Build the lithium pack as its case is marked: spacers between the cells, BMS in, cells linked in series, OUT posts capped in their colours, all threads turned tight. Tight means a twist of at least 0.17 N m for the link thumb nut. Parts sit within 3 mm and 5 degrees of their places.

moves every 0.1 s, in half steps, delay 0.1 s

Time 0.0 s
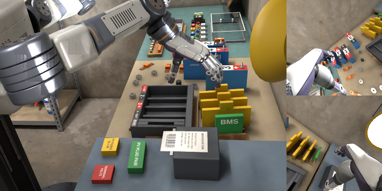C532 R517599423500600500599500484096t515488623i521606624m504606625r487607622l472604602e444549358 L493583544500600500401500516096t515512623i521394624m504394625r487393622l472396602e416583589

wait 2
Li501500500r500511501l500502501
Li502500500m501500500r500542494l502524507
Li502500500m502500500r502563467l506554496
Lr503551448l507561468
Lr502523457l505539455
Ll501510465
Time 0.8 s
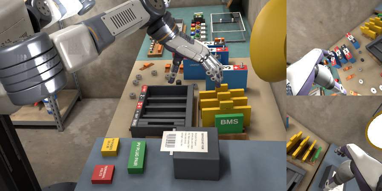C532 R517599423500600500599500484096t515488623i521606624m504606625r487607622l472604602e444549358 L493583544500600500401500516096t515512623i523394624m506394625r489457591l477450597e416583589

Ll500499484
Lt500499500i501501500m500501500r500499495
R492498491 L508508496500508500500t500488501i501515501m500512500l501500497
R478498476 L521522492499522497500i500515501
R457494450 L545548483499546496500t500486501i500513500m500512500
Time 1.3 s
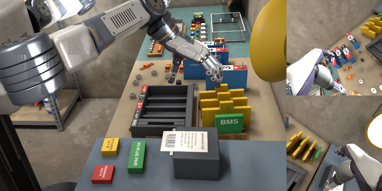C532 R516599422500600500599500484096t515488623i521606624m504606625r487607622l472604602e444549357 L493583544500600500402500517096t515509624i524399625m506397625r490460567l479461561e416583589

R436492426 L569574476501572492500t500488500i500512500m500512500
R422488409 L588594468501592490500t500487500i500511500m500512500
R416488403 L596602464502600486500t500495500i500505500m500511500
R414490402 L600606463505604485500t500495500i500503500m501505500
R414490402 L598608463509604486500t500499500i500501500m501500500
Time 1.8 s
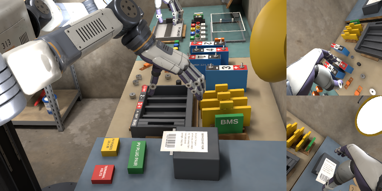C532 R501597405501600500599499484096t515488623i521606624m504606625r487607622l472604602e430549339 L510601538506600498429505570056t515489624i524419625m506417625r490460566l479461560e427597580

R417490406 L596602464511600487500t500491499i500506499m500503499r500500498l500500499
R420490409 L591594467511594485500t500498500i500501500m500502500r500501500l500500499
R422490411 L576580472511578487500t500492499i500504500m500506499r500500499
R419488408e378522447 L555560480508558490500t500502500i500498500m500500501r500500501l500500501
R415488405 L533536490506536494500i500498500m500499500
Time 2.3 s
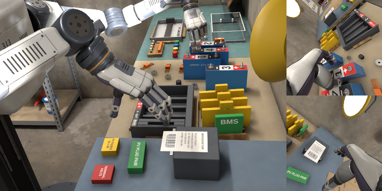C532 R481594382501600500599499484096t515488623i521606624m504606625r487607622l472604602e404554320 L533625529515599497503503600047t515484624i524423625m506422625r490460566l479461559e454600557

R413486404 L513516498504518495500
R424490416 Lm500499500
R443492437
R464496461
R485498482
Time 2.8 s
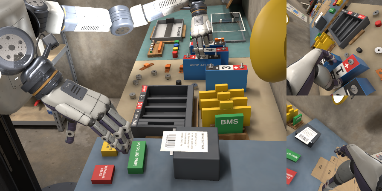C532 R461592361501600500599500484096t515488623i521606624m504606625r487607622l472604602e375563312 L537630528517598497520500598050t515486624i524421625m506421625r490460566l478461560e459597550

hold
L502500501
hold
hold
L500508500
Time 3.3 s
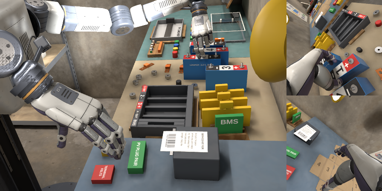C532 R459591359500600500599500484096t515488623i521606624m504606625r487607622l472604602e372564312 L537630528517598497519500598050t515486624i524421625m506421625r490460566l478461560e459597550

L500516500
L500530500499500502500
L501538498
L501538498
L500526500
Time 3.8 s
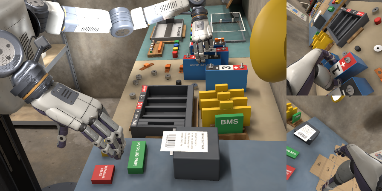C532 R460591359500600500599500484096t515488623i521606624m504606625r487607622l472604602e372564312 L537636528517599496520500598050t515486624i524421625m506421625r490460566l478461560e459599550

L499514502
Lt500502501
hold
Lt501502501
Lt501502500
R502500501 Lt501488500i500512500m500512500
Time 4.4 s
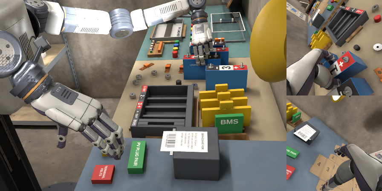C532 R459591359500600500599500484096t515488623i521606624m504606625r487607622l472604602e372564312 L537638528517598497520500598049t514485625i524421625m506421625r490460566l478461560e459600549

Lt501487500
Lt501488500i500512500m500512500
Lt501494498i499502499m500502498r500500499l500500499
Lt502479494i498508498m499509496r500500497l501500497
Lt504466487i498515495m499515493
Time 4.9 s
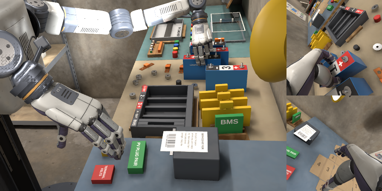C532 R459591359500600500599500484096t515488623i521606624m504606625r487607622l472604602e372564312 L537638528517599497519500598036t515479625i524428626m507428626r490460566l478461559e459600549

L499492502t504464486i498517495m499517493r500500497l501499497
L500478500t504464486i498520494m499519493r500500497l501500497
L500452500r500500497l501500498
L501416498r500500497l500500498
L495390496r500500497l500500498
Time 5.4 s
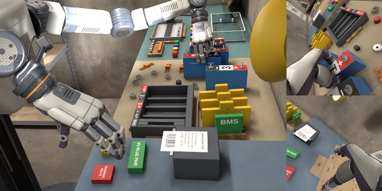C532 R460592359500600500599500484096t515488623i521606624m504606625r487607622l472604602e372564312 L538634528516599497520500598034t515477624i523428625m506428625r490460561l479461555e459599549

L489376490
L473378474r500499497l500499498
L452388453501498498500e485490527
L429414433500498500500e473504537
L413440419500498500500e467518537
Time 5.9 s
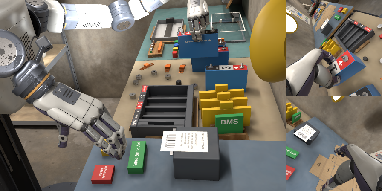C532 R460592359500600500599500484096t515488623i521606624m504606625r487607622l472604602e372564312 L532608522517598497519499598034t515477624i523428625m506428625r490459557l478460552e460593552

L407478411499498502500t502464486r500499499l500499499e463536530
L404512408e461550523
L408542409497498501500e455556521
L410564414498496499500r499498499
L423568426
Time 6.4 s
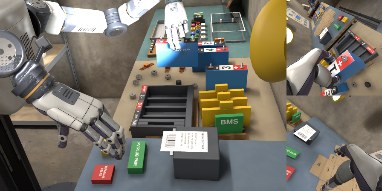C532 R460591359500600500599500484096t515488623i521606624m504606625r487607622l472604602e372564312 L510609501517598498517499599034t515477624i523428625m506428625r490458556l478458551e451601560

L443552448
L470526469
L488508486
L495496496
hold
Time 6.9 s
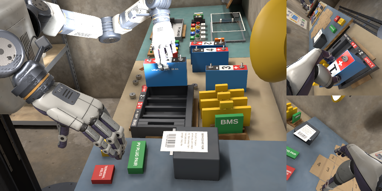C532 R460591359500600500599500484096t515488623i521606624m504606625r487607622l472604602e372564312 L500620491517598498516500599034t515477624i524428625m506428625r490457556l478458551e444610562

hold
hold
hold
L499496502
L499500504500502500500
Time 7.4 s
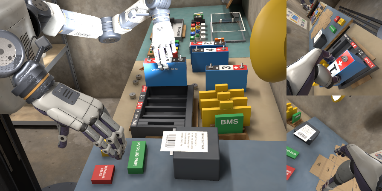C532 R460591359500600500599500484096t515488623i521606624m504606625r487607622l472604602e372564312 L500620492517598497516500599034t515477624i524428625m506428625r490457556l478458551e444610562

L499504504
L497510501
L498520499
L498530499
L498536499
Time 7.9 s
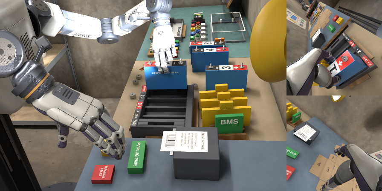C532 R460591359500600500599500484096t515488623i521606624m504606625r487607622l472604602e372564312 L500624492517599497517500599034t515477624i524428625m506428625r490457556l478458551e443611562

L497540501
L498538499
L498536499t501464487
L498526499
L496516499
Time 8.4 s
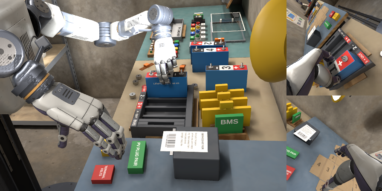C532 R460591359500600500599500484096t515488623i521606624m504606625r487607622l472604602e372564312 L500635492517599497517500599034t514477624i523428625m506428625r490457556l478458551e439615562

hold
L498500499
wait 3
L498504499t501481495i499510498m500510497
L498502499t501500500i500501500m500501500
Lt500502500i500498500m500498500
L500500500t500503500i500496500m500496500
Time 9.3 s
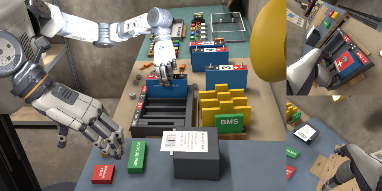C532 R460591359500600500599500484096t515488623i521606624m504606625r487607622l472604602e372564312 L500637492517598497516500599036t513478625i523428625m506428625r490457556l478458551e438615563

L500498500t501507500i500493500m500494500r500501502l500501501
L501494498t501506500r501503503l501503503
L499480497t501502500i500499500m500499500r500501505l501502505
L500462500i500502500r500501503l501501503
L503442505497494501500t501498500m501502500r500499505l500500502
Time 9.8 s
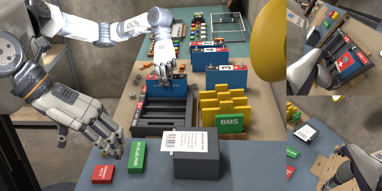C532 R460591359500600500599500484096t515488623i521606624m504606625r487607622l472604602e372564312 L500635492517599497517500599049t514485625i523421625m506422626r490459559l479461554e439615562

L508434513497486501500r500501505l500500502
L522450530495464503500
L535476547492440506500t500499500r500500502
L546494564487418506500r500500501l501500502
L551498569487410506500
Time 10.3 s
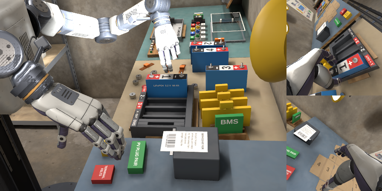C532 R460591359500600500599500484096t515488623i521606624m504606625r487607622l472604602e372564312 L503624497516599498494503600045t515483625i523423625m507424626r490460565l478461557e439611566

L555500575487404506500
L555500575489402507500l500500501
L555500575489402507500
L555498575491402508500
L557500576492400506500
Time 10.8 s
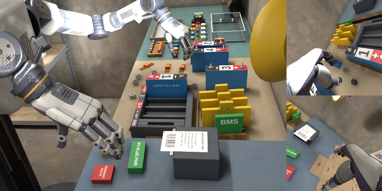C532 R460591359500600500599500484096t515488623i521606624m504606625r487607622l472604602e372564312 L516624515511599498424509565044t515483625i523423625m507424626r490460566l479461559e430609573

L555500575494400506500
L556502573494402506500
L556500573496402507500
L557500576498400506500
L557500576498400506500
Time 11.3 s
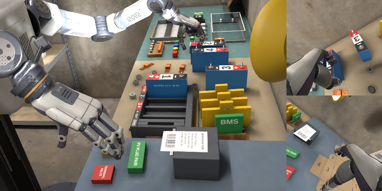C532 R460591359500600500599500484096t515488623i521606624m504606625r487607622l472604602e372564312 L530623533506600498401506487044t515483625i523423625m507424626r490460566l479461559e436610568

L556504573498400506500
L554508572500402506500
L553514570502406507500
L550520565502412507500
L537520548503432505500
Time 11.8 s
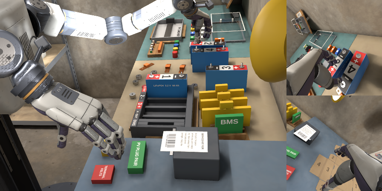C532 R460591359500600500599500484096t515488623i521606624m504606625r487607622l472604602e372564312 L543625552502600499443501418044t515483625i523423625m507424626r490460566l479461559e453607552

L524514531501454503500
L512506514502476501500
hold
hold
hold
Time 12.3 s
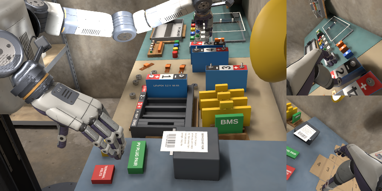C532 R460591359500600500599500484096t515488623i521606624m504606625r487607622l472604602e372564312 L549628559500600500476500403044t515483625i523423625m507424626r490460566l479461559e462601542

L501508498t500503500i500497500m500497500
L501516496
L501530496
L501540498
L500536500
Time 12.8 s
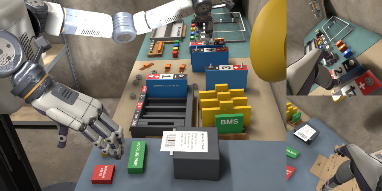C532 R460591359500600500599500484096t515488623i521606624m504606625r487607622l472604602e372564312 L549631559500600500476500403049t515485625i523421625m507421626r490460566l479461559e462602542

L500526500
L500512500
hold
hold
L500500500t500493500i500506500m500507500
Lt500487500i500512500m500513500
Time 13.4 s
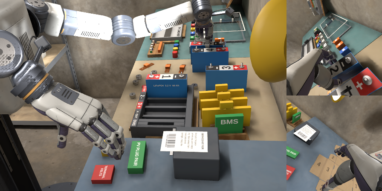C532 R460591359500600500599500484096t515488623i521606624m504606625r487607622l472604602e372564312 L549636559500600500476500403050t515485625i523421625m507421626r490460566l479461559e461604541

Lt500487500i500512500m500513500
Lt500496500i500506500m499502499
Lt501487496i499505498m499506496r500500499l500500499
Lt503473491i498511496m499513494r500500497l501500497
L501498498t504464486i498517495m499518493
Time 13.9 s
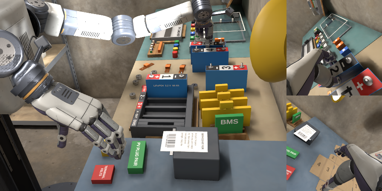C532 R460591359500600500599500484096t515488623i521606624m504606625r487607622l472604602e372564312 L549636559500600500476500403036t515479625i524428626m506427626r490460566l479461559e461604541

L500486500r500500497l501499497
L500468500t504465487i499519495m499520493r500500497l501499498
L500436500l500500498
L500402500i498519495r500500497l500500498
L498384499
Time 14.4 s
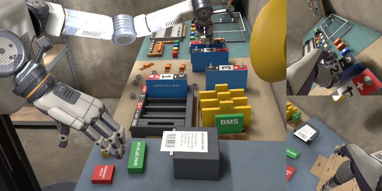C532 R460591359500600500599500484096t515488623i521606624m504606625r487607622l472604602e372564312 L550633559499600500476500403034t515477624i524428625m506428625r490460561l479460555e462603541

L497374497m500519493r500499497l500499498
L496380494500504500500
L493392489500510500500e508452509
L482420473500528500500t503465486r500499498l500499499
L469446454500548500500
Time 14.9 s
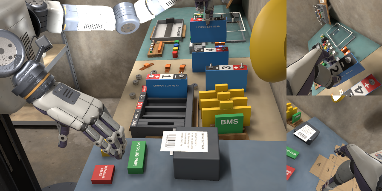C532 R460591359500600500599500484096t515488623i521606624m504606625r487607622l472604602e372564312 L549607558500600500473500404034t515477624i523428625m507428626r490459558l479459552e466591542

L458474436500568500500
L452486429500578500500r499499499l500499499
L449492424500584500500
L448492422500584500500e457534543
L448492422497584501500e460526538
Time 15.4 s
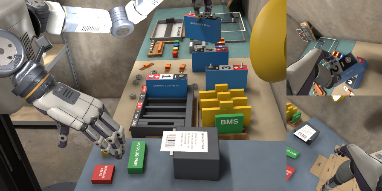C532 R460591359500600500599500484096t515488623i521606624m504606625r487607622l472604602e372564312 L540601544500600501427500432034t515477624i523428625m507428626r490458556l478458551e458599552

L449490424497584501500e467520531
L451490425497584501500e472520522
L450492422498584499500e477516518
L452492423498584499500
L450492422498584499500
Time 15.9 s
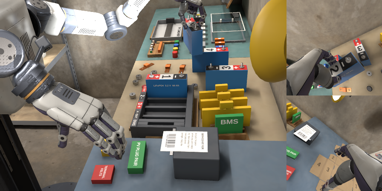C532 R460591359500600500599500484096t515488623i521606624m504606625r487607622l472604602e372564312 L528601525500600501400500496034t515477624i523428625m507428626r490458556l478458551e450605559

L452490423497584501500
L452490423497584501500
L450490421497586501500
L450492421497584501500
L450492421497584501500e519502475
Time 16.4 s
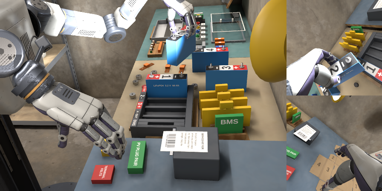C532 R460591359500600500599500484096t515488623i521606624m504606625r487607622l472604602e372564312 L516601507500600501422499562034t515477624i523428625m507428626r490458556l478458551e449607558

L452490421496584501500e521488480
L452490423497584501500e525480481
L451492425497582501500e529472482
L455494431497576501500e528468484
L461496439497566501500e526476477
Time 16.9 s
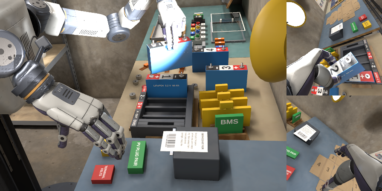C532 R460592359500600500599500484096t515488623i521606624m504606625r487607622l472604602e372564312 L504601488500600501482499598034t515477624i523428625m507428626r490458556l478458551e455604552

L473512460497544501500e515496480
L485534476499524502500
L494560492t502465487r500499500
L499572497
L497562501
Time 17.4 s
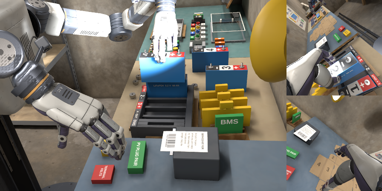C532 R460591359500600500599500484096t515488623i521606624m504606625r487607622l472604602e372564312 L498608479499600500516500599034t515477624i523428625m507428626r490457556l478458551e457604549

L497540501
L498514499
hold
hold
hold
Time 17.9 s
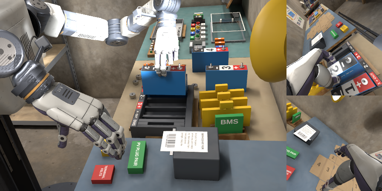C532 R460591359500600500599500484096t515488623i521606624m504606625r487607622l472604602e372564312 L498619479499600500516500599034t514477624i523428625m507428626r490457556l478458551e453609551

hold
hold
L498488499
hold
hold
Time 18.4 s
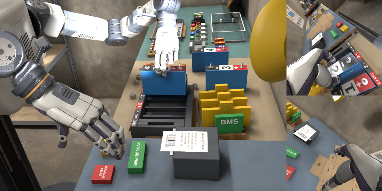C532 R460591359500600500599500484096t515488623i521606624m504606625r487607622l472604602e372564312 L498619479499600500516500599034t514477624i523428625m507428626r490457556l478458551e453609551

hold
L498496499498498499500
L499500497
L499504497498498499500
L501508498
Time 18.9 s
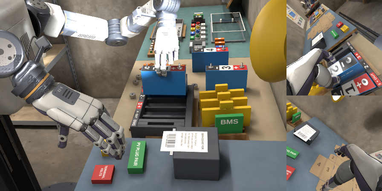C532 R460591359500600500599500484096t515488623i521606624m504606625r487607622l472604602e372564312 L498619479499600499515501599034t514477624i523428625m507428626r490457556l478458551e453610551

L498518499
L497530501
L497536501
L498536499
L498536499
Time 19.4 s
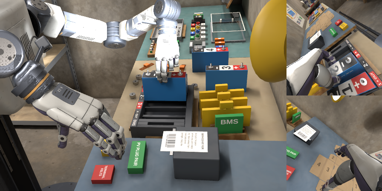C532 R460591359500600500599500484096t515488623i521606624m504606625r487607622l472604602e372564312 L498626479499600499515501599034t514477624i523428625m507428626r490457556l478458551e451612551

L498534499
L498524499
L498514499
L499504502
Lt504465487
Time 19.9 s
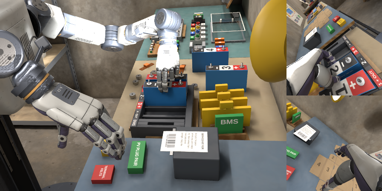C532 R460591359500600500599500484096t515488623i521606624m504606625r487607622l472604602e372564312 L498635478499600499515501599034t514477624i523428625m507428626r490457556l478458551e448616552

L499500502
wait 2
L499504502t502482495i499509498m499510497
Lt501500500i500501500m500501500
L500502500t500502500i500498500m500498500
L500500500t500504500i500496500m500496500
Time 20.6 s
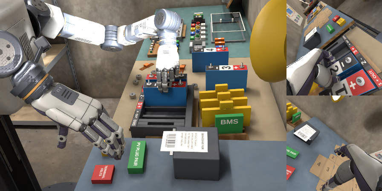C532 R459591359500600500599500484096t515488623i521606624m504606625r487607622l472604602e372564312 L498635478500600499515501599035t514477624i524427625m507427626r490457556l478458551e448616552

Lt500508500i500494500m500495500r500501502l500501501
L500496500i500495500m500496499r500500504l501503503
L500482500t501508500i500499500m500500499r500501505l501502506
L501464503500498500500i500502500r500503505l501502505
L507444504500490500500r500503504l500500502
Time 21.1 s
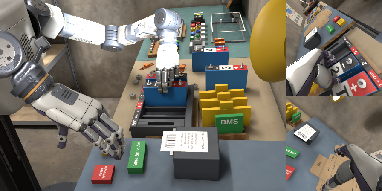C532 R460591359500600500599500484096t515488623i521606624m504606625r487607622l472604602e372564312 L498633478500600499515501599046t514483624i524421626m507422625r490458560l478460554e449615551

L515438507500476500500r500502503l500500502
L530452512500452500500t500499500r500500502
L545480517500430500500t500497500r500500502
L556496522499414497500l500500502
L561500524499406497500r500500502
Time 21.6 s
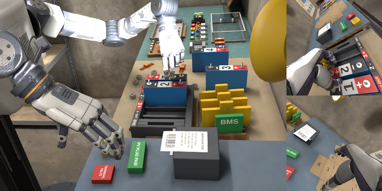C532 R460591359500600500599500484096t515488623i521606624m504606625r487607622l472604602e372564312 L503622480500600500486500599047t515485624i524423626m507423625r490460565l478461558e450611554

L561500524499404497500l501500501
L561500524499400497500
L561502524497400497500
L562502522497402497500
L562504522499404497500
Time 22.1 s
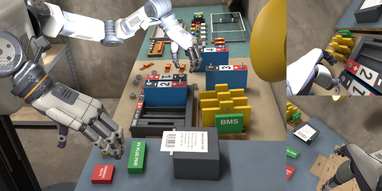C532 R460591359500600500599500484096t515488623i521606624m504606625r487607622l472604602e372564312 L518622486502600499418502557045t515483624i524423626m507423625r490460566l479461559e448612555

L564506523499402497500
L561510524497402497500
L561510524497400497500
L562512522496400499500
L562512522496402499500
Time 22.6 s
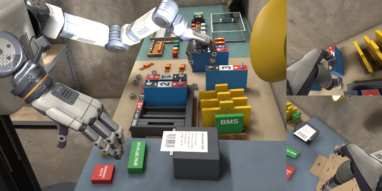C532 R460591359500600500599500484096t515488623i521606624m504606625r487607622l472604602e372564312 L534624492505600498403505478045t515483624i524423626m507423625r490460566l479461559e455614542

L562512522496404499500
L560512522496404499500
L556510521496408501500
L553510519496414501500
L541508516496434499500
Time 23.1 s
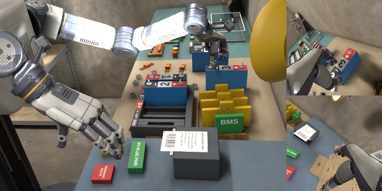C532 R460591359500600500599500484096t515488623i521606624m504606625r487607622l472604602e372564312 L549626498507600498449502414045t515483624i524423626m507423625r490460566l479461559e466608519

L527506509498456499500
L513504504498476499500
L506500502500490500500
hold
hold
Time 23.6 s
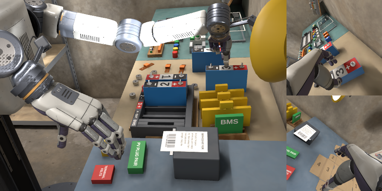C532 R460591359500600500599500484096t515488623i521606624m504606625r487607622l472604602e372564312 L555628501508600498482500402045t515483624i524423626m507423625r490460566l479461559e471598507

hold
hold
hold
L500504500
hold
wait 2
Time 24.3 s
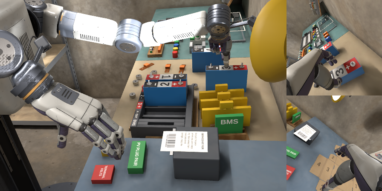C532 R460591359500600500599500484096t515488623i521606624m504606625r487607622l472604602e372564312 L555628501508600499482500402045t515483624i524423626m507423625r490460566l479461559e471598507

L501506498t500502500i500497500m499497500
L501516496
L501530498i500498500
L500538500
L502536501
L500526500
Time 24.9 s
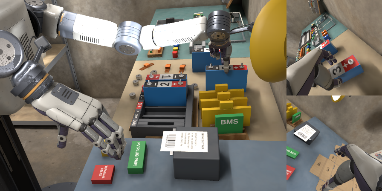C532 R460591359500600500599500484096t515488623i521606624m504606625r487607622l472604602e372564312 L556634500508600499482500402050t515485624i524421626m506420625r490460566l479461559e470600506

L500512500
L500504500
hold
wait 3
Lt500488500i500512500m500512500
hold
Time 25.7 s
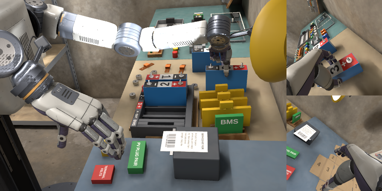C532 R460591359500600500599500484096t515488623i521606624m504606625r487607622l472604602e372564312 L556636500508600499482500402049t515485624i524421626m506421625r490460566l479461559e470601506

Lt500489500i500513500m500512500
Lt500496499i499505499m500503499r500499499
Lt501481495i498510497m500509496r500500498l500500498
Lt503467489i498516495m500514494r500500497
L499494497t504464487i498519494m500517493r500500497l500500497
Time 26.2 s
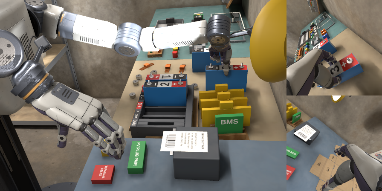C532 R460591359500600500599500484096t515488623i521606624m504606625r487607622l472604602e372564312 L556636501508600499482500402035t515478624i524428626m506428626r490460565l479460558e470601506

L497480497500504500500t504464487i498522494m499519493r500500497
L490454492500516500500r500500497l501499498e500500527
L480418485503534499500r500500497l501499498
L463390479504552499500t504463486i498520494r500500497l501499498
L448376472506570502500
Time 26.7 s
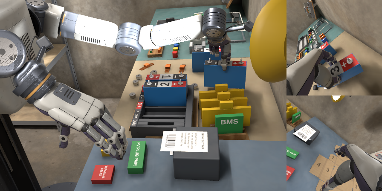C532 R460592359500600500599500484096t515488623i521606624m504606625r487607622l472604602e372564312 L553628498508600499467501405034t515478625i524429626m506429625r490460561l479460555e469602510

L443378469505580504500r500499497l500500498
L444382465505586504500e494488563
L444404467505584504500e494488557
L442428466505586504500r500499499l500499498e491492554
L442456466503586505500e484506549
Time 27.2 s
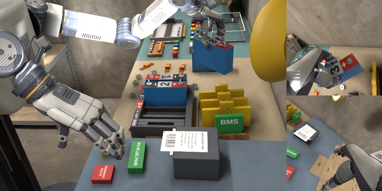C532 R460592359500600500599500484096t515488623i521606624m504606625r487607622l472604602e372564312 L540603491504600500416503447034t515478625i525429626m506429626r490459557l479459552e468602525

L444476467501586504500e481512546
L444488467501584504500r499499499e478518541
L444490467501584504500e480516536
L444490465501586504500e484510530
L444490465499586504500
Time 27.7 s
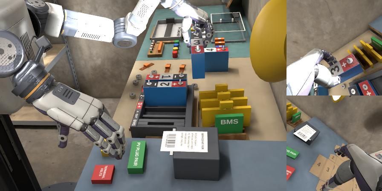C532 R460591359500600500599500484096t515488623i521606624m504606625r487607622l472604602e372564312 L526601483500600501401500515034t515478625i525429626m506429626r490458556l478458551e463605536

L444490465496586505500
L444490467496584505500
L444490467496584505500
L444490465496584505500
L444490465496584505500e506486500
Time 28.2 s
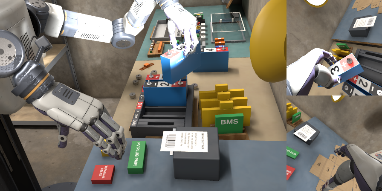C532 R460591359500600500599500484096t515488623i521606624m504606625r487607622l472604602e372564312 L512601475497600501436497577034t515478625i525429626m506429626r490458556l478458551e461607539

L444490465494586506500e511474506
L447490468494582506500e513470504
L447492468494578506500e516470497
L456504473496564505500e509478497
L469526479496546505500t505463485i497520494r500499499e501500496
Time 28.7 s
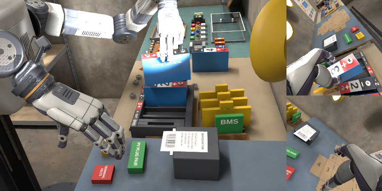C532 R460591359500600500599500484096t515488623i521606624m504606625r487607622l472604602e372564312 L499601467493600501500499600034t515478625i525429626m506429626r490458556l478458551e463602539

L484552491497526503500e489524501
L493572496e479538508
L498570499
L498552499
L500526500
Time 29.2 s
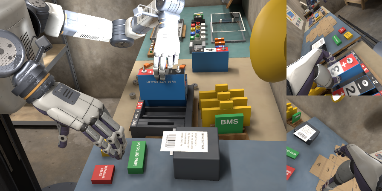C532 R460591359500600500599500484096t515488623i521606624m504606625r487607622l472604602e372564312 L496616465492600501516500599034t515478624i524429626m506429626r490457556l478458551e460607540

hold
hold
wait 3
L498490499
L496488499
hold
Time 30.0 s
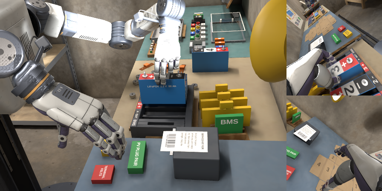C532 R460591359500600500599500484096t515488623i521606624m504606625r487607622l472604602e372564312 L496619465492600501516500599034t515478624i524429626m506429626r490457556l478458550e459609541

hold
hold
L500496500502500501500
L500500500
L498504499503500499500
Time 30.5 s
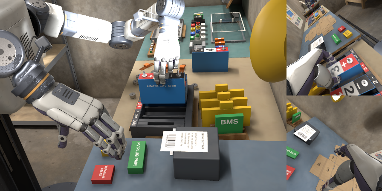C532 R460591359500600500599500484096t515488623i521606624m504606625r487607622l472604602e372564312 L496619465492600501516500599034t515478624i524429626m506429626r490457556l478458550e459609541

L497508501
L497518501
L498530499
L498536499
L500536500
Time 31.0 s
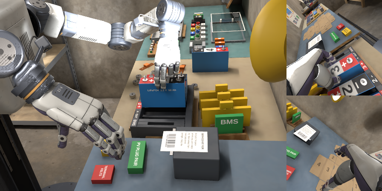C532 R460591359500600500599500484096t515488623i521606624m504606625r487607622l472604602e372564312 L496624465492600502516499599034t515478624i524429626m506429626r490457556l478458550e458611541

L500534500
L498534499
L498526499
L497516501
hold
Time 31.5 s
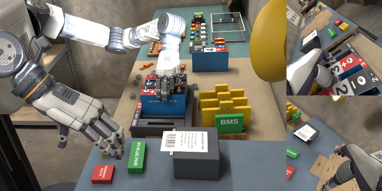C532 R460591359500600500599500484096t515488623i521606624m504606625r487607622l472604602e372564312 L496634465492600502516499599034t515477624i524429626m506429626r490457556l478458550e454615542

hold
L499498502
hold
hold
L497504501t502481495i499511497m500509497
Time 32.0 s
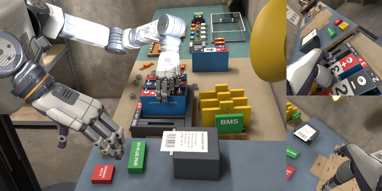C532 R460591359500600500599500484096t515488623i521606624m504606625r487607622l472604602e372564312 L496635465492600502516499599034t516477624i524429626m506429626r490457556l478458550e454615542

L497502501t500499500i500501500m500501500
L498500499t500502500i500498500m500498500
Lt500503500i500495500m500496500
L500498500t500506500i500493500m500493500r500501502l500501501
L500494500t500505500i500496500m500495500r500502506l500502505
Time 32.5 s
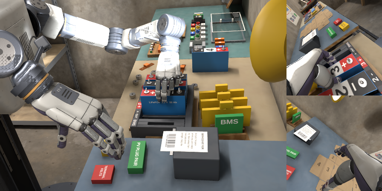C532 R460591359500600500599500484096t515488623i521606624m504606625r487607622l472604602e372564312 L496635465492600502516499599039t515480624i524427626m506427626r490457556l478458550e454615542

L500478500m500499500r500501504l500501504
L502460501i500501500r500501503l501502504
L506442508499500497500r500501505l501501504
L513438523499500496500t500502500l501501504
L533454555497500489500t500499500r500500504
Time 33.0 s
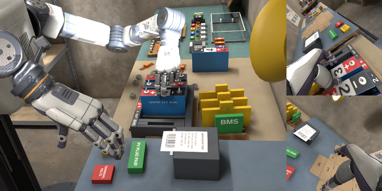C532 R460591359500600500599500484096t515488623i521606624m504606625r487607622l472604602e372564312 L496628465493600502516499599047t515485624i524423626m506423626r490460562l479461556e456613541

L554480585497500482500t500498500
L569496611495500477500i500501499l500500501
L576502622496500473500
L580504627497500472500
L580506627497500472500
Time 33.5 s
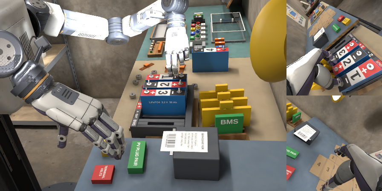C532 R460591359500600500599500484096t515488623i521606624m504606625r487607622l472604602e372564312 L510622486508600499516500599045t515483624i524424625m506423626r490460566l479461559e453607552

L580510627495500471500
L582514628495500471500
L582518628497500472500
L579516625497500472500
L577516624497500472500
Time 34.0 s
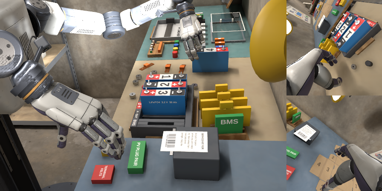C532 R460591359500600500599500484096t515488623i521606624m504606625r487607622l472604602e372564312 L530625517531595495516500599045t515483624i524424625m506423626r490460566l479461559e449604560

L572516614496500473500
L557512588499498479500
L538508557501498485500
L519504525
L508500509
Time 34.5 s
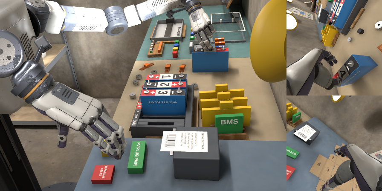C532 R460591359500600500599500484096t515488623i521606624m504606625r487607622l472604602e372564312 L547628541548587492515500599045t515483624i524424625m506423626r490460566l479461559e452599559

hold
L500500500500500500500
hold
hold
L501508498t500503500i500497501m500497500
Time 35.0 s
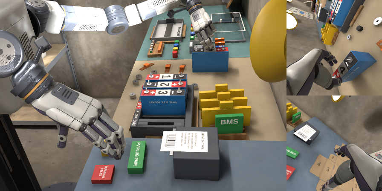C532 R460591359500600500599500484096t515488623i521606624m504606625r487607622l472604602e372564312 L548628543549587492515500599045t515483624i524424625m506423626r490460566l479461559e453598558

L501516498
L503532499t500502500i500497500
L502540501
L500536500
L500524500
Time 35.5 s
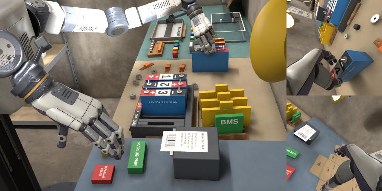C532 R460591359500600500599500484096t515488623i521606624m504606625r487607622l472604602e372564312 L548634542549587492515500599050t515485624i524421625m506420626r490460566l479461559e453600557

L500512500
L500506500
hold
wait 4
L502500501
L502502501
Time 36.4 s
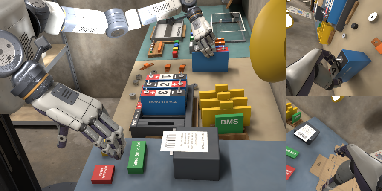C532 R460591359500600500599500484096t515488623i521606624m504606625r487607622l472604602e372564312 L548636542549587492515500599050t515485624i524421625m506420626r490460566l479461559e453601557

hold
hold
hold
Lt500493500i500506500m500507500
Lt500487500i500512500m500513500
Lt500488500i500512500m500513500
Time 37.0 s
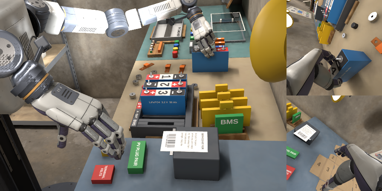C532 R460591359500600500599500484096t515488623i521606624m504606625r487607622l472604602e372564312 L548637542549587492515500599048t515484624i524422625m506422626r490460566l479461559e453601557

Lt500496500i500506500m500502499
Lt501487497i499505499m500506497r500500499l500499499
Lt502473491i498511496m500512494r500500497l501500497
L500498500t504464487i497517495m500518493
L497484497t504466487r500500497l501499497
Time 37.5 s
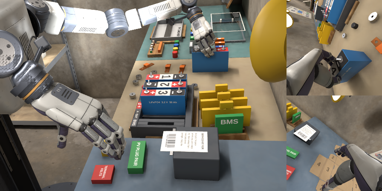C532 R460591359500600500599500484096t515488623i521606624m504606625r487607622l472604602e372564312 L548637542549587492515500599035t515477624i524428626m506427626r490460565l479461558e453601557

L491466489t504465487i498520495m499520493r500500497l501499497
L478432463e481496527
L462396435t501465486r500500497l500500498
L442370407
L431370391t500464486r500499497l500500498
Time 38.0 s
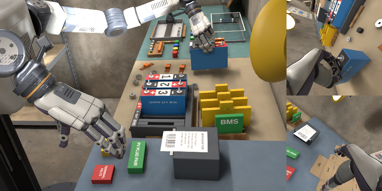C532 R460591359500600500599500484096t515488623i521606624m504606625r487607622l472604602e372564312 L545627537549587493515500599034t518477625i524428626m506429626r490460560l479460554e450601561

L427382383
L427400383498502499500
L427426383r500499498l500499499
L429454384
L429480384
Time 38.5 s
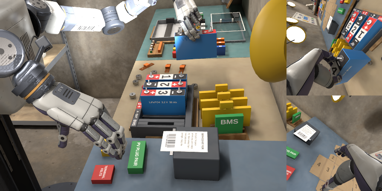C532 R460591359500600500599500484096t515488623i521606624m504606625r487607622l472604602e372564312 L528603509549587493515500599034t517477625i524428626m506429626r490459557l479460552e448600564

L429490382t499464486r499498499l500499499
L429494384
L429492384
L430492387
L429492384
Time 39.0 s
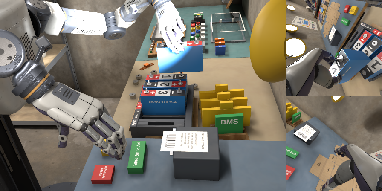C532 R460591359500600500599500484096t515488623i521606624m504606625r487607622l472604602e372564312 L511601481549587493516500599034t516477624i524428626m506429626r490457556l478458551e451605558

L431494389
L434496394
L446512419
L463530446
L483558475
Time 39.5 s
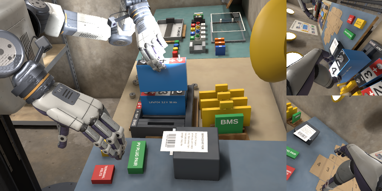C532 R460591359500600500599500484096t515488623i521606624m504606625r487607622l472604602e372564312 L495602455549587492516500599034t516477624i524428626m506428626r490457556l478458551e458608544

L492576491
L497568501
L497546503
L497518501
hold
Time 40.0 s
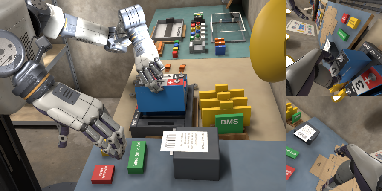C532 R460591359500600500599500484096t515488623i521606624m504606625r487607622l472604602e372564312 L493618452549587492516500599034t516477624i524428626m506428626r490457556l478458551e453616545

hold
hold
hold
Lt499464486
L496492501
hold
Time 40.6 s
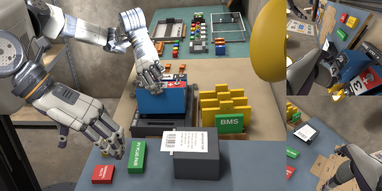C532 R460591359500600500599500484096t515488623i521606624m504606625r487607622l472604602e372564312 L493619452549587492516500599034t516477624i524428626m506428626r490457556l478458551e452616545

hold
hold
L496494501
L496498501500502500500
L496504501
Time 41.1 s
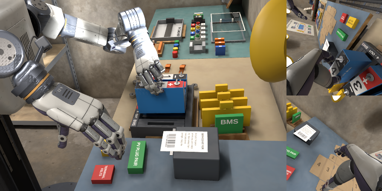C532 R460591359500600500599500484096t515488623i521606624m504606625r487607622l472604602e372564312 L493619452549587492516500599034t515477624i524428626m506428626r490457556l478458551e452616546

L496510501
L496520501
L496530501
L496536501
L498538499
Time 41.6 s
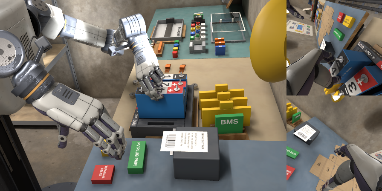C532 R460591359500600500599500484096t515488623i521606624m504606625r487607622l472604602e372564312 L493626452549587492517500599034t515477624i524428626m506428626r490457556l478458551e449618547

L498536499
L498534499
L496526501
L496516501
hold
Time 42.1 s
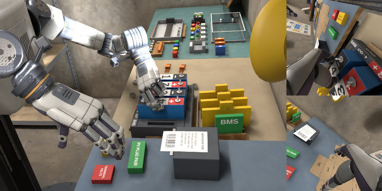C532 R460591359500600500599500484096t515488623i521606624m504606625r487607622l472604602e372564312 L493635452549587492517500599034t514477624i524428626m506428626r490457556l478458551e445622548

L497502503
hold
Lt503465486
hold
L499504502t501481495i499510498m500510497
Lt499500500i500500501m500501500
L499502502t500502500i500498500m500498500
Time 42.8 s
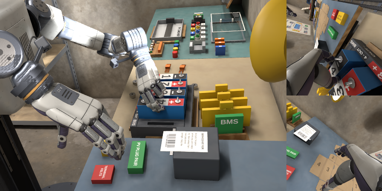C532 R460591359500600500599500484096t515488623i521606624m504606625r487607622l472604602e372564312 L493635452550586492516500599035t514477624i524428626m506428626r490457556l478458551e445622548

L500500500t500504500i500496500m500496500
L500500500t501507500i500494499m500494499r500501502l500501501
Lm500496499r501504504l501502505
L499492502t502506500i500500499m500500499r500501505l500501504
L499476502t503504500r500501503l501502504
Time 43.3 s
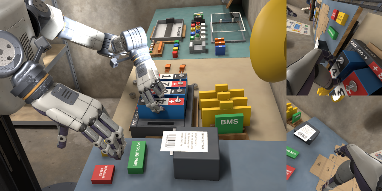C532 R460591359500600500599500484096t515488623i521606624m504606625r487607622l472604602e372564312 L493635452549587492517500599047t513483624i524421625m506421626r490459559l478460554e445622548

L504456501r500499504l501501504
L508436502499500502500r500500504l501501504
L529440509500498506500t500501500
L558460517501496511500t500498500r500500502
L592484526501494517500t499497500l500500501
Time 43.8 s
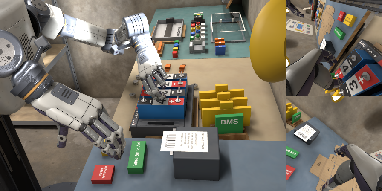C532 R459591359500600500599500484096t515488623i521606624m504606625r487607622l472604602e372564312 L496623453547588492516500599047t516486624i524423625m506423625r490459564l479461559e450617547

L617500534501494521500r500501501
L632508541503492524500r500501501
L636512542502492526500
L632514541505492525500
L625516537503492522500
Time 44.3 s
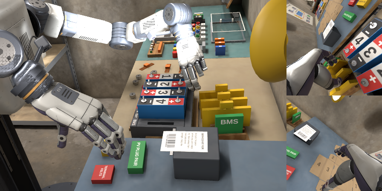C532 R460591359500600500599500484096t515488623i521606624m504606625r487607622l472604602e372564312 L525624462529596496510501599045t515483624i524423625m506423625r490460566l479461560e460609539

L604514530505494518500
L573510522502496513500
L542506514502496507500
L516502508502498501500
hold
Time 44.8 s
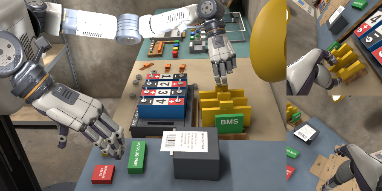C532 R460591359500600500599500484096t515488623i521606624m504606625r487607622l472604602e372564312 L544627468517599498506501600045t515483624i524423625m506423625r490460566l479461560e469598525

L500500500
hold
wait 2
L502502501
hold
L503502499
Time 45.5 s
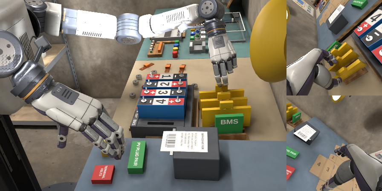C532 R460591359500600500599500484096t515488623i521606624m504606625r487607622l472604602e372564312 L544627468518598499506500600045t515483624i524423625m506423625r490460566l479461560e469598525

hold
hold
hold
L500504500t500495500i500509500m500505500
L500510500
L500518500i499504500m500505500
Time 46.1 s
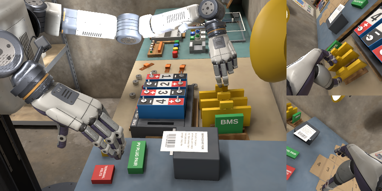C532 R460591359500600500599500484096t515488623i521606624m504606625r487607622l472604602e372564312 L544627468518598499506500600042t515482624i524425625m506424625r490460566l479461560e469598524

L500522500t500496500i499503500m500505500
L500526500t500496500m500505500
L500526500t500496500
L500522500t500493499i500502500m500503499l500500499
L500514500t500499500i500499500m501500500l501500500
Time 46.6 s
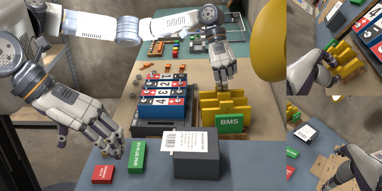C532 R460591359500600500599500484096t515488623i521606624m504606625r487607622l472604602e372564312 L544633468517598499506500600028t515475624i523433625m506432625r490460566l479461560e469600524

L500508500i500499500
hold
Lt500501500
Lm499500500
hold
Lt500495500i500504500m500505500
Lm500505500
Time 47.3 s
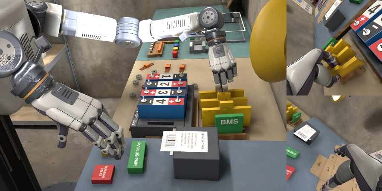C532 R460591359500600500599500484096t515488623i521606624m504606625r487607622l472604602e372564312 L544635468518598499506500600026t515474624i523432625m506433625r490460566l479461560e468601524

Lm500505500
Lt500496500i500504500m500505500
Lt500496500m500505500
Lt500496500i500504500m500505500
Lt500496500i500504500m500505500
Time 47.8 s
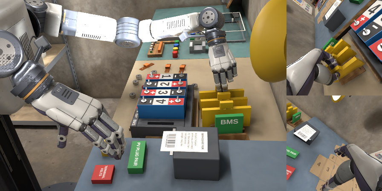C532 R460591359500600500599500484096t515488623i521606624m504606625r487607622l472604602e372564312 L544635468518598499506500600012t515467624i523439625m506441625r490460566l479461560e468601524

Lt500501500i500504500m500500499
Li500504500m500500499
Li500505500
Lt500495499i500500499m500502500
Lt501489497i500501499m500504499r500500498l500499499
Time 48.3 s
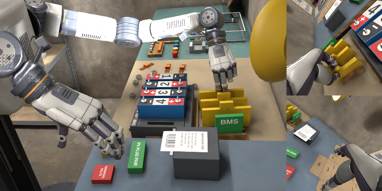C532 R460591359500600500599500484096t515488623i521606624m504606625r487607622l472604602e372564312 L544634468518598499506500600011t515469625i524444626m506442625r490460566l479461560e468601524

Lt501485496i499503498m500506498r500500497l500500497
Lt501488496i499505498
L500490500t501489497m499506497r500500497l501500497
L500474500r500500497
L500442500l501499498
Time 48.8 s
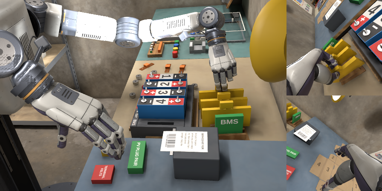C532 R460591359500600500599500484096t515488623i521606624m504606625r487607622l472604602e372564312 L544634468517598499506500600008t515465624i524442625m506443625r490460562l479461556e468601524

L500410500r500500497l500500498
L497382501
L491376503r500499497l500500498
L467390512500502500500
L431416526500504500500
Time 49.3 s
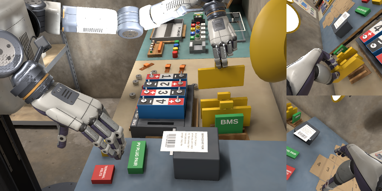C532 R460591359500600500599500484096t515488623i521606624m504606625r487607622l472604602e372564312 L543610468518598499506500600008t515465624i524442625m506443625r491460558l479460553e471591524

L396452542499506502500r499499499l500499499
L369480552499508502500e452544602
L357496556499510502500
L354502555501512503500t500489497r500499499l500499499
L375502547501510503500
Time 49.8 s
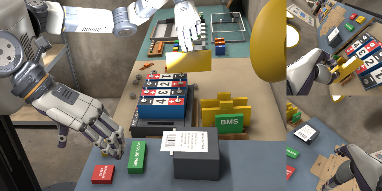C532 R460591359500600500599500484096t515488623i521606624m504606625r487607622l472604602e372564312 L516600479518598498512500599008t515465624i524442625m506443625r490459557l479459552e463597544

L407506535499508502500
L445516520
L476534509
L495538503
hold
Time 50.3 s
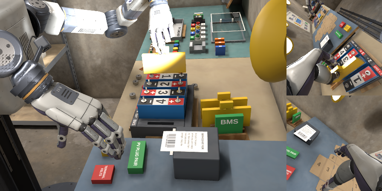C532 R460591359500600500599500484096t515488623i521606624m504606625r487607622l472604602e372564312 L499605485518598497517500599008t515465624i524442625m506443625r490458556l478459551e452602557

hold
hold
L498502499504504501500
L500508500506506500500
L500514500
L500522500
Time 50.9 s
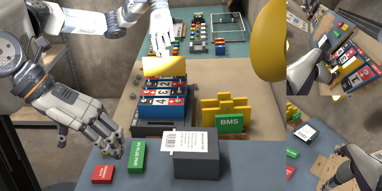C532 R460591359500600500599500484096t515488623i521606624m504606625r487607622l472604602e372564312 L499607485517599499519498598008t515465624i524442625m506443625r490458556l478459551e452603557

L500538500
L500552500
L500562500
L500562500
L500564500
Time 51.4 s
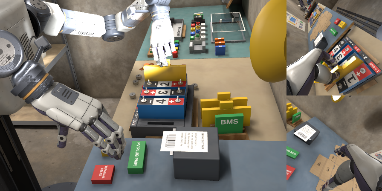C532 R460591359500600500599500484096t515488623i521606624m504606625r487607622l472604602e372564312 L499617485517598499519497598008t515465624i524442625m506443625r490458556l478459551e449607558

L500558500
L498548499
L500532500
L499516502
hold
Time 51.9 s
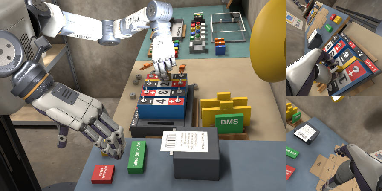C532 R460591359500600500599500484096t515488623i521606624m504606625r487607622l472604602e372564312 L499630485517598499519497598008t515465624i524442625m506443625r490458556l478459551e444612559

hold
hold
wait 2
Lt500492498i499503499m500504498r500499500
L500500500t500498500i500501500m500501500r500499500
Lt500501500i500499500m500499500r500501500
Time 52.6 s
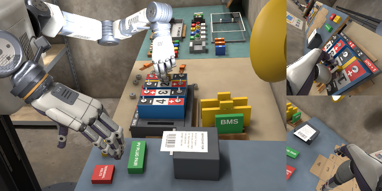C532 R460591359500600500599500484096t515488623i521606624m504606625r487607622l472604602e372564312 L499630485517598499519498598008t515465625i523442625m506443625r490458556l478459551e444613560

L502496501t500503500i500496500m500496500r500501500
L500480500t500505500i500494500m500494500
L500462500t500506499i500493500m500493500r500501502l501502502
L503456499t500503499i500496500r500501506l500502505
L508466494m500498500l500501504
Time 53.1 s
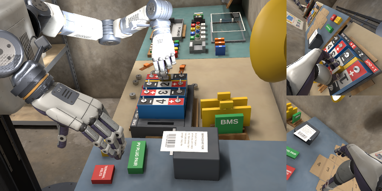C532 R460591359500600500599500484096t515488623i521606624m504606625r487607622l472604602e372564312 L499627486517598499519497598019t515471625i523436625m506437625r490459557l478459551e445611559

L530484478500498500500l500500503
L557500462500494500500r500500502
L586510442498492499500r500500502l500500502
L607512430498490499500r500500502
L616512422498490499500r500500502l500500502
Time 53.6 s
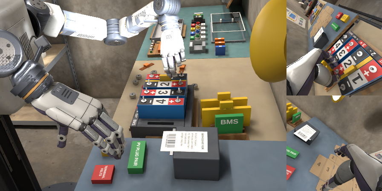C532 R460591359500600500599500484096t515488623i521606624m504606625r487607622l472604602e372564312 L509623479517598499516498599022t515472624i523435625m506435625r490459563l478460556e453610550

L619512419498490499500r500500502
L616514422498490499500l501500501
L608512428499490497500l501500501
L583510445499492497500
L554506463
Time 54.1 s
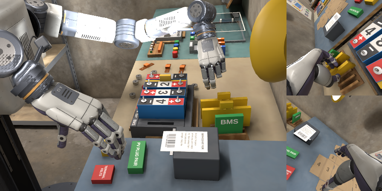C532 R460591359500600500599500484096t515488623i521606624m504606625r487607622l472604602e372564312 L536626460516599499508500600022t515472624i523435625m506435625r490459566l479461559e468602524

L526502483
hold
hold
hold
hold
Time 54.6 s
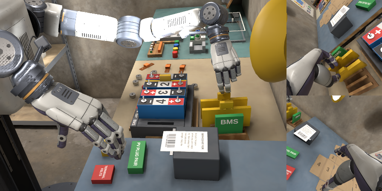C532 R460591359500600500599500484096t515488623i521606624m504606625r487607622l472604602e372564312 L544627455517599499506500600022t515472624i523435625m506435625r490459566l479461559e471597516

L502516501t500502500i500498500m500498500
L502530501
L500540500
L500536500
L500524500
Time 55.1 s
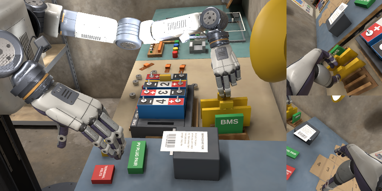C532 R460591359500600500599500484096t515488623i521606624m504606625r487607622l472604602e372564312 L544631455517598499506500600026t515474624i523433625m506433625r490459566l479461559e470599516

hold
hold
hold
Lt500496500i500503500m500505500
hold
Li500503500m500505500
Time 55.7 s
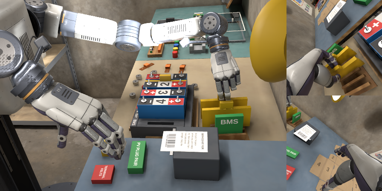C532 R460591359500600500599500484096t515488623i521606624m504606625r487607622l472604602e372564312 L544635455517598499506500600022t515472624i523434625m506435625r490459566l479461559e470601515

Lt500497500i500503500m500505500
Li500503500m500505500
Lt500497500i500503500m500505500
Lt500497501i500503501m500505500
Li500503501m500505500
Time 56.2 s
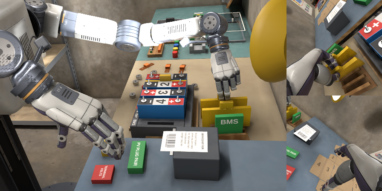C532 R460591359500600500599500484096t515488623i521606624m504606625r487607622l472604602e372564312 L544634455517598499506500600013t515468624i523439625m506442625r490459566l479461559e470601515

Lt500501500i500504500m500500499
Li500506499m500499499
Lt500501499i500506499
Li500505500
Lt501493499i500500499m500502500
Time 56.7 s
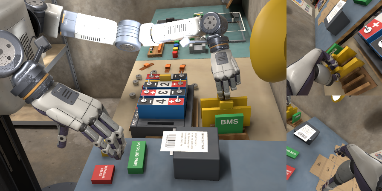C532 R460591359500600500599500484096t515488623i521606624m504606625r487607622l472604602e372564312 L544634455517598499506500600011t515470624i524445625m506443625r490459566l479461559e470601515

Lt501488498i499501499m500504499r500500498l500500499
Lt501485496i499503498m500505498r500500497l500500497
Lt501488496i499505498
L500492500t501489497i499507498m499506497r500500497l501500498
L500480500m499507497r500500497l501499498
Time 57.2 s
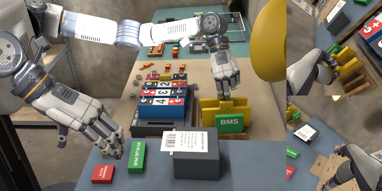C532 R460591359500600500599500484096t515488623i521606624m504606625r487607622l472604602e372564312 L544634455517598499506500600008t515466624i524444625m507443625r490459563l479460556e470601515

L500452500l501499498
L500424500r500500497l500500498
L498398499m500505498l500500498
L497388501r500499497l500500498
L484394505e510452514
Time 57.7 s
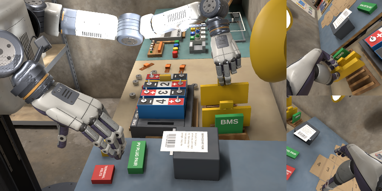C532 R460591359500600500599500484096t515488623i521606624m504606625r487607622l472604602e372564312 L544618455517598499506500600008t515467624i524444625m506444625r491460559l479460553e472595516

L462408513500502500500m499506497l500499498
L429432525500504500500r499499499
L399462538499506502500
L378486544499508502500
L369498547499510502500r500499499l500499500
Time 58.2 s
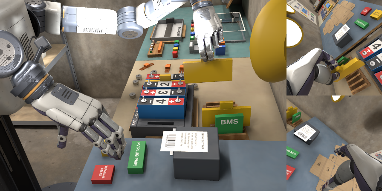C532 R460591359500600500599500484096t515488623i521606624m504606625r487607622l472604602e372564312 L529601461518598498509500600008t515467624i524444625m506444625r490458557l478459551e471592525

L369502546499510502500
L374502543501510503500
L398502536
L429504525499504502500
L464516513499504502500
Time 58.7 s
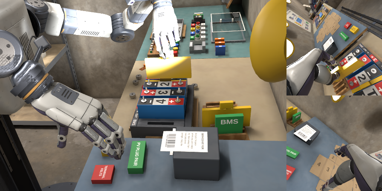C532 R460591359500600500599500484096t515488623i521606624m504606625r487607622l472604602e372564312 L500601471518598498516499599008t515467624i524444625m506444625r490457556l478458551e461603544

L486532504
L497536501
L500522500
hold
hold
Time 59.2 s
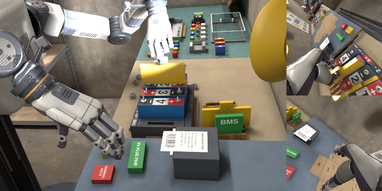C532 R460591359500600500599500484096t515488623i521606624m504606625r487607622l472604602e372564312 L497606472517598497517500599008t515467624i524444625m506444625r490457556l478458551e456606548

L499502496502496501500
L497506495504494499500
L497514495
L499522497
L500538500
L499552502
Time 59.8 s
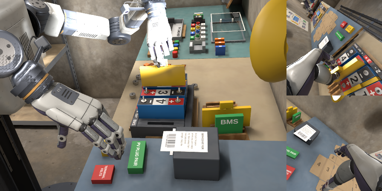C532 R460591359500600500599500484096t515488623i521606624m504606625r487607622l472604602e372564312 L496609471518598500514498599008t515467624i524444625m506444625r490457556l478458551e456607548

L500562500
L500562500
L498562499
L500558500
L500548500
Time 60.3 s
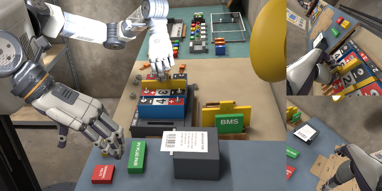C532 R460591359500600500599500484096t515488623i521606624m504606625r487607622l472604602e372564312 L496623471517598500515498599008t515467624i524444625m506444625r490457556l478458551e451614550

L502532501
L500516500
hold
hold
hold
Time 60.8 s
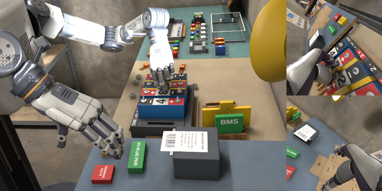C532 R460591359500600500599500484096t515488623i521606624m504606625r487607622l472604602e372564312 L496630471518598499514498599008t515467625i524445625m506444625r490457556l478458551e448616551

Lt501494499i499503499m500503499
Lt500499500i500499500m500500501
L500500500t500502500i500498500m500498500
L500496500t500504500i500495500m500496500
L500480500t500506499i501490500m500491499r500501502l500501501
L500462500t500504500i500491500r500502504l501502505
L503458499t500501500i500495500m500495500r500501503l500501503
L508470494t500499500r500501506l501502505
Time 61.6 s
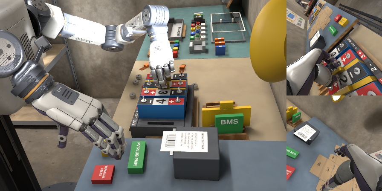C532 R460591359500600500599500484096t515488623i521606624m504606625r487607622l472604602e372564312 L497626472517598499514498599022t515473624i524436625m506436625r490458558l478459553e449615551

L532486481500498500500r500501505l500501504
L558500464500496500500
L590508445498494499500r500500502l500500502
L611512431498494499500r500500502
L624512425498494499500
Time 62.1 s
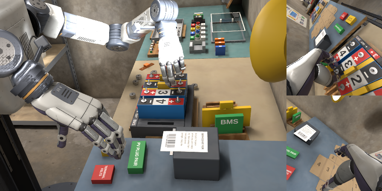C532 R460591359500600500599500484096t515488623i521606624m504606625r487607622l472604602e372564312 L507623465517598499512498599023t515472624i524435625m506435625r490460564l478461558e456612542

L624512425498494499500
L619510427498494499500
L608510434499494497500
L582508449
L555506466499496497500
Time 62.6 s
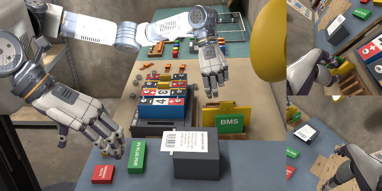C532 R460591359500600500599500484096t515488623i521606624m504606625r487607622l472604602e372564312 L536626447516599499508500600023t515472624i524435625m506435625r490460566l478461559e469602515

L528502484
hold
L502500501
hold
hold
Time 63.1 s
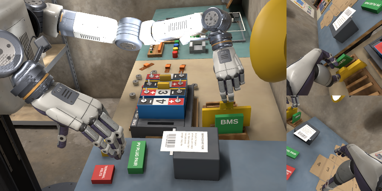C532 R460591359500600500599500484096t515488623i521606624m504606625r487607622l472604602e372564312 L543627443517599499506500600023t515472624i524435625m506435625r490460566l478461559e471596507

L502514501t500501500i500498500m500498500
L502530501
L500540500
L500536500
L500524500
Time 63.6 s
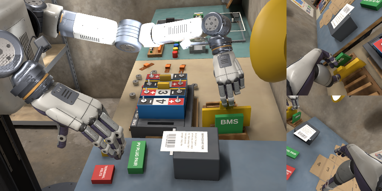C532 R460591359500600500599500484096t515488623i521606624m504606625r487607622l472604602e372564312 L543631443517598499506500600026t514473624i524433625m506433625r490460566l478461559e471598507

hold
hold
hold
Lt501494500i500505500m500505500
hold
Li500505500m500505500
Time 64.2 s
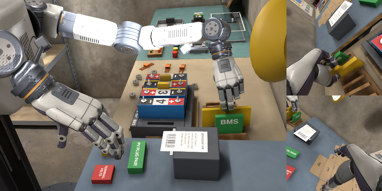C532 R460591359500600500599500484096t515488623i521606624m504606625r487607622l472604602e372564312 L543634443517599499506500600021t515471624i524435625m506435625r490460566l478461559e470599507

Lt500495500i500505500m500505500
Li500505500m500505500
Lt500496500i500505500m500505500
Lt499500500i500505500m500503500
Lt500495498i499501499m500501499
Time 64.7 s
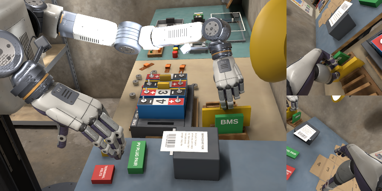C532 R460591359500600500599500484096t515488623i521606624m504606625r487607622l472604602e372564312 L543634443517598499506500600010t515466625i524442626m506442626r490460566l478461559e470599507

Lt501490497i499502499m500503498r500500498l501500499
Lt501486495i499503498m500504497r500500497l501500497
L500492500t501488496i499505498
L500474500i499506498m500506498r500500497l501500497
L500444500t501490497r500500497
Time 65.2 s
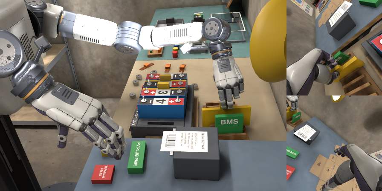C532 R460591359500600500599500484096t515488623i521606624m504606625r487607622l472604602e372564312 L543634443517599499506500600008t515464624i524441625m507441625r490460563l479461556e470599507

L500410500l500500498
L493388502m499506497r500500497l500500498
L482374505e514446515
L453388516500502500500r500499497l500499498
L415416529500506500500
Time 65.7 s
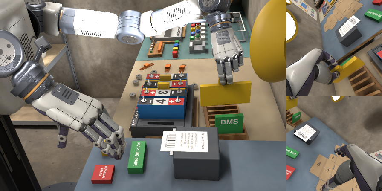C532 R460591359500600500599500484096t515488623i521606624m504606625r487607622l472604602e372564312 L541610444518598499506500600008t515464624i524442625m506442625r490460559l479461553e473590508

L382450539499508502500
L361478545501510503500r499499499l500499499
L357496546501510503500
L357502546499510502500
L376502539499508502500m500505498r500499499l500499499
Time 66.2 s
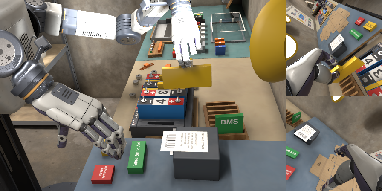C532 R460591359500600500599500484096t515488623i521606624m504606625r487607622l472604602e372564312 L511600453518598498513500599008t515464624i524442625m506442625r490459557l478459552e469599526

L408504531499506502500
L448516517
L477534507
L496538501
L500522500501502503500
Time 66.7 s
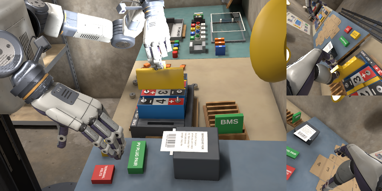C532 R460591359500600500599500484096t515488623i521606624m504606625r487607622l472604602e372564312 L495604459518598497516500599008t515464624i524442625m507442625r490458556l478458551e462607538

hold
hold
hold
L502504501497500501500
L501508503496502501500
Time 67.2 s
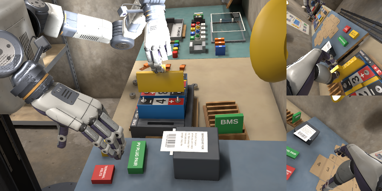C532 R460591359500600500599500484096t515488623i521606624m504606625r487607622l472604602e372564312 L495606459517599497517500599008t515464624i524442625m507442625r490458556l478458551e461608538

L501514503
L499522502
L500538500
L500552500
L500562500
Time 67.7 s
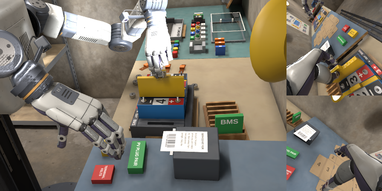C532 R460591359500600500599500484096t515488623i521606624m504606625r487607622l472604602e372564312 L495612459516599495518502598008t515464624i524442625m507442625r490458556l478458551e459611539

L500562500
L500562500
L500558500
L500548500
L500532500
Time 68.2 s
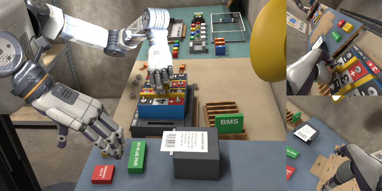C532 R460591359500600500599500484096t515488623i521606624m504606625r487607622l472604602e372564312 L495627459516599495518502598008t515464624i524442625m507442625r490458556l478458551e453618542

L500516500
hold
hold
L500502500500500500500t500495499i500503499m500503499
L500500500t500499500i501500500m500501500
Lt500502500i500498500m500498500
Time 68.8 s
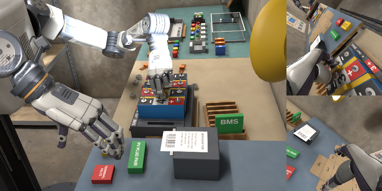C532 R460591359500600500599500484096t515488623i521606624m504606625r487607622l472604602e372564312 L495630459516599495518502598008t515465624i524442625m507442625r490458556l478458551e451619542

L500496500t500504500i500495500m500495500
L500478500t500506500i500493500m500493500r500501502l500501501
L501460498i500495500r500503503l501503503
L506454496498494499500r500501506l500501504
L513462492497486501500r500500504l500501503
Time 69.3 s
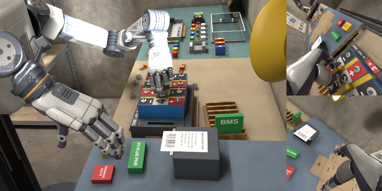C532 R460591359500600500599500484096t515488623i521606624m504606625r487607622l472604602e372564312 L495626459516599495518502598021t515471625i524435625m507435625r490459558l478459552e453618542

L536478480496464507500r500501503l501501505
L559492467493442508500r500500502
L581500453492422512500r500500502l501500504
L592500444492410512500r500500502l500500502
L595498441492404512500r500500502
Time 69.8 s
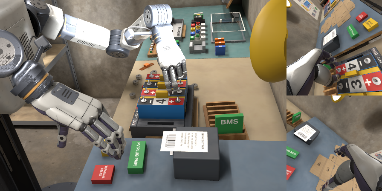C532 R460591359500600500599500484096t515488623i521606624m504606625r487607622l472604602e372564312 L505621453513599496482506598023t515472625i524435625m507434626r490460563l479461558e457616536

L597500441494402511500r500500502
L596502443495402509500
L597510441498402508500
L592528444499406508500
L587546446502412507500
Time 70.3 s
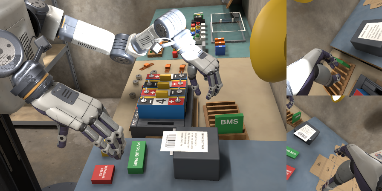C532 R460591359500600500599500484096t515488623i521606624m504606625r487607622l472604602e372564312 L528622439504600498416504554023t515472625i524435625m507434626r490460566l479461560e464613513

L566550460503432505500
L542540474502456501500
L521522488501478498500m500501500
L508510496
hold
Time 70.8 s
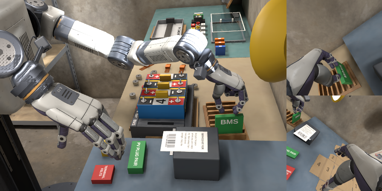C532 R460591359500600500599500484096t515488623i521606624m504606625r487607622l472604602e372564312 L542631430500600500400500507023t515472625i524435625m507434626r490460566l479461560e465607493

L500502500500500500500
hold
Lt500501500i500498501m500500499
Lt500509502i499488503m499507494
Lt499524502i496474502m498519477
Lt500534499i493467498m499520462
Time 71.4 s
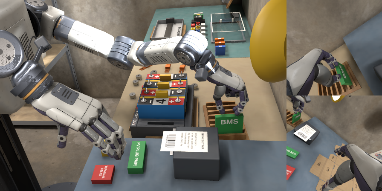C532 R460591359500600500599500484096t515488623i521606624m504606625r487607622l472604602e372564312 L542631430500600500400500506025t515474625i524431627m506437624r490460566l479461560e465607493

Lt500531497i493473496m499512464
Lm501504476
Li497494498
Lm501501494
Lt500501500m501499496
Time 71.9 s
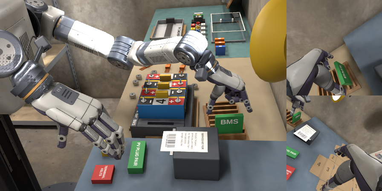C532 R460591359500600500599500484096t515488623i521606624m504606625r487607622l472604602e372564312 L542631430500600500400500506070t515511623i516396624m506457579r490460566l479461560e465607493

Lm500499497
hold
L500502500t500495502i500502501
L500510500t500490503i500506502m500500499r500500499l500500499
L500522500t500496501i500501500r500499500l501500500
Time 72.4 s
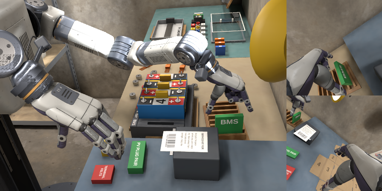C532 R460591359500600500599500484096t515488623i521606624m504606625r487607622l472604602e372564312 L542632430500600500400500506071t515512623i515394624m506456575r490460566l479461560e465607493

L500536500t500492502i500507502m500500499r500500499l500500499
L500540500t500503499i500499500m500500501r500500501l500500501
L500534500m500500501
L501522498
L500512500
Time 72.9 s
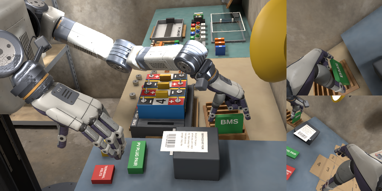C532 R460591359500600500599500484096t515488623i521606624m504606625r487607622l472604602e372564312 L542639430500600500400500506064t515506625i515398625m506457574r490460566l479461560e464610493

L500504500
hold
hold
Lt500489500i500511500
Lt500487500i500513500
Lt500488500i500512500
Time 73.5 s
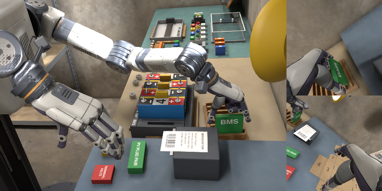C532 R460591359500600500599500484096t515488623i521606624m504606625r487607622l472604602e372564312 L542640430500600500400500506062t515506624i515401625m506456575r490460566l479461560e464611493

Lt500499500i500501500
Lt500496501i500505501m500500499r500500499l500500499
Lt500491501i500510501m500500497r500500497l501500497
L500494500t500489501i500512501
L500482500m500500497r500500497l501499497
L498458499t501487501i501513501m500500497r500500497l501500497
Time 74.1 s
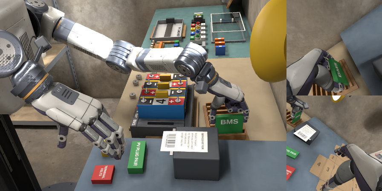C532 R460591359500600500599500484096t515488623i521606624m504606625r487607622l472604602e372564312 L542640430500600500400500506052t515499625i515408625m506456572r490460564l479461558e464611493

L496428501m500500497r500500497
L482402503500502500500m500500497r500500497l500500498
L457392509e515474518
L425402516500504500500t500487500m500500497r500499497l500500498e515484539
L393426524500506500500e515490570
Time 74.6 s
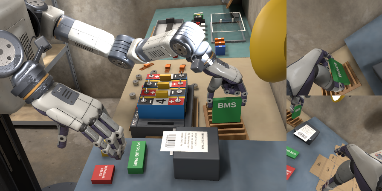C532 R460591359500600500599500484096t515488623i521606624m504606625r487607622l472604602e372564312 L539623431500600500400500507051t515499625i515408626m506456568r490460560l479461554e466606494

L370456529500508500500m500500497l500499498e514486593
L359484532501508503500e510482598
L362498530501508503500m500499498r499499499e500496576
L369504527501508504500e495506555
L389504523501506504500m500499498l500499499e498496546
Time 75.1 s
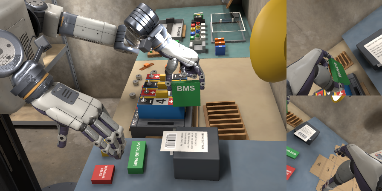C532 R460591359500600500599500484096t515488623i521606624m504606625r487607622l472604602e372564312 L509612438502600500401502513051t515499624i515408626m506456564r490459557l479460552e469603513

L423502517501504503500r500499499e505478537
L456514511e506474533
L482540505e502480532
L496558501e496498526
L500560500499502502500e490516518
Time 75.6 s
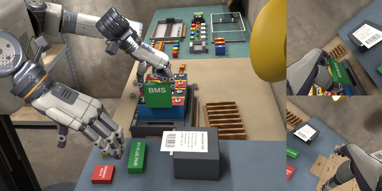C532 R460591359500600500599500484096t515488623i521606624m504606625r487607622l472604602e372564312 L492616441501600500401501516052t515499624i515409626m506455562r490458556l478459551e469600522

L498546499e490520511
L500522500
L500506500
hold
hold
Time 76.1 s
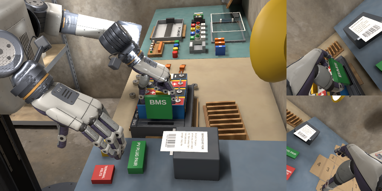C532 R460591359500600500599500484096t515488623i521606624m504606625r487607622l472604602e372564312 L492625441500600500401500517052t515499624i515409626m506455562r490458556l478459551e467603525

L500502500500498500500
L500506500500496500500
L500514500
L500520500
L500534500
L500546500
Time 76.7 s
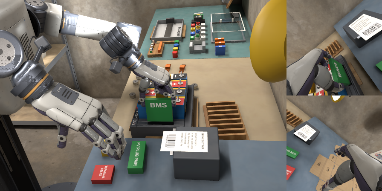C532 R460591359500600500599500484096t515488623i521606624m504606625r487607622l472604602e372564312 L492628441500600500401500515052t515499624i515409626m506455562r490458556l478459551e467604525

L499556502
L500554500
L500544500
L500530500
hold
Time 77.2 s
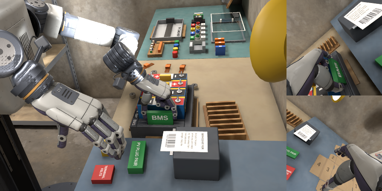C532 R460591359500600500599500484096t515488623i521606624m504606625r487607622l472604602e372564312 L492640441500600500401500515052t515499624i515409626m506455562r490458556l478459551e464610527

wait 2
Lt501491501i500509501r500499500
Lt500497500i500503500
L498502499t500501500i500499500r500501500
L500496500t500503500i500497500r500501500
L500464500t500505500i500495500e511480497
L500434500e519466494
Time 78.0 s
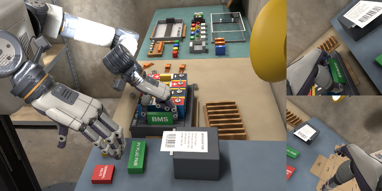C532 R460591359500600500599500484096t515488623i521606624m504606625r487607622l472604602e372564312 L492641441500600500401500515055t515501624i515406625m506455562r490458556l478459551e463610527

L498440499m500501504r500500503l500501502
Li500499500m500501506r500501504l500502505
Lm500500507r499499505l500501504
Lm500500506r500501505
Lm500500506r500501504l501500502
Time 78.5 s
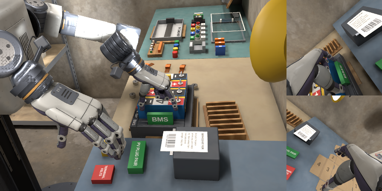C532 R460591359500600500599500484096t515488623i521606624m504606625r487607622l472604602e372564312 L492631441500600500401500515061t515505624i515402625m506456568r490459560l478460555e466606526

Lr500502503
Lr500500502
Lr500500502l500500502
L502492507t500490500i500509500l500501503
L504470527t500487500i500512500
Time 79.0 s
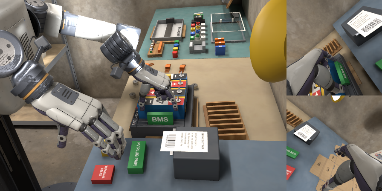C532 R460591359500600500599500484096t515488623i521606624m504606625r487607622l472604602e372564312 L492631441500600500401500515061t515505624i515402625m506456574r490460565l479460558e466606526

L507452557t500488500i500511500
L510452598500502500500t500489500i500511500
L512464630t500488500i500512500
L514482650t500489500i500511500e438472644
L515494654500502500500t500491500i500505500e420468648
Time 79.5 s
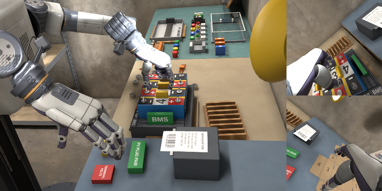C532 R460591359500600500599500484096t515488623i521606624m504606625r487607622l472604602e372564312 L494622462500600500401500516031t515485625i515422626m506456574r490460566l479461560e462602541

L515500654t500498500i500506500e405462642
L515506654t500498500e392458629
L515518654e382450617
L516536657500502500500t501489498i501510498m500500499r500499498l500499498e374442602
L516554657t500498499i500503499m500500501r500499500l500499500
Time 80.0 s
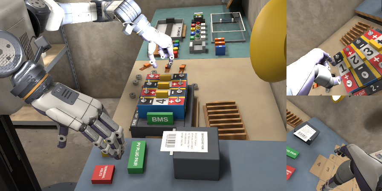C532 R460591359500600500599500484096t515488623i521606624m504606625r487607622l472604602e372564312 L498624500500600500401500517021t515479624i515430626m506456574r490460566l479461560e439592575

L515564654500502500500t500500501i499498500r500500501
L515570654t500503501i499495501m500500501
L515570652
L515568648500502500500
L513562633
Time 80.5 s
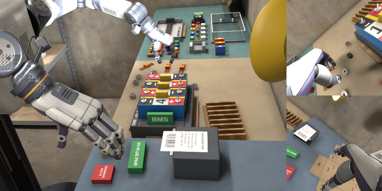C532 R460591359500600500599500484096t515488623i521606624m504606625r487607622l472604602e372564312 L502640538500600500402500518018t515476624i515430625m506456574r490460566l478460560e413577590

L510546598
L507528561
L503512528
hold
hold
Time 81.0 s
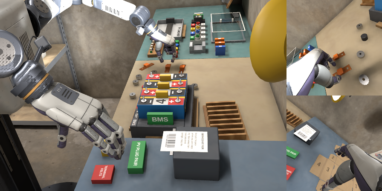C532 R460591359500600500599500484096t515488623i521606624m504606625r487607622l472604602e372564312 L504648556500600499402500519018t515476624i515430625m506456574r490460566l478460560e409572591

hold
L501514498
L501526496
L499536496
L500534500
L500524500
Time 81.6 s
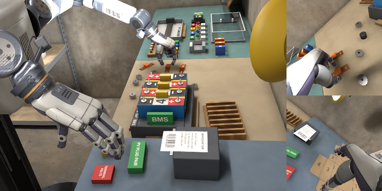C532 R460591359500600500599500484096t515488623i521606624m504606625r487607622l472604602e372564312 L504652555500600500402500519018t515476624i515430625m506456574r490460566l478460560e410574591

hold
hold
hold
Lt500494500i501511500
hold
Lt500494500i500506500
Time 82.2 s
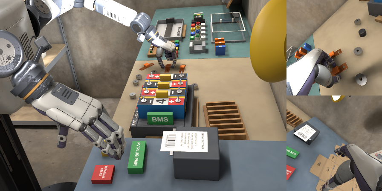C532 R460591359500600500599500484096t515488623i521606624m504606625r487607622l472604602e372564312 L504655555500600500402500519013t515473624i516434626m506456574r490460566l478460560e410575591

Lt500495500i500504500
Lt500497499i500505499r500500499
Lt500493498i501510497m500500497r500500497l501500498
Lt501489496i502513495
Li502512496m500500497r500500497l501500497
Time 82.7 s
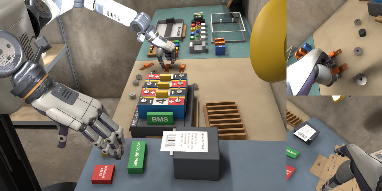C532 R460591359500600500599500484096t515488623i521606624m504606625r487607622l472604602e372564312 L504655555500600500402500519009t515471624i515439626m506456573r490460565l479460559e410575591

L499492497t501487496i502512496m500500497r500500497
L499478496t501487497m500500497r500500497l500500498
L501452477t501488497m500500497r500500497l500500498
L503424446
L506400411m500500497r500499497l500499498
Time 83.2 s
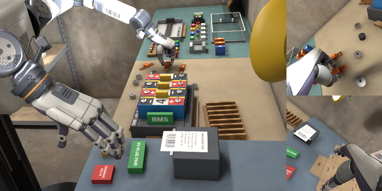C532 R460591359500600500599500484096t515488623i521606624m504606625r487607622l472604602e372564312 L504650553500600500402500519008t515471624i516440625m506456569r490460560l479460555e410574591

L508386380
L509390364m500500497r500499498l500499498
L509400358e585552467
L509426358m500500497r500499498l500499498
L506456359
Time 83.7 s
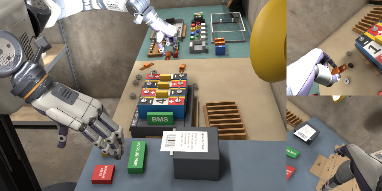C532 R460591359500600500599500484096t515488623i521606624m504606625r487607622l472604602e372564312 L505624523500600500402500519008t515471624i516440625m506456565r490459558l478459553e420581587

L507482357
L506496359500498500500m500499499r499499499
L509500358
L509500358e596532393
L508500360e588522386
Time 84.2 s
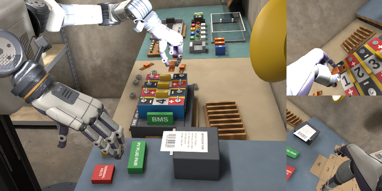C532 R460591359500600500599500484096t515488623i521606624m504606625r487607622l472604602e372564312 L507620488500600500402500518009t515471624i516440625m507455562r490458556l478458551e446594568

L507500363e576518384
L503500381e560512395
L503500408500500500500
L502508442
L502520473
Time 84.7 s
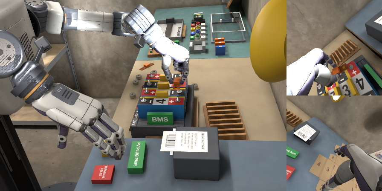C532 R460591359500600500599500484096t515488623i521606624m504606625r487607622l472604602e372564312 L508620459500600500402500518009t515471624i516440625m507455562r490458556l478458551e463598542

L500524494
hold
hold
L500500500
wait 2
L502502501500498500500
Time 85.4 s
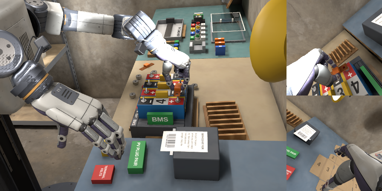C532 R460591359500600500599500484096t515488623i521606624m504606625r487607622l472604602e372564312 L508624457500600500402500518009t515471624i516440625m507455562r490458556l478458551e464600539

L502506501
L501510498
L501512498
L500518500
L500522500
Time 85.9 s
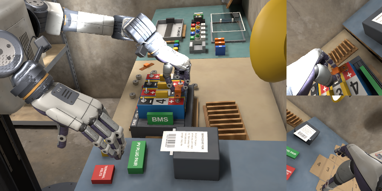C532 R460591359500600500599500484096t515488623i521606624m504606625r487607622l472604602e372564312 L509626457500600500402500517009t515471624i516440625m507455562r490458556l478458551e464601539

L500522500
L500514500
L500508500
hold
hold
Lt500494499i501506499
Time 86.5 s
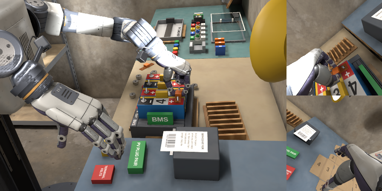C532 R460591359500600500599500484096t515488623i521606624m504606625r487607622l472604602e372564312 L509629457500600500402500517009t515471624i516439626m507455562r490458556l478458551e463603539

L500500500t500501500i500501500
Lt500502500i500498500
L500496500t500504500i499496500
L500478500t500504500i499495500
L501458503t500503500i500495500m500500501r500500501
L503460511t501500500m500500502r500502503l500500503
L503474528t500499500i500498500m500502507r500502506l501502505
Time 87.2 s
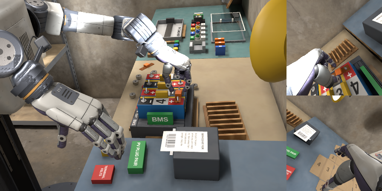C532 R460591359500600500599500484096t515488623i521606624m504606625r487607622l472604602e372564312 L509624457500600500402500517017t515476624i515434626m507455563r490458556l478458551e464601539

L506488565500502500500m500501506r500501504l500501503e479484558
L511496602500504500500l501502504e457482591
L515500633500504500500m500500502r500500502e438480612
L517504649500504500500m500500502l501501503
L515516652500504500500m500500502r500500502l500500502
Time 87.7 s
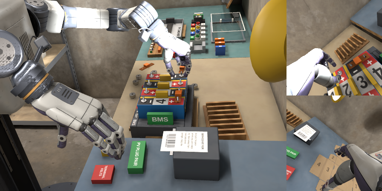C532 R460591359500600500599500484096t515488623i521606624m504606625r487607622l472604602e372564312 L511622479500600500402500519016t515475624i515432626m507456570r490460562l479461557e457597554

L515530652500506500500m500500502r500500502l500500502
L517548655500506500500m500500502r500500502
L517560653500506500500m500500502r500500502
L517570655500504500500m500500502
L517572653500504500500r500500501
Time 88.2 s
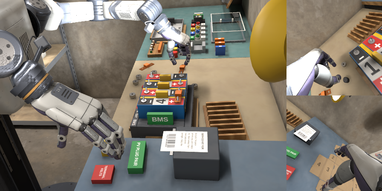C532 R460591359500600500599500484096t515488623i521606624m504606625r487607622l472604602e372564312 L515632516500600500403500524016t515475624i515432626m507456573r490460565l478461560e434591578

L517568649500504500500m499500501
L515564640500504500500
L511550607m500500501
L509532570501502498500
L503516535
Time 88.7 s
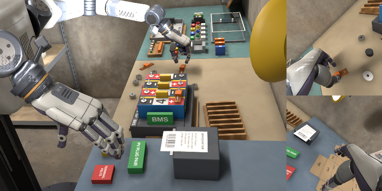C532 R460591359500600500599500484096t515488623i521606624m504606625r487607622l472604602e372564312 L519647548500600499404500527016t515475624i515432626m506457574r490460566l479461560e421586586

hold
L500500500
hold
hold
L501514498t500502500i500498500e507498498
L499528496
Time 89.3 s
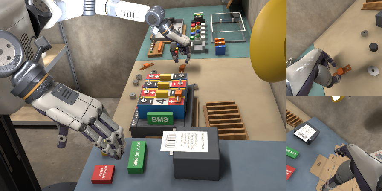C532 R460591359500600500599500484096t515488623i521606624m504606625r487607622l472604602e372564312 L519648551500600500404500527016t515475624i515432626m507457574r490460566l479461560e420586587

L499536497
L501534498
L500522500
L500510500
hold
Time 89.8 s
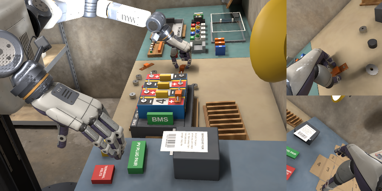C532 R460591359500600500599500484096t515488623i521606624m504606625r487607622l472604602e372564312 L519655550500600500404500527019t515477624i515430626m507457574r490460566l479461560e421587586

hold
Lt500489500i500506500
hold
Lt500495500i500507500
Lt500496500i500507500
Lt501497499i501506498m500500499l500500499
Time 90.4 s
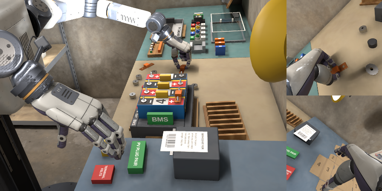C532 R460591359500600500599500484096t515488623i521606624m504606625r487607622l472604602e372564312 L519655550500600500404500527008t515469625i515434626m507457574r490460566l479461560e421587586

Lt501491497i501509497m500500497r500500498l500500498
Lt501488496i502511496r500500497l501500497
Lm500500497
L498492499t501488497i502511497m500500497r500500497l501499497
L497478495m500500497r500500497
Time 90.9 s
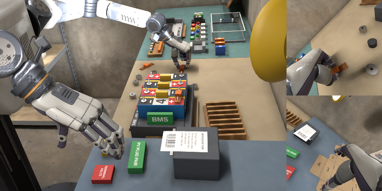C532 R460591359500600500599500484096t515488623i521606624m504606625r487607622l472604602e372564312 L519655550500600500404500527007t515468624i515437626m507456571r490460563l479461557e421587586

L490452478m500500497l500500498
L480424453500498500500m500500497r500500497l500500498
L464400423
L451386393500496500500m500500497r500499497l500499498
L441390378499494502500
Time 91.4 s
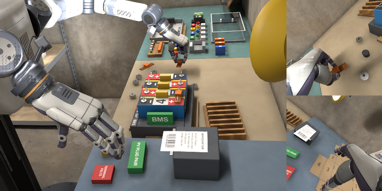C532 R460591359500600500599500484096t515488623i521606624m504606625r487607622l472604602e372564312 L516642542501600500404501527006t515468624i516437626m507456567r490460559l479460554e420583587

L439400371499494502500m500500497r500499498l500499498
L441426371499494502500
L440456369500494500500
L440480369500494500500m500499499r500498499l500499499e574540455
L441494371499496502500e583544439
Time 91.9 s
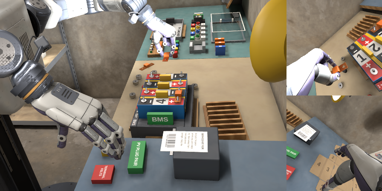C532 R460591359500600500599500484096t515488623i521606624m504606625r487607622l472604602e372564312 L501621511501600500402501522006t515468624i516437626m507456563r490459557l478459551e428585583

L442498374499496502500e590546424
L444500376499496502500e593548410
L449500391500496500500e582542409
L462500416500496500500e563530422
L475508448e537518451
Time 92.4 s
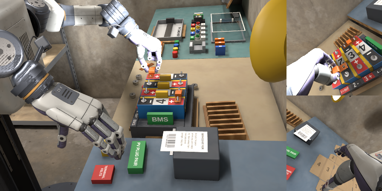C532 R460591359500600500599500484096t515488623i521606624m504606625r487607622l472604602e372564312 L487620481500600500402500518007t515468624i516437626m507455563r490457556l478458551e448596565

L489522475
L496526494
hold
hold
hold
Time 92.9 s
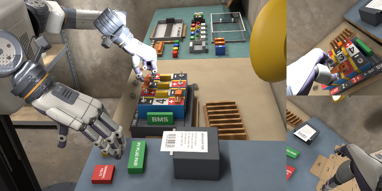C532 R460591359500600500599500484096t515488623i521606624m504606625r487607622l472604602e372564312 L483624475500600500401500516007t515468624i516437626m507455563r490457556l478458551e452600559

L500502500500498500500
L498506499
L498510499
L498512499
L500518500
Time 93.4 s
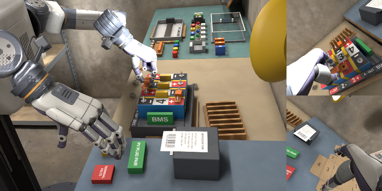C532 R460591359500600500599500484096t515488623i521606624m504606625r487607622l472604602e372564312 L483625474500600500401500516007t515468624i516437626m507455563r490457556l478458551e452600558

L500522500
L499522502
L500516500
hold
L500502500
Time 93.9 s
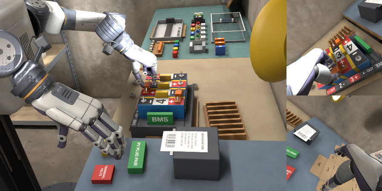C532 R460591359500600500599500484096t515488623i521606624m504606625r487607622l472604602e372564312 L483629474500600500401500516007t515468624i516437626m507455563r490457556l478458551e451602559

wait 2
Lt501494498i501506498
L500500500t501500500i500501500
Lt500502500i500498500
L500496500t500504500i500496500
L500478500t500506500i500495500m500501503r500501502l500501501
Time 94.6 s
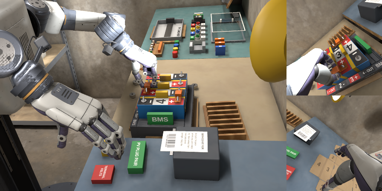C532 R460591359500600500599500484096t515488623i521606624m504606625r487607622l472604602e372564312 L483629474500600500401500516009t516469624i516435626m507455563r490457556l478458551e451602559

L501460503t500505500m500501507r500503503l501503503
L501460509500502500500i500499500m500502507r500502506l500501504
L499472523500504500500m499500506r500501504l500501503
L498486558500512500500m499500505r500500503l501501506
L497496594500520500500m500500502r500500502
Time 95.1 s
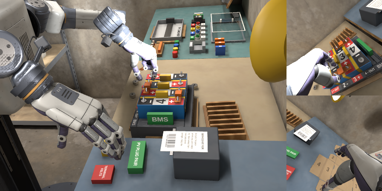C532 R460591359500600500599500484096t515488623i521606624m504606625r487607622l472604602e372564312 L483623476500600500401500517016t515475624i516431626m507457570r490460561l478460554e451599560

L494504627500528500500m500500502r500500502
L491510642500532500500r500500502
L492524647500534500500m500499502r500500502
L493538649500534500500r500500502
L495552650500534500500
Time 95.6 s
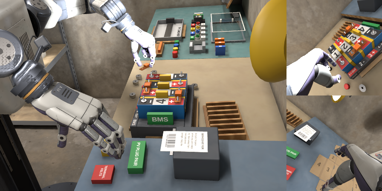C532 R460591359500600500599500484096t515488623i521606624m504606625r487607622l472604602e372564312 L482624505500600500408500539016t515475624i516431626m506457574r490460564l479461559e419581588

L496558648498532499500e401400512
L496558640498530499500
L498554630499528497500
L497554623501528498500e474498502
L496558629500530500500i499501500
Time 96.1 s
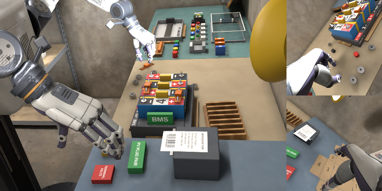C532 R460591359500600500599500484096t515488623i521606624m504606625r487607622l472604602e372564312 L480638540500600500421500561017t515475624i516431626m506456574r490460566l479461559e396558592

L496550610500528500500
L496538583500520500500
L498520546501512498500
L500508519
L499502504
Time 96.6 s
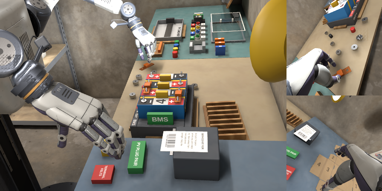C532 R460591359500600500599500484096t515488623i521606624m504606625r487607622l472604602e372564312 L480648564500600499433500574016t515475624i515432626m506456574r490460566l479461559e395562593

hold
hold
L501514498502502501500t500502500i500498500
L501526498
L501536498
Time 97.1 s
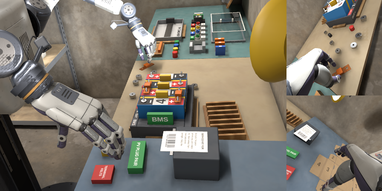C532 R460591359500600500599500484096t515488623i521606624m504606625r487607622l472604602e372564312 L480650564500600500434500575018t515476624i515431626m506456574r490460566l479461559e395562593

L500534500
L499524502
hold
hold
Lt500494500i500507500
Lt500489500
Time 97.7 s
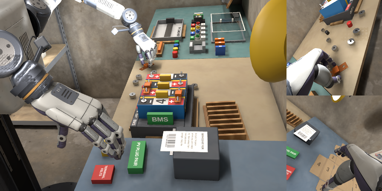C532 R460591359500600500599500484096t515488623i521606624m504606625r487607622l472604602e372564312 L480655564500600500434500576019t515477624i515430626m506456575r490460566l479461559e398564593

Lt500492500i501508499
Li501507499
Li500504499
Lt501495498i501508498m500500498r500500499l500500499
Lt501490497i502511497m500500497r500500497l500500498
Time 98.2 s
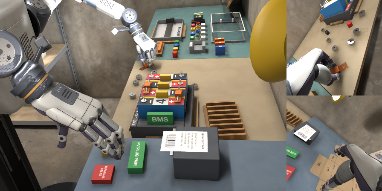C532 R460591359500600500599500484096t515488623i521606624m504606625r487607622l472604602e372564312 L480655564500600500434500576009t515469625i515436626m506456575r490460566l479461559e398564593

Lt501488496i502512496m500500497l501500497
L501498498m500500497r500500497
L501486496m500500497r500500497l501499497
L504466487500498500500m500500497
L516434463500490500500m500500497r499500497l500500498
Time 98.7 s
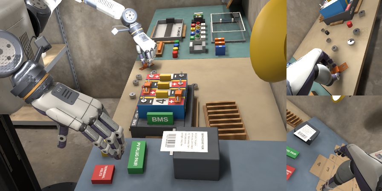C532 R460591359500600500599500484096t515488623i521606624m504606625r487607622l472604602e372564312 L480655564500600501435500576007t515469624i516438625m507456570r491460562l480461556e397564593

L528408433500482500500m500500497r499500497l500500498
L541390402500476500500
L547388381500472500500t501489497m500500497r500499498l500499498
L554396368497468501500
L556412367497466501500
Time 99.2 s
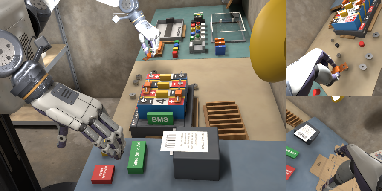C532 R460591359500600500599500484096t515488623i521606624m504606625r487607622l472604602e372564312 L487633547500600501424499566007t515469624i516438625m507456566r490460558l479460553e398562593

L556442367500464500500m500499498r500499499l500499499
L557470365500464500500
L559490366500464500500e638592444
L558498368500466500500r500498499e643574423
L556498369501466498500e639564404
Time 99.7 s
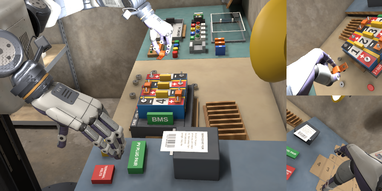C532 R460591359500600500599500484096t515488623i521606624m504606625r487607622l472604602e372564312 L500620514499600500409499541008t515469624i516438625m507455563r490459556l478459551e424582586

L551500371501468498500e628556392
L542500392501474498500e599540404
L531502420500480500500
L519512456
L506526483500496500500
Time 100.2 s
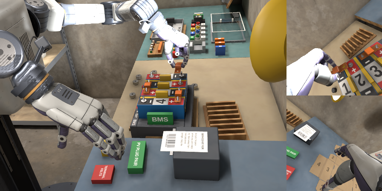C532 R460591359500600500599500484096t515488623i521606624m504606625r487607622l472604602e372564312 L512620486500600501402500518008t515469624i516438625m507455563r490457556l478459551e452593563

L501522498
L499510502
hold
hold
hold
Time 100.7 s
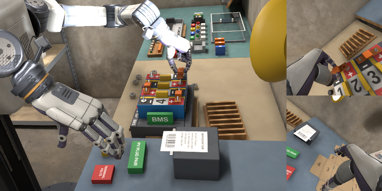C532 R460591359500600500599500484096t515488623i521606624m504606625r487607622l472604602e372564312 L513624484500600501401500516008t515469624i516438625m507455563r490457556l478459551e453595561

L500504500500498500500
L500506500
L498510499500498500500
L500512500
L500518500
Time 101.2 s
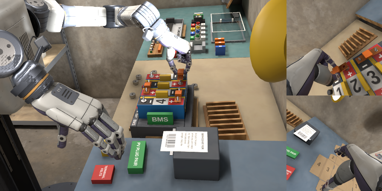C532 R460591359500600500599500484096t515488623i521606624m504606625r487607622l472604602e372564312 L512625484500600501401500515008t515469624i516438625m507455563r490457556l478459551e453595560

L500522500
L500522500
L500516500
L500508500
hold
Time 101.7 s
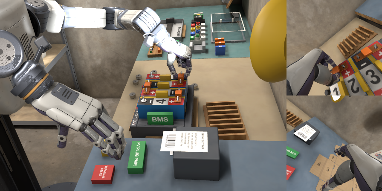C532 R460591359500600500599500484096t515488623i521606624m504606625r487607622l472604602e372564312 L513629483500600500401500515008t515469624i516438625m507455563r490457556l478459551e452597561

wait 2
Lt501494499i501505499
L500500500t500499500i500500501
Lt500502500i500498500
L500496500t500504500i500496500
L500478500t500504500i500497499
L501460503m500500501
L506458508500498500500t500502500m500501505r500501502l501502503
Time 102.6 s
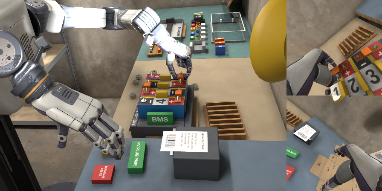C532 R460591359500600500599500484096t515488623i521606624m504606625r487607622l472604602e372564312 L512628484500600501401499515013t515472624i516434625m507455563r490457556l478459551e452597561

L512474521500496500500i500499500m500500506r500502506l500502505
L531494552500490500500m500500506r500502504
L550516584500484500500t500501500r500503504
L559550602500480500500r500502503l501500502e464498539
L557578601498480499500m499500502r500501503
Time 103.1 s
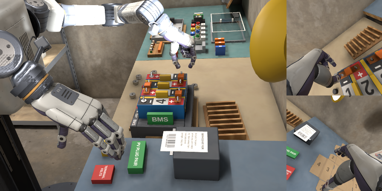C532 R460591359500600500599500484096t515488623i521606624m504606625r487607622l472604602e372564312 L518624492500600501400500509016t515474624i516432625m507455570r490460561l478461556e450594564

L541600574500486500500l500500502
L524604544501492498500i499500500m500500502r500500502l500500502
L510584516r500500502
L503558503
L501528498m500501501r500499501l500500501
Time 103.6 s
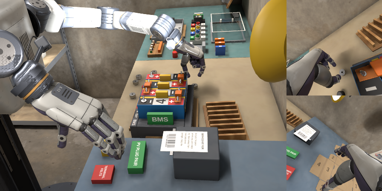C532 R460591359500600500599500484096t515488623i521606624m504606625r487607622l472604602e372564312 L527645508500600500400500499016t515475624i515432625m506455572r491461565l479461559e444599568

L500510500500500500500
L500500500m500501501
Lm500500501
hold
L500508500t500504500i500496500
L501520498
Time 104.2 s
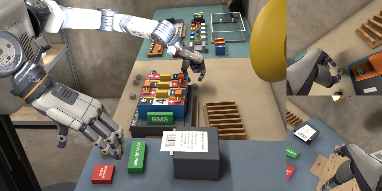C532 R460591359500600500599500484096t515488623i521606624m504606625r487607622l472604602e372564312 L527648508500600500400500499016t515475624i515432625m507456574r491460566l478461560e444600567

L499532497
L498536499
L500528500
L500516500
hold
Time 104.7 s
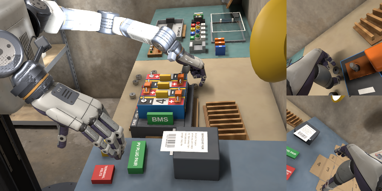C532 R460591359500600500599500484096t515488623i521606624m504606625r487607622l472604602e372564312 L527655508500600500400500499022t515478624i515428625m507456574r491460566l478461560e443603567

hold
hold
Lt500488500i501511500
hold
Lt500498500i500502500
Lt500496498i500504498m500500499r499500499l501500499
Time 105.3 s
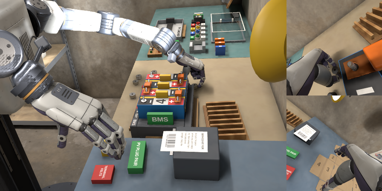C532 R460591359500600500599500484096t515488623i521606624m504606625r487607622l472604602e372564312 L527655508500600500400500499011t515471625i515434626m507456574r491460566l478461560e443603567

Lt501491497i501509497m500500497r500500497l501500497
Lt501489497i501510497r500500497
L500492500m500500497r500500497l501500497
L500480500i501509498m500500497r500500497l501500497
L500454500m500500497r500500497e506478506
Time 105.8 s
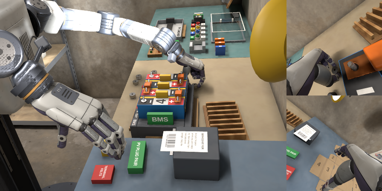C532 R460591359500600500599500484096t515488623i521606624m504606625r487607622l472604602e372564312 L527655508500600500400500499010t515470624i515435625m507456571r490460563l479461557e443603567

L500426500m500500497r500500497l500500498e508468509
L491400495500498500500t500490498i501510498m500500497r500500497l500500498e510462509
L476388484500494500500
L448390466500490500500i502510497m500500497r500499498l500499498
L419402446499484502500
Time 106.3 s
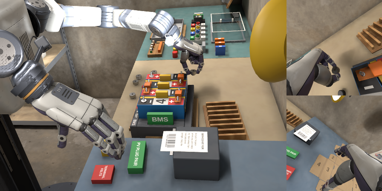C532 R460591359500600500599500484096t515488623i521606624m504606625r487607622l472604602e372564312 L525637507500600500400500497009t515470624i515435625m507456566r491460558l479461553e445596568

L397428435499478502500m500500497r499499499
L385454427499476502500
L383478426502476501500m500499499r499499499l500499499e538510456
L384492424501476503500e549496447
L400500433501478503500e550480449
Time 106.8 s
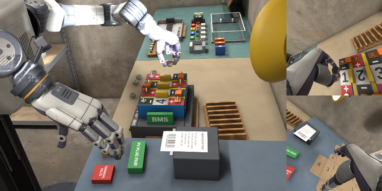C532 R460591359500600500599500484096t515488623i521606624m504606625r487607622l472604602e372564312 L501620492500600500402500480010t515470624i516436625m507456563r490459557l479459552e450595563

L424502450499484502500r500498499e542476457
L452510467499490502500e527482469
L476522484e513486487
L493524496e503488497
Le499494502
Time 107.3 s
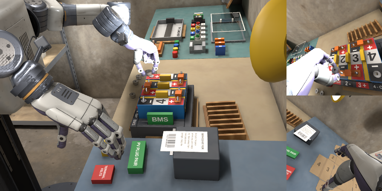C532 R460591359500600500599500484096t515488623i521606624m504606625r487607622l472604602e372564312 L484622481500600500405500468010t515470624i516436625m507455563r490457556l478459551e459591555

hold
L500500500500500500500
hold
L500502500
L500504500e501490503
L498506499e502488501
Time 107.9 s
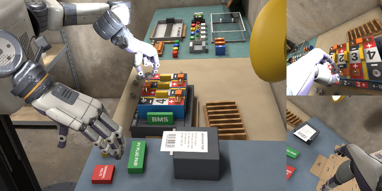C532 R460591359500600500599500484096t515488623i521606624m504606625r487607622l472604602e372564312 L484624481500600500405500468010t515470624i516436625m507455563r490457556l478459551e459590555

L500510500e500494500
L500516500e497502501
L500520500
L500518500500504500500
L500510500500536500500
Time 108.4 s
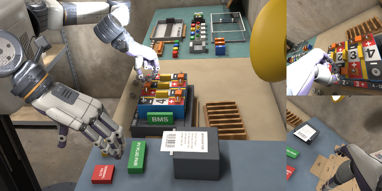C532 R460591359500600500599500484096t515488623i521606624m504606625r487607622l472604602e372564312 L484627481500600500405500468010t515470624i516436625m507455563r490457556l478459551e459589556

L500504500500570500500
L499502502500590500500
L499502502498596499500
L499502502498596499500
L500502500498592499500e445470552
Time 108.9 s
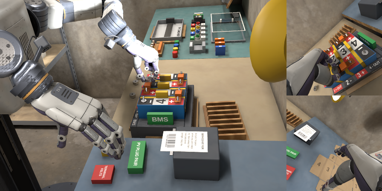C532 R460591359500600500599500484096t515488623i521606624m504606625r487607622l472604602e372564312 L484628481500600501405500530010t516470624i516436625m507455563r490457556l478459551e448586569

L502502501498560499500
L502500501498528499500
hold
hold
hold
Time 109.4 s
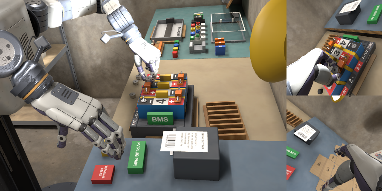C532 R460591359500600500599500484096t515488623i521606624m504606625r487607622l472604602e372564312 L484628481500600500421500561010t516470624i516436625m507455563r490457556l478459551e441582576

L500492500t499495499i500505499
L500484500500498500500t500501500i500501500
L503474499500484500500t500502500i500498500
L503472499500472500500t500502500i500498500
L501480498500476500500
Lt500502500m500501504r500501504l500500502
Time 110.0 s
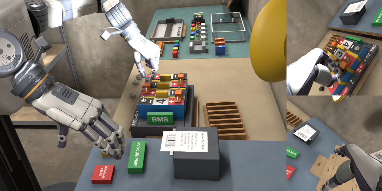C532 R460591359500600500599500484096t515488623i521606624m504606625r487607622l472604602e372564312 L485624481500600500415500553012t516472624i515434625m507455563r490457556l478459551e442581575

Lt500502500i500499500m500501506l500501503
Li500499500m499500506r500502507l501502506
Li500499500m499500502
Lm500500502r500500503l500500503
L500500500500494500500t500495500i500505500m500501505r500500504l500500503
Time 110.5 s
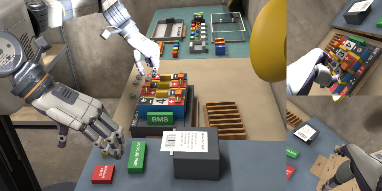C532 R460591359500600500599500484096t515488623i521606624m504606625r487607622l472604602e372564312 L485623481500600500413500549015t515474624i515432625m506456569r490459563l479461556e443581574

L500502500500462500500i500509500
L498504499500424500500i500504500
L500502500500402500500t499496500i500505500
L500500500500404500500t499496500e569518417
L500498500503436499500t500498499i500503499
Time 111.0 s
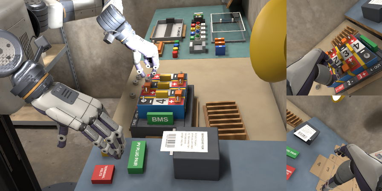C532 R460591359500600500599500484096t515488623i521606624m504606625r487607622l472604602e372564312 L484624481500600500401500510006t515469624i515439625m506457574r490459566l479461559e451584567

L500498500503472499500t501488496i502512496m500500498r500500498l500500499
Lt501496499i501504499m500499500r500500499l501500500
Lt501490497i502509497m500500498r500500497l500500498
L500500500500500500500t501486495i502513494m500500497r500500497l501500497
L500506500t501488495i502512495
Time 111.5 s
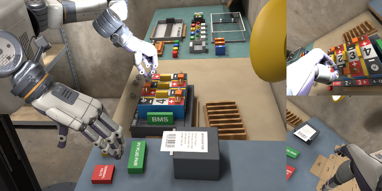C532 R460591359500600500599500484096t515488623i521606624m504606625r487607622l472604602e372564312 L484623481500600500402500482000t516460622i517447623m506456573r490459565l479461559e457585559

L500518500t501496499i501504499m500500497r500500497l501499498
L500520500499526502500t500507502i499492503m500500502r500500502l500500502
L500514500499574502500t500508503i499491503m500500502r500501503l500500502
L500514500501608503500i498490503
L499516502502616501500t499509503i498489503m500500502r500500502l500500502e424468578
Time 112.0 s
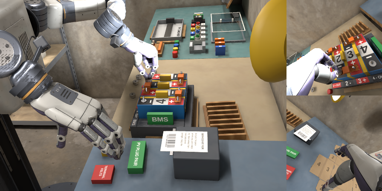C532 R459591359500600500599500484096t515488623i521606624m504606625r487607622l472604602e372564312 L485624481500600500400500501000t516460622i517448623m506456571r490460564l479460558e452585565

L499516502500612500500t499510503i498489503m500500502e437466557
L499516502499604502500t498511503i498488503m500500502
L499516502499598502500t498512503i498487503
L501516503499594502500t498513503
L501516503499596502500i498487503
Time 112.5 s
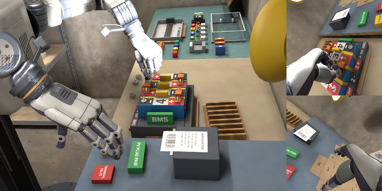C532 R459591359500600500599500484096t515488623i521606624m504606625r487607622l472604602e372564312 L484624481500600501440500580000t516460623i516446624m506456574r490460566l479461559e440578577

L501516503500596500500t497514503i498486503
L501516503500604500500i500498501
L501516503500614500500t496513503i500505499
L501516503499626502500t496513503i501507499e569518432
L503516503499630502500t496513503e576514415
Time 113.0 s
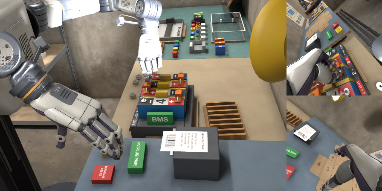C532 R459591359500600500599500484096t515488623i521606624m504606625r487607622l472604602e372564312 L484624480501600500520499598003t517463624i515435627m506456574r490460566l479460559e447581571

L503518503501632503500e574502410
L502512501499632502500t498505500e568496407
L499500502500606500500t500495499i500503499e550492426
L499490504502558501500t502491498
L501484504502494501500t502492498i500504499
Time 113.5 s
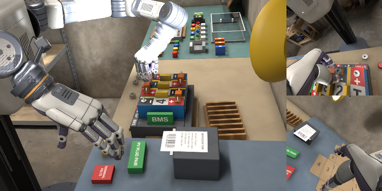C532 R460592359500600500599500484096t515488623i521606624m504606625r487607622l472604602e372564312 L484626480500600499595500532012t513474626i515438626m506456574r490460566l479460559e463581551

L501488503500430500500t503492498i501504499
L500496500500388500500
L499500502500370500500t501499500i500499500
L500500500500370500500
L500498500498372499500e422482584
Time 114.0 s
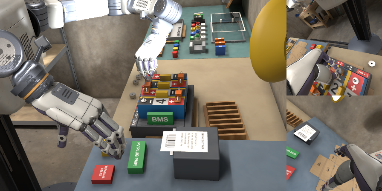C532 R460591359500600500599500484096t515488623i521606624m504606625r487607622l472604602e372564312 L484624481500600501565499576001t515465624i516442625m506456574r490460566l479460559e456581561

L501498498498378499500
L500498500498390499500
L498500499498398499500
L500500500499404497500
L499500497499406497500
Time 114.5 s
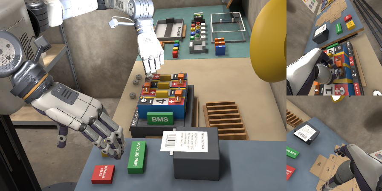C532 R460591359500600500599500484096t515488623i521606624m504606625r487607622l472604602e372564312 L484624481499600501473499596002t515466624i516441625m506456574r490460566l479460559e441578576

L501500498498404499500e505530491
L501500498500398500500e526558473
L502500501500388500500
L502500501500380500500
L502500501501374498500
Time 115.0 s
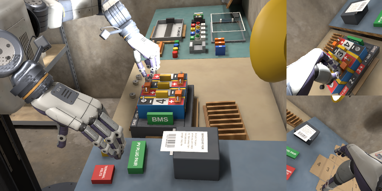C532 R460591359500600500599500484096t515488623i521606624m504606625r487607622l472604602e372564312 L484624481499600500410499544002t515466624i516441625m506456574r490460566l479460559e444585573

L501508498501404498500
L501518498e531532451
L499520502502520501500
L499514504503580503500
L499514504503614503500
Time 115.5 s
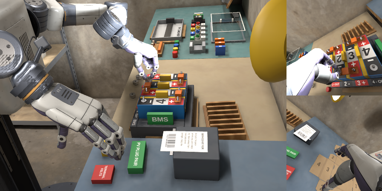C532 R459591359500600500599500484096t515488623i521606624m504606625r487607622l472604602e372564312 L485625481501600499401501488002t515466624i516441625m506456574r490460566l479460559e454592560

L499514502501620503500t499498499
L499514502501616503500t499494498i501505498m500500499r500500499l500500499
L501514503499610502500t500490497i502509497m500500497r500500497l500500497
L501514503499606502500t500487496i502512496
L501514503499602502500t501483494i502515494m500500497r500500497
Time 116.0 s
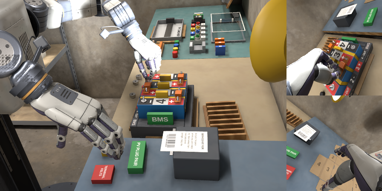C532 R459591359500600500599500484096t515488623i521606624m504606625r487607622l472604602e372564312 L484625481500600501432499573000t516464624i516442624m506456573r490460565l479460558e440585576

L502514501499602502500m500500497r500500497l501499498
L504514501499604502500t500485495i502513495m500500497l501499498
L504514501499616502500i502512496m500500497r500500497l501499498e554516450
L504514501499628502500t500486495m500500497r500500497l500500498e568516434
L504514499497634501500t500487496i502511497m500500497l500500498e575514419
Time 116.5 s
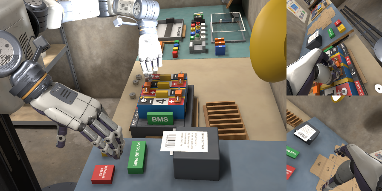C532 R459591359500600500599500484096t515488623i521606624m504606625r487607622l472604602e372564312 L484625481500600501512499599000t516464624i516443624m507456568r490460560l479459555e446586571

L504514499497634501500t500488496i502509497m500500497r500499498l500500498e576504409
L504514499500632500500t499489497i501508497m500500497r500499498l500499498e571498405
L503510499500618500500t499491498i501506498e559484416
L503500497499574502500t499492498i500505499m500499498r499499499e536478449
L503494497499516502500t498493498i500504499
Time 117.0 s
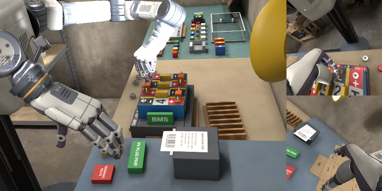C532 R459591359500600500599500484096t515488623i521606624m504606625r487607622l472604602e372564312 L484625481501600500593499536000t517465624i516443625m507456564r490459557l479459552e462586551

L503494499499448502500t498496499i500503499m500499500r499498500e479488537
L501494498498398499500t498498499i500502499m500501502r500499501l500500501
L500496500498374499500t499504501i499497501m500501506r500501505l501501504
L500498500498368499500m500501510r500502509l501502507
L502500501498368499500
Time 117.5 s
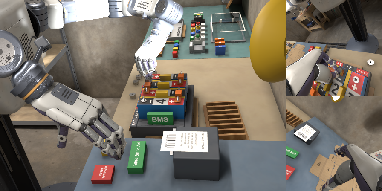C532 R460591359500600500599500484096t515488623i521606624m504606625r487607622l472604602e372564312 L484624481500600501570499572000t515462623i516444625m507456565r490458558l478459553e457583560

L502498501498372499500l500501504
L500498500498382499500t500501500m499500502
L500498500496394499500
L501498498496400499500
L500500500498402499500
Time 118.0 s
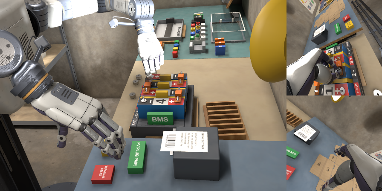C532 R459591359500600500599500484096t515488623i521606624m504606625r487607622l472604602e372564312 L484624481500600501475499597001t515465624i516441626m506456574r490460566l479461559e441581576

L500500500500402500500
L500500500500400500500
L501500498500394500500
L503500499501386498500
L503500499501378498500
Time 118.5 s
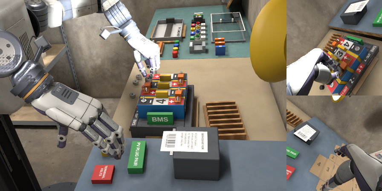C532 R460591359500600500599500484096t515488623i521606624m504606625r487607622l472604602e372564312 L484624481499600500411499546002t515465624i516441626m506456574r490460566l479461559e443582574

L503504499501398498500
L501516498502442501500
L499520502502504501500
L499516502501566503500
L499516502503606503500
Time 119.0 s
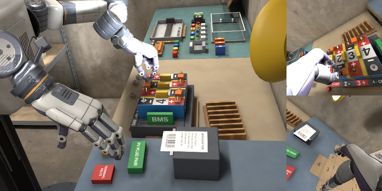C532 R460591359500600500599500484096t515488623i521606624m504606625r487607622l472604602e372564312 L485625481501600499401501486002t515465624i516442625m506456574r490460566l479461559e455588561

L499516502503622503500i500499500
L499516502501618503500e435458565
L499514504499610502500e454450544
L499514504499600502500e475466524
L501514503499596502500e497490503
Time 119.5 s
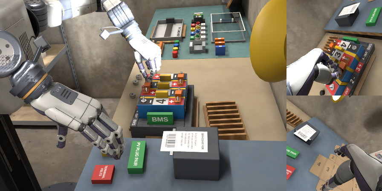C532 R459591359500600500599500484096t515488623i521606624m504606625r487607622l472604602e372564312 L484625481501600501428500570002t515465624i516441625m506456574r490460566l479461559e441579576

L501514503499594502500e511502493
L501514503499596502500i500499501
L501514503499602502500
L501514503501614503500
L501514503501626503500
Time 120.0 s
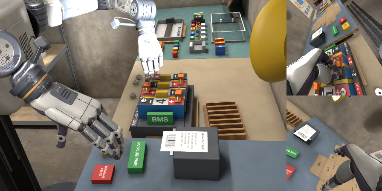C532 R459591359500600500599500484096t515488623i521606624m504606625r487607622l472604602e372564312 L484625481501600500500500600002t516465624i516442625m506456574r490460566l479461559e444578574

L502514501501630503500t499500501e575516417
L502514501499632502500e577500407
L501514503502632501500e568494407
L502514501502606501500t498500500e550496424
L502514501501562503500i499498501e528500454
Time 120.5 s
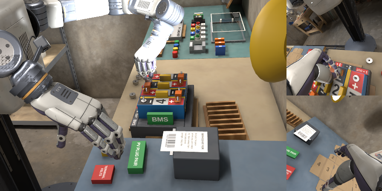C532 R459591359500600500599500484096t515488623i521606624m504606625r487607622l472604602e372564312 L484625481501600500587499548001t515465625i516442625m506456574r490460566l479461559e461580555

hold
Li499497501
hold
Lt499500499
L503512499i499496500
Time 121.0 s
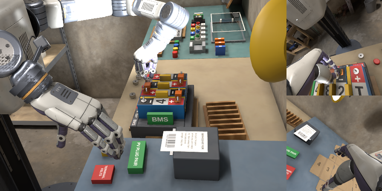C532 R459591359500600500599500484096t515488623i521606624m504606625r487607622l472604602e372564312 L484625481500600500597500523001t515465625i516442626m506456574r490460566l479461559e465579549

L503502499
L503492499498492499500
L503490499498452499500i499496501
L500492500498406499500t501500500i500499500e456496570
L499496502500376500500i500501500e437494591
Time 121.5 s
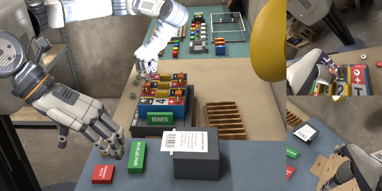C532 R460592359500600500599500484096t515488623i521606624m504606625r487607622l472604602e372564312 L484624481500600501591499542003t514465624i515439626m506456574r490460566l479461559e463579551

L499498502498370499500i500502500
L502500501498370499500
L500500500498374499500e424482576
L501498498496384499500
L501496498496396499500
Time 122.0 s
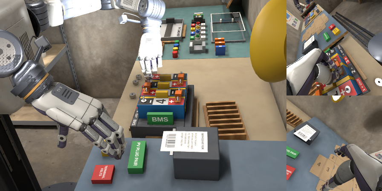C532 R460591359500600500599500484096t515488623i521606624m504606625r487607622l472604602e372564312 L484624481500600502508498600002t515465624i516441626m506456574r490460566l479461559e447577571

L500498500498404499500
L500500500498406499500
L500502500498408499500e492514504
L501500498500404500500e512544489
L501500498500394500500e537558464
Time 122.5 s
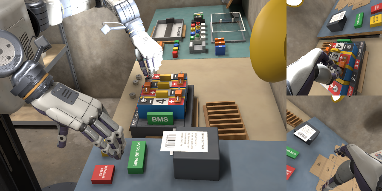C532 R460591359500600500599500484096t515488623i521606624m504606625r487607622l472604602e372564312 L484623481500600500433500575002t515465624i516441626m506456574r490460566l479461559e440575577

L503500499500382500500
L502500501501376498500
L502500501501382498500
L500512500503424499500e553536429
L500520500502478501500e513528475
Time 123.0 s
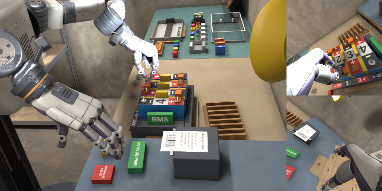C532 R460591359500600500599500484096t515488623i521606624m504606625r487607622l472604602e372564312 L484623481501600499401500488002t515465624i516441626m506456574r490460566l479461559e453586563

L499518502501546503500e465504537
L499512502501596503500e432478579
L497512501502620501500e420468583
L497512501502618501500t500500501
L497512501501612503500
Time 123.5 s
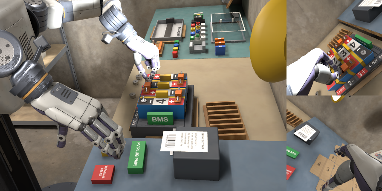C532 R459591359500600500599500484096t515488623i521606624m504606625r487607622l472604602e372564312 L485625481501600500409501542001t515465624i516442625m506456574r490460566l479461559e446586571

L499512502501606503500i500499500
L499512502499600502500t500501500
L499512502499600502500i500499500
L499510502499602502500t500502500
L500512500501610503500t499502500
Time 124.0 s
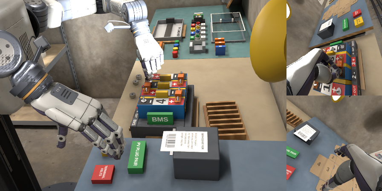C532 R459591359500600500599500484096t515488623i521606624m504606625r487607622l472604602e372564312 L484625481501600500472500596001t515464624i516441625m506456574r490460566l479461559e440583576

L500512500501620503500
L499510502501628503500
L501510503499632502500t499502501e575508417
L501510503501634503500i500498501e576494409
L501510503501632503500e568492407
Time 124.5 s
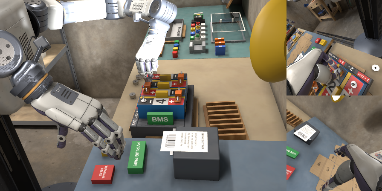C532 R459591359500600500599500484096t515488623i521606624m504606625r487607622l472604602e372564312 L484625481501600500568500573001t515465624i516442625m506456574r490460566l479461559e454586563

L502504501501606503500
L502494501501558503500
L502490501500494500500i499497501
L499492502500430500500
L499496502500388500500t500499500i500501500
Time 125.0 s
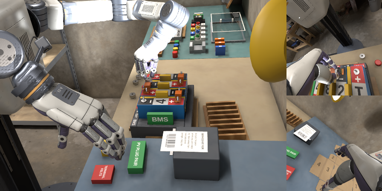C532 R460592359500600500599500484096t515488623i521606624m504606625r487607622l472604602e372564312 L484624481500600500594500534004t514467625i516440626m506456574r490460566l479461559e464585549

L499498502500374500500
L502498501498370499500
L501498498498368499500
L501498498498374499500
L498498499496386499500e443476551
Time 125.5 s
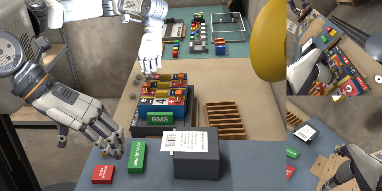C532 R460591359500600500599500484096t515488623i521606624m504606625r487607622l472604602e372564312 L484624481500600502515499599002t515466625i516441626m506456574r490460566l479461559e448585569

L500500500496396499500
L500498500498402499500
L501498498498404499500e494484504
L501500498500404500500
L500500500501400498500
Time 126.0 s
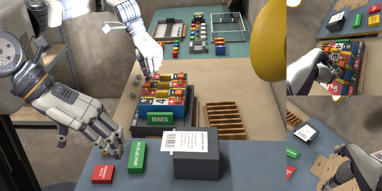C532 R460591359500600500599500484096t515488623i521606624m504606625r487607622l472604602e372564312 L484624481500600500435499576002t515466625i516441626m506456574r490460566l479461559e439581577

L500500500500396500500
L501500498500384500500
L503500499500376500500
L503508499501406498500e569522419
L500518500503454499500
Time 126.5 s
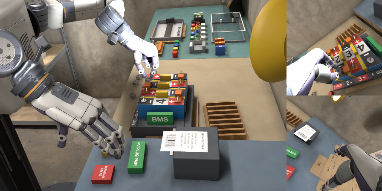C532 R460591359500600500599500484096t515488623i521606624m504606625r487607622l472604602e372564312 L484623481500600499400500493002t515466625i516441626m506456574r490460566l479461559e452585565

L499518502502522501500
L499512502501580503500t501500499
L499512502501614503500
L499512502502622501500i500500499e425456574
L499512502500616500500t499500500e442438555
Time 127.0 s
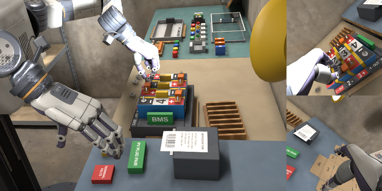C532 R459591359500600500599500484096t515488623i521606624m504606625r487607622l472604602e372564312 L484625481500600500406500535002t516465624i516441626m506456574r490460566l479461559e448583570

L499510502499604502500e463444536
L501510503499596502500e482470517
L501510503499594502500e499492502
L502510501499592502500e516502489
L502510501499592502500
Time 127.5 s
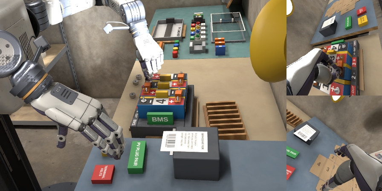C532 R459591359500600500599500484096t515488623i521606624m504606625r487607622l472604602e372564312 L484625481500600501464499593002t516465624i516440625m506456574r490460566l479461559e440573577

L502510501499600502500t498501501i500501501
L502510501499610502500
L502510501499620502500i500502500
L502510501499628502500i500501500e572512422
L502510501499630502500t498501500e574506410
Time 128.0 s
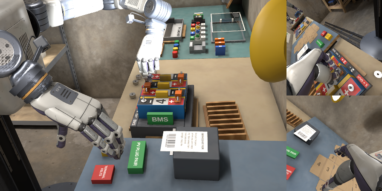C532 R459591359500600500599500484096t515488623i521606624m504606625r487607622l472604602e372564312 L484625481501600501550499587001t515465625i516441626m506456574r490460566l479461559e451576568

L502510501499632502500e569500405
L502510501499606502500
L503510499499560502500
hold
hold
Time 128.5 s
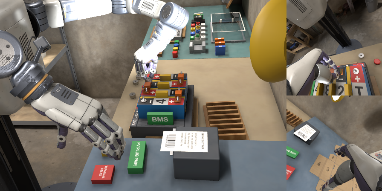C532 R459591359500600500599500484096t515488623i521606624m504606625r487607622l472604602e372564312 L484625481500600500597500524002t515465625i516442626m506456574r490460566l479461559e464577550

hold
hold
L503500499t498501499i500499499
L503492499500492500500
L503490499500452500500
L500492500498406499500t501500500e457498568
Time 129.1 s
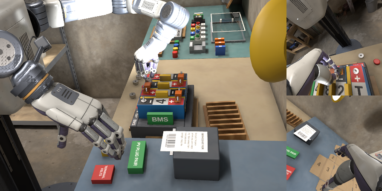C532 R460591359500600500599500484096t515488623i521606624m504606625r487607622l472604602e372564312 L484624481500600501596499528002t513466624i516442625m506456574r490460566l479461559e465576549

L499496502498376499500i500499501e433496594
L499498502498368499500
L500500500498370499500
L501500498496376499500e425486574
L501498498496388499500
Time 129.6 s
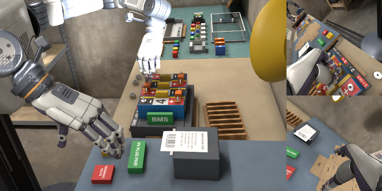C532 R460591359500600500599500484096t515488623i521606624m504606625r487607622l472604602e372564312 L484624481500600502527498596003t514466624i516441626m506456574r490460566l479461559e451576568

L500496500496398499500
L498498499498408499500
L498500499498408499500
L501500498498410499500
Re502500501 L501500498498408499500e509532490
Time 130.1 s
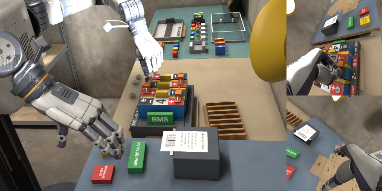C532 R460591359500600500599500484096t515488623i521606624m504606625r487607622l472604602e372564312 L484624481500600501447499585003t514466624i516441626m506456574r490460566l479461559e440572577

L501500498500398500500e532556473
L502502501500386500500
L504500501500376500500
L502500501500378500500
L501508498501412498500
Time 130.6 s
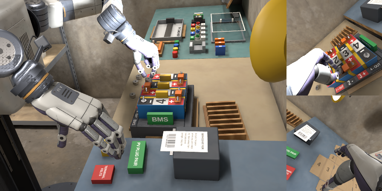C532 R460591359500600500599500484096t515488623i521606624m504606625r487607622l472604602e372564312 L484624481499600499400500509003t514466624i516441626m506456574r490460566l479461559e449581569

L501518498503466499500
L499520502504534501500
L499510504501590503500
L499510504501616503500t501499500
L499510502502616501500t500499501
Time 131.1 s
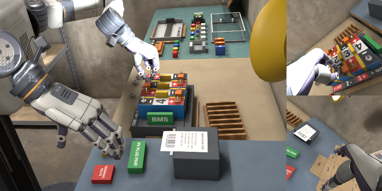C532 R459591359500600500599500484096t515488623i521606624m504606625r487607622l472604602e372564312 L484625481500600500402500519002t515466624i516441625m506456574r490460566l479461559e451583566

L500510500500610500500
L499510502499604502500
L499510502499600502500
L501510503499598502500t499500500
L502510501499596502500
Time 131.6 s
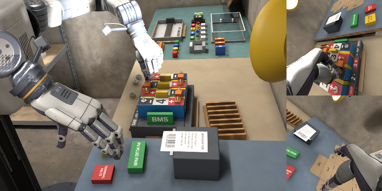C532 R459591359500600500599500484096t515488623i521606624m504606625r487607622l472604602e372564312 L484625481501600501453499588001t515465625i516441626m506456574r490460566l479461559e440580577

L502510501499600502500i499501500
L500510500499610502500
L500510500499622502500i500501500
L500510500499626502500e570514426
L500510500499632502500e574504415
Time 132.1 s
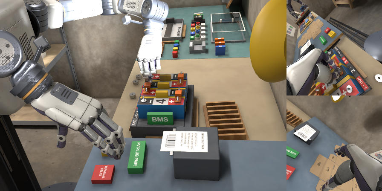C532 R459591359500600500599500484096t515488623i521606624m504606625r487607622l472604602e372564312 L484625481501600501540499592001t515465625i516441626m506456574r490460566l479461559e449583569

L502510501499632502500t499500499e572494408
L502508501501626503500e564494407
L502500501501584503500
L502490501499532502500t499500500
L502490501500460500500
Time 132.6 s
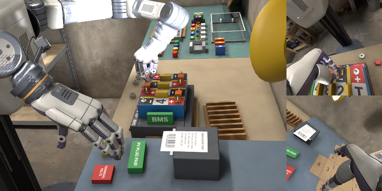C532 R460592359500600500599500484096t515488623i521606624m504606625r487607622l472604602e372564312 L484625481500600500597500525001t515465624i516442626m506456574r490460566l479461559e464582549

L500492500500408500500
L497498501500376500500t501500500
L500498500498370499500i500499500
L500500500498370499500
L500498500498374499500
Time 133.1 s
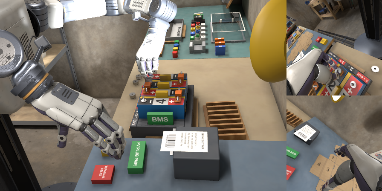C532 R460591359500600500599500484096t515488623i521606624m504606625r487607622l472604602e372564312 L484624481500600501547499588002t515465624i516441625m506456574r490460566l479461559e454583563

L500498500498384499500
L500498500496396499500e450480543
L501500498498402499500
L501498498498404499500
L499500497498402499500
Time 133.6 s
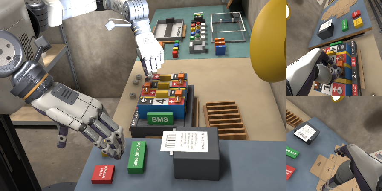C532 R460591359500600500599500484096t515488623i521606624m504606625r487607622l472604602e372564312 L484624481499600501458499591002t515465624i516441625m506456574r490460566l479461559e440579577

L500500500501400498500
L500500500500396500500
L502500501500390500500
L502500501500382500500
L503502499501384498500
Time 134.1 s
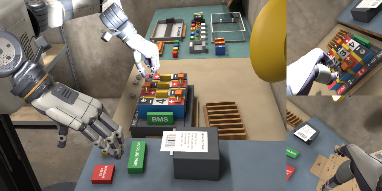C532 R460591359500600500599500484096t515488623i521606624m504606625r487607622l472604602e372564312 L484624481499600500404499526002t515465624i516441625m506456574r490460566l479461559e445581572

L501512498503422499500
L500522500502478501500
L499520502502546501500
L497514501501598503500e432474579
L499514502503622503500e419466587
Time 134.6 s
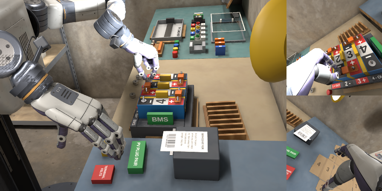C532 R459591359500600500599500484096t515488623i521606624m504606625r487607622l472604602e372564312 L485625481501600499400501503002t515465624i516442625m506456574r490460566l479461559e454585563

L499514502501622503500e429452567
L499514502501612503500t499500501e451444547
L499514504499600502500e470458528
L501514503499592502500
L501514503499590502500t499500500i500498501
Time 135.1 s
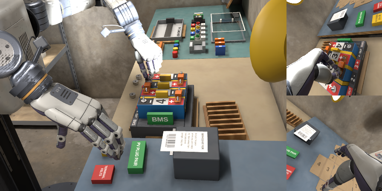C532 R459591359500600500599500484096t515488623i521606624m504606625r487607622l472604602e372564312 L484625481501600501442500582001t516465625i516442625m506456574r490460566l479461559e440574577

L501514503499592502500
L501514503499594502500t498500500e534504473
L502514501501604503500t497501500
L500514500501614503500
L497514501501626503500
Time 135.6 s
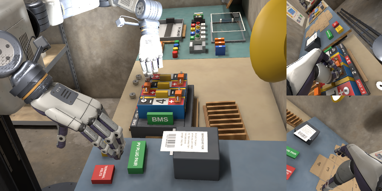C532 R459591359500600500599500484096t515488623i521606624m504606625r487607622l472604602e372564312 L485625481501600500518499598000t515464624i516442625m506456574r490460566l479461559e446574573

L496514501501632503500e577514412
L495514503501634503500t499502500e572504408
L497514503501628503500e564500407
L499512504501590503500i499496501
L498514506503542503500
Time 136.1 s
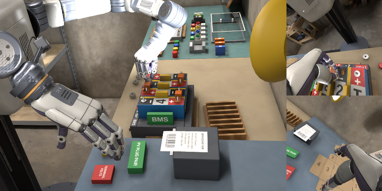C532 R459592358500600500599500484096t515488623i521606624m504606625r487607622l472604602e372564312 L484625480501600499595499532002t514466624i516443625m506456574r490460566l479461559e462576553

Li499494502
Lt500499500
Li499493502
L501514504
Lt501499500i499493502
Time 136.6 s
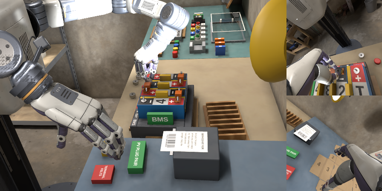C532 R459591359500600500599500484096t515488623i521606624m504606625r487607622l472604602e372564312 L484625480500600500597500524002t513466624i516443625m506456574r490460566l479461559e465576549

Lt502501500i499491501
L501504504t502514500i499478500
L501490504t502517500i499475500
L503480509498492499500t501517499
L508476520498480499500t500505500i500500499
L515484543498454499500t499498500i500508500
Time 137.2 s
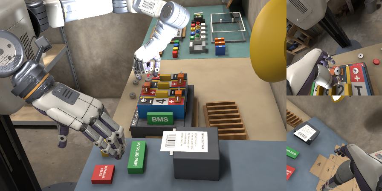C532 R460591359500600500599500484096t515488623i521606624m504606625r487607622l472604602e372564312 L485624482500600501597500525028t516481624i515419626m506456574r490460566l479461559e464575550

L524494569500430500500
L530500588500412500500e427496594
L532506595500404500500t500499500i500502500e416492595
L532520595498400499500e407498590
L532540595498400499500e404504580
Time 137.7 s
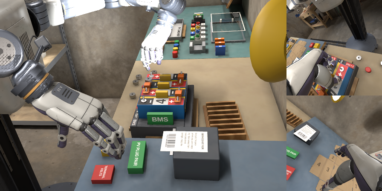C532 R460591359500600500599500484096t515488623i521606624m504606625r487607622l472604602e372564312 L490622498500600501567500575023t515479624i515427626m506456574r490460566l479461559e451574568

L532562595500400500500e406506568
L533582597500400500500e410506557
L531588592500404500500
L530588590501406498500
L525572571501424498500
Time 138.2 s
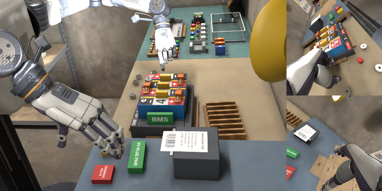C532 R460591359500600500599500484096t515488623i521606624m504606625r487607622l472604602e372564312 L498637521499600500488500599023t515479624i515427626m506456574r490460566l479461559e429575584

L517550552501446498500
L510528527501472498500
hold
hold
hold
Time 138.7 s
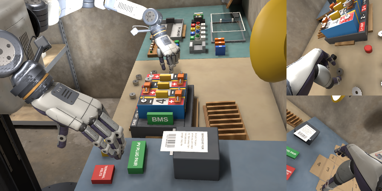C532 R460591359500600500599500484096t515488623i521606624m504606625r487607622l472604602e372564312 L502648532500600500449500586023t515479624i515427626m506456574r490460566l479461559e422576587

L500514500500500500500
L500528500
L501536498
L501534498
L501522498
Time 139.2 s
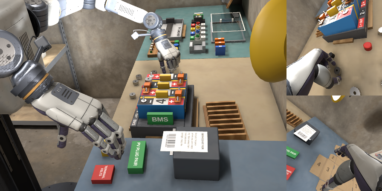C532 R460591359500600500599500484096t515488623i521606624m504606625r487607622l472604602e372564312 L502653532500600500449500586023t515479624i515427626m506456574r490460566l479461559e423577587

L500510500
hold
hold
Lt500489500i500512500
hold
Lt500495500i500506500
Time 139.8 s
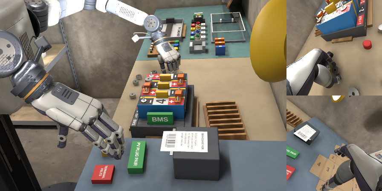C532 R460591359500600500599500484096t515488623i521606624m504606625r487607622l472604602e372564312 L502655532500600500449500586015t515474625i515433626m506456574r490460566l479461559e424578586

Lt501495499i501505498m500500499r500500499
Lt501491497i502509497m500500497r500500497l500500497
Lt501489497i502511497l501500497
L500492500m500500497r500500497
L500478500i501511497m500500497r500500497l501499498
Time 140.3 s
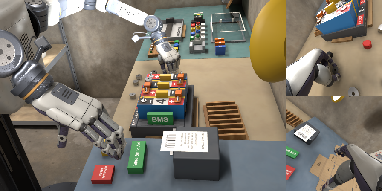C532 R460591359500600500599500484096t515488623i521606624m504606625r487607622l472604602e372564312 L502655532500600500449500586009t515470624i516436625m506456571r490460563l479461557e424578586

L496452486500492500500t500490497m500500497l501500498
L488424465500478500500m500500497r500500497l500500498
L481406441500464500500m500500497r500499497l500500498
L476410425500456500500
L476416414500450500500m500500497r500499497l500499498
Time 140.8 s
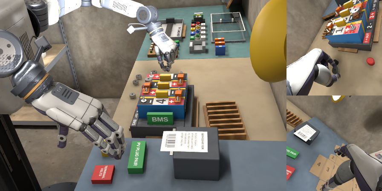C532 R460591359500600500599500484096t515488623i521606624m504606625r487607622l472604602e372564312 L500640525500600500436500577009t515470624i516436625m506456567r490459559l479460554e420575588

L475426410500446500500
L472430405499440502500e548490482
L470436400500438500500t501490497m500499498r500499499l500499499e571494469
L467452390500432500500
L463472376500424500500
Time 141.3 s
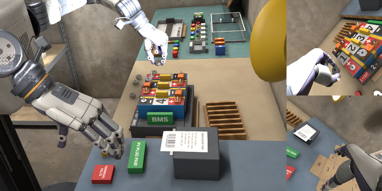C532 R460591359500600500599500484096t515488623i521606624m504606625r487607622l472604602e372564312 L493623502500600501408500539009t515470624i516436625m506455563r490458557l478459552e427572585

L463486370498420499500r500499499
L463496368498420499500
L467500388500432500500e631498337
L474502413499446502500e591482357
L485510451501468503500e548472412
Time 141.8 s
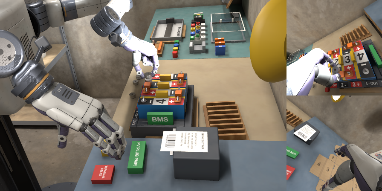C532 R460592359500600500599500484096t515488623i521606624m504606625r487607622l472604602e372564312 L484620473501600500402501478010t515470624i516436625m506455563r490457556l478459551e462575554

L490524478499484502500e521478456
L497524497e505486485
L500514500
hold
hold
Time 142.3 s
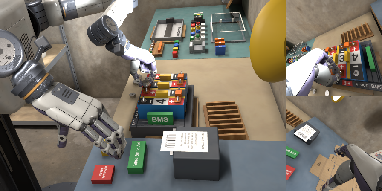C532 R460591359500600500599500484096t515488623i521606624m504606625r487607622l472604602e372564312 L482623468500600500405500468010t515470624i516436625m506455563r490457556l478459551e468570542

L500500500
L499502502
L499504502e499492502
L497508501e500488500
L498512499e501488498
L498516499e501494496
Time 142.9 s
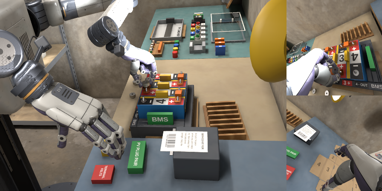C532 R460591359500600500599500484096t515488623i521606624m504606625r487607622l472604602e372564312 L482624468500600499405500468010t515470624i516436625m506455563r490457556l478459551e468569543

L500518500e501496496
L500518500500512500500
L500512500500544500500
L500504500500576500500
L500502500500592500500
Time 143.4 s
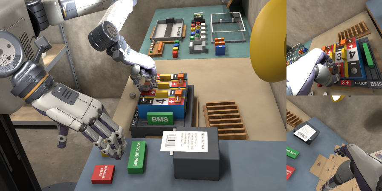C532 R460591359500600500599500484096t515488623i521606624m504606625r487607622l472604602e372564312 L482628468500600500402500478009t515470624i516436625m506455563r490457556l478459551e467568545

L502502501500596500500
L502502501500596500500
L502500501500586500500
L502500501498552499500
L500500500498520499500
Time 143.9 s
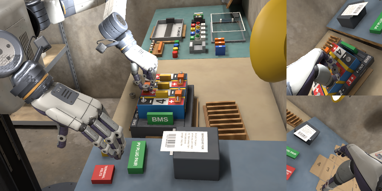C532 R459591359500600500599500484096t515488623i521606624m504606625r487607622l472604602e372564312 L482628468500600501416499553009t516470624i516437625m506455563r490457556l478459551e455568564

hold
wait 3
L500502500
hold
hold
L500492500t499494499i501507498
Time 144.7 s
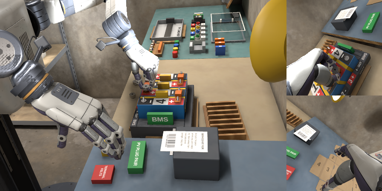C532 R460591359500600500599500484096t515488623i521606624m504606625r487607622l472604602e372564312 L482628468500600500420500561009t516470624i516437625m506455563r490457556l478459551e453568566

L498482499500498500500t500499500i500502500
L498472499500486500500t500502500i500499500
L499468497500472500500t501503500i500497500
L499478497500476500500
Lt500502500i500497500m500500502r500502502l500501502
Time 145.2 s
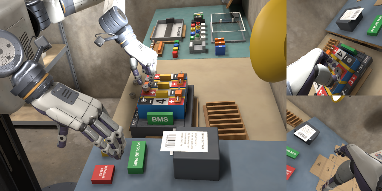C532 R459591359500600500599500484096t515488623i521606624m504606625r487607622l472604602e372564312 L482623468500600500414500551013t517472624i515434625m506455563r490457556l478459551e454566564

Lt499501500m500502507r500502506l500501503
Lm500501508r500500505l501503504
Lt499501500r500501503l501501505
L500502500500478500500t499496501i500505500m500500506r500501506l501501505
L500502500500442500500m500500504r500501505l500500504e535494452
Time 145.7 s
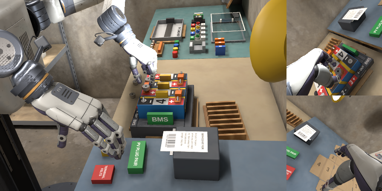C532 R460591359500600500599500484096t515488623i521606624m504606625r487607622l472604602e372564312 L482623468500600500413500548015t516474624i516432625m506456571r490459562l479461557e455566563

L500502500500412500500i500505500
L501500498502400501500t500495500i500505500
L499498497500418500500t500495499i500505499
L498500499501454498500t501484495i502515495m500500498r500500498l501499498
Lt500495499i500505499m500499500r499500500l501500500
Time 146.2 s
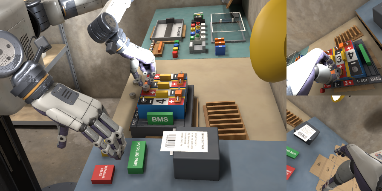C532 R460591359500600500599500484096t515488623i521606624m504606625r487607622l472604602e372565312 L482623468500600499401500484003t515466624i516441625m506457574r490460566l478461560e465566548

L499500502502498501500t501489496i502510496m500500498r500500498l500500498
Lt500507502i499493502m500500501r500500501l500500501
Lt499505502i499494502l500500501
hold
hold
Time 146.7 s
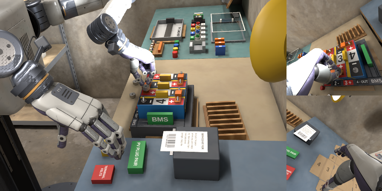C532 R460591359500600500599500484096t515488623i521606624m504606625r487607622l472604602e372565312 L482623468500600500402500482000t515464624i516442625m506456574r490460566l479461559e467566546

L502510501e501498498
L502520501500508500500
L502518501500548500500
L498512499499594502500e447498590
L497512501499616502500t501500500
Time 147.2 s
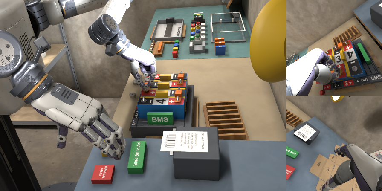C532 R459591359500600500599500484096t515488623i521606624m504606625r487607622l472604602e372564312 L482624468500600500400500501001t514465625i516442625m506456574r490460566l479461560e465566548

L497512501499616502500e433490588
L498512499500606500500i500499501e445490564
L498512499499594502500
L497512501499586502500
L499512502499582502500
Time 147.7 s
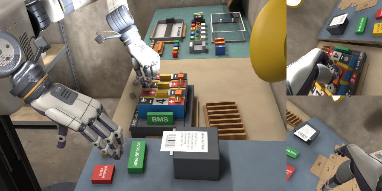C532 R459591359500600500599500484096t515488623i521606624m504606625r487607622l472604602e372564312 L482624468500600500438500578001t515465625i516442625m506456574r490460566l479461560e452563567

L499512502499580502500
L500512500499580502500i500498501e511524491
L498512499502584501500e520552485
Re500498500 L498512499502596501500t500500499i499497500e531580470
L497512501501608503500t500499499e541576452
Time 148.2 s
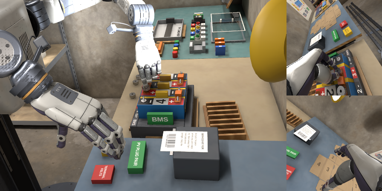C532 R459591359500600500599500484096t515488623i521606624m504606625r487607622l472604602e372564312 L482624468501600500501500600001t516466625i516443626m506456574r490460566l479461560e452567567

L499512502501620504500
L497510501501628503500t500501500
L498510499502632501500t500497499i501503499l500500499e563510398
L498510499502632501500t500491498i501508498m500500497r500500497l500500498e558492393
L499510502502632501500t501485496i502513496l501500497e549484396
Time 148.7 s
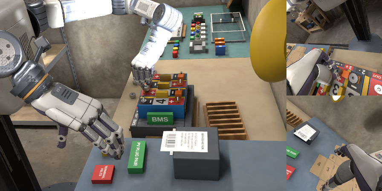C532 R459591359500600500599500484096t515488623i521606624m504606625r487607622l472604602e372564312 L482625467501600500586499552001t516465624i516443624m506456574r490460566l479461559e464577550

L499508502501630503500t501484494i503515494m500500497r500500497e539496399
L502502501501594503500t501487495i502512495m500500497r500500497l501499497e522508432
L502492501t500491497i501508497m500500497r500500497
L502490501500472500500t500493498i501506498m500500497r500500497l500500498
L500490500501416498500t500494498i501506498m500500497r500500497l500500498e481498559
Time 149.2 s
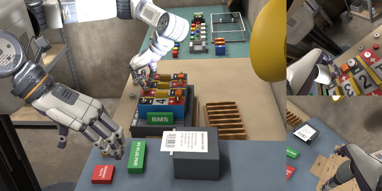C532 R460591359500600500599500484096t515488623i521606624m504606625r487607622l472604602e372564312 L482624468500600500598500482000t516461623i516446624m506456569r490460561l479460555e472576531

L499498502500380500500t499506502i499494502m500500506r500500505l500501504e467500588
L499498502500372500500
L500498500498368499500m500500506
L500500500498370499500l500500502e440496600
L500500500498374499500r500500501
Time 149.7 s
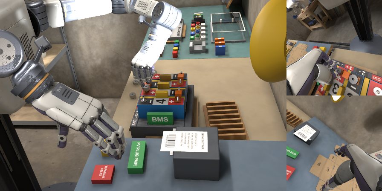C532 R460591359500600500599500484096t515488623i521606624m504606625r487607622l472604602e372564312 L482623468501600501568499573001t515465624i516442625m506456574r490460565l479461559e464577551

L500498500498380499500
L498498499496390499500e448476561
L500498500496400499500
L498500499498406499500
L498500499500408500500
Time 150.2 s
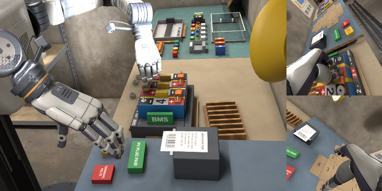C532 R460591359500600500599500484096t515488623i521606624m504606625r487607622l472604602e372564312 L482623468500600501481500598002t515465624i516442625m506456574r490460566l479461559e451572568

Re502500501 L500500500500408500500e501506498
L502498501498406499500
L501500498498400499500
L501500498500394500500
L501500498500384500500e567504417
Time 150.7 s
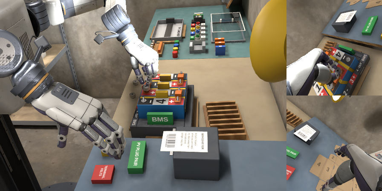C532 R460591359500600500599500484096t515488623i521606624m504606625r487607622l472604602e372564312 L482623468500600500416500555002t515465624i516442625m506456574r490460566l479461559e452573566

L503500499500374500500
L502506501503396499500
L500516500503440499500
L499520502502506501500e497504501
L499514502501570503500e462490563
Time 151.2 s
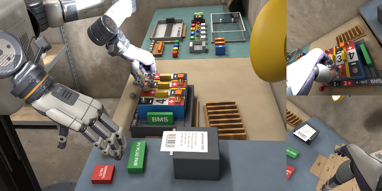C532 R460591359500600500599500484096t515488623i521606624m504606625r487607622l472604602e372564312 L482624468501600499402501482001t515465624i516442625m506456574r490460566l479461559e466576547

L497514501503612503500e437486602
L497514501503628503500i500498501e428482603
Re500498500 L497514501501620503500e435460577
L497514501499604502500e455442548
L497514501499590502500i499497501e473432525
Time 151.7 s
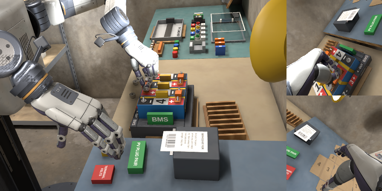C532 R459591359500600500599500484096t515488623i521606624m504606625r487607622l472604602e372565312 L482624468501600501424500565001t515465624i516443625m506456574r490460566l479461559e454570565

L499514504501582503500i499496501e487450508
L499512502501578503500e497478501
L501512503499578502500e506502494
L501512503499578502500i499496502e518516483
L499514502501586503500i499495502e527522475
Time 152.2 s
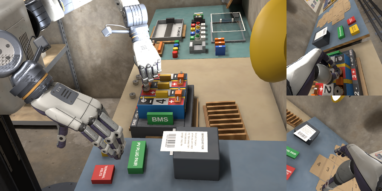C532 R459591359500600500599500484096t515488623i521606624m504606625r487607622l472604602e372564312 L482624468501600500482500598001t515465624i516443625m506456574r490460566l479461559e451560567

L500512500501596503500e538528462
L500512500501606503500e547530446
L500512500501618503500e558528424
L498512499501628503500e565524405
L498512499501632503500e561518396
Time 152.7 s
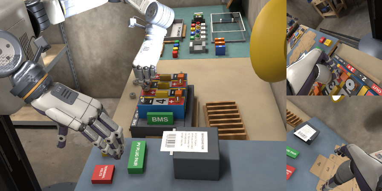C532 R459591359500600500599500484096t515488623i521606624m504606625r487607622l472604602e372564312 L482624468501600500562499578001t515465624i516442626m506456574r490460566l479461559e460566557

L498512499499634502500e554510392
L500512500500634500500i499495501e546504393
L500512500500618500500i499494501e531496411
Re500504500 L500510500502572501500e518498445
L502510501501530503500t500499500i499493501
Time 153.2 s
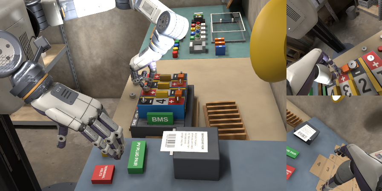C532 R459592359500600500599500484096t515488623i521606624m504606625r487607622l472604602e372564312 L482625468501600500599499486001t515466624i516443625m506456574r490460566l479461559e471567533

hold
Li499494501
hold
L500502500t500501500i500499500
L500492500i501503499
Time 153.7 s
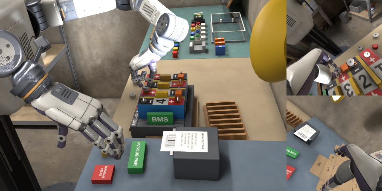C532 R459591359500600500599500484096t515488623i521606624m504606625r487607622l472604602e372564312 L482625468500600500598500480003t515464624i515436626m506456575r490460566l479461559e472567530

L500490500498466499500i501504499
L500492500498418499500e480498561
L500498500498382499500i500502500e466500592
L500498500497370501500
L500498500497368501500e447496603
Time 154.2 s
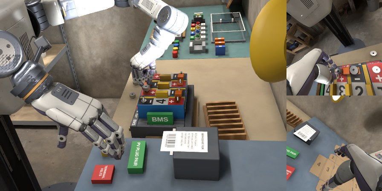C532 R460591359500600500599500484096t515488623i521606624m504606625r487607622l472604602e372564312 L482624468501600501594499535002t515465624i516441625m506456575r490460566l479461559e469566540

L500500500498370499500
L501498498498376499500e440480586
L501498498498384499500e443468572
L502498501498396499500e452454551
L500500500498408499500
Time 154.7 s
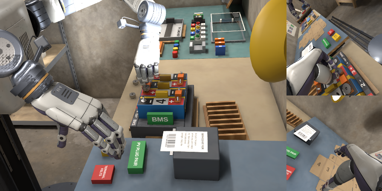C532 R460591359500600500599500484096t515488623i521606624m504606625r487607622l472604602e372564312 L482623468500600501518499598002t515465624i516441625m506456575r490460566l479461559e456563562

L501498498498420499500
L499500497498424499500
L498500499500424500500e493500508
L498500499500422500500e502534507
L502500501500420500500e513560500
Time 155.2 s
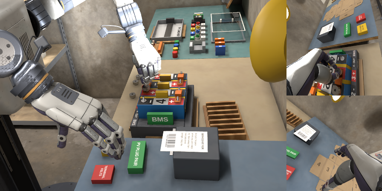C532 R460591359500600500599500484096t515488623i521606624m504606625r487607622l472604602e372564312 L482623468500600501452499588002t515465624i516441625m506456575r490460566l479461559e450555567

L504500501498412499500e524568485
L502500501500396500500e545564454
L501502498500380500500
L501500498501372498500
L503502499501386498500
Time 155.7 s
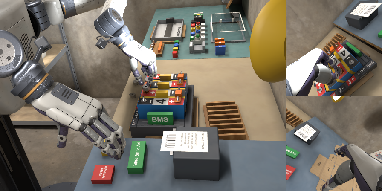C532 R460591359500600500599500484096t515488623i521606624m504606625r487607622l472604602e372564312 L482624468499600500403499523002t515465624i516441625m506456575r490460566l479461559e458569560

L501512498503432499500e541506431
L500520500502492501500
L499516502502560501500
L499512502501604503500e444496595
Re498500499 L497512501502620501500e430492599
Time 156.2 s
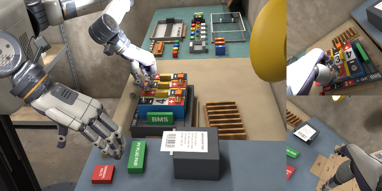C532 R459591359500600500599500484096t515488623i521606624m504606625r487607622l472604602e372564312 L482625468501600499400501507002t515466624i516441625m506456575r490460566l479461559e464571551

Re498500499 L497512501502618501500e435492582
L499512502501606503500e447492558
L499512502499596502500i500499501
L499512502499590502500
L499512502499588502500
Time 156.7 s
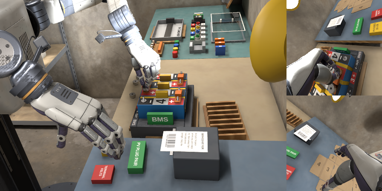C532 R459591359500600500599500484096t515488623i521606624m504606625r487607622l472604602e372564312 L482625468501600500443500582002t515466624i516442625m506456575r490460566l479461559e451568568

L501512503499586502500t500499501
L502512501499588502500e516534484
L502512501502596501500t499499500i499498501e529550469
L500512500501606503500e541548452
L500512500501616503500i500497500e554528431
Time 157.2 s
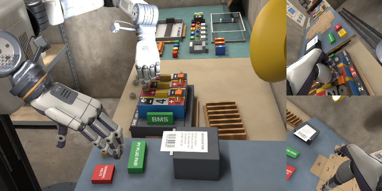C532 R459591359500600500599500484096t515488623i521606624m504606625r487607622l472604602e372564312 L482625468501600501515499599001t516465625i516442626m506456575r490460566l479461559e453573566

L500512500499626502500e558520418
L500512500499632502500e561512404
L500510500499634502500e557506397
L501510498502634501500i499497501e553496391
L501510498502634501500e542488396
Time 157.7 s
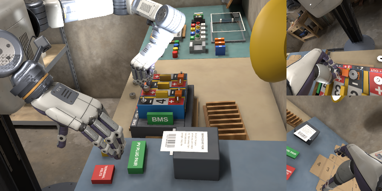C532 R459591359500600500599500484096t515488623i521606624m504606625r487607622l472604602e372564312 L482625468501600500593499536001t515465624i516442625m506456575r490460566l479461559e466577546

L501504498501600503500e526484427
L501494498501554503500i499496502
L500490500499486502500
L500492500498426499500t499501500i500499500e483500553
L502496501498384499500t500501500i500503499e467502588
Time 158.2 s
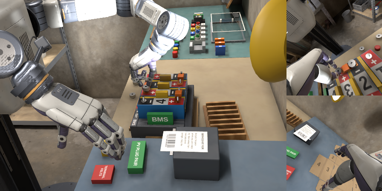C532 R460592359500600500599500484096t515488623i521606624m504606625r487607622l472604602e372564312 L482624468500600501600500492003t515465624i515438627m506456575r490460566l479461559e472574532

L502500501500372500500
L500500500497370501500e447496605
L500500500498368499500i500501500
L500498500498372499500
L500498500498382499500
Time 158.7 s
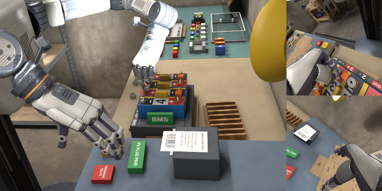C532 R460591359500600500599500484096t515488623i521606624m504606625r487607622l472604602e372564312 L482624468500600501555499584002t514465624i516441626m506456575r490460566l479461559e462573555

L500498500498390499500e448476561
L501498498498400499500
L501498498498408499500
L498500499498412499500
L500500500498412499500e496514507
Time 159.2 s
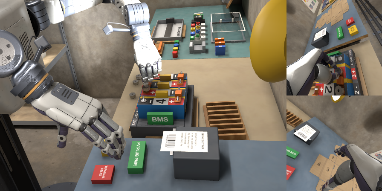C532 R460591359500600500599500484096t515488623i521606624m504606625r487607622l472604602e372563312 L482623468500600501472499596002t515465624i516441626m506456575r490460566l479461559e451569568

L500500500498410499500
L503500499500406500500
L503498499500398500500
L501500498500388500500
L501500498501378498500
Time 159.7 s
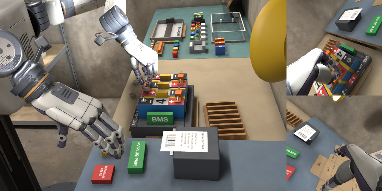C532 R460591359500600500599500484096t515488623i521606624m504606625r487607622l472604602e372564312 L482623468499600500411500546002t515465624i516441626m506456575r490460566l479461559e454572565

L501502498503382499500
L500510500503416499500e550512418
L502520501502470501500e518504466
L499520502502540501500
L499512502501594503500i500499500
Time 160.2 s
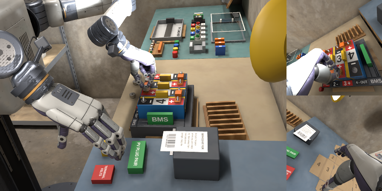C532 R460592359500600500599500484096t515488623i521606624m504606625r487607622l472604602e372564312 L482625468501600499401501486002t514466624i516443625m506456575r490460566l479461559e466574547

L497512501503622503500t501499500
L499512502501628503500e430470593
Re497494501 L497512501499614502500i500498500e446444562
L497512501499594502500e465432535
L499512502499584502500e482438511
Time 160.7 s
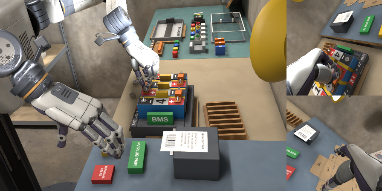C532 R459591359500600500599500484096t515488623i521606624m504606625r487607622l472604602e372563312 L482625468500600500430500571002t515465625i516442625m506456575r490460566l479461559e453568566

L501512503499580502500i500498501e494462500
L502510501499578502500
L500510500500578500500
L500512500500580500500
L500512500501590503500
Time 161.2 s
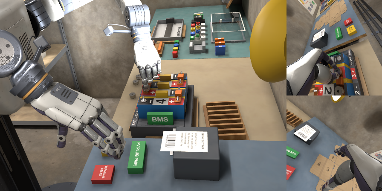C532 R459591359500600500599500484096t515488623i521606624m504606625r487607622l472604602e372563312 L482625468501600500488500599002t516465625i516442625m506456575r490460566l479461559e451560567

L500512500501600503500i499497501
L500512500499612502500e553528435
L500512500499624502500t499499499i499496501e562522415
Re503506499 L500512500499630502500e562514400
L501512498501634503500e559508391
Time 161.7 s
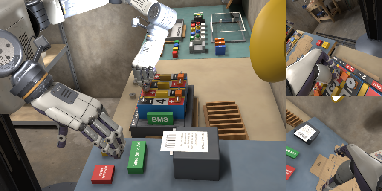C532 R459591359500600500599500484096t515488623i521606624m504606625r487607622l472604602e372563312 L482625468501600500571499571001t516465624i516442625m506456575r490460566l479461559e461567555

L500510500502632501500e550508392
L500510500500634500500i499495502e539502399
L500510500499598502500e523498430
L500510500501550503500t499500501i499494502e512500462
Re500498500
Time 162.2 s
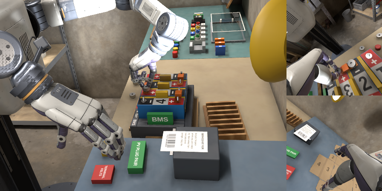C532 R459592359500600500599500484096t515488623i521606624m504606625r487607622l472604602e372564312 L482625468500600500598500482000t515465624i516443625m506456575r490460566l479461559e472567532

L502510501i499493502
Li499493501
hold
L500508500i499492501
L500498500t500502500
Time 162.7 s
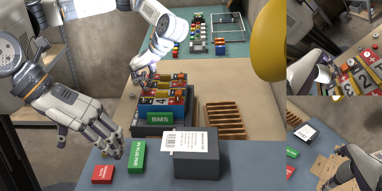C532 R459591359500600500599500484096t515488623i521606624m504606625r487607622l472604602e372564312 L482625468500600501598500480000t515464624i516442625m506456575r490460566l479461559e472568530

L500490500498486499500i499493502
L500490500498442499500i499497501e486490544
L500494500498398499500i500504499e473492577
L502498501500374500500i501506499
L500500500497368501500e451502604
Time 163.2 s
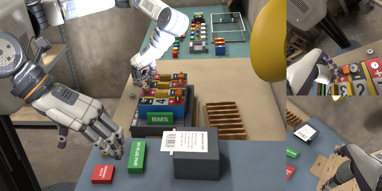C532 R460591359500600500599500484096t515488623i521606624m504606625r487607622l472604602e372564312 L482624468501600501597499524004t514466624i515438626m506456575r490460566l479461559e470566538

L500500500498370499500
L500498500498372499500e436482599
L501498498498380499500
L501498498496388499500e445460564
L501498498496402499500
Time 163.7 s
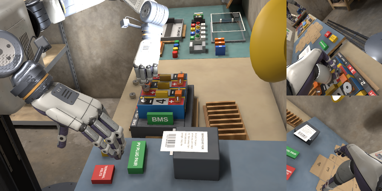C532 R460591359500600500599500484096t515488623i521606624m504606625r487607622l472604602e372564312 L482624468500600502527499596002t514466624i516441626m506456575r490460566l479461559e457564560

L500498500496414499500
L500500500498422499500
L500500500500424500500e489484507
L500500500500424500500e498514506
L500500500500422500500e506542502
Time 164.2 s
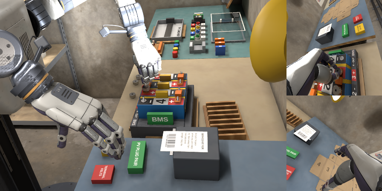C532 R460591359500600500599500484096t515488623i521606624m504606625r487607622l472604602e372564312 L482624468500600501458499591002t514466624i516441626m506456575r490460566l479461559e450556567

L502500501500418500500e518562489
L503500499500406500500e535568469
L503498499500392500500
L503500499500380500500
L503500499501376498500e575504388
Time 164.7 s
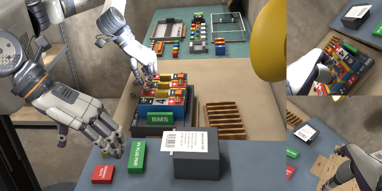C532 R460591359500600500599500484096t515488623i521606624m504606625r487607622l472604602e372564312 L482624468499600500406499534002t514466624i516441626m506456575r490460566l479461559e456568562

L501508498501406498500
L500518500503452499500
L499520502502520501500
L499512502502576501500
L497512501501610503500t501499500
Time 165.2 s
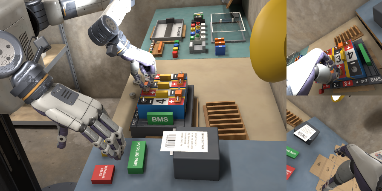C532 R459591359500600500599500484096t515488623i521606624m504606625r487607622l472604602e372563312 L482625468501600499400501495002t515466624i516442625m506456575r490460566l479461559e466570548

L497512501501618503500
L497512501501614503500i500498500
L499512502502602501500
L499512502499594502500
L499510502499590502500
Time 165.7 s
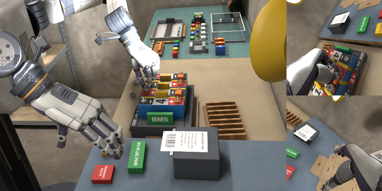C532 R459591359500600500599500484096t515488623i521606624m504606625r487607622l472604602e372564312 L482625468501600501435500576002t516466625i516442625m506456575r490460566l479461559e452569567

L499510502499588502500
L500510500499586502500
L502510501499590502500t499499500e523530476
L502510501499600502500e534556461
L500512500500610500500e543558447
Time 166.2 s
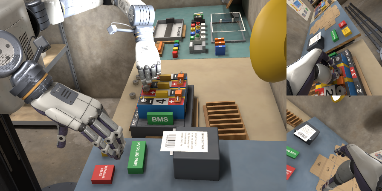C532 R459591359500600500599500484096t515488623i521606624m504606625r487607622l472604602e372564312 L482625468500600500503500600002t516465625i516442625m506456575r490460566l479461559e452571567

L500512500499620502500i500498501e553540429
L500510500499628502500i499498501e561518411
L501510498501632503500e563504397
L501510498502634501500t499499499e559492391
L501510498500634500500i499497501e550486392
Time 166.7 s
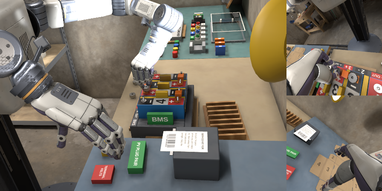C532 R459591359500600500599500484096t515488623i521606624m504606625r487607622l472604602e372564312 L482625468500600500587499550001t516465625i516442625m506456575r490460566l479461559e464578549

L500510500499628502500e537482405
L500502500501588503500i499496502e524480434
L503492499502536501500
L502490501500466500500t499500500
L500492500498412499500t501500501i500498500e479498563
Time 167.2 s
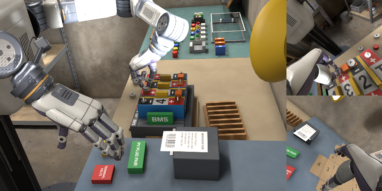C532 R460592359500600500599500484096t515488623i521606624m504606625r487607622l472604602e372564312 L482624468500600501599500483002t514465624i515439627m506456575r490460566l479461559e472574531

L499498502498378499500t501501501i501501499e463504595
L500498500498370499500i501502499
L503498499498370499500i500502499e445498602
L500500500498370499500
L501498498498376499500e440480588
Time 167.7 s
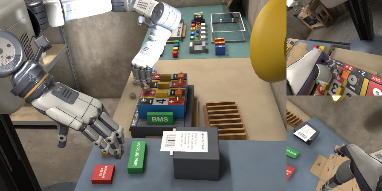C532 R460591359500600500599500484096t515488623i521606624m504606625r487607622l472604602e372564312 L482624468500600502567499574002t515466625i516441626m506456575r490460566l479461559e464575551

L500498500496384499500
L500498500496394499500
L500498500496402499500
L501498498498410499500
L499500497498412499500
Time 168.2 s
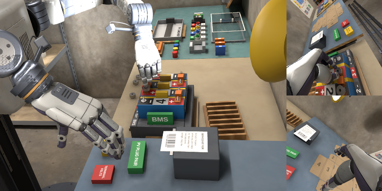C532 R460591359500600500599500484096t515488623i521606624m504606625r487607622l472604602e372564312 L482624468500600501481499598002t515466625i516441625m506456575r490460566l479461559e451570568

Re502500501 L501500498500412500500e500518500
L500500500500410500500
L502500501500404500500
L503500499498394499500
L501500498500386500500
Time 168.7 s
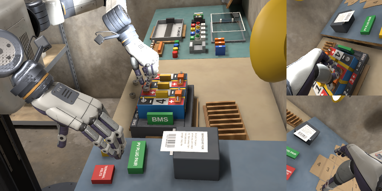C532 R460591359500600500599500484096t515488623i521606624m504606625r487607622l472604602e372564312 L482624468500600500418499557002t515466625i516441625m506456575r490460566l479461559e452572567

L503500499500378500500e573504398
L501504498503390499500
L500516500503432499500
L500522500502494501500
L501518503502558501500
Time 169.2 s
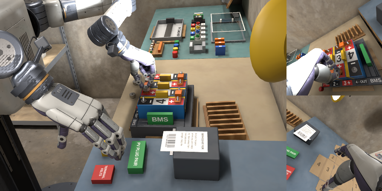C532 R460592359500600500599500484096t515488623i521606624m504606625r487607622l472604602e372564312 L482625467501600499401500483002t515466625i516441625m506456575r490460566l479461559e466575547

L499514504501604503500e440492594
L497514501503626503500e428484603
Re500500500 L499514502501624503500t499499499e435460584
L499514502501608503500i500498501e453440552
L499514504499590502500e470432526
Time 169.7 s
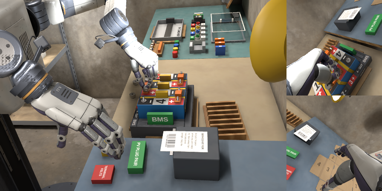C532 R459591359500600500599500484096t515488623i521606624m504606625r487607622l472604602e372564312 L482625467500600500423500563002t516466625i516442625m506456575r490460566l479461559e454571564

L499514504499582502500t499498500e484444510
L501514503499580502500e496470501
L501514503499578502500
L501514503499576502500i499497501
L501514503501582503500
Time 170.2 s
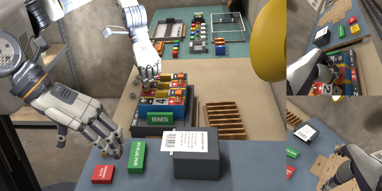C532 R459591359500600500599500484096t515488623i521606624m504606625r487607622l472604602e372564312 L482625468501600500479500598001t515465624i516442625m506456575r490460566l479461559e451560567

L502514501502592501500i499497501
L502514501502600501500i499496501
L500514500501614503500t499500500e553524433
L500514500501624503500t499501500e560516414
Re498498499 L500514500501632503500e560514400
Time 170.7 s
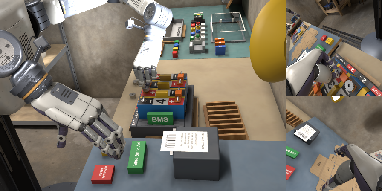C532 R459591359500600500599500484096t515488623i521606624m504606625r487607622l472604602e372564312 L482625468501600500557499582000t515464624i516442625m506456575r490460566l479461559e459567558

L499514502501634503500e556512394
L499514504501632503500t499501500i499495501e547506395
L499514504502628501500t499501500e536500404
L499514504502590501500e521498435
Lt499501500i499494502
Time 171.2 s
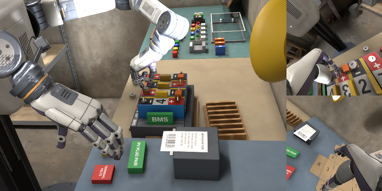C532 R459591359500600500599500484096t515488623i521606624m504606625r487607622l472604602e372564312 L482625467501600499599499489000t515465624i516443625m506456575r490460566l479461559e471568534

L503512505501510503500
Lt498502500i499493502
hold
L501508504t499514500i498481501
L501494504t500518500i499475500
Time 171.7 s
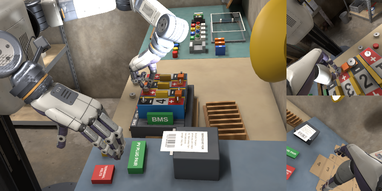C532 R459591359500600500599500484096t515488623i521606624m504606625r487607622l472604602e372564312 L482625467500600500598500480002t514466624i516442625m506456575r490460566l479461559e472567530

L501484511500494500500t501512500i499474500
L503476522498482499500t501503500i500495499
L504482546498460499500i500506500
L506492578500434500500i500509500e456498608
L508498604500412500500e436496633
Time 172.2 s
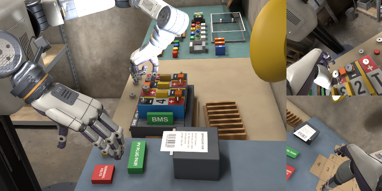C532 R460591359500600500599500484096t515488623i521606624m504606625r487607622l472604602e372564312 L482622473500600500600500497024t515479624i515424625m506456575r490460566l479461559e470566537

L509500619500400500500
L509504621498396499500
L508514618500398500500i500501500
L509532619500396500500e377516613
L509552619500396500500e371516597
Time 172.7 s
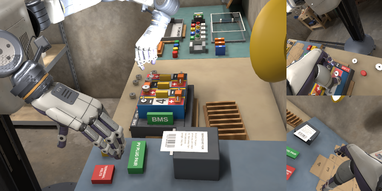C532 R460591359500600500599500484096t515488623i521606624m504606625r487607622l472604602e372564312 L485623502500600500568500573022t515479624i515427625m506456574r490460566l479461559e449568570

L509568621500396500500e370518582
L507574620500396500500e374518564
L508574616500398500500
L509572614501400498500
L507564601501414498500
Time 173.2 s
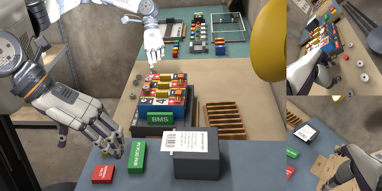C532 R460591359500600500599500484096t515488623i521606624m504606625r487607622l472604602e372564312 L487640531499600500486500599022t515479624i515427625m506456574r490460566l479461559e419572588

L505546573501438498500
L503528541501464498500
L503512518501484498500
hold
hold
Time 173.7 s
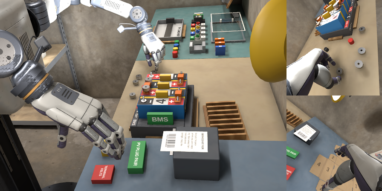C532 R460591359500600500599500484096t515488623i521606624m504606625r487607622l472604602e372564312 L488648545500600500449500586022t515479624i515427625m506456574r490460566l479461559e406572592

hold
hold
hold
L501500498
hold
L503500499
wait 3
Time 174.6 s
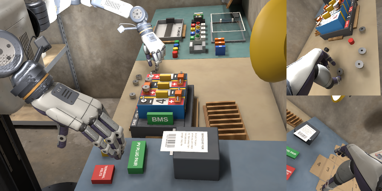C532 R460591359500600500599500484096t515488623i521606624m504606625r487607622l472604602e372564312 L488648544500600500449500586022t515479624i515427625m506456574r490460566l479461559e406572592

L500514500
L501526498
L501536498
L500534500
L500522500
hold
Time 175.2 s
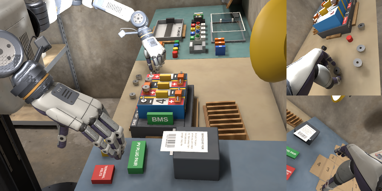C532 R460591359500600500599500484096t515488623i521606624m504606625r487607622l472604602e372564312 L488654544500600500449500586022t515479624i515427625m506456574r490460566l479461559e409573591

hold
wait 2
Lt500495500i500506500
Lt500489500i500512500
Lt500489500
Lt501496499i501504499m500500499
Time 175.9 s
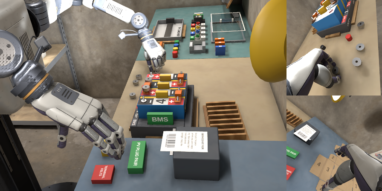C532 R460591359500600500599500484096t515488623i521606624m504606625r487607622l472604602e372564312 L488655544500600500449500586015t515474624i515433626m506456574r490460566l479461559e409573591

Lt501493498i501507498m500500497r500499498l500499498
Lt501490497i502510497r500500497l501500497
L500498500m500500497l501500497
L501484496500498500500t500489497i501511497m500500497r500500497l501499498
L503462484500492500500m500500497r500500497l501500498
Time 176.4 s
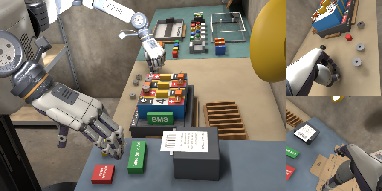C532 R460591359500600500599500484096t515488623i521606624m504606625r487607622l472604602e372564312 L488655544500600500449500586009t515470624i516437625m507456571r491460563l479461557e409573591

L509428453500480500500m500500497l500500498
L516402419499466502500m500500497r500500497l500500498
L522392396500458500500
L523396384500452500500m500500497r499499497l500499498
L525408380500450500500
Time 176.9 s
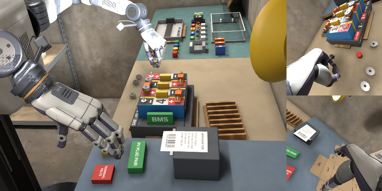C532 R460591359500600500599500484096t515488623i521606624m504606625r487607622l472604602e372564312 L491638530500600500433500575009t515470624i515437625m507456567r491460559l479460554e409572591

Re500502500 L528424377500448500500m500500497l500499498e597482469
L528442375500446500500
L529464366500442500500m500499498r500499499l500499499
L530484352498436499500
L531498348498436499500e664482364
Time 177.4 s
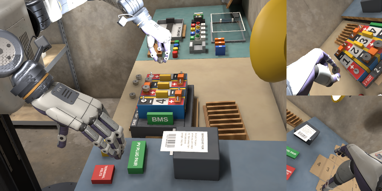C532 R460591359500600500599500484096t515488623i521606624m504606625r487607622l472604602e372564312 L497620500500600501408500539009t515470624i515437625m507456563r490459557l478459551e433568582

L533500347498434499500r500498499e655480334
L533498349500436500500e633484320
L528500351500438500500e606494312
L522500375500448500500e572498332
Re497496501 L516504406501462498500
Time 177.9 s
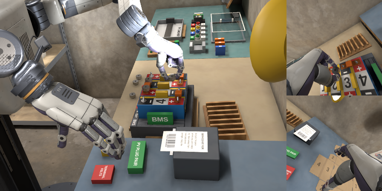C532 R460591359500600500599500484096t515488623i521606624m504606625r487607622l472604602e372564312 L505620463500600500401500486010t515470624i515437625m507455563r490457556l478458551e468565542

L510512449501478498500
L503522478
L501520498
hold
L500502500498500499500
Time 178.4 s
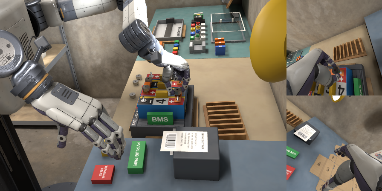C532 R460591359500600500599500484096t515488623i521606624m504606625r487607622l472604602e372564312 L507623450500600501405500468010t515470624i515437625m507455563r490457556l478458551e474566524

hold
hold
L498502499
L498506499
L498512499
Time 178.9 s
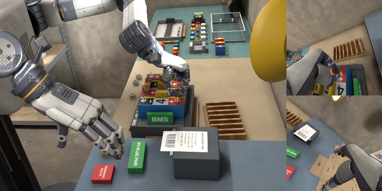C532 R460591359500600500599500484096t515488623i521606624m504606625r487607622l472604602e372564312 L507624450500600500405500468010t515470624i515437625m507455563r490457556l478458551e474566525

L500518500
L500520500
L500518500500506500500
L500512500500536500500
L500506500499570502500
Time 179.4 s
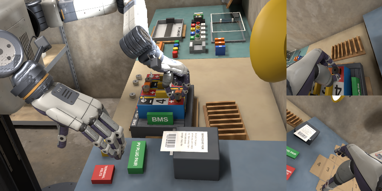C532 R460591359500600500599500484096t515488623i521606624m504606625r487607622l472604602e372564312 L507628450500600500404500471010t514470624i515437625m507455563r490457556l478458551e474568525

L499502502499592502500e477494577
L500502500500596500500
L500502500500596500500
L500502500498590499500e474500559
L502502501498562499500
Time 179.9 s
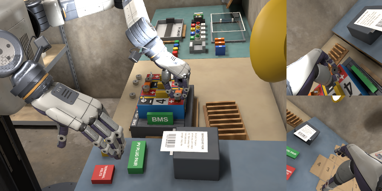C532 R460591359500600500599500484096t515488623i521606624m504606625r487607622l472604602e372564312 L507628450500600501410499544009t515470624i515437625m507455563r490457556l478458551e469568541

hold
hold
L501502498
hold
L501496498t501495499i501505499
L501488498t501500500i500501500
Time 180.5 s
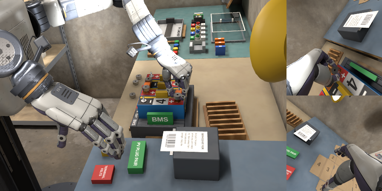C532 R460591359500600500599500484096t515488623i521606624m504606625r487607622l472604602e372565312 L507628450500600500420500561010t515470624i515437625m507455563r490457556l478458551e467568545

L501478498500492500500t500502500i500498500
L501468498500478500500t500503500i500497500
L500472500500474500500
L500486500500482500500i500497500m500501503r500501502l500501501
Lm500501506r500503503l500500503
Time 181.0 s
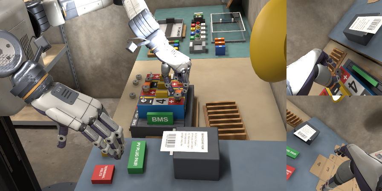C532 R459591359500600500599500484096t515488623i521606624m504606625r487607622l472604602e372565312 L507623450500600500413500550015t515474624i515433626m507455563r490457556l478458551e467565544

Lr500502506l501502505
Lr500501504l500501503
Lm500500502l501502504
Lt500501500m499500502r500500502
Ll501501503
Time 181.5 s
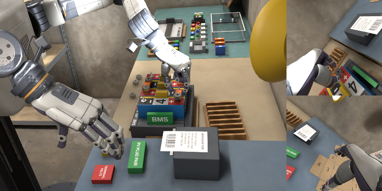C532 R460591359500600500599500484096t515488623i521606624m504606625r487607622l472604602e372565312 L507623450500600500413500549015t515474624i515432625m507456569r490459562l479461557e467565543

L499500502m500500502r500500502
L497500501m500500502r500500502
Lm500500502r500500502l500500501
Lm500500502r500500502
Lm500500502
L500502500500496500500t500495500i500505500m500500502
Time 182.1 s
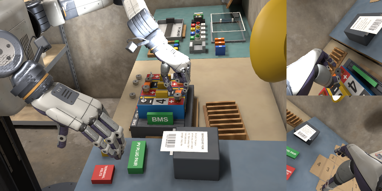C532 R460591359500600500599500484096t515488623i521606624m504606625r487607622l472604602e372565312 L507623450500600500413500549016t515475624i515432625m506456572r490460566l479461560e467565544

L500502500500468500500t500491500
L500502500500436500500t500496500i500505500m500500501e518494458
L501500498500416500500t499497500i500505500
L501500498500412500500t500499500i500503500e524490426
L500502500500410500500t500492498i501509497m500500499r500500499l500500499
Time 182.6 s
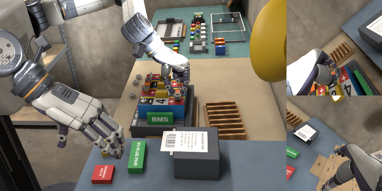C532 R460591359500600500599500484096t515488623i521606624m504606625r487607622l472604602e372564312 L507623450500600500400500509006t515468624i515438626m506457574r490460566l479461560e470565537

L500500500502410501500t500497500i500502500m500500501r499500500l500499500
L500500500502412501500t501493498i502509498m500500499r500500499l500500499e517502417
L498500499502418501500t502485494i503516493m500500497r500500497l501499498e510484423
L500500500502444501500t500499500i500502500m499500500r500500501l501500500
Lt499505502i498492502m500500502l500500501
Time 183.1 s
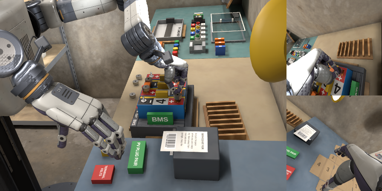C532 R460591359500600500599500484096t515488623i521606624m504606625r487607622l472604602e372565312 L507623450500600500420500440000t516459622i517449623m506456572r490460564l479461558e474564518

L500500500500494500500m500500502r500500502
hold
hold
hold
L500510500e500498500
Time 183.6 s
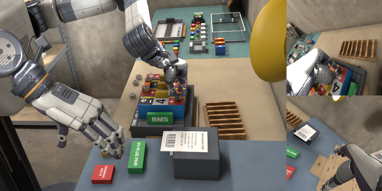C532 R460591359500600500599500484096t515488623i521606624m504606625r487607622l472604602e372565312 L507623450500600500423500436001t515465624i516441625m506456574r490460566l478461559e475563515

L500520500500510500500e500502506
L502518501500550500500e495498541
L500514500499596502500i500499501e486490580
L500512500499624502500e478494606
L498512499501630503500e471502613
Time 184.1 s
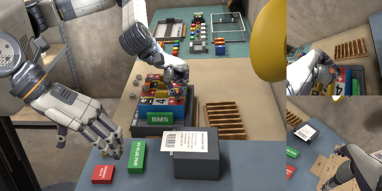C532 R459591359500600500599500484096t515488623i521606624m504606625r487607622l472604602e372565312 L507624450501600500404500471000t515465624i516443625m506456574r490460566l478461559e474562522

L498514499501624503500e469510601
L498514499499616502500i499497501e469502582
L498514499499606502500i499496501e474498561
L497512501499594502500i499495502e483504539
L500510500499584502500e490510524
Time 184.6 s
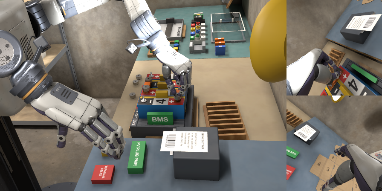C532 R459591359500600500599500484096t515488623i521606624m504606625r487607622l472604602e372565312 L507624450500600501423500563000t515465624i516443625m506456574r490460566l478461559e467560543

L500510500499580502500
L500510500500580500500
L500510500500580500500i499495501e508562494
Re502500501 L500510500499584502500e512592483
L498510499499596502500e518606459
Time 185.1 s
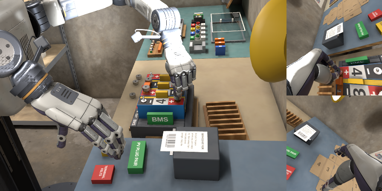C532 R459591359500600500599500484096t515488623i521606624m504606625r487607622l472604602e372565312 L507624450501600500479500598000t515465624i516443625m506456574r490460566l478461559e466566546

L498510499501610503500i499494501e526582428
L498510499501622503500e532544401
L496510499501628503500e534510383
L496510499499632502500e529486373
L498510499502628501500e523478365
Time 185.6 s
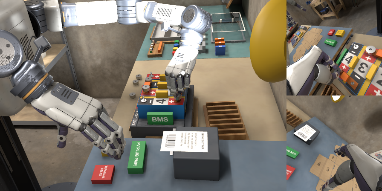C532 R460591359500600500599500484096t515488623i521606624m504606625r487607622l472604602e372565312 L507625450500600500568500574001t515465624i516442625m506456574r490460566l478461559e472581529

L498500499502594501500i499494501
L498492499502542501500t500501501
L499490502500474500500
L501492503500416500500i500502500
L501498504500380500500t500499500i500504500
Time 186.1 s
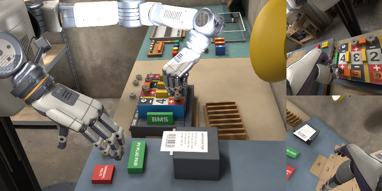C532 R460592359500600500599500484096t515488623i521606624m504606625r487607622l472604602e372565312 L507623450501600500590499544004t515466625i515437626m506456574r490460566l478461559e475578512

L499500502500370500500
L500498500498374499500i500502499e465500621
L499498497498380499500
L498498499498388499500
L498500499496398499500
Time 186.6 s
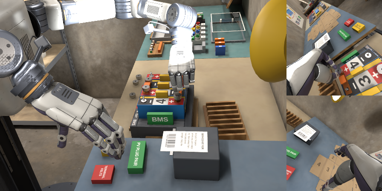C532 R460591359500600500599500484096t515488623i521606624m504606625r487607622l472604602e372565312 L507623450500600502507498600001t515465625i516442625m506456574r490460566l478461559e469579540

L500498500496408499500e484466537
L500500500497410501500e491480516
L501500498499408502500
L501500498500406500500
L501500498501398498500
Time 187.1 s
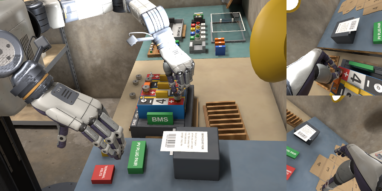C532 R460591359500600500599500484096t515488623i521606624m504606625r487607622l472604602e372565312 L507623450499600501434499575001t515465625i516441625m506456574r490460566l478461559e466574548

L500500500501390498500
L500500500500378500500e533496418
L500500500500372500500
L501500498500368500500e533500387
Re500502500 L499502497502370501500e527472380
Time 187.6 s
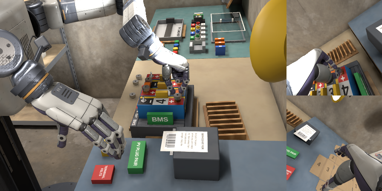C532 R460591359500600500599500484096t515488623i521606624m504606625r487607622l472604602e372565312 L507623450500600499401500487001t515465625i516441625m506456574r490460566l478461559e472573534

L498508499504400501500e515452402
L499514502504446499500e506460443
L501518503502514501500e497468501
L499514502499576502500i500499501
L499514502501616504500
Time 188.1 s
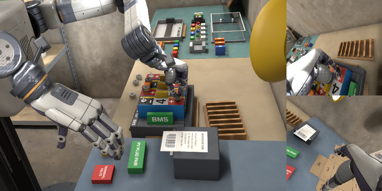C532 R459591359500600500599500484096t515488623i521606624m504606625r487607622l472604602e372565312 L507624450501600500416501446000t515465625i516443624m506456574r490460566l478461559e475566517

L500514500501630503500
L500514500501630503500i499497501
L498514499501622503500i499495501e468512593
L497514501501614503500i499494502e471506570
L498512499499602502500
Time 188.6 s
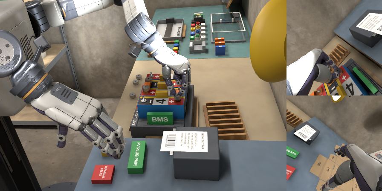C532 R459591359500600500599500484096t515488623i521606624m504606625r487607622l472604602e372565312 L507624450500600500410500544000t515465625i516444625m506456574r490460566l478461559e469565541

L500514500499590502500i499494502
L500514500499584502500
L500514500500582500500i499493502
L500514500502584501500e508530488
L500514500501586503500i499492502e514530477
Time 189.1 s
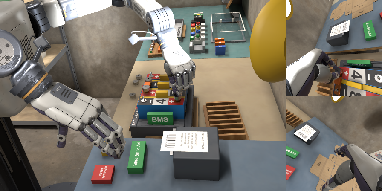C532 R459591359500600500599500484096t515488623i521606624m504606625r487607622l472604602e372566312 L507624450501600500463501593000t515465625i516443625m506456574r490460566l478461559e466568548

L499514497501592503500i499492501e519536460
L499514497499602502500e526542441
L499514497501614503500i499492501e532532414
L501510498499626502500i499495501e534522391
L499510497500630500500e530514375
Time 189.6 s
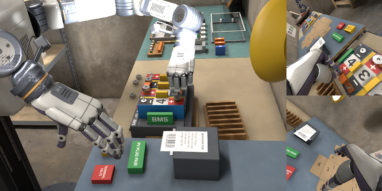C532 R459591359500600500599500484096t515488623i521606624m504606625r487607622l472604602e372565312 L507625450500600501545499589001t515464625i516440625m506456574r490460566l478461559e471575536

L499510497500632500500t499501499i499496501e524506363
L497510497501606503500e512496386
L499510497501560503500i499497501
Li500497501
L499508502t500495499i500503499m500500499r500500499
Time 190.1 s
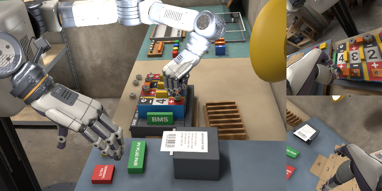C532 R459591359500600500599500484096t515488623i521606624m504606625r487607622l472604602e372565312 L507625450500600501595500530001t515465624i516442625m506456574r490460566l478461559e475575511

Lt501490497i502509497m500500497r500500497l501500497
Lt501486496i502513496
Li502511496m500500497r500500497
L500500500t502487496m500500497r500500497l501500498
L502492501497492501500t501489497i501508497m500500497l501500498
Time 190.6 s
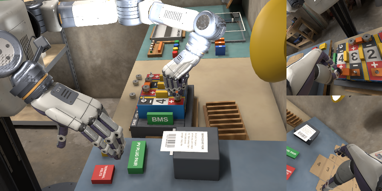C532 R459591359500600500599500484096t515488623i521606624m504606625r487607622l472604602e372565312 L506625450501600501595499530000t514465624i516443625m506456571r490460563l479461557e475575510

L502492501497452501500t501492498i501505498m500500497r500500497l500500498
L502492501498406499500t501495499i500503499m500500497r500500497l500500498e487504603
L499494502500376500500t501497499i500502499m500500497r500499498l500499498e479500630
L499496502498370499500t500506502i499495502m500500507r500499505l500500505
L500500500498380499500r500500507e468484611
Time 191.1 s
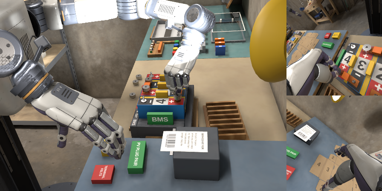C532 R460591359500600500599500484096t515488623i521606624m504606625r487607622l472604602e372565312 L507624450500600501560499580000t515460623i516445624m506456566r490460559l479460553e474575525

L501498498496424499500
Lt500502500
L501500498498494499500l500500501
hold
hold
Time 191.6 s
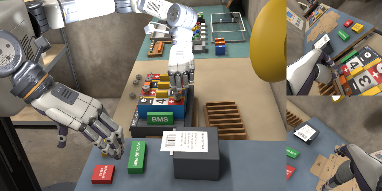C532 R460591359500600500599500484096t515488623i521606624m504606625r487607622l472604602e372565312 L507623450500600500519500598002t515465624i516441626m506456574r490460566l479461559e469573540

L500500500500472500500
L500498500500444500500e485474533
L499498502500428500500e482452534
L499498502498424499500
L500500500498422499500
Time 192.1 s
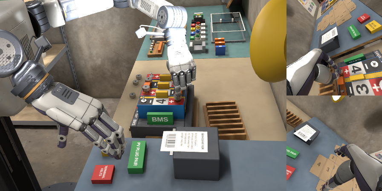C532 R460591359500600500599500484096t515488623i521606624m504606625r487607622l472604602e372565312 L507623450500600501483499599002t515466624i516441626m506456574r490460566l479461560e467568545

L500500500500420500500
L498500499499420502500e499486497
L501500498500420500500e509530492
L502502501500414500500e515546480
L502500501500400500500
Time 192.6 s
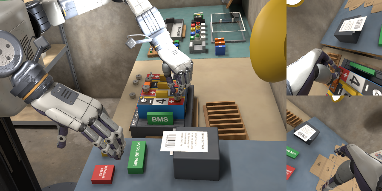C532 R460591359500600500599500484096t515488623i521606624m504606625r487607622l472604602e372565312 L507623450500600501426499567002t515466624i516441626m506456574r490460566l479461560e466563546

L500502500500388500500
L501496496501380498500
L501498498501374498500e534496389
L500500500500370500500
L500504500502380501500e521500391
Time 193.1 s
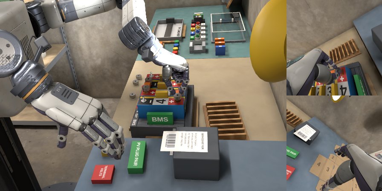C532 R460591359500600500599500484096t515488623i521606624m504606625r487607622l472604602e373566312 L507623450500600499403500477002t515466624i516441626m506456574r490460566l479461560e472566530

L498514499504422501500
L500518500504478501500
L499518502501546503500e495496534
L499512502499598502500e486490582
L499512502499626502500e476492612
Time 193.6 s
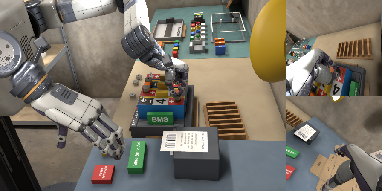C532 R459591359500600500599500484096t515488623i521606624m504606625r487607622l472604602e372565312 L507625450501600500411501453002t515466624i516442625m506456574r490460566l479461560e475566518

L500512500501632503500t500499500e470500612
L498512499501628503500i500498501e466506603
L498512499501618503500e469508582
R503500499 L497512501499606502500i500497501e474508561
L500512500499594502500
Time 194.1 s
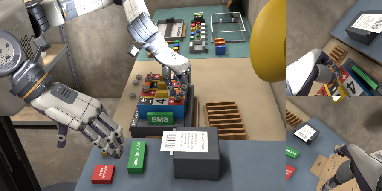C532 R459591359500600500599500484096t515488623i521606624m504606625r487607622l472604602e372565312 L507625450500600501415500552002t515466625i516442625m506456574r490460566l479461560e468565542

L500512500499588502500t499499500
L500512500499584502500
L500512500500582500500i499496501
Re500498500 L500512500500584500500e508556488
L501510498499590502500t499499499e515584467
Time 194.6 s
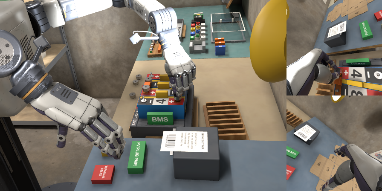C532 R459591359500600500599500484096t515488623i521606624m504606625r487607622l472604602e372566312 L507625450501600501470500595001t515465625i516442625m506456574r490460566l479461560e466568547

L502512501499602502500e521592444
L500512500499616502500
L498512499499624502500i499495501
L498512499501632503500e535494375
L498512499502632501500t501501500e529480366
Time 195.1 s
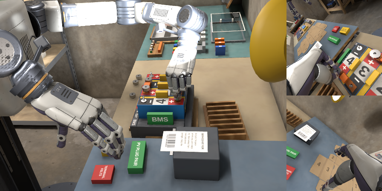C532 R459591359500600500599500484096t515488623i521606624m504606625r487607622l472604602e372565312 L507625450500600500557500582000t514464624i516443625m506456574r490460566l479461560e471583532

L500508500502620501500t501501501e518478373
L500498500499574502500i499494502e506484424
L499490502499516502500
L501492503500448500500
L501494503501398498500i501502499
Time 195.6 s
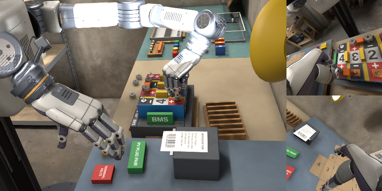C532 R460591359500600500599500484096t515488623i521606624m504606625r487607622l472604602e372565312 L507624450500600500593500536004t515465625i515437627m506456574r490460566l479461560e475579511

L501498503500374500500i501504499
L500498500498372499500
L501498498498376499500
L501498498496382499500e468484593
L500498500496390499500
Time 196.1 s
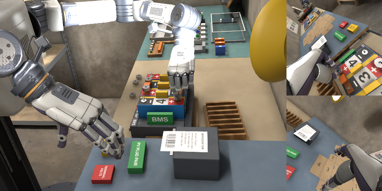C532 R460591359500600500599500484096t515488623i521606624m504606625r487607622l472604602e372565312 L507624450500600502519498598002t515466625i516441626m506456574r490460566l479461560e470582537

L498498499496400499500
L498498499498406499500
L501500498498406499500e494488513
L501500498500406500500
L500500500500402500500
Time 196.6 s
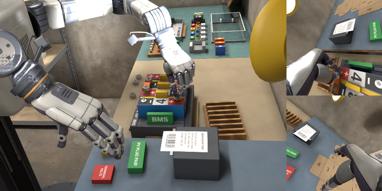C532 R460591359500600500599500484096t515488623i521606624m504606625r487607622l472604602e372565312 L507624450500600500440500580002t515466625i516441626m506456574r490460566l479461560e465576548

L500500500500394500500
L503500499500384500500e531496432
L503500499500376500500
L503498499501370498500e536496392
L498500499502368501500e532476382
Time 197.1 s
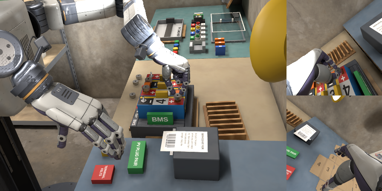C532 R460591359500600500599500484096t515488623i521606624m504606625r487607622l472604602e372565312 L507624450499600499400499499002t515466625i516441626m506456574r490460566l479461560e471576536

Re501504498 L498502499502378501500e522448387
L500510500504422501500e510448423
Re498496499 L500516500503476499500e500468473
L499516502502548501500e494494536
Re499492502 L499512502501600503500
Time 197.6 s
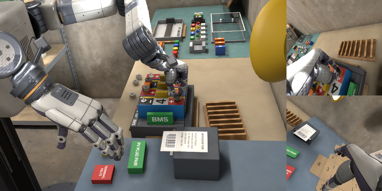C532 R459591359500600500599500484096t515488623i521606624m504606625r487607622l472604602e373566312 L507625450501600500420501440002t515466625i516441626m506456574r490460566l479461560e475568516

L501512503501626503500
L500512500501632503500t499499499
L498512499499628502500i499498500
L498512499499620502500e466510584
Re500500500 L499512502499608502500e474506561
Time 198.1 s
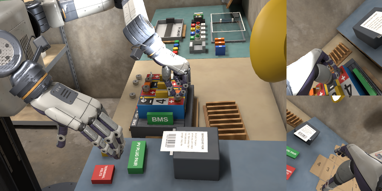C532 R459591359500600500599500484096t515488623i521606624m504606625r487607622l472604602e372565312 L507625450500600500407500536002t515465624i516442625m506456574r490460566l479461560e470568539

L499510502500596500500
L500510500500590500500
L500510500500586500500
L500510500499586502500i499498501
L500510500499586502500i499497501e510530482
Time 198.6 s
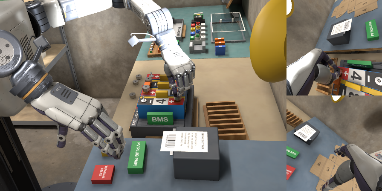C532 R459591359500600500599500484096t515488623i521606624m504606625r487607622l472604602e372565312 L507625450501600501459500591001t515465624i516442625m506456574r490460566l479461560e466569548

L500512500499592502500e518528464
L500512500500602500500t500500501
L500512500500610500500
L500512500502620501500i499496502
L500512500501628503500e532512378
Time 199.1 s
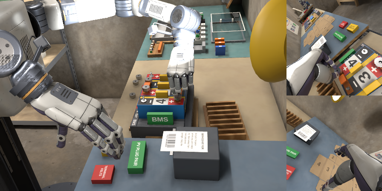C532 R459591359500600500599500484096t515488623i521606624m504606625r487607622l472604602e372565312 L507625450501600500539499592000t515464625i516442625m506456574r490460566l479461560e470576538

L500512500501632503500e525498365
L500512500499618502500e518494373
L500512500499576502500i499495501
hold
Li499494501
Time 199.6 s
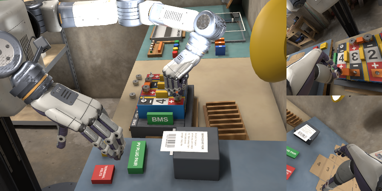C532 R459591359500600500599500484096t515488623i521606624m504606625r487607622l472604602e372565312 L507625450500600500595500531000t516465625i516443626m506456574r490460566l479461560e475576511

L500510500i499494501
Lt499501500i499493501
hold
L500504500t499502499
L500494500500500500500
L501490498500466500500
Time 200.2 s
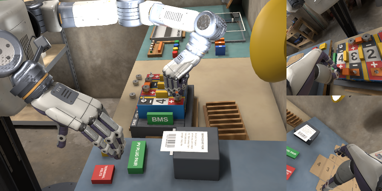C532 R459591359500600500599500484096t515488623i521606624m504606625r487607622l472604602e372565312 L507625450500600500595500530003t515465624i515439626m506456574r490460566l479461560e475576510

L503492499498418499500i500501500e492502588
L501498503498382499500t500499500i500504499e481506628
L501500504498370499500i501504499
L499498502498374499500t501499501e466488622
L499498497498382499500e465468600
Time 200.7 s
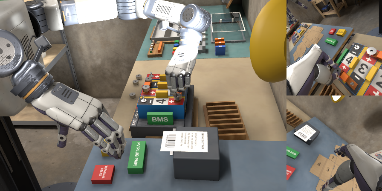C532 R460591359500600500599500484096t515488623i521606624m504606625r487607622l472604602e372565312 L507624450500600501547499588003t515465624i516440626m506456574r490460566l479461560e473576530

L499498497496392499500i500501500
L498498499496404499500e474448555
L499500502496414499500
L500498500498420499500
L501500498499420502500e496478505
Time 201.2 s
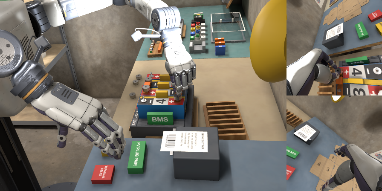C532 R460591359500600500599500484096t515488623i521606624m504606625r487607622l472604602e372565312 L507624450500600500466500594002t515465625i516441626m506456574r490460566l479461560e466566547

L501500498499420502500
L501500498498418499500
L500500500501410498500
L500498500500400500500
L503498499500390500500
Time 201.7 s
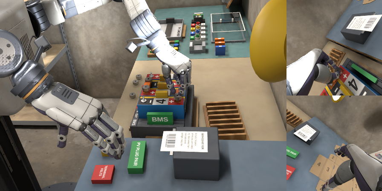C532 R460591359500600500599500484096t515488623i521606624m504606625r487607622l472604602e372565312 L507624450500600500413500549002t515465625i516441626m506456574r490460566l479461560e467562544

L503500499500380500500e532494403
L503500499500372500500
L500500500502366501500e526502382
L498504499502390501500
L498514499504436501500
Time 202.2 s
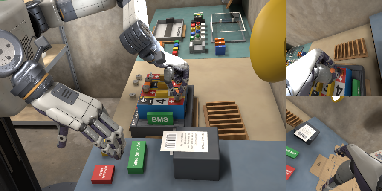C532 R460591359500600500599500484096t515488623i521606624m504606625r487607622l472604602e372565312 L507624450500600499413500451002t515465625i516441626m506456574r490460566l479461560e474562523

L497520501502500501500
L499514502502564501500
L499514502501610503500
L500514500501628503500
L500514500501630503500i500498501
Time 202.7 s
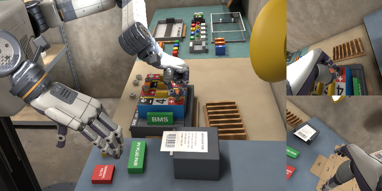C532 R459591359500600500599500484096t515488623i521606624m504606625r487607622l472604602e372565312 L507625450501600500402501480001t516465625i516443625m506456574r490460566l479461560e473563524

L498514499499624502500e466508596
L499512502499618502500t499500500
L499512502499604502500i500498500
L500512500499592502500
L500512500499586502500i500498500
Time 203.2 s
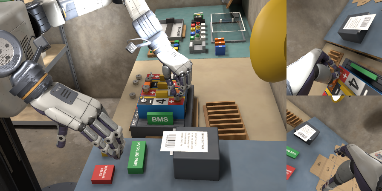C532 R459591359500600500599500484096t515488623i521606624m504606625r487607622l472604602e373566312 L507625450500600500427500568001t516465625i516442625m506456574r490460566l479461560e467564545

L500512500499584502500
L500512500500584500500
Re501500498 L501510498500584500500t499501499e509572484
L502510501499592502500i499498501e516588463
L502512501499602502500i499497501
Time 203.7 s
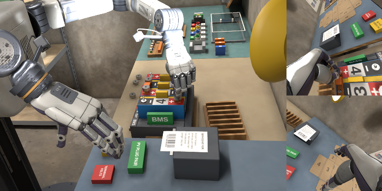C532 R459591359500600500599500484096t515488623i521606624m504606625r487607622l472604602e373566312 L507625450500600501488499599002t515465624i516441625m506456574r490460566l479461560e467572546

L502510501499616502500t498501500
L500510500500626500500t498501501
L500510500499630502500e533500374
L500510500499632502500e525488365
L501504498499610502500e515484383
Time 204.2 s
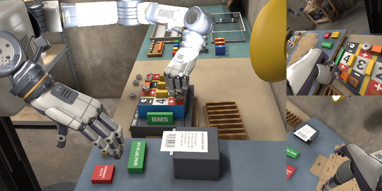C532 R459591359500600500599500484096t515488623i521606624m504606625r487607622l472604602e373566312 L507625450501600500577499564001t515465624i516441625m506456574r490460566l479461560e473581525

L501496498499566502500
L501490498500502500500i499499501
L502492501500436500500t499501501i500501501
L501496503500392500500t501500500i500502499
L501498504498372499500
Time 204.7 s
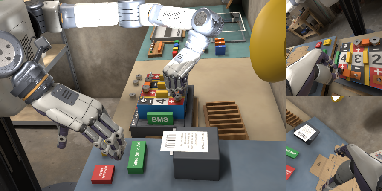C532 R460591359500600500599500484096t515488623i521606624m504606625r487607622l472604602e373566312 L507624450500600501584499555003t514466625i515440627m506456574r490460566l479461560e475579515

L499498502498372499500i500501499
L500498500496378499500e467492607
L499498497496384499500
L501496498496394499500
L500498500498404499500
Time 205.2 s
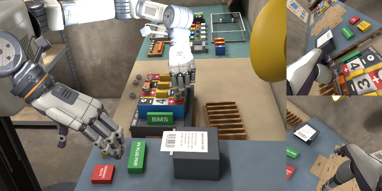C532 R460591359500600500599500484096t515488623i521606624m504606625r487607622l472604602e373566312 L507624450500600501497499600002t515465624i516441625m506456574r490460566l479461560e468580542

L500500500498410499500e490460524
L500500500498410499500
L499498497498410499500
L500500500500408500500
L501500498500402500500e522492459
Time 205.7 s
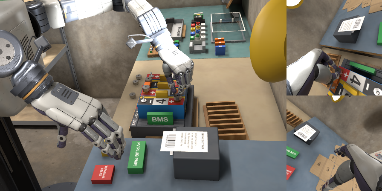C532 R459591359500600500599500484096t515488623i521606624m504606625r487607622l472604602e373566312 L507624450500600500428500570002t515465624i516441625m506456574r490460566l479461560e466573548

L503500499500392500500
L501500498500382500500e534494416
L500502500500374500500
L500500500500368500500e532500382
Re500504500 L500504500502374501500e523476384
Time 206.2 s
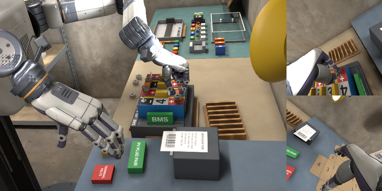C532 R460591359500600500599500484096t515488623i521606624m504606625r487607622l472604602e373565312 L507624450500600499402500481002t515465624i516441625m506456574r490460566l479461560e472572532

L498510499502412501500e512458411
Re497496501 L500520500502464501500e504458457
L499518502502534501500e494460517
L499516502501590503500e488480570
L499516502501622504500
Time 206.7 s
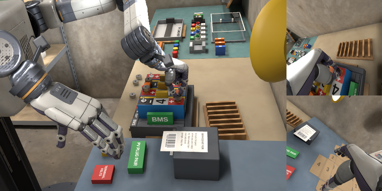C532 R459591359500600500599500484096t515488623i521606624m504606625r487607622l472604602e372565312 L507625450502600500413502451001t515465624i516442625m506456574r490460566l479461560e474564517

L500514500501630504500
L498514499501628503500i500498501e468510603
L498514499502622501500e468510584
L497514501500610500500e473506565
L499514502499598502500e482514542
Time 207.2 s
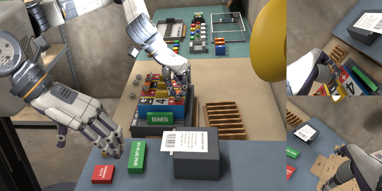C532 R459591359500600500599500484096t515488623i521606624m504606625r487607622l472604602e372566312 L507625450501600501413500549001t515466624i516442625m506456574r490460566l479461560e468563541

L499514502499588502500i499497501e490514524
L500514500499582502500t499500500e498514508
L500514500499580502500e503520497
L500514500501582503500
L500514500501584503500i499496501
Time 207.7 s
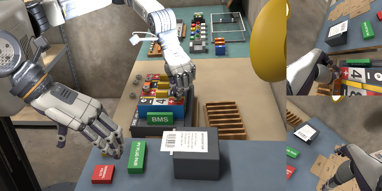C532 R459591359500600500599500484096t515488623i521606624m504606625r487607622l472604602e372565312 L507625450501600500467500594001t515465624i516443625m506456574r490460566l479461560e466565547

L500514500501594503500
L500514500499604502500i499495501
L500514500499616502500e530536415
L499514502500624500500e533518393
L497514501502630501500t499500501e532508370
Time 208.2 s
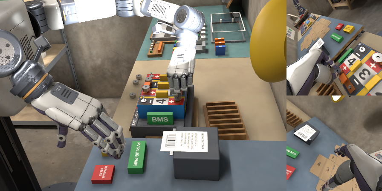C532 R459591359500600500599500484096t515488623i521606624m504606625r487607622l472604602e372565312 L507625450501600500548500587001t515465624i516442625m506456574r490460566l479461560e471575535

L497514501501630503500e522504362
L496514501501598503500i499495501
L497514501501552503500
hold
hold
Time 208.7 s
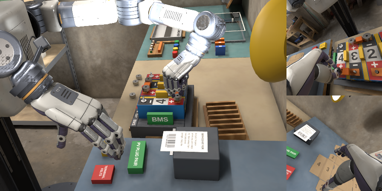C532 R459591359500600500599500484096t515488623i521606624m504606625r487607622l472604602e372565312 L507625450501600500595499530003t515465625i515438626m506456574r490460566l479461560e475575511

Lt500500499i500501500
L500508500i500503499
L500496500
L500486500i500504500
L501486498t501500500
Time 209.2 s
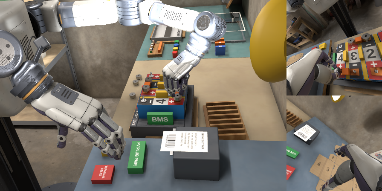C532 R460591359500600500599500484096t515488623i521606624m504606625r487607622l472604602e372565312 L507625450500600501595499530003t514465624i515439626m506456574r490460566l479461560e475575510

Li500501500
hold
hold
hold
R500496500 L500496500
R500486500e500484500 L500486500e499482502
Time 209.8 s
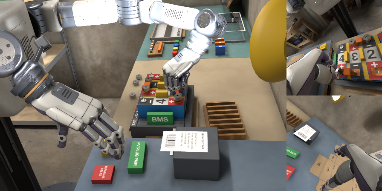C532 R460591359500600500599500484096t515488623i521606624m504606625r487607622l472604602e372565312 L507623450500600500596500530002t515465624i516441626m506456574r490460566l479461560e475574510

R500472500e500470500 L500472500e499468502
R500458500e500456500 L499458502e499454502
R497448501e500452500 L499448502e499452502
R500440500e502448501 L500440500e499446502
R500448500e502454501 L500448500e500454500
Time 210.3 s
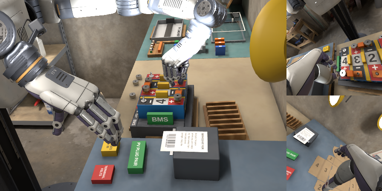C532 R459582359500600500599500484096t515488623i521606624m504606625r487607622l472604602e373558312 L507614450500600500596500530002t515465624i516441626m506456574r490460566l479461560e475566510

R500458500e502460501 L500458500e500460500
R500464500e500462500 L500464500e500462500
R500464500e500460500 L500464500e500462500
R500458500e500456500 L500458500e500456500
R500452500e500452500 L500452500e500452500
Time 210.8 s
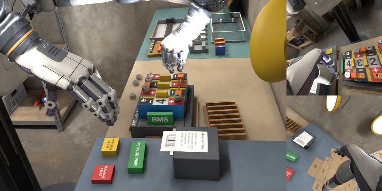C532 R460571359500600500599500484096t515488623i521606624m504606625r487607622l472604602e373547312 L507603450500600500596500530002t515465624i516441626m506456574r490460566l479461560e475556510

R500450500e500450500 L500448500e500450500
R500452500e500452500 L500452500e500452500
R500454500e500454500 L500454500e500454500
R500458500e500456500 L500458500e500456500
R500462500e498456499 L500460500e500456500
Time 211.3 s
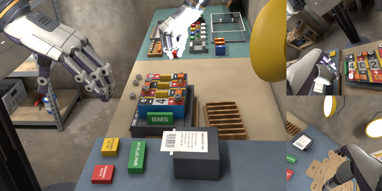C532 R460559359500600500599500484096t515488623i521606624m504606625r487607622l472604602e373536312 L507591450500600500596500530002t515465624i516441626m506456574r490460566l479461560e475544510

R500470500e496460499 L500472500e500462500
R500482500e499474502 L500484500
hold
hold
hold
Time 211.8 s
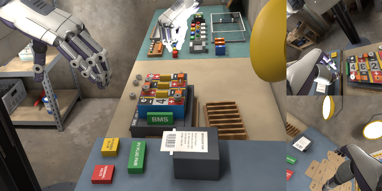C532 R459554359500600500599500484096t515488623i521606624m504606625r487607622l472604602e372528312 L507587450500600500596500530002t515465624i516441626m506456574r490460566l479461560e475537510

hold
hold
L489512513500492500500t500508500i499492500
L475532532500484500500t500513500i499487500
L452564564500468500500t500512500
L431588589500456500500i500493500e462542660
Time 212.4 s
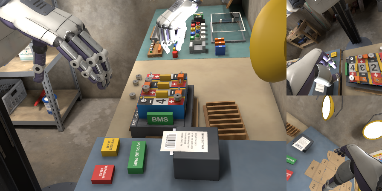C532 R460554359500600500599500484096t515488623i521606624m504606625r487607622l472604602e372528312 L505589452500600500594500534011t515472624i515435626m506456574r490460566l479461560e475539516

L416606607498446499500e440544678
L410612614498442499500e418542673
L406616614497440501500e400538663
L406614612499440502500
L409616611499442502500
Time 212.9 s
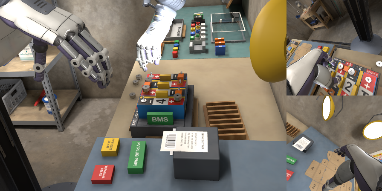C532 R460554359500600500599500484096t515488623i521606624m504606625r487607622l472604602e372528312 L486614477501600500571499571022t515479624i515428626m506456574r490460566l479461560e460549556

L415614605500446500500
L432610587498456499500
L450600562500468500500
L477578532500482500500e477514511
L492554512e499512497
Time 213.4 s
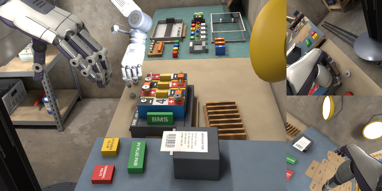C532 R459554359500600500599500484096t515488623i521606624m504606625r487607622l472604602e372528312 L467641500500600500536500593022t515479624i515428626m506456574r490460566l479461560e436554578

L502526501
hold
hold
hold
hold
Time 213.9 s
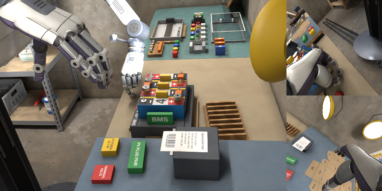C532 R459554359500600500599500484096t515488623i521606624m504606625r487607622l472604602e372528312 L466648502500600500533500594022t515479624i515428626m506456574r490460566l479461560e436556577

hold
hold
L500498500
hold
hold
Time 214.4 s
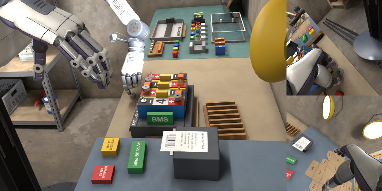C532 R460554359500600500599500484096t515488623i521606624m504606625r487607622l472604602e372528312 L466648502500600500533500594022t515479624i515428626m506456574r490460566l479461560e436556577

hold
L500514500
L500528500
L500536500
L503534499
L500522500
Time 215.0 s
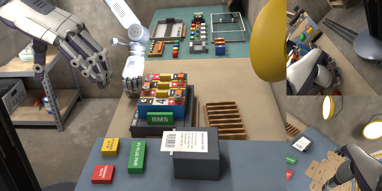C532 R460554359500600500599500484096t515488623i521606624m504606625r487607622l472604602e372528312 L466653502500600500533500594022t515479624i515428626m506456574r490460566l479461560e436558576

hold
hold
hold
Lt500488500i500512500
Lt500496500i500505499m500500499
Lt500497500i500505499m500501500
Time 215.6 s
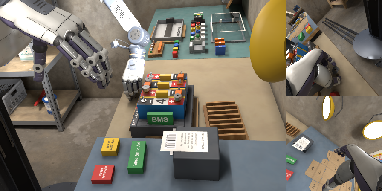C532 R460554359500600500599500484096t515488623i521606624m504606625r487607622l472604602e372528312 L466655502500600500533500594019t515476624i515430626m506456574r490460566l479461560e437559575

Lt500501500i500503500
Lt501495499i501507499m500500499r500500499l500500499
Lt501490498i502511498m500500497r500500497l500500497
Lt501488497i502512496m500500497l501500497
Lm500500497r500500497
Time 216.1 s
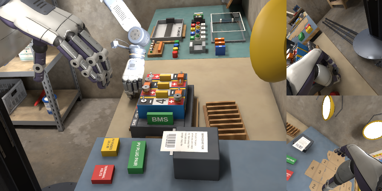C532 R460554359500600500599500484096t515488623i521606624m504606625r487607622l472604602e372528312 L466655502500600500533500594011t515472624i516437625m507456573r490460565l478461559e437559575

L500492500m500500497r500500497l501499498
L500476500m500500497l500500498
L503446499500498500500m500500497r500500497l500500498
L505414497500494500500m500500497r500500497l500500498
L514386488500478500500e479448527
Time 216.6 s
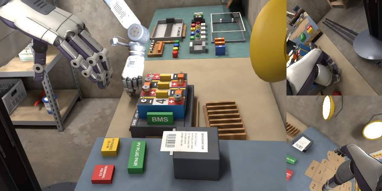C532 R460554359500600500599500484096t515488623i521606624m504606625r487607622l472604602e372528312 L466651502500600500533500595010t515472624i516438625m507456568r491460560l479460555e436557577

L530376474500456500500m500500497r499499498l500499498e479446525
L542388461500436500500e487458515
L548418457500430500500e496474507
L548444457500428500500m500499498r500499499l500499499e509482497
L548464457499428502500e518496491
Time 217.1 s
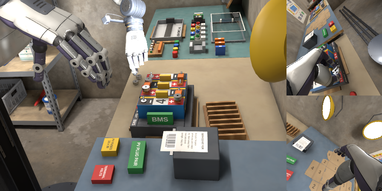C532 R459554359500600500599500484096t515488623i521606624m504606625r487607622l472604602e372528312 L473625495501600501495499600010t515472624i516438625m507456564r490459558l479459552e432547582

L548480457497428501500e520522483
L548494457498428499500r500499499l500499499e523548476
L554500452500420500500e526578464
L562500447500408500500e539594445
L567500442500400500500
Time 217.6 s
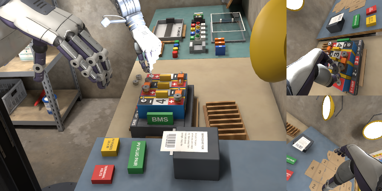C532 R459554359500600500599500484096t515488623i521606624m504606625r487607622l472604602e372528312 L485620484500600500439500579010t515472624i516438625m507455563r490458556l478458551e437554577

L571500439501394498500
L571500437501394498500
L571500439501396498500
L560502446500408500500e566536368
R500500500 L548504457502424501500e554516387
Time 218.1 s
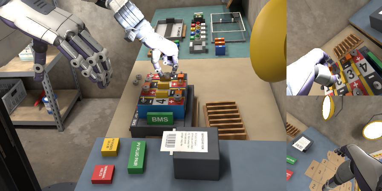C532 R460554359500600500599500484096t515488623i521606624m504606625r487607622l472604602e372528312 L502619470500600499400500506010t515472624i516438625m507455563r490458556l478458551e453574552

L531512475502450501500
L514522488502476501500
L503522499502492501500
hold
hold
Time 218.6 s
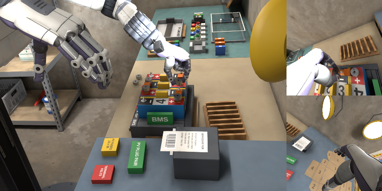C532 R460554359500600500599500484096t515488623i521606624m504606625r487607622l472604602e372528312 L509623464500600500405500468010t515472624i516438625m507455563r490458556l478458551e459577535

hold
L501504498
L503508499
L502512501
L500516500
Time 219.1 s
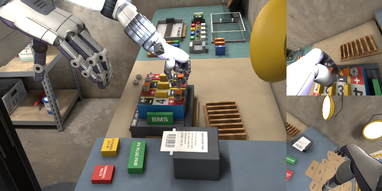C532 R460554359500600500599500484096t515488623i521606624m504606625r487607622l472604602e372528312 L509624464500600500405500468010t515472624i516438625m507455563r490458556l478458551e459578535

L500518500
L500518500500506500500
L500512500500536500500
L500506500498570499500e488472561
L500500500498592499500
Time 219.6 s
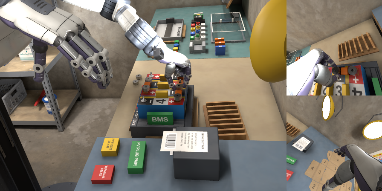C532 R460554359500600500599500484096t515488623i521606624m504606625r487607622l472604602e372528312 L509628463500600500403500476010t515471624i516438625m507455563r490458556l478458551e458578537

L499500497498596499500
L499500497500596500500
L499500497500590500500e496456543
L501500498498560499500
hold
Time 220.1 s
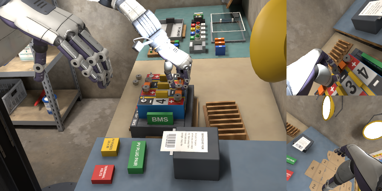C532 R460554359500600500599500484096t515488623i521606624m504606625r487607622l472604602e372528312 L509628463500600501414499552010t516471624i515438625m507455563r490458556l478458551e456569552

hold
hold
L501490498t500492498i501508498r500499500
L498482499500498500500t500497499i500503499
L498474499500486500500t500501500i500499500r500501500
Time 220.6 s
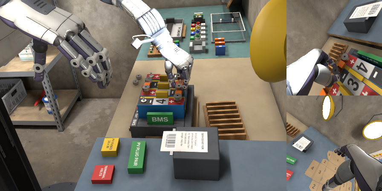C532 R460554359500600500599500484096t515488623i521606624m504606625r487607622l472604602e372528312 L509627463500600500420500561010t516471624i515438625m507455563r490458556l478458551e456567553

L497472501500472500500t500503500i500497500r500501500
L499482502500476500500
L500494500i500496500m500501505r500501504l501502502
Li500497500m500501506l501503504
Lm499500507r500501507l500501504
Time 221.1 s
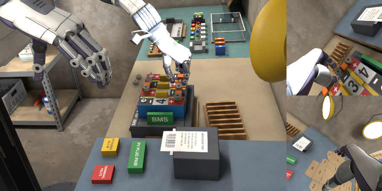C532 R459554359500600500599500484096t515488623i521606624m504606625r487607622l472604602e372528312 L509623463500600499413500549014t515474624i515434625m507456564r490459557l478458551e456567553

Lm500500502l500501503
Lm500500502r500500504
L500500500500494500500t500495500i500505500m500500505r500500503l501501504
L500502500502460501500t500497500i500502500
L500502500502424501500t501486497i502513497m500500501r500500499l500500501e512530458
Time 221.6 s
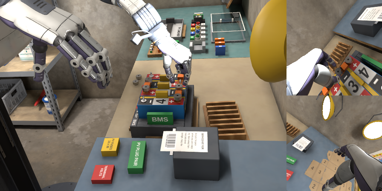C532 R460554359500600500599500484096t515488623i521606624m504606625r487607622l472604602e372528312 L509623463500600500412500548014t515474624i515433625m507457571r490460565l479461557e456567552

L498502499500402500500t500497500i500504500m500500501r500500501l500500501
L498500499501404498500t499499501
L498500499501436498500t499502502i499499502
L500500500501470498500t500498501i500502501
L501500503t501490497i502510497m500500499r500500499
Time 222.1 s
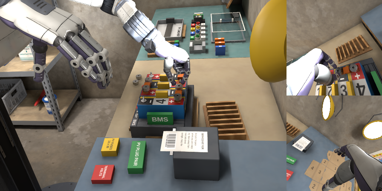C532 R460554359500600500599500484096t515488623i521606624m504606625r487607622l472604602e372528312 L509623463500600500401500485005t515468624i516439625m506457574r490460566l479461559e459575540

Lt502477492i504522491m500500497r500500497l500500498
Lt499501500i499498500m499500500r499500500l500500501
L501506498t499506502m500500501r500500501l500500501
L501516498i498493502e501500498
L500520500501526503500e495490522
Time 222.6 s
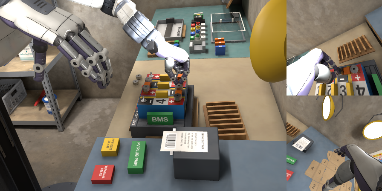C532 R460554359500600500599500484096t515488623i521606624m504606625r487607622l472604602e372528312 L509623464501600500402501481000t515462623i516444624m506457574r490460566l479461560e459576539

L500514500501574503500e488470557
L497512501501610503500e481458578
L497512501499618502500e483452572
L497512501499612502500t500501501e493446553
L499512502499596502500t500502501i499499501e502448532
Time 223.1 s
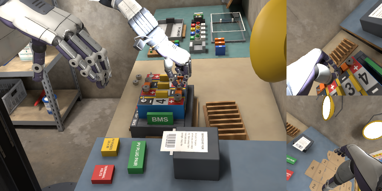C532 R459554359500600500599500484096t515488623i521606624m504606625r487607622l472604602e372528312 L509624463500600501408500540000t515464624i516442625m507456574r490460566l479461560e457568550

L499512502500584500500e508458515
L499512502500580500500
L499512504499578502500
L501512503499578502500i499497501
L499512502499580502500t499502500
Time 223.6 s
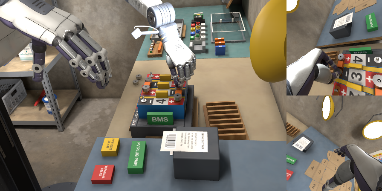C532 R459554359500600500599500484096t515488623i521606624m504606625r487607622l472604602e372528312 L509624463501600501459500591000t516465625i516443625m507456574r490460566l479461560e459558553

L499512502500588500500e514542452
L499512502502606501500i499496501e522546427
L499512502501620503500e535530400
L499512502501628503500t498501500e546504380
L497512501501632503500e545486368
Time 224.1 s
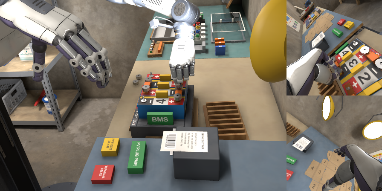C532 R459554359500600500599500484096t515488623i521606624m504606625r487607622l472604602e372528312 L509624463501600500536499593002t515466624i516442626m507456574r490460566l479461560e464565540

L497512501502634501500e540474359
L499512502502632501500i499495500e529472360
L499512502502634501500i499495501e515474370
L499506502502614501500i499495501
L499496502502570501500i499495501
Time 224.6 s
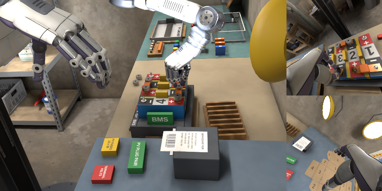C532 R459554359500600500599500484096t515488623i521606624m504606625r487607622l472604602e372528312 L509625463501600499599500510002t514466624i516442625m507456574r490460566l479461560e472559509

L501490503502510501500t501495499i501503499r500500499l500500499
L500490500500442500500t501491498i502510497m500500497r500500497l501500497
L500496500500396500500t502489497i502512497
L501500503500374500500t500503501i499498501m500500501r500500501l500500501
L501500503500370500500l500500502
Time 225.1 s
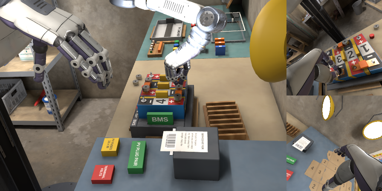C532 R460554359500600500599500484096t515488623i521606624m504606625r487607622l472604602e372528312 L509623463501600500599499516000t516459623i517447624m507456572r491460564l479461557e472559511

L501500503498366499500e462524641
L500498500498368499500
L500498500496374499500i500499500
L498498499496380499500e454498603
L498498499496394499500
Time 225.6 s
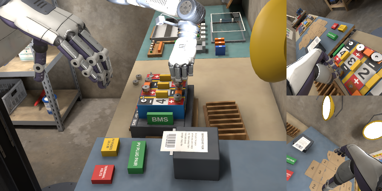C532 R460554359500600500599500484096t515488623i521606624m504606625r487607622l472604602e372528312 L509623463500600502532498595001t515465624i516442625m507456574r490460566l479461559e463564541

L498498499498406499500
L499500497498414499500e475500538
L499500497498416499500e470534522
L499500497498412499500e463570505
L500500500498406499500e458600482
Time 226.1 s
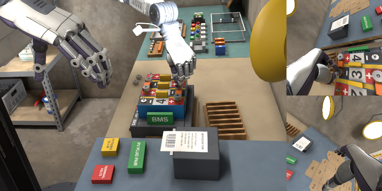C532 R460554359500600500599500484096t515488623i521606624m504606625r487607622l472604602e372528312 L509623463500600501454499589001t515465624i516441625m507456574r490460566l479461559e456565554

L502502501500392500500e462606456
L501502503502378501500
L502500501502370501500
L502502501501380498500
L500512500501422498500
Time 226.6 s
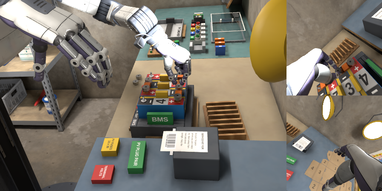C532 R460554359500600500599500484096t515488623i521606624m504606625r487607622l472604602e372528312 L509623464499600499401499516001t515465624i516441625m507456574r490460566l479461559e449586543

L498520499503476499500
L499518502504546501500
L499512502503598503500
L499512502501624503500e496444589
L500512500501626503500e510426579
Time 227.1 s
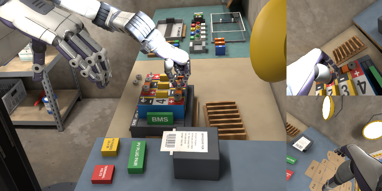C532 R459554359500600500599500484096t515488623i521606624m504606625r487607622l472604602e372528312 L509625463500600500401500513001t516465624i516442625m507456574r490460566l479461559e449587541

L498512499500614500500e527408559
L498512499499600502500t499500500i500499501e539400536
L499512502499592502500i500498501e542404514
L501512503499588502500e537436491
L501512503499584502500e527474475
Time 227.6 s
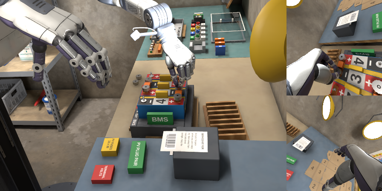C532 R459554359500600500599500484096t515488623i521606624m504606625r487607622l472604602e372528312 L509625463500600500451500587001t515466625i516443625m507456574r490460566l479461559e456566554

L501512503499584502500i499497501
L501512503499594502500
L501512503500606500500i499497501
L500512500502616501500i499497501
L500512500502624501500i499496501
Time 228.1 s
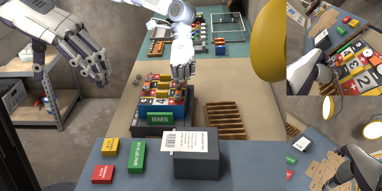C532 R459554359500600500599500484096t515488623i521606624m504606625r487607622l472604602e372528312 L509625463501600500525500597001t516465624i516442626m507456574r490460566l479461559e463564543

L500512500501632503500t498500500e545482361
L499512502501634503500e537476356
L499512502502634501500e524474363
L500512500502632501500t499501500e508480379
L500510500502602501500i499495501e505486413
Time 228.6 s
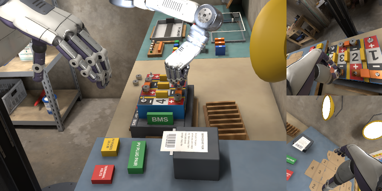C532 R459554359500600500599500484096t515488623i521606624m504606625r487607622l472604602e372528312 L509625463501600500597500526000t515465624i516442625m507456574r490460566l479461559e472560513

L502510501501556503500
Li499494501
L501510503t500501500
hold
hold
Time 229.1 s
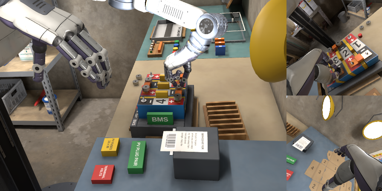C532 R459554359500600500599500484096t515488623i521606624m504606625r487607622l472604602e372528312 L509625463500600500598500480000t514465624i516442625m507456574r490460566l479461559e472558502

L499500502
L499492502500492500500i499494501
L502490501498452499500
L503492499498406499500i500502500
L500498500498376499500t501500500i501504499e489520610
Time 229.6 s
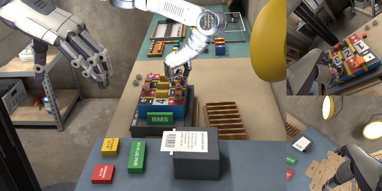C532 R460554359500600500599500484096t515488623i521606624m504606625r487607622l472604602e372528312 L509624463500600500600500499004t514465624i515437626m507456574r490460566l479461559e472558505

L499500502500370500500
L499498502498368499500
L500498500497368501500i500501500e457516637
L500498500496372499500
L500498500498378499500
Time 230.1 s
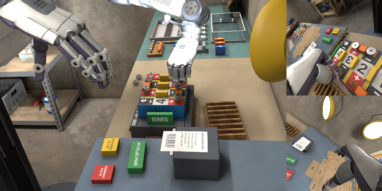C532 R460554359500600500599500484096t515488623i521606624m504606625r487607622l472604602e372528312 L509624464500600502547499588002t515465624i516441625m507456574r490460566l479461559e467563534

L501496498496390499500
L499498497496404499500
L499500497496412499500
L499500497498416499500e476512528
L499500497497416501500e469550511
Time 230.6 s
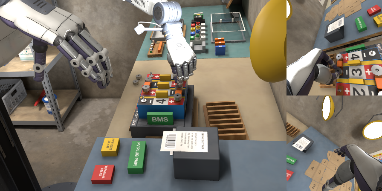C532 R460554359500600500599500484096t515488623i521606624m504606625r487607622l472604602e372528312 L509623463500600500464500593002t515465624i516441625m507456574r490460566l479461559e458561553

L500500500500412500500e463584492
L502500501500400500500e462604469
L502500501500384500500
L502502501500372500500
L502500501503368499500
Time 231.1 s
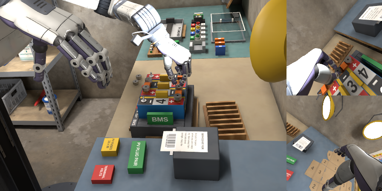C532 R460554359500600500599500484096t515488623i521606624m504606625r487607622l472604602e372528312 L509623463499600499407500536002t515465624i516441625m507456574r490460566l479461559e450579549

L500508500503404499500
L500518500503454499500
L501520503502522501500
L500512500502580501500
L497512501501614503500
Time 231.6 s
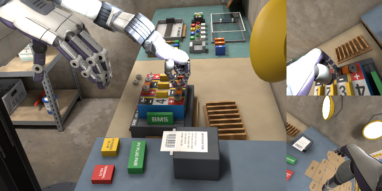C532 R459554359500600500599500484096t515488623i521606624m504606625r487607622l472604602e372528312 L509625463501600499400501496002t515466624i516442625m507456574r490460566l479461559e451588537

L497512501501624503500
L499512502501618503500i500499501
L499512502500606500500t499499501
L499512502500598500500
L499512502499594502500
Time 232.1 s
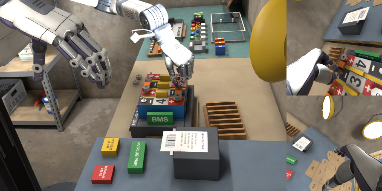C532 R459554359500600500599500484096t515488623i521606624m504606625r487607622l472604602e372528312 L509625463501600500438500579001t516465625i516442625m507456574r490460566l479461559e451576552

L501512503501596503500t498500500
L502512501501596503500i499498500
L500512500499604502500
L500512500499612502500t498501499
L500512500500622500500
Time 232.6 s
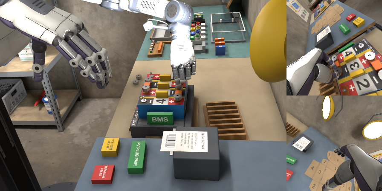C532 R459554359500600500599500484096t515488623i521606624m504606625r487607622l472604602e372528312 L509625463500600500516500599000t515464625i516442625m507456574r490460566l479461559e458572545

L500512500500628500500e556474381
L500512500501632503500t498501500e551458369
L500512500501634503500i499497501e541456362
L500510500502634501500e527462368
L500510500500632500500e515470385
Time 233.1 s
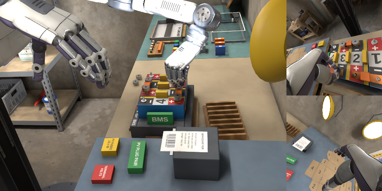C532 R459554359500600500599500484096t515488623i521606624m504606625r487607622l472604602e372528312 L509625463500600500594500534001t515465624i516442625m507456574r490460566l479461559e470565518

L502502501502596501500i499496502
L502492501501548503500
L502490501500480500500i499496501
L500494500500420500500t501500501i500499500
L499498502500384500500i500502499e487526597
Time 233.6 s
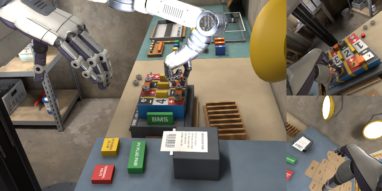C532 R460554359500600500599500484096t515488623i521606624m504606625r487607622l472604602e372528312 L509624463501600500600499494003t513466624i515439626m507456574r490460566l479461559e471560504

L499498502497372501500
L502498501498368499500
L502498501498368499500
L500498500498372499500
L500498500496376499500
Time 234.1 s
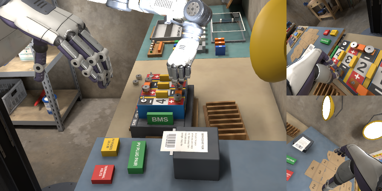C532 R460554359500600500599500484096t515488623i521606624m504606625r487607622l472604602e372528312 L509624463500600502553498585002t514466625i516441626m507456574r490460566l479461559e466568530

L500498500496384499500
L501498498496392499500
L499498497498398499500e457524547
L499498497498400499500e454552519
L498500499498400499500
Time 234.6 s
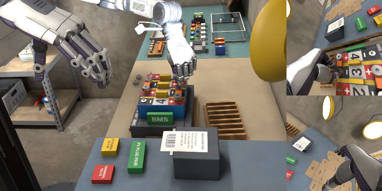C532 R460554359500600500599500484096t515488623i521606624m504606625r487607622l472604602e372528312 L509624463500600501462499593002t514466625i516441626m507456574r490460566l479461559e454573551

L500500500498396499500
L500500500500390500500
L503500499500384500500
L503502499502376501500
L501504498502382501500
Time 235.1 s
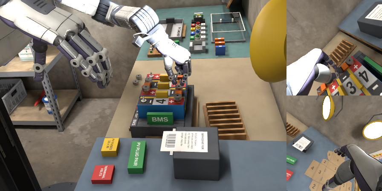C532 R460554359500600500599500484096t515488623i521606624m504606625r487607622l472604602e372528312 L509623464500600499404500526002t514466625i516441626m507456574r490460566l479461559e448585546

L498512499503422499500
L498520499503478499500
L501518503502548501500
L499512502503598503500t501500499
L499512502503624503500
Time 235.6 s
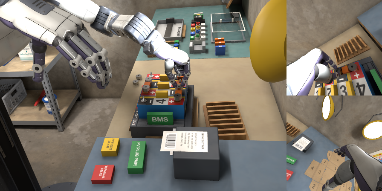C532 R459554359500600500599500484096t515488623i521606624m504606625r487607622l472604602e372528312 L509625463501600499400501503002t515466625i516441626m507456574r490460566l479461559e447592536

L498512499502626501500e512428580
L498512499499614502500t500499500e531406565
L497512501499604502500i500499500e545392542
L499512502499596502500e544410514
L499510502499590502500e534444492
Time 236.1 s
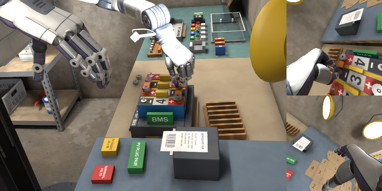C532 R459554359500600500599500484096t515488623i521606624m504606625r487607622l472604602e372528312 L509625463501600501445500583002t515466624i516442625m507456574r490460566l479461559e452573553

L499510502499586502500t500499500
L500510500501590503500
L500512500501602503500
L500512500499614502500t499499500
L500512500499624502500t498499500
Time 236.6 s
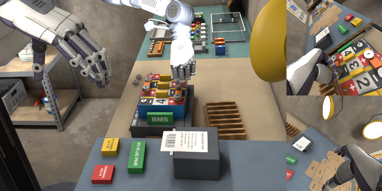C532 R459554359500600500599500484096t515488623i521606624m504606625r487607622l472604602e372528312 L509625463501600501519499598002t516465624i516441625m507456574r490460566l479461559e460566546

L500512500499630502500
L500512500501632503500i500499501e545474361
L500512500501634503500e534470358
L500512500502632501500e525468367
L500510500502628501500t498499499
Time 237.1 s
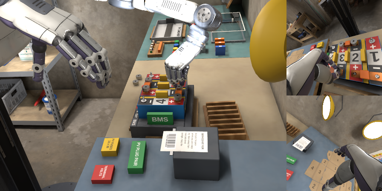C532 R459554359500600500599500484096t515488623i521606624m504606625r487607622l472604602e372528312 L509625463501600500595499530001t516465625i516442626m507456574r490460566l479461559e471562517

L500510500501590503500
L500510500501542503500t498500499
L502510501t498500500
hold
hold
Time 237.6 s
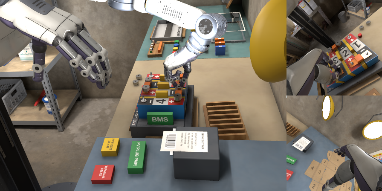C532 R459554359500600500599500484096t515488623i521606624m504606625r487607622l472604602e372528312 L509625463500600500598500480000t514465624i516442625m507456574r490460566l479461559e472559502

Li500497501
L502508501t500501501i499497501
L502500501
L502492501498492499500i499497500
L500490500498452499500t501502500
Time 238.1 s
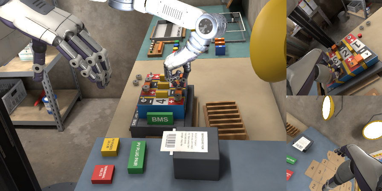C532 R459554359500600500599500484096t515488623i521606624m504606625r487607622l472604602e372528312 L509625463500600501598500480001t514465625i516441626m507456574r490460566l479461559e472559502

L500492500498406499500t501501500i500499500
L500498500497376501500t501500500i500501500e489524606
L502498501497370501500
L502498501497368501500
L500498500498370499500e454522634
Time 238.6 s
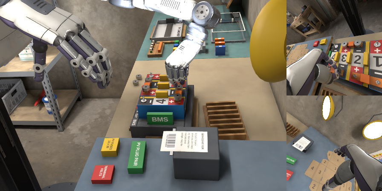C532 R460554359500600500599500484096t515488623i521606624m504606625r487607622l472604602e372528312 L509624463501600501580499560002t515466625i516441626m507456574r490460566l479461559e470563521

L498498499498372499500
L498496499498378499500
L498498499496388501500e459494586
L501498498496400499500
L499500497498410499500e469508543
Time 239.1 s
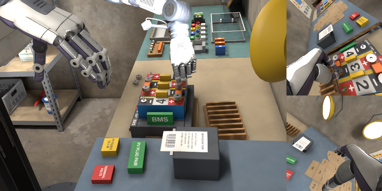C532 R459554359500600500599500484096t515488623i521606624m504606625r487607622l472604602e372528312 L509624464500600501491499600002t515465625i516441626m507456574r490460566l479461559e459565548

L499500497498410499500e463546522
L498502499498406499500e455580502
L500500500498404499500e453600476
L502500501500392500500e462596454
L502502501502380501500
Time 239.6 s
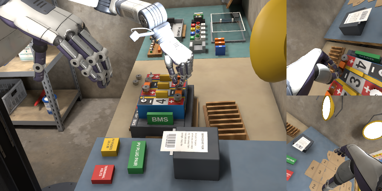C532 R460554359500600500599500484096t515488623i521606624m504606625r487607622l472604602e372528312 L509623463500600499424500565002t515465625i516441626m507456574r490460566l479461559e450577552

L504500499503372499500
L503502499503378499500
L500510500503416499500
L498520499502470501500
L499518502502542501500
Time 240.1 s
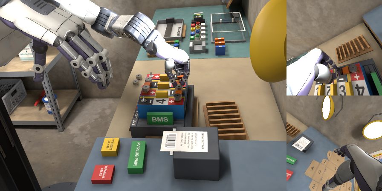C532 R460554359500600500599500484096t515488623i521606624m504606625r487607622l472604602e372528312 L509624463500600500401500483002t515465625i516441626m507456574r490460566l479461559e448592534

L499512502502594501500e495462580
L499512502502620501500
L499512502501624503500
L499512502499616502500e517432558
L500512500499606502500i500501500e535414541
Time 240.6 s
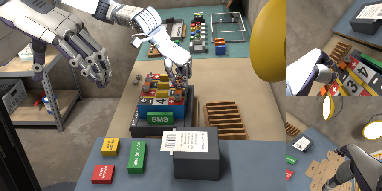C532 R459554359500600500599500484096t515488623i521606624m504606625r487607622l472604602e372528312 L509625463500600500419500558002t515465625i516441626m507456574r490460566l479461559e448584548

L499512502499598502500e546406521
L501510503499594502500e541430497
L503510503500590500500t500500499e531470476
L503510503500590500500e529496457
L503510503499602502500i500500499
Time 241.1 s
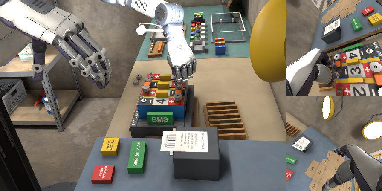C532 R459554359500600500599500484096t515488623i521606624m504606625r487607622l472604602e372528312 L509625463501600501485499599002t516465624i516441626m507456574r490460566l479461559e457567551

L502510501499614502500t498500500
L500510500499624502500
L500510500500628500500t498501501
L500510500499634502500i500501500
L500510500501634503500e533468359
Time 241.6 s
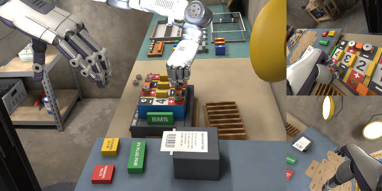C532 R459554359500600500599500484096t515488623i521606624m504606625r487607622l472604602e372528312 L509625463501600500574499568001t516465624i516440625m507456574r490460566l479461559e467566530

L500510500501634503500e523466366
L500508500502626501500t497501501e513472391
L500500500501588503500t497502501
L500490500501538503500i500502501
L501490498499466502500
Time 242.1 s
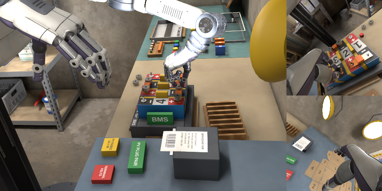C532 R459554359500600500599500484096t515488623i521606624m504606625r487607622l472604602e372528312 L509625464500600500598500482001t515465625i516441625m507456574r490460566l479461559e472560503

L501492498500412500500t500501500i500501500
L499498502500378500500t501500499i500499499
L499498502498370499500t502499500
L501498503498368499500e465534634
L502498501497368501500
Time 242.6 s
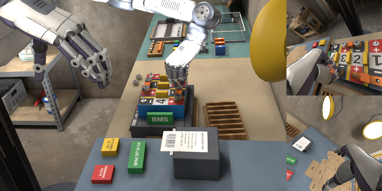C532 R460554359500600500599500484096t515488623i521606624m504606625r487607622l472604602e372528312 L509624463501600501582499558002t514466625i516441625m507456574r490460566l479461559e470564519

L500498500497374501500e449518622
L500498500496376499500
L498498499496384499500
L499498497496396499500
L499500497498404499500e467510544
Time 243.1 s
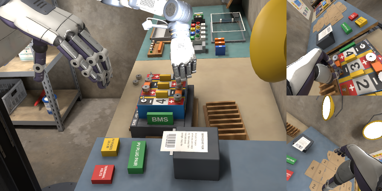C532 R460554359500600500599500484096t515488623i521606624m504606625r487607622l472604602e372528312 L509624464500600501493499600002t515465625i516441625m507456574r490460566l479461559e458568547

L499500497498406499500e460546520
L499500497498402499500e455578496
L500500500500396500500e461580479
L502500501500388500500
L502500501500382500500
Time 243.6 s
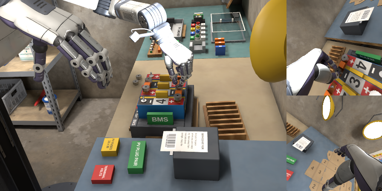C532 R460554359500600500599500484096t515488623i521606624m504606625r487607622l472604602e372528312 L509624463499600500422500562002t515465625i516441625m507456574r490460566l479461559e449580551

L502502501503376499500
L500504500503382499500
L500514500503422499500
L498522499502478501500
L499520502502548501500e496482543
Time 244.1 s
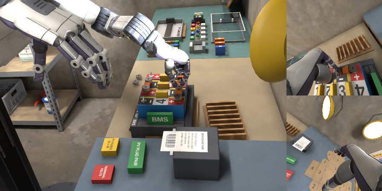C532 R460554359500600500599500484096t515488623i521606624m504606625r487607622l472604602e372528312 L509625463501600499402501483002t515465625i516441625m507456574r490460566l479461559e448592534

L499516502501598503500e496458583
L499514504503622503500t501501500
L499514502501626503500i500500501e509430576
L500514500500616500500e526410563
L499514502500602500500t499501500i500500501e541396541
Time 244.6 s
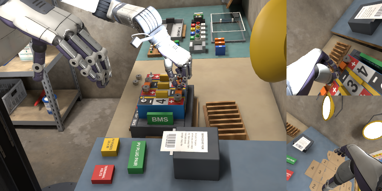C532 R459554359500600500599500484096t515488623i521606624m504606625r487607622l472604602e372528312 L509625463500600500421500561001t516465625i516442625m507456574r490460566l479461559e449582548

L501514504499592502500e544408514
L501514504501588503500e534444492
L503514503501586503500i500498500
L501514503501588503500i500497500
L501514504499600502500
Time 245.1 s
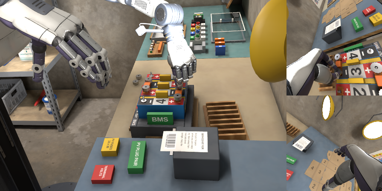C532 R459554359500600500599500484096t515488623i521606624m504606625r487607622l472604602e372528312 L509625463501600501484500599001t516466624i516443625m507456574r490460566l479461559e458565551

L501514503499612502500i499497501
L502514501500624500500t498500500
L500514500502630501500e550486373
L500514500502632501500t497501500i499497501e547476362
L502514501501632503500e532474359
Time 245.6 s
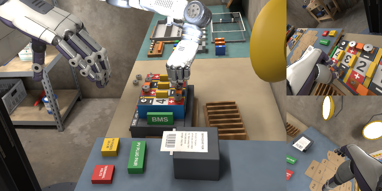C532 R459554359500600500599500484096t515488623i521606624m504606625r487607622l472604602e372528312 L509625463501600500573499569001t516465624i516442625m507456574r490460566l479461559e467565530

L501514503501632503500e520478363
L501514503502630501500t497501500i499496501e511478382
L501512503502594501500
L501512504502546501500i499495501
hold
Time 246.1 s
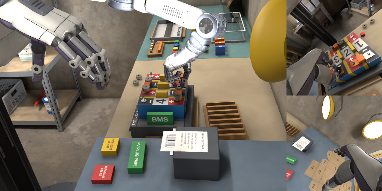C532 R459554358500600500599500484096t515488623i521606624m504606625r487607622l472604602e372528312 L509625462501600500598499482001t513465624i516442625m507456574r490460566l479461559e472559503

Lt501500500
hold
L503508505t502511500i498483501
L503494505t502517500i498477501
L499484508499496502500t502517500i498475501
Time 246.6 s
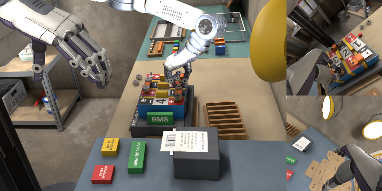C532 R459554359500600500599500484096t515488623i521606624m504606625r487607622l472604602e372528312 L509625463501600500598500480010t514471624i515435625m507456574r490460566l479461559e472559502

L492474516500486500500t500506500i500494499
L481480534500466500500t500499500i501505499
L467490561500442500500i501508500
L457500585497422501500e469518666
L452502600497408501500e445514688
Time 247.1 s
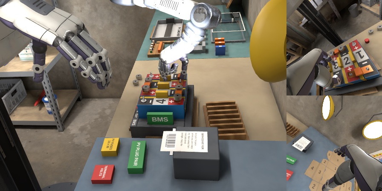C532 R459554359500600500599500484096t515488623i521606624m504606625r487607622l472604602e372528312 L505622471501600501600499507023t515479624i515426625m507456574r490460566l479461559e472559517

L449500603497402501500e422508687
L446498602499400502500e405500675
L445500602499402502500e388490663
L445508602500400500500e376478649
L447522603498402499500e369468630
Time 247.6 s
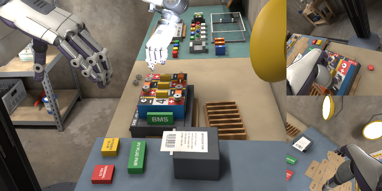C532 R460554359500600500599500484096t515488623i521606624m504606625r487607622l472604602e372528312 L492622497500600500562500578023t515479624i515427626m507456574r490460566l479461559e453560560

L447544603498402499500
L447562603497402501500
L448574601500402500500
L451580600500404500500
L452578596500408500500
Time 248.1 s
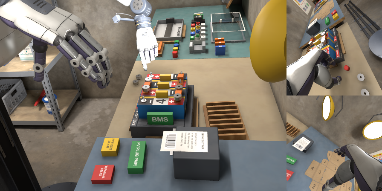C532 R460554359500600500599500484096t515488623i521606624m504606625r487607622l472604602e372528312 L479635522500600500483499599023t515479624i515427626m507456574r490460566l479461559e422551586

L457568585499418497500
L471550564501440498500
L483532539501462498500
L495514515
hold
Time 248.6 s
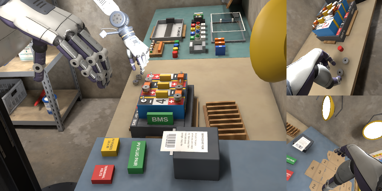C532 R459554359500600500599500484096t515488623i521606624m504606625r487607622l472604602e372528312 L471648538500600500435500576023t515479624i515427626m507456574r490460566l479461559e410543591

L500500500500500500500
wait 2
L502514501
L502528501
L500538500
L500534500
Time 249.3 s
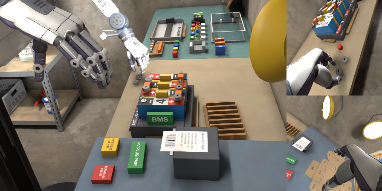C532 R460554359500600500599500484096t515488623i521606624m504606625r487607622l472604602e372528312 L471651538500600500435500576023t515479624i515427626m507456574r490460566l479461559e410544591

L500522500
hold
hold
hold
Lt500490500i501513500
hold
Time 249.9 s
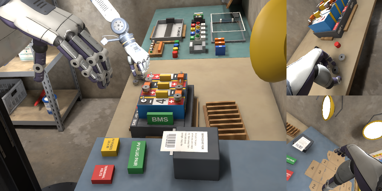C532 R460554359500600500599500484096t515488623i521606624m504606625r487607622l472604602e372528312 L471655538500600500435500576023t515479624i515427626m507456574r490460566l479461559e412547590

Lt500490500i500507499
Lt500501500i500503499
Lt501497499i501507498m500500499r500500499
Lt501493497i501512497m500500497r500500497l500500498
Lt501488497i501512497
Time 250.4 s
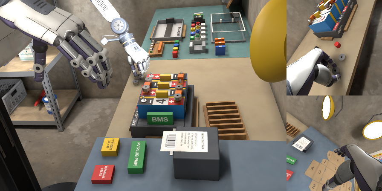C532 R460554359500600500599500484096t515488623i521606624m504606625r487607622l472604602e372528312 L471655538500600500435500576012t515473625i516437625m507456574r490460566l479461559e412547590

Lt501488497m500500497r500500497l501500497
L500492500t501488497m500500497r500500497
L501478498m500500497l501499497
L507460492500496500500m500500497r499500497
L513448481500490500500
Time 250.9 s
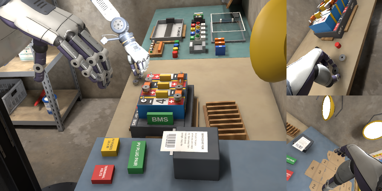C532 R460554359500600500599500484096t515488623i521606624m504606625r487607622l472604602e372528312 L471654538500600500435500576010t515472624i515438626m507456569r491460561l479461556e411546590

L518442472500484500500m500500497r500499497l500500498
L519442468500482500500
L523442461500478500500m500500497r500499498l500500498
L533440452500472500500
L537442445500468500500m500499498r499499498l500499499
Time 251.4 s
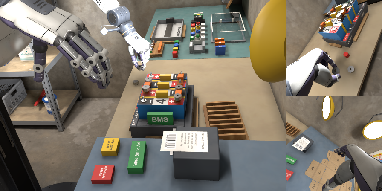C532 R460554359500600500599500484096t515488623i521606624m504606625r487607622l472604602e372528312 L475640531500600500426500567010t515472624i515438626m507456565r490459558l479460553e410542591

L540440442500466500500
L548438430500460500500
L565434405500448500500m500500499r500499499l500499499e576554468
L578442384498436499500
L585462374500430500500
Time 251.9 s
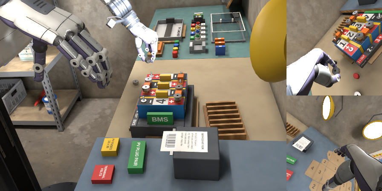C532 R459554359500600500599500484096t515488623i521606624m504606625r487607622l472604602e372528312 L486625515500600500408500540011t514472624i515438626m507455563r490458556l478459551e418548588

L584486372500428500500
L581498375500430500500
L573500385500438500500e614570350
L558502407500450500500e587542371
L540506437502466501500
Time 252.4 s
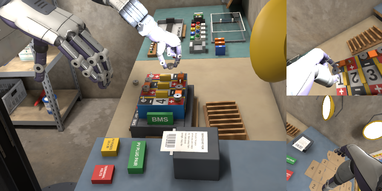C532 R460554359500600500599500484096t515488623i521606624m504606625r487607622l472604602e372528312 L506620485500600499401500484010t514472624i515438626m507455563r490457556l478458551e449571559

L518520470502482501500
L505524491
hold
hold
L500502500
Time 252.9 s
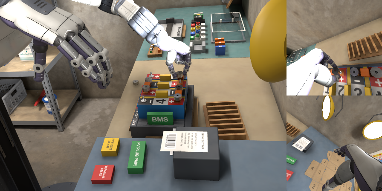C532 R460554359500600500599500484096t515488623i521606624m504606625r487607622l472604602e372528312 L512623477500600500405500468010t514472624i515438626m507455563r490457556l478458551e456575546

hold
hold
hold
hold
L497500501
hold
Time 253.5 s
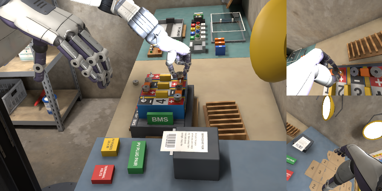C532 R460554359500600500599500484096t515488623i521606624m504606625r487607622l472604602e372528312 L512623477500600500405500469010t514472624i515438626m507455563r490457556l478458551e455575546

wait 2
L503504499
L505506497500498500500
L503512497
L500516500
L500520500
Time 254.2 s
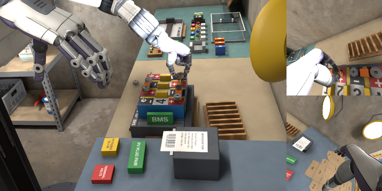C532 R460554359500600500599500484096t515488623i521606624m504606625r487607622l472604602e372528312 L512624476500600500405500468010t514472624i515438626m507455563r490457556l478458551e455576545

L500516500498506499500
L501512498500536500500
L500504500500570500500
L499500497500592500500e478460567
L499502497498596499500
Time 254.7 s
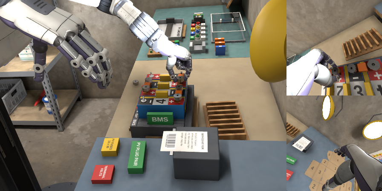C532 R460554359500600500599500484096t515488623i521606624m504606625r487607622l472604602e372528312 L512628476500600501401500489010t514472624i515438626m507455563r490457556l478458551e453575550

L497502497500598500500
L497502497500592500500
L499500497498560499500
L498500499497528501500
hold
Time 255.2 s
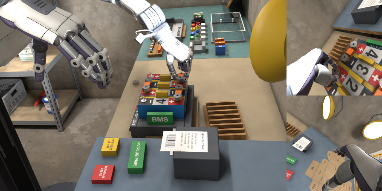C532 R460554359500600500599500484096t515488623i521606624m504606625r487607622l472604602e372528312 L512628476500600500419500559010t514472624i515438626m507455563r490457556l478458551e450565561

L500502500500500500500t503489497
hold
hold
hold
L499492497t501495499i501506498
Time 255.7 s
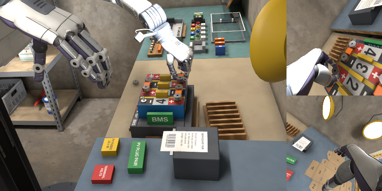C532 R459554359500600500599500484096t515488623i521606624m504606625r487607622l472604602e372528312 L512628476500600500421501561010t515472624i515438626m507455563r490457556l478458551e450565561

L498482499500498500500t499500500i500501500
L497472501500484500500t500502500i500498500e503488503
L499470504500472500500t500504500i500497500
L499480504500476500500
Lt501501500i500495500m500501504r500500503l500501503
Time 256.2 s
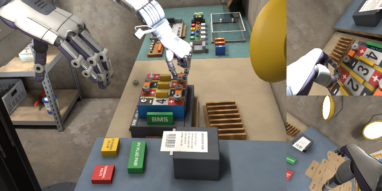C532 R460554359500600500599500484096t515488623i521606624m504606625r487607622l472604602e372528312 L511624476500600500415500553013t514474624i515436626m507455563r490457556l478458551e450564562

Lm500501506r500501504
Lm499500506r500502507l501502506
Li500500499m499500506r500501504l500501504
L500500500502480501500t500491501i500506500m499500506r500501506l501501505
L500502500502442501500
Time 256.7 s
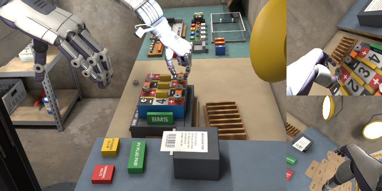C532 R460554359500600500599500484096t515488623i521606624m504606625r487607622l472604602e372528312 L511623477500600500413500549016t515475624i515431626m506456570r490459562l478460556e450564561

L498502499500412500500t500498500i500503500
L500500500500398500500t501486495i502516495m500500499r500500499l500500499e524540440
L500500500500416500500t500495498i500506498m501500500r500500501l500500501
L500500500501454498500t501484495i502515495m500500498r500500498l500500499
Lt503479491i504519491m500500497r500500497l501500497
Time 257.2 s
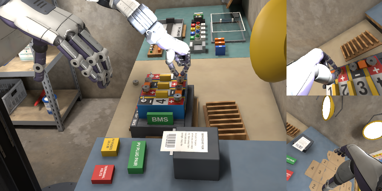C532 R460554359500600500599500484096t515488623i521606624m504606625r487607622l472604602e372528312 L511623476500600499401500488000t516461622i517445623m506456573r490460565l478461559e454571551

Lt503474487i505524487r500500497l501500497
Lt499508503i499494503m500500502r500500502l500500502
Lt500506502i499494502m500500502r500500502l500500502
L503510499t500507502i499492502m500500503r500500503l500500502
L503520499500508500500t500506502i499495502l500500501
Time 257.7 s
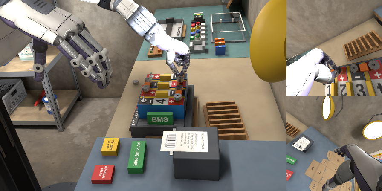C532 R460554359500600500599500484096t515488623i521606624m504606625r487607622l472604602e372528312 L511623477500600500402500482000t515461623i516444624m506456573r490460565l479461559e454572550

L500518500502548501500t500504501
L497510501501592503500t500501500i500497501
L497512501501612503500t501493498i501504498m500500499r500500499l501500499e478448567
L499512502499606502500t501488496i502510496m500500497r500500497l501500497e490440551
L497512501499596502500t501487496i502511496
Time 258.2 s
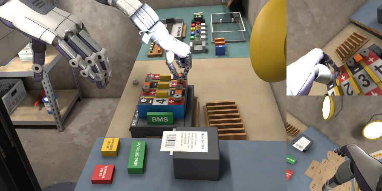C532 R459554359500600500599500484096t515488623i521606624m504606625r487607622l472604602e372528312 L511625476500600501405500530000t515464623i516441625m506456574r490460566l479461559e451567558

L497510501499588502500t502482494i503515494m500500497r500500497l501500497
L497510501499582502500i502516494m500500497r500500497l501500497
L499510502499578502500t502483494i502515494m500500497r500500497
L499510502499578502500t502485495i502513495m500500497r500500497l500500498
L500510500500580500500t502487496i502511496m500500497r500500497l500500498
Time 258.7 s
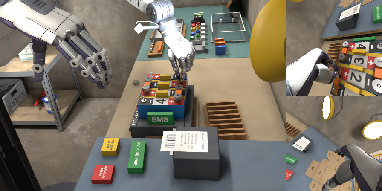C532 R459554359500600500599500484096t515488623i521606624m504606625r487607622l472604602e372528312 L511625476500600501449500586000t515463624i516442625m506456569r490460561l479461555e453558562

L500510500500584500500t501490497i501509497m500500497e519532460
L500510500499598502500t501491497i501508498m500500497r500499498l500499498e527544437
L500510500499616502500t501492497i501507498m500500497
L498512499499628502500t501493498i501506498
L498512499502630501500t501494499i501504499m500499498r499499499l500499500
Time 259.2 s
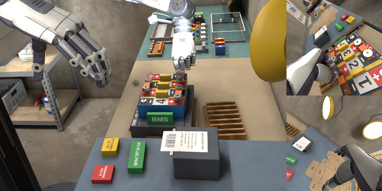C532 R459554359500600500599500484096t515488623i521606624m504606625r487607622l472604602e372528312 L511625477501600500524500597000t515463624i516442625m506456565r491460558l479460552e459564550

L498512499502632501500t500495499m500499500r499498500e557480371
L498510499502634501500m500500501e549472371
L497510501501634503500t500496499i500502500m500501502r500499501l500500501e535474379
L497510501501630503500t500497499i500501500m500501503r500500502l500500502
L500502500501596503500t500498499i500499500m500500503r500501503
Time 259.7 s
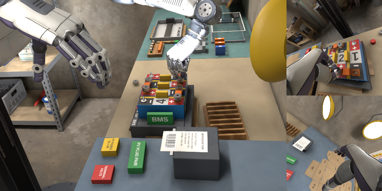C532 R459554359500600500599500484096t515488623i521606624m504606625r487607622l472604602e372528312 L511625476501600499597499523000t515464624i516443625m507456564r490458558l478459552e471559521

L500492500502548501500m500500504r500501503l501501503
L500490500502480501500t499499499r500501503
L497492501500420500500t499502500i499499501m500500506r500501505l501501505
L499498502500384500500m500500505r500501505l500501504
L499500502500370500500m500501504r500501503
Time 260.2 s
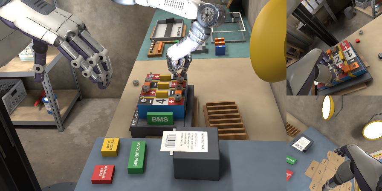C532 R460554359500600500599500484096t515488623i521606624m504606625r487607622l472604602e372528312 L511623476501600500600499503000t515463624i516441625m507456570r490459563l479460556e472558517

L502500501498368499500m500500502r500500501e460522622
L500500500498368499500
L500498500498370499500
L500498500498372499500e438504612
L500496500496382499500
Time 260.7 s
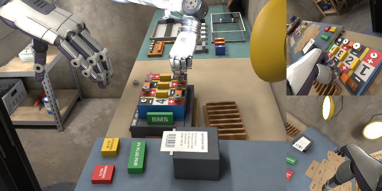C532 R460554359500600500599500484096t515488623i521606624m504606625r487607622l472604602e372528312 L511624477500600502544498590002t515465624i516441626m507456574r490460566l479461559e462564545

L498498499496396499500
L498498499496408499500
L498500499498414499500e469500536
L499500497498414499500e468528519
L499500497498412499500e466560501
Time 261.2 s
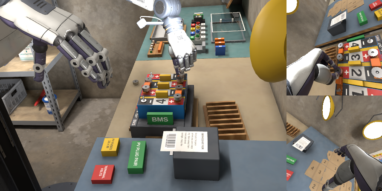C532 R460554359500600500599500484096t515488623i521606624m504606625r487607622l472604602e372528312 L511623477500600501459499591002t515465624i516441626m507456574r490460566l479461559e451562561

L501500498500404500500e463594479
L502500501500390500500e472600457
L501502503502376501500
L504500501503370499500
L502506501503394499500
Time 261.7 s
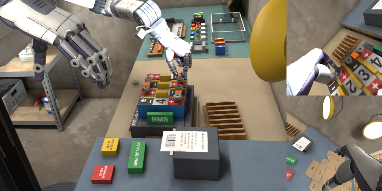C532 R460554359500600500599500484096t515488623i521606624m504606625r487607622l472604602e372528312 L511623477499600499404499529002t515465624i516441626m507456574r490460566l479461559e445581555

L500516500503442499500
L499520502502506501500
L499514502502570501500
L497512501501612503500
L496512499501628503500e500422578
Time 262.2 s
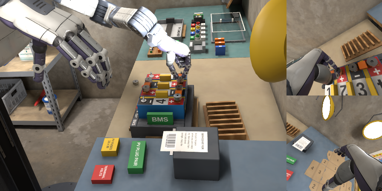C532 R459554359500600500599500484096t515488623i521606624m504606625r487607622l472604602e372528312 L511625476501600500400501500002t515466624i516442625m507456574r490460566l479461559e445586549

L498512499501622503500e522398562
L497512501499604502500e534396538
L497512501499590502500e537410516
L497512503499584502500t501499500e533442496
L499512502501586503500
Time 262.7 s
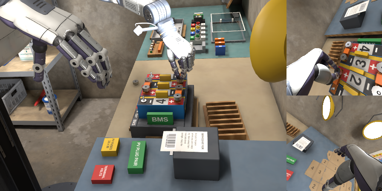C532 R459554359500600500599500484096t515488623i521606624m504606625r487607622l472604602e372528312 L511625476501600500441500580002t514466624i516442625m507456574r490460566l479461559e450565562

L499512502501588503500t501499501i500499500
L497512501501594503500
L497512501499606502500
L497512501499620502500t500501500
L498512499501628503500t500501500e560498387
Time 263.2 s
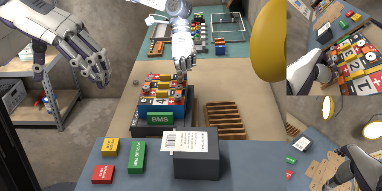C532 R459554359500600500599500484096t515488623i521606624m504606625r487607622l472604602e372528312 L511625476501600500512499599000t516464625i516441625m507456574r490460566l479461559e457563552

L498512499501630503500e560488374
L497512501501634503500t500501500i500499501e552482368
L497512501501632503500t499501500e540482372
L499510502502632501500e527482387
L499510502502622501500e516484413
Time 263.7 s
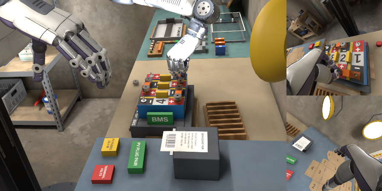C532 R459554359500600500599500484096t515488623i521606624m504606625r487607622l472604602e372528312 L511625476501600500593499536001t516466625i516442625m507456574r490460566l479461559e470560524

L499510502501580503500
Li500497501
hold
Li499496501
Lt498500500
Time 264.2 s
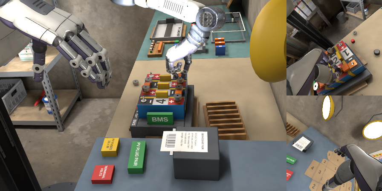C532 R459554359500600500599500484096t515488623i521606624m504606625r487607622l472604602e372528312 L511625476500600500598500480001t516466625i516443625m507456574r490460566l479461559e472558513

hold
L500504500i499495501
L500494500
L500490500497470501500
L500492500498424499500t499499499i500500499
L500498500500386500500t501499499i501502499e482516580
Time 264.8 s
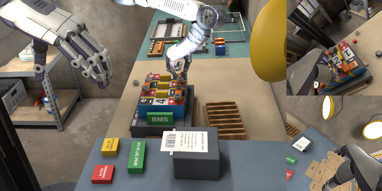C532 R460554359500600500599500484096t515488623i521606624m504606625r487607622l472604602e372528312 L511624476500600500600500492004t514466625i515438626m507456574r490460566l479461559e472558514

L501500503500372500500t501500500i500502500
L502498501497370501500e460518622
L500498500498370499500i500501500
L501498498498370499500
L500498500498372499500e439498615
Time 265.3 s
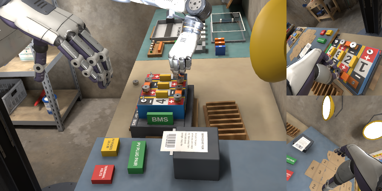C532 R460554359500600500599500484096t515488623i521606624m504606625r487607622l472604602e372528312 L511624477500600502555499584002t515466624i516441626m507456574r490460566l479461559e465562538

L500498500496380499500
L498498499496396499500
L499498497496410499500
L501498498498416499500
L499500497498418499500e475508524
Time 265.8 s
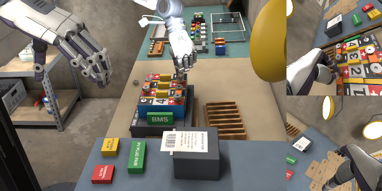C532 R460554359500600500599500484096t515488623i521606624m504606625r487607622l472604602e372528312 L511623477500600500468500595002t515466624i516441626m507456574r490460566l479461559e454561559

L498500499500418500500e472542510
L498502499500414500500e466578493
L502500501501400498500e466606468
L502502501501382498500
L504500501500370500500
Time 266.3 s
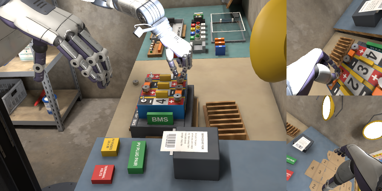C532 R460554359500600500599500484096t515488623i521606624m504606625r487607622l472604602e372528312 L511623476500600500412500547002t515466624i516441626m507456574r490460566l479461559e447572560

L502502501500380500500
L500512500503422499500
L498520499504478499500
L499518502504546501500
L499512502501596503500
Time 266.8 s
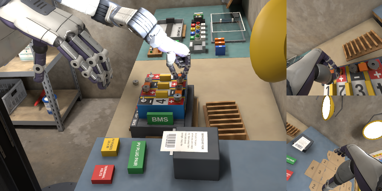C532 R460554359500600500599500484096t515488623i521606624m504606625r487607622l472604602e372528312 L511625476501600500401501487002t515466624i516442625m507456574r490460566l479461559e447586547

L497512501501618503500
L498512499501620503500t500499500e499434561
L498512499499608502500e518420542
L498512499499594502500e532414525
L499512502499586502500e532434506
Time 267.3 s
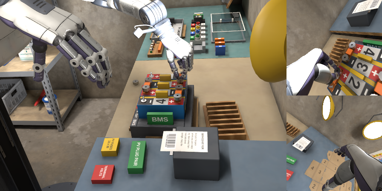C532 R459554359500600500599500484096t515488623i521606624m504606625r487607622l472604602e372528312 L511625476501600500429500570002t514466625i516442625m507456574r490460566l479461559e447572560

L499512502499584502500e527468488
L499512502499586502500
L497512501501588503500i500498501
L497512501501598503500
L498512499501612503500
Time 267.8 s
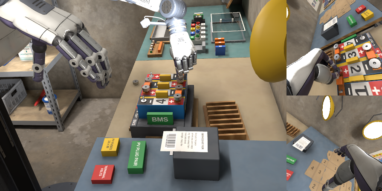C532 R459554359500600500599500484096t515488623i521606624m504606625r487607622l472604602e372528312 L511625476501600500492500600002t515465625i516442625m507456574r490460566l479461559e454564557

L498512499501624503500
L498512499501630503500t500499499e562490381
L497512501501634503500e561474373
L499512502502634501500e551470371
L499512502502632501500i499496501e535476379
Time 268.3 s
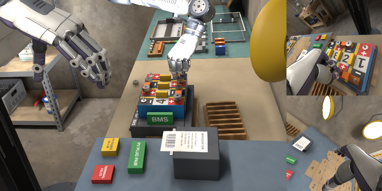C532 R459554359500600500599500484096t515488623i521606624m504606625r487607622l472604602e372528312 L511625476501600500582500557000t515465624i516443625m507456574r490460566l479461559e467563533

L499510502502632501500e525480392
L501504503501606503500t500499500i499495501e512486426
L501494503501560503500
L501490503499494502500i499494501
L499492502500432500500t500501501e495502542
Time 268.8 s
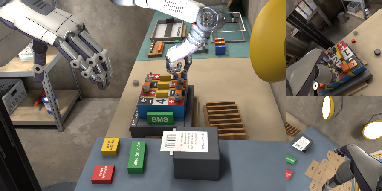C532 R460554359500600500599500484096t515488623i521606624m504606625r487607622l472604602e372528312 L511624476500600500598500481001t515464624i515440626m507456574r490460566l479461559e472558513

L499496502500388500500i500501500e485512577
L500498500500372500500i501503499
L502500501498368499500
L502500501498370499500i500502500
L500498500498370499500
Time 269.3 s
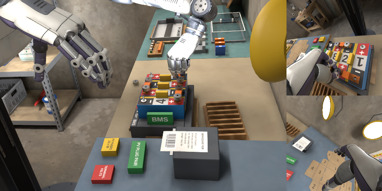C532 R460554359500600500599500484096t515488623i521606624m504606625r487607622l472604602e372528312 L511624477500600501573499568002t515465625i516441625m507456574r490460566l479461559e468562531

L500496500496372499500
L500496500496378499500e442496601
L501498498496394499500
L499498497498408499500
L499500497498414499500e470494539
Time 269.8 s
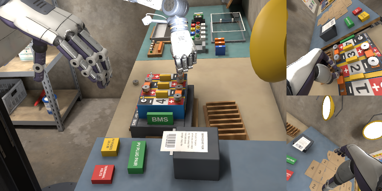C532 R459554359500600500599500484096t515488623i521606624m504606625r487607622l472604602e372528312 L511624477500600501482499598002t515465625i516441626m507456574r490460566l479461559e455563557

L499500497498414499500e467524523
L499500497498414499500e465560505
L501500498500406500500e461592483
L502502501500392500500e467604460
L501502503502378501500
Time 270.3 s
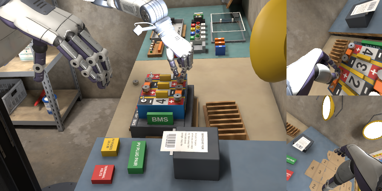C532 R459554359500600500599500484096t515488623i521606624m504606625r487607622l472604602e372528312 L511623476499600500420500560002t515465625i516441626m507456574r490460566l479461559e446572561

L501500503503372499500
L502502501503388499500
L501514498501430498500
L500520500502492501500
L499516502504558501500
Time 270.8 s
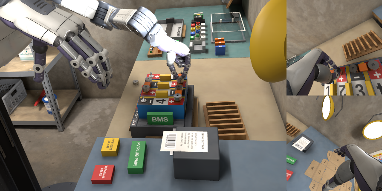C532 R460554359500600500599500484096t515488623i521606624m504606625r487607622l472604602e372528312 L511625476501600499401501483002t515465625i516442626m507456574r490460566l479461559e446589545

L497512501503606503500i500499500
L497512501501626503500e495430580
L498512499499624502500t499500499e517402569
L498512499499608502500e534394545
L497512501499592502500i500499500e537406521
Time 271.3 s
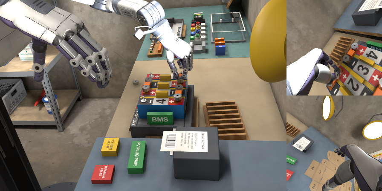C532 R459554359500600500599500484096t515488623i521606624m504606625r487607622l472604602e372528312 L511625476501600500423500564002t515466624i516442625m507456574r490460566l479461559e445576559

L499512504499586502500t500499500e534436499
L499510504501584503500i500498501
L499510502501586503500t500499500
L499512502501588503500
L499512502499602502500i500498501
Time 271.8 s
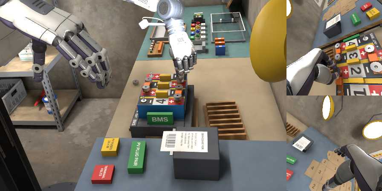C532 R459554359500600500599500484096t515488623i521606624m504606625r487607622l472604602e372528312 L511625476501600500484500599001t515465624i516442625m507456574r490460566l479461559e453563559

L497512501499616502500
L497512501502626501500e561498392
L498512499502632501500e562486375
L499512502502634501500e556480369
L499512502501634503500i499496500e541484368
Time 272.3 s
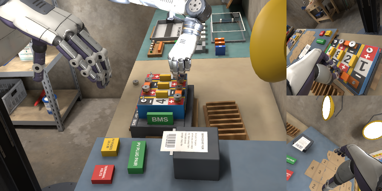C532 R459554359500600500599500484096t515488623i521606624m504606625r487607622l472604602e372528312 L511625476501600499574500567000t515465624i516443625m507456574r490460566l479461559e465563538

L499512502502632501500e530482383
L501510503502626501500i499495501e521480404
L501510503502590501500
hold
L500510500501510503500t499501501i499495502
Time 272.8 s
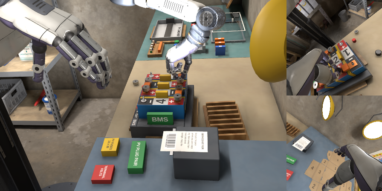C532 R459554359500600500599500484096t515488623i521606624m504606625r487607622l472604602e372528312 L511625476501600500598499481000t515465624i516442625m507456574r490460566l479461559e472558514

hold
hold
hold
L499500502i499494501
L499490502500494500500t499502500
L500490500498452499500
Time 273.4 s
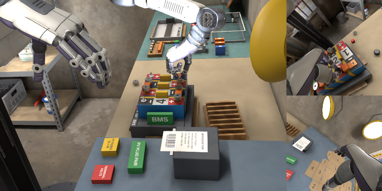C532 R459554359500600500599500484096t515488623i521606624m504606625r487607622l472604602e372528312 L511625476500600501598500480000t515464625i516441626m507456574r490460566l479461559e472558512

L501492498498406499500t500501500i500502500
L500498500498376499500t501500500i501504499e480520592
L501498503497370501500
L501498503497368501500
L500498500497368501500t500499500e446516627
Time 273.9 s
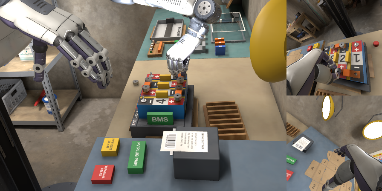C532 R460554359500600500599500484096t515488623i521606624m504606625r487607622l472604602e372528312 L511624476501600501587499550003t515466625i516441625m507456574r490460566l479461559e469561529

L501498498498370499500
L498498499498374499500
L498498499496386499500e448490588
L501496498496402499500
L501498498498414499500
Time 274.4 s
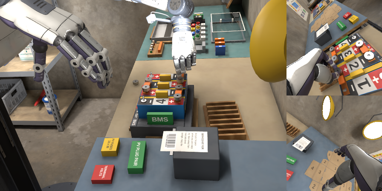C532 R460554359500600500599500484096t515488623i521606624m504606625r487607622l472604602e372528312 L511624477500600501498499600002t515465625i516441625m507456574r490460566l479461559e456563555

L499500497498416499500e471506531
L499500497498414499500e467538517
L498500499498412499500e464568501
L500500500500402500500e464598476
L502502501502386501500e475600454
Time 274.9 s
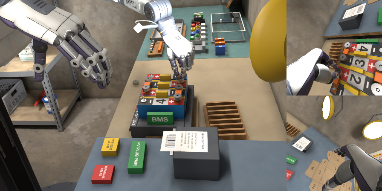C532 R460554359500600500599500484096t515488623i521606624m504606625r487607622l472604602e372528312 L511623476500600500432500574002t515465625i516441625m507456574r490460566l479461559e448567562

L504502501502374501500
L504500501503370499500
L502506501501404498500
L500518500503452499500
L499520502502520501500
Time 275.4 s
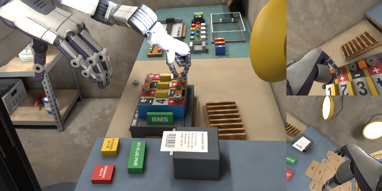C532 R460554359500600500599500484096t515488623i521606624m504606625r487607622l472604602e372528312 L511624476500600499401500488002t515465625i516441625m507456574r490460566l479461559e447586547

L498514499502580501500
L497510501502614501500
L497510501502620501500e495436568
L500510500499612502500t500501500e513422551
L500510500499602502500e529410535
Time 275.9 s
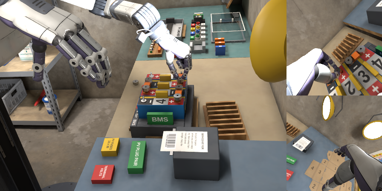C532 R459554359500600500599500484096t515488623i521606624m504606625r487607622l472604602e372528312 L511625476501600500410500543001t515464624i516441625m507456574r490460566l479461559e445579557

L499510502499590502500i500500501e535420514
L499510502499586502500e531452495
L499510502499586502500
L499510502499588502500
L499510502502594501500i499499500
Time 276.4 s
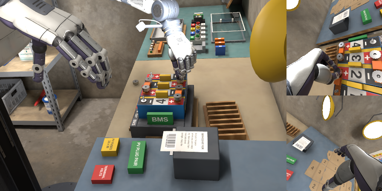C532 R459554359500600500599500484096t515488623i521606624m504606625r487607622l472604602e372528312 L511625476500600500466500594001t516465624i516442626m507456574r490460566l479461559e452564560

L499510502502608501500i499498500
L499510502501620503500t499500499
L499510502499630502500t499500500
L498510499499634502500e562478375
L497510501502632501500e556468373
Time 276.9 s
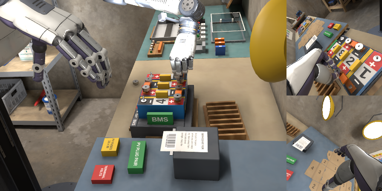C532 R459554359500600500599500484096t515488623i521606624m504606625r487607622l472604602e372528312 L511625476501600500554500584001t515465624i516442625m507456574r490460566l479461559e463566541

L499510502502632501500t499500500e543468375
L499510502502632501500i499497501e529478387
L500506500501620503500e516482413
L502496501501574503500
L502490501501516503500i499496501
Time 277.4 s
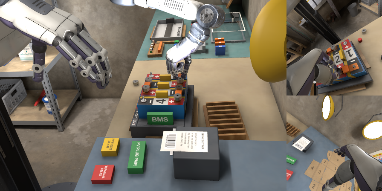C532 R459554359500600500599500484096t515488623i521606624m504606625r487607622l472604602e372528312 L511625476501600500600499492001t515466624i516443625m507456574r490460566l479461559e472559515

L502490501500448500500
L499494502500398500500i500501500
L499498502498372499500t501500500e477520602
L500498500498368499500
L500498500498368499500
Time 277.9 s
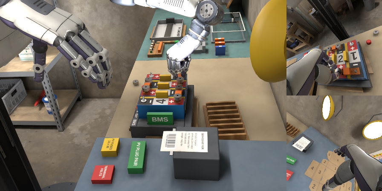C532 R460554359500600500599500484096t515488623i521606624m504606625r487607622l472604602e372528312 L511624477500600501594499535003t514466624i515440626m507456574r490460566l479461559e470561524

L500498500498370499500
L500498500498370499500
L500496500496378499500
L501498498496390499500
L501498498496402499500e460484563
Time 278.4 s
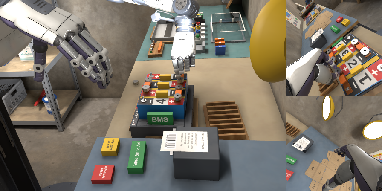C532 R460554359500600500599500484096t515488623i521606624m504606625r487607622l472604602e372528312 L511624477500600502514498599002t515466624i516441626m507456574r490460566l479461559e457565552

L499500497498410499500
L499498497498412499500e467514529
L499498497498412499500e463556509
L500500500498406499500e458590488
L502500501500394500500e464604463
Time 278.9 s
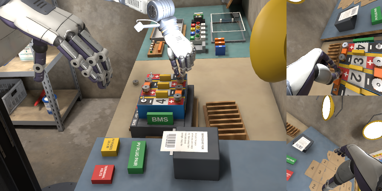C532 R460554359500600500599500484096t515488623i521606624m504606625r487607622l472604602e372528312 L511624476500600500440500580002t515466624i516441626m507456574r490460566l479461559e448567561

L501502503500380500500
L502500501503372499500
L502502501503380499500
L501512498503422499500
L500524500502476501500
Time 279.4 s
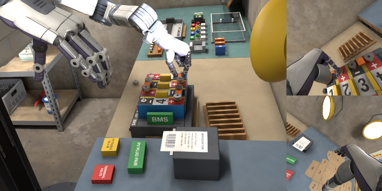C532 R460554359500600500599500484096t515488623i521606624m504606625r487607622l472604602e372528312 L511623477500600499400500497002t515466624i516441626m507456574r490460566l479461559e445588548

L499520502502546501500
L497514501501598503500
L497514501501626503500t500499500i500499500e492436582
L498514499501626503500e514406572
L498514499501612503500e532394550
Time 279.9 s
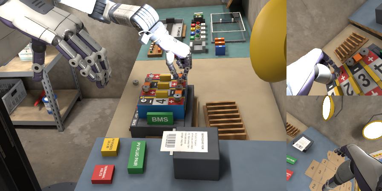C532 R459554359500600500599500484096t515488623i521606624m504606625r487607622l472604602e372528312 L511625476501600500406501534002t515466624i516441626m507456574r490460566l479461559e444583555

L497514501499596502500e540400526
L499512504499586502500e537430504
L499512504499584502500i500499500e530466487
L499512502501586503500
L499512502501586503500
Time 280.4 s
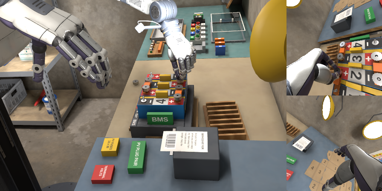C532 R459554359500600500599500484096t515488623i521606624m504606625r487607622l472604602e372528312 L511625476501600500461500592002t516465624i516441625m507456574r490460566l479461559e452563560

L499512502501598503500
L497512501499612502500t498500500
L498512499499626502500
L496514501501630503500t498501501e561490379
L496512501503634503500e556478369
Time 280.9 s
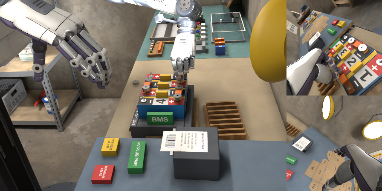C532 R459554359500600500599500484096t515488623i521606624m504606625r487607622l472604602e372528312 L512625476501600500544500590000t516464624i516441625m507456574r490460566l479461559e461565544

L497512503503634503500t497502501i500499501e545478368
L497512503501634503500t497502500e534480378
L499512502501632503500t496502500i500498501e519484397
L499512502501596503500t496502500e512486432
L501512503501548503500e502496467
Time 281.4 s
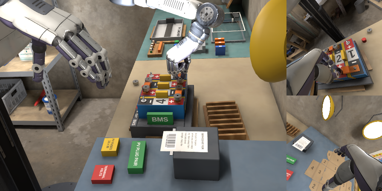C532 R459554359500600500599500484096t515488623i521606624m504606625r487607622l472604602e372528312 L511625476501600499600499501000t516464625i516443625m507456574r490460566l479461559e471560516

Lt497502500i499496501
hold
L501512504502502501500
Li499496501
Li499495501
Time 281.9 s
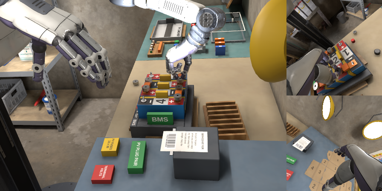C532 R459554359500600500599500484096t515488623i521606624m504606625r487607622l472604602e372528312 L511625476500600500598500480000t514465624i516443625m507456574r490460566l479461559e472559512

L501508503t499511500i499486501
L501496503t500519500i499478501
L499484504497496501500t500522499i499479500
L490476511497484501500t501515500i500495500
L477480526500466500500t501501500i500504499
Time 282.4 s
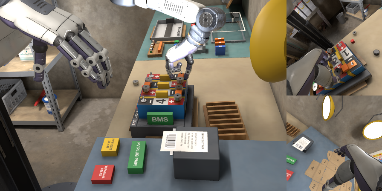C532 R460554359500600500599500484096t515488623i521606624m504606625r487607622l472604602e372528312 L511624477500600500598500480026t513480624i515423626m507456574r490460566l479461559e472558514

L459490548500438500500t501495501i500506500
L445496564498416499500t501494501e455514651
L437500576497402501500e431510671
L431500581497396501500e412504673
L430500580497394501500e393496665
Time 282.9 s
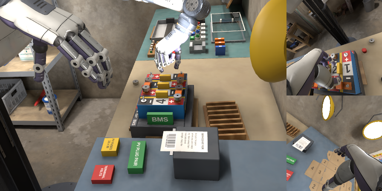C532 R460554359500600500599500484096t515488623i521606624m504606625r487607622l472604602e372528312 L501622488501600501594499533023t515480625i515427626m507456574r490460566l479461559e464560542

L430504578497396501500e379486650
L430518578497396501500e367472635
L432538579500394500500
L432566579500394500500
L432588579498396499500
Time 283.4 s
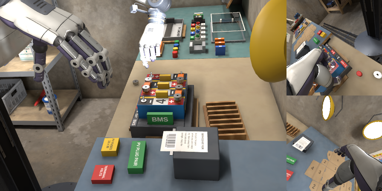C532 R460554359500600500599500484096t515488623i521606624m504606625r487607622l472604602e372528312 L484625508500600501534499594022t515479625i515427626m507456574r490460566l479461559e435556578

L433598577498398499500
L441592571500408500500
L456570551500432500500
L472546533498456499500
L489522515499478497500
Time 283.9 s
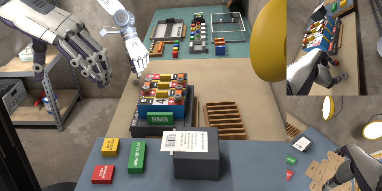C532 R459554359500600500599500484096t515488623i521606624m504606625r487607622l472604602e372528312 L469646525499600500457499590022t515479625i515427626m507456574r490460566l479461559e414547589

hold
hold
hold
L500514500
L500528500
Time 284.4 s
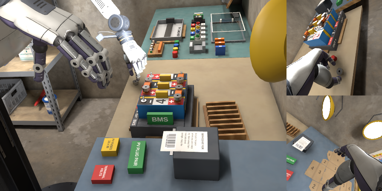C532 R460554359500600500599500484096t515488623i521606624m504606625r487607622l472604602e372528312 L468648527501600500449500586022t515479625i515427626m507456574r490460566l479461559e412546590

L498538499
L500534500
L501522498
hold
hold
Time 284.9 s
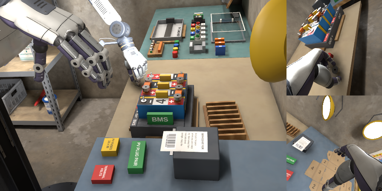C532 R460554359500600500599500484096t515488623i521606624m504606625r487607622l472604602e372528312 L468655527500600500449500586022t515479625i515427626m507456574r490460566l479461559e414551589

hold
Lt500488500i500513500
Lt501495499i501505499
Lt500496500i500505500
Lt500495500i500505500
Lt500496500i500504500
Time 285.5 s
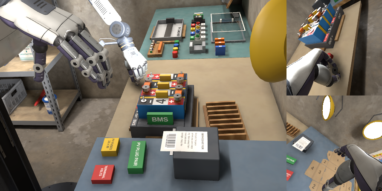C532 R460554359500600500599500484096t515488623i521606624m504606625r487607622l472604602e372528312 L468655527500600500449500586013t515473624i515434625m507456574r490460566l479461559e414551589

Lt500495500i500503500
Lt500496498i501506498
Lt501492497i502510497m500500497r500500498l500500498
Lt501488496i502514495r500500497l501500497
Li502512497m500500497r500500497
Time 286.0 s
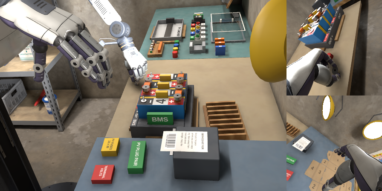C532 R460554359500600500599500484096t515488623i521606624m504606625r487607622l472604602e372528312 L468655527500600500449500586009t515471624i516437625m507456573r490460565l478461558e414551589

L503492499m500500497r500500497l501499497
L505478497500496500500m500500497r500500497
L513462492500488500500m500500497l500500498
L521452480499480502500m500500497r500500497l500500498
L532446473499474502500
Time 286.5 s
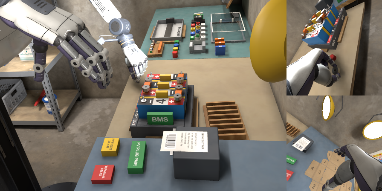C532 R460554359500600500599500484096t515488623i521606624m504606625r487607622l472604602e372528312 L470651526500600500445500583009t515471624i516438626m507456568r490460560l479460554e414549589

L537444470500470500500m500500497r500499497l500499498
L543442466500462500500
L554436457500452500500t502488497m500500497e506526494
L565430450500444500500r500499499l500499499
L573430444500438500500
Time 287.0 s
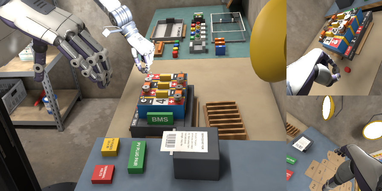C532 R460554359500600500599500484096t515488623i521606624m504606625r487607622l472604602e372528312 L480636517500600500422500562009t515471624i516437626m507456564r490459557l479459552e415549589

L590426431501424498500m500499499r499499499l500499499
L605434417501410498500
L613454413501406498500
L603478416500412500500r500498499
L581494432500430500500
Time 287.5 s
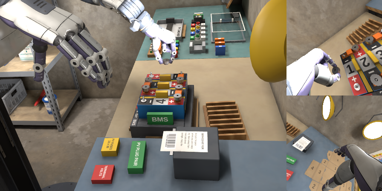C532 R460554359500600500599500484096t515488623i521606624m504606625r487607622l472604602e372528312 L504621499500600500400500498009t516471624i516437626m507455563r490458556l478458551e432571573

L554502450502450501500
L530512474502472501500
L509518490e513506479
L502516501
hold
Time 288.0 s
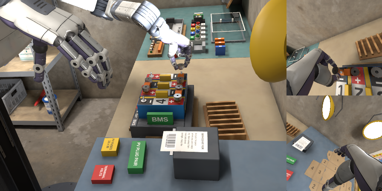C532 R460554359500600500599500484096t515488623i521606624m504606625r487607622l472604602e372528312 L514623490500600500405500468009t516471624i516437626m507455563r490457556l478458551e446582553

hold
hold
L499502497
L499506497
L499512497
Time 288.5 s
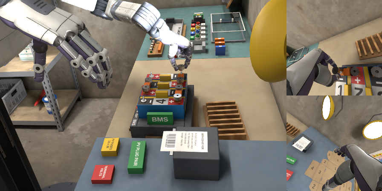C532 R460554359500600500599500484096t515488623i521606624m504606625r487607622l472604602e372528312 L514624490500600500405500468009t516471624i516437626m507455563r490457556l478458551e446582553

L500516500
L500518500
L500518500500506500500
L498512499500536500500
L498506499500570500500
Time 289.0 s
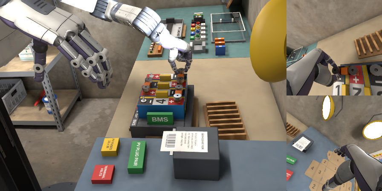C532 R460554359500600500599500484096t515488623i521606624m504606625r487607622l472604602e372528312 L514628490500600501404500471009t515470624i516437626m507455563r490457556l478458551e445583553

L498502499498590499500
L498502499497596501500
L498502499499598502500e491446547
L498502499500590500500
L498502499498560499500
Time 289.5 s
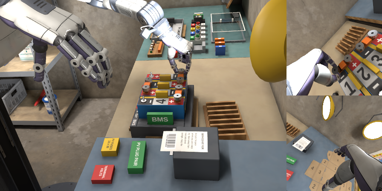C532 R460554359500600500599500484096t515488623i521606624m504606625r487607622l472604602e372528312 L514628490500600501411500545009t516470624i516437626m507455563r490457556l478458551e441574565

hold
L498502499
hold
hold
L498492499t501495499i501506498
L498482499t500499500i500500501
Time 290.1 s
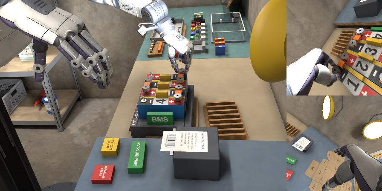C532 R460554359500600500599500484096t515488623i521606624m504606625r487607622l472604602e372528312 L514628490501600500421501561009t516470624i516437626m507455563r490457556l478458551e441570567

L500472500500484500500t500502500i500498500
L502468501500472500500t500505500i500497500
L502478501500476500500t500505500i500496499
Lt500503500m500502503r500502504l500501503
Lm500501506
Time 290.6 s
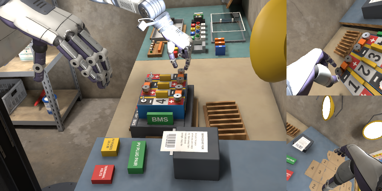C532 R459554359500600500599500484096t515488623i521606624m504606625r487607622l472604602e372528312 L513623490500600500414500550015t516474624i515433626m507455563r490457556l478458551e441569568

L500500500m499500507r500502507l501502506
Li500501500m499500506r500500504l500501503
L500500500500478500500t500495500i500506500m499500506r500501506l501501505
L500502500502440501500m500500504
L498504499500410500500i500507499
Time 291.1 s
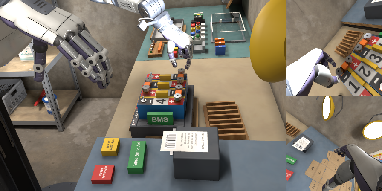C532 R460554359500600500599500484096t515488623i521606624m504606625r487607622l472604602e372528312 L514622490500600500411500546015t516474624i515432626m506457572r490459563l478460557e441570567

L500500500500396500500t499496500i500506499e524544445
L502500501500394500500
L503498499503394499500t499496500
L498500499503416499500t500497499i500502499
L498500499502452501500t502489497i502511497m500500498r500500498l500500499
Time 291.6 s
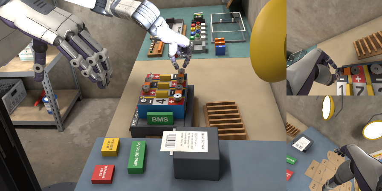C532 R460554359500600500599500484096t515488623i521606624m504606625r487607622l472604602e372528312 L514623490500600499406500466004t515467624i516441625m506456574r490460566l479461559e447580554

Lt500497499i500502499m500501500r500500499l500501500
Lt501491497i501508497m500500498r500500498l500500499
Lt499505502i499494502m500500501r500500501l500500501
L501502498t500498500i500501500m500500499r500499500l501500500
L501510498i500502500m500500497r500500497l501500497
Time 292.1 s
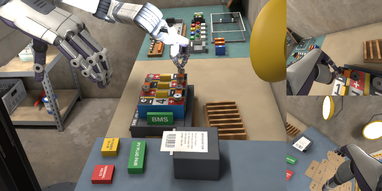C532 R460554359500600500599500484096t515488623i521606624m504606625r487607622l472604602e372528312 L513623491500600500415500447000t515460622i517447623m506456573r490460565l478461559e449583548

L501518498500508500500t500503501i499496501m500500501r500500501l500500501
L500518500500550500500e481480544
L499512502500596500500i499494502m500500502r500500502l500500502e469456580
L499512504499624502500t500506502i499495502m500500501r500500501e463442595
L499512502499630502500t499507502i499494502e467442582
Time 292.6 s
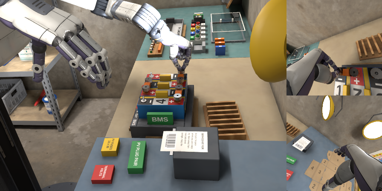C532 R459554359500600500599500484096t515488623i521606624m504606625r487607622l472604602e372528312 L514624490500600500403500475000t516461623i516445624m506456574r490460566l478461560e446579555

L499512502500616500500i499493502e481440559
L497512501500602500500t498507502i499492502e494446538
L497512501500594500500t498508502
L499512502499588502500i499491503
L501512504500586500500t498508502i500499501
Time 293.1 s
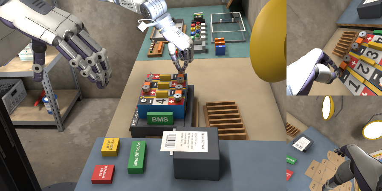C532 R459554359500600500599500484096t515488623i521606624m504606625r487607622l472604602e372528312 L514624489500600500423500564000t516463624i516440626m506456574r490460566l479461560e443566568

L501508504500586500500t498505501i500503499
L501510504500592500500
L501510503499600502500i500503499
L501510503499610502500
L501510503499622502500i500502499
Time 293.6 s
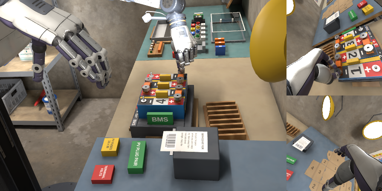C532 R459554359500600500599500484096t515488623i521606624m504606625r487607622l472604602e372528312 L513625490500600501487499599003t516465625i515440626m506456574r490460566l479461560e449566562

L502510501499628502500i500502499
L502510501499632502500i500502499e572478383
L502510501500632500500t496504501e566470381
L502510501500632500500t496503500i500501500e552470387
L502502501501604503500
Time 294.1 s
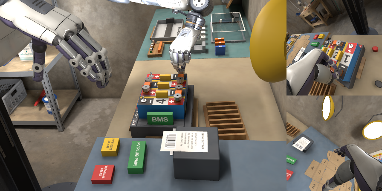C532 R459554359500600500599500484096t515488623i521606624m504606625r487607622l472604602e372528312 L513625490501600500580499559002t516466625i516442625m506456574r490460566l479461560e465563537

L503492499501558503500
L502488501501494503500
L499490502500430500500t501499500
L499498504500388500500t502497500i500499500
L499500502500370500500
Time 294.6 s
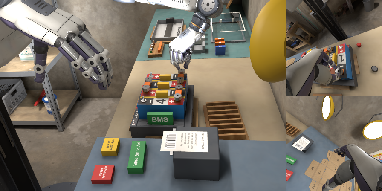C532 R460554359500600500599500484096t515488623i521606624m504606625r487607622l472604602e372528312 L514623490500600500594500534004t513468625i516442625m506456574r490460566l479461560e468561530

L500500500498370499500
L500498500498370499500t501499500e426512617
L500498500498374499500
L500498500498382499500
L498498499498392499500
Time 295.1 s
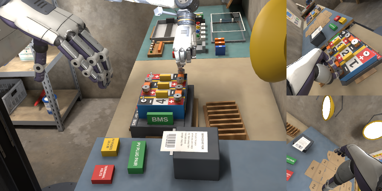C532 R460554359500600500599500484096t515488623i521606624m504606625r487607622l472604602e372528312 L514623490500600501513499599002t515465625i516442625m506456574r490460566l479461560e453566557

L498498499499398497500
L499500497499406497500e463502534
L499500497498410499500e464536513
L499500497498404499500e463574492
L502500501498398499500e471582474
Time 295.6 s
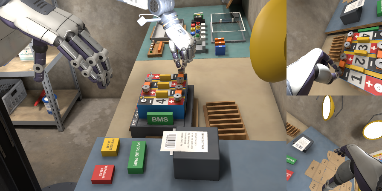C532 R460554359500600500599500484096t515488623i521606624m504606625r487607622l472604602e372528312 L513623490500600501435499576002t515465625i516442625m506456574r490460566l479461560e443566568

L502500501501388498500
L504500501502378501500
L502500501502370501500
L500500500502368501500
L498506499503400499500
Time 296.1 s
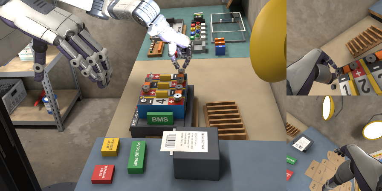C532 R460554359500600500599500484096t515488623i521606624m504606625r487607622l472604602e372528312 L514623490499600499400499490002t515465625i516442625m506456574r490460566l479461560e441584556

L498518499503448499500
L499520502502514501500e496496513
L499514502501576503500e480468567
L497510501501616503500e471446596
L497510501501632503500e471436596
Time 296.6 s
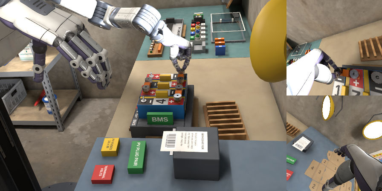C532 R459554359500600500599500484096t515488623i521606624m504606625r487607622l472604602e372528312 L514624490501600500406500467001t515465624i516441625m506456574r490460566l479461560e443588550

L498510499502626501500i500500501e485428577
L498510499500614500500t499501500e506414559
L499510502499606502500e524402542
L499510504499594502500i500499500e531416521
L501510504499586502500e528452499
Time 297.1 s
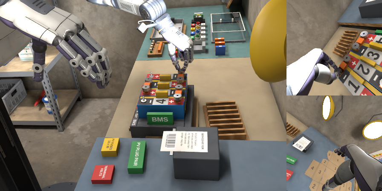C532 R459554359500600500599500484096t515488623i521606624m504606625r487607622l472604602e372528312 L514624490500600501421500562001t515465624i516442626m506456574r490460566l479461560e442568567

L499510502499582502500
L499510502499588502500i500498500
L499510502499596502500t499500500
L499510502499606502500
L500510500499616502500
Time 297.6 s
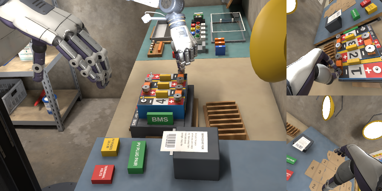C532 R459554359500600500599500484096t515488623i521606624m504606625r487607622l472604602e372528312 L514625490501600501483500599001t516465624i516441625m506456574r490460566l479461560e449564563

L500510500499628502500t499499500i500500501
L498510499501632503500t500495499i501505499m500500498r500500498l500500499e577484382
L498510499502632501500t500491497i501508497m500500497r500500497l501500497e571474380
L499510502502632501500t500493498i501506498m500500497e558472382
L501508503499620502500t500494499i500504499m500500497r500500497l501500497e541480395
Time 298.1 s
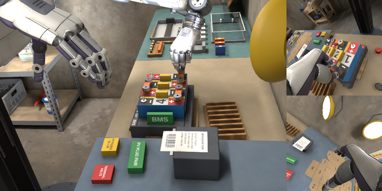C532 R459554359500600500599500484096t515488623i521606624m504606625r487607622l472604602e372528312 L513625490501600500575499566000t515464624i516443625m506456573r490460565l479461558e465563539

L502508501501576503500m500500497r500500497
Lt500495499i500503499m500500497r500500497l500500498
L500508500t500497499i501502500m500500497r500499498l500499499
Li500501500m500500499
Lt500499499m500500501r500499501l500499501
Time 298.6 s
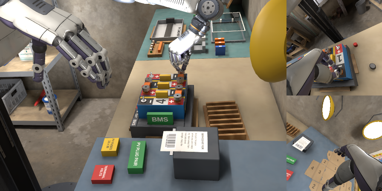C532 R459554359500600500599500484096t515488623i521606624m504606625r487607622l472604602e372528312 L513625490500600501599500516000t515463624i516442625m507456568r490460560l479461555e470560526

L502502501i500499500
L502492501t500499500m500500502r500500502l500500502
L502490501498466499500m500500502r500500502l500501502
L500490500498418499500t500502500i500499500m500500505r500501504l500501504
L499496502498382499500m500501504l500501503e460516603
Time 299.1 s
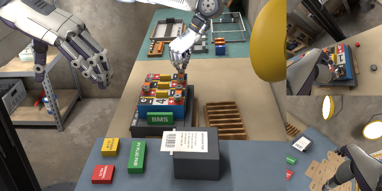C532 R460554359500600500599500484096t515488623i521606624m504606625r487607622l472604602e372528312 L514624490500600501596499530000t515463624i516442625m507456570r490459563l479460557e470559527

L499498502498370499500m500500502
L500498500498368499500m500500501
L500498500498368499500e428506615
L501498498496378499500
L500498500496386499500
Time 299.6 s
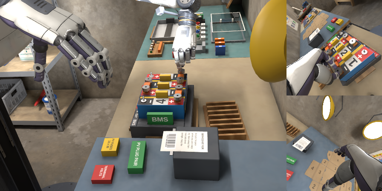C532 R460554359500600500599500484096t515488623i521606624m504606625r487607622l472604602e372528312 L514623490500600502519498598002t515465624i516441625m507456574r490460566l478461559e457563553

L498498499496396499500
L500498500498406499500e464478547
L499500497498414499500
L499500497498418499500e475514517
L499500497498414499500e470556501
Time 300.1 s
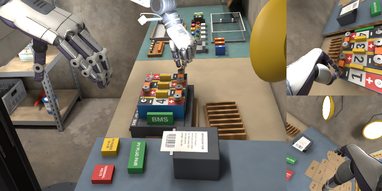C532 R460554359500600500599500484096t515488623i521606624m504606625r487607622l472604602e372528312 L514623490500600501442499581002t515465624i516441625m507456574r490460566l478461559e446559568

L500500500500406500500e470586484
L502500501500398500500e478594463
L504502501502386501500
L504500501502376501500
L502500501503368499500
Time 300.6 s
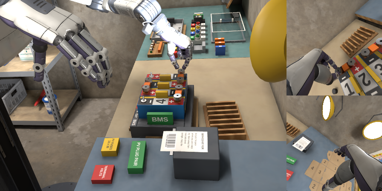C532 R459554359500600500599500484096t515488623i521606624m504606625r487607622l472604602e372528312 L514623490499600500401499511002t515465624i516441625m507456574r490460566l478461559e441577563

L500504500503380499500
L498514499503426499500
L498520499502486501500
L499516502501554503500
L499510502501602503500
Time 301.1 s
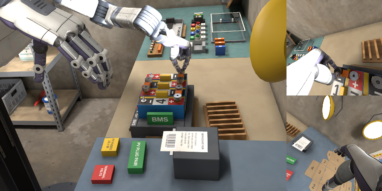C532 R460554359500600500599500484096t515488623i521606624m504606625r487607622l472604602e372528312 L514625490501600500412501453002t515466624i516442625m507456574r490460566l478461559e445588547

L497510501501628503500e469440595
L498510499501628503500t499499501e475434582
L497510501499616502500i499499501
L499510502499602502500
L499510502500596500500t498500500
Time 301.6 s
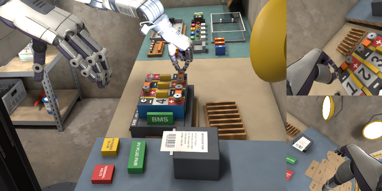C532 R459554359500600500599500484096t515488623i521606624m504606625r487607622l472604602e372528312 L514625490500600500412500547001t516465625i516441625m507456574r490460566l478461559e440575565

L500512500500592500500
L501512503499592502500
L501512503499596502500
L501512503499604502500
L500512500499610502500
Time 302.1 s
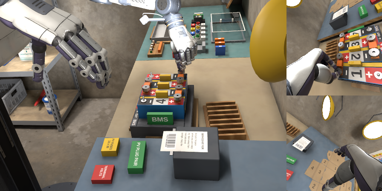C532 R459554359500600500599500484096t515488623i521606624m504606625r487607622l472604602e372528312 L514625490500600500471500596001t515465625i516442626m507456574r490460566l478461559e444570564

L500512500501618503500
L500512500502628501500
L500512500500632500500t499501500e578474391
L500512500499632502500t499501499e572466385
L499510502501632503500i499497501e561466383
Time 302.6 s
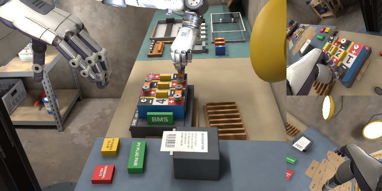C532 R459554359500600500599500484096t515488623i521606624m504606625r487607622l472604602e372528312 L514625490501600500566500575001t515465625i516442625m507456574r490460566l478461559e460569544

L500508500501622503500e542474396
L501498503502578501500
L501490503502524501500t500500501i499496501
L501490503500454500500t501500501i499496501
L500494500500404500500i500500499
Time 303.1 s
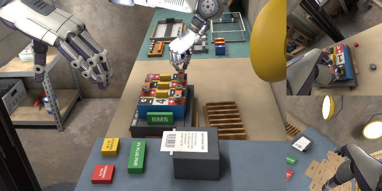C532 R460554359500600500599500484096t515488623i521606624m504606625r487607622l472604602e372528312 L514624490500600500598500521003t514466624i515440626m507456574r490460566l478461559e469563527

L499498502500376500500
L500498500498370499500i500502500
L500498500498366499500i500501500
L500498500498368499500e422514611
L500496500496378499500
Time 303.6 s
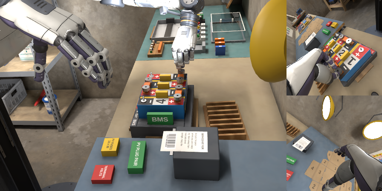C532 R460554359500600500599500484096t515488623i521606624m504606625r487607622l472604602e372528312 L514624490500600502531498595002t515466625i516441626m507456574r490460566l478461559e457569549

L500498500496386499500
L501498498496394499500
L499498497498402499500e458502539
L499500497498406499500e462524519
L499500497498404499500
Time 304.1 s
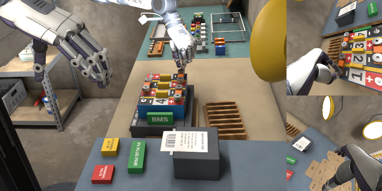C532 R460554359500600500599500484096t515488623i521606624m504606625r487607622l472604602e372528312 L514623490499600501444499583002t515466625i516442625m507456574r490460566l478461559e443569566

L500500500501402498500
L502498501501398498500
L502500501500388500500
L502502501500378500500
L503502499502368501500
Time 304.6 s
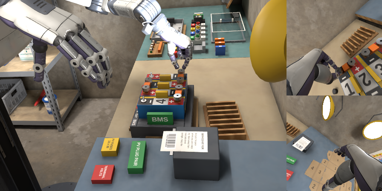C532 R460554359500600500599500484096t515488623i521606624m504606625r487607622l472604602e372528312 L513623490500600499401500511002t515466625i516442625m507456574r490460566l478461559e440578563

L501502498502380501500
L499512497502426501500
L500520500502484501500
L501518504504552501500
L497514501501602503500i500498501e471456587
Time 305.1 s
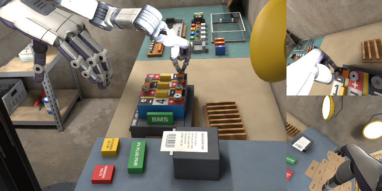C532 R459554359500600500599500484096t515488623i521606624m504606625r487607622l472604602e372528312 L514625490501600499412501453001t515466625i516443625m507456574r490460566l478461559e444589546

L497514501501628503500e470438599
L497514501501628503500e476434585
L498512499501620503500i499496501e495420566
L496514499501608503500e516406547
L497514501499596502500i499495501e531406527
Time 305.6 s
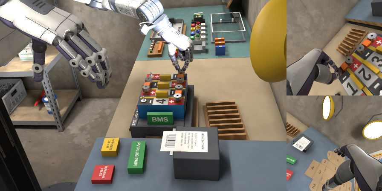C532 R459554359500600500599500484096t515488623i521606624m504606625r487607622l472604602e372528312 L514625490501600501412500548001t515466625i516443625m507456574r490460566l478461559e440575565

L499512504499588502500e529434509
L501512504499582502500i499494502
L501512503501582503500
L499512502501590503500
L500512500501598503500
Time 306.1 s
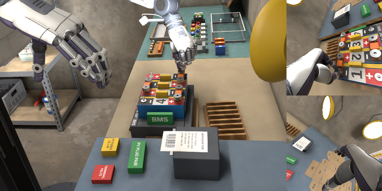C532 R459554359500600500599500484096t515488623i521606624m504606625r487607622l472604602e372528312 L514625490501600501466500594002t516465625i516441626m507456574r490460566l478461559e446562566

L500512500499608502500
L498512499501620503500
L498512499501630503500e575496388
L498512499501634503500e571484378
L499512502501634503500e562478375
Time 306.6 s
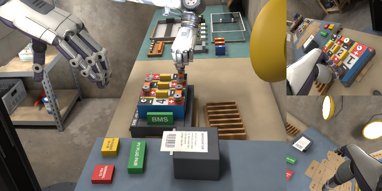C532 R459554359500600500599500484096t515488623i521606624m504606625r487607622l472604602e372528312 L514625490501600500558499582002t515466625i516442626m507456574r490460566l478461559e460564548

L499510502502632501500
L499510502501602503500t499499499i499495501
L499510502501556503500
hold
hold
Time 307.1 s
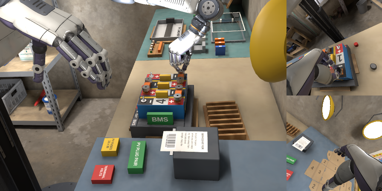C532 R459554359500600500599500484096t515488623i521606624m504606625r487607622l472604602e372528312 L513625490500600500599500517001t515465624i516442625m507456574r490460566l478461559e470560526

Li499494501
hold
hold
L500500500t501501501
L499492502500498500500
L502490501498462499500
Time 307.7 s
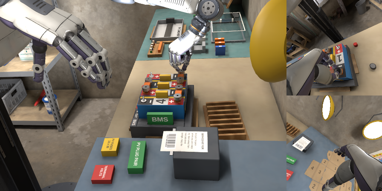C532 R459554359500600500599500484096t515488623i521606624m504606625r487607622l472604602e372528312 L513625490500600501599500516002t514465624i516441625m507456574r490460566l478461559e470560526

L502492501498414499500i501502500
L499496502498378499500i500504500e459516606
L499498502498370499500
L502498501498368499500i500502499
L500498500498370499500i500501499e427506613
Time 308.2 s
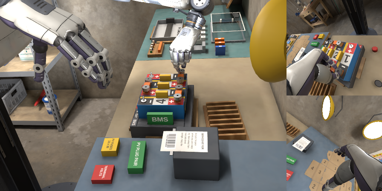C532 R460554359500600500599500484096t515488623i521606624m504606625r487607622l472604602e372528312 L514624490501600501566499575003t515466625i515440626m507456574r490460566l478461559e463563543

L501498498498376499500
L498498499496388499500
L498500499496398499500
L500498500498406499500
L501498498498414499500
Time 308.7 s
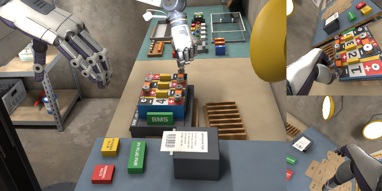C532 R460554359500600500599500484096t515488623i521606624m504606625r487607622l472604602e372528312 L514624490500600501473499596002t515466625i516441625m507456574r490460566l478461559e448562565

L499500496498418499500e474516517
L499500497498412499500e470554501
L501500498500406500500e469588479
L503500503500398500500e478598459
L503502503502386501500
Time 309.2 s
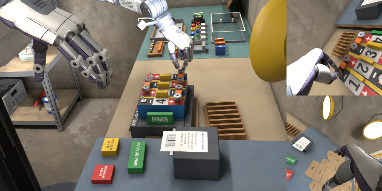C532 R460554359500600500599500484096t515488623i521606624m504606625r487607622l472604602e372528312 L513623490500600500415500553002t515466625i516441625m507456574r490460566l478461559e441570567

L501502503502374501500
L502500501503368499500
L500504500503386499500
L498514499502430501500
L498520499502490501500
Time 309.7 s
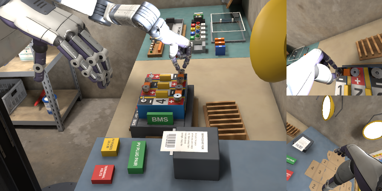C532 R460554359500600500599500484096t515488623i521606624m504606625r487607622l472604602e372528312 L514624490501600499409500459002t515466625i516441625m507456574r490460566l478461559e444588549

L499516502502558501500
L499512502501606503500e471452589
L497512501501628503500e470436598
L497512501501628503500t500499500i500499501
L498510499501614503500t499499499
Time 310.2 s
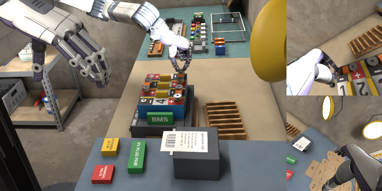C532 R459554359500600500599500484096t515488623i521606624m504606625r487607622l472604602e372528312 L514625490500600500400500503002t516466625i516442625m507456574r490460566l478461559e441582559

L499510502499602502500t499499499i500499501
L499512502499596502500
L499512502499594502500
L499512502499592502500i500498500
L497512501499596502500i500497500
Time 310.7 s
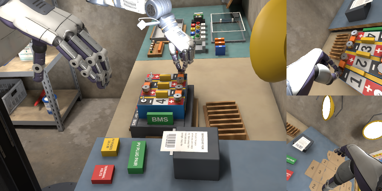C532 R459554359500600500599500484096t515488623i521606624m504606625r487607622l472604602e372528312 L514625490501600500438500578000t515465624i516442626m507456574r490460566l478461559e441571566

L498512499501602503500t500500501
L498510499501612503500t500501501
L498510499501620503500
L498510499499628502500
L498512499499634502500i499498501e577472388
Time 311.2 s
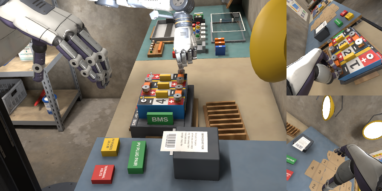C532 R459554359500600500599500484096t515488623i521606624m504606625r487607622l472604602e372528312 L514625490501600500519499598000t515464624i516441625m507456574r490460566l478461559e453571554

L497510501501634503500t500502500e572464383
L497510501502632501500i499497502e560464387
L497508501501618503500
L499498502501574503500
L501492503501516503500i499495501
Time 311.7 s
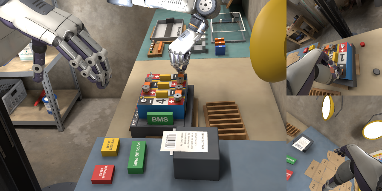C532 R459554359500600500599500484096t515488623i521606624m504606625r487607622l472604602e372528312 L513625490501600500596499529001t515466624i516443626m507456574r490460566l478461559e468564528

L501492503500448500500
L499494502500400500500t500499500i500499499
L499496502500374500500i500502499
L500498500498368499500
L500498500498368499500
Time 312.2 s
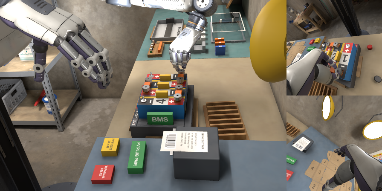C532 R460554359500600500599500484096t515488623i521606624m504606625r487607622l472604602e372528312 L514624490500600501576499566003t515465624i515440626m507456574r490460566l478461559e464567538

L500498500498370499500i500501500e422514609
L500498500498376499500
L500498500496386499500
L499498497497392497500
L499498497499398497500e451522533
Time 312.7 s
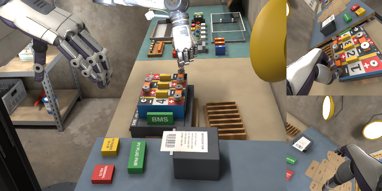C532 R460554359500600500599500484096t515488623i521606624m504606625r487607622l472604602e372528312 L514624490499600501480498598002t515465624i516441626m507456574r490460566l478461559e447570561

L499500497498398499500e453550508
L500500500498400499500
L500500500498398499500
L502500501501392498500
L501502498500380500500
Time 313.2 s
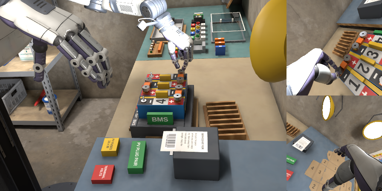C532 R460554359500600500599500484096t515488623i521606624m504606625r487607622l472604602e372528312 L513624490500600500413500550002t515465624i516441626m507456574r490460566l478461559e438578564

L503500499502372501500
L501500498502368501500
L500506500502398501500
L498520499502446501500
L499522502502512501500
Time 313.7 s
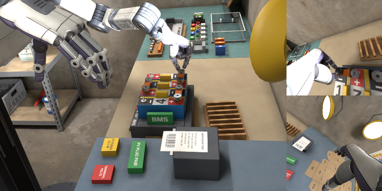C532 R460554359500600500599500484096t515488623i521606624m504606625r487607622l472604602e372528312 L514624490501600499411500454002t515465624i516441626m507456574r490460566l478461559e442592545

L500516500502576501500
L498514499503616503500i500499500
L498514499503630503500e476436599
L498514499501628503500e487430584
L498514499499618502500e507414568
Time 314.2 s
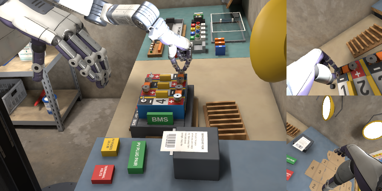C532 R459554359500600500599500484096t515488623i521606624m504606625r487607622l472604602e372528312 L514625490501600501400501509001t515465624i516442625m507456574r490460566l478461559e438586557

L498514499499608502500e527404547
L499514502499598502500e536410526
L499514504499590502500i500498501e533444502
L499514502499586502500
L499514502499592502500
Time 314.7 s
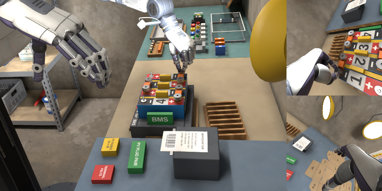C532 R459554359500600500599500484096t515488623i521606624m504606625r487607622l472604602e372528312 L514625490501600501444500583001t515465624i516442625m507456574r490460566l478461559e444566567

L499514502499598502500
L499514502501608503500
L499514502501620503500
L500514500501628503500
L497514501501634503500t498500501e575484381
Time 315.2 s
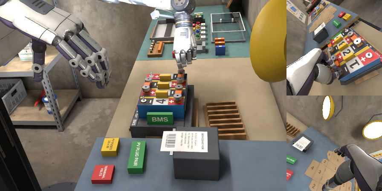C532 R459554359500600500599500484096t515488623i521606624m504606625r487607622l472604602e372528312 L514625490501600500524499597001t516465624i516442625m507456574r490460566l478461559e455567554

L497514503501634503500i499497501e568476377
L496514505501634503500e554474381
L497514503501612503500
L499512504503564503500t497502500
Li499496501
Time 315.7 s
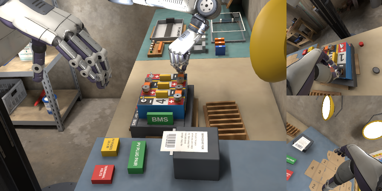C532 R459554359500600500599500484096t515488623i521606624m504606625r487607622l472604602e372528312 L514625490501600499597499526000t516464625i516442625m507456574r490460566l478461559e469562528

Lt496503499
Li499496501
Lt498507500i499492501
L499500502t499516499i499481500
L499488504500500500500t501513500i499479500
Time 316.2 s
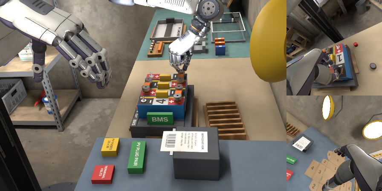C532 R459554359500600500599500484096t515488623i521606624m504606625r487607622l472604602e372528312 L513625490500600500599500516003t513467624i516442625m507456574r490460566l478461559e470562525

L499478508498488499500t502507500
L500476513498474499500t502500501i500500499
L498486527498446499500i500506500
L498496537500422500500
L499502548500406500500e453510605
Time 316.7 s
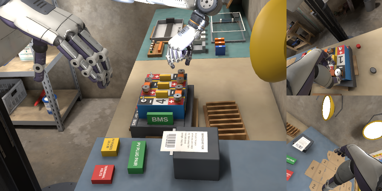C532 R459554359500600500599500484096t515488623i521606624m504606625r487607622l472604602e372528312 L513622492500600500594500533022t515478625i515426625m507456574r490460566l478461559e468562532

L498508550498400499500e442510612
L496526551498396499500i500501500e430514610
L496546551498396499500e423520599
L496568551498396499500
L498582550498396499500
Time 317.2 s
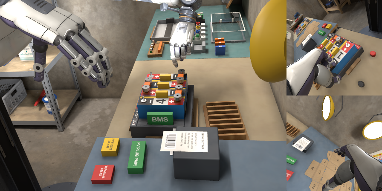C532 R460554359500600500599500484096t515488623i521606624m504606625r487607622l472604602e372528312 L513626504500600501539499592020t515477625i515429625m507456574r490460566l478461559e453565557

L499584548498398499500
L497580547500404500500
L496564537501426498500
L497544522501450498500e472496522
L499524510499474497500e488494511
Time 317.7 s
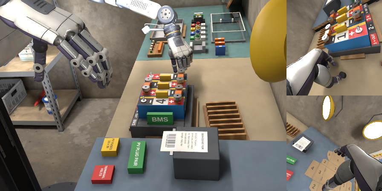C532 R460554359500600500599500484096t515488623i521606624m504606625r487607622l472604602e372528312 L512645516499600500460499592020t515477625i515429625m507456574r490460566l478461559e437569571

hold
L500504500500498500500
L500502500
hold
hold
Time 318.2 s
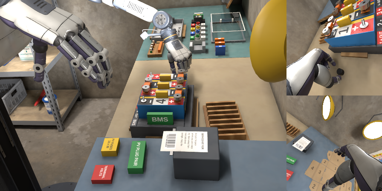C532 R460554359500600500599500484096t515488623i521606624m504606625r487607622l472604602e372528312 L512648517500600500449500586020t515477625i515429625m507456574r490460566l478461559e435568573

L500514500
L498530499
L498540499
L500536500
L500524500
L500510500
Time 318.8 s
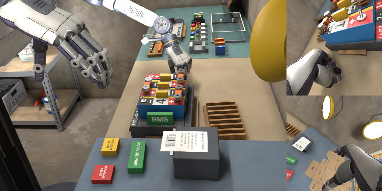C532 R460554359500600500599500484096t515488623i521606624m504606625r487607622l472604602e372528312 L512654517500600500449500586020t515477625i515429625m507456574r490460566l478461559e436571571

hold
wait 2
Lt500493500i500506500
Lt500495499
Lt500493499i500505499m500500499r500500499l500500499
Lt500495500i500504500m499500500r500500501l501500500
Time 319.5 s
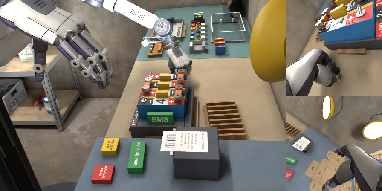C532 R460554359500600500599500484096t515488623i521606624m504606625r487607622l472604602e372528312 L512655517500600500449500586013t515473625i515433625m507456574r490460566l478461559e436572570

Lt500497500i500504500
Lt500497500
Lt500499499i500501499
Lt501494498i501505498m500500499r500500498l500500499
Lt501490497i502509497m501500497r500500497l500500497
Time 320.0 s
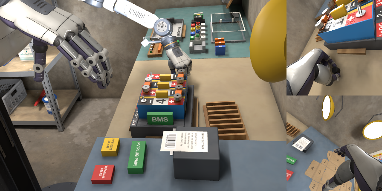C532 R460554359500600500599500484096t515488623i521606624m504606625r487607622l472604602e372528312 L512655517500600500449500586008t515469624i515436625m506456574r491460566l479461559e436572570

Lt501489497i502510497
L500498500m500500497r500500497l501500497
L500486500m500500497r500500497l501499497
L500468500m500500497
L499436497m500500497r499500497l500500498
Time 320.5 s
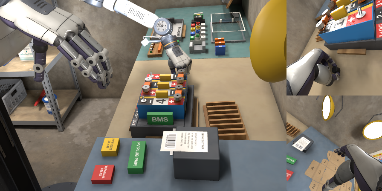C532 R460554359500600500599500484096t515488623i521606624m504606625r487607622l472604602e372528312 L512654517500600500449500586006t515468624i516437625m506456570r491460561l480461555e436572570

L495410490500496500500m500500497r499500497l500500498
L483392469500488500500
L470388444500478500500m500500497r500499498l500499498
L457400419500468500500
L451420404500462500500e494498504
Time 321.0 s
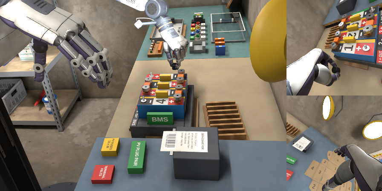C532 R460554359500600500599500484096t515488623i521606624m504606625r487607622l472604602e372528312 L508631510500600500441500581006t515468624i516437625m507456565r490460558l479460552e433561577

L445442391499458502500m500499498r500499499l500499499e503536484
L440466381499452502500
L437484376499448502500
L437494372498448499500r500499499
L438496374498448499500
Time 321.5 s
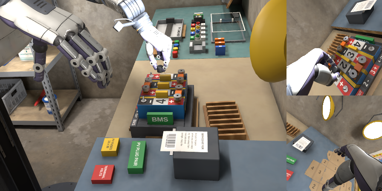C532 R460554359500600500599500484096t515488623i521606624m504606625r487607622l472604602e372528312 L493620482499600500415499553007t515468624i516437625m507455563r490459557l478459551e435569572

L437500376500448500500
L445500391500454500500i500509498r499498499
L457502414500466500500e531556392
L473510447502478501500
L487522477
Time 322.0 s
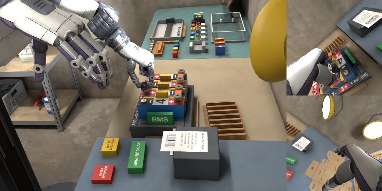C532 R460554359500600500599500484096t515488623i521606624m504606625r487607622l472604602e372528312 L480620456500600499402500519007t516467624i515437625m507455563r490457556l478459551e445589545

L496526494
hold
hold
hold
hold
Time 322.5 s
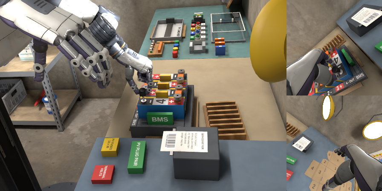C532 R460554359500600500599500484096t515488623i521606624m504606625r487607622l472604602e372528312 L479623455500600500401500516007t516467624i515437625m507455563r490457556l478459551e445592540

Lt501491498i502510497
L499502502
L499504502
L500508500
L500510500
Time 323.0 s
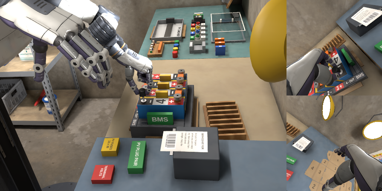C532 R460554359500600500599500484096t515488623i521606624m504606625r487607622l472604602e372528312 L479624455500600500401500517007t516468624i516437625m507455563r490457556l478459551e445592541

L500514500
L500520500
L500522500
L500518500
L500510500
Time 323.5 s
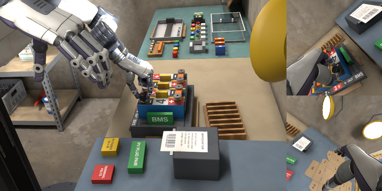C532 R460554359500600500599500484096t515488623i521606624m504606625r487607622l472604602e372528312 L479628455500600500401500517007t516468624i516437625m507455563r490457556l478459551e444593541

hold
hold
Lt500495499i500505499
L500498500t500501500i500501500
L500492500t500502500i500498500
L500486500t500504500i500496500
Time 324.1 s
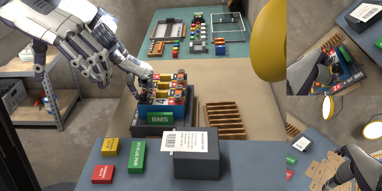C532 R460554359500600500599500484096t515488623i521606624m504606625r487607622l472604602e372528312 L479629455500600500401500517008t515468624i515436625m507455563r490457556l478459551e443593541

L500476500i500497500
L500470500t500503500m500500501r500501501l500500501
L501478498t500502500m500501505r500502504l500500503
Lt500502500m500502507r500501503l500501503
Lm500501507r500502506l501502505
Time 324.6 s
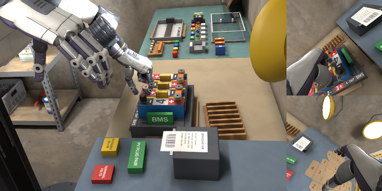C532 R460554359500600500599500484096t515488623i521606624m504606625r487607622l472604602e372528312 L479624455500600500401500517014t515473624i516433625m507456564r490458557l478459552e445592540

L502500501m500500505l500501503
Lm500499504r500500504l500500503
Lm500500502r500500502l500500502
Lt500495500i500505500m500500502r500500503l501501503
Lt500496500
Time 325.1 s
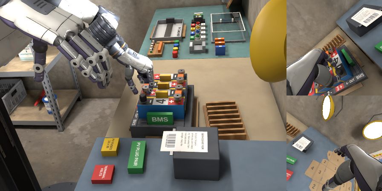C532 R460554359500600500599500484096t515488623i521606624m504606625r487607622l472604602e372528312 L480623455500600500401500517014t515474624i516433625m507457573r490459564l478460557e445592540

L500502500t501486496i502514496m500500499r501500500l501500500
Lt500496500i500505500m499500501r500500501l500500501
L500504500
Li499499502l500500501
Lt500499501
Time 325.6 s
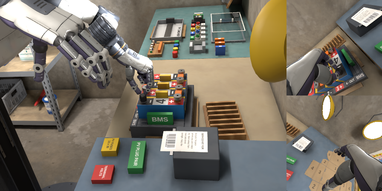C532 R460554359500600500599500484096t515488623i521606624m504606625r487607622l472604602e372528312 L480624455500600500401500517002t515466624i516442625m506457574r490460566l478461560e445592540

Lt500499500i500503499
Lt501485495i502515494m500500498r500500498l501500498
Lt500499500i500501500m500499500r500501500l501500500
L500504500t500495499i500503499m500500499r500500499l500500499
L500510500t500501501i500498501m500500497r500500497l500500498
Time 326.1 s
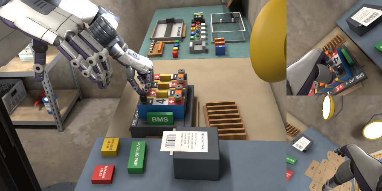C532 R460554359500600500599500484096t515488623i521606624m504606625r487607622l472604602e372528312 L480624455500600500401500517000t516460623i517448623m506457573r490460565l479461559e445593540

L499516502t501493498i501505498r500500497
L497520501t501493497i501506498m501500497r500500497l501500497e497500503
L497524501502500501500t500502501i499494502m500500502r500500502l500500502e497502503
L497530501t500503501i499493502r500500502l500500502e495504503
L499530504m500500504r500500503l500500503
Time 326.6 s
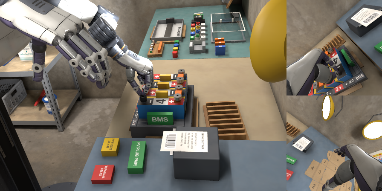C532 R459554359500600500599500484096t515488623i521606624m504606625r487607622l472604602e372528312 L480625454501600499401501517000t515461623i517449623m506457571r490460563l479461557e445592541

Lt500498499i499498501m500500501r500500501l501500500
Lt501496499i500500501m500500497r500499498l501499498
Lr500500497l501500497
Lm500500497r500500497
Lm500500498r500500498l500500498
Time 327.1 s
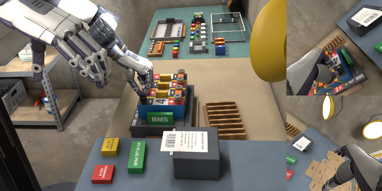C532 R459554359500600500599500484096t515488623i521606624m504606625r487607622l472604602e372528312 L480625454502600499401502517000t515462624i517450623m506457571r490460563l479460557e444592541

L499522504t500500499i499494501m500500499r500499500l500499500
L499512504t500509500i498485502m500500502r500500502l500500502
L499500502t500515501i498480502r500499503l500500503
L499488504t500516501i498479503r500500502
L501480511t500509501i498479503m500500502r500500502l500500502
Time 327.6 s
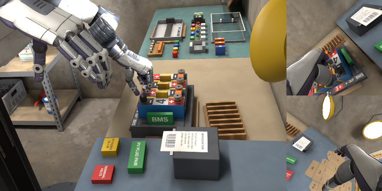C532 R460554359500600500599500484096t515488623i521606624m504606625r487607622l472604602e372528312 L479625455500600500401500517010t515472624i516438624m506456572r490459564l479461558e445592541

L500478527t500503500i499494500m500500502
L497484562i499500500m500500502
L495494599i500503500e463460599
L496500629e443440629
L495502644e425422638
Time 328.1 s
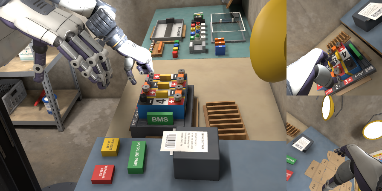C532 R460554359500600500599500484096t515488623i521606624m504606625r487607622l472604602e372528312 L479621469500600500401500517020t515477624i515428625m506457574r490460566l479461560e442588551

L493508651e412404635
L493518649e408390621
L494548639500498500500e413398593
L496576623e429418563
L497602587
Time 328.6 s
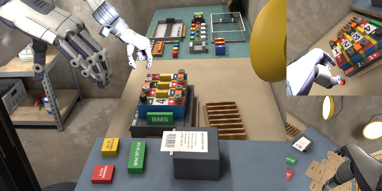C532 R459554359500600500599500484096t515488623i521606624m504606625r487607622l472604602e372528312 L478627504500600500401500516020t515477624i515429625m506457574r490460566l479461560e422565582

L498604550
L499588521
L501558504
L501528498
hold
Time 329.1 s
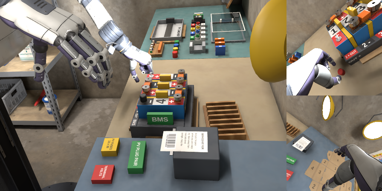C532 R460554359500600500599500484096t515488623i521606624m504606625r487607622l472604602e372528312 L478647513500600500401500516020t515477624i515429625m506457574r490460566l479461560e415564584

L500500500
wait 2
L500514500
L499530497
L499540497
L500536500
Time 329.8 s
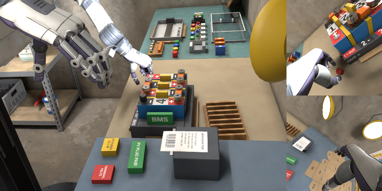C532 R460554359500600500599500484096t515488623i521606624m504606625r487607622l472604602e372528312 L477650513500600500401500516020t515477624i515429625m506457574r490460566l479461560e415567583

L502522501
L500510500
hold
hold
hold
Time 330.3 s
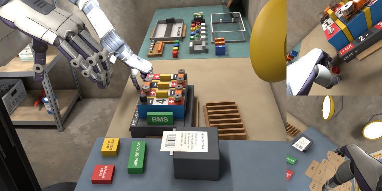C532 R460554359500600500599500484096t515488623i521606624m504606625r487607622l472604602e372528312 L477655513500600500401500516020t515477624i515429625m506457574r490460566l479461560e415570582

Lt500489500i501512500
hold
Lt500495500i500506500
Lt500496499i500504498m500500499r500500499l500500499
Lt501492498i501508497m500500497r500500497l500500497
Lt501489497i501510497l501500497
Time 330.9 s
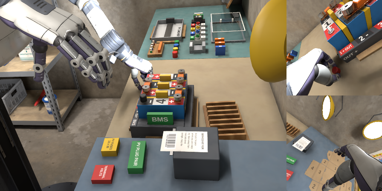C532 R460554359500600500599500484096t515488623i521606624m504606625r487607622l472604602e372528312 L477655513500600500401500516008t515470624i516437625m506457574r490460566l479461559e415570582

L500492500m500500497r500500497
L500476500i501510497m500500497r500500497l501499498
L500446500m500500497l500500498
L500414500m500500497r500500497l500500498
L503388497m500500497r500500497l500500498
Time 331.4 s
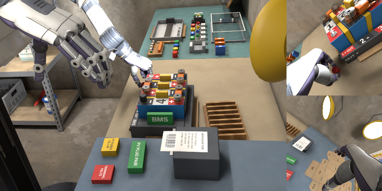C532 R460554359500600500599500484096t515488623i521606624m504606625r487607622l472604602e372528312 L477651513500600500401500516007t515469624i515438625m506456569r490460561l479460555e415567583

L502378492
L514390471t500490497m500500497r500499498l500499498
L531410438
L541442414e568558453
L541472413500502500500m500499498r499499499l500499499e569568445
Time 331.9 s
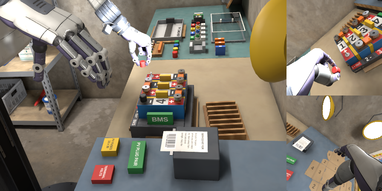C532 R459554359500600500599500484096t515488623i521606624m504606625r487607622l472604602e372528312 L480624508500600500401500516007t515469624i515438625m507456565r491459558l479459552e418560585

L531498437
L517516468
L505518491r500499499
hold
hold
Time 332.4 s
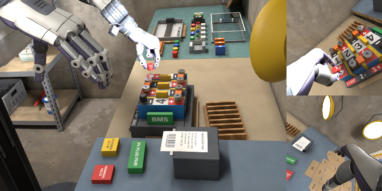C532 R460554359500600500599500484096t515488623i521606624m504606625r487607622l472604602e372528312 L486623495500600500401500516007t515469624i515438625m507455563r490458557l478458551e428571576

hold
hold
hold
L498504499
L501506498
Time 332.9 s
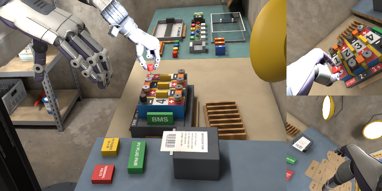C532 R460554359500600500599500484096t515488623i521606624m504606625r487607622l472604602e372528312 L486623495501600500401500517007t515469624i515438625m507455563r490458556l478458551e428571576

L501510498
L501512498
L500518500
L500522500
L499520502
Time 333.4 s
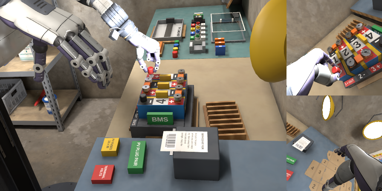C532 R460554359500600500599500484096t515488623i521606624m504606625r487607622l472604602e372528312 L486626494500600500401500517007t515469624i515438625m507455563r490458556l478458551e428572575

L500514500
hold
hold
hold
Lt500495499i501505499
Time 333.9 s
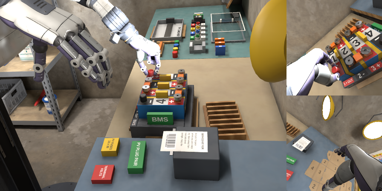C532 R460554359500600500599500484096t515488623i521606624m504606625r487607622l472604602e372528312 L486629494501600500401500517007t515469624i515438625m507455563r490458556l478458551e427573575

L500498500t500501500i500501500
L500492500t500502500i500498500
L500484500t500504500i500497500
L500474500
L501470503i500498500m500500501r500500501
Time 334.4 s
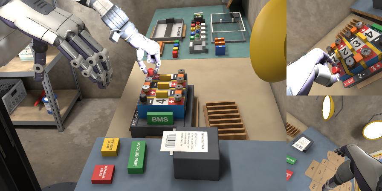C532 R460554359500600500599500484096t515488623i521606624m504606625r487607622l472604602e372528312 L486627494500600500401500516012t514472624i515435625m507455563r490458556l478458551e428573575

L501478503i500498500m500502503r500500503l500501501
Lm500502507r500501503l501502505
Lt501501500m500501507r500502507l500501504
Lm500500505l500501503
Lm500499504r500501505l500500502
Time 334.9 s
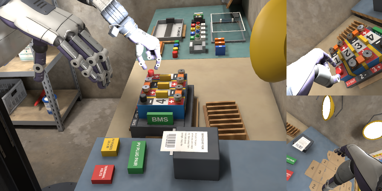C532 R460554359500600500599500484096t515488623i521606624m504606625r487607622l472604602e372528312 L487623495501600500401501517014t515473624i515433625m507457570r490459562l478460555e428571576

Lt500490500i501511500m500499504r500500503l501501504
Lt501492499i501509498m500499502r500500501l501501503
L501502498t500498500i500504500m500500502r500500501
Lt500498500i500503500l500500501
L500504500i499501501
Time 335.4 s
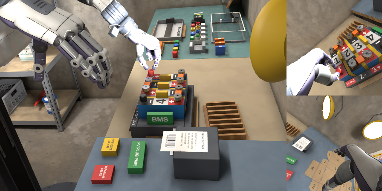C532 R460554359500600500599500484096t515488623i521606624m504606625r487607622l472604602e372528312 L487623495500600500401500517004t515468624i516440625m507456574r490460566l479461559e428571576

Li500503500
Lt500498500
Lt501488496i503514495m500500498r500500498l500500499
Lt499498500i500501500m499500500r499500500l501500500
Lt500495498i501505498m500500499r500500499l500500499
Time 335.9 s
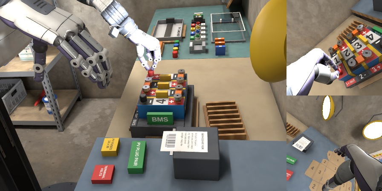C532 R460554359500600500599500484096t515488623i521606624m504606625r487607622l472604602e372528312 L487624495500600500401500517000t516461623i517449624m507457574r490460565l479461559e428572575

L500506500t500495498i500505498m500500497r500500497l501500497
L500512500t500501500i499500500m500499500r500500501l500500501
L498516499t500501501i500499501m500500498r500500499l500499499
L497522501t501495499i501504499m500500498r500499498l500499499
L499526502t501489497i502510496m500500497r500500497
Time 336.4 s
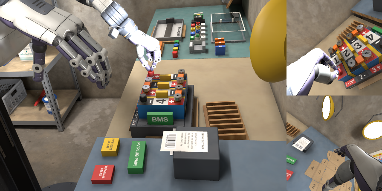C532 R459554359500600500599500484096t515488623i521606624m504606625r487607622l472604602e372528312 L487624494501600500401501517000t515460623i517449624m506456572r490460564l479461558e428572575

L499528502i501509496m500500497r500500497l501499498
L499530502t501492497i501507497m500500497r500500497l501499498
Lt501494498i501505498m500500497l500500498
Lt501496499i501503499m500500497r500500497l500500498
Lt501496499m500500497l500500498
Lm500500497r500499497l500499498
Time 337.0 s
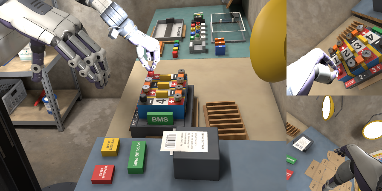C532 R459554359500600500599500484096t515488623i521606624m504606625r487607622l472604602e372528312 L487625494502600500401502517000t515460622i517449624m506456567r490460560l479460554e428572575

L499526502t500498500i500501500m500500499r500499499l500500499
L499518502t500505501i499493501m500500502r500500502l500500502
L499508502t500513502i498484502m500500505r500501507l501502505
L499494502t500516502i498482502m500500509r500501505l500501503
L501484498501496503500t500515502i498480503r500500503l500500502
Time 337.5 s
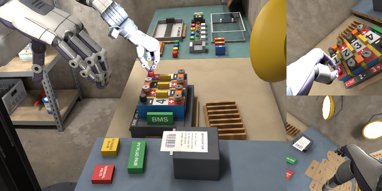C532 R459554359500600500599500484096t515488623i521606624m504606625r487607622l472604602e372528312 L487625494501600500401501517000t515462623i517447623m506456567r490460560l478460555e428572575

L500478494500490500500t500507500i499488501m500501504r500500502l500500502
L497482478500476500500i500497500m500500501e524522472
L492490460500454500500i500501500r500500502e541552440
L493496445500438500500i500502500r500500502l500500501
L491502442500434500500
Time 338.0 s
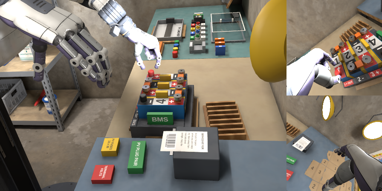C532 R459554359500600500599500484096t515488623i521606624m504606625r487607622l472604602e372528312 L486621491500600500400500500019t515476624i515429626m507457574r490460565l478461558e432577570

L493506451502444501500
L494512468502464501500
L498522487500482500500
L499538497500494500500
L499538502
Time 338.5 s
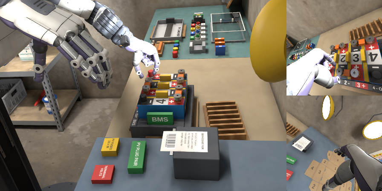C532 R460554359500600500599500484096t515488623i521606624m504606625r487607622l472604602e372528312 L484623481500600500407500462019t515477624i515430626m507456574r490460566l478460559e439590551

L500524500
hold
hold
hold
L500502500t500496501i500506500
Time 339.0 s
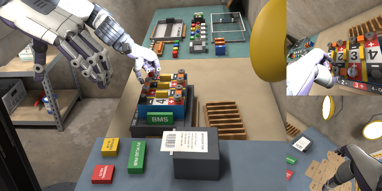C532 R460554359500600500599500484096t515488623i521606624m504606625r487607622l472604602e372528312 L484628481500600500408500462019t515477624i515430626m507456574r490460566l478460559e438592551

hold
Lt500496500i500506500
Lt500494500i500506500
Lt500494499i500502499
L500500500500502500500t500499499i500503499
L500500500500516500500t501488496i502515495m500500499r500500498l501500499
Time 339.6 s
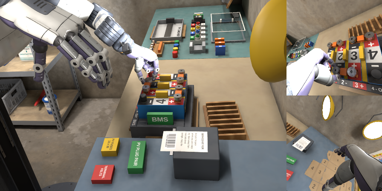C532 R460554359500600500599500484096t515488623i521606624m504606625r487607622l472604602e372528312 L484628481500600500408500462011t515471625i515435626m507456574r490460566l478460559e438592551

L499500502500530500500t503476491i505527490m500500497r500500497l501500498e498476533
L499500502500538500500t504467486i507534484l501500497
L500500500500540500500m500500497r500500497
L501498504500540500500t505469487i496528485m500500497r500500497l500500498
L499498510500540500500m500500497r500500497l500500498
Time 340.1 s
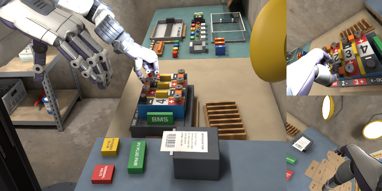C532 R460554358500600500599500484096t515488623i521606624m504606625r487607622l472604602e372528312 L484629480500600500401500488005t512469623i518441625m507456570r490460563l479460556e437587557

L498498514500540500500t509468486m500500497r500500497l500499498
L500500513501540498500
L501500511503540499500m500500497r500499497l500499498
L501500511502538501500
L501500511500524500500t502469487m500500497l500499498
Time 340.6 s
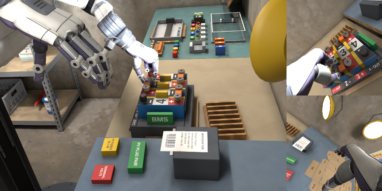C532 R460554359500600500599500484096t515488623i521606624m504606625r487607622l472604602e372528312 L484628480500600500403500522005t519468624i517440625m507456566r491460558l479459553e434581565

L501498511500510500500t500470487r499499499l500499498
hold
Lm500499499r499499499
hold
L499500502500500500500
Lt498471487i505531484r500498499
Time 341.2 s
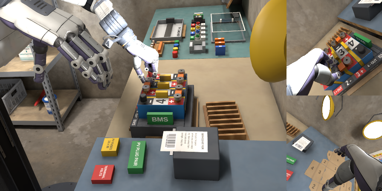C532 R460554359500600500599500484096t515488623i521606624m504606625r487607622l472604602e372528312 L484628480500600500405500531005t520467624i516440625m507455563r490458556l478458551e434578568

hold
hold
L500500500500500500500
hold
hold
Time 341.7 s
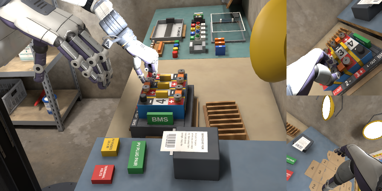C532 R460554359500600500599500484096t515488623i521606624m504606625r487607622l472604602e372528312 L484628480500600499405500531005t518467623i516440625m507455563r490457556l478458551e434578568

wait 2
L500500500500500500500
hold
Lt499471487
hold
L501500504t499482493i503519492
L503498509502498501500t500497499i500503499
L504498514502496501500t500502500i499498500
Lt499504500i499497500
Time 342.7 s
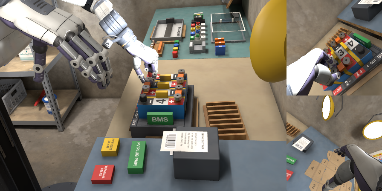C532 R460554359500600500599500484096t515488623i521606624m504606625r487607622l472604602e372528312 L484628480500600499405500531007t519468624i517439625m507455563r490457556l478458551e434578568

L503500509502496501500t499507500i500493500m500500502r500501501l500501501
Lt497507500i500493500m500499504r500501502
L499492502500498500500t496506500i499493499m500500506r500502506l501502505
L498472499t497502501i499498500m500500506r500501504l501501504
L501460498500494500500m500501505r500501507l501501506
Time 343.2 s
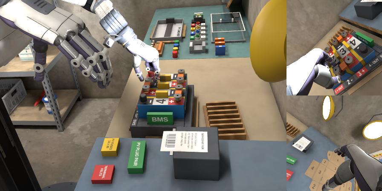C532 R460554359500600500599500484096t515488623i521606624m504606625r487607622l472604602e372528312 L484627482500600500404500528020t516477624i515429625m507455568r490459560l478460554e434578568

L501466498500480500500t500498500m499501504r500501505
L499482497500460500500t500499500m499500502r500501503l500501503
L499494497500436500500m500500502r500500502
L499500496500426500500r500500501l500500501
L499508497500436500500e520544439
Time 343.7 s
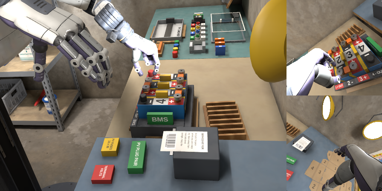C532 R460554359500600500599500484096t515488623i521606624m504606625r487607622l472604602e372528312 L484622481500600499400500497019t515477624i515430625m506456573r490460566l478461559e437582563

L499520497502456501500
L500534500
L500538500
hold
L498510499500500500500
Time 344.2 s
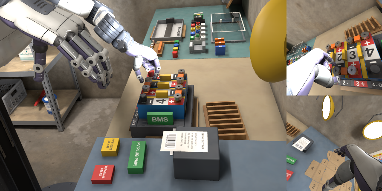C532 R460554359500600500599500484096t515488623i521606624m504606625r487607622l472604602e372528312 L484628481500600500404500472019t515477624i515430625m507456574r490460566l479461559e438589554

L500500500
hold
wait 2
L501502503t500495500i500505500
L501502504
Lt500495500i500505500
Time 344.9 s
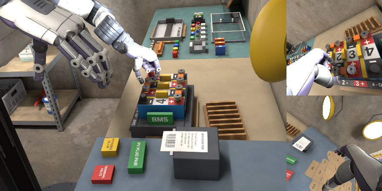C532 R460554359500600500599500484096t515488623i521606624m504606625r487607622l472604602e372528312 L484628481500600500404500472017t515476625i515431625m507456574r490460566l479461559e438590554

Lt500495500i500505500
Lt500495500i500505500
L502500501500502500500t500499499i500502499
L502500501500516500500t501487496i502513496m500501499r500500499l500500499
L502500501500532500500t502475490i504524490m500500497r500500497l501500497
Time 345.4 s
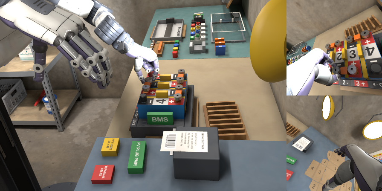C532 R460554359500600500599500484096t515488623i521606624m504606625r487607622l472604602e372528312 L484628482500600500404500472011t515471625i515436626m507456574r490460566l479461559e437589555

L499500502500542500500t504466486i506531486
L499500502498544499500t503467486m500500497r500500497l501499497
L502498501498544499500i506530486m500500497r500500497l501500498
L502498501500544500500t500468486m500500497l500500498e494462538
L502498501500544500500t498468486m500500497r500500497l500500498
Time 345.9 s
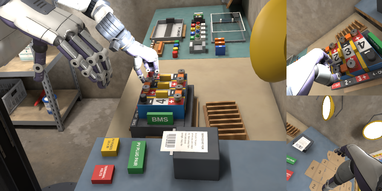C532 R460554359500600500599500484096t515488623i521606624m504606625r487607622l472604602e372528312 L484628482500600500400500503007t520469624i515438625m507456570r490460562l479460556e435583563

L503500499500540500500
L503498499498526499500t495469486i506531485m500500497r500499497l500499498
L501498498498512499500
Lm500500497r500499498l500499498
hold
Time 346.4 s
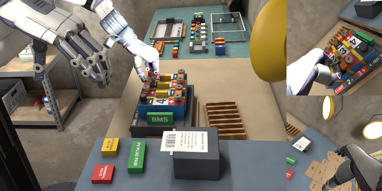C532 R460554359500600500599500484096t515488623i521606624m504606625r487607622l472604602e372528312 L485628482500600500404500529007t521469624i515438625m507456565r490459558l479460553e434577569

hold
L501500498500514500500t493469486m500499499r499499499l500499499
L502500501500526500500
L502498501500534500500
L502498501500532500500t492469486r500499499
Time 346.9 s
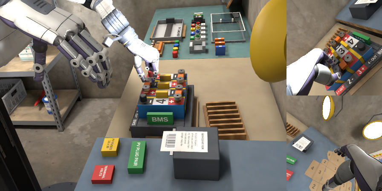C532 R460554359500600500599500484096t515488623i521606624m504606625r487607622l472604602e372528312 L485628482500600500408500540008t521469624i515438625m507455563r490458556l478458551e433575570

L502498501500522500500
hold
hold
hold
L503500499500516500500t490469486i506532484
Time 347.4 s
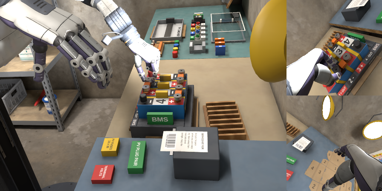C532 R460554359500600500599500484096t515488623i521606624m504606625r487607622l472604602e372528312 L485628482500600500413500550008t521469624i515438625m507455563r490457556l478458551e433573572

L503500499500530500500
L502500501500528500500
hold
hold
Lt488469486
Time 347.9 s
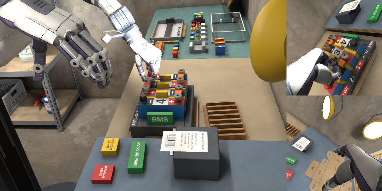C532 R460554359500600500599500484096t515488623i521606624m504606625r487607622l472604602e372528312 L485628482500600500421500562008t521469624i515438625m507455563r490457556l478458551e433570573

hold
L500500500500498500500t495484495i503517494
L502500501500492500500t501500500i500501500
L500500500500486500500t500502500i500498500
L500500500500482500500t499503500i500496500
L498500499500476500500t497506500i500493500m500500502r500501502l500501501e503510490
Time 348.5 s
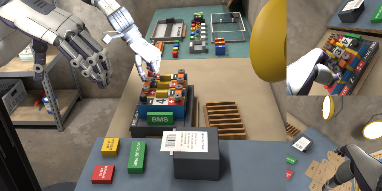C532 R460554359500600500599500484096t515488623i521606624m504606625r487607622l472604602e372528312 L485628482500600500417500556011t522472624i515436625m507455563r490457556l478458551e433571573

L500500500500472500500t495506500i500494500m500499504r500503503l501503503
L500488500500476500500t495504500i500497500m500502507r500502506l500501504
L500468500t496501500m499502508r500501504l500501503
L499460496500490500500m499501506r500500503l501500505
L497470489500480500500t499499500m500500502r500500502
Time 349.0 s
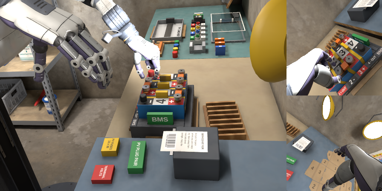C532 R460554359500600500599500484096t515488623i521606624m504606625r487607622l472604602e372528312 L485624482500600500409501541019t516477624i515430625m506457571r490460561l478460555e434573571

L494486473500456500500t499499500m500500502r500500502l501500504
L492494455502430501500r500500502l500500502
L489500444502414501500r500500502e551584378
L490500442500410500500r500500502e547580364
L490504453500424500500e531562380
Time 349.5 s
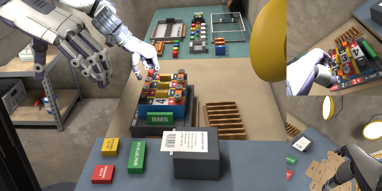C532 R460554359500600500599500484096t515488623i521606624m504606625r487607622l472604602e372528312 L483622473500600500400500493018t515476624i515430625m506457574r490460565l479461559e441584556

L493510470502448501500
L496522486502474501500
L497536495
L498536499500498500500
L500522500
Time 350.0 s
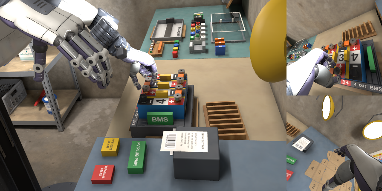C532 R460554359500600500599500484096t515488623i521606624m504606625r487607622l472604602e372528312 L482627468500600500407500462018t515476624i515430625m506457574r490460566l479461559e444594539

hold
hold
hold
L499500502t500495500i500504500
L501502503
L501502503t500495500i500504500
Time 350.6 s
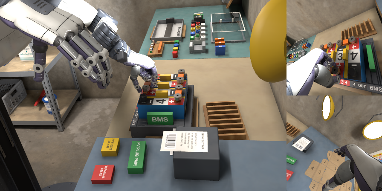C532 R460554359500600500599500484096t515488623i521606624m504606625r487607622l472604602e372528312 L482628468500600500408500462015t515474624i515432625m506457574r490460566l479461559e443595539

Lt500496500i500504500
Lt500501500i500504500
L500500500500502500500i500504500
L499500502500514500500t500494499i500505499
L499500502500530500500t501480494i502517494m500500498r500499498l500500498
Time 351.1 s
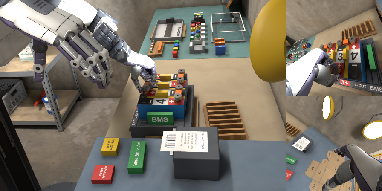C532 R460554359500600500599500484096t515488623i521606624m504606625r487607622l472604602e372528312 L482628468500600500407500463011t515473625i515436626m506457574r490460566l479461559e443595539

L499500502500540500500t503469488i505528487m500500497r500500497
L499500502500540500500t503468486i506531485m500500497r500500497l501500497e500472544
L499498502500542500500t502468486i506531485m500500497r500500497
L500498500500542500500t500468486m500500497r500500497l501499498
L500498500500542500500m500500497r500500497l501500498
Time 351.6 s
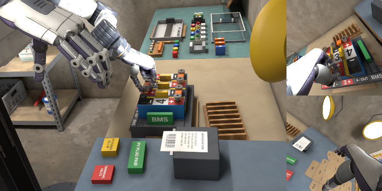C532 R460554359500600500599500484096t515488623i521606624m504606625r487607622l472604602e372528312 L482628469500600501400500495007t519469624i515438625m506457570r490460562l479460556e442590548

L500498500498540499500t498468486m500500497r500500497l500500498
L502498501498542499500
L502498501500538500500t497469486m500500497r500499497l500500498
L502498501500526500500
hold
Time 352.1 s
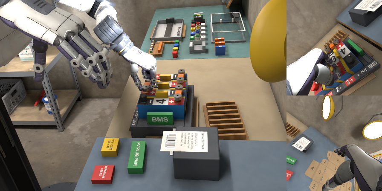C532 R460554359500600500599500484096t515488623i521606624m504606625r487607622l472604602e372528312 L482628469500600501404500527007t521469624i515438625m507456566r490459558l479460553e441583557

Lt495469486i506531485m500499498r500499499l500499499
hold
hold
L500498500500514500500t493469486m500499499r499499499l500499499
L500500500500526500500
L502500501500534500500
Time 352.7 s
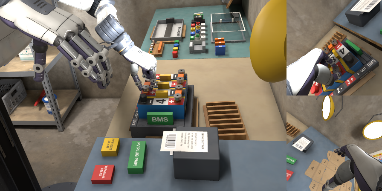C532 R460554359500600500599500484096t515488623i521606624m504606625r487607622l472604602e372528312 L482628469500600500406500534008t521469624i515438625m507455563r490458556l478459551e441582559

L502498501500532500500e503470522
L502498501500522500500
Lt492469486r500499500
hold
hold
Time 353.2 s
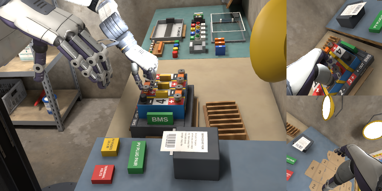C532 R460554359500600500599500484096t515488623i521606624m504606625r487607622l472604602e372528312 L482628469500600500413500550008t521469624i515438625m507455563r490457556l478458551e441577562

L500498500498496499500t495484495i503517494
L500498500500490500500t501500500i500501500r500501500
L500500500500484500500t500502500i500498500
L500500500500478500500t499504500i500496500
L500500500499474502500t497506500i500494500m500500502r500501502l500501501
L500496500500472500500t495506500m500502506l501503503
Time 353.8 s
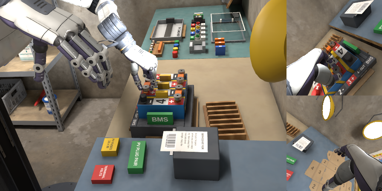C532 R460554359500600500599500484096t515488623i521606624m504606625r487607622l472604602e372528312 L483628469501600500409501541012t522472624i515435625m507455563r490458556l478458551e441580561

L500480500500482500500t495503500m500502507r500501506l501502505
L501462498500490500500m500501508r500501504l501501503
L509462492500490500500m500500503l500500502
L523476480500480500500t499499500m500500502r500500502l500500502
L557490455500456500500m500500502r500500502e548526412
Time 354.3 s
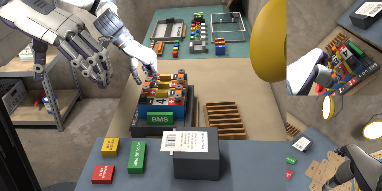C532 R460554359500600500599500484096t515488623i521606624m504606625r487607622l472604602e372528312 L483623468500600500403500526019t516477624i515430625m507457572r490460561l479461556e443581557

L589498434502432501500r500500502e563534365
L601500422502422501500m500500502r500500502l501500502e562530337
L596502424500424500500r500500502e548518341
L566504446500444500500r500500502
L535510471501468498500l500500501
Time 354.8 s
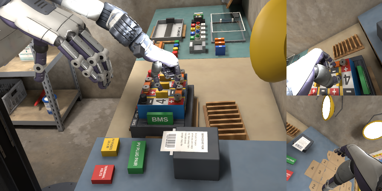C532 R460554359500600500599500484096t515488623i521606624m504606625r487607622l472604602e372528312 L502622454499600500403499476018t515476624i515430625m507457574r490460564l479461559e455587527

L513526492501488498500r500500501
L504540499
L501536503
L500516500
hold
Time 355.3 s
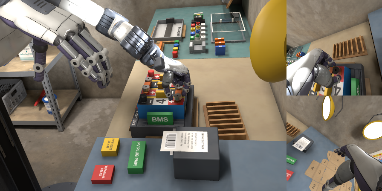C532 R460554359500600500599500484096t515488623i521606624m504606625r487607622l472604602e372528312 L507628450500600500408500462018t515476624i515430625m507457574r490460566l479461560e455590519

hold
hold
Lt500495500i500505500
L502502501
Lt500495500i500505500
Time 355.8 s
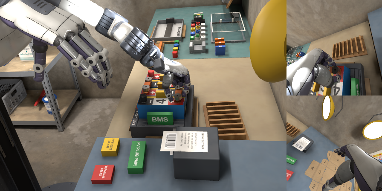C532 R460554359500600500599500484096t515488623i521606624m504606625r487607622l472604602e372528312 L507628450500600500408500462014t515474624i515432625m507457574r490460566l479461560e455590519

Lt499496500i500505500
Lt499496500i500505500
L499500502500502500500t500495498i501506498
L499500502500514500500t502482494i503518493m500500498r500500498l500499498
L499500502500530500500t503471488i505529487m500500497r500500497l501500497
L499500502500540500500t503468486i506531485m500500497l501500497
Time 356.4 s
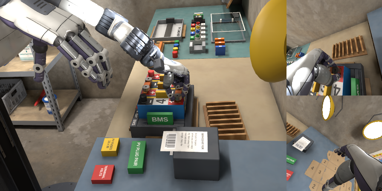C532 R460554359500600500599500484096t515488623i521606624m504606625r487607622l472604602e372528312 L507628450500600500406500465008t516470624i515437625m507457574r490460566l478461559e455590520

L499498502500542500500m500500497r500500497l501499497e503484543
L500498500500542500500m500500497r500500497l501500498
L500498500500540500500t500469487m500500497l500500498
L502498501498540499500m500500497r500500497l500500498
L502498501498540499500
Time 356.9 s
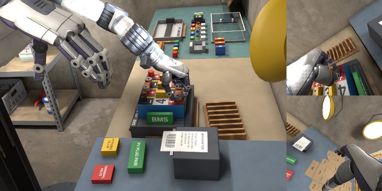C532 R460554359500600500599500484096t515488623i521606624m504606625r487607622l472604602e372528312 L507628451500600501400500498007t519469624i515437625m507457569r490460561l479460555e455587529

L500498500500532500500t498469486m500500497r500499497l500499498
L500498500500522500500
L500500500500516500500
L500498500500514500500t496470486i506531485m500499498r499499499l500499499
L500498500500514500500
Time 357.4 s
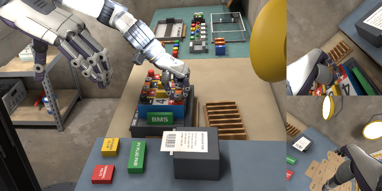C532 R460554359500600500599500484096t515488623i521606624m504606625r487607622l472604602e372528312 L507628451500600500402500522007t520468624i515437625m507457565r490459557l479459552e455584535

L502498501500514500500
Lt495470487i506532485m500499499r500499499
hold
hold
L500500500500514500500e504488512
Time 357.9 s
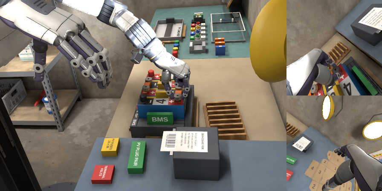C532 R460554359500600500599500484096t515488623i521606624m504606625r487607622l472604602e372528312 L507628451500600500404500529008t520469624i515437625m507455563r490458556l478459551e455583537

L502500501500526500500
L502498501500534500500t494469487r500499499l500500499
L502498501497532501500
L502498501497522501500
L502498501500512500500t493469486
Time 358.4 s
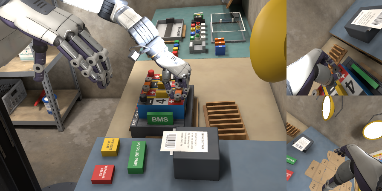C532 R460554359500600500599500484096t515488623i521606624m504606625r487607622l472604602e372528312 L507628451500600500411500546008t520469624i515437625m507455563r490457556l478458551e455580540

hold
L500500500500500500500
Lt491469486i506532484
hold
hold
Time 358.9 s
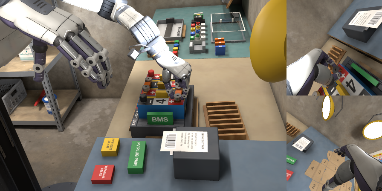C532 R460554359500600500599500484096t515488623i521606624m504606625r487607622l472604602e372528312 L507628451500600500413500549008t520469624i515437625m507455563r490457555l478459550e455580541

hold
Lt493471487i506531485
L500500500500496500500t495486496i503516495
L500500500500490500500t500501500i500499500
L500500500500482500500t500502500i500498500
L500500500500478500500t500504500i500496500
L500500500500474500500t497506500i500494500m500501503r500502502l500501502
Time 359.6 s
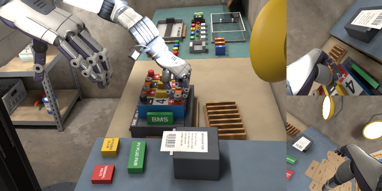C532 R460554359500600500599500484096t515488623i521606624m504606625r487607622l472604602e372528312 L507628451500600500410500543011t521471624i515435625m507455563r490457555l478459550e455581540

L500500500500474500500t495506500i500495500m500502507r500501504l500501503
L500500500500482500500t496503500i500498500m499502507r500502507l501502506
L500500500500492500500t497501500m499501507r500501506l501500504
L500500500m499500505r500501503l501500502
Lm500500502r500500502l500500502
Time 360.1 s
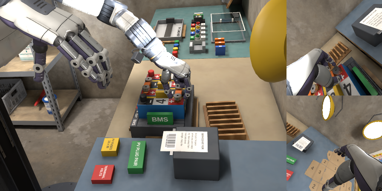C532 R460554359500600500599500484096t515488623i521606624m504606625r487607622l472604602e372528312 L507628451500600500404500528018t516477624i515430625m506457570r490459562l478460556e455583537

Lm500499502r500500502
L500490500
L500470500r500500502l500500502
L499460502500496500500
L500468506500490500500l501500501
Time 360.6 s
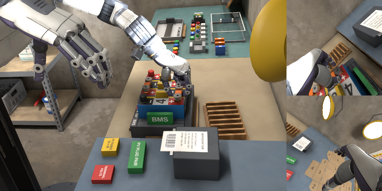C532 R460554359500600500599500484096t515488623i521606624m504606625r487607622l472604602e372528312 L507625451500600500404500528019t516477624i515430625m506457574r490459565l478460559e455583537

L502484520500472500500
L505494535500448500500e500506487
L506500546502428501500e501512479
L508500551502420501500e500514473
L507502544500430500500
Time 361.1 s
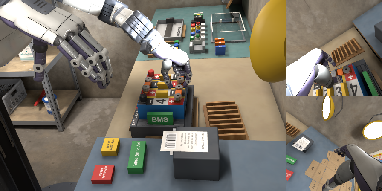C532 R460554359500600500599500484096t515488623i521606624m504606625r487607622l472604602e372528312 L508622458500600500401500490019t516477624i515430625m506457574r490459566l479460559e456583535

L505506529500454500500
L501520515502476501500
L500538506
L499540502
hold
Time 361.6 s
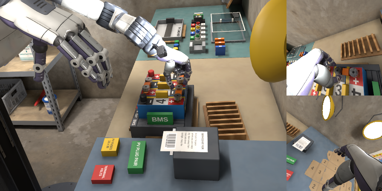C532 R460554359500600500599500484096t515488623i521606624m504606625r487607622l472604602e372528312 L509627464500600500408500461019t516477624i515430625m506457574r490459566l479460559e454587531

L501506498
hold
hold
Lt500495500i500504500
L502502501
Li500504500
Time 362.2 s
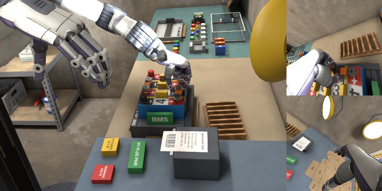C532 R460554359500600500599500484096t515488623i521606624m504606625r487607622l472604602e372528312 L509628463500600500408500462016t516474624i515432625m506457574r490459566l479460559e454588531

Lt500496500i500504500
Lt500496500i500504500
L500500500500502500500t500496500i500504500
L500500500500516500500t500495499i500505499
L500500500500530500500t501483494i502517494m500500498r500500498l500500499
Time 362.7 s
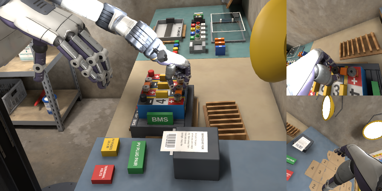C532 R460554359500600500599500484096t515488623i521606624m504606625r487607622l472604602e372528312 L509628463500600500407500463010t515471625i515435626m506457574r490459566l479460559e454588531

L499500502500540500500t503472488i505528487m500500497r500500497l500500497
L499500502498542499500t502471488i505528487m500500497e496482543
L500498500498542499500t501471488i505529487m500500497r500500497l501500498
L500498500498540499500t500469487i505530486m500500497r500500497l501499498
L501498498500542500500m500500497l501499498
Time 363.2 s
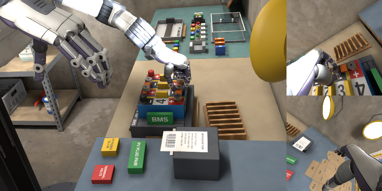C532 R460554359500600500599500484096t515488623i521606624m504606625r487607622l472604602e372529312 L509628464500600500400500494007t518469624i517437625m506456570r490459562l479460556e453585539

L500498500500540500500m500500497r500500497l500500498
L500498500500532500500m500500497l500500498
L500498500498522499500
L500498500500516500500m500500497r500499497l500499498
L501498498500514500500
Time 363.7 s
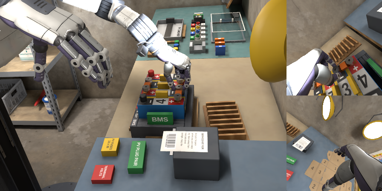C532 R460554359500600500599500484096t515488623i521606624m504606625r487607622l472604602e372528312 L509628464500600500402500521007t520469624i515437625m506456566r490460559l479460553e452581546

L501498498500514500500t496470487m500499498
L500498500498512499500
L500498500498508499500m500499499r499499499l500499499
hold
L501498498500502500500
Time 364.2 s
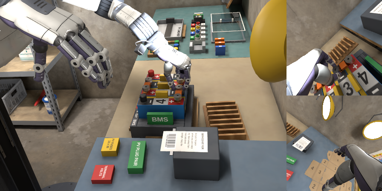C532 R460554359500600500599500484096t515488623i521606624m504606625r487607622l472604602e372528312 L509628464500600500404500529008t520469624i515437625m506455563r490458556l478458551e451580548

Lt495470486i506531485r500499500
hold
L500498500500508500500
L502498501500520500500
L502498501500530500500t494470487e503478518
L502498501500534500500
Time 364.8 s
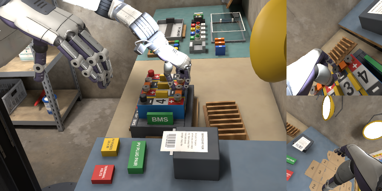C532 R460554359500600500599500484096t515488623i521606624m504606625r487607622l472604602e372528312 L509628464500600500406500534008t520469624i515437625m506455563r490457556l478458551e451580548

L502498501500530500500
hold
Lt493469486
hold
hold
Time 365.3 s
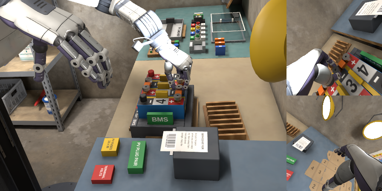C532 R460554359500600500599500484096t515488623i521606624m504606625r487607622l472604602e372528312 L509628464500600500414500550008t520469624i515437625m506455563r490457556l478458551e452576551

L500498500500496500500t495484495i503517494
L500498500500490500500t501500500i500501500
L501498498500482500500t500502500i500498500
L500500500500478500500t500504500i500496500
L500500500500474500500t498505500i500494500m500500502r500501502l500501501
L500498500500474500500t496505500m500503504r500501504l501503503
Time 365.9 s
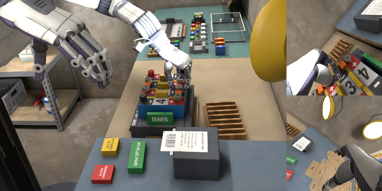C532 R460554359500600500599500484096t515488623i521606624m504606625r487607622l472604602e372528312 L510628464500600500409500540013t521473624i515435625m506455563r490457556l478458551e451578550

L498480499500482500500t495503500m500502507l500502504
L499464502502490501500m500501507r500501506l501502506
L500464506502488501500t498500500m500499506
L501476515500476500500m500500502r500501505l501500504
L503490530500452500500m500500502r500500502l500500502e502504492
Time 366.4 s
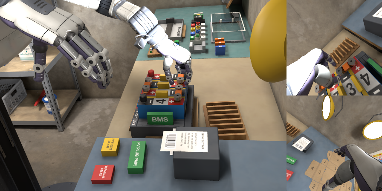C532 R460554359500600500599500484096t515488623i521606624m504606625r487607622l472604602e372528312 L510623464500600500403500526018t516477624i515430625m506457571r490459563l479461557e453578548

L507496544500432500500m500500502r500500502e502510486
L507498549500424500500l500500501e503514478
L506502546500428500500
L504506533502448501500
L502514520502470501500
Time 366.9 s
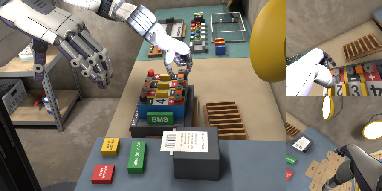C532 R460554359500600500599500484096t515488623i521606624m504606625r487607622l472604602e372528312 L511621474500600499403500475018t515477624i515430625m506457574r490459566l479461560e453581544

L501528509
L501540503
L500532500
L500514500500500500500
L500502500
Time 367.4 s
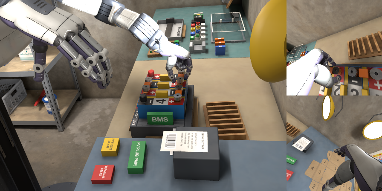C532 R460554359500600500599500484096t515488623i521606624m504606625r487607622l472604602e372528312 L511628476500600500407500462018t515477624i515430625m506457574r490459566l479461560e451584542

hold
hold
Lt500495500i500504500
L502502501
Li500504500
Lt500496500i500505500
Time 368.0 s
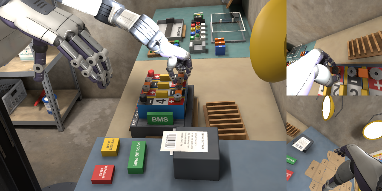C532 R460554359500600500599500484096t515488623i521606624m504606625r487607622l472604602e372528312 L511628477500600500408500462013t516473624i515433625m507457574r490459566l479461560e451584542

Lt499501500
L499500502500502500500i500505500
L499500502500516500500t501488497i502511497m500499499r500500499l500500499
L497500501500530500500t502475492i504522491m500500497r500500497l501500497
L498500499500538500500t502474491i504524490
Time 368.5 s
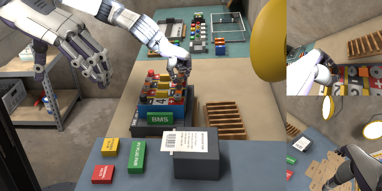C532 R460554359500600500599500484096t515488623i521606624m504606625r487607622l472604602e372528312 L512628477500600500405500468010t516472624i516437626m507457573r490459566l478461559e451584543

L500500500500540500500t501481494i503519493m500500497r500500497l501499497e494478538
L500500500498542499500t500478492i504522491m500500497r500500497l501500497
L500500500498542499500t500475491i505525490m500500497l500500498
L500498500500542500500t499478492i504522491m500500497r500500497l500500498
L500498500500542500500t499484495i499517494m500500497l500500498
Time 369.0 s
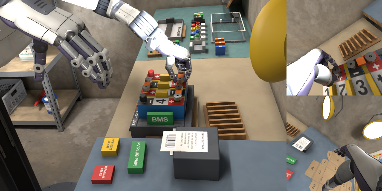C532 R460554359500600500599500484096t515488623i521606624m504606625r487607622l472604602e372528312 L511628477500600500400500502007t516469624i524438625m507457568r490460561l479461555e449580552

L502498501500542500500t501481494i494519492m500500497r500499497l500499498
L503498505500538500500t503477492i501523490m500500497l500499498
L502498507500524500500t503474490i504526489r500499498
Lt503471488i506528487m500499498r499499498l500499499
Lt502470487i506530486l500499499
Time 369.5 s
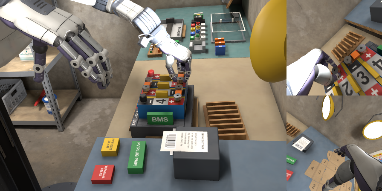C532 R460554359500600500599500484096t515488623i521606624m504606625r487607622l472604602e372528312 L511628476500600500405500530008t517469624i517438625m507456564r490458557l479459552e447576557

Lt501470487m500499499r500499499
Li506530486r500499499
L503498505500506500500
L503500505500518500500
L503500505500526500500
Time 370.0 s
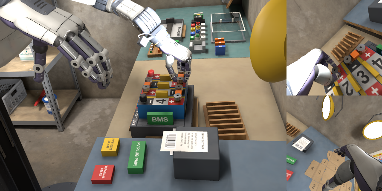C532 R460554359500600500599500484096t515488623i521606624m504606625r487607622l472604602e372528312 L511628476500600500406500534008t518469624i515438625m507455563r490457556l478459551e447575558

L503498505500530500500
L503498505500526500500t499471487
hold
Lt496471487i506530485
hold
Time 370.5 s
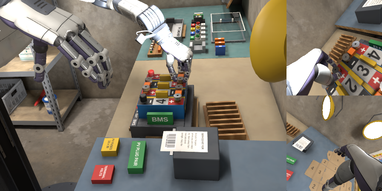C532 R460554359500600500599500484096t515488623i521606624m504606625r487607622l472604602e372528312 L512628477500600499414500551007t521468624i515437625m507455563r490457556l478459551e447573560

hold
L501500503502516501500t495471488
L501500503502530501500
L503498503500526500500t494471488i506531485
hold
hold
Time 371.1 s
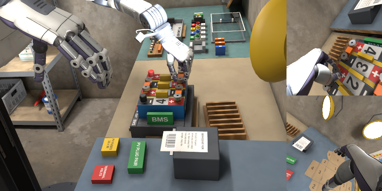C532 R460554359500600500599500484096t515488623i521606624m504606625r487607622l472604602e372528312 L512628477500600500422500562007t521469624i515438625m507455563r490457556l478459551e447571561

Lt493471487
hold
L501500503500498500500t495485495i503516494e504492501
L501500503500494500500t501500500i500501500
L501498503500490500500t500502500i500498500
L501498503500486500500t500504500i500496500
L502500501500484500500t497506500i500494500m500500502r500501502l500501501
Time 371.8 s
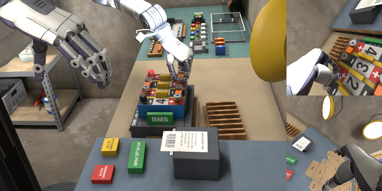C532 R460554359500600500599500484096t515488623i521606624m504606625r487607622l472604602e372528312 L512628477500600500420500560010t522471624i515436625m507455563r490457556l478459551e448570561

L500502500502482501500t495506500m500501507r500503503l501503503
L498490499502486501500t495503500i500498500m500502508r500502506l501502505
L498470499500492500500m500501507r500501504
L500460500500492500500t498500500m499500505r500500503
L500468500500482500500m499500502r500500502l500500502
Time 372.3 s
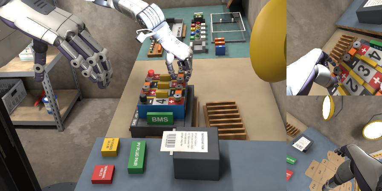C532 R460554359500600500599500484096t515488623i521606624m504606625r487607622l472604602e372528312 L512626477500600500413500550018t517477624i515430625m507457571r490460561l479461556e448571560

L500484500500462500500m500499502r500500502
L499494497500438500500r500500502l500500502
L499500497500420500500r500500502
L497500495500412500500r500500502l501500502e524534439
L499502497500424500500r500500502
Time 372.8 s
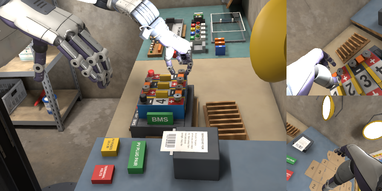C532 R460554359500600500599500484096t515488623i521606624m504606625r487607622l472604602e372528312 L512622477500600500401500514019t516477624i515431625m507456574r490460564l478461558e450575555

L501506498503444499500
L500520500502468501500
L500538500502486501500
L499538502
L498524499
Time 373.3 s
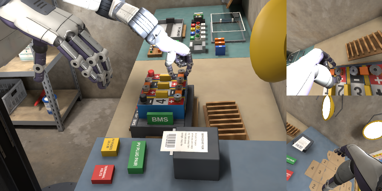C532 R460554359500600500599500484096t515488623i521606624m504606625r487607622l472604602e372528312 L512625477500600500404500472019t516477624i515431625m507456574r490460566l479461560e452580546

hold
L500500500500500500500
hold
Lt500496500i500504500
hold
L500502500i500504500
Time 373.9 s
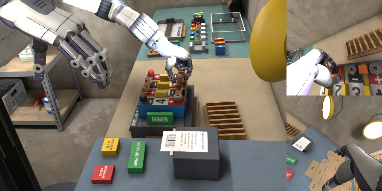C532 R460554359500600500599500484096t515488623i521606624m504606625r487607622l472604602e372528312 L511628477500600500404500472017t516476624i515431625m507456574r490460566l479461560e452582545

Lt499497500i500504500
Lt499497500i500504500
Lt499497500i500504500
L500500500500502500500t500496499i500505498
L500500500500516500500t502484495i503517494m500500498r500500498l500500498
L500500500500532500500t503472489i505528488m500500497r500500497l500500497
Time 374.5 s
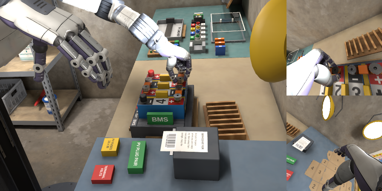C532 R460554359500600500599500484096t515488623i521606624m504606625r487607622l472604602e372528312 L511628477500600500404500472011t515472624i515436626m507456574r490460566l479461560e452582545

L500498500500542500500t503469487i506531486m500500497
L500498500498544499500m500500497r500500497l501499497
L502498501498544499500m500500497r500500497e493474535
L501498498500542500500t498470487i506531485m500500497l501499498
L501498498500534500500m500500497r500500497l500500498
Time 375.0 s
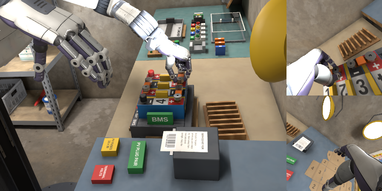C532 R460554359500600500599500484096t515488623i521606624m504606625r487607622l472604602e372528312 L511628477500600500400500503008t521469624i515438625m507456570r490460562l479460555e449578553

L501498498498524499500
L501498498498516499500t495470487m500500497r500499497l500500498
L501498498500516500500
L501498498500516500500t494470487m500500497l500499498
L501498498500516500500r499499498
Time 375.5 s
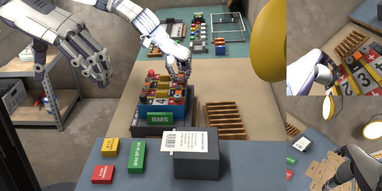C532 R460554359500600500599500484096t515488623i521606624m504606625r487607622l472604602e372528312 L512628477500600500403500523008t521469624i515438625m507456565r490459558l479460553e448575557

hold
hold
Lt492470487m500499499r500498499l500499500
hold
hold
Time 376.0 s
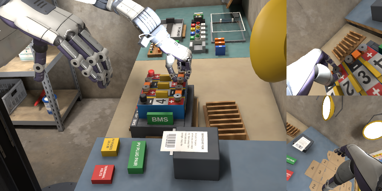C532 R460554359500600500599500484096t515488623i521606624m504606625r487607622l472604602e372528312 L512628477500600500404500529008t521470624i515438625m507455563r490458556l478459551e448574558

L500500500500496500500t495484495i503517494r500501500
L500500500500490500500t501500500i500501500m500501501l500501500
L500500500500482500500t500502500i500498500
L501500498500476500500t500504500i500496500
L501500498500472500500t498505500i500495500m500500502r500501502l501500501
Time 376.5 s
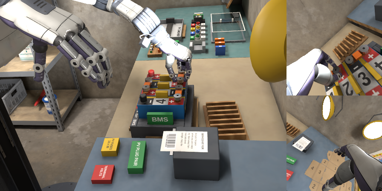C532 R460554359500600500599500484096t515488623i521606624m504606625r487607622l472604602e372528312 L512628477500600500403500523011t522472624i515436625m507456563r490458556l478459551e448575557

L500498500500472500500t496505500i500495500m500501505r500501506l501502503
L499482502500482500500t495502500i500497500m499500506r500500505l501501505
L499466502m499500506r500501503l500501503
L501462504500494500500m500500502r500500502l500500502
L500474513500488500500t499500500m500500502r500500502l500500502
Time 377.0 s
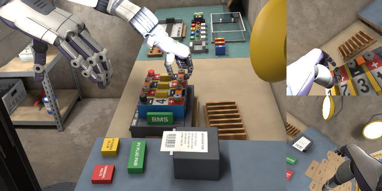C532 R460554359500600500599500484096t515488623i521606624m504606625r487607622l472604602e372528312 L512625477501600500400501506018t516476624i515430625m506456570r490459561l478460555e449576554

L505488531500470500500m500500502r500500502e503492503
L509496549500452500500r500500502
L510500558499442502500m500500502r500500502l501500502
L508502553501446503500m500500502r500500502
L505510535502464501500
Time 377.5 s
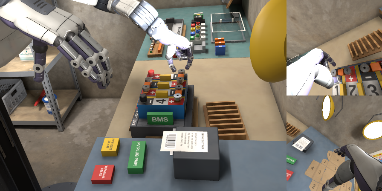C532 R460554359500600500599500484096t515488623i521606624m504606625r487607622l472604602e372529312 L513622485500600499403500478018t516476624i515430625m506457572r490459564l478461558e450576554

L503520518l500500501
L501532504500496500500
L499534502
L500526500500500500500
hold
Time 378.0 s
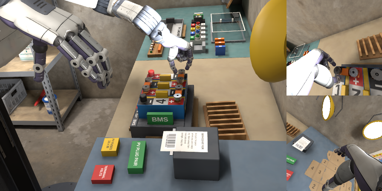C532 R460554359500600500599500484096t515488623i521606624m504606625r487607622l472604602e372529312 L514627490500600500408500462018t516476624i515430625m506457574r490459566l479461559e449578553

hold
hold
L499500497t500496500i500504500
hold
Li500504500
Lt499497500i500504500
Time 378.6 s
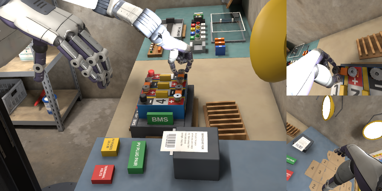C532 R460554359500600500599500484096t515488623i521606624m504606625r487607622l472604602e372529312 L514628490500600500408500462014t516474624i515433625m506457574r490459566l479461559e448579553

Lt499497500i500504500
L500500500500502500500i499500500
L500500500500514500500t500497501i500499500
L500500500500530500500t501495499i501508498
L499502502500538500500t502483494i504521493m500500497r500500498l500500498
L501502503500542500500t503471488i506532487r500500497e487476534
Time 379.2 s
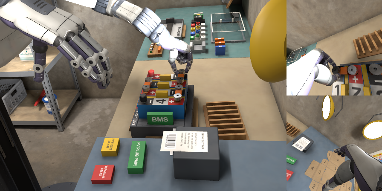C532 R460554359500600500599500484096t515488623i521606624m504606625r487607622l472604602e372529312 L514628490500600500403500474009t516470625i515435625m506456574r490459566l479461559e447578555

L499500502500540500500t502469486i506533485m500500497l501500497
L500500500500542500500m500500497r500500497
L500500500500542500500t499469486m500500497r500500497l501499498
L500500500498542499500t498470487m500500497l501499498
L502500501498542499500m500500497r500500497l500500498
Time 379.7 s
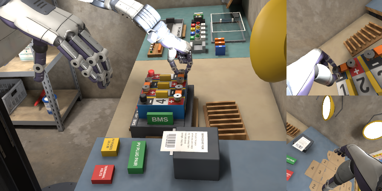C532 R460554359500600500599500484096t515488623i521606624m504606625r487607622l472604602e372528312 L514628490500600501400500509007t519468624i515437625m507456569r490459561l479460555e445573562

L502500501500538500500m500500497l500500498
L501500503500526500500
Lm500500497r500499498l500499498
hold
hold
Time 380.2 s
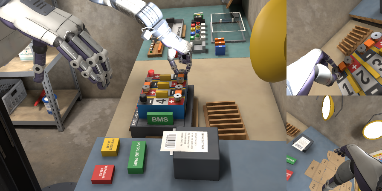C532 R460554359500600500599500484096t515488623i521606624m504606625r487607622l472604602e372528312 L514628489500600500405500531006t519468624i515438625m507456564r490459558l479459552e443570566

Lt497470486m500499499r499499499l500499499
L502500507502506501500
L502500507502518501500
L504500508500528500500t497470487i506531485r500499499
L504500508500532500500
L504498508500526500500
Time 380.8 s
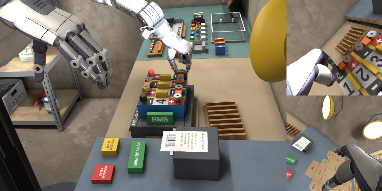C532 R460554359500600500599500484096t515488623i521606624m504606625r487607622l472604602e372528312 L514628489500600500409500540006t519468624i515438625m507455563r490458556l478458551e443569567

Lt494471487
hold
hold
L504500508502516501500
L504500508502528501500e507480504
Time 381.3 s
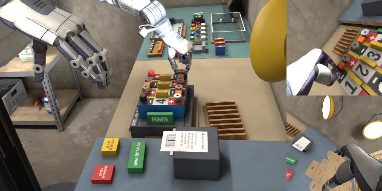C532 R460554359500600500599500484096t515488623i521606624m504606625r487607622l472604602e372528312 L514628489500600499414500551006t520468624i515438625m507455563r490457556l478458551e443567567

L506500508502524501500t492471487
hold
hold
hold
L502502501500500500500
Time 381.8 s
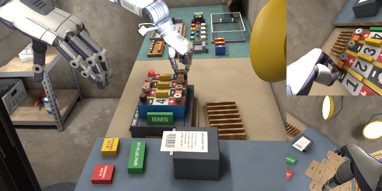C532 R459554359500600500599500484096t515488623i521606624m504606625r487607622l472604602e372528312 L514628489500600500421500562006t520468624i515438625m507455563r490457556l478458551e444565568

Lt490471486i506532484
L501500503
hold
L500500500500500500500
hold
hold
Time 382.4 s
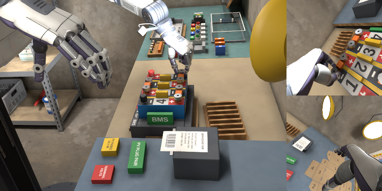C532 R460554359500600500599500484096t515488623i521606624m504606625r487607622l472604602e372528312 L513628489500600499421500562006t519467623i515438625m507455563r490457556l478458551e443565568

Lt491471487
hold
L500500500500500500500
hold
hold
Lt490471487
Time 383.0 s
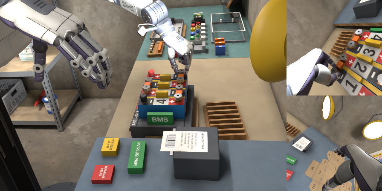C532 R460554359500600500599500484096t515488623i521606624m504606625r487607622l472604602e372528312 L513628489500600499420501561006t518468624i515438625m507455563r490457556l478458551e443565568

L501500503t496483494i504520492
L506500506502498501500t499497499i501504499
L508500509502494501500t500502500i500498500
L506500508502488501500t498503500i499496500
L504500508503482499500t497506500i499493500m500500502r500501501l500501501
L503500503500478500500t495506500i499493500m500501506r500502504l500500503
L501494498500480500500t496505500i500496500r500501504l501502505
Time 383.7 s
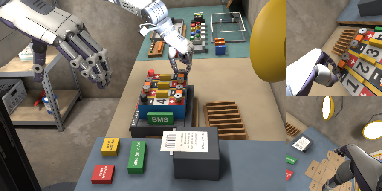C532 R459554359500600500599500484096t515488623i521606624m504606625r487607622l472604602e372528312 L514628490500600500416500554013t519473624i515434625m507455563r490458556l478458551e443566568

L499474497t498502500i500499500m500500506r500501507l500501503
L498462499500492500500t499500500m499500506l501502504
L499464502500486500500r500501505l501501504
L498480499500470500500r500500502l501501503
L501492498500446500500r500500501l500500502
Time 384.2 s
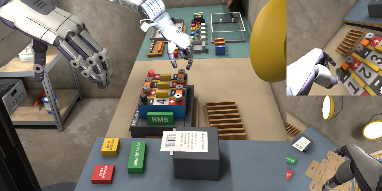C532 R460554359500600500599500484096t515488623i521606624m504606625r487607622l472604602e372528312 L514623490500600500410500543019t515477624i515430625m506456573r490460565l479461558e443565568

L499498497500426500500m500500501
L499500497500414500500e526534454
L499502497500422500500
L501508498502442501500
L500518500502464501500
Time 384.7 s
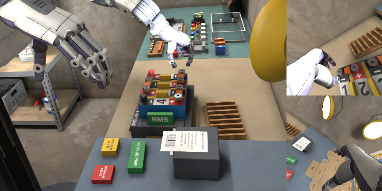C532 R460554359500600500599500484096t515488623i521606624m504606625r487607622l472604602e372528312 L514621490500600499401500487019t515477624i515430625m506457574r490460566l478461560e447572560

L500534500
L497540501
L498526499
L500508500
hold
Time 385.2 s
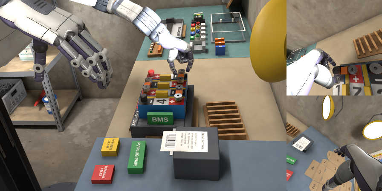C532 R460554359500600500599500484096t515488623i521606624m504606625r487607622l472604602e372528312 L514628490500600500404500472019t515477624i515430625m506457574r490460566l478461560e448576556

hold
L499502502t500496500i500504500
L501502504
Lt500496500i500504500
Lt500497500i500504500
Lt500497500i500504500
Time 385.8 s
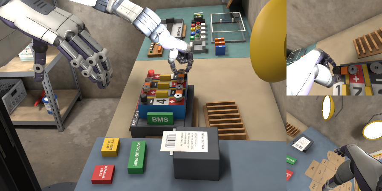C532 R460554359500600500599500484096t515488623i521606624m504606625r487607622l472604602e372528312 L514628491500600500404500472013t515473624i515433625m506457574r490460566l478461560e448576556

L500500500500502500500t500497500i500505500
L500500500500516500500t500502500i500505500
L500500500500532500500t501489497i502511496m500500499r500500499l500500499
L500500500500540500500t502476492i504522491m500500497r500500497l501500497e490476530
L500500500500544500500t503467486i505530485
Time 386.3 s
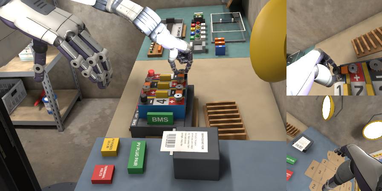C532 R460554359500600500599500484096t515488623i521606624m504606625r487607622l472604602e372528312 L514628491500600500402500481010t515472624i515437626m506457574r490460566l478461559e447575558

L500498500498544499500m500500497r500500497l501499497
L500498500498544499500i505530486m500500497r500500497l501499497
L501498498498544499500t499469487m500500497
L503498499500542500500t497470487i505531485m500500497r500500497l500500498
L501498498500528500500
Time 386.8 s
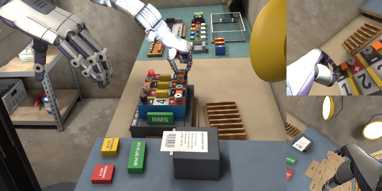C532 R460554359500600500599500484096t515488623i521606624m504606625r487607622l472604602e372528312 L514628491500600500402500518007t521469624i515438625m506456569r490460561l479460555e444570565

Lt494470487m500500497r500499497l500500498
hold
Lt493470487i506531485m500500497l500499498
hold
L501500498500508500500t492470487m500499498r499499499
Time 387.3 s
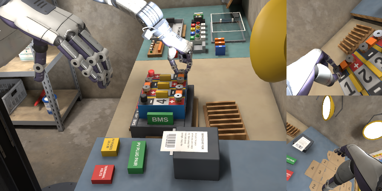C532 R460554359500600500599500484096t515488623i521606624m504606625r487607622l472604602e372528312 L514628491500600500404500529007t522469624i515438625m506456565r490459557l479459552e444568566

L501500498500520500500
L501498498500530500500
L501498498500534500500t491470487r500499499l500499499
L501498498498528499500
L501500498498516499500
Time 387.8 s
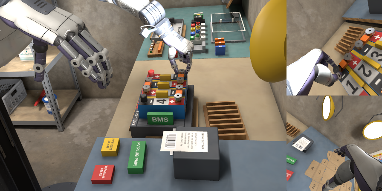C532 R460554359500600500599500484096t515488623i521606624m504606625r487607622l472604602e372528312 L514628491500600500412500547008t522469624i515438625m506455563r490458556l478458551e443566567

Lt490470487r500499500
L500500500500498500500
Lt489470487i506532484
hold
hold
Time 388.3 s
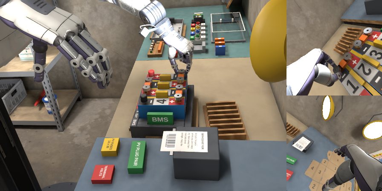C532 R460554359500600500599500484096t515488623i521606624m504606625r487607622l472604602e372528312 L514628491501600500412501548008t522469624i515438625m506455563r490457556l478458551e443566568

Lt488470486
L500500500500500500500t493483494i503519493
L500500500500494500500t499498500i500502500
L500500500500486500500t500502500i500498500
L500500500500480500500t500504500i500496500
L500500500500476500500t498506500i500495500m500500502r500501502l500501501
L500500500500474500500t495506500i500495500r500503503l500501503
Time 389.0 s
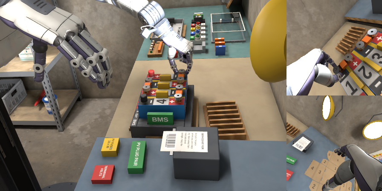C532 R460554359500600500599500484096t515488623i521606624m504606625r487607622l472604602e372528312 L514628491501600500408501539013t522473624i515434625m506455563r490457556l478458551e443567567

L500500500500476500500t495503500i500497500m500501507r500501503l501502506
Lt496501500m500500506r500501506l500501504
L500500500t497499500m500500504l500500502
Lm500500502l500500502
Lm500500502r500500502
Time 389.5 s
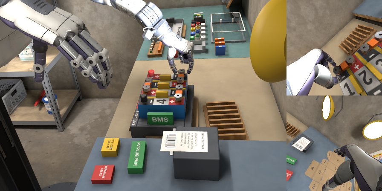C532 R460554359500600500599500484096t515488623i521606624m504606625r487607622l472604602e372528312 L514628491501600500404501526019t516476624i515430625m506456570r490459563l478460556e443569566

L500498500t500505500i500496500m500500502r500500502
L500484500t500505500m500500502r500500502l501500502
L499464502m500500502
L492428518
L482400542502502501500i500499500m500500501l500501501
L465390581502504501500m500500501
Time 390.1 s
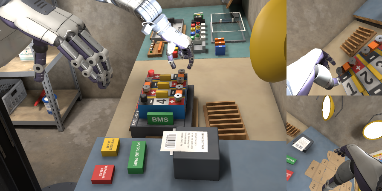C532 R460554359500600500599500484096t515488623i521606624m504606625r487607622l472604602e372528312 L514622492501600500404501526025t515481624i515426625m506456573r490459566l479460559e443567568

L450400614501506503500
L441434634499508502500
L442466632499508502500
L454490607499506502500
L470496572499504502500
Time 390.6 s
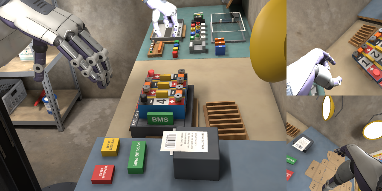C532 R459554359500600500599500484096t515488623i521606624m504606625r487607622l472604602e372529312 L502602518500600500405500531025t515481624i515425625m506456574r490459566l478461560e422547586

L486500535
L496500513
hold
hold
hold
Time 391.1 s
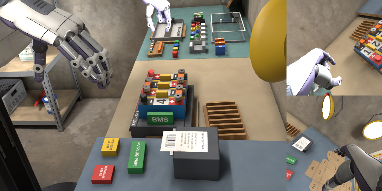C532 R460554359500600500599500484096t515488623i521606624m504606625r487607622l472604602e372528312 L499601528500600500406500533025t515481624i515425625m506456574r490459566l478461560e414541590

hold
hold
hold
hold
hold
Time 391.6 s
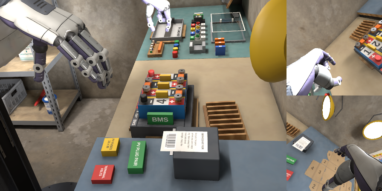C532 R460554359500600500599500484096t515488623i521606624m504606625r487607622l472604602e372528312 L499601528500600500406500533025t515481624i515425625m506456574r490459566l478461560e414541590

hold
hold
hold
hold
hold
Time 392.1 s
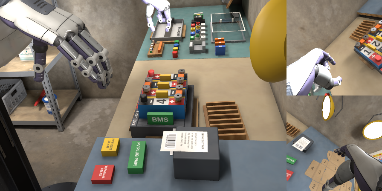C532 R460554359500600500599500484096t515488623i521606624m504606625r487607622l472604602e372528312 L499601528500600500406500533025t515481624i515425625m506456574r490459566l478461560e414541590

done
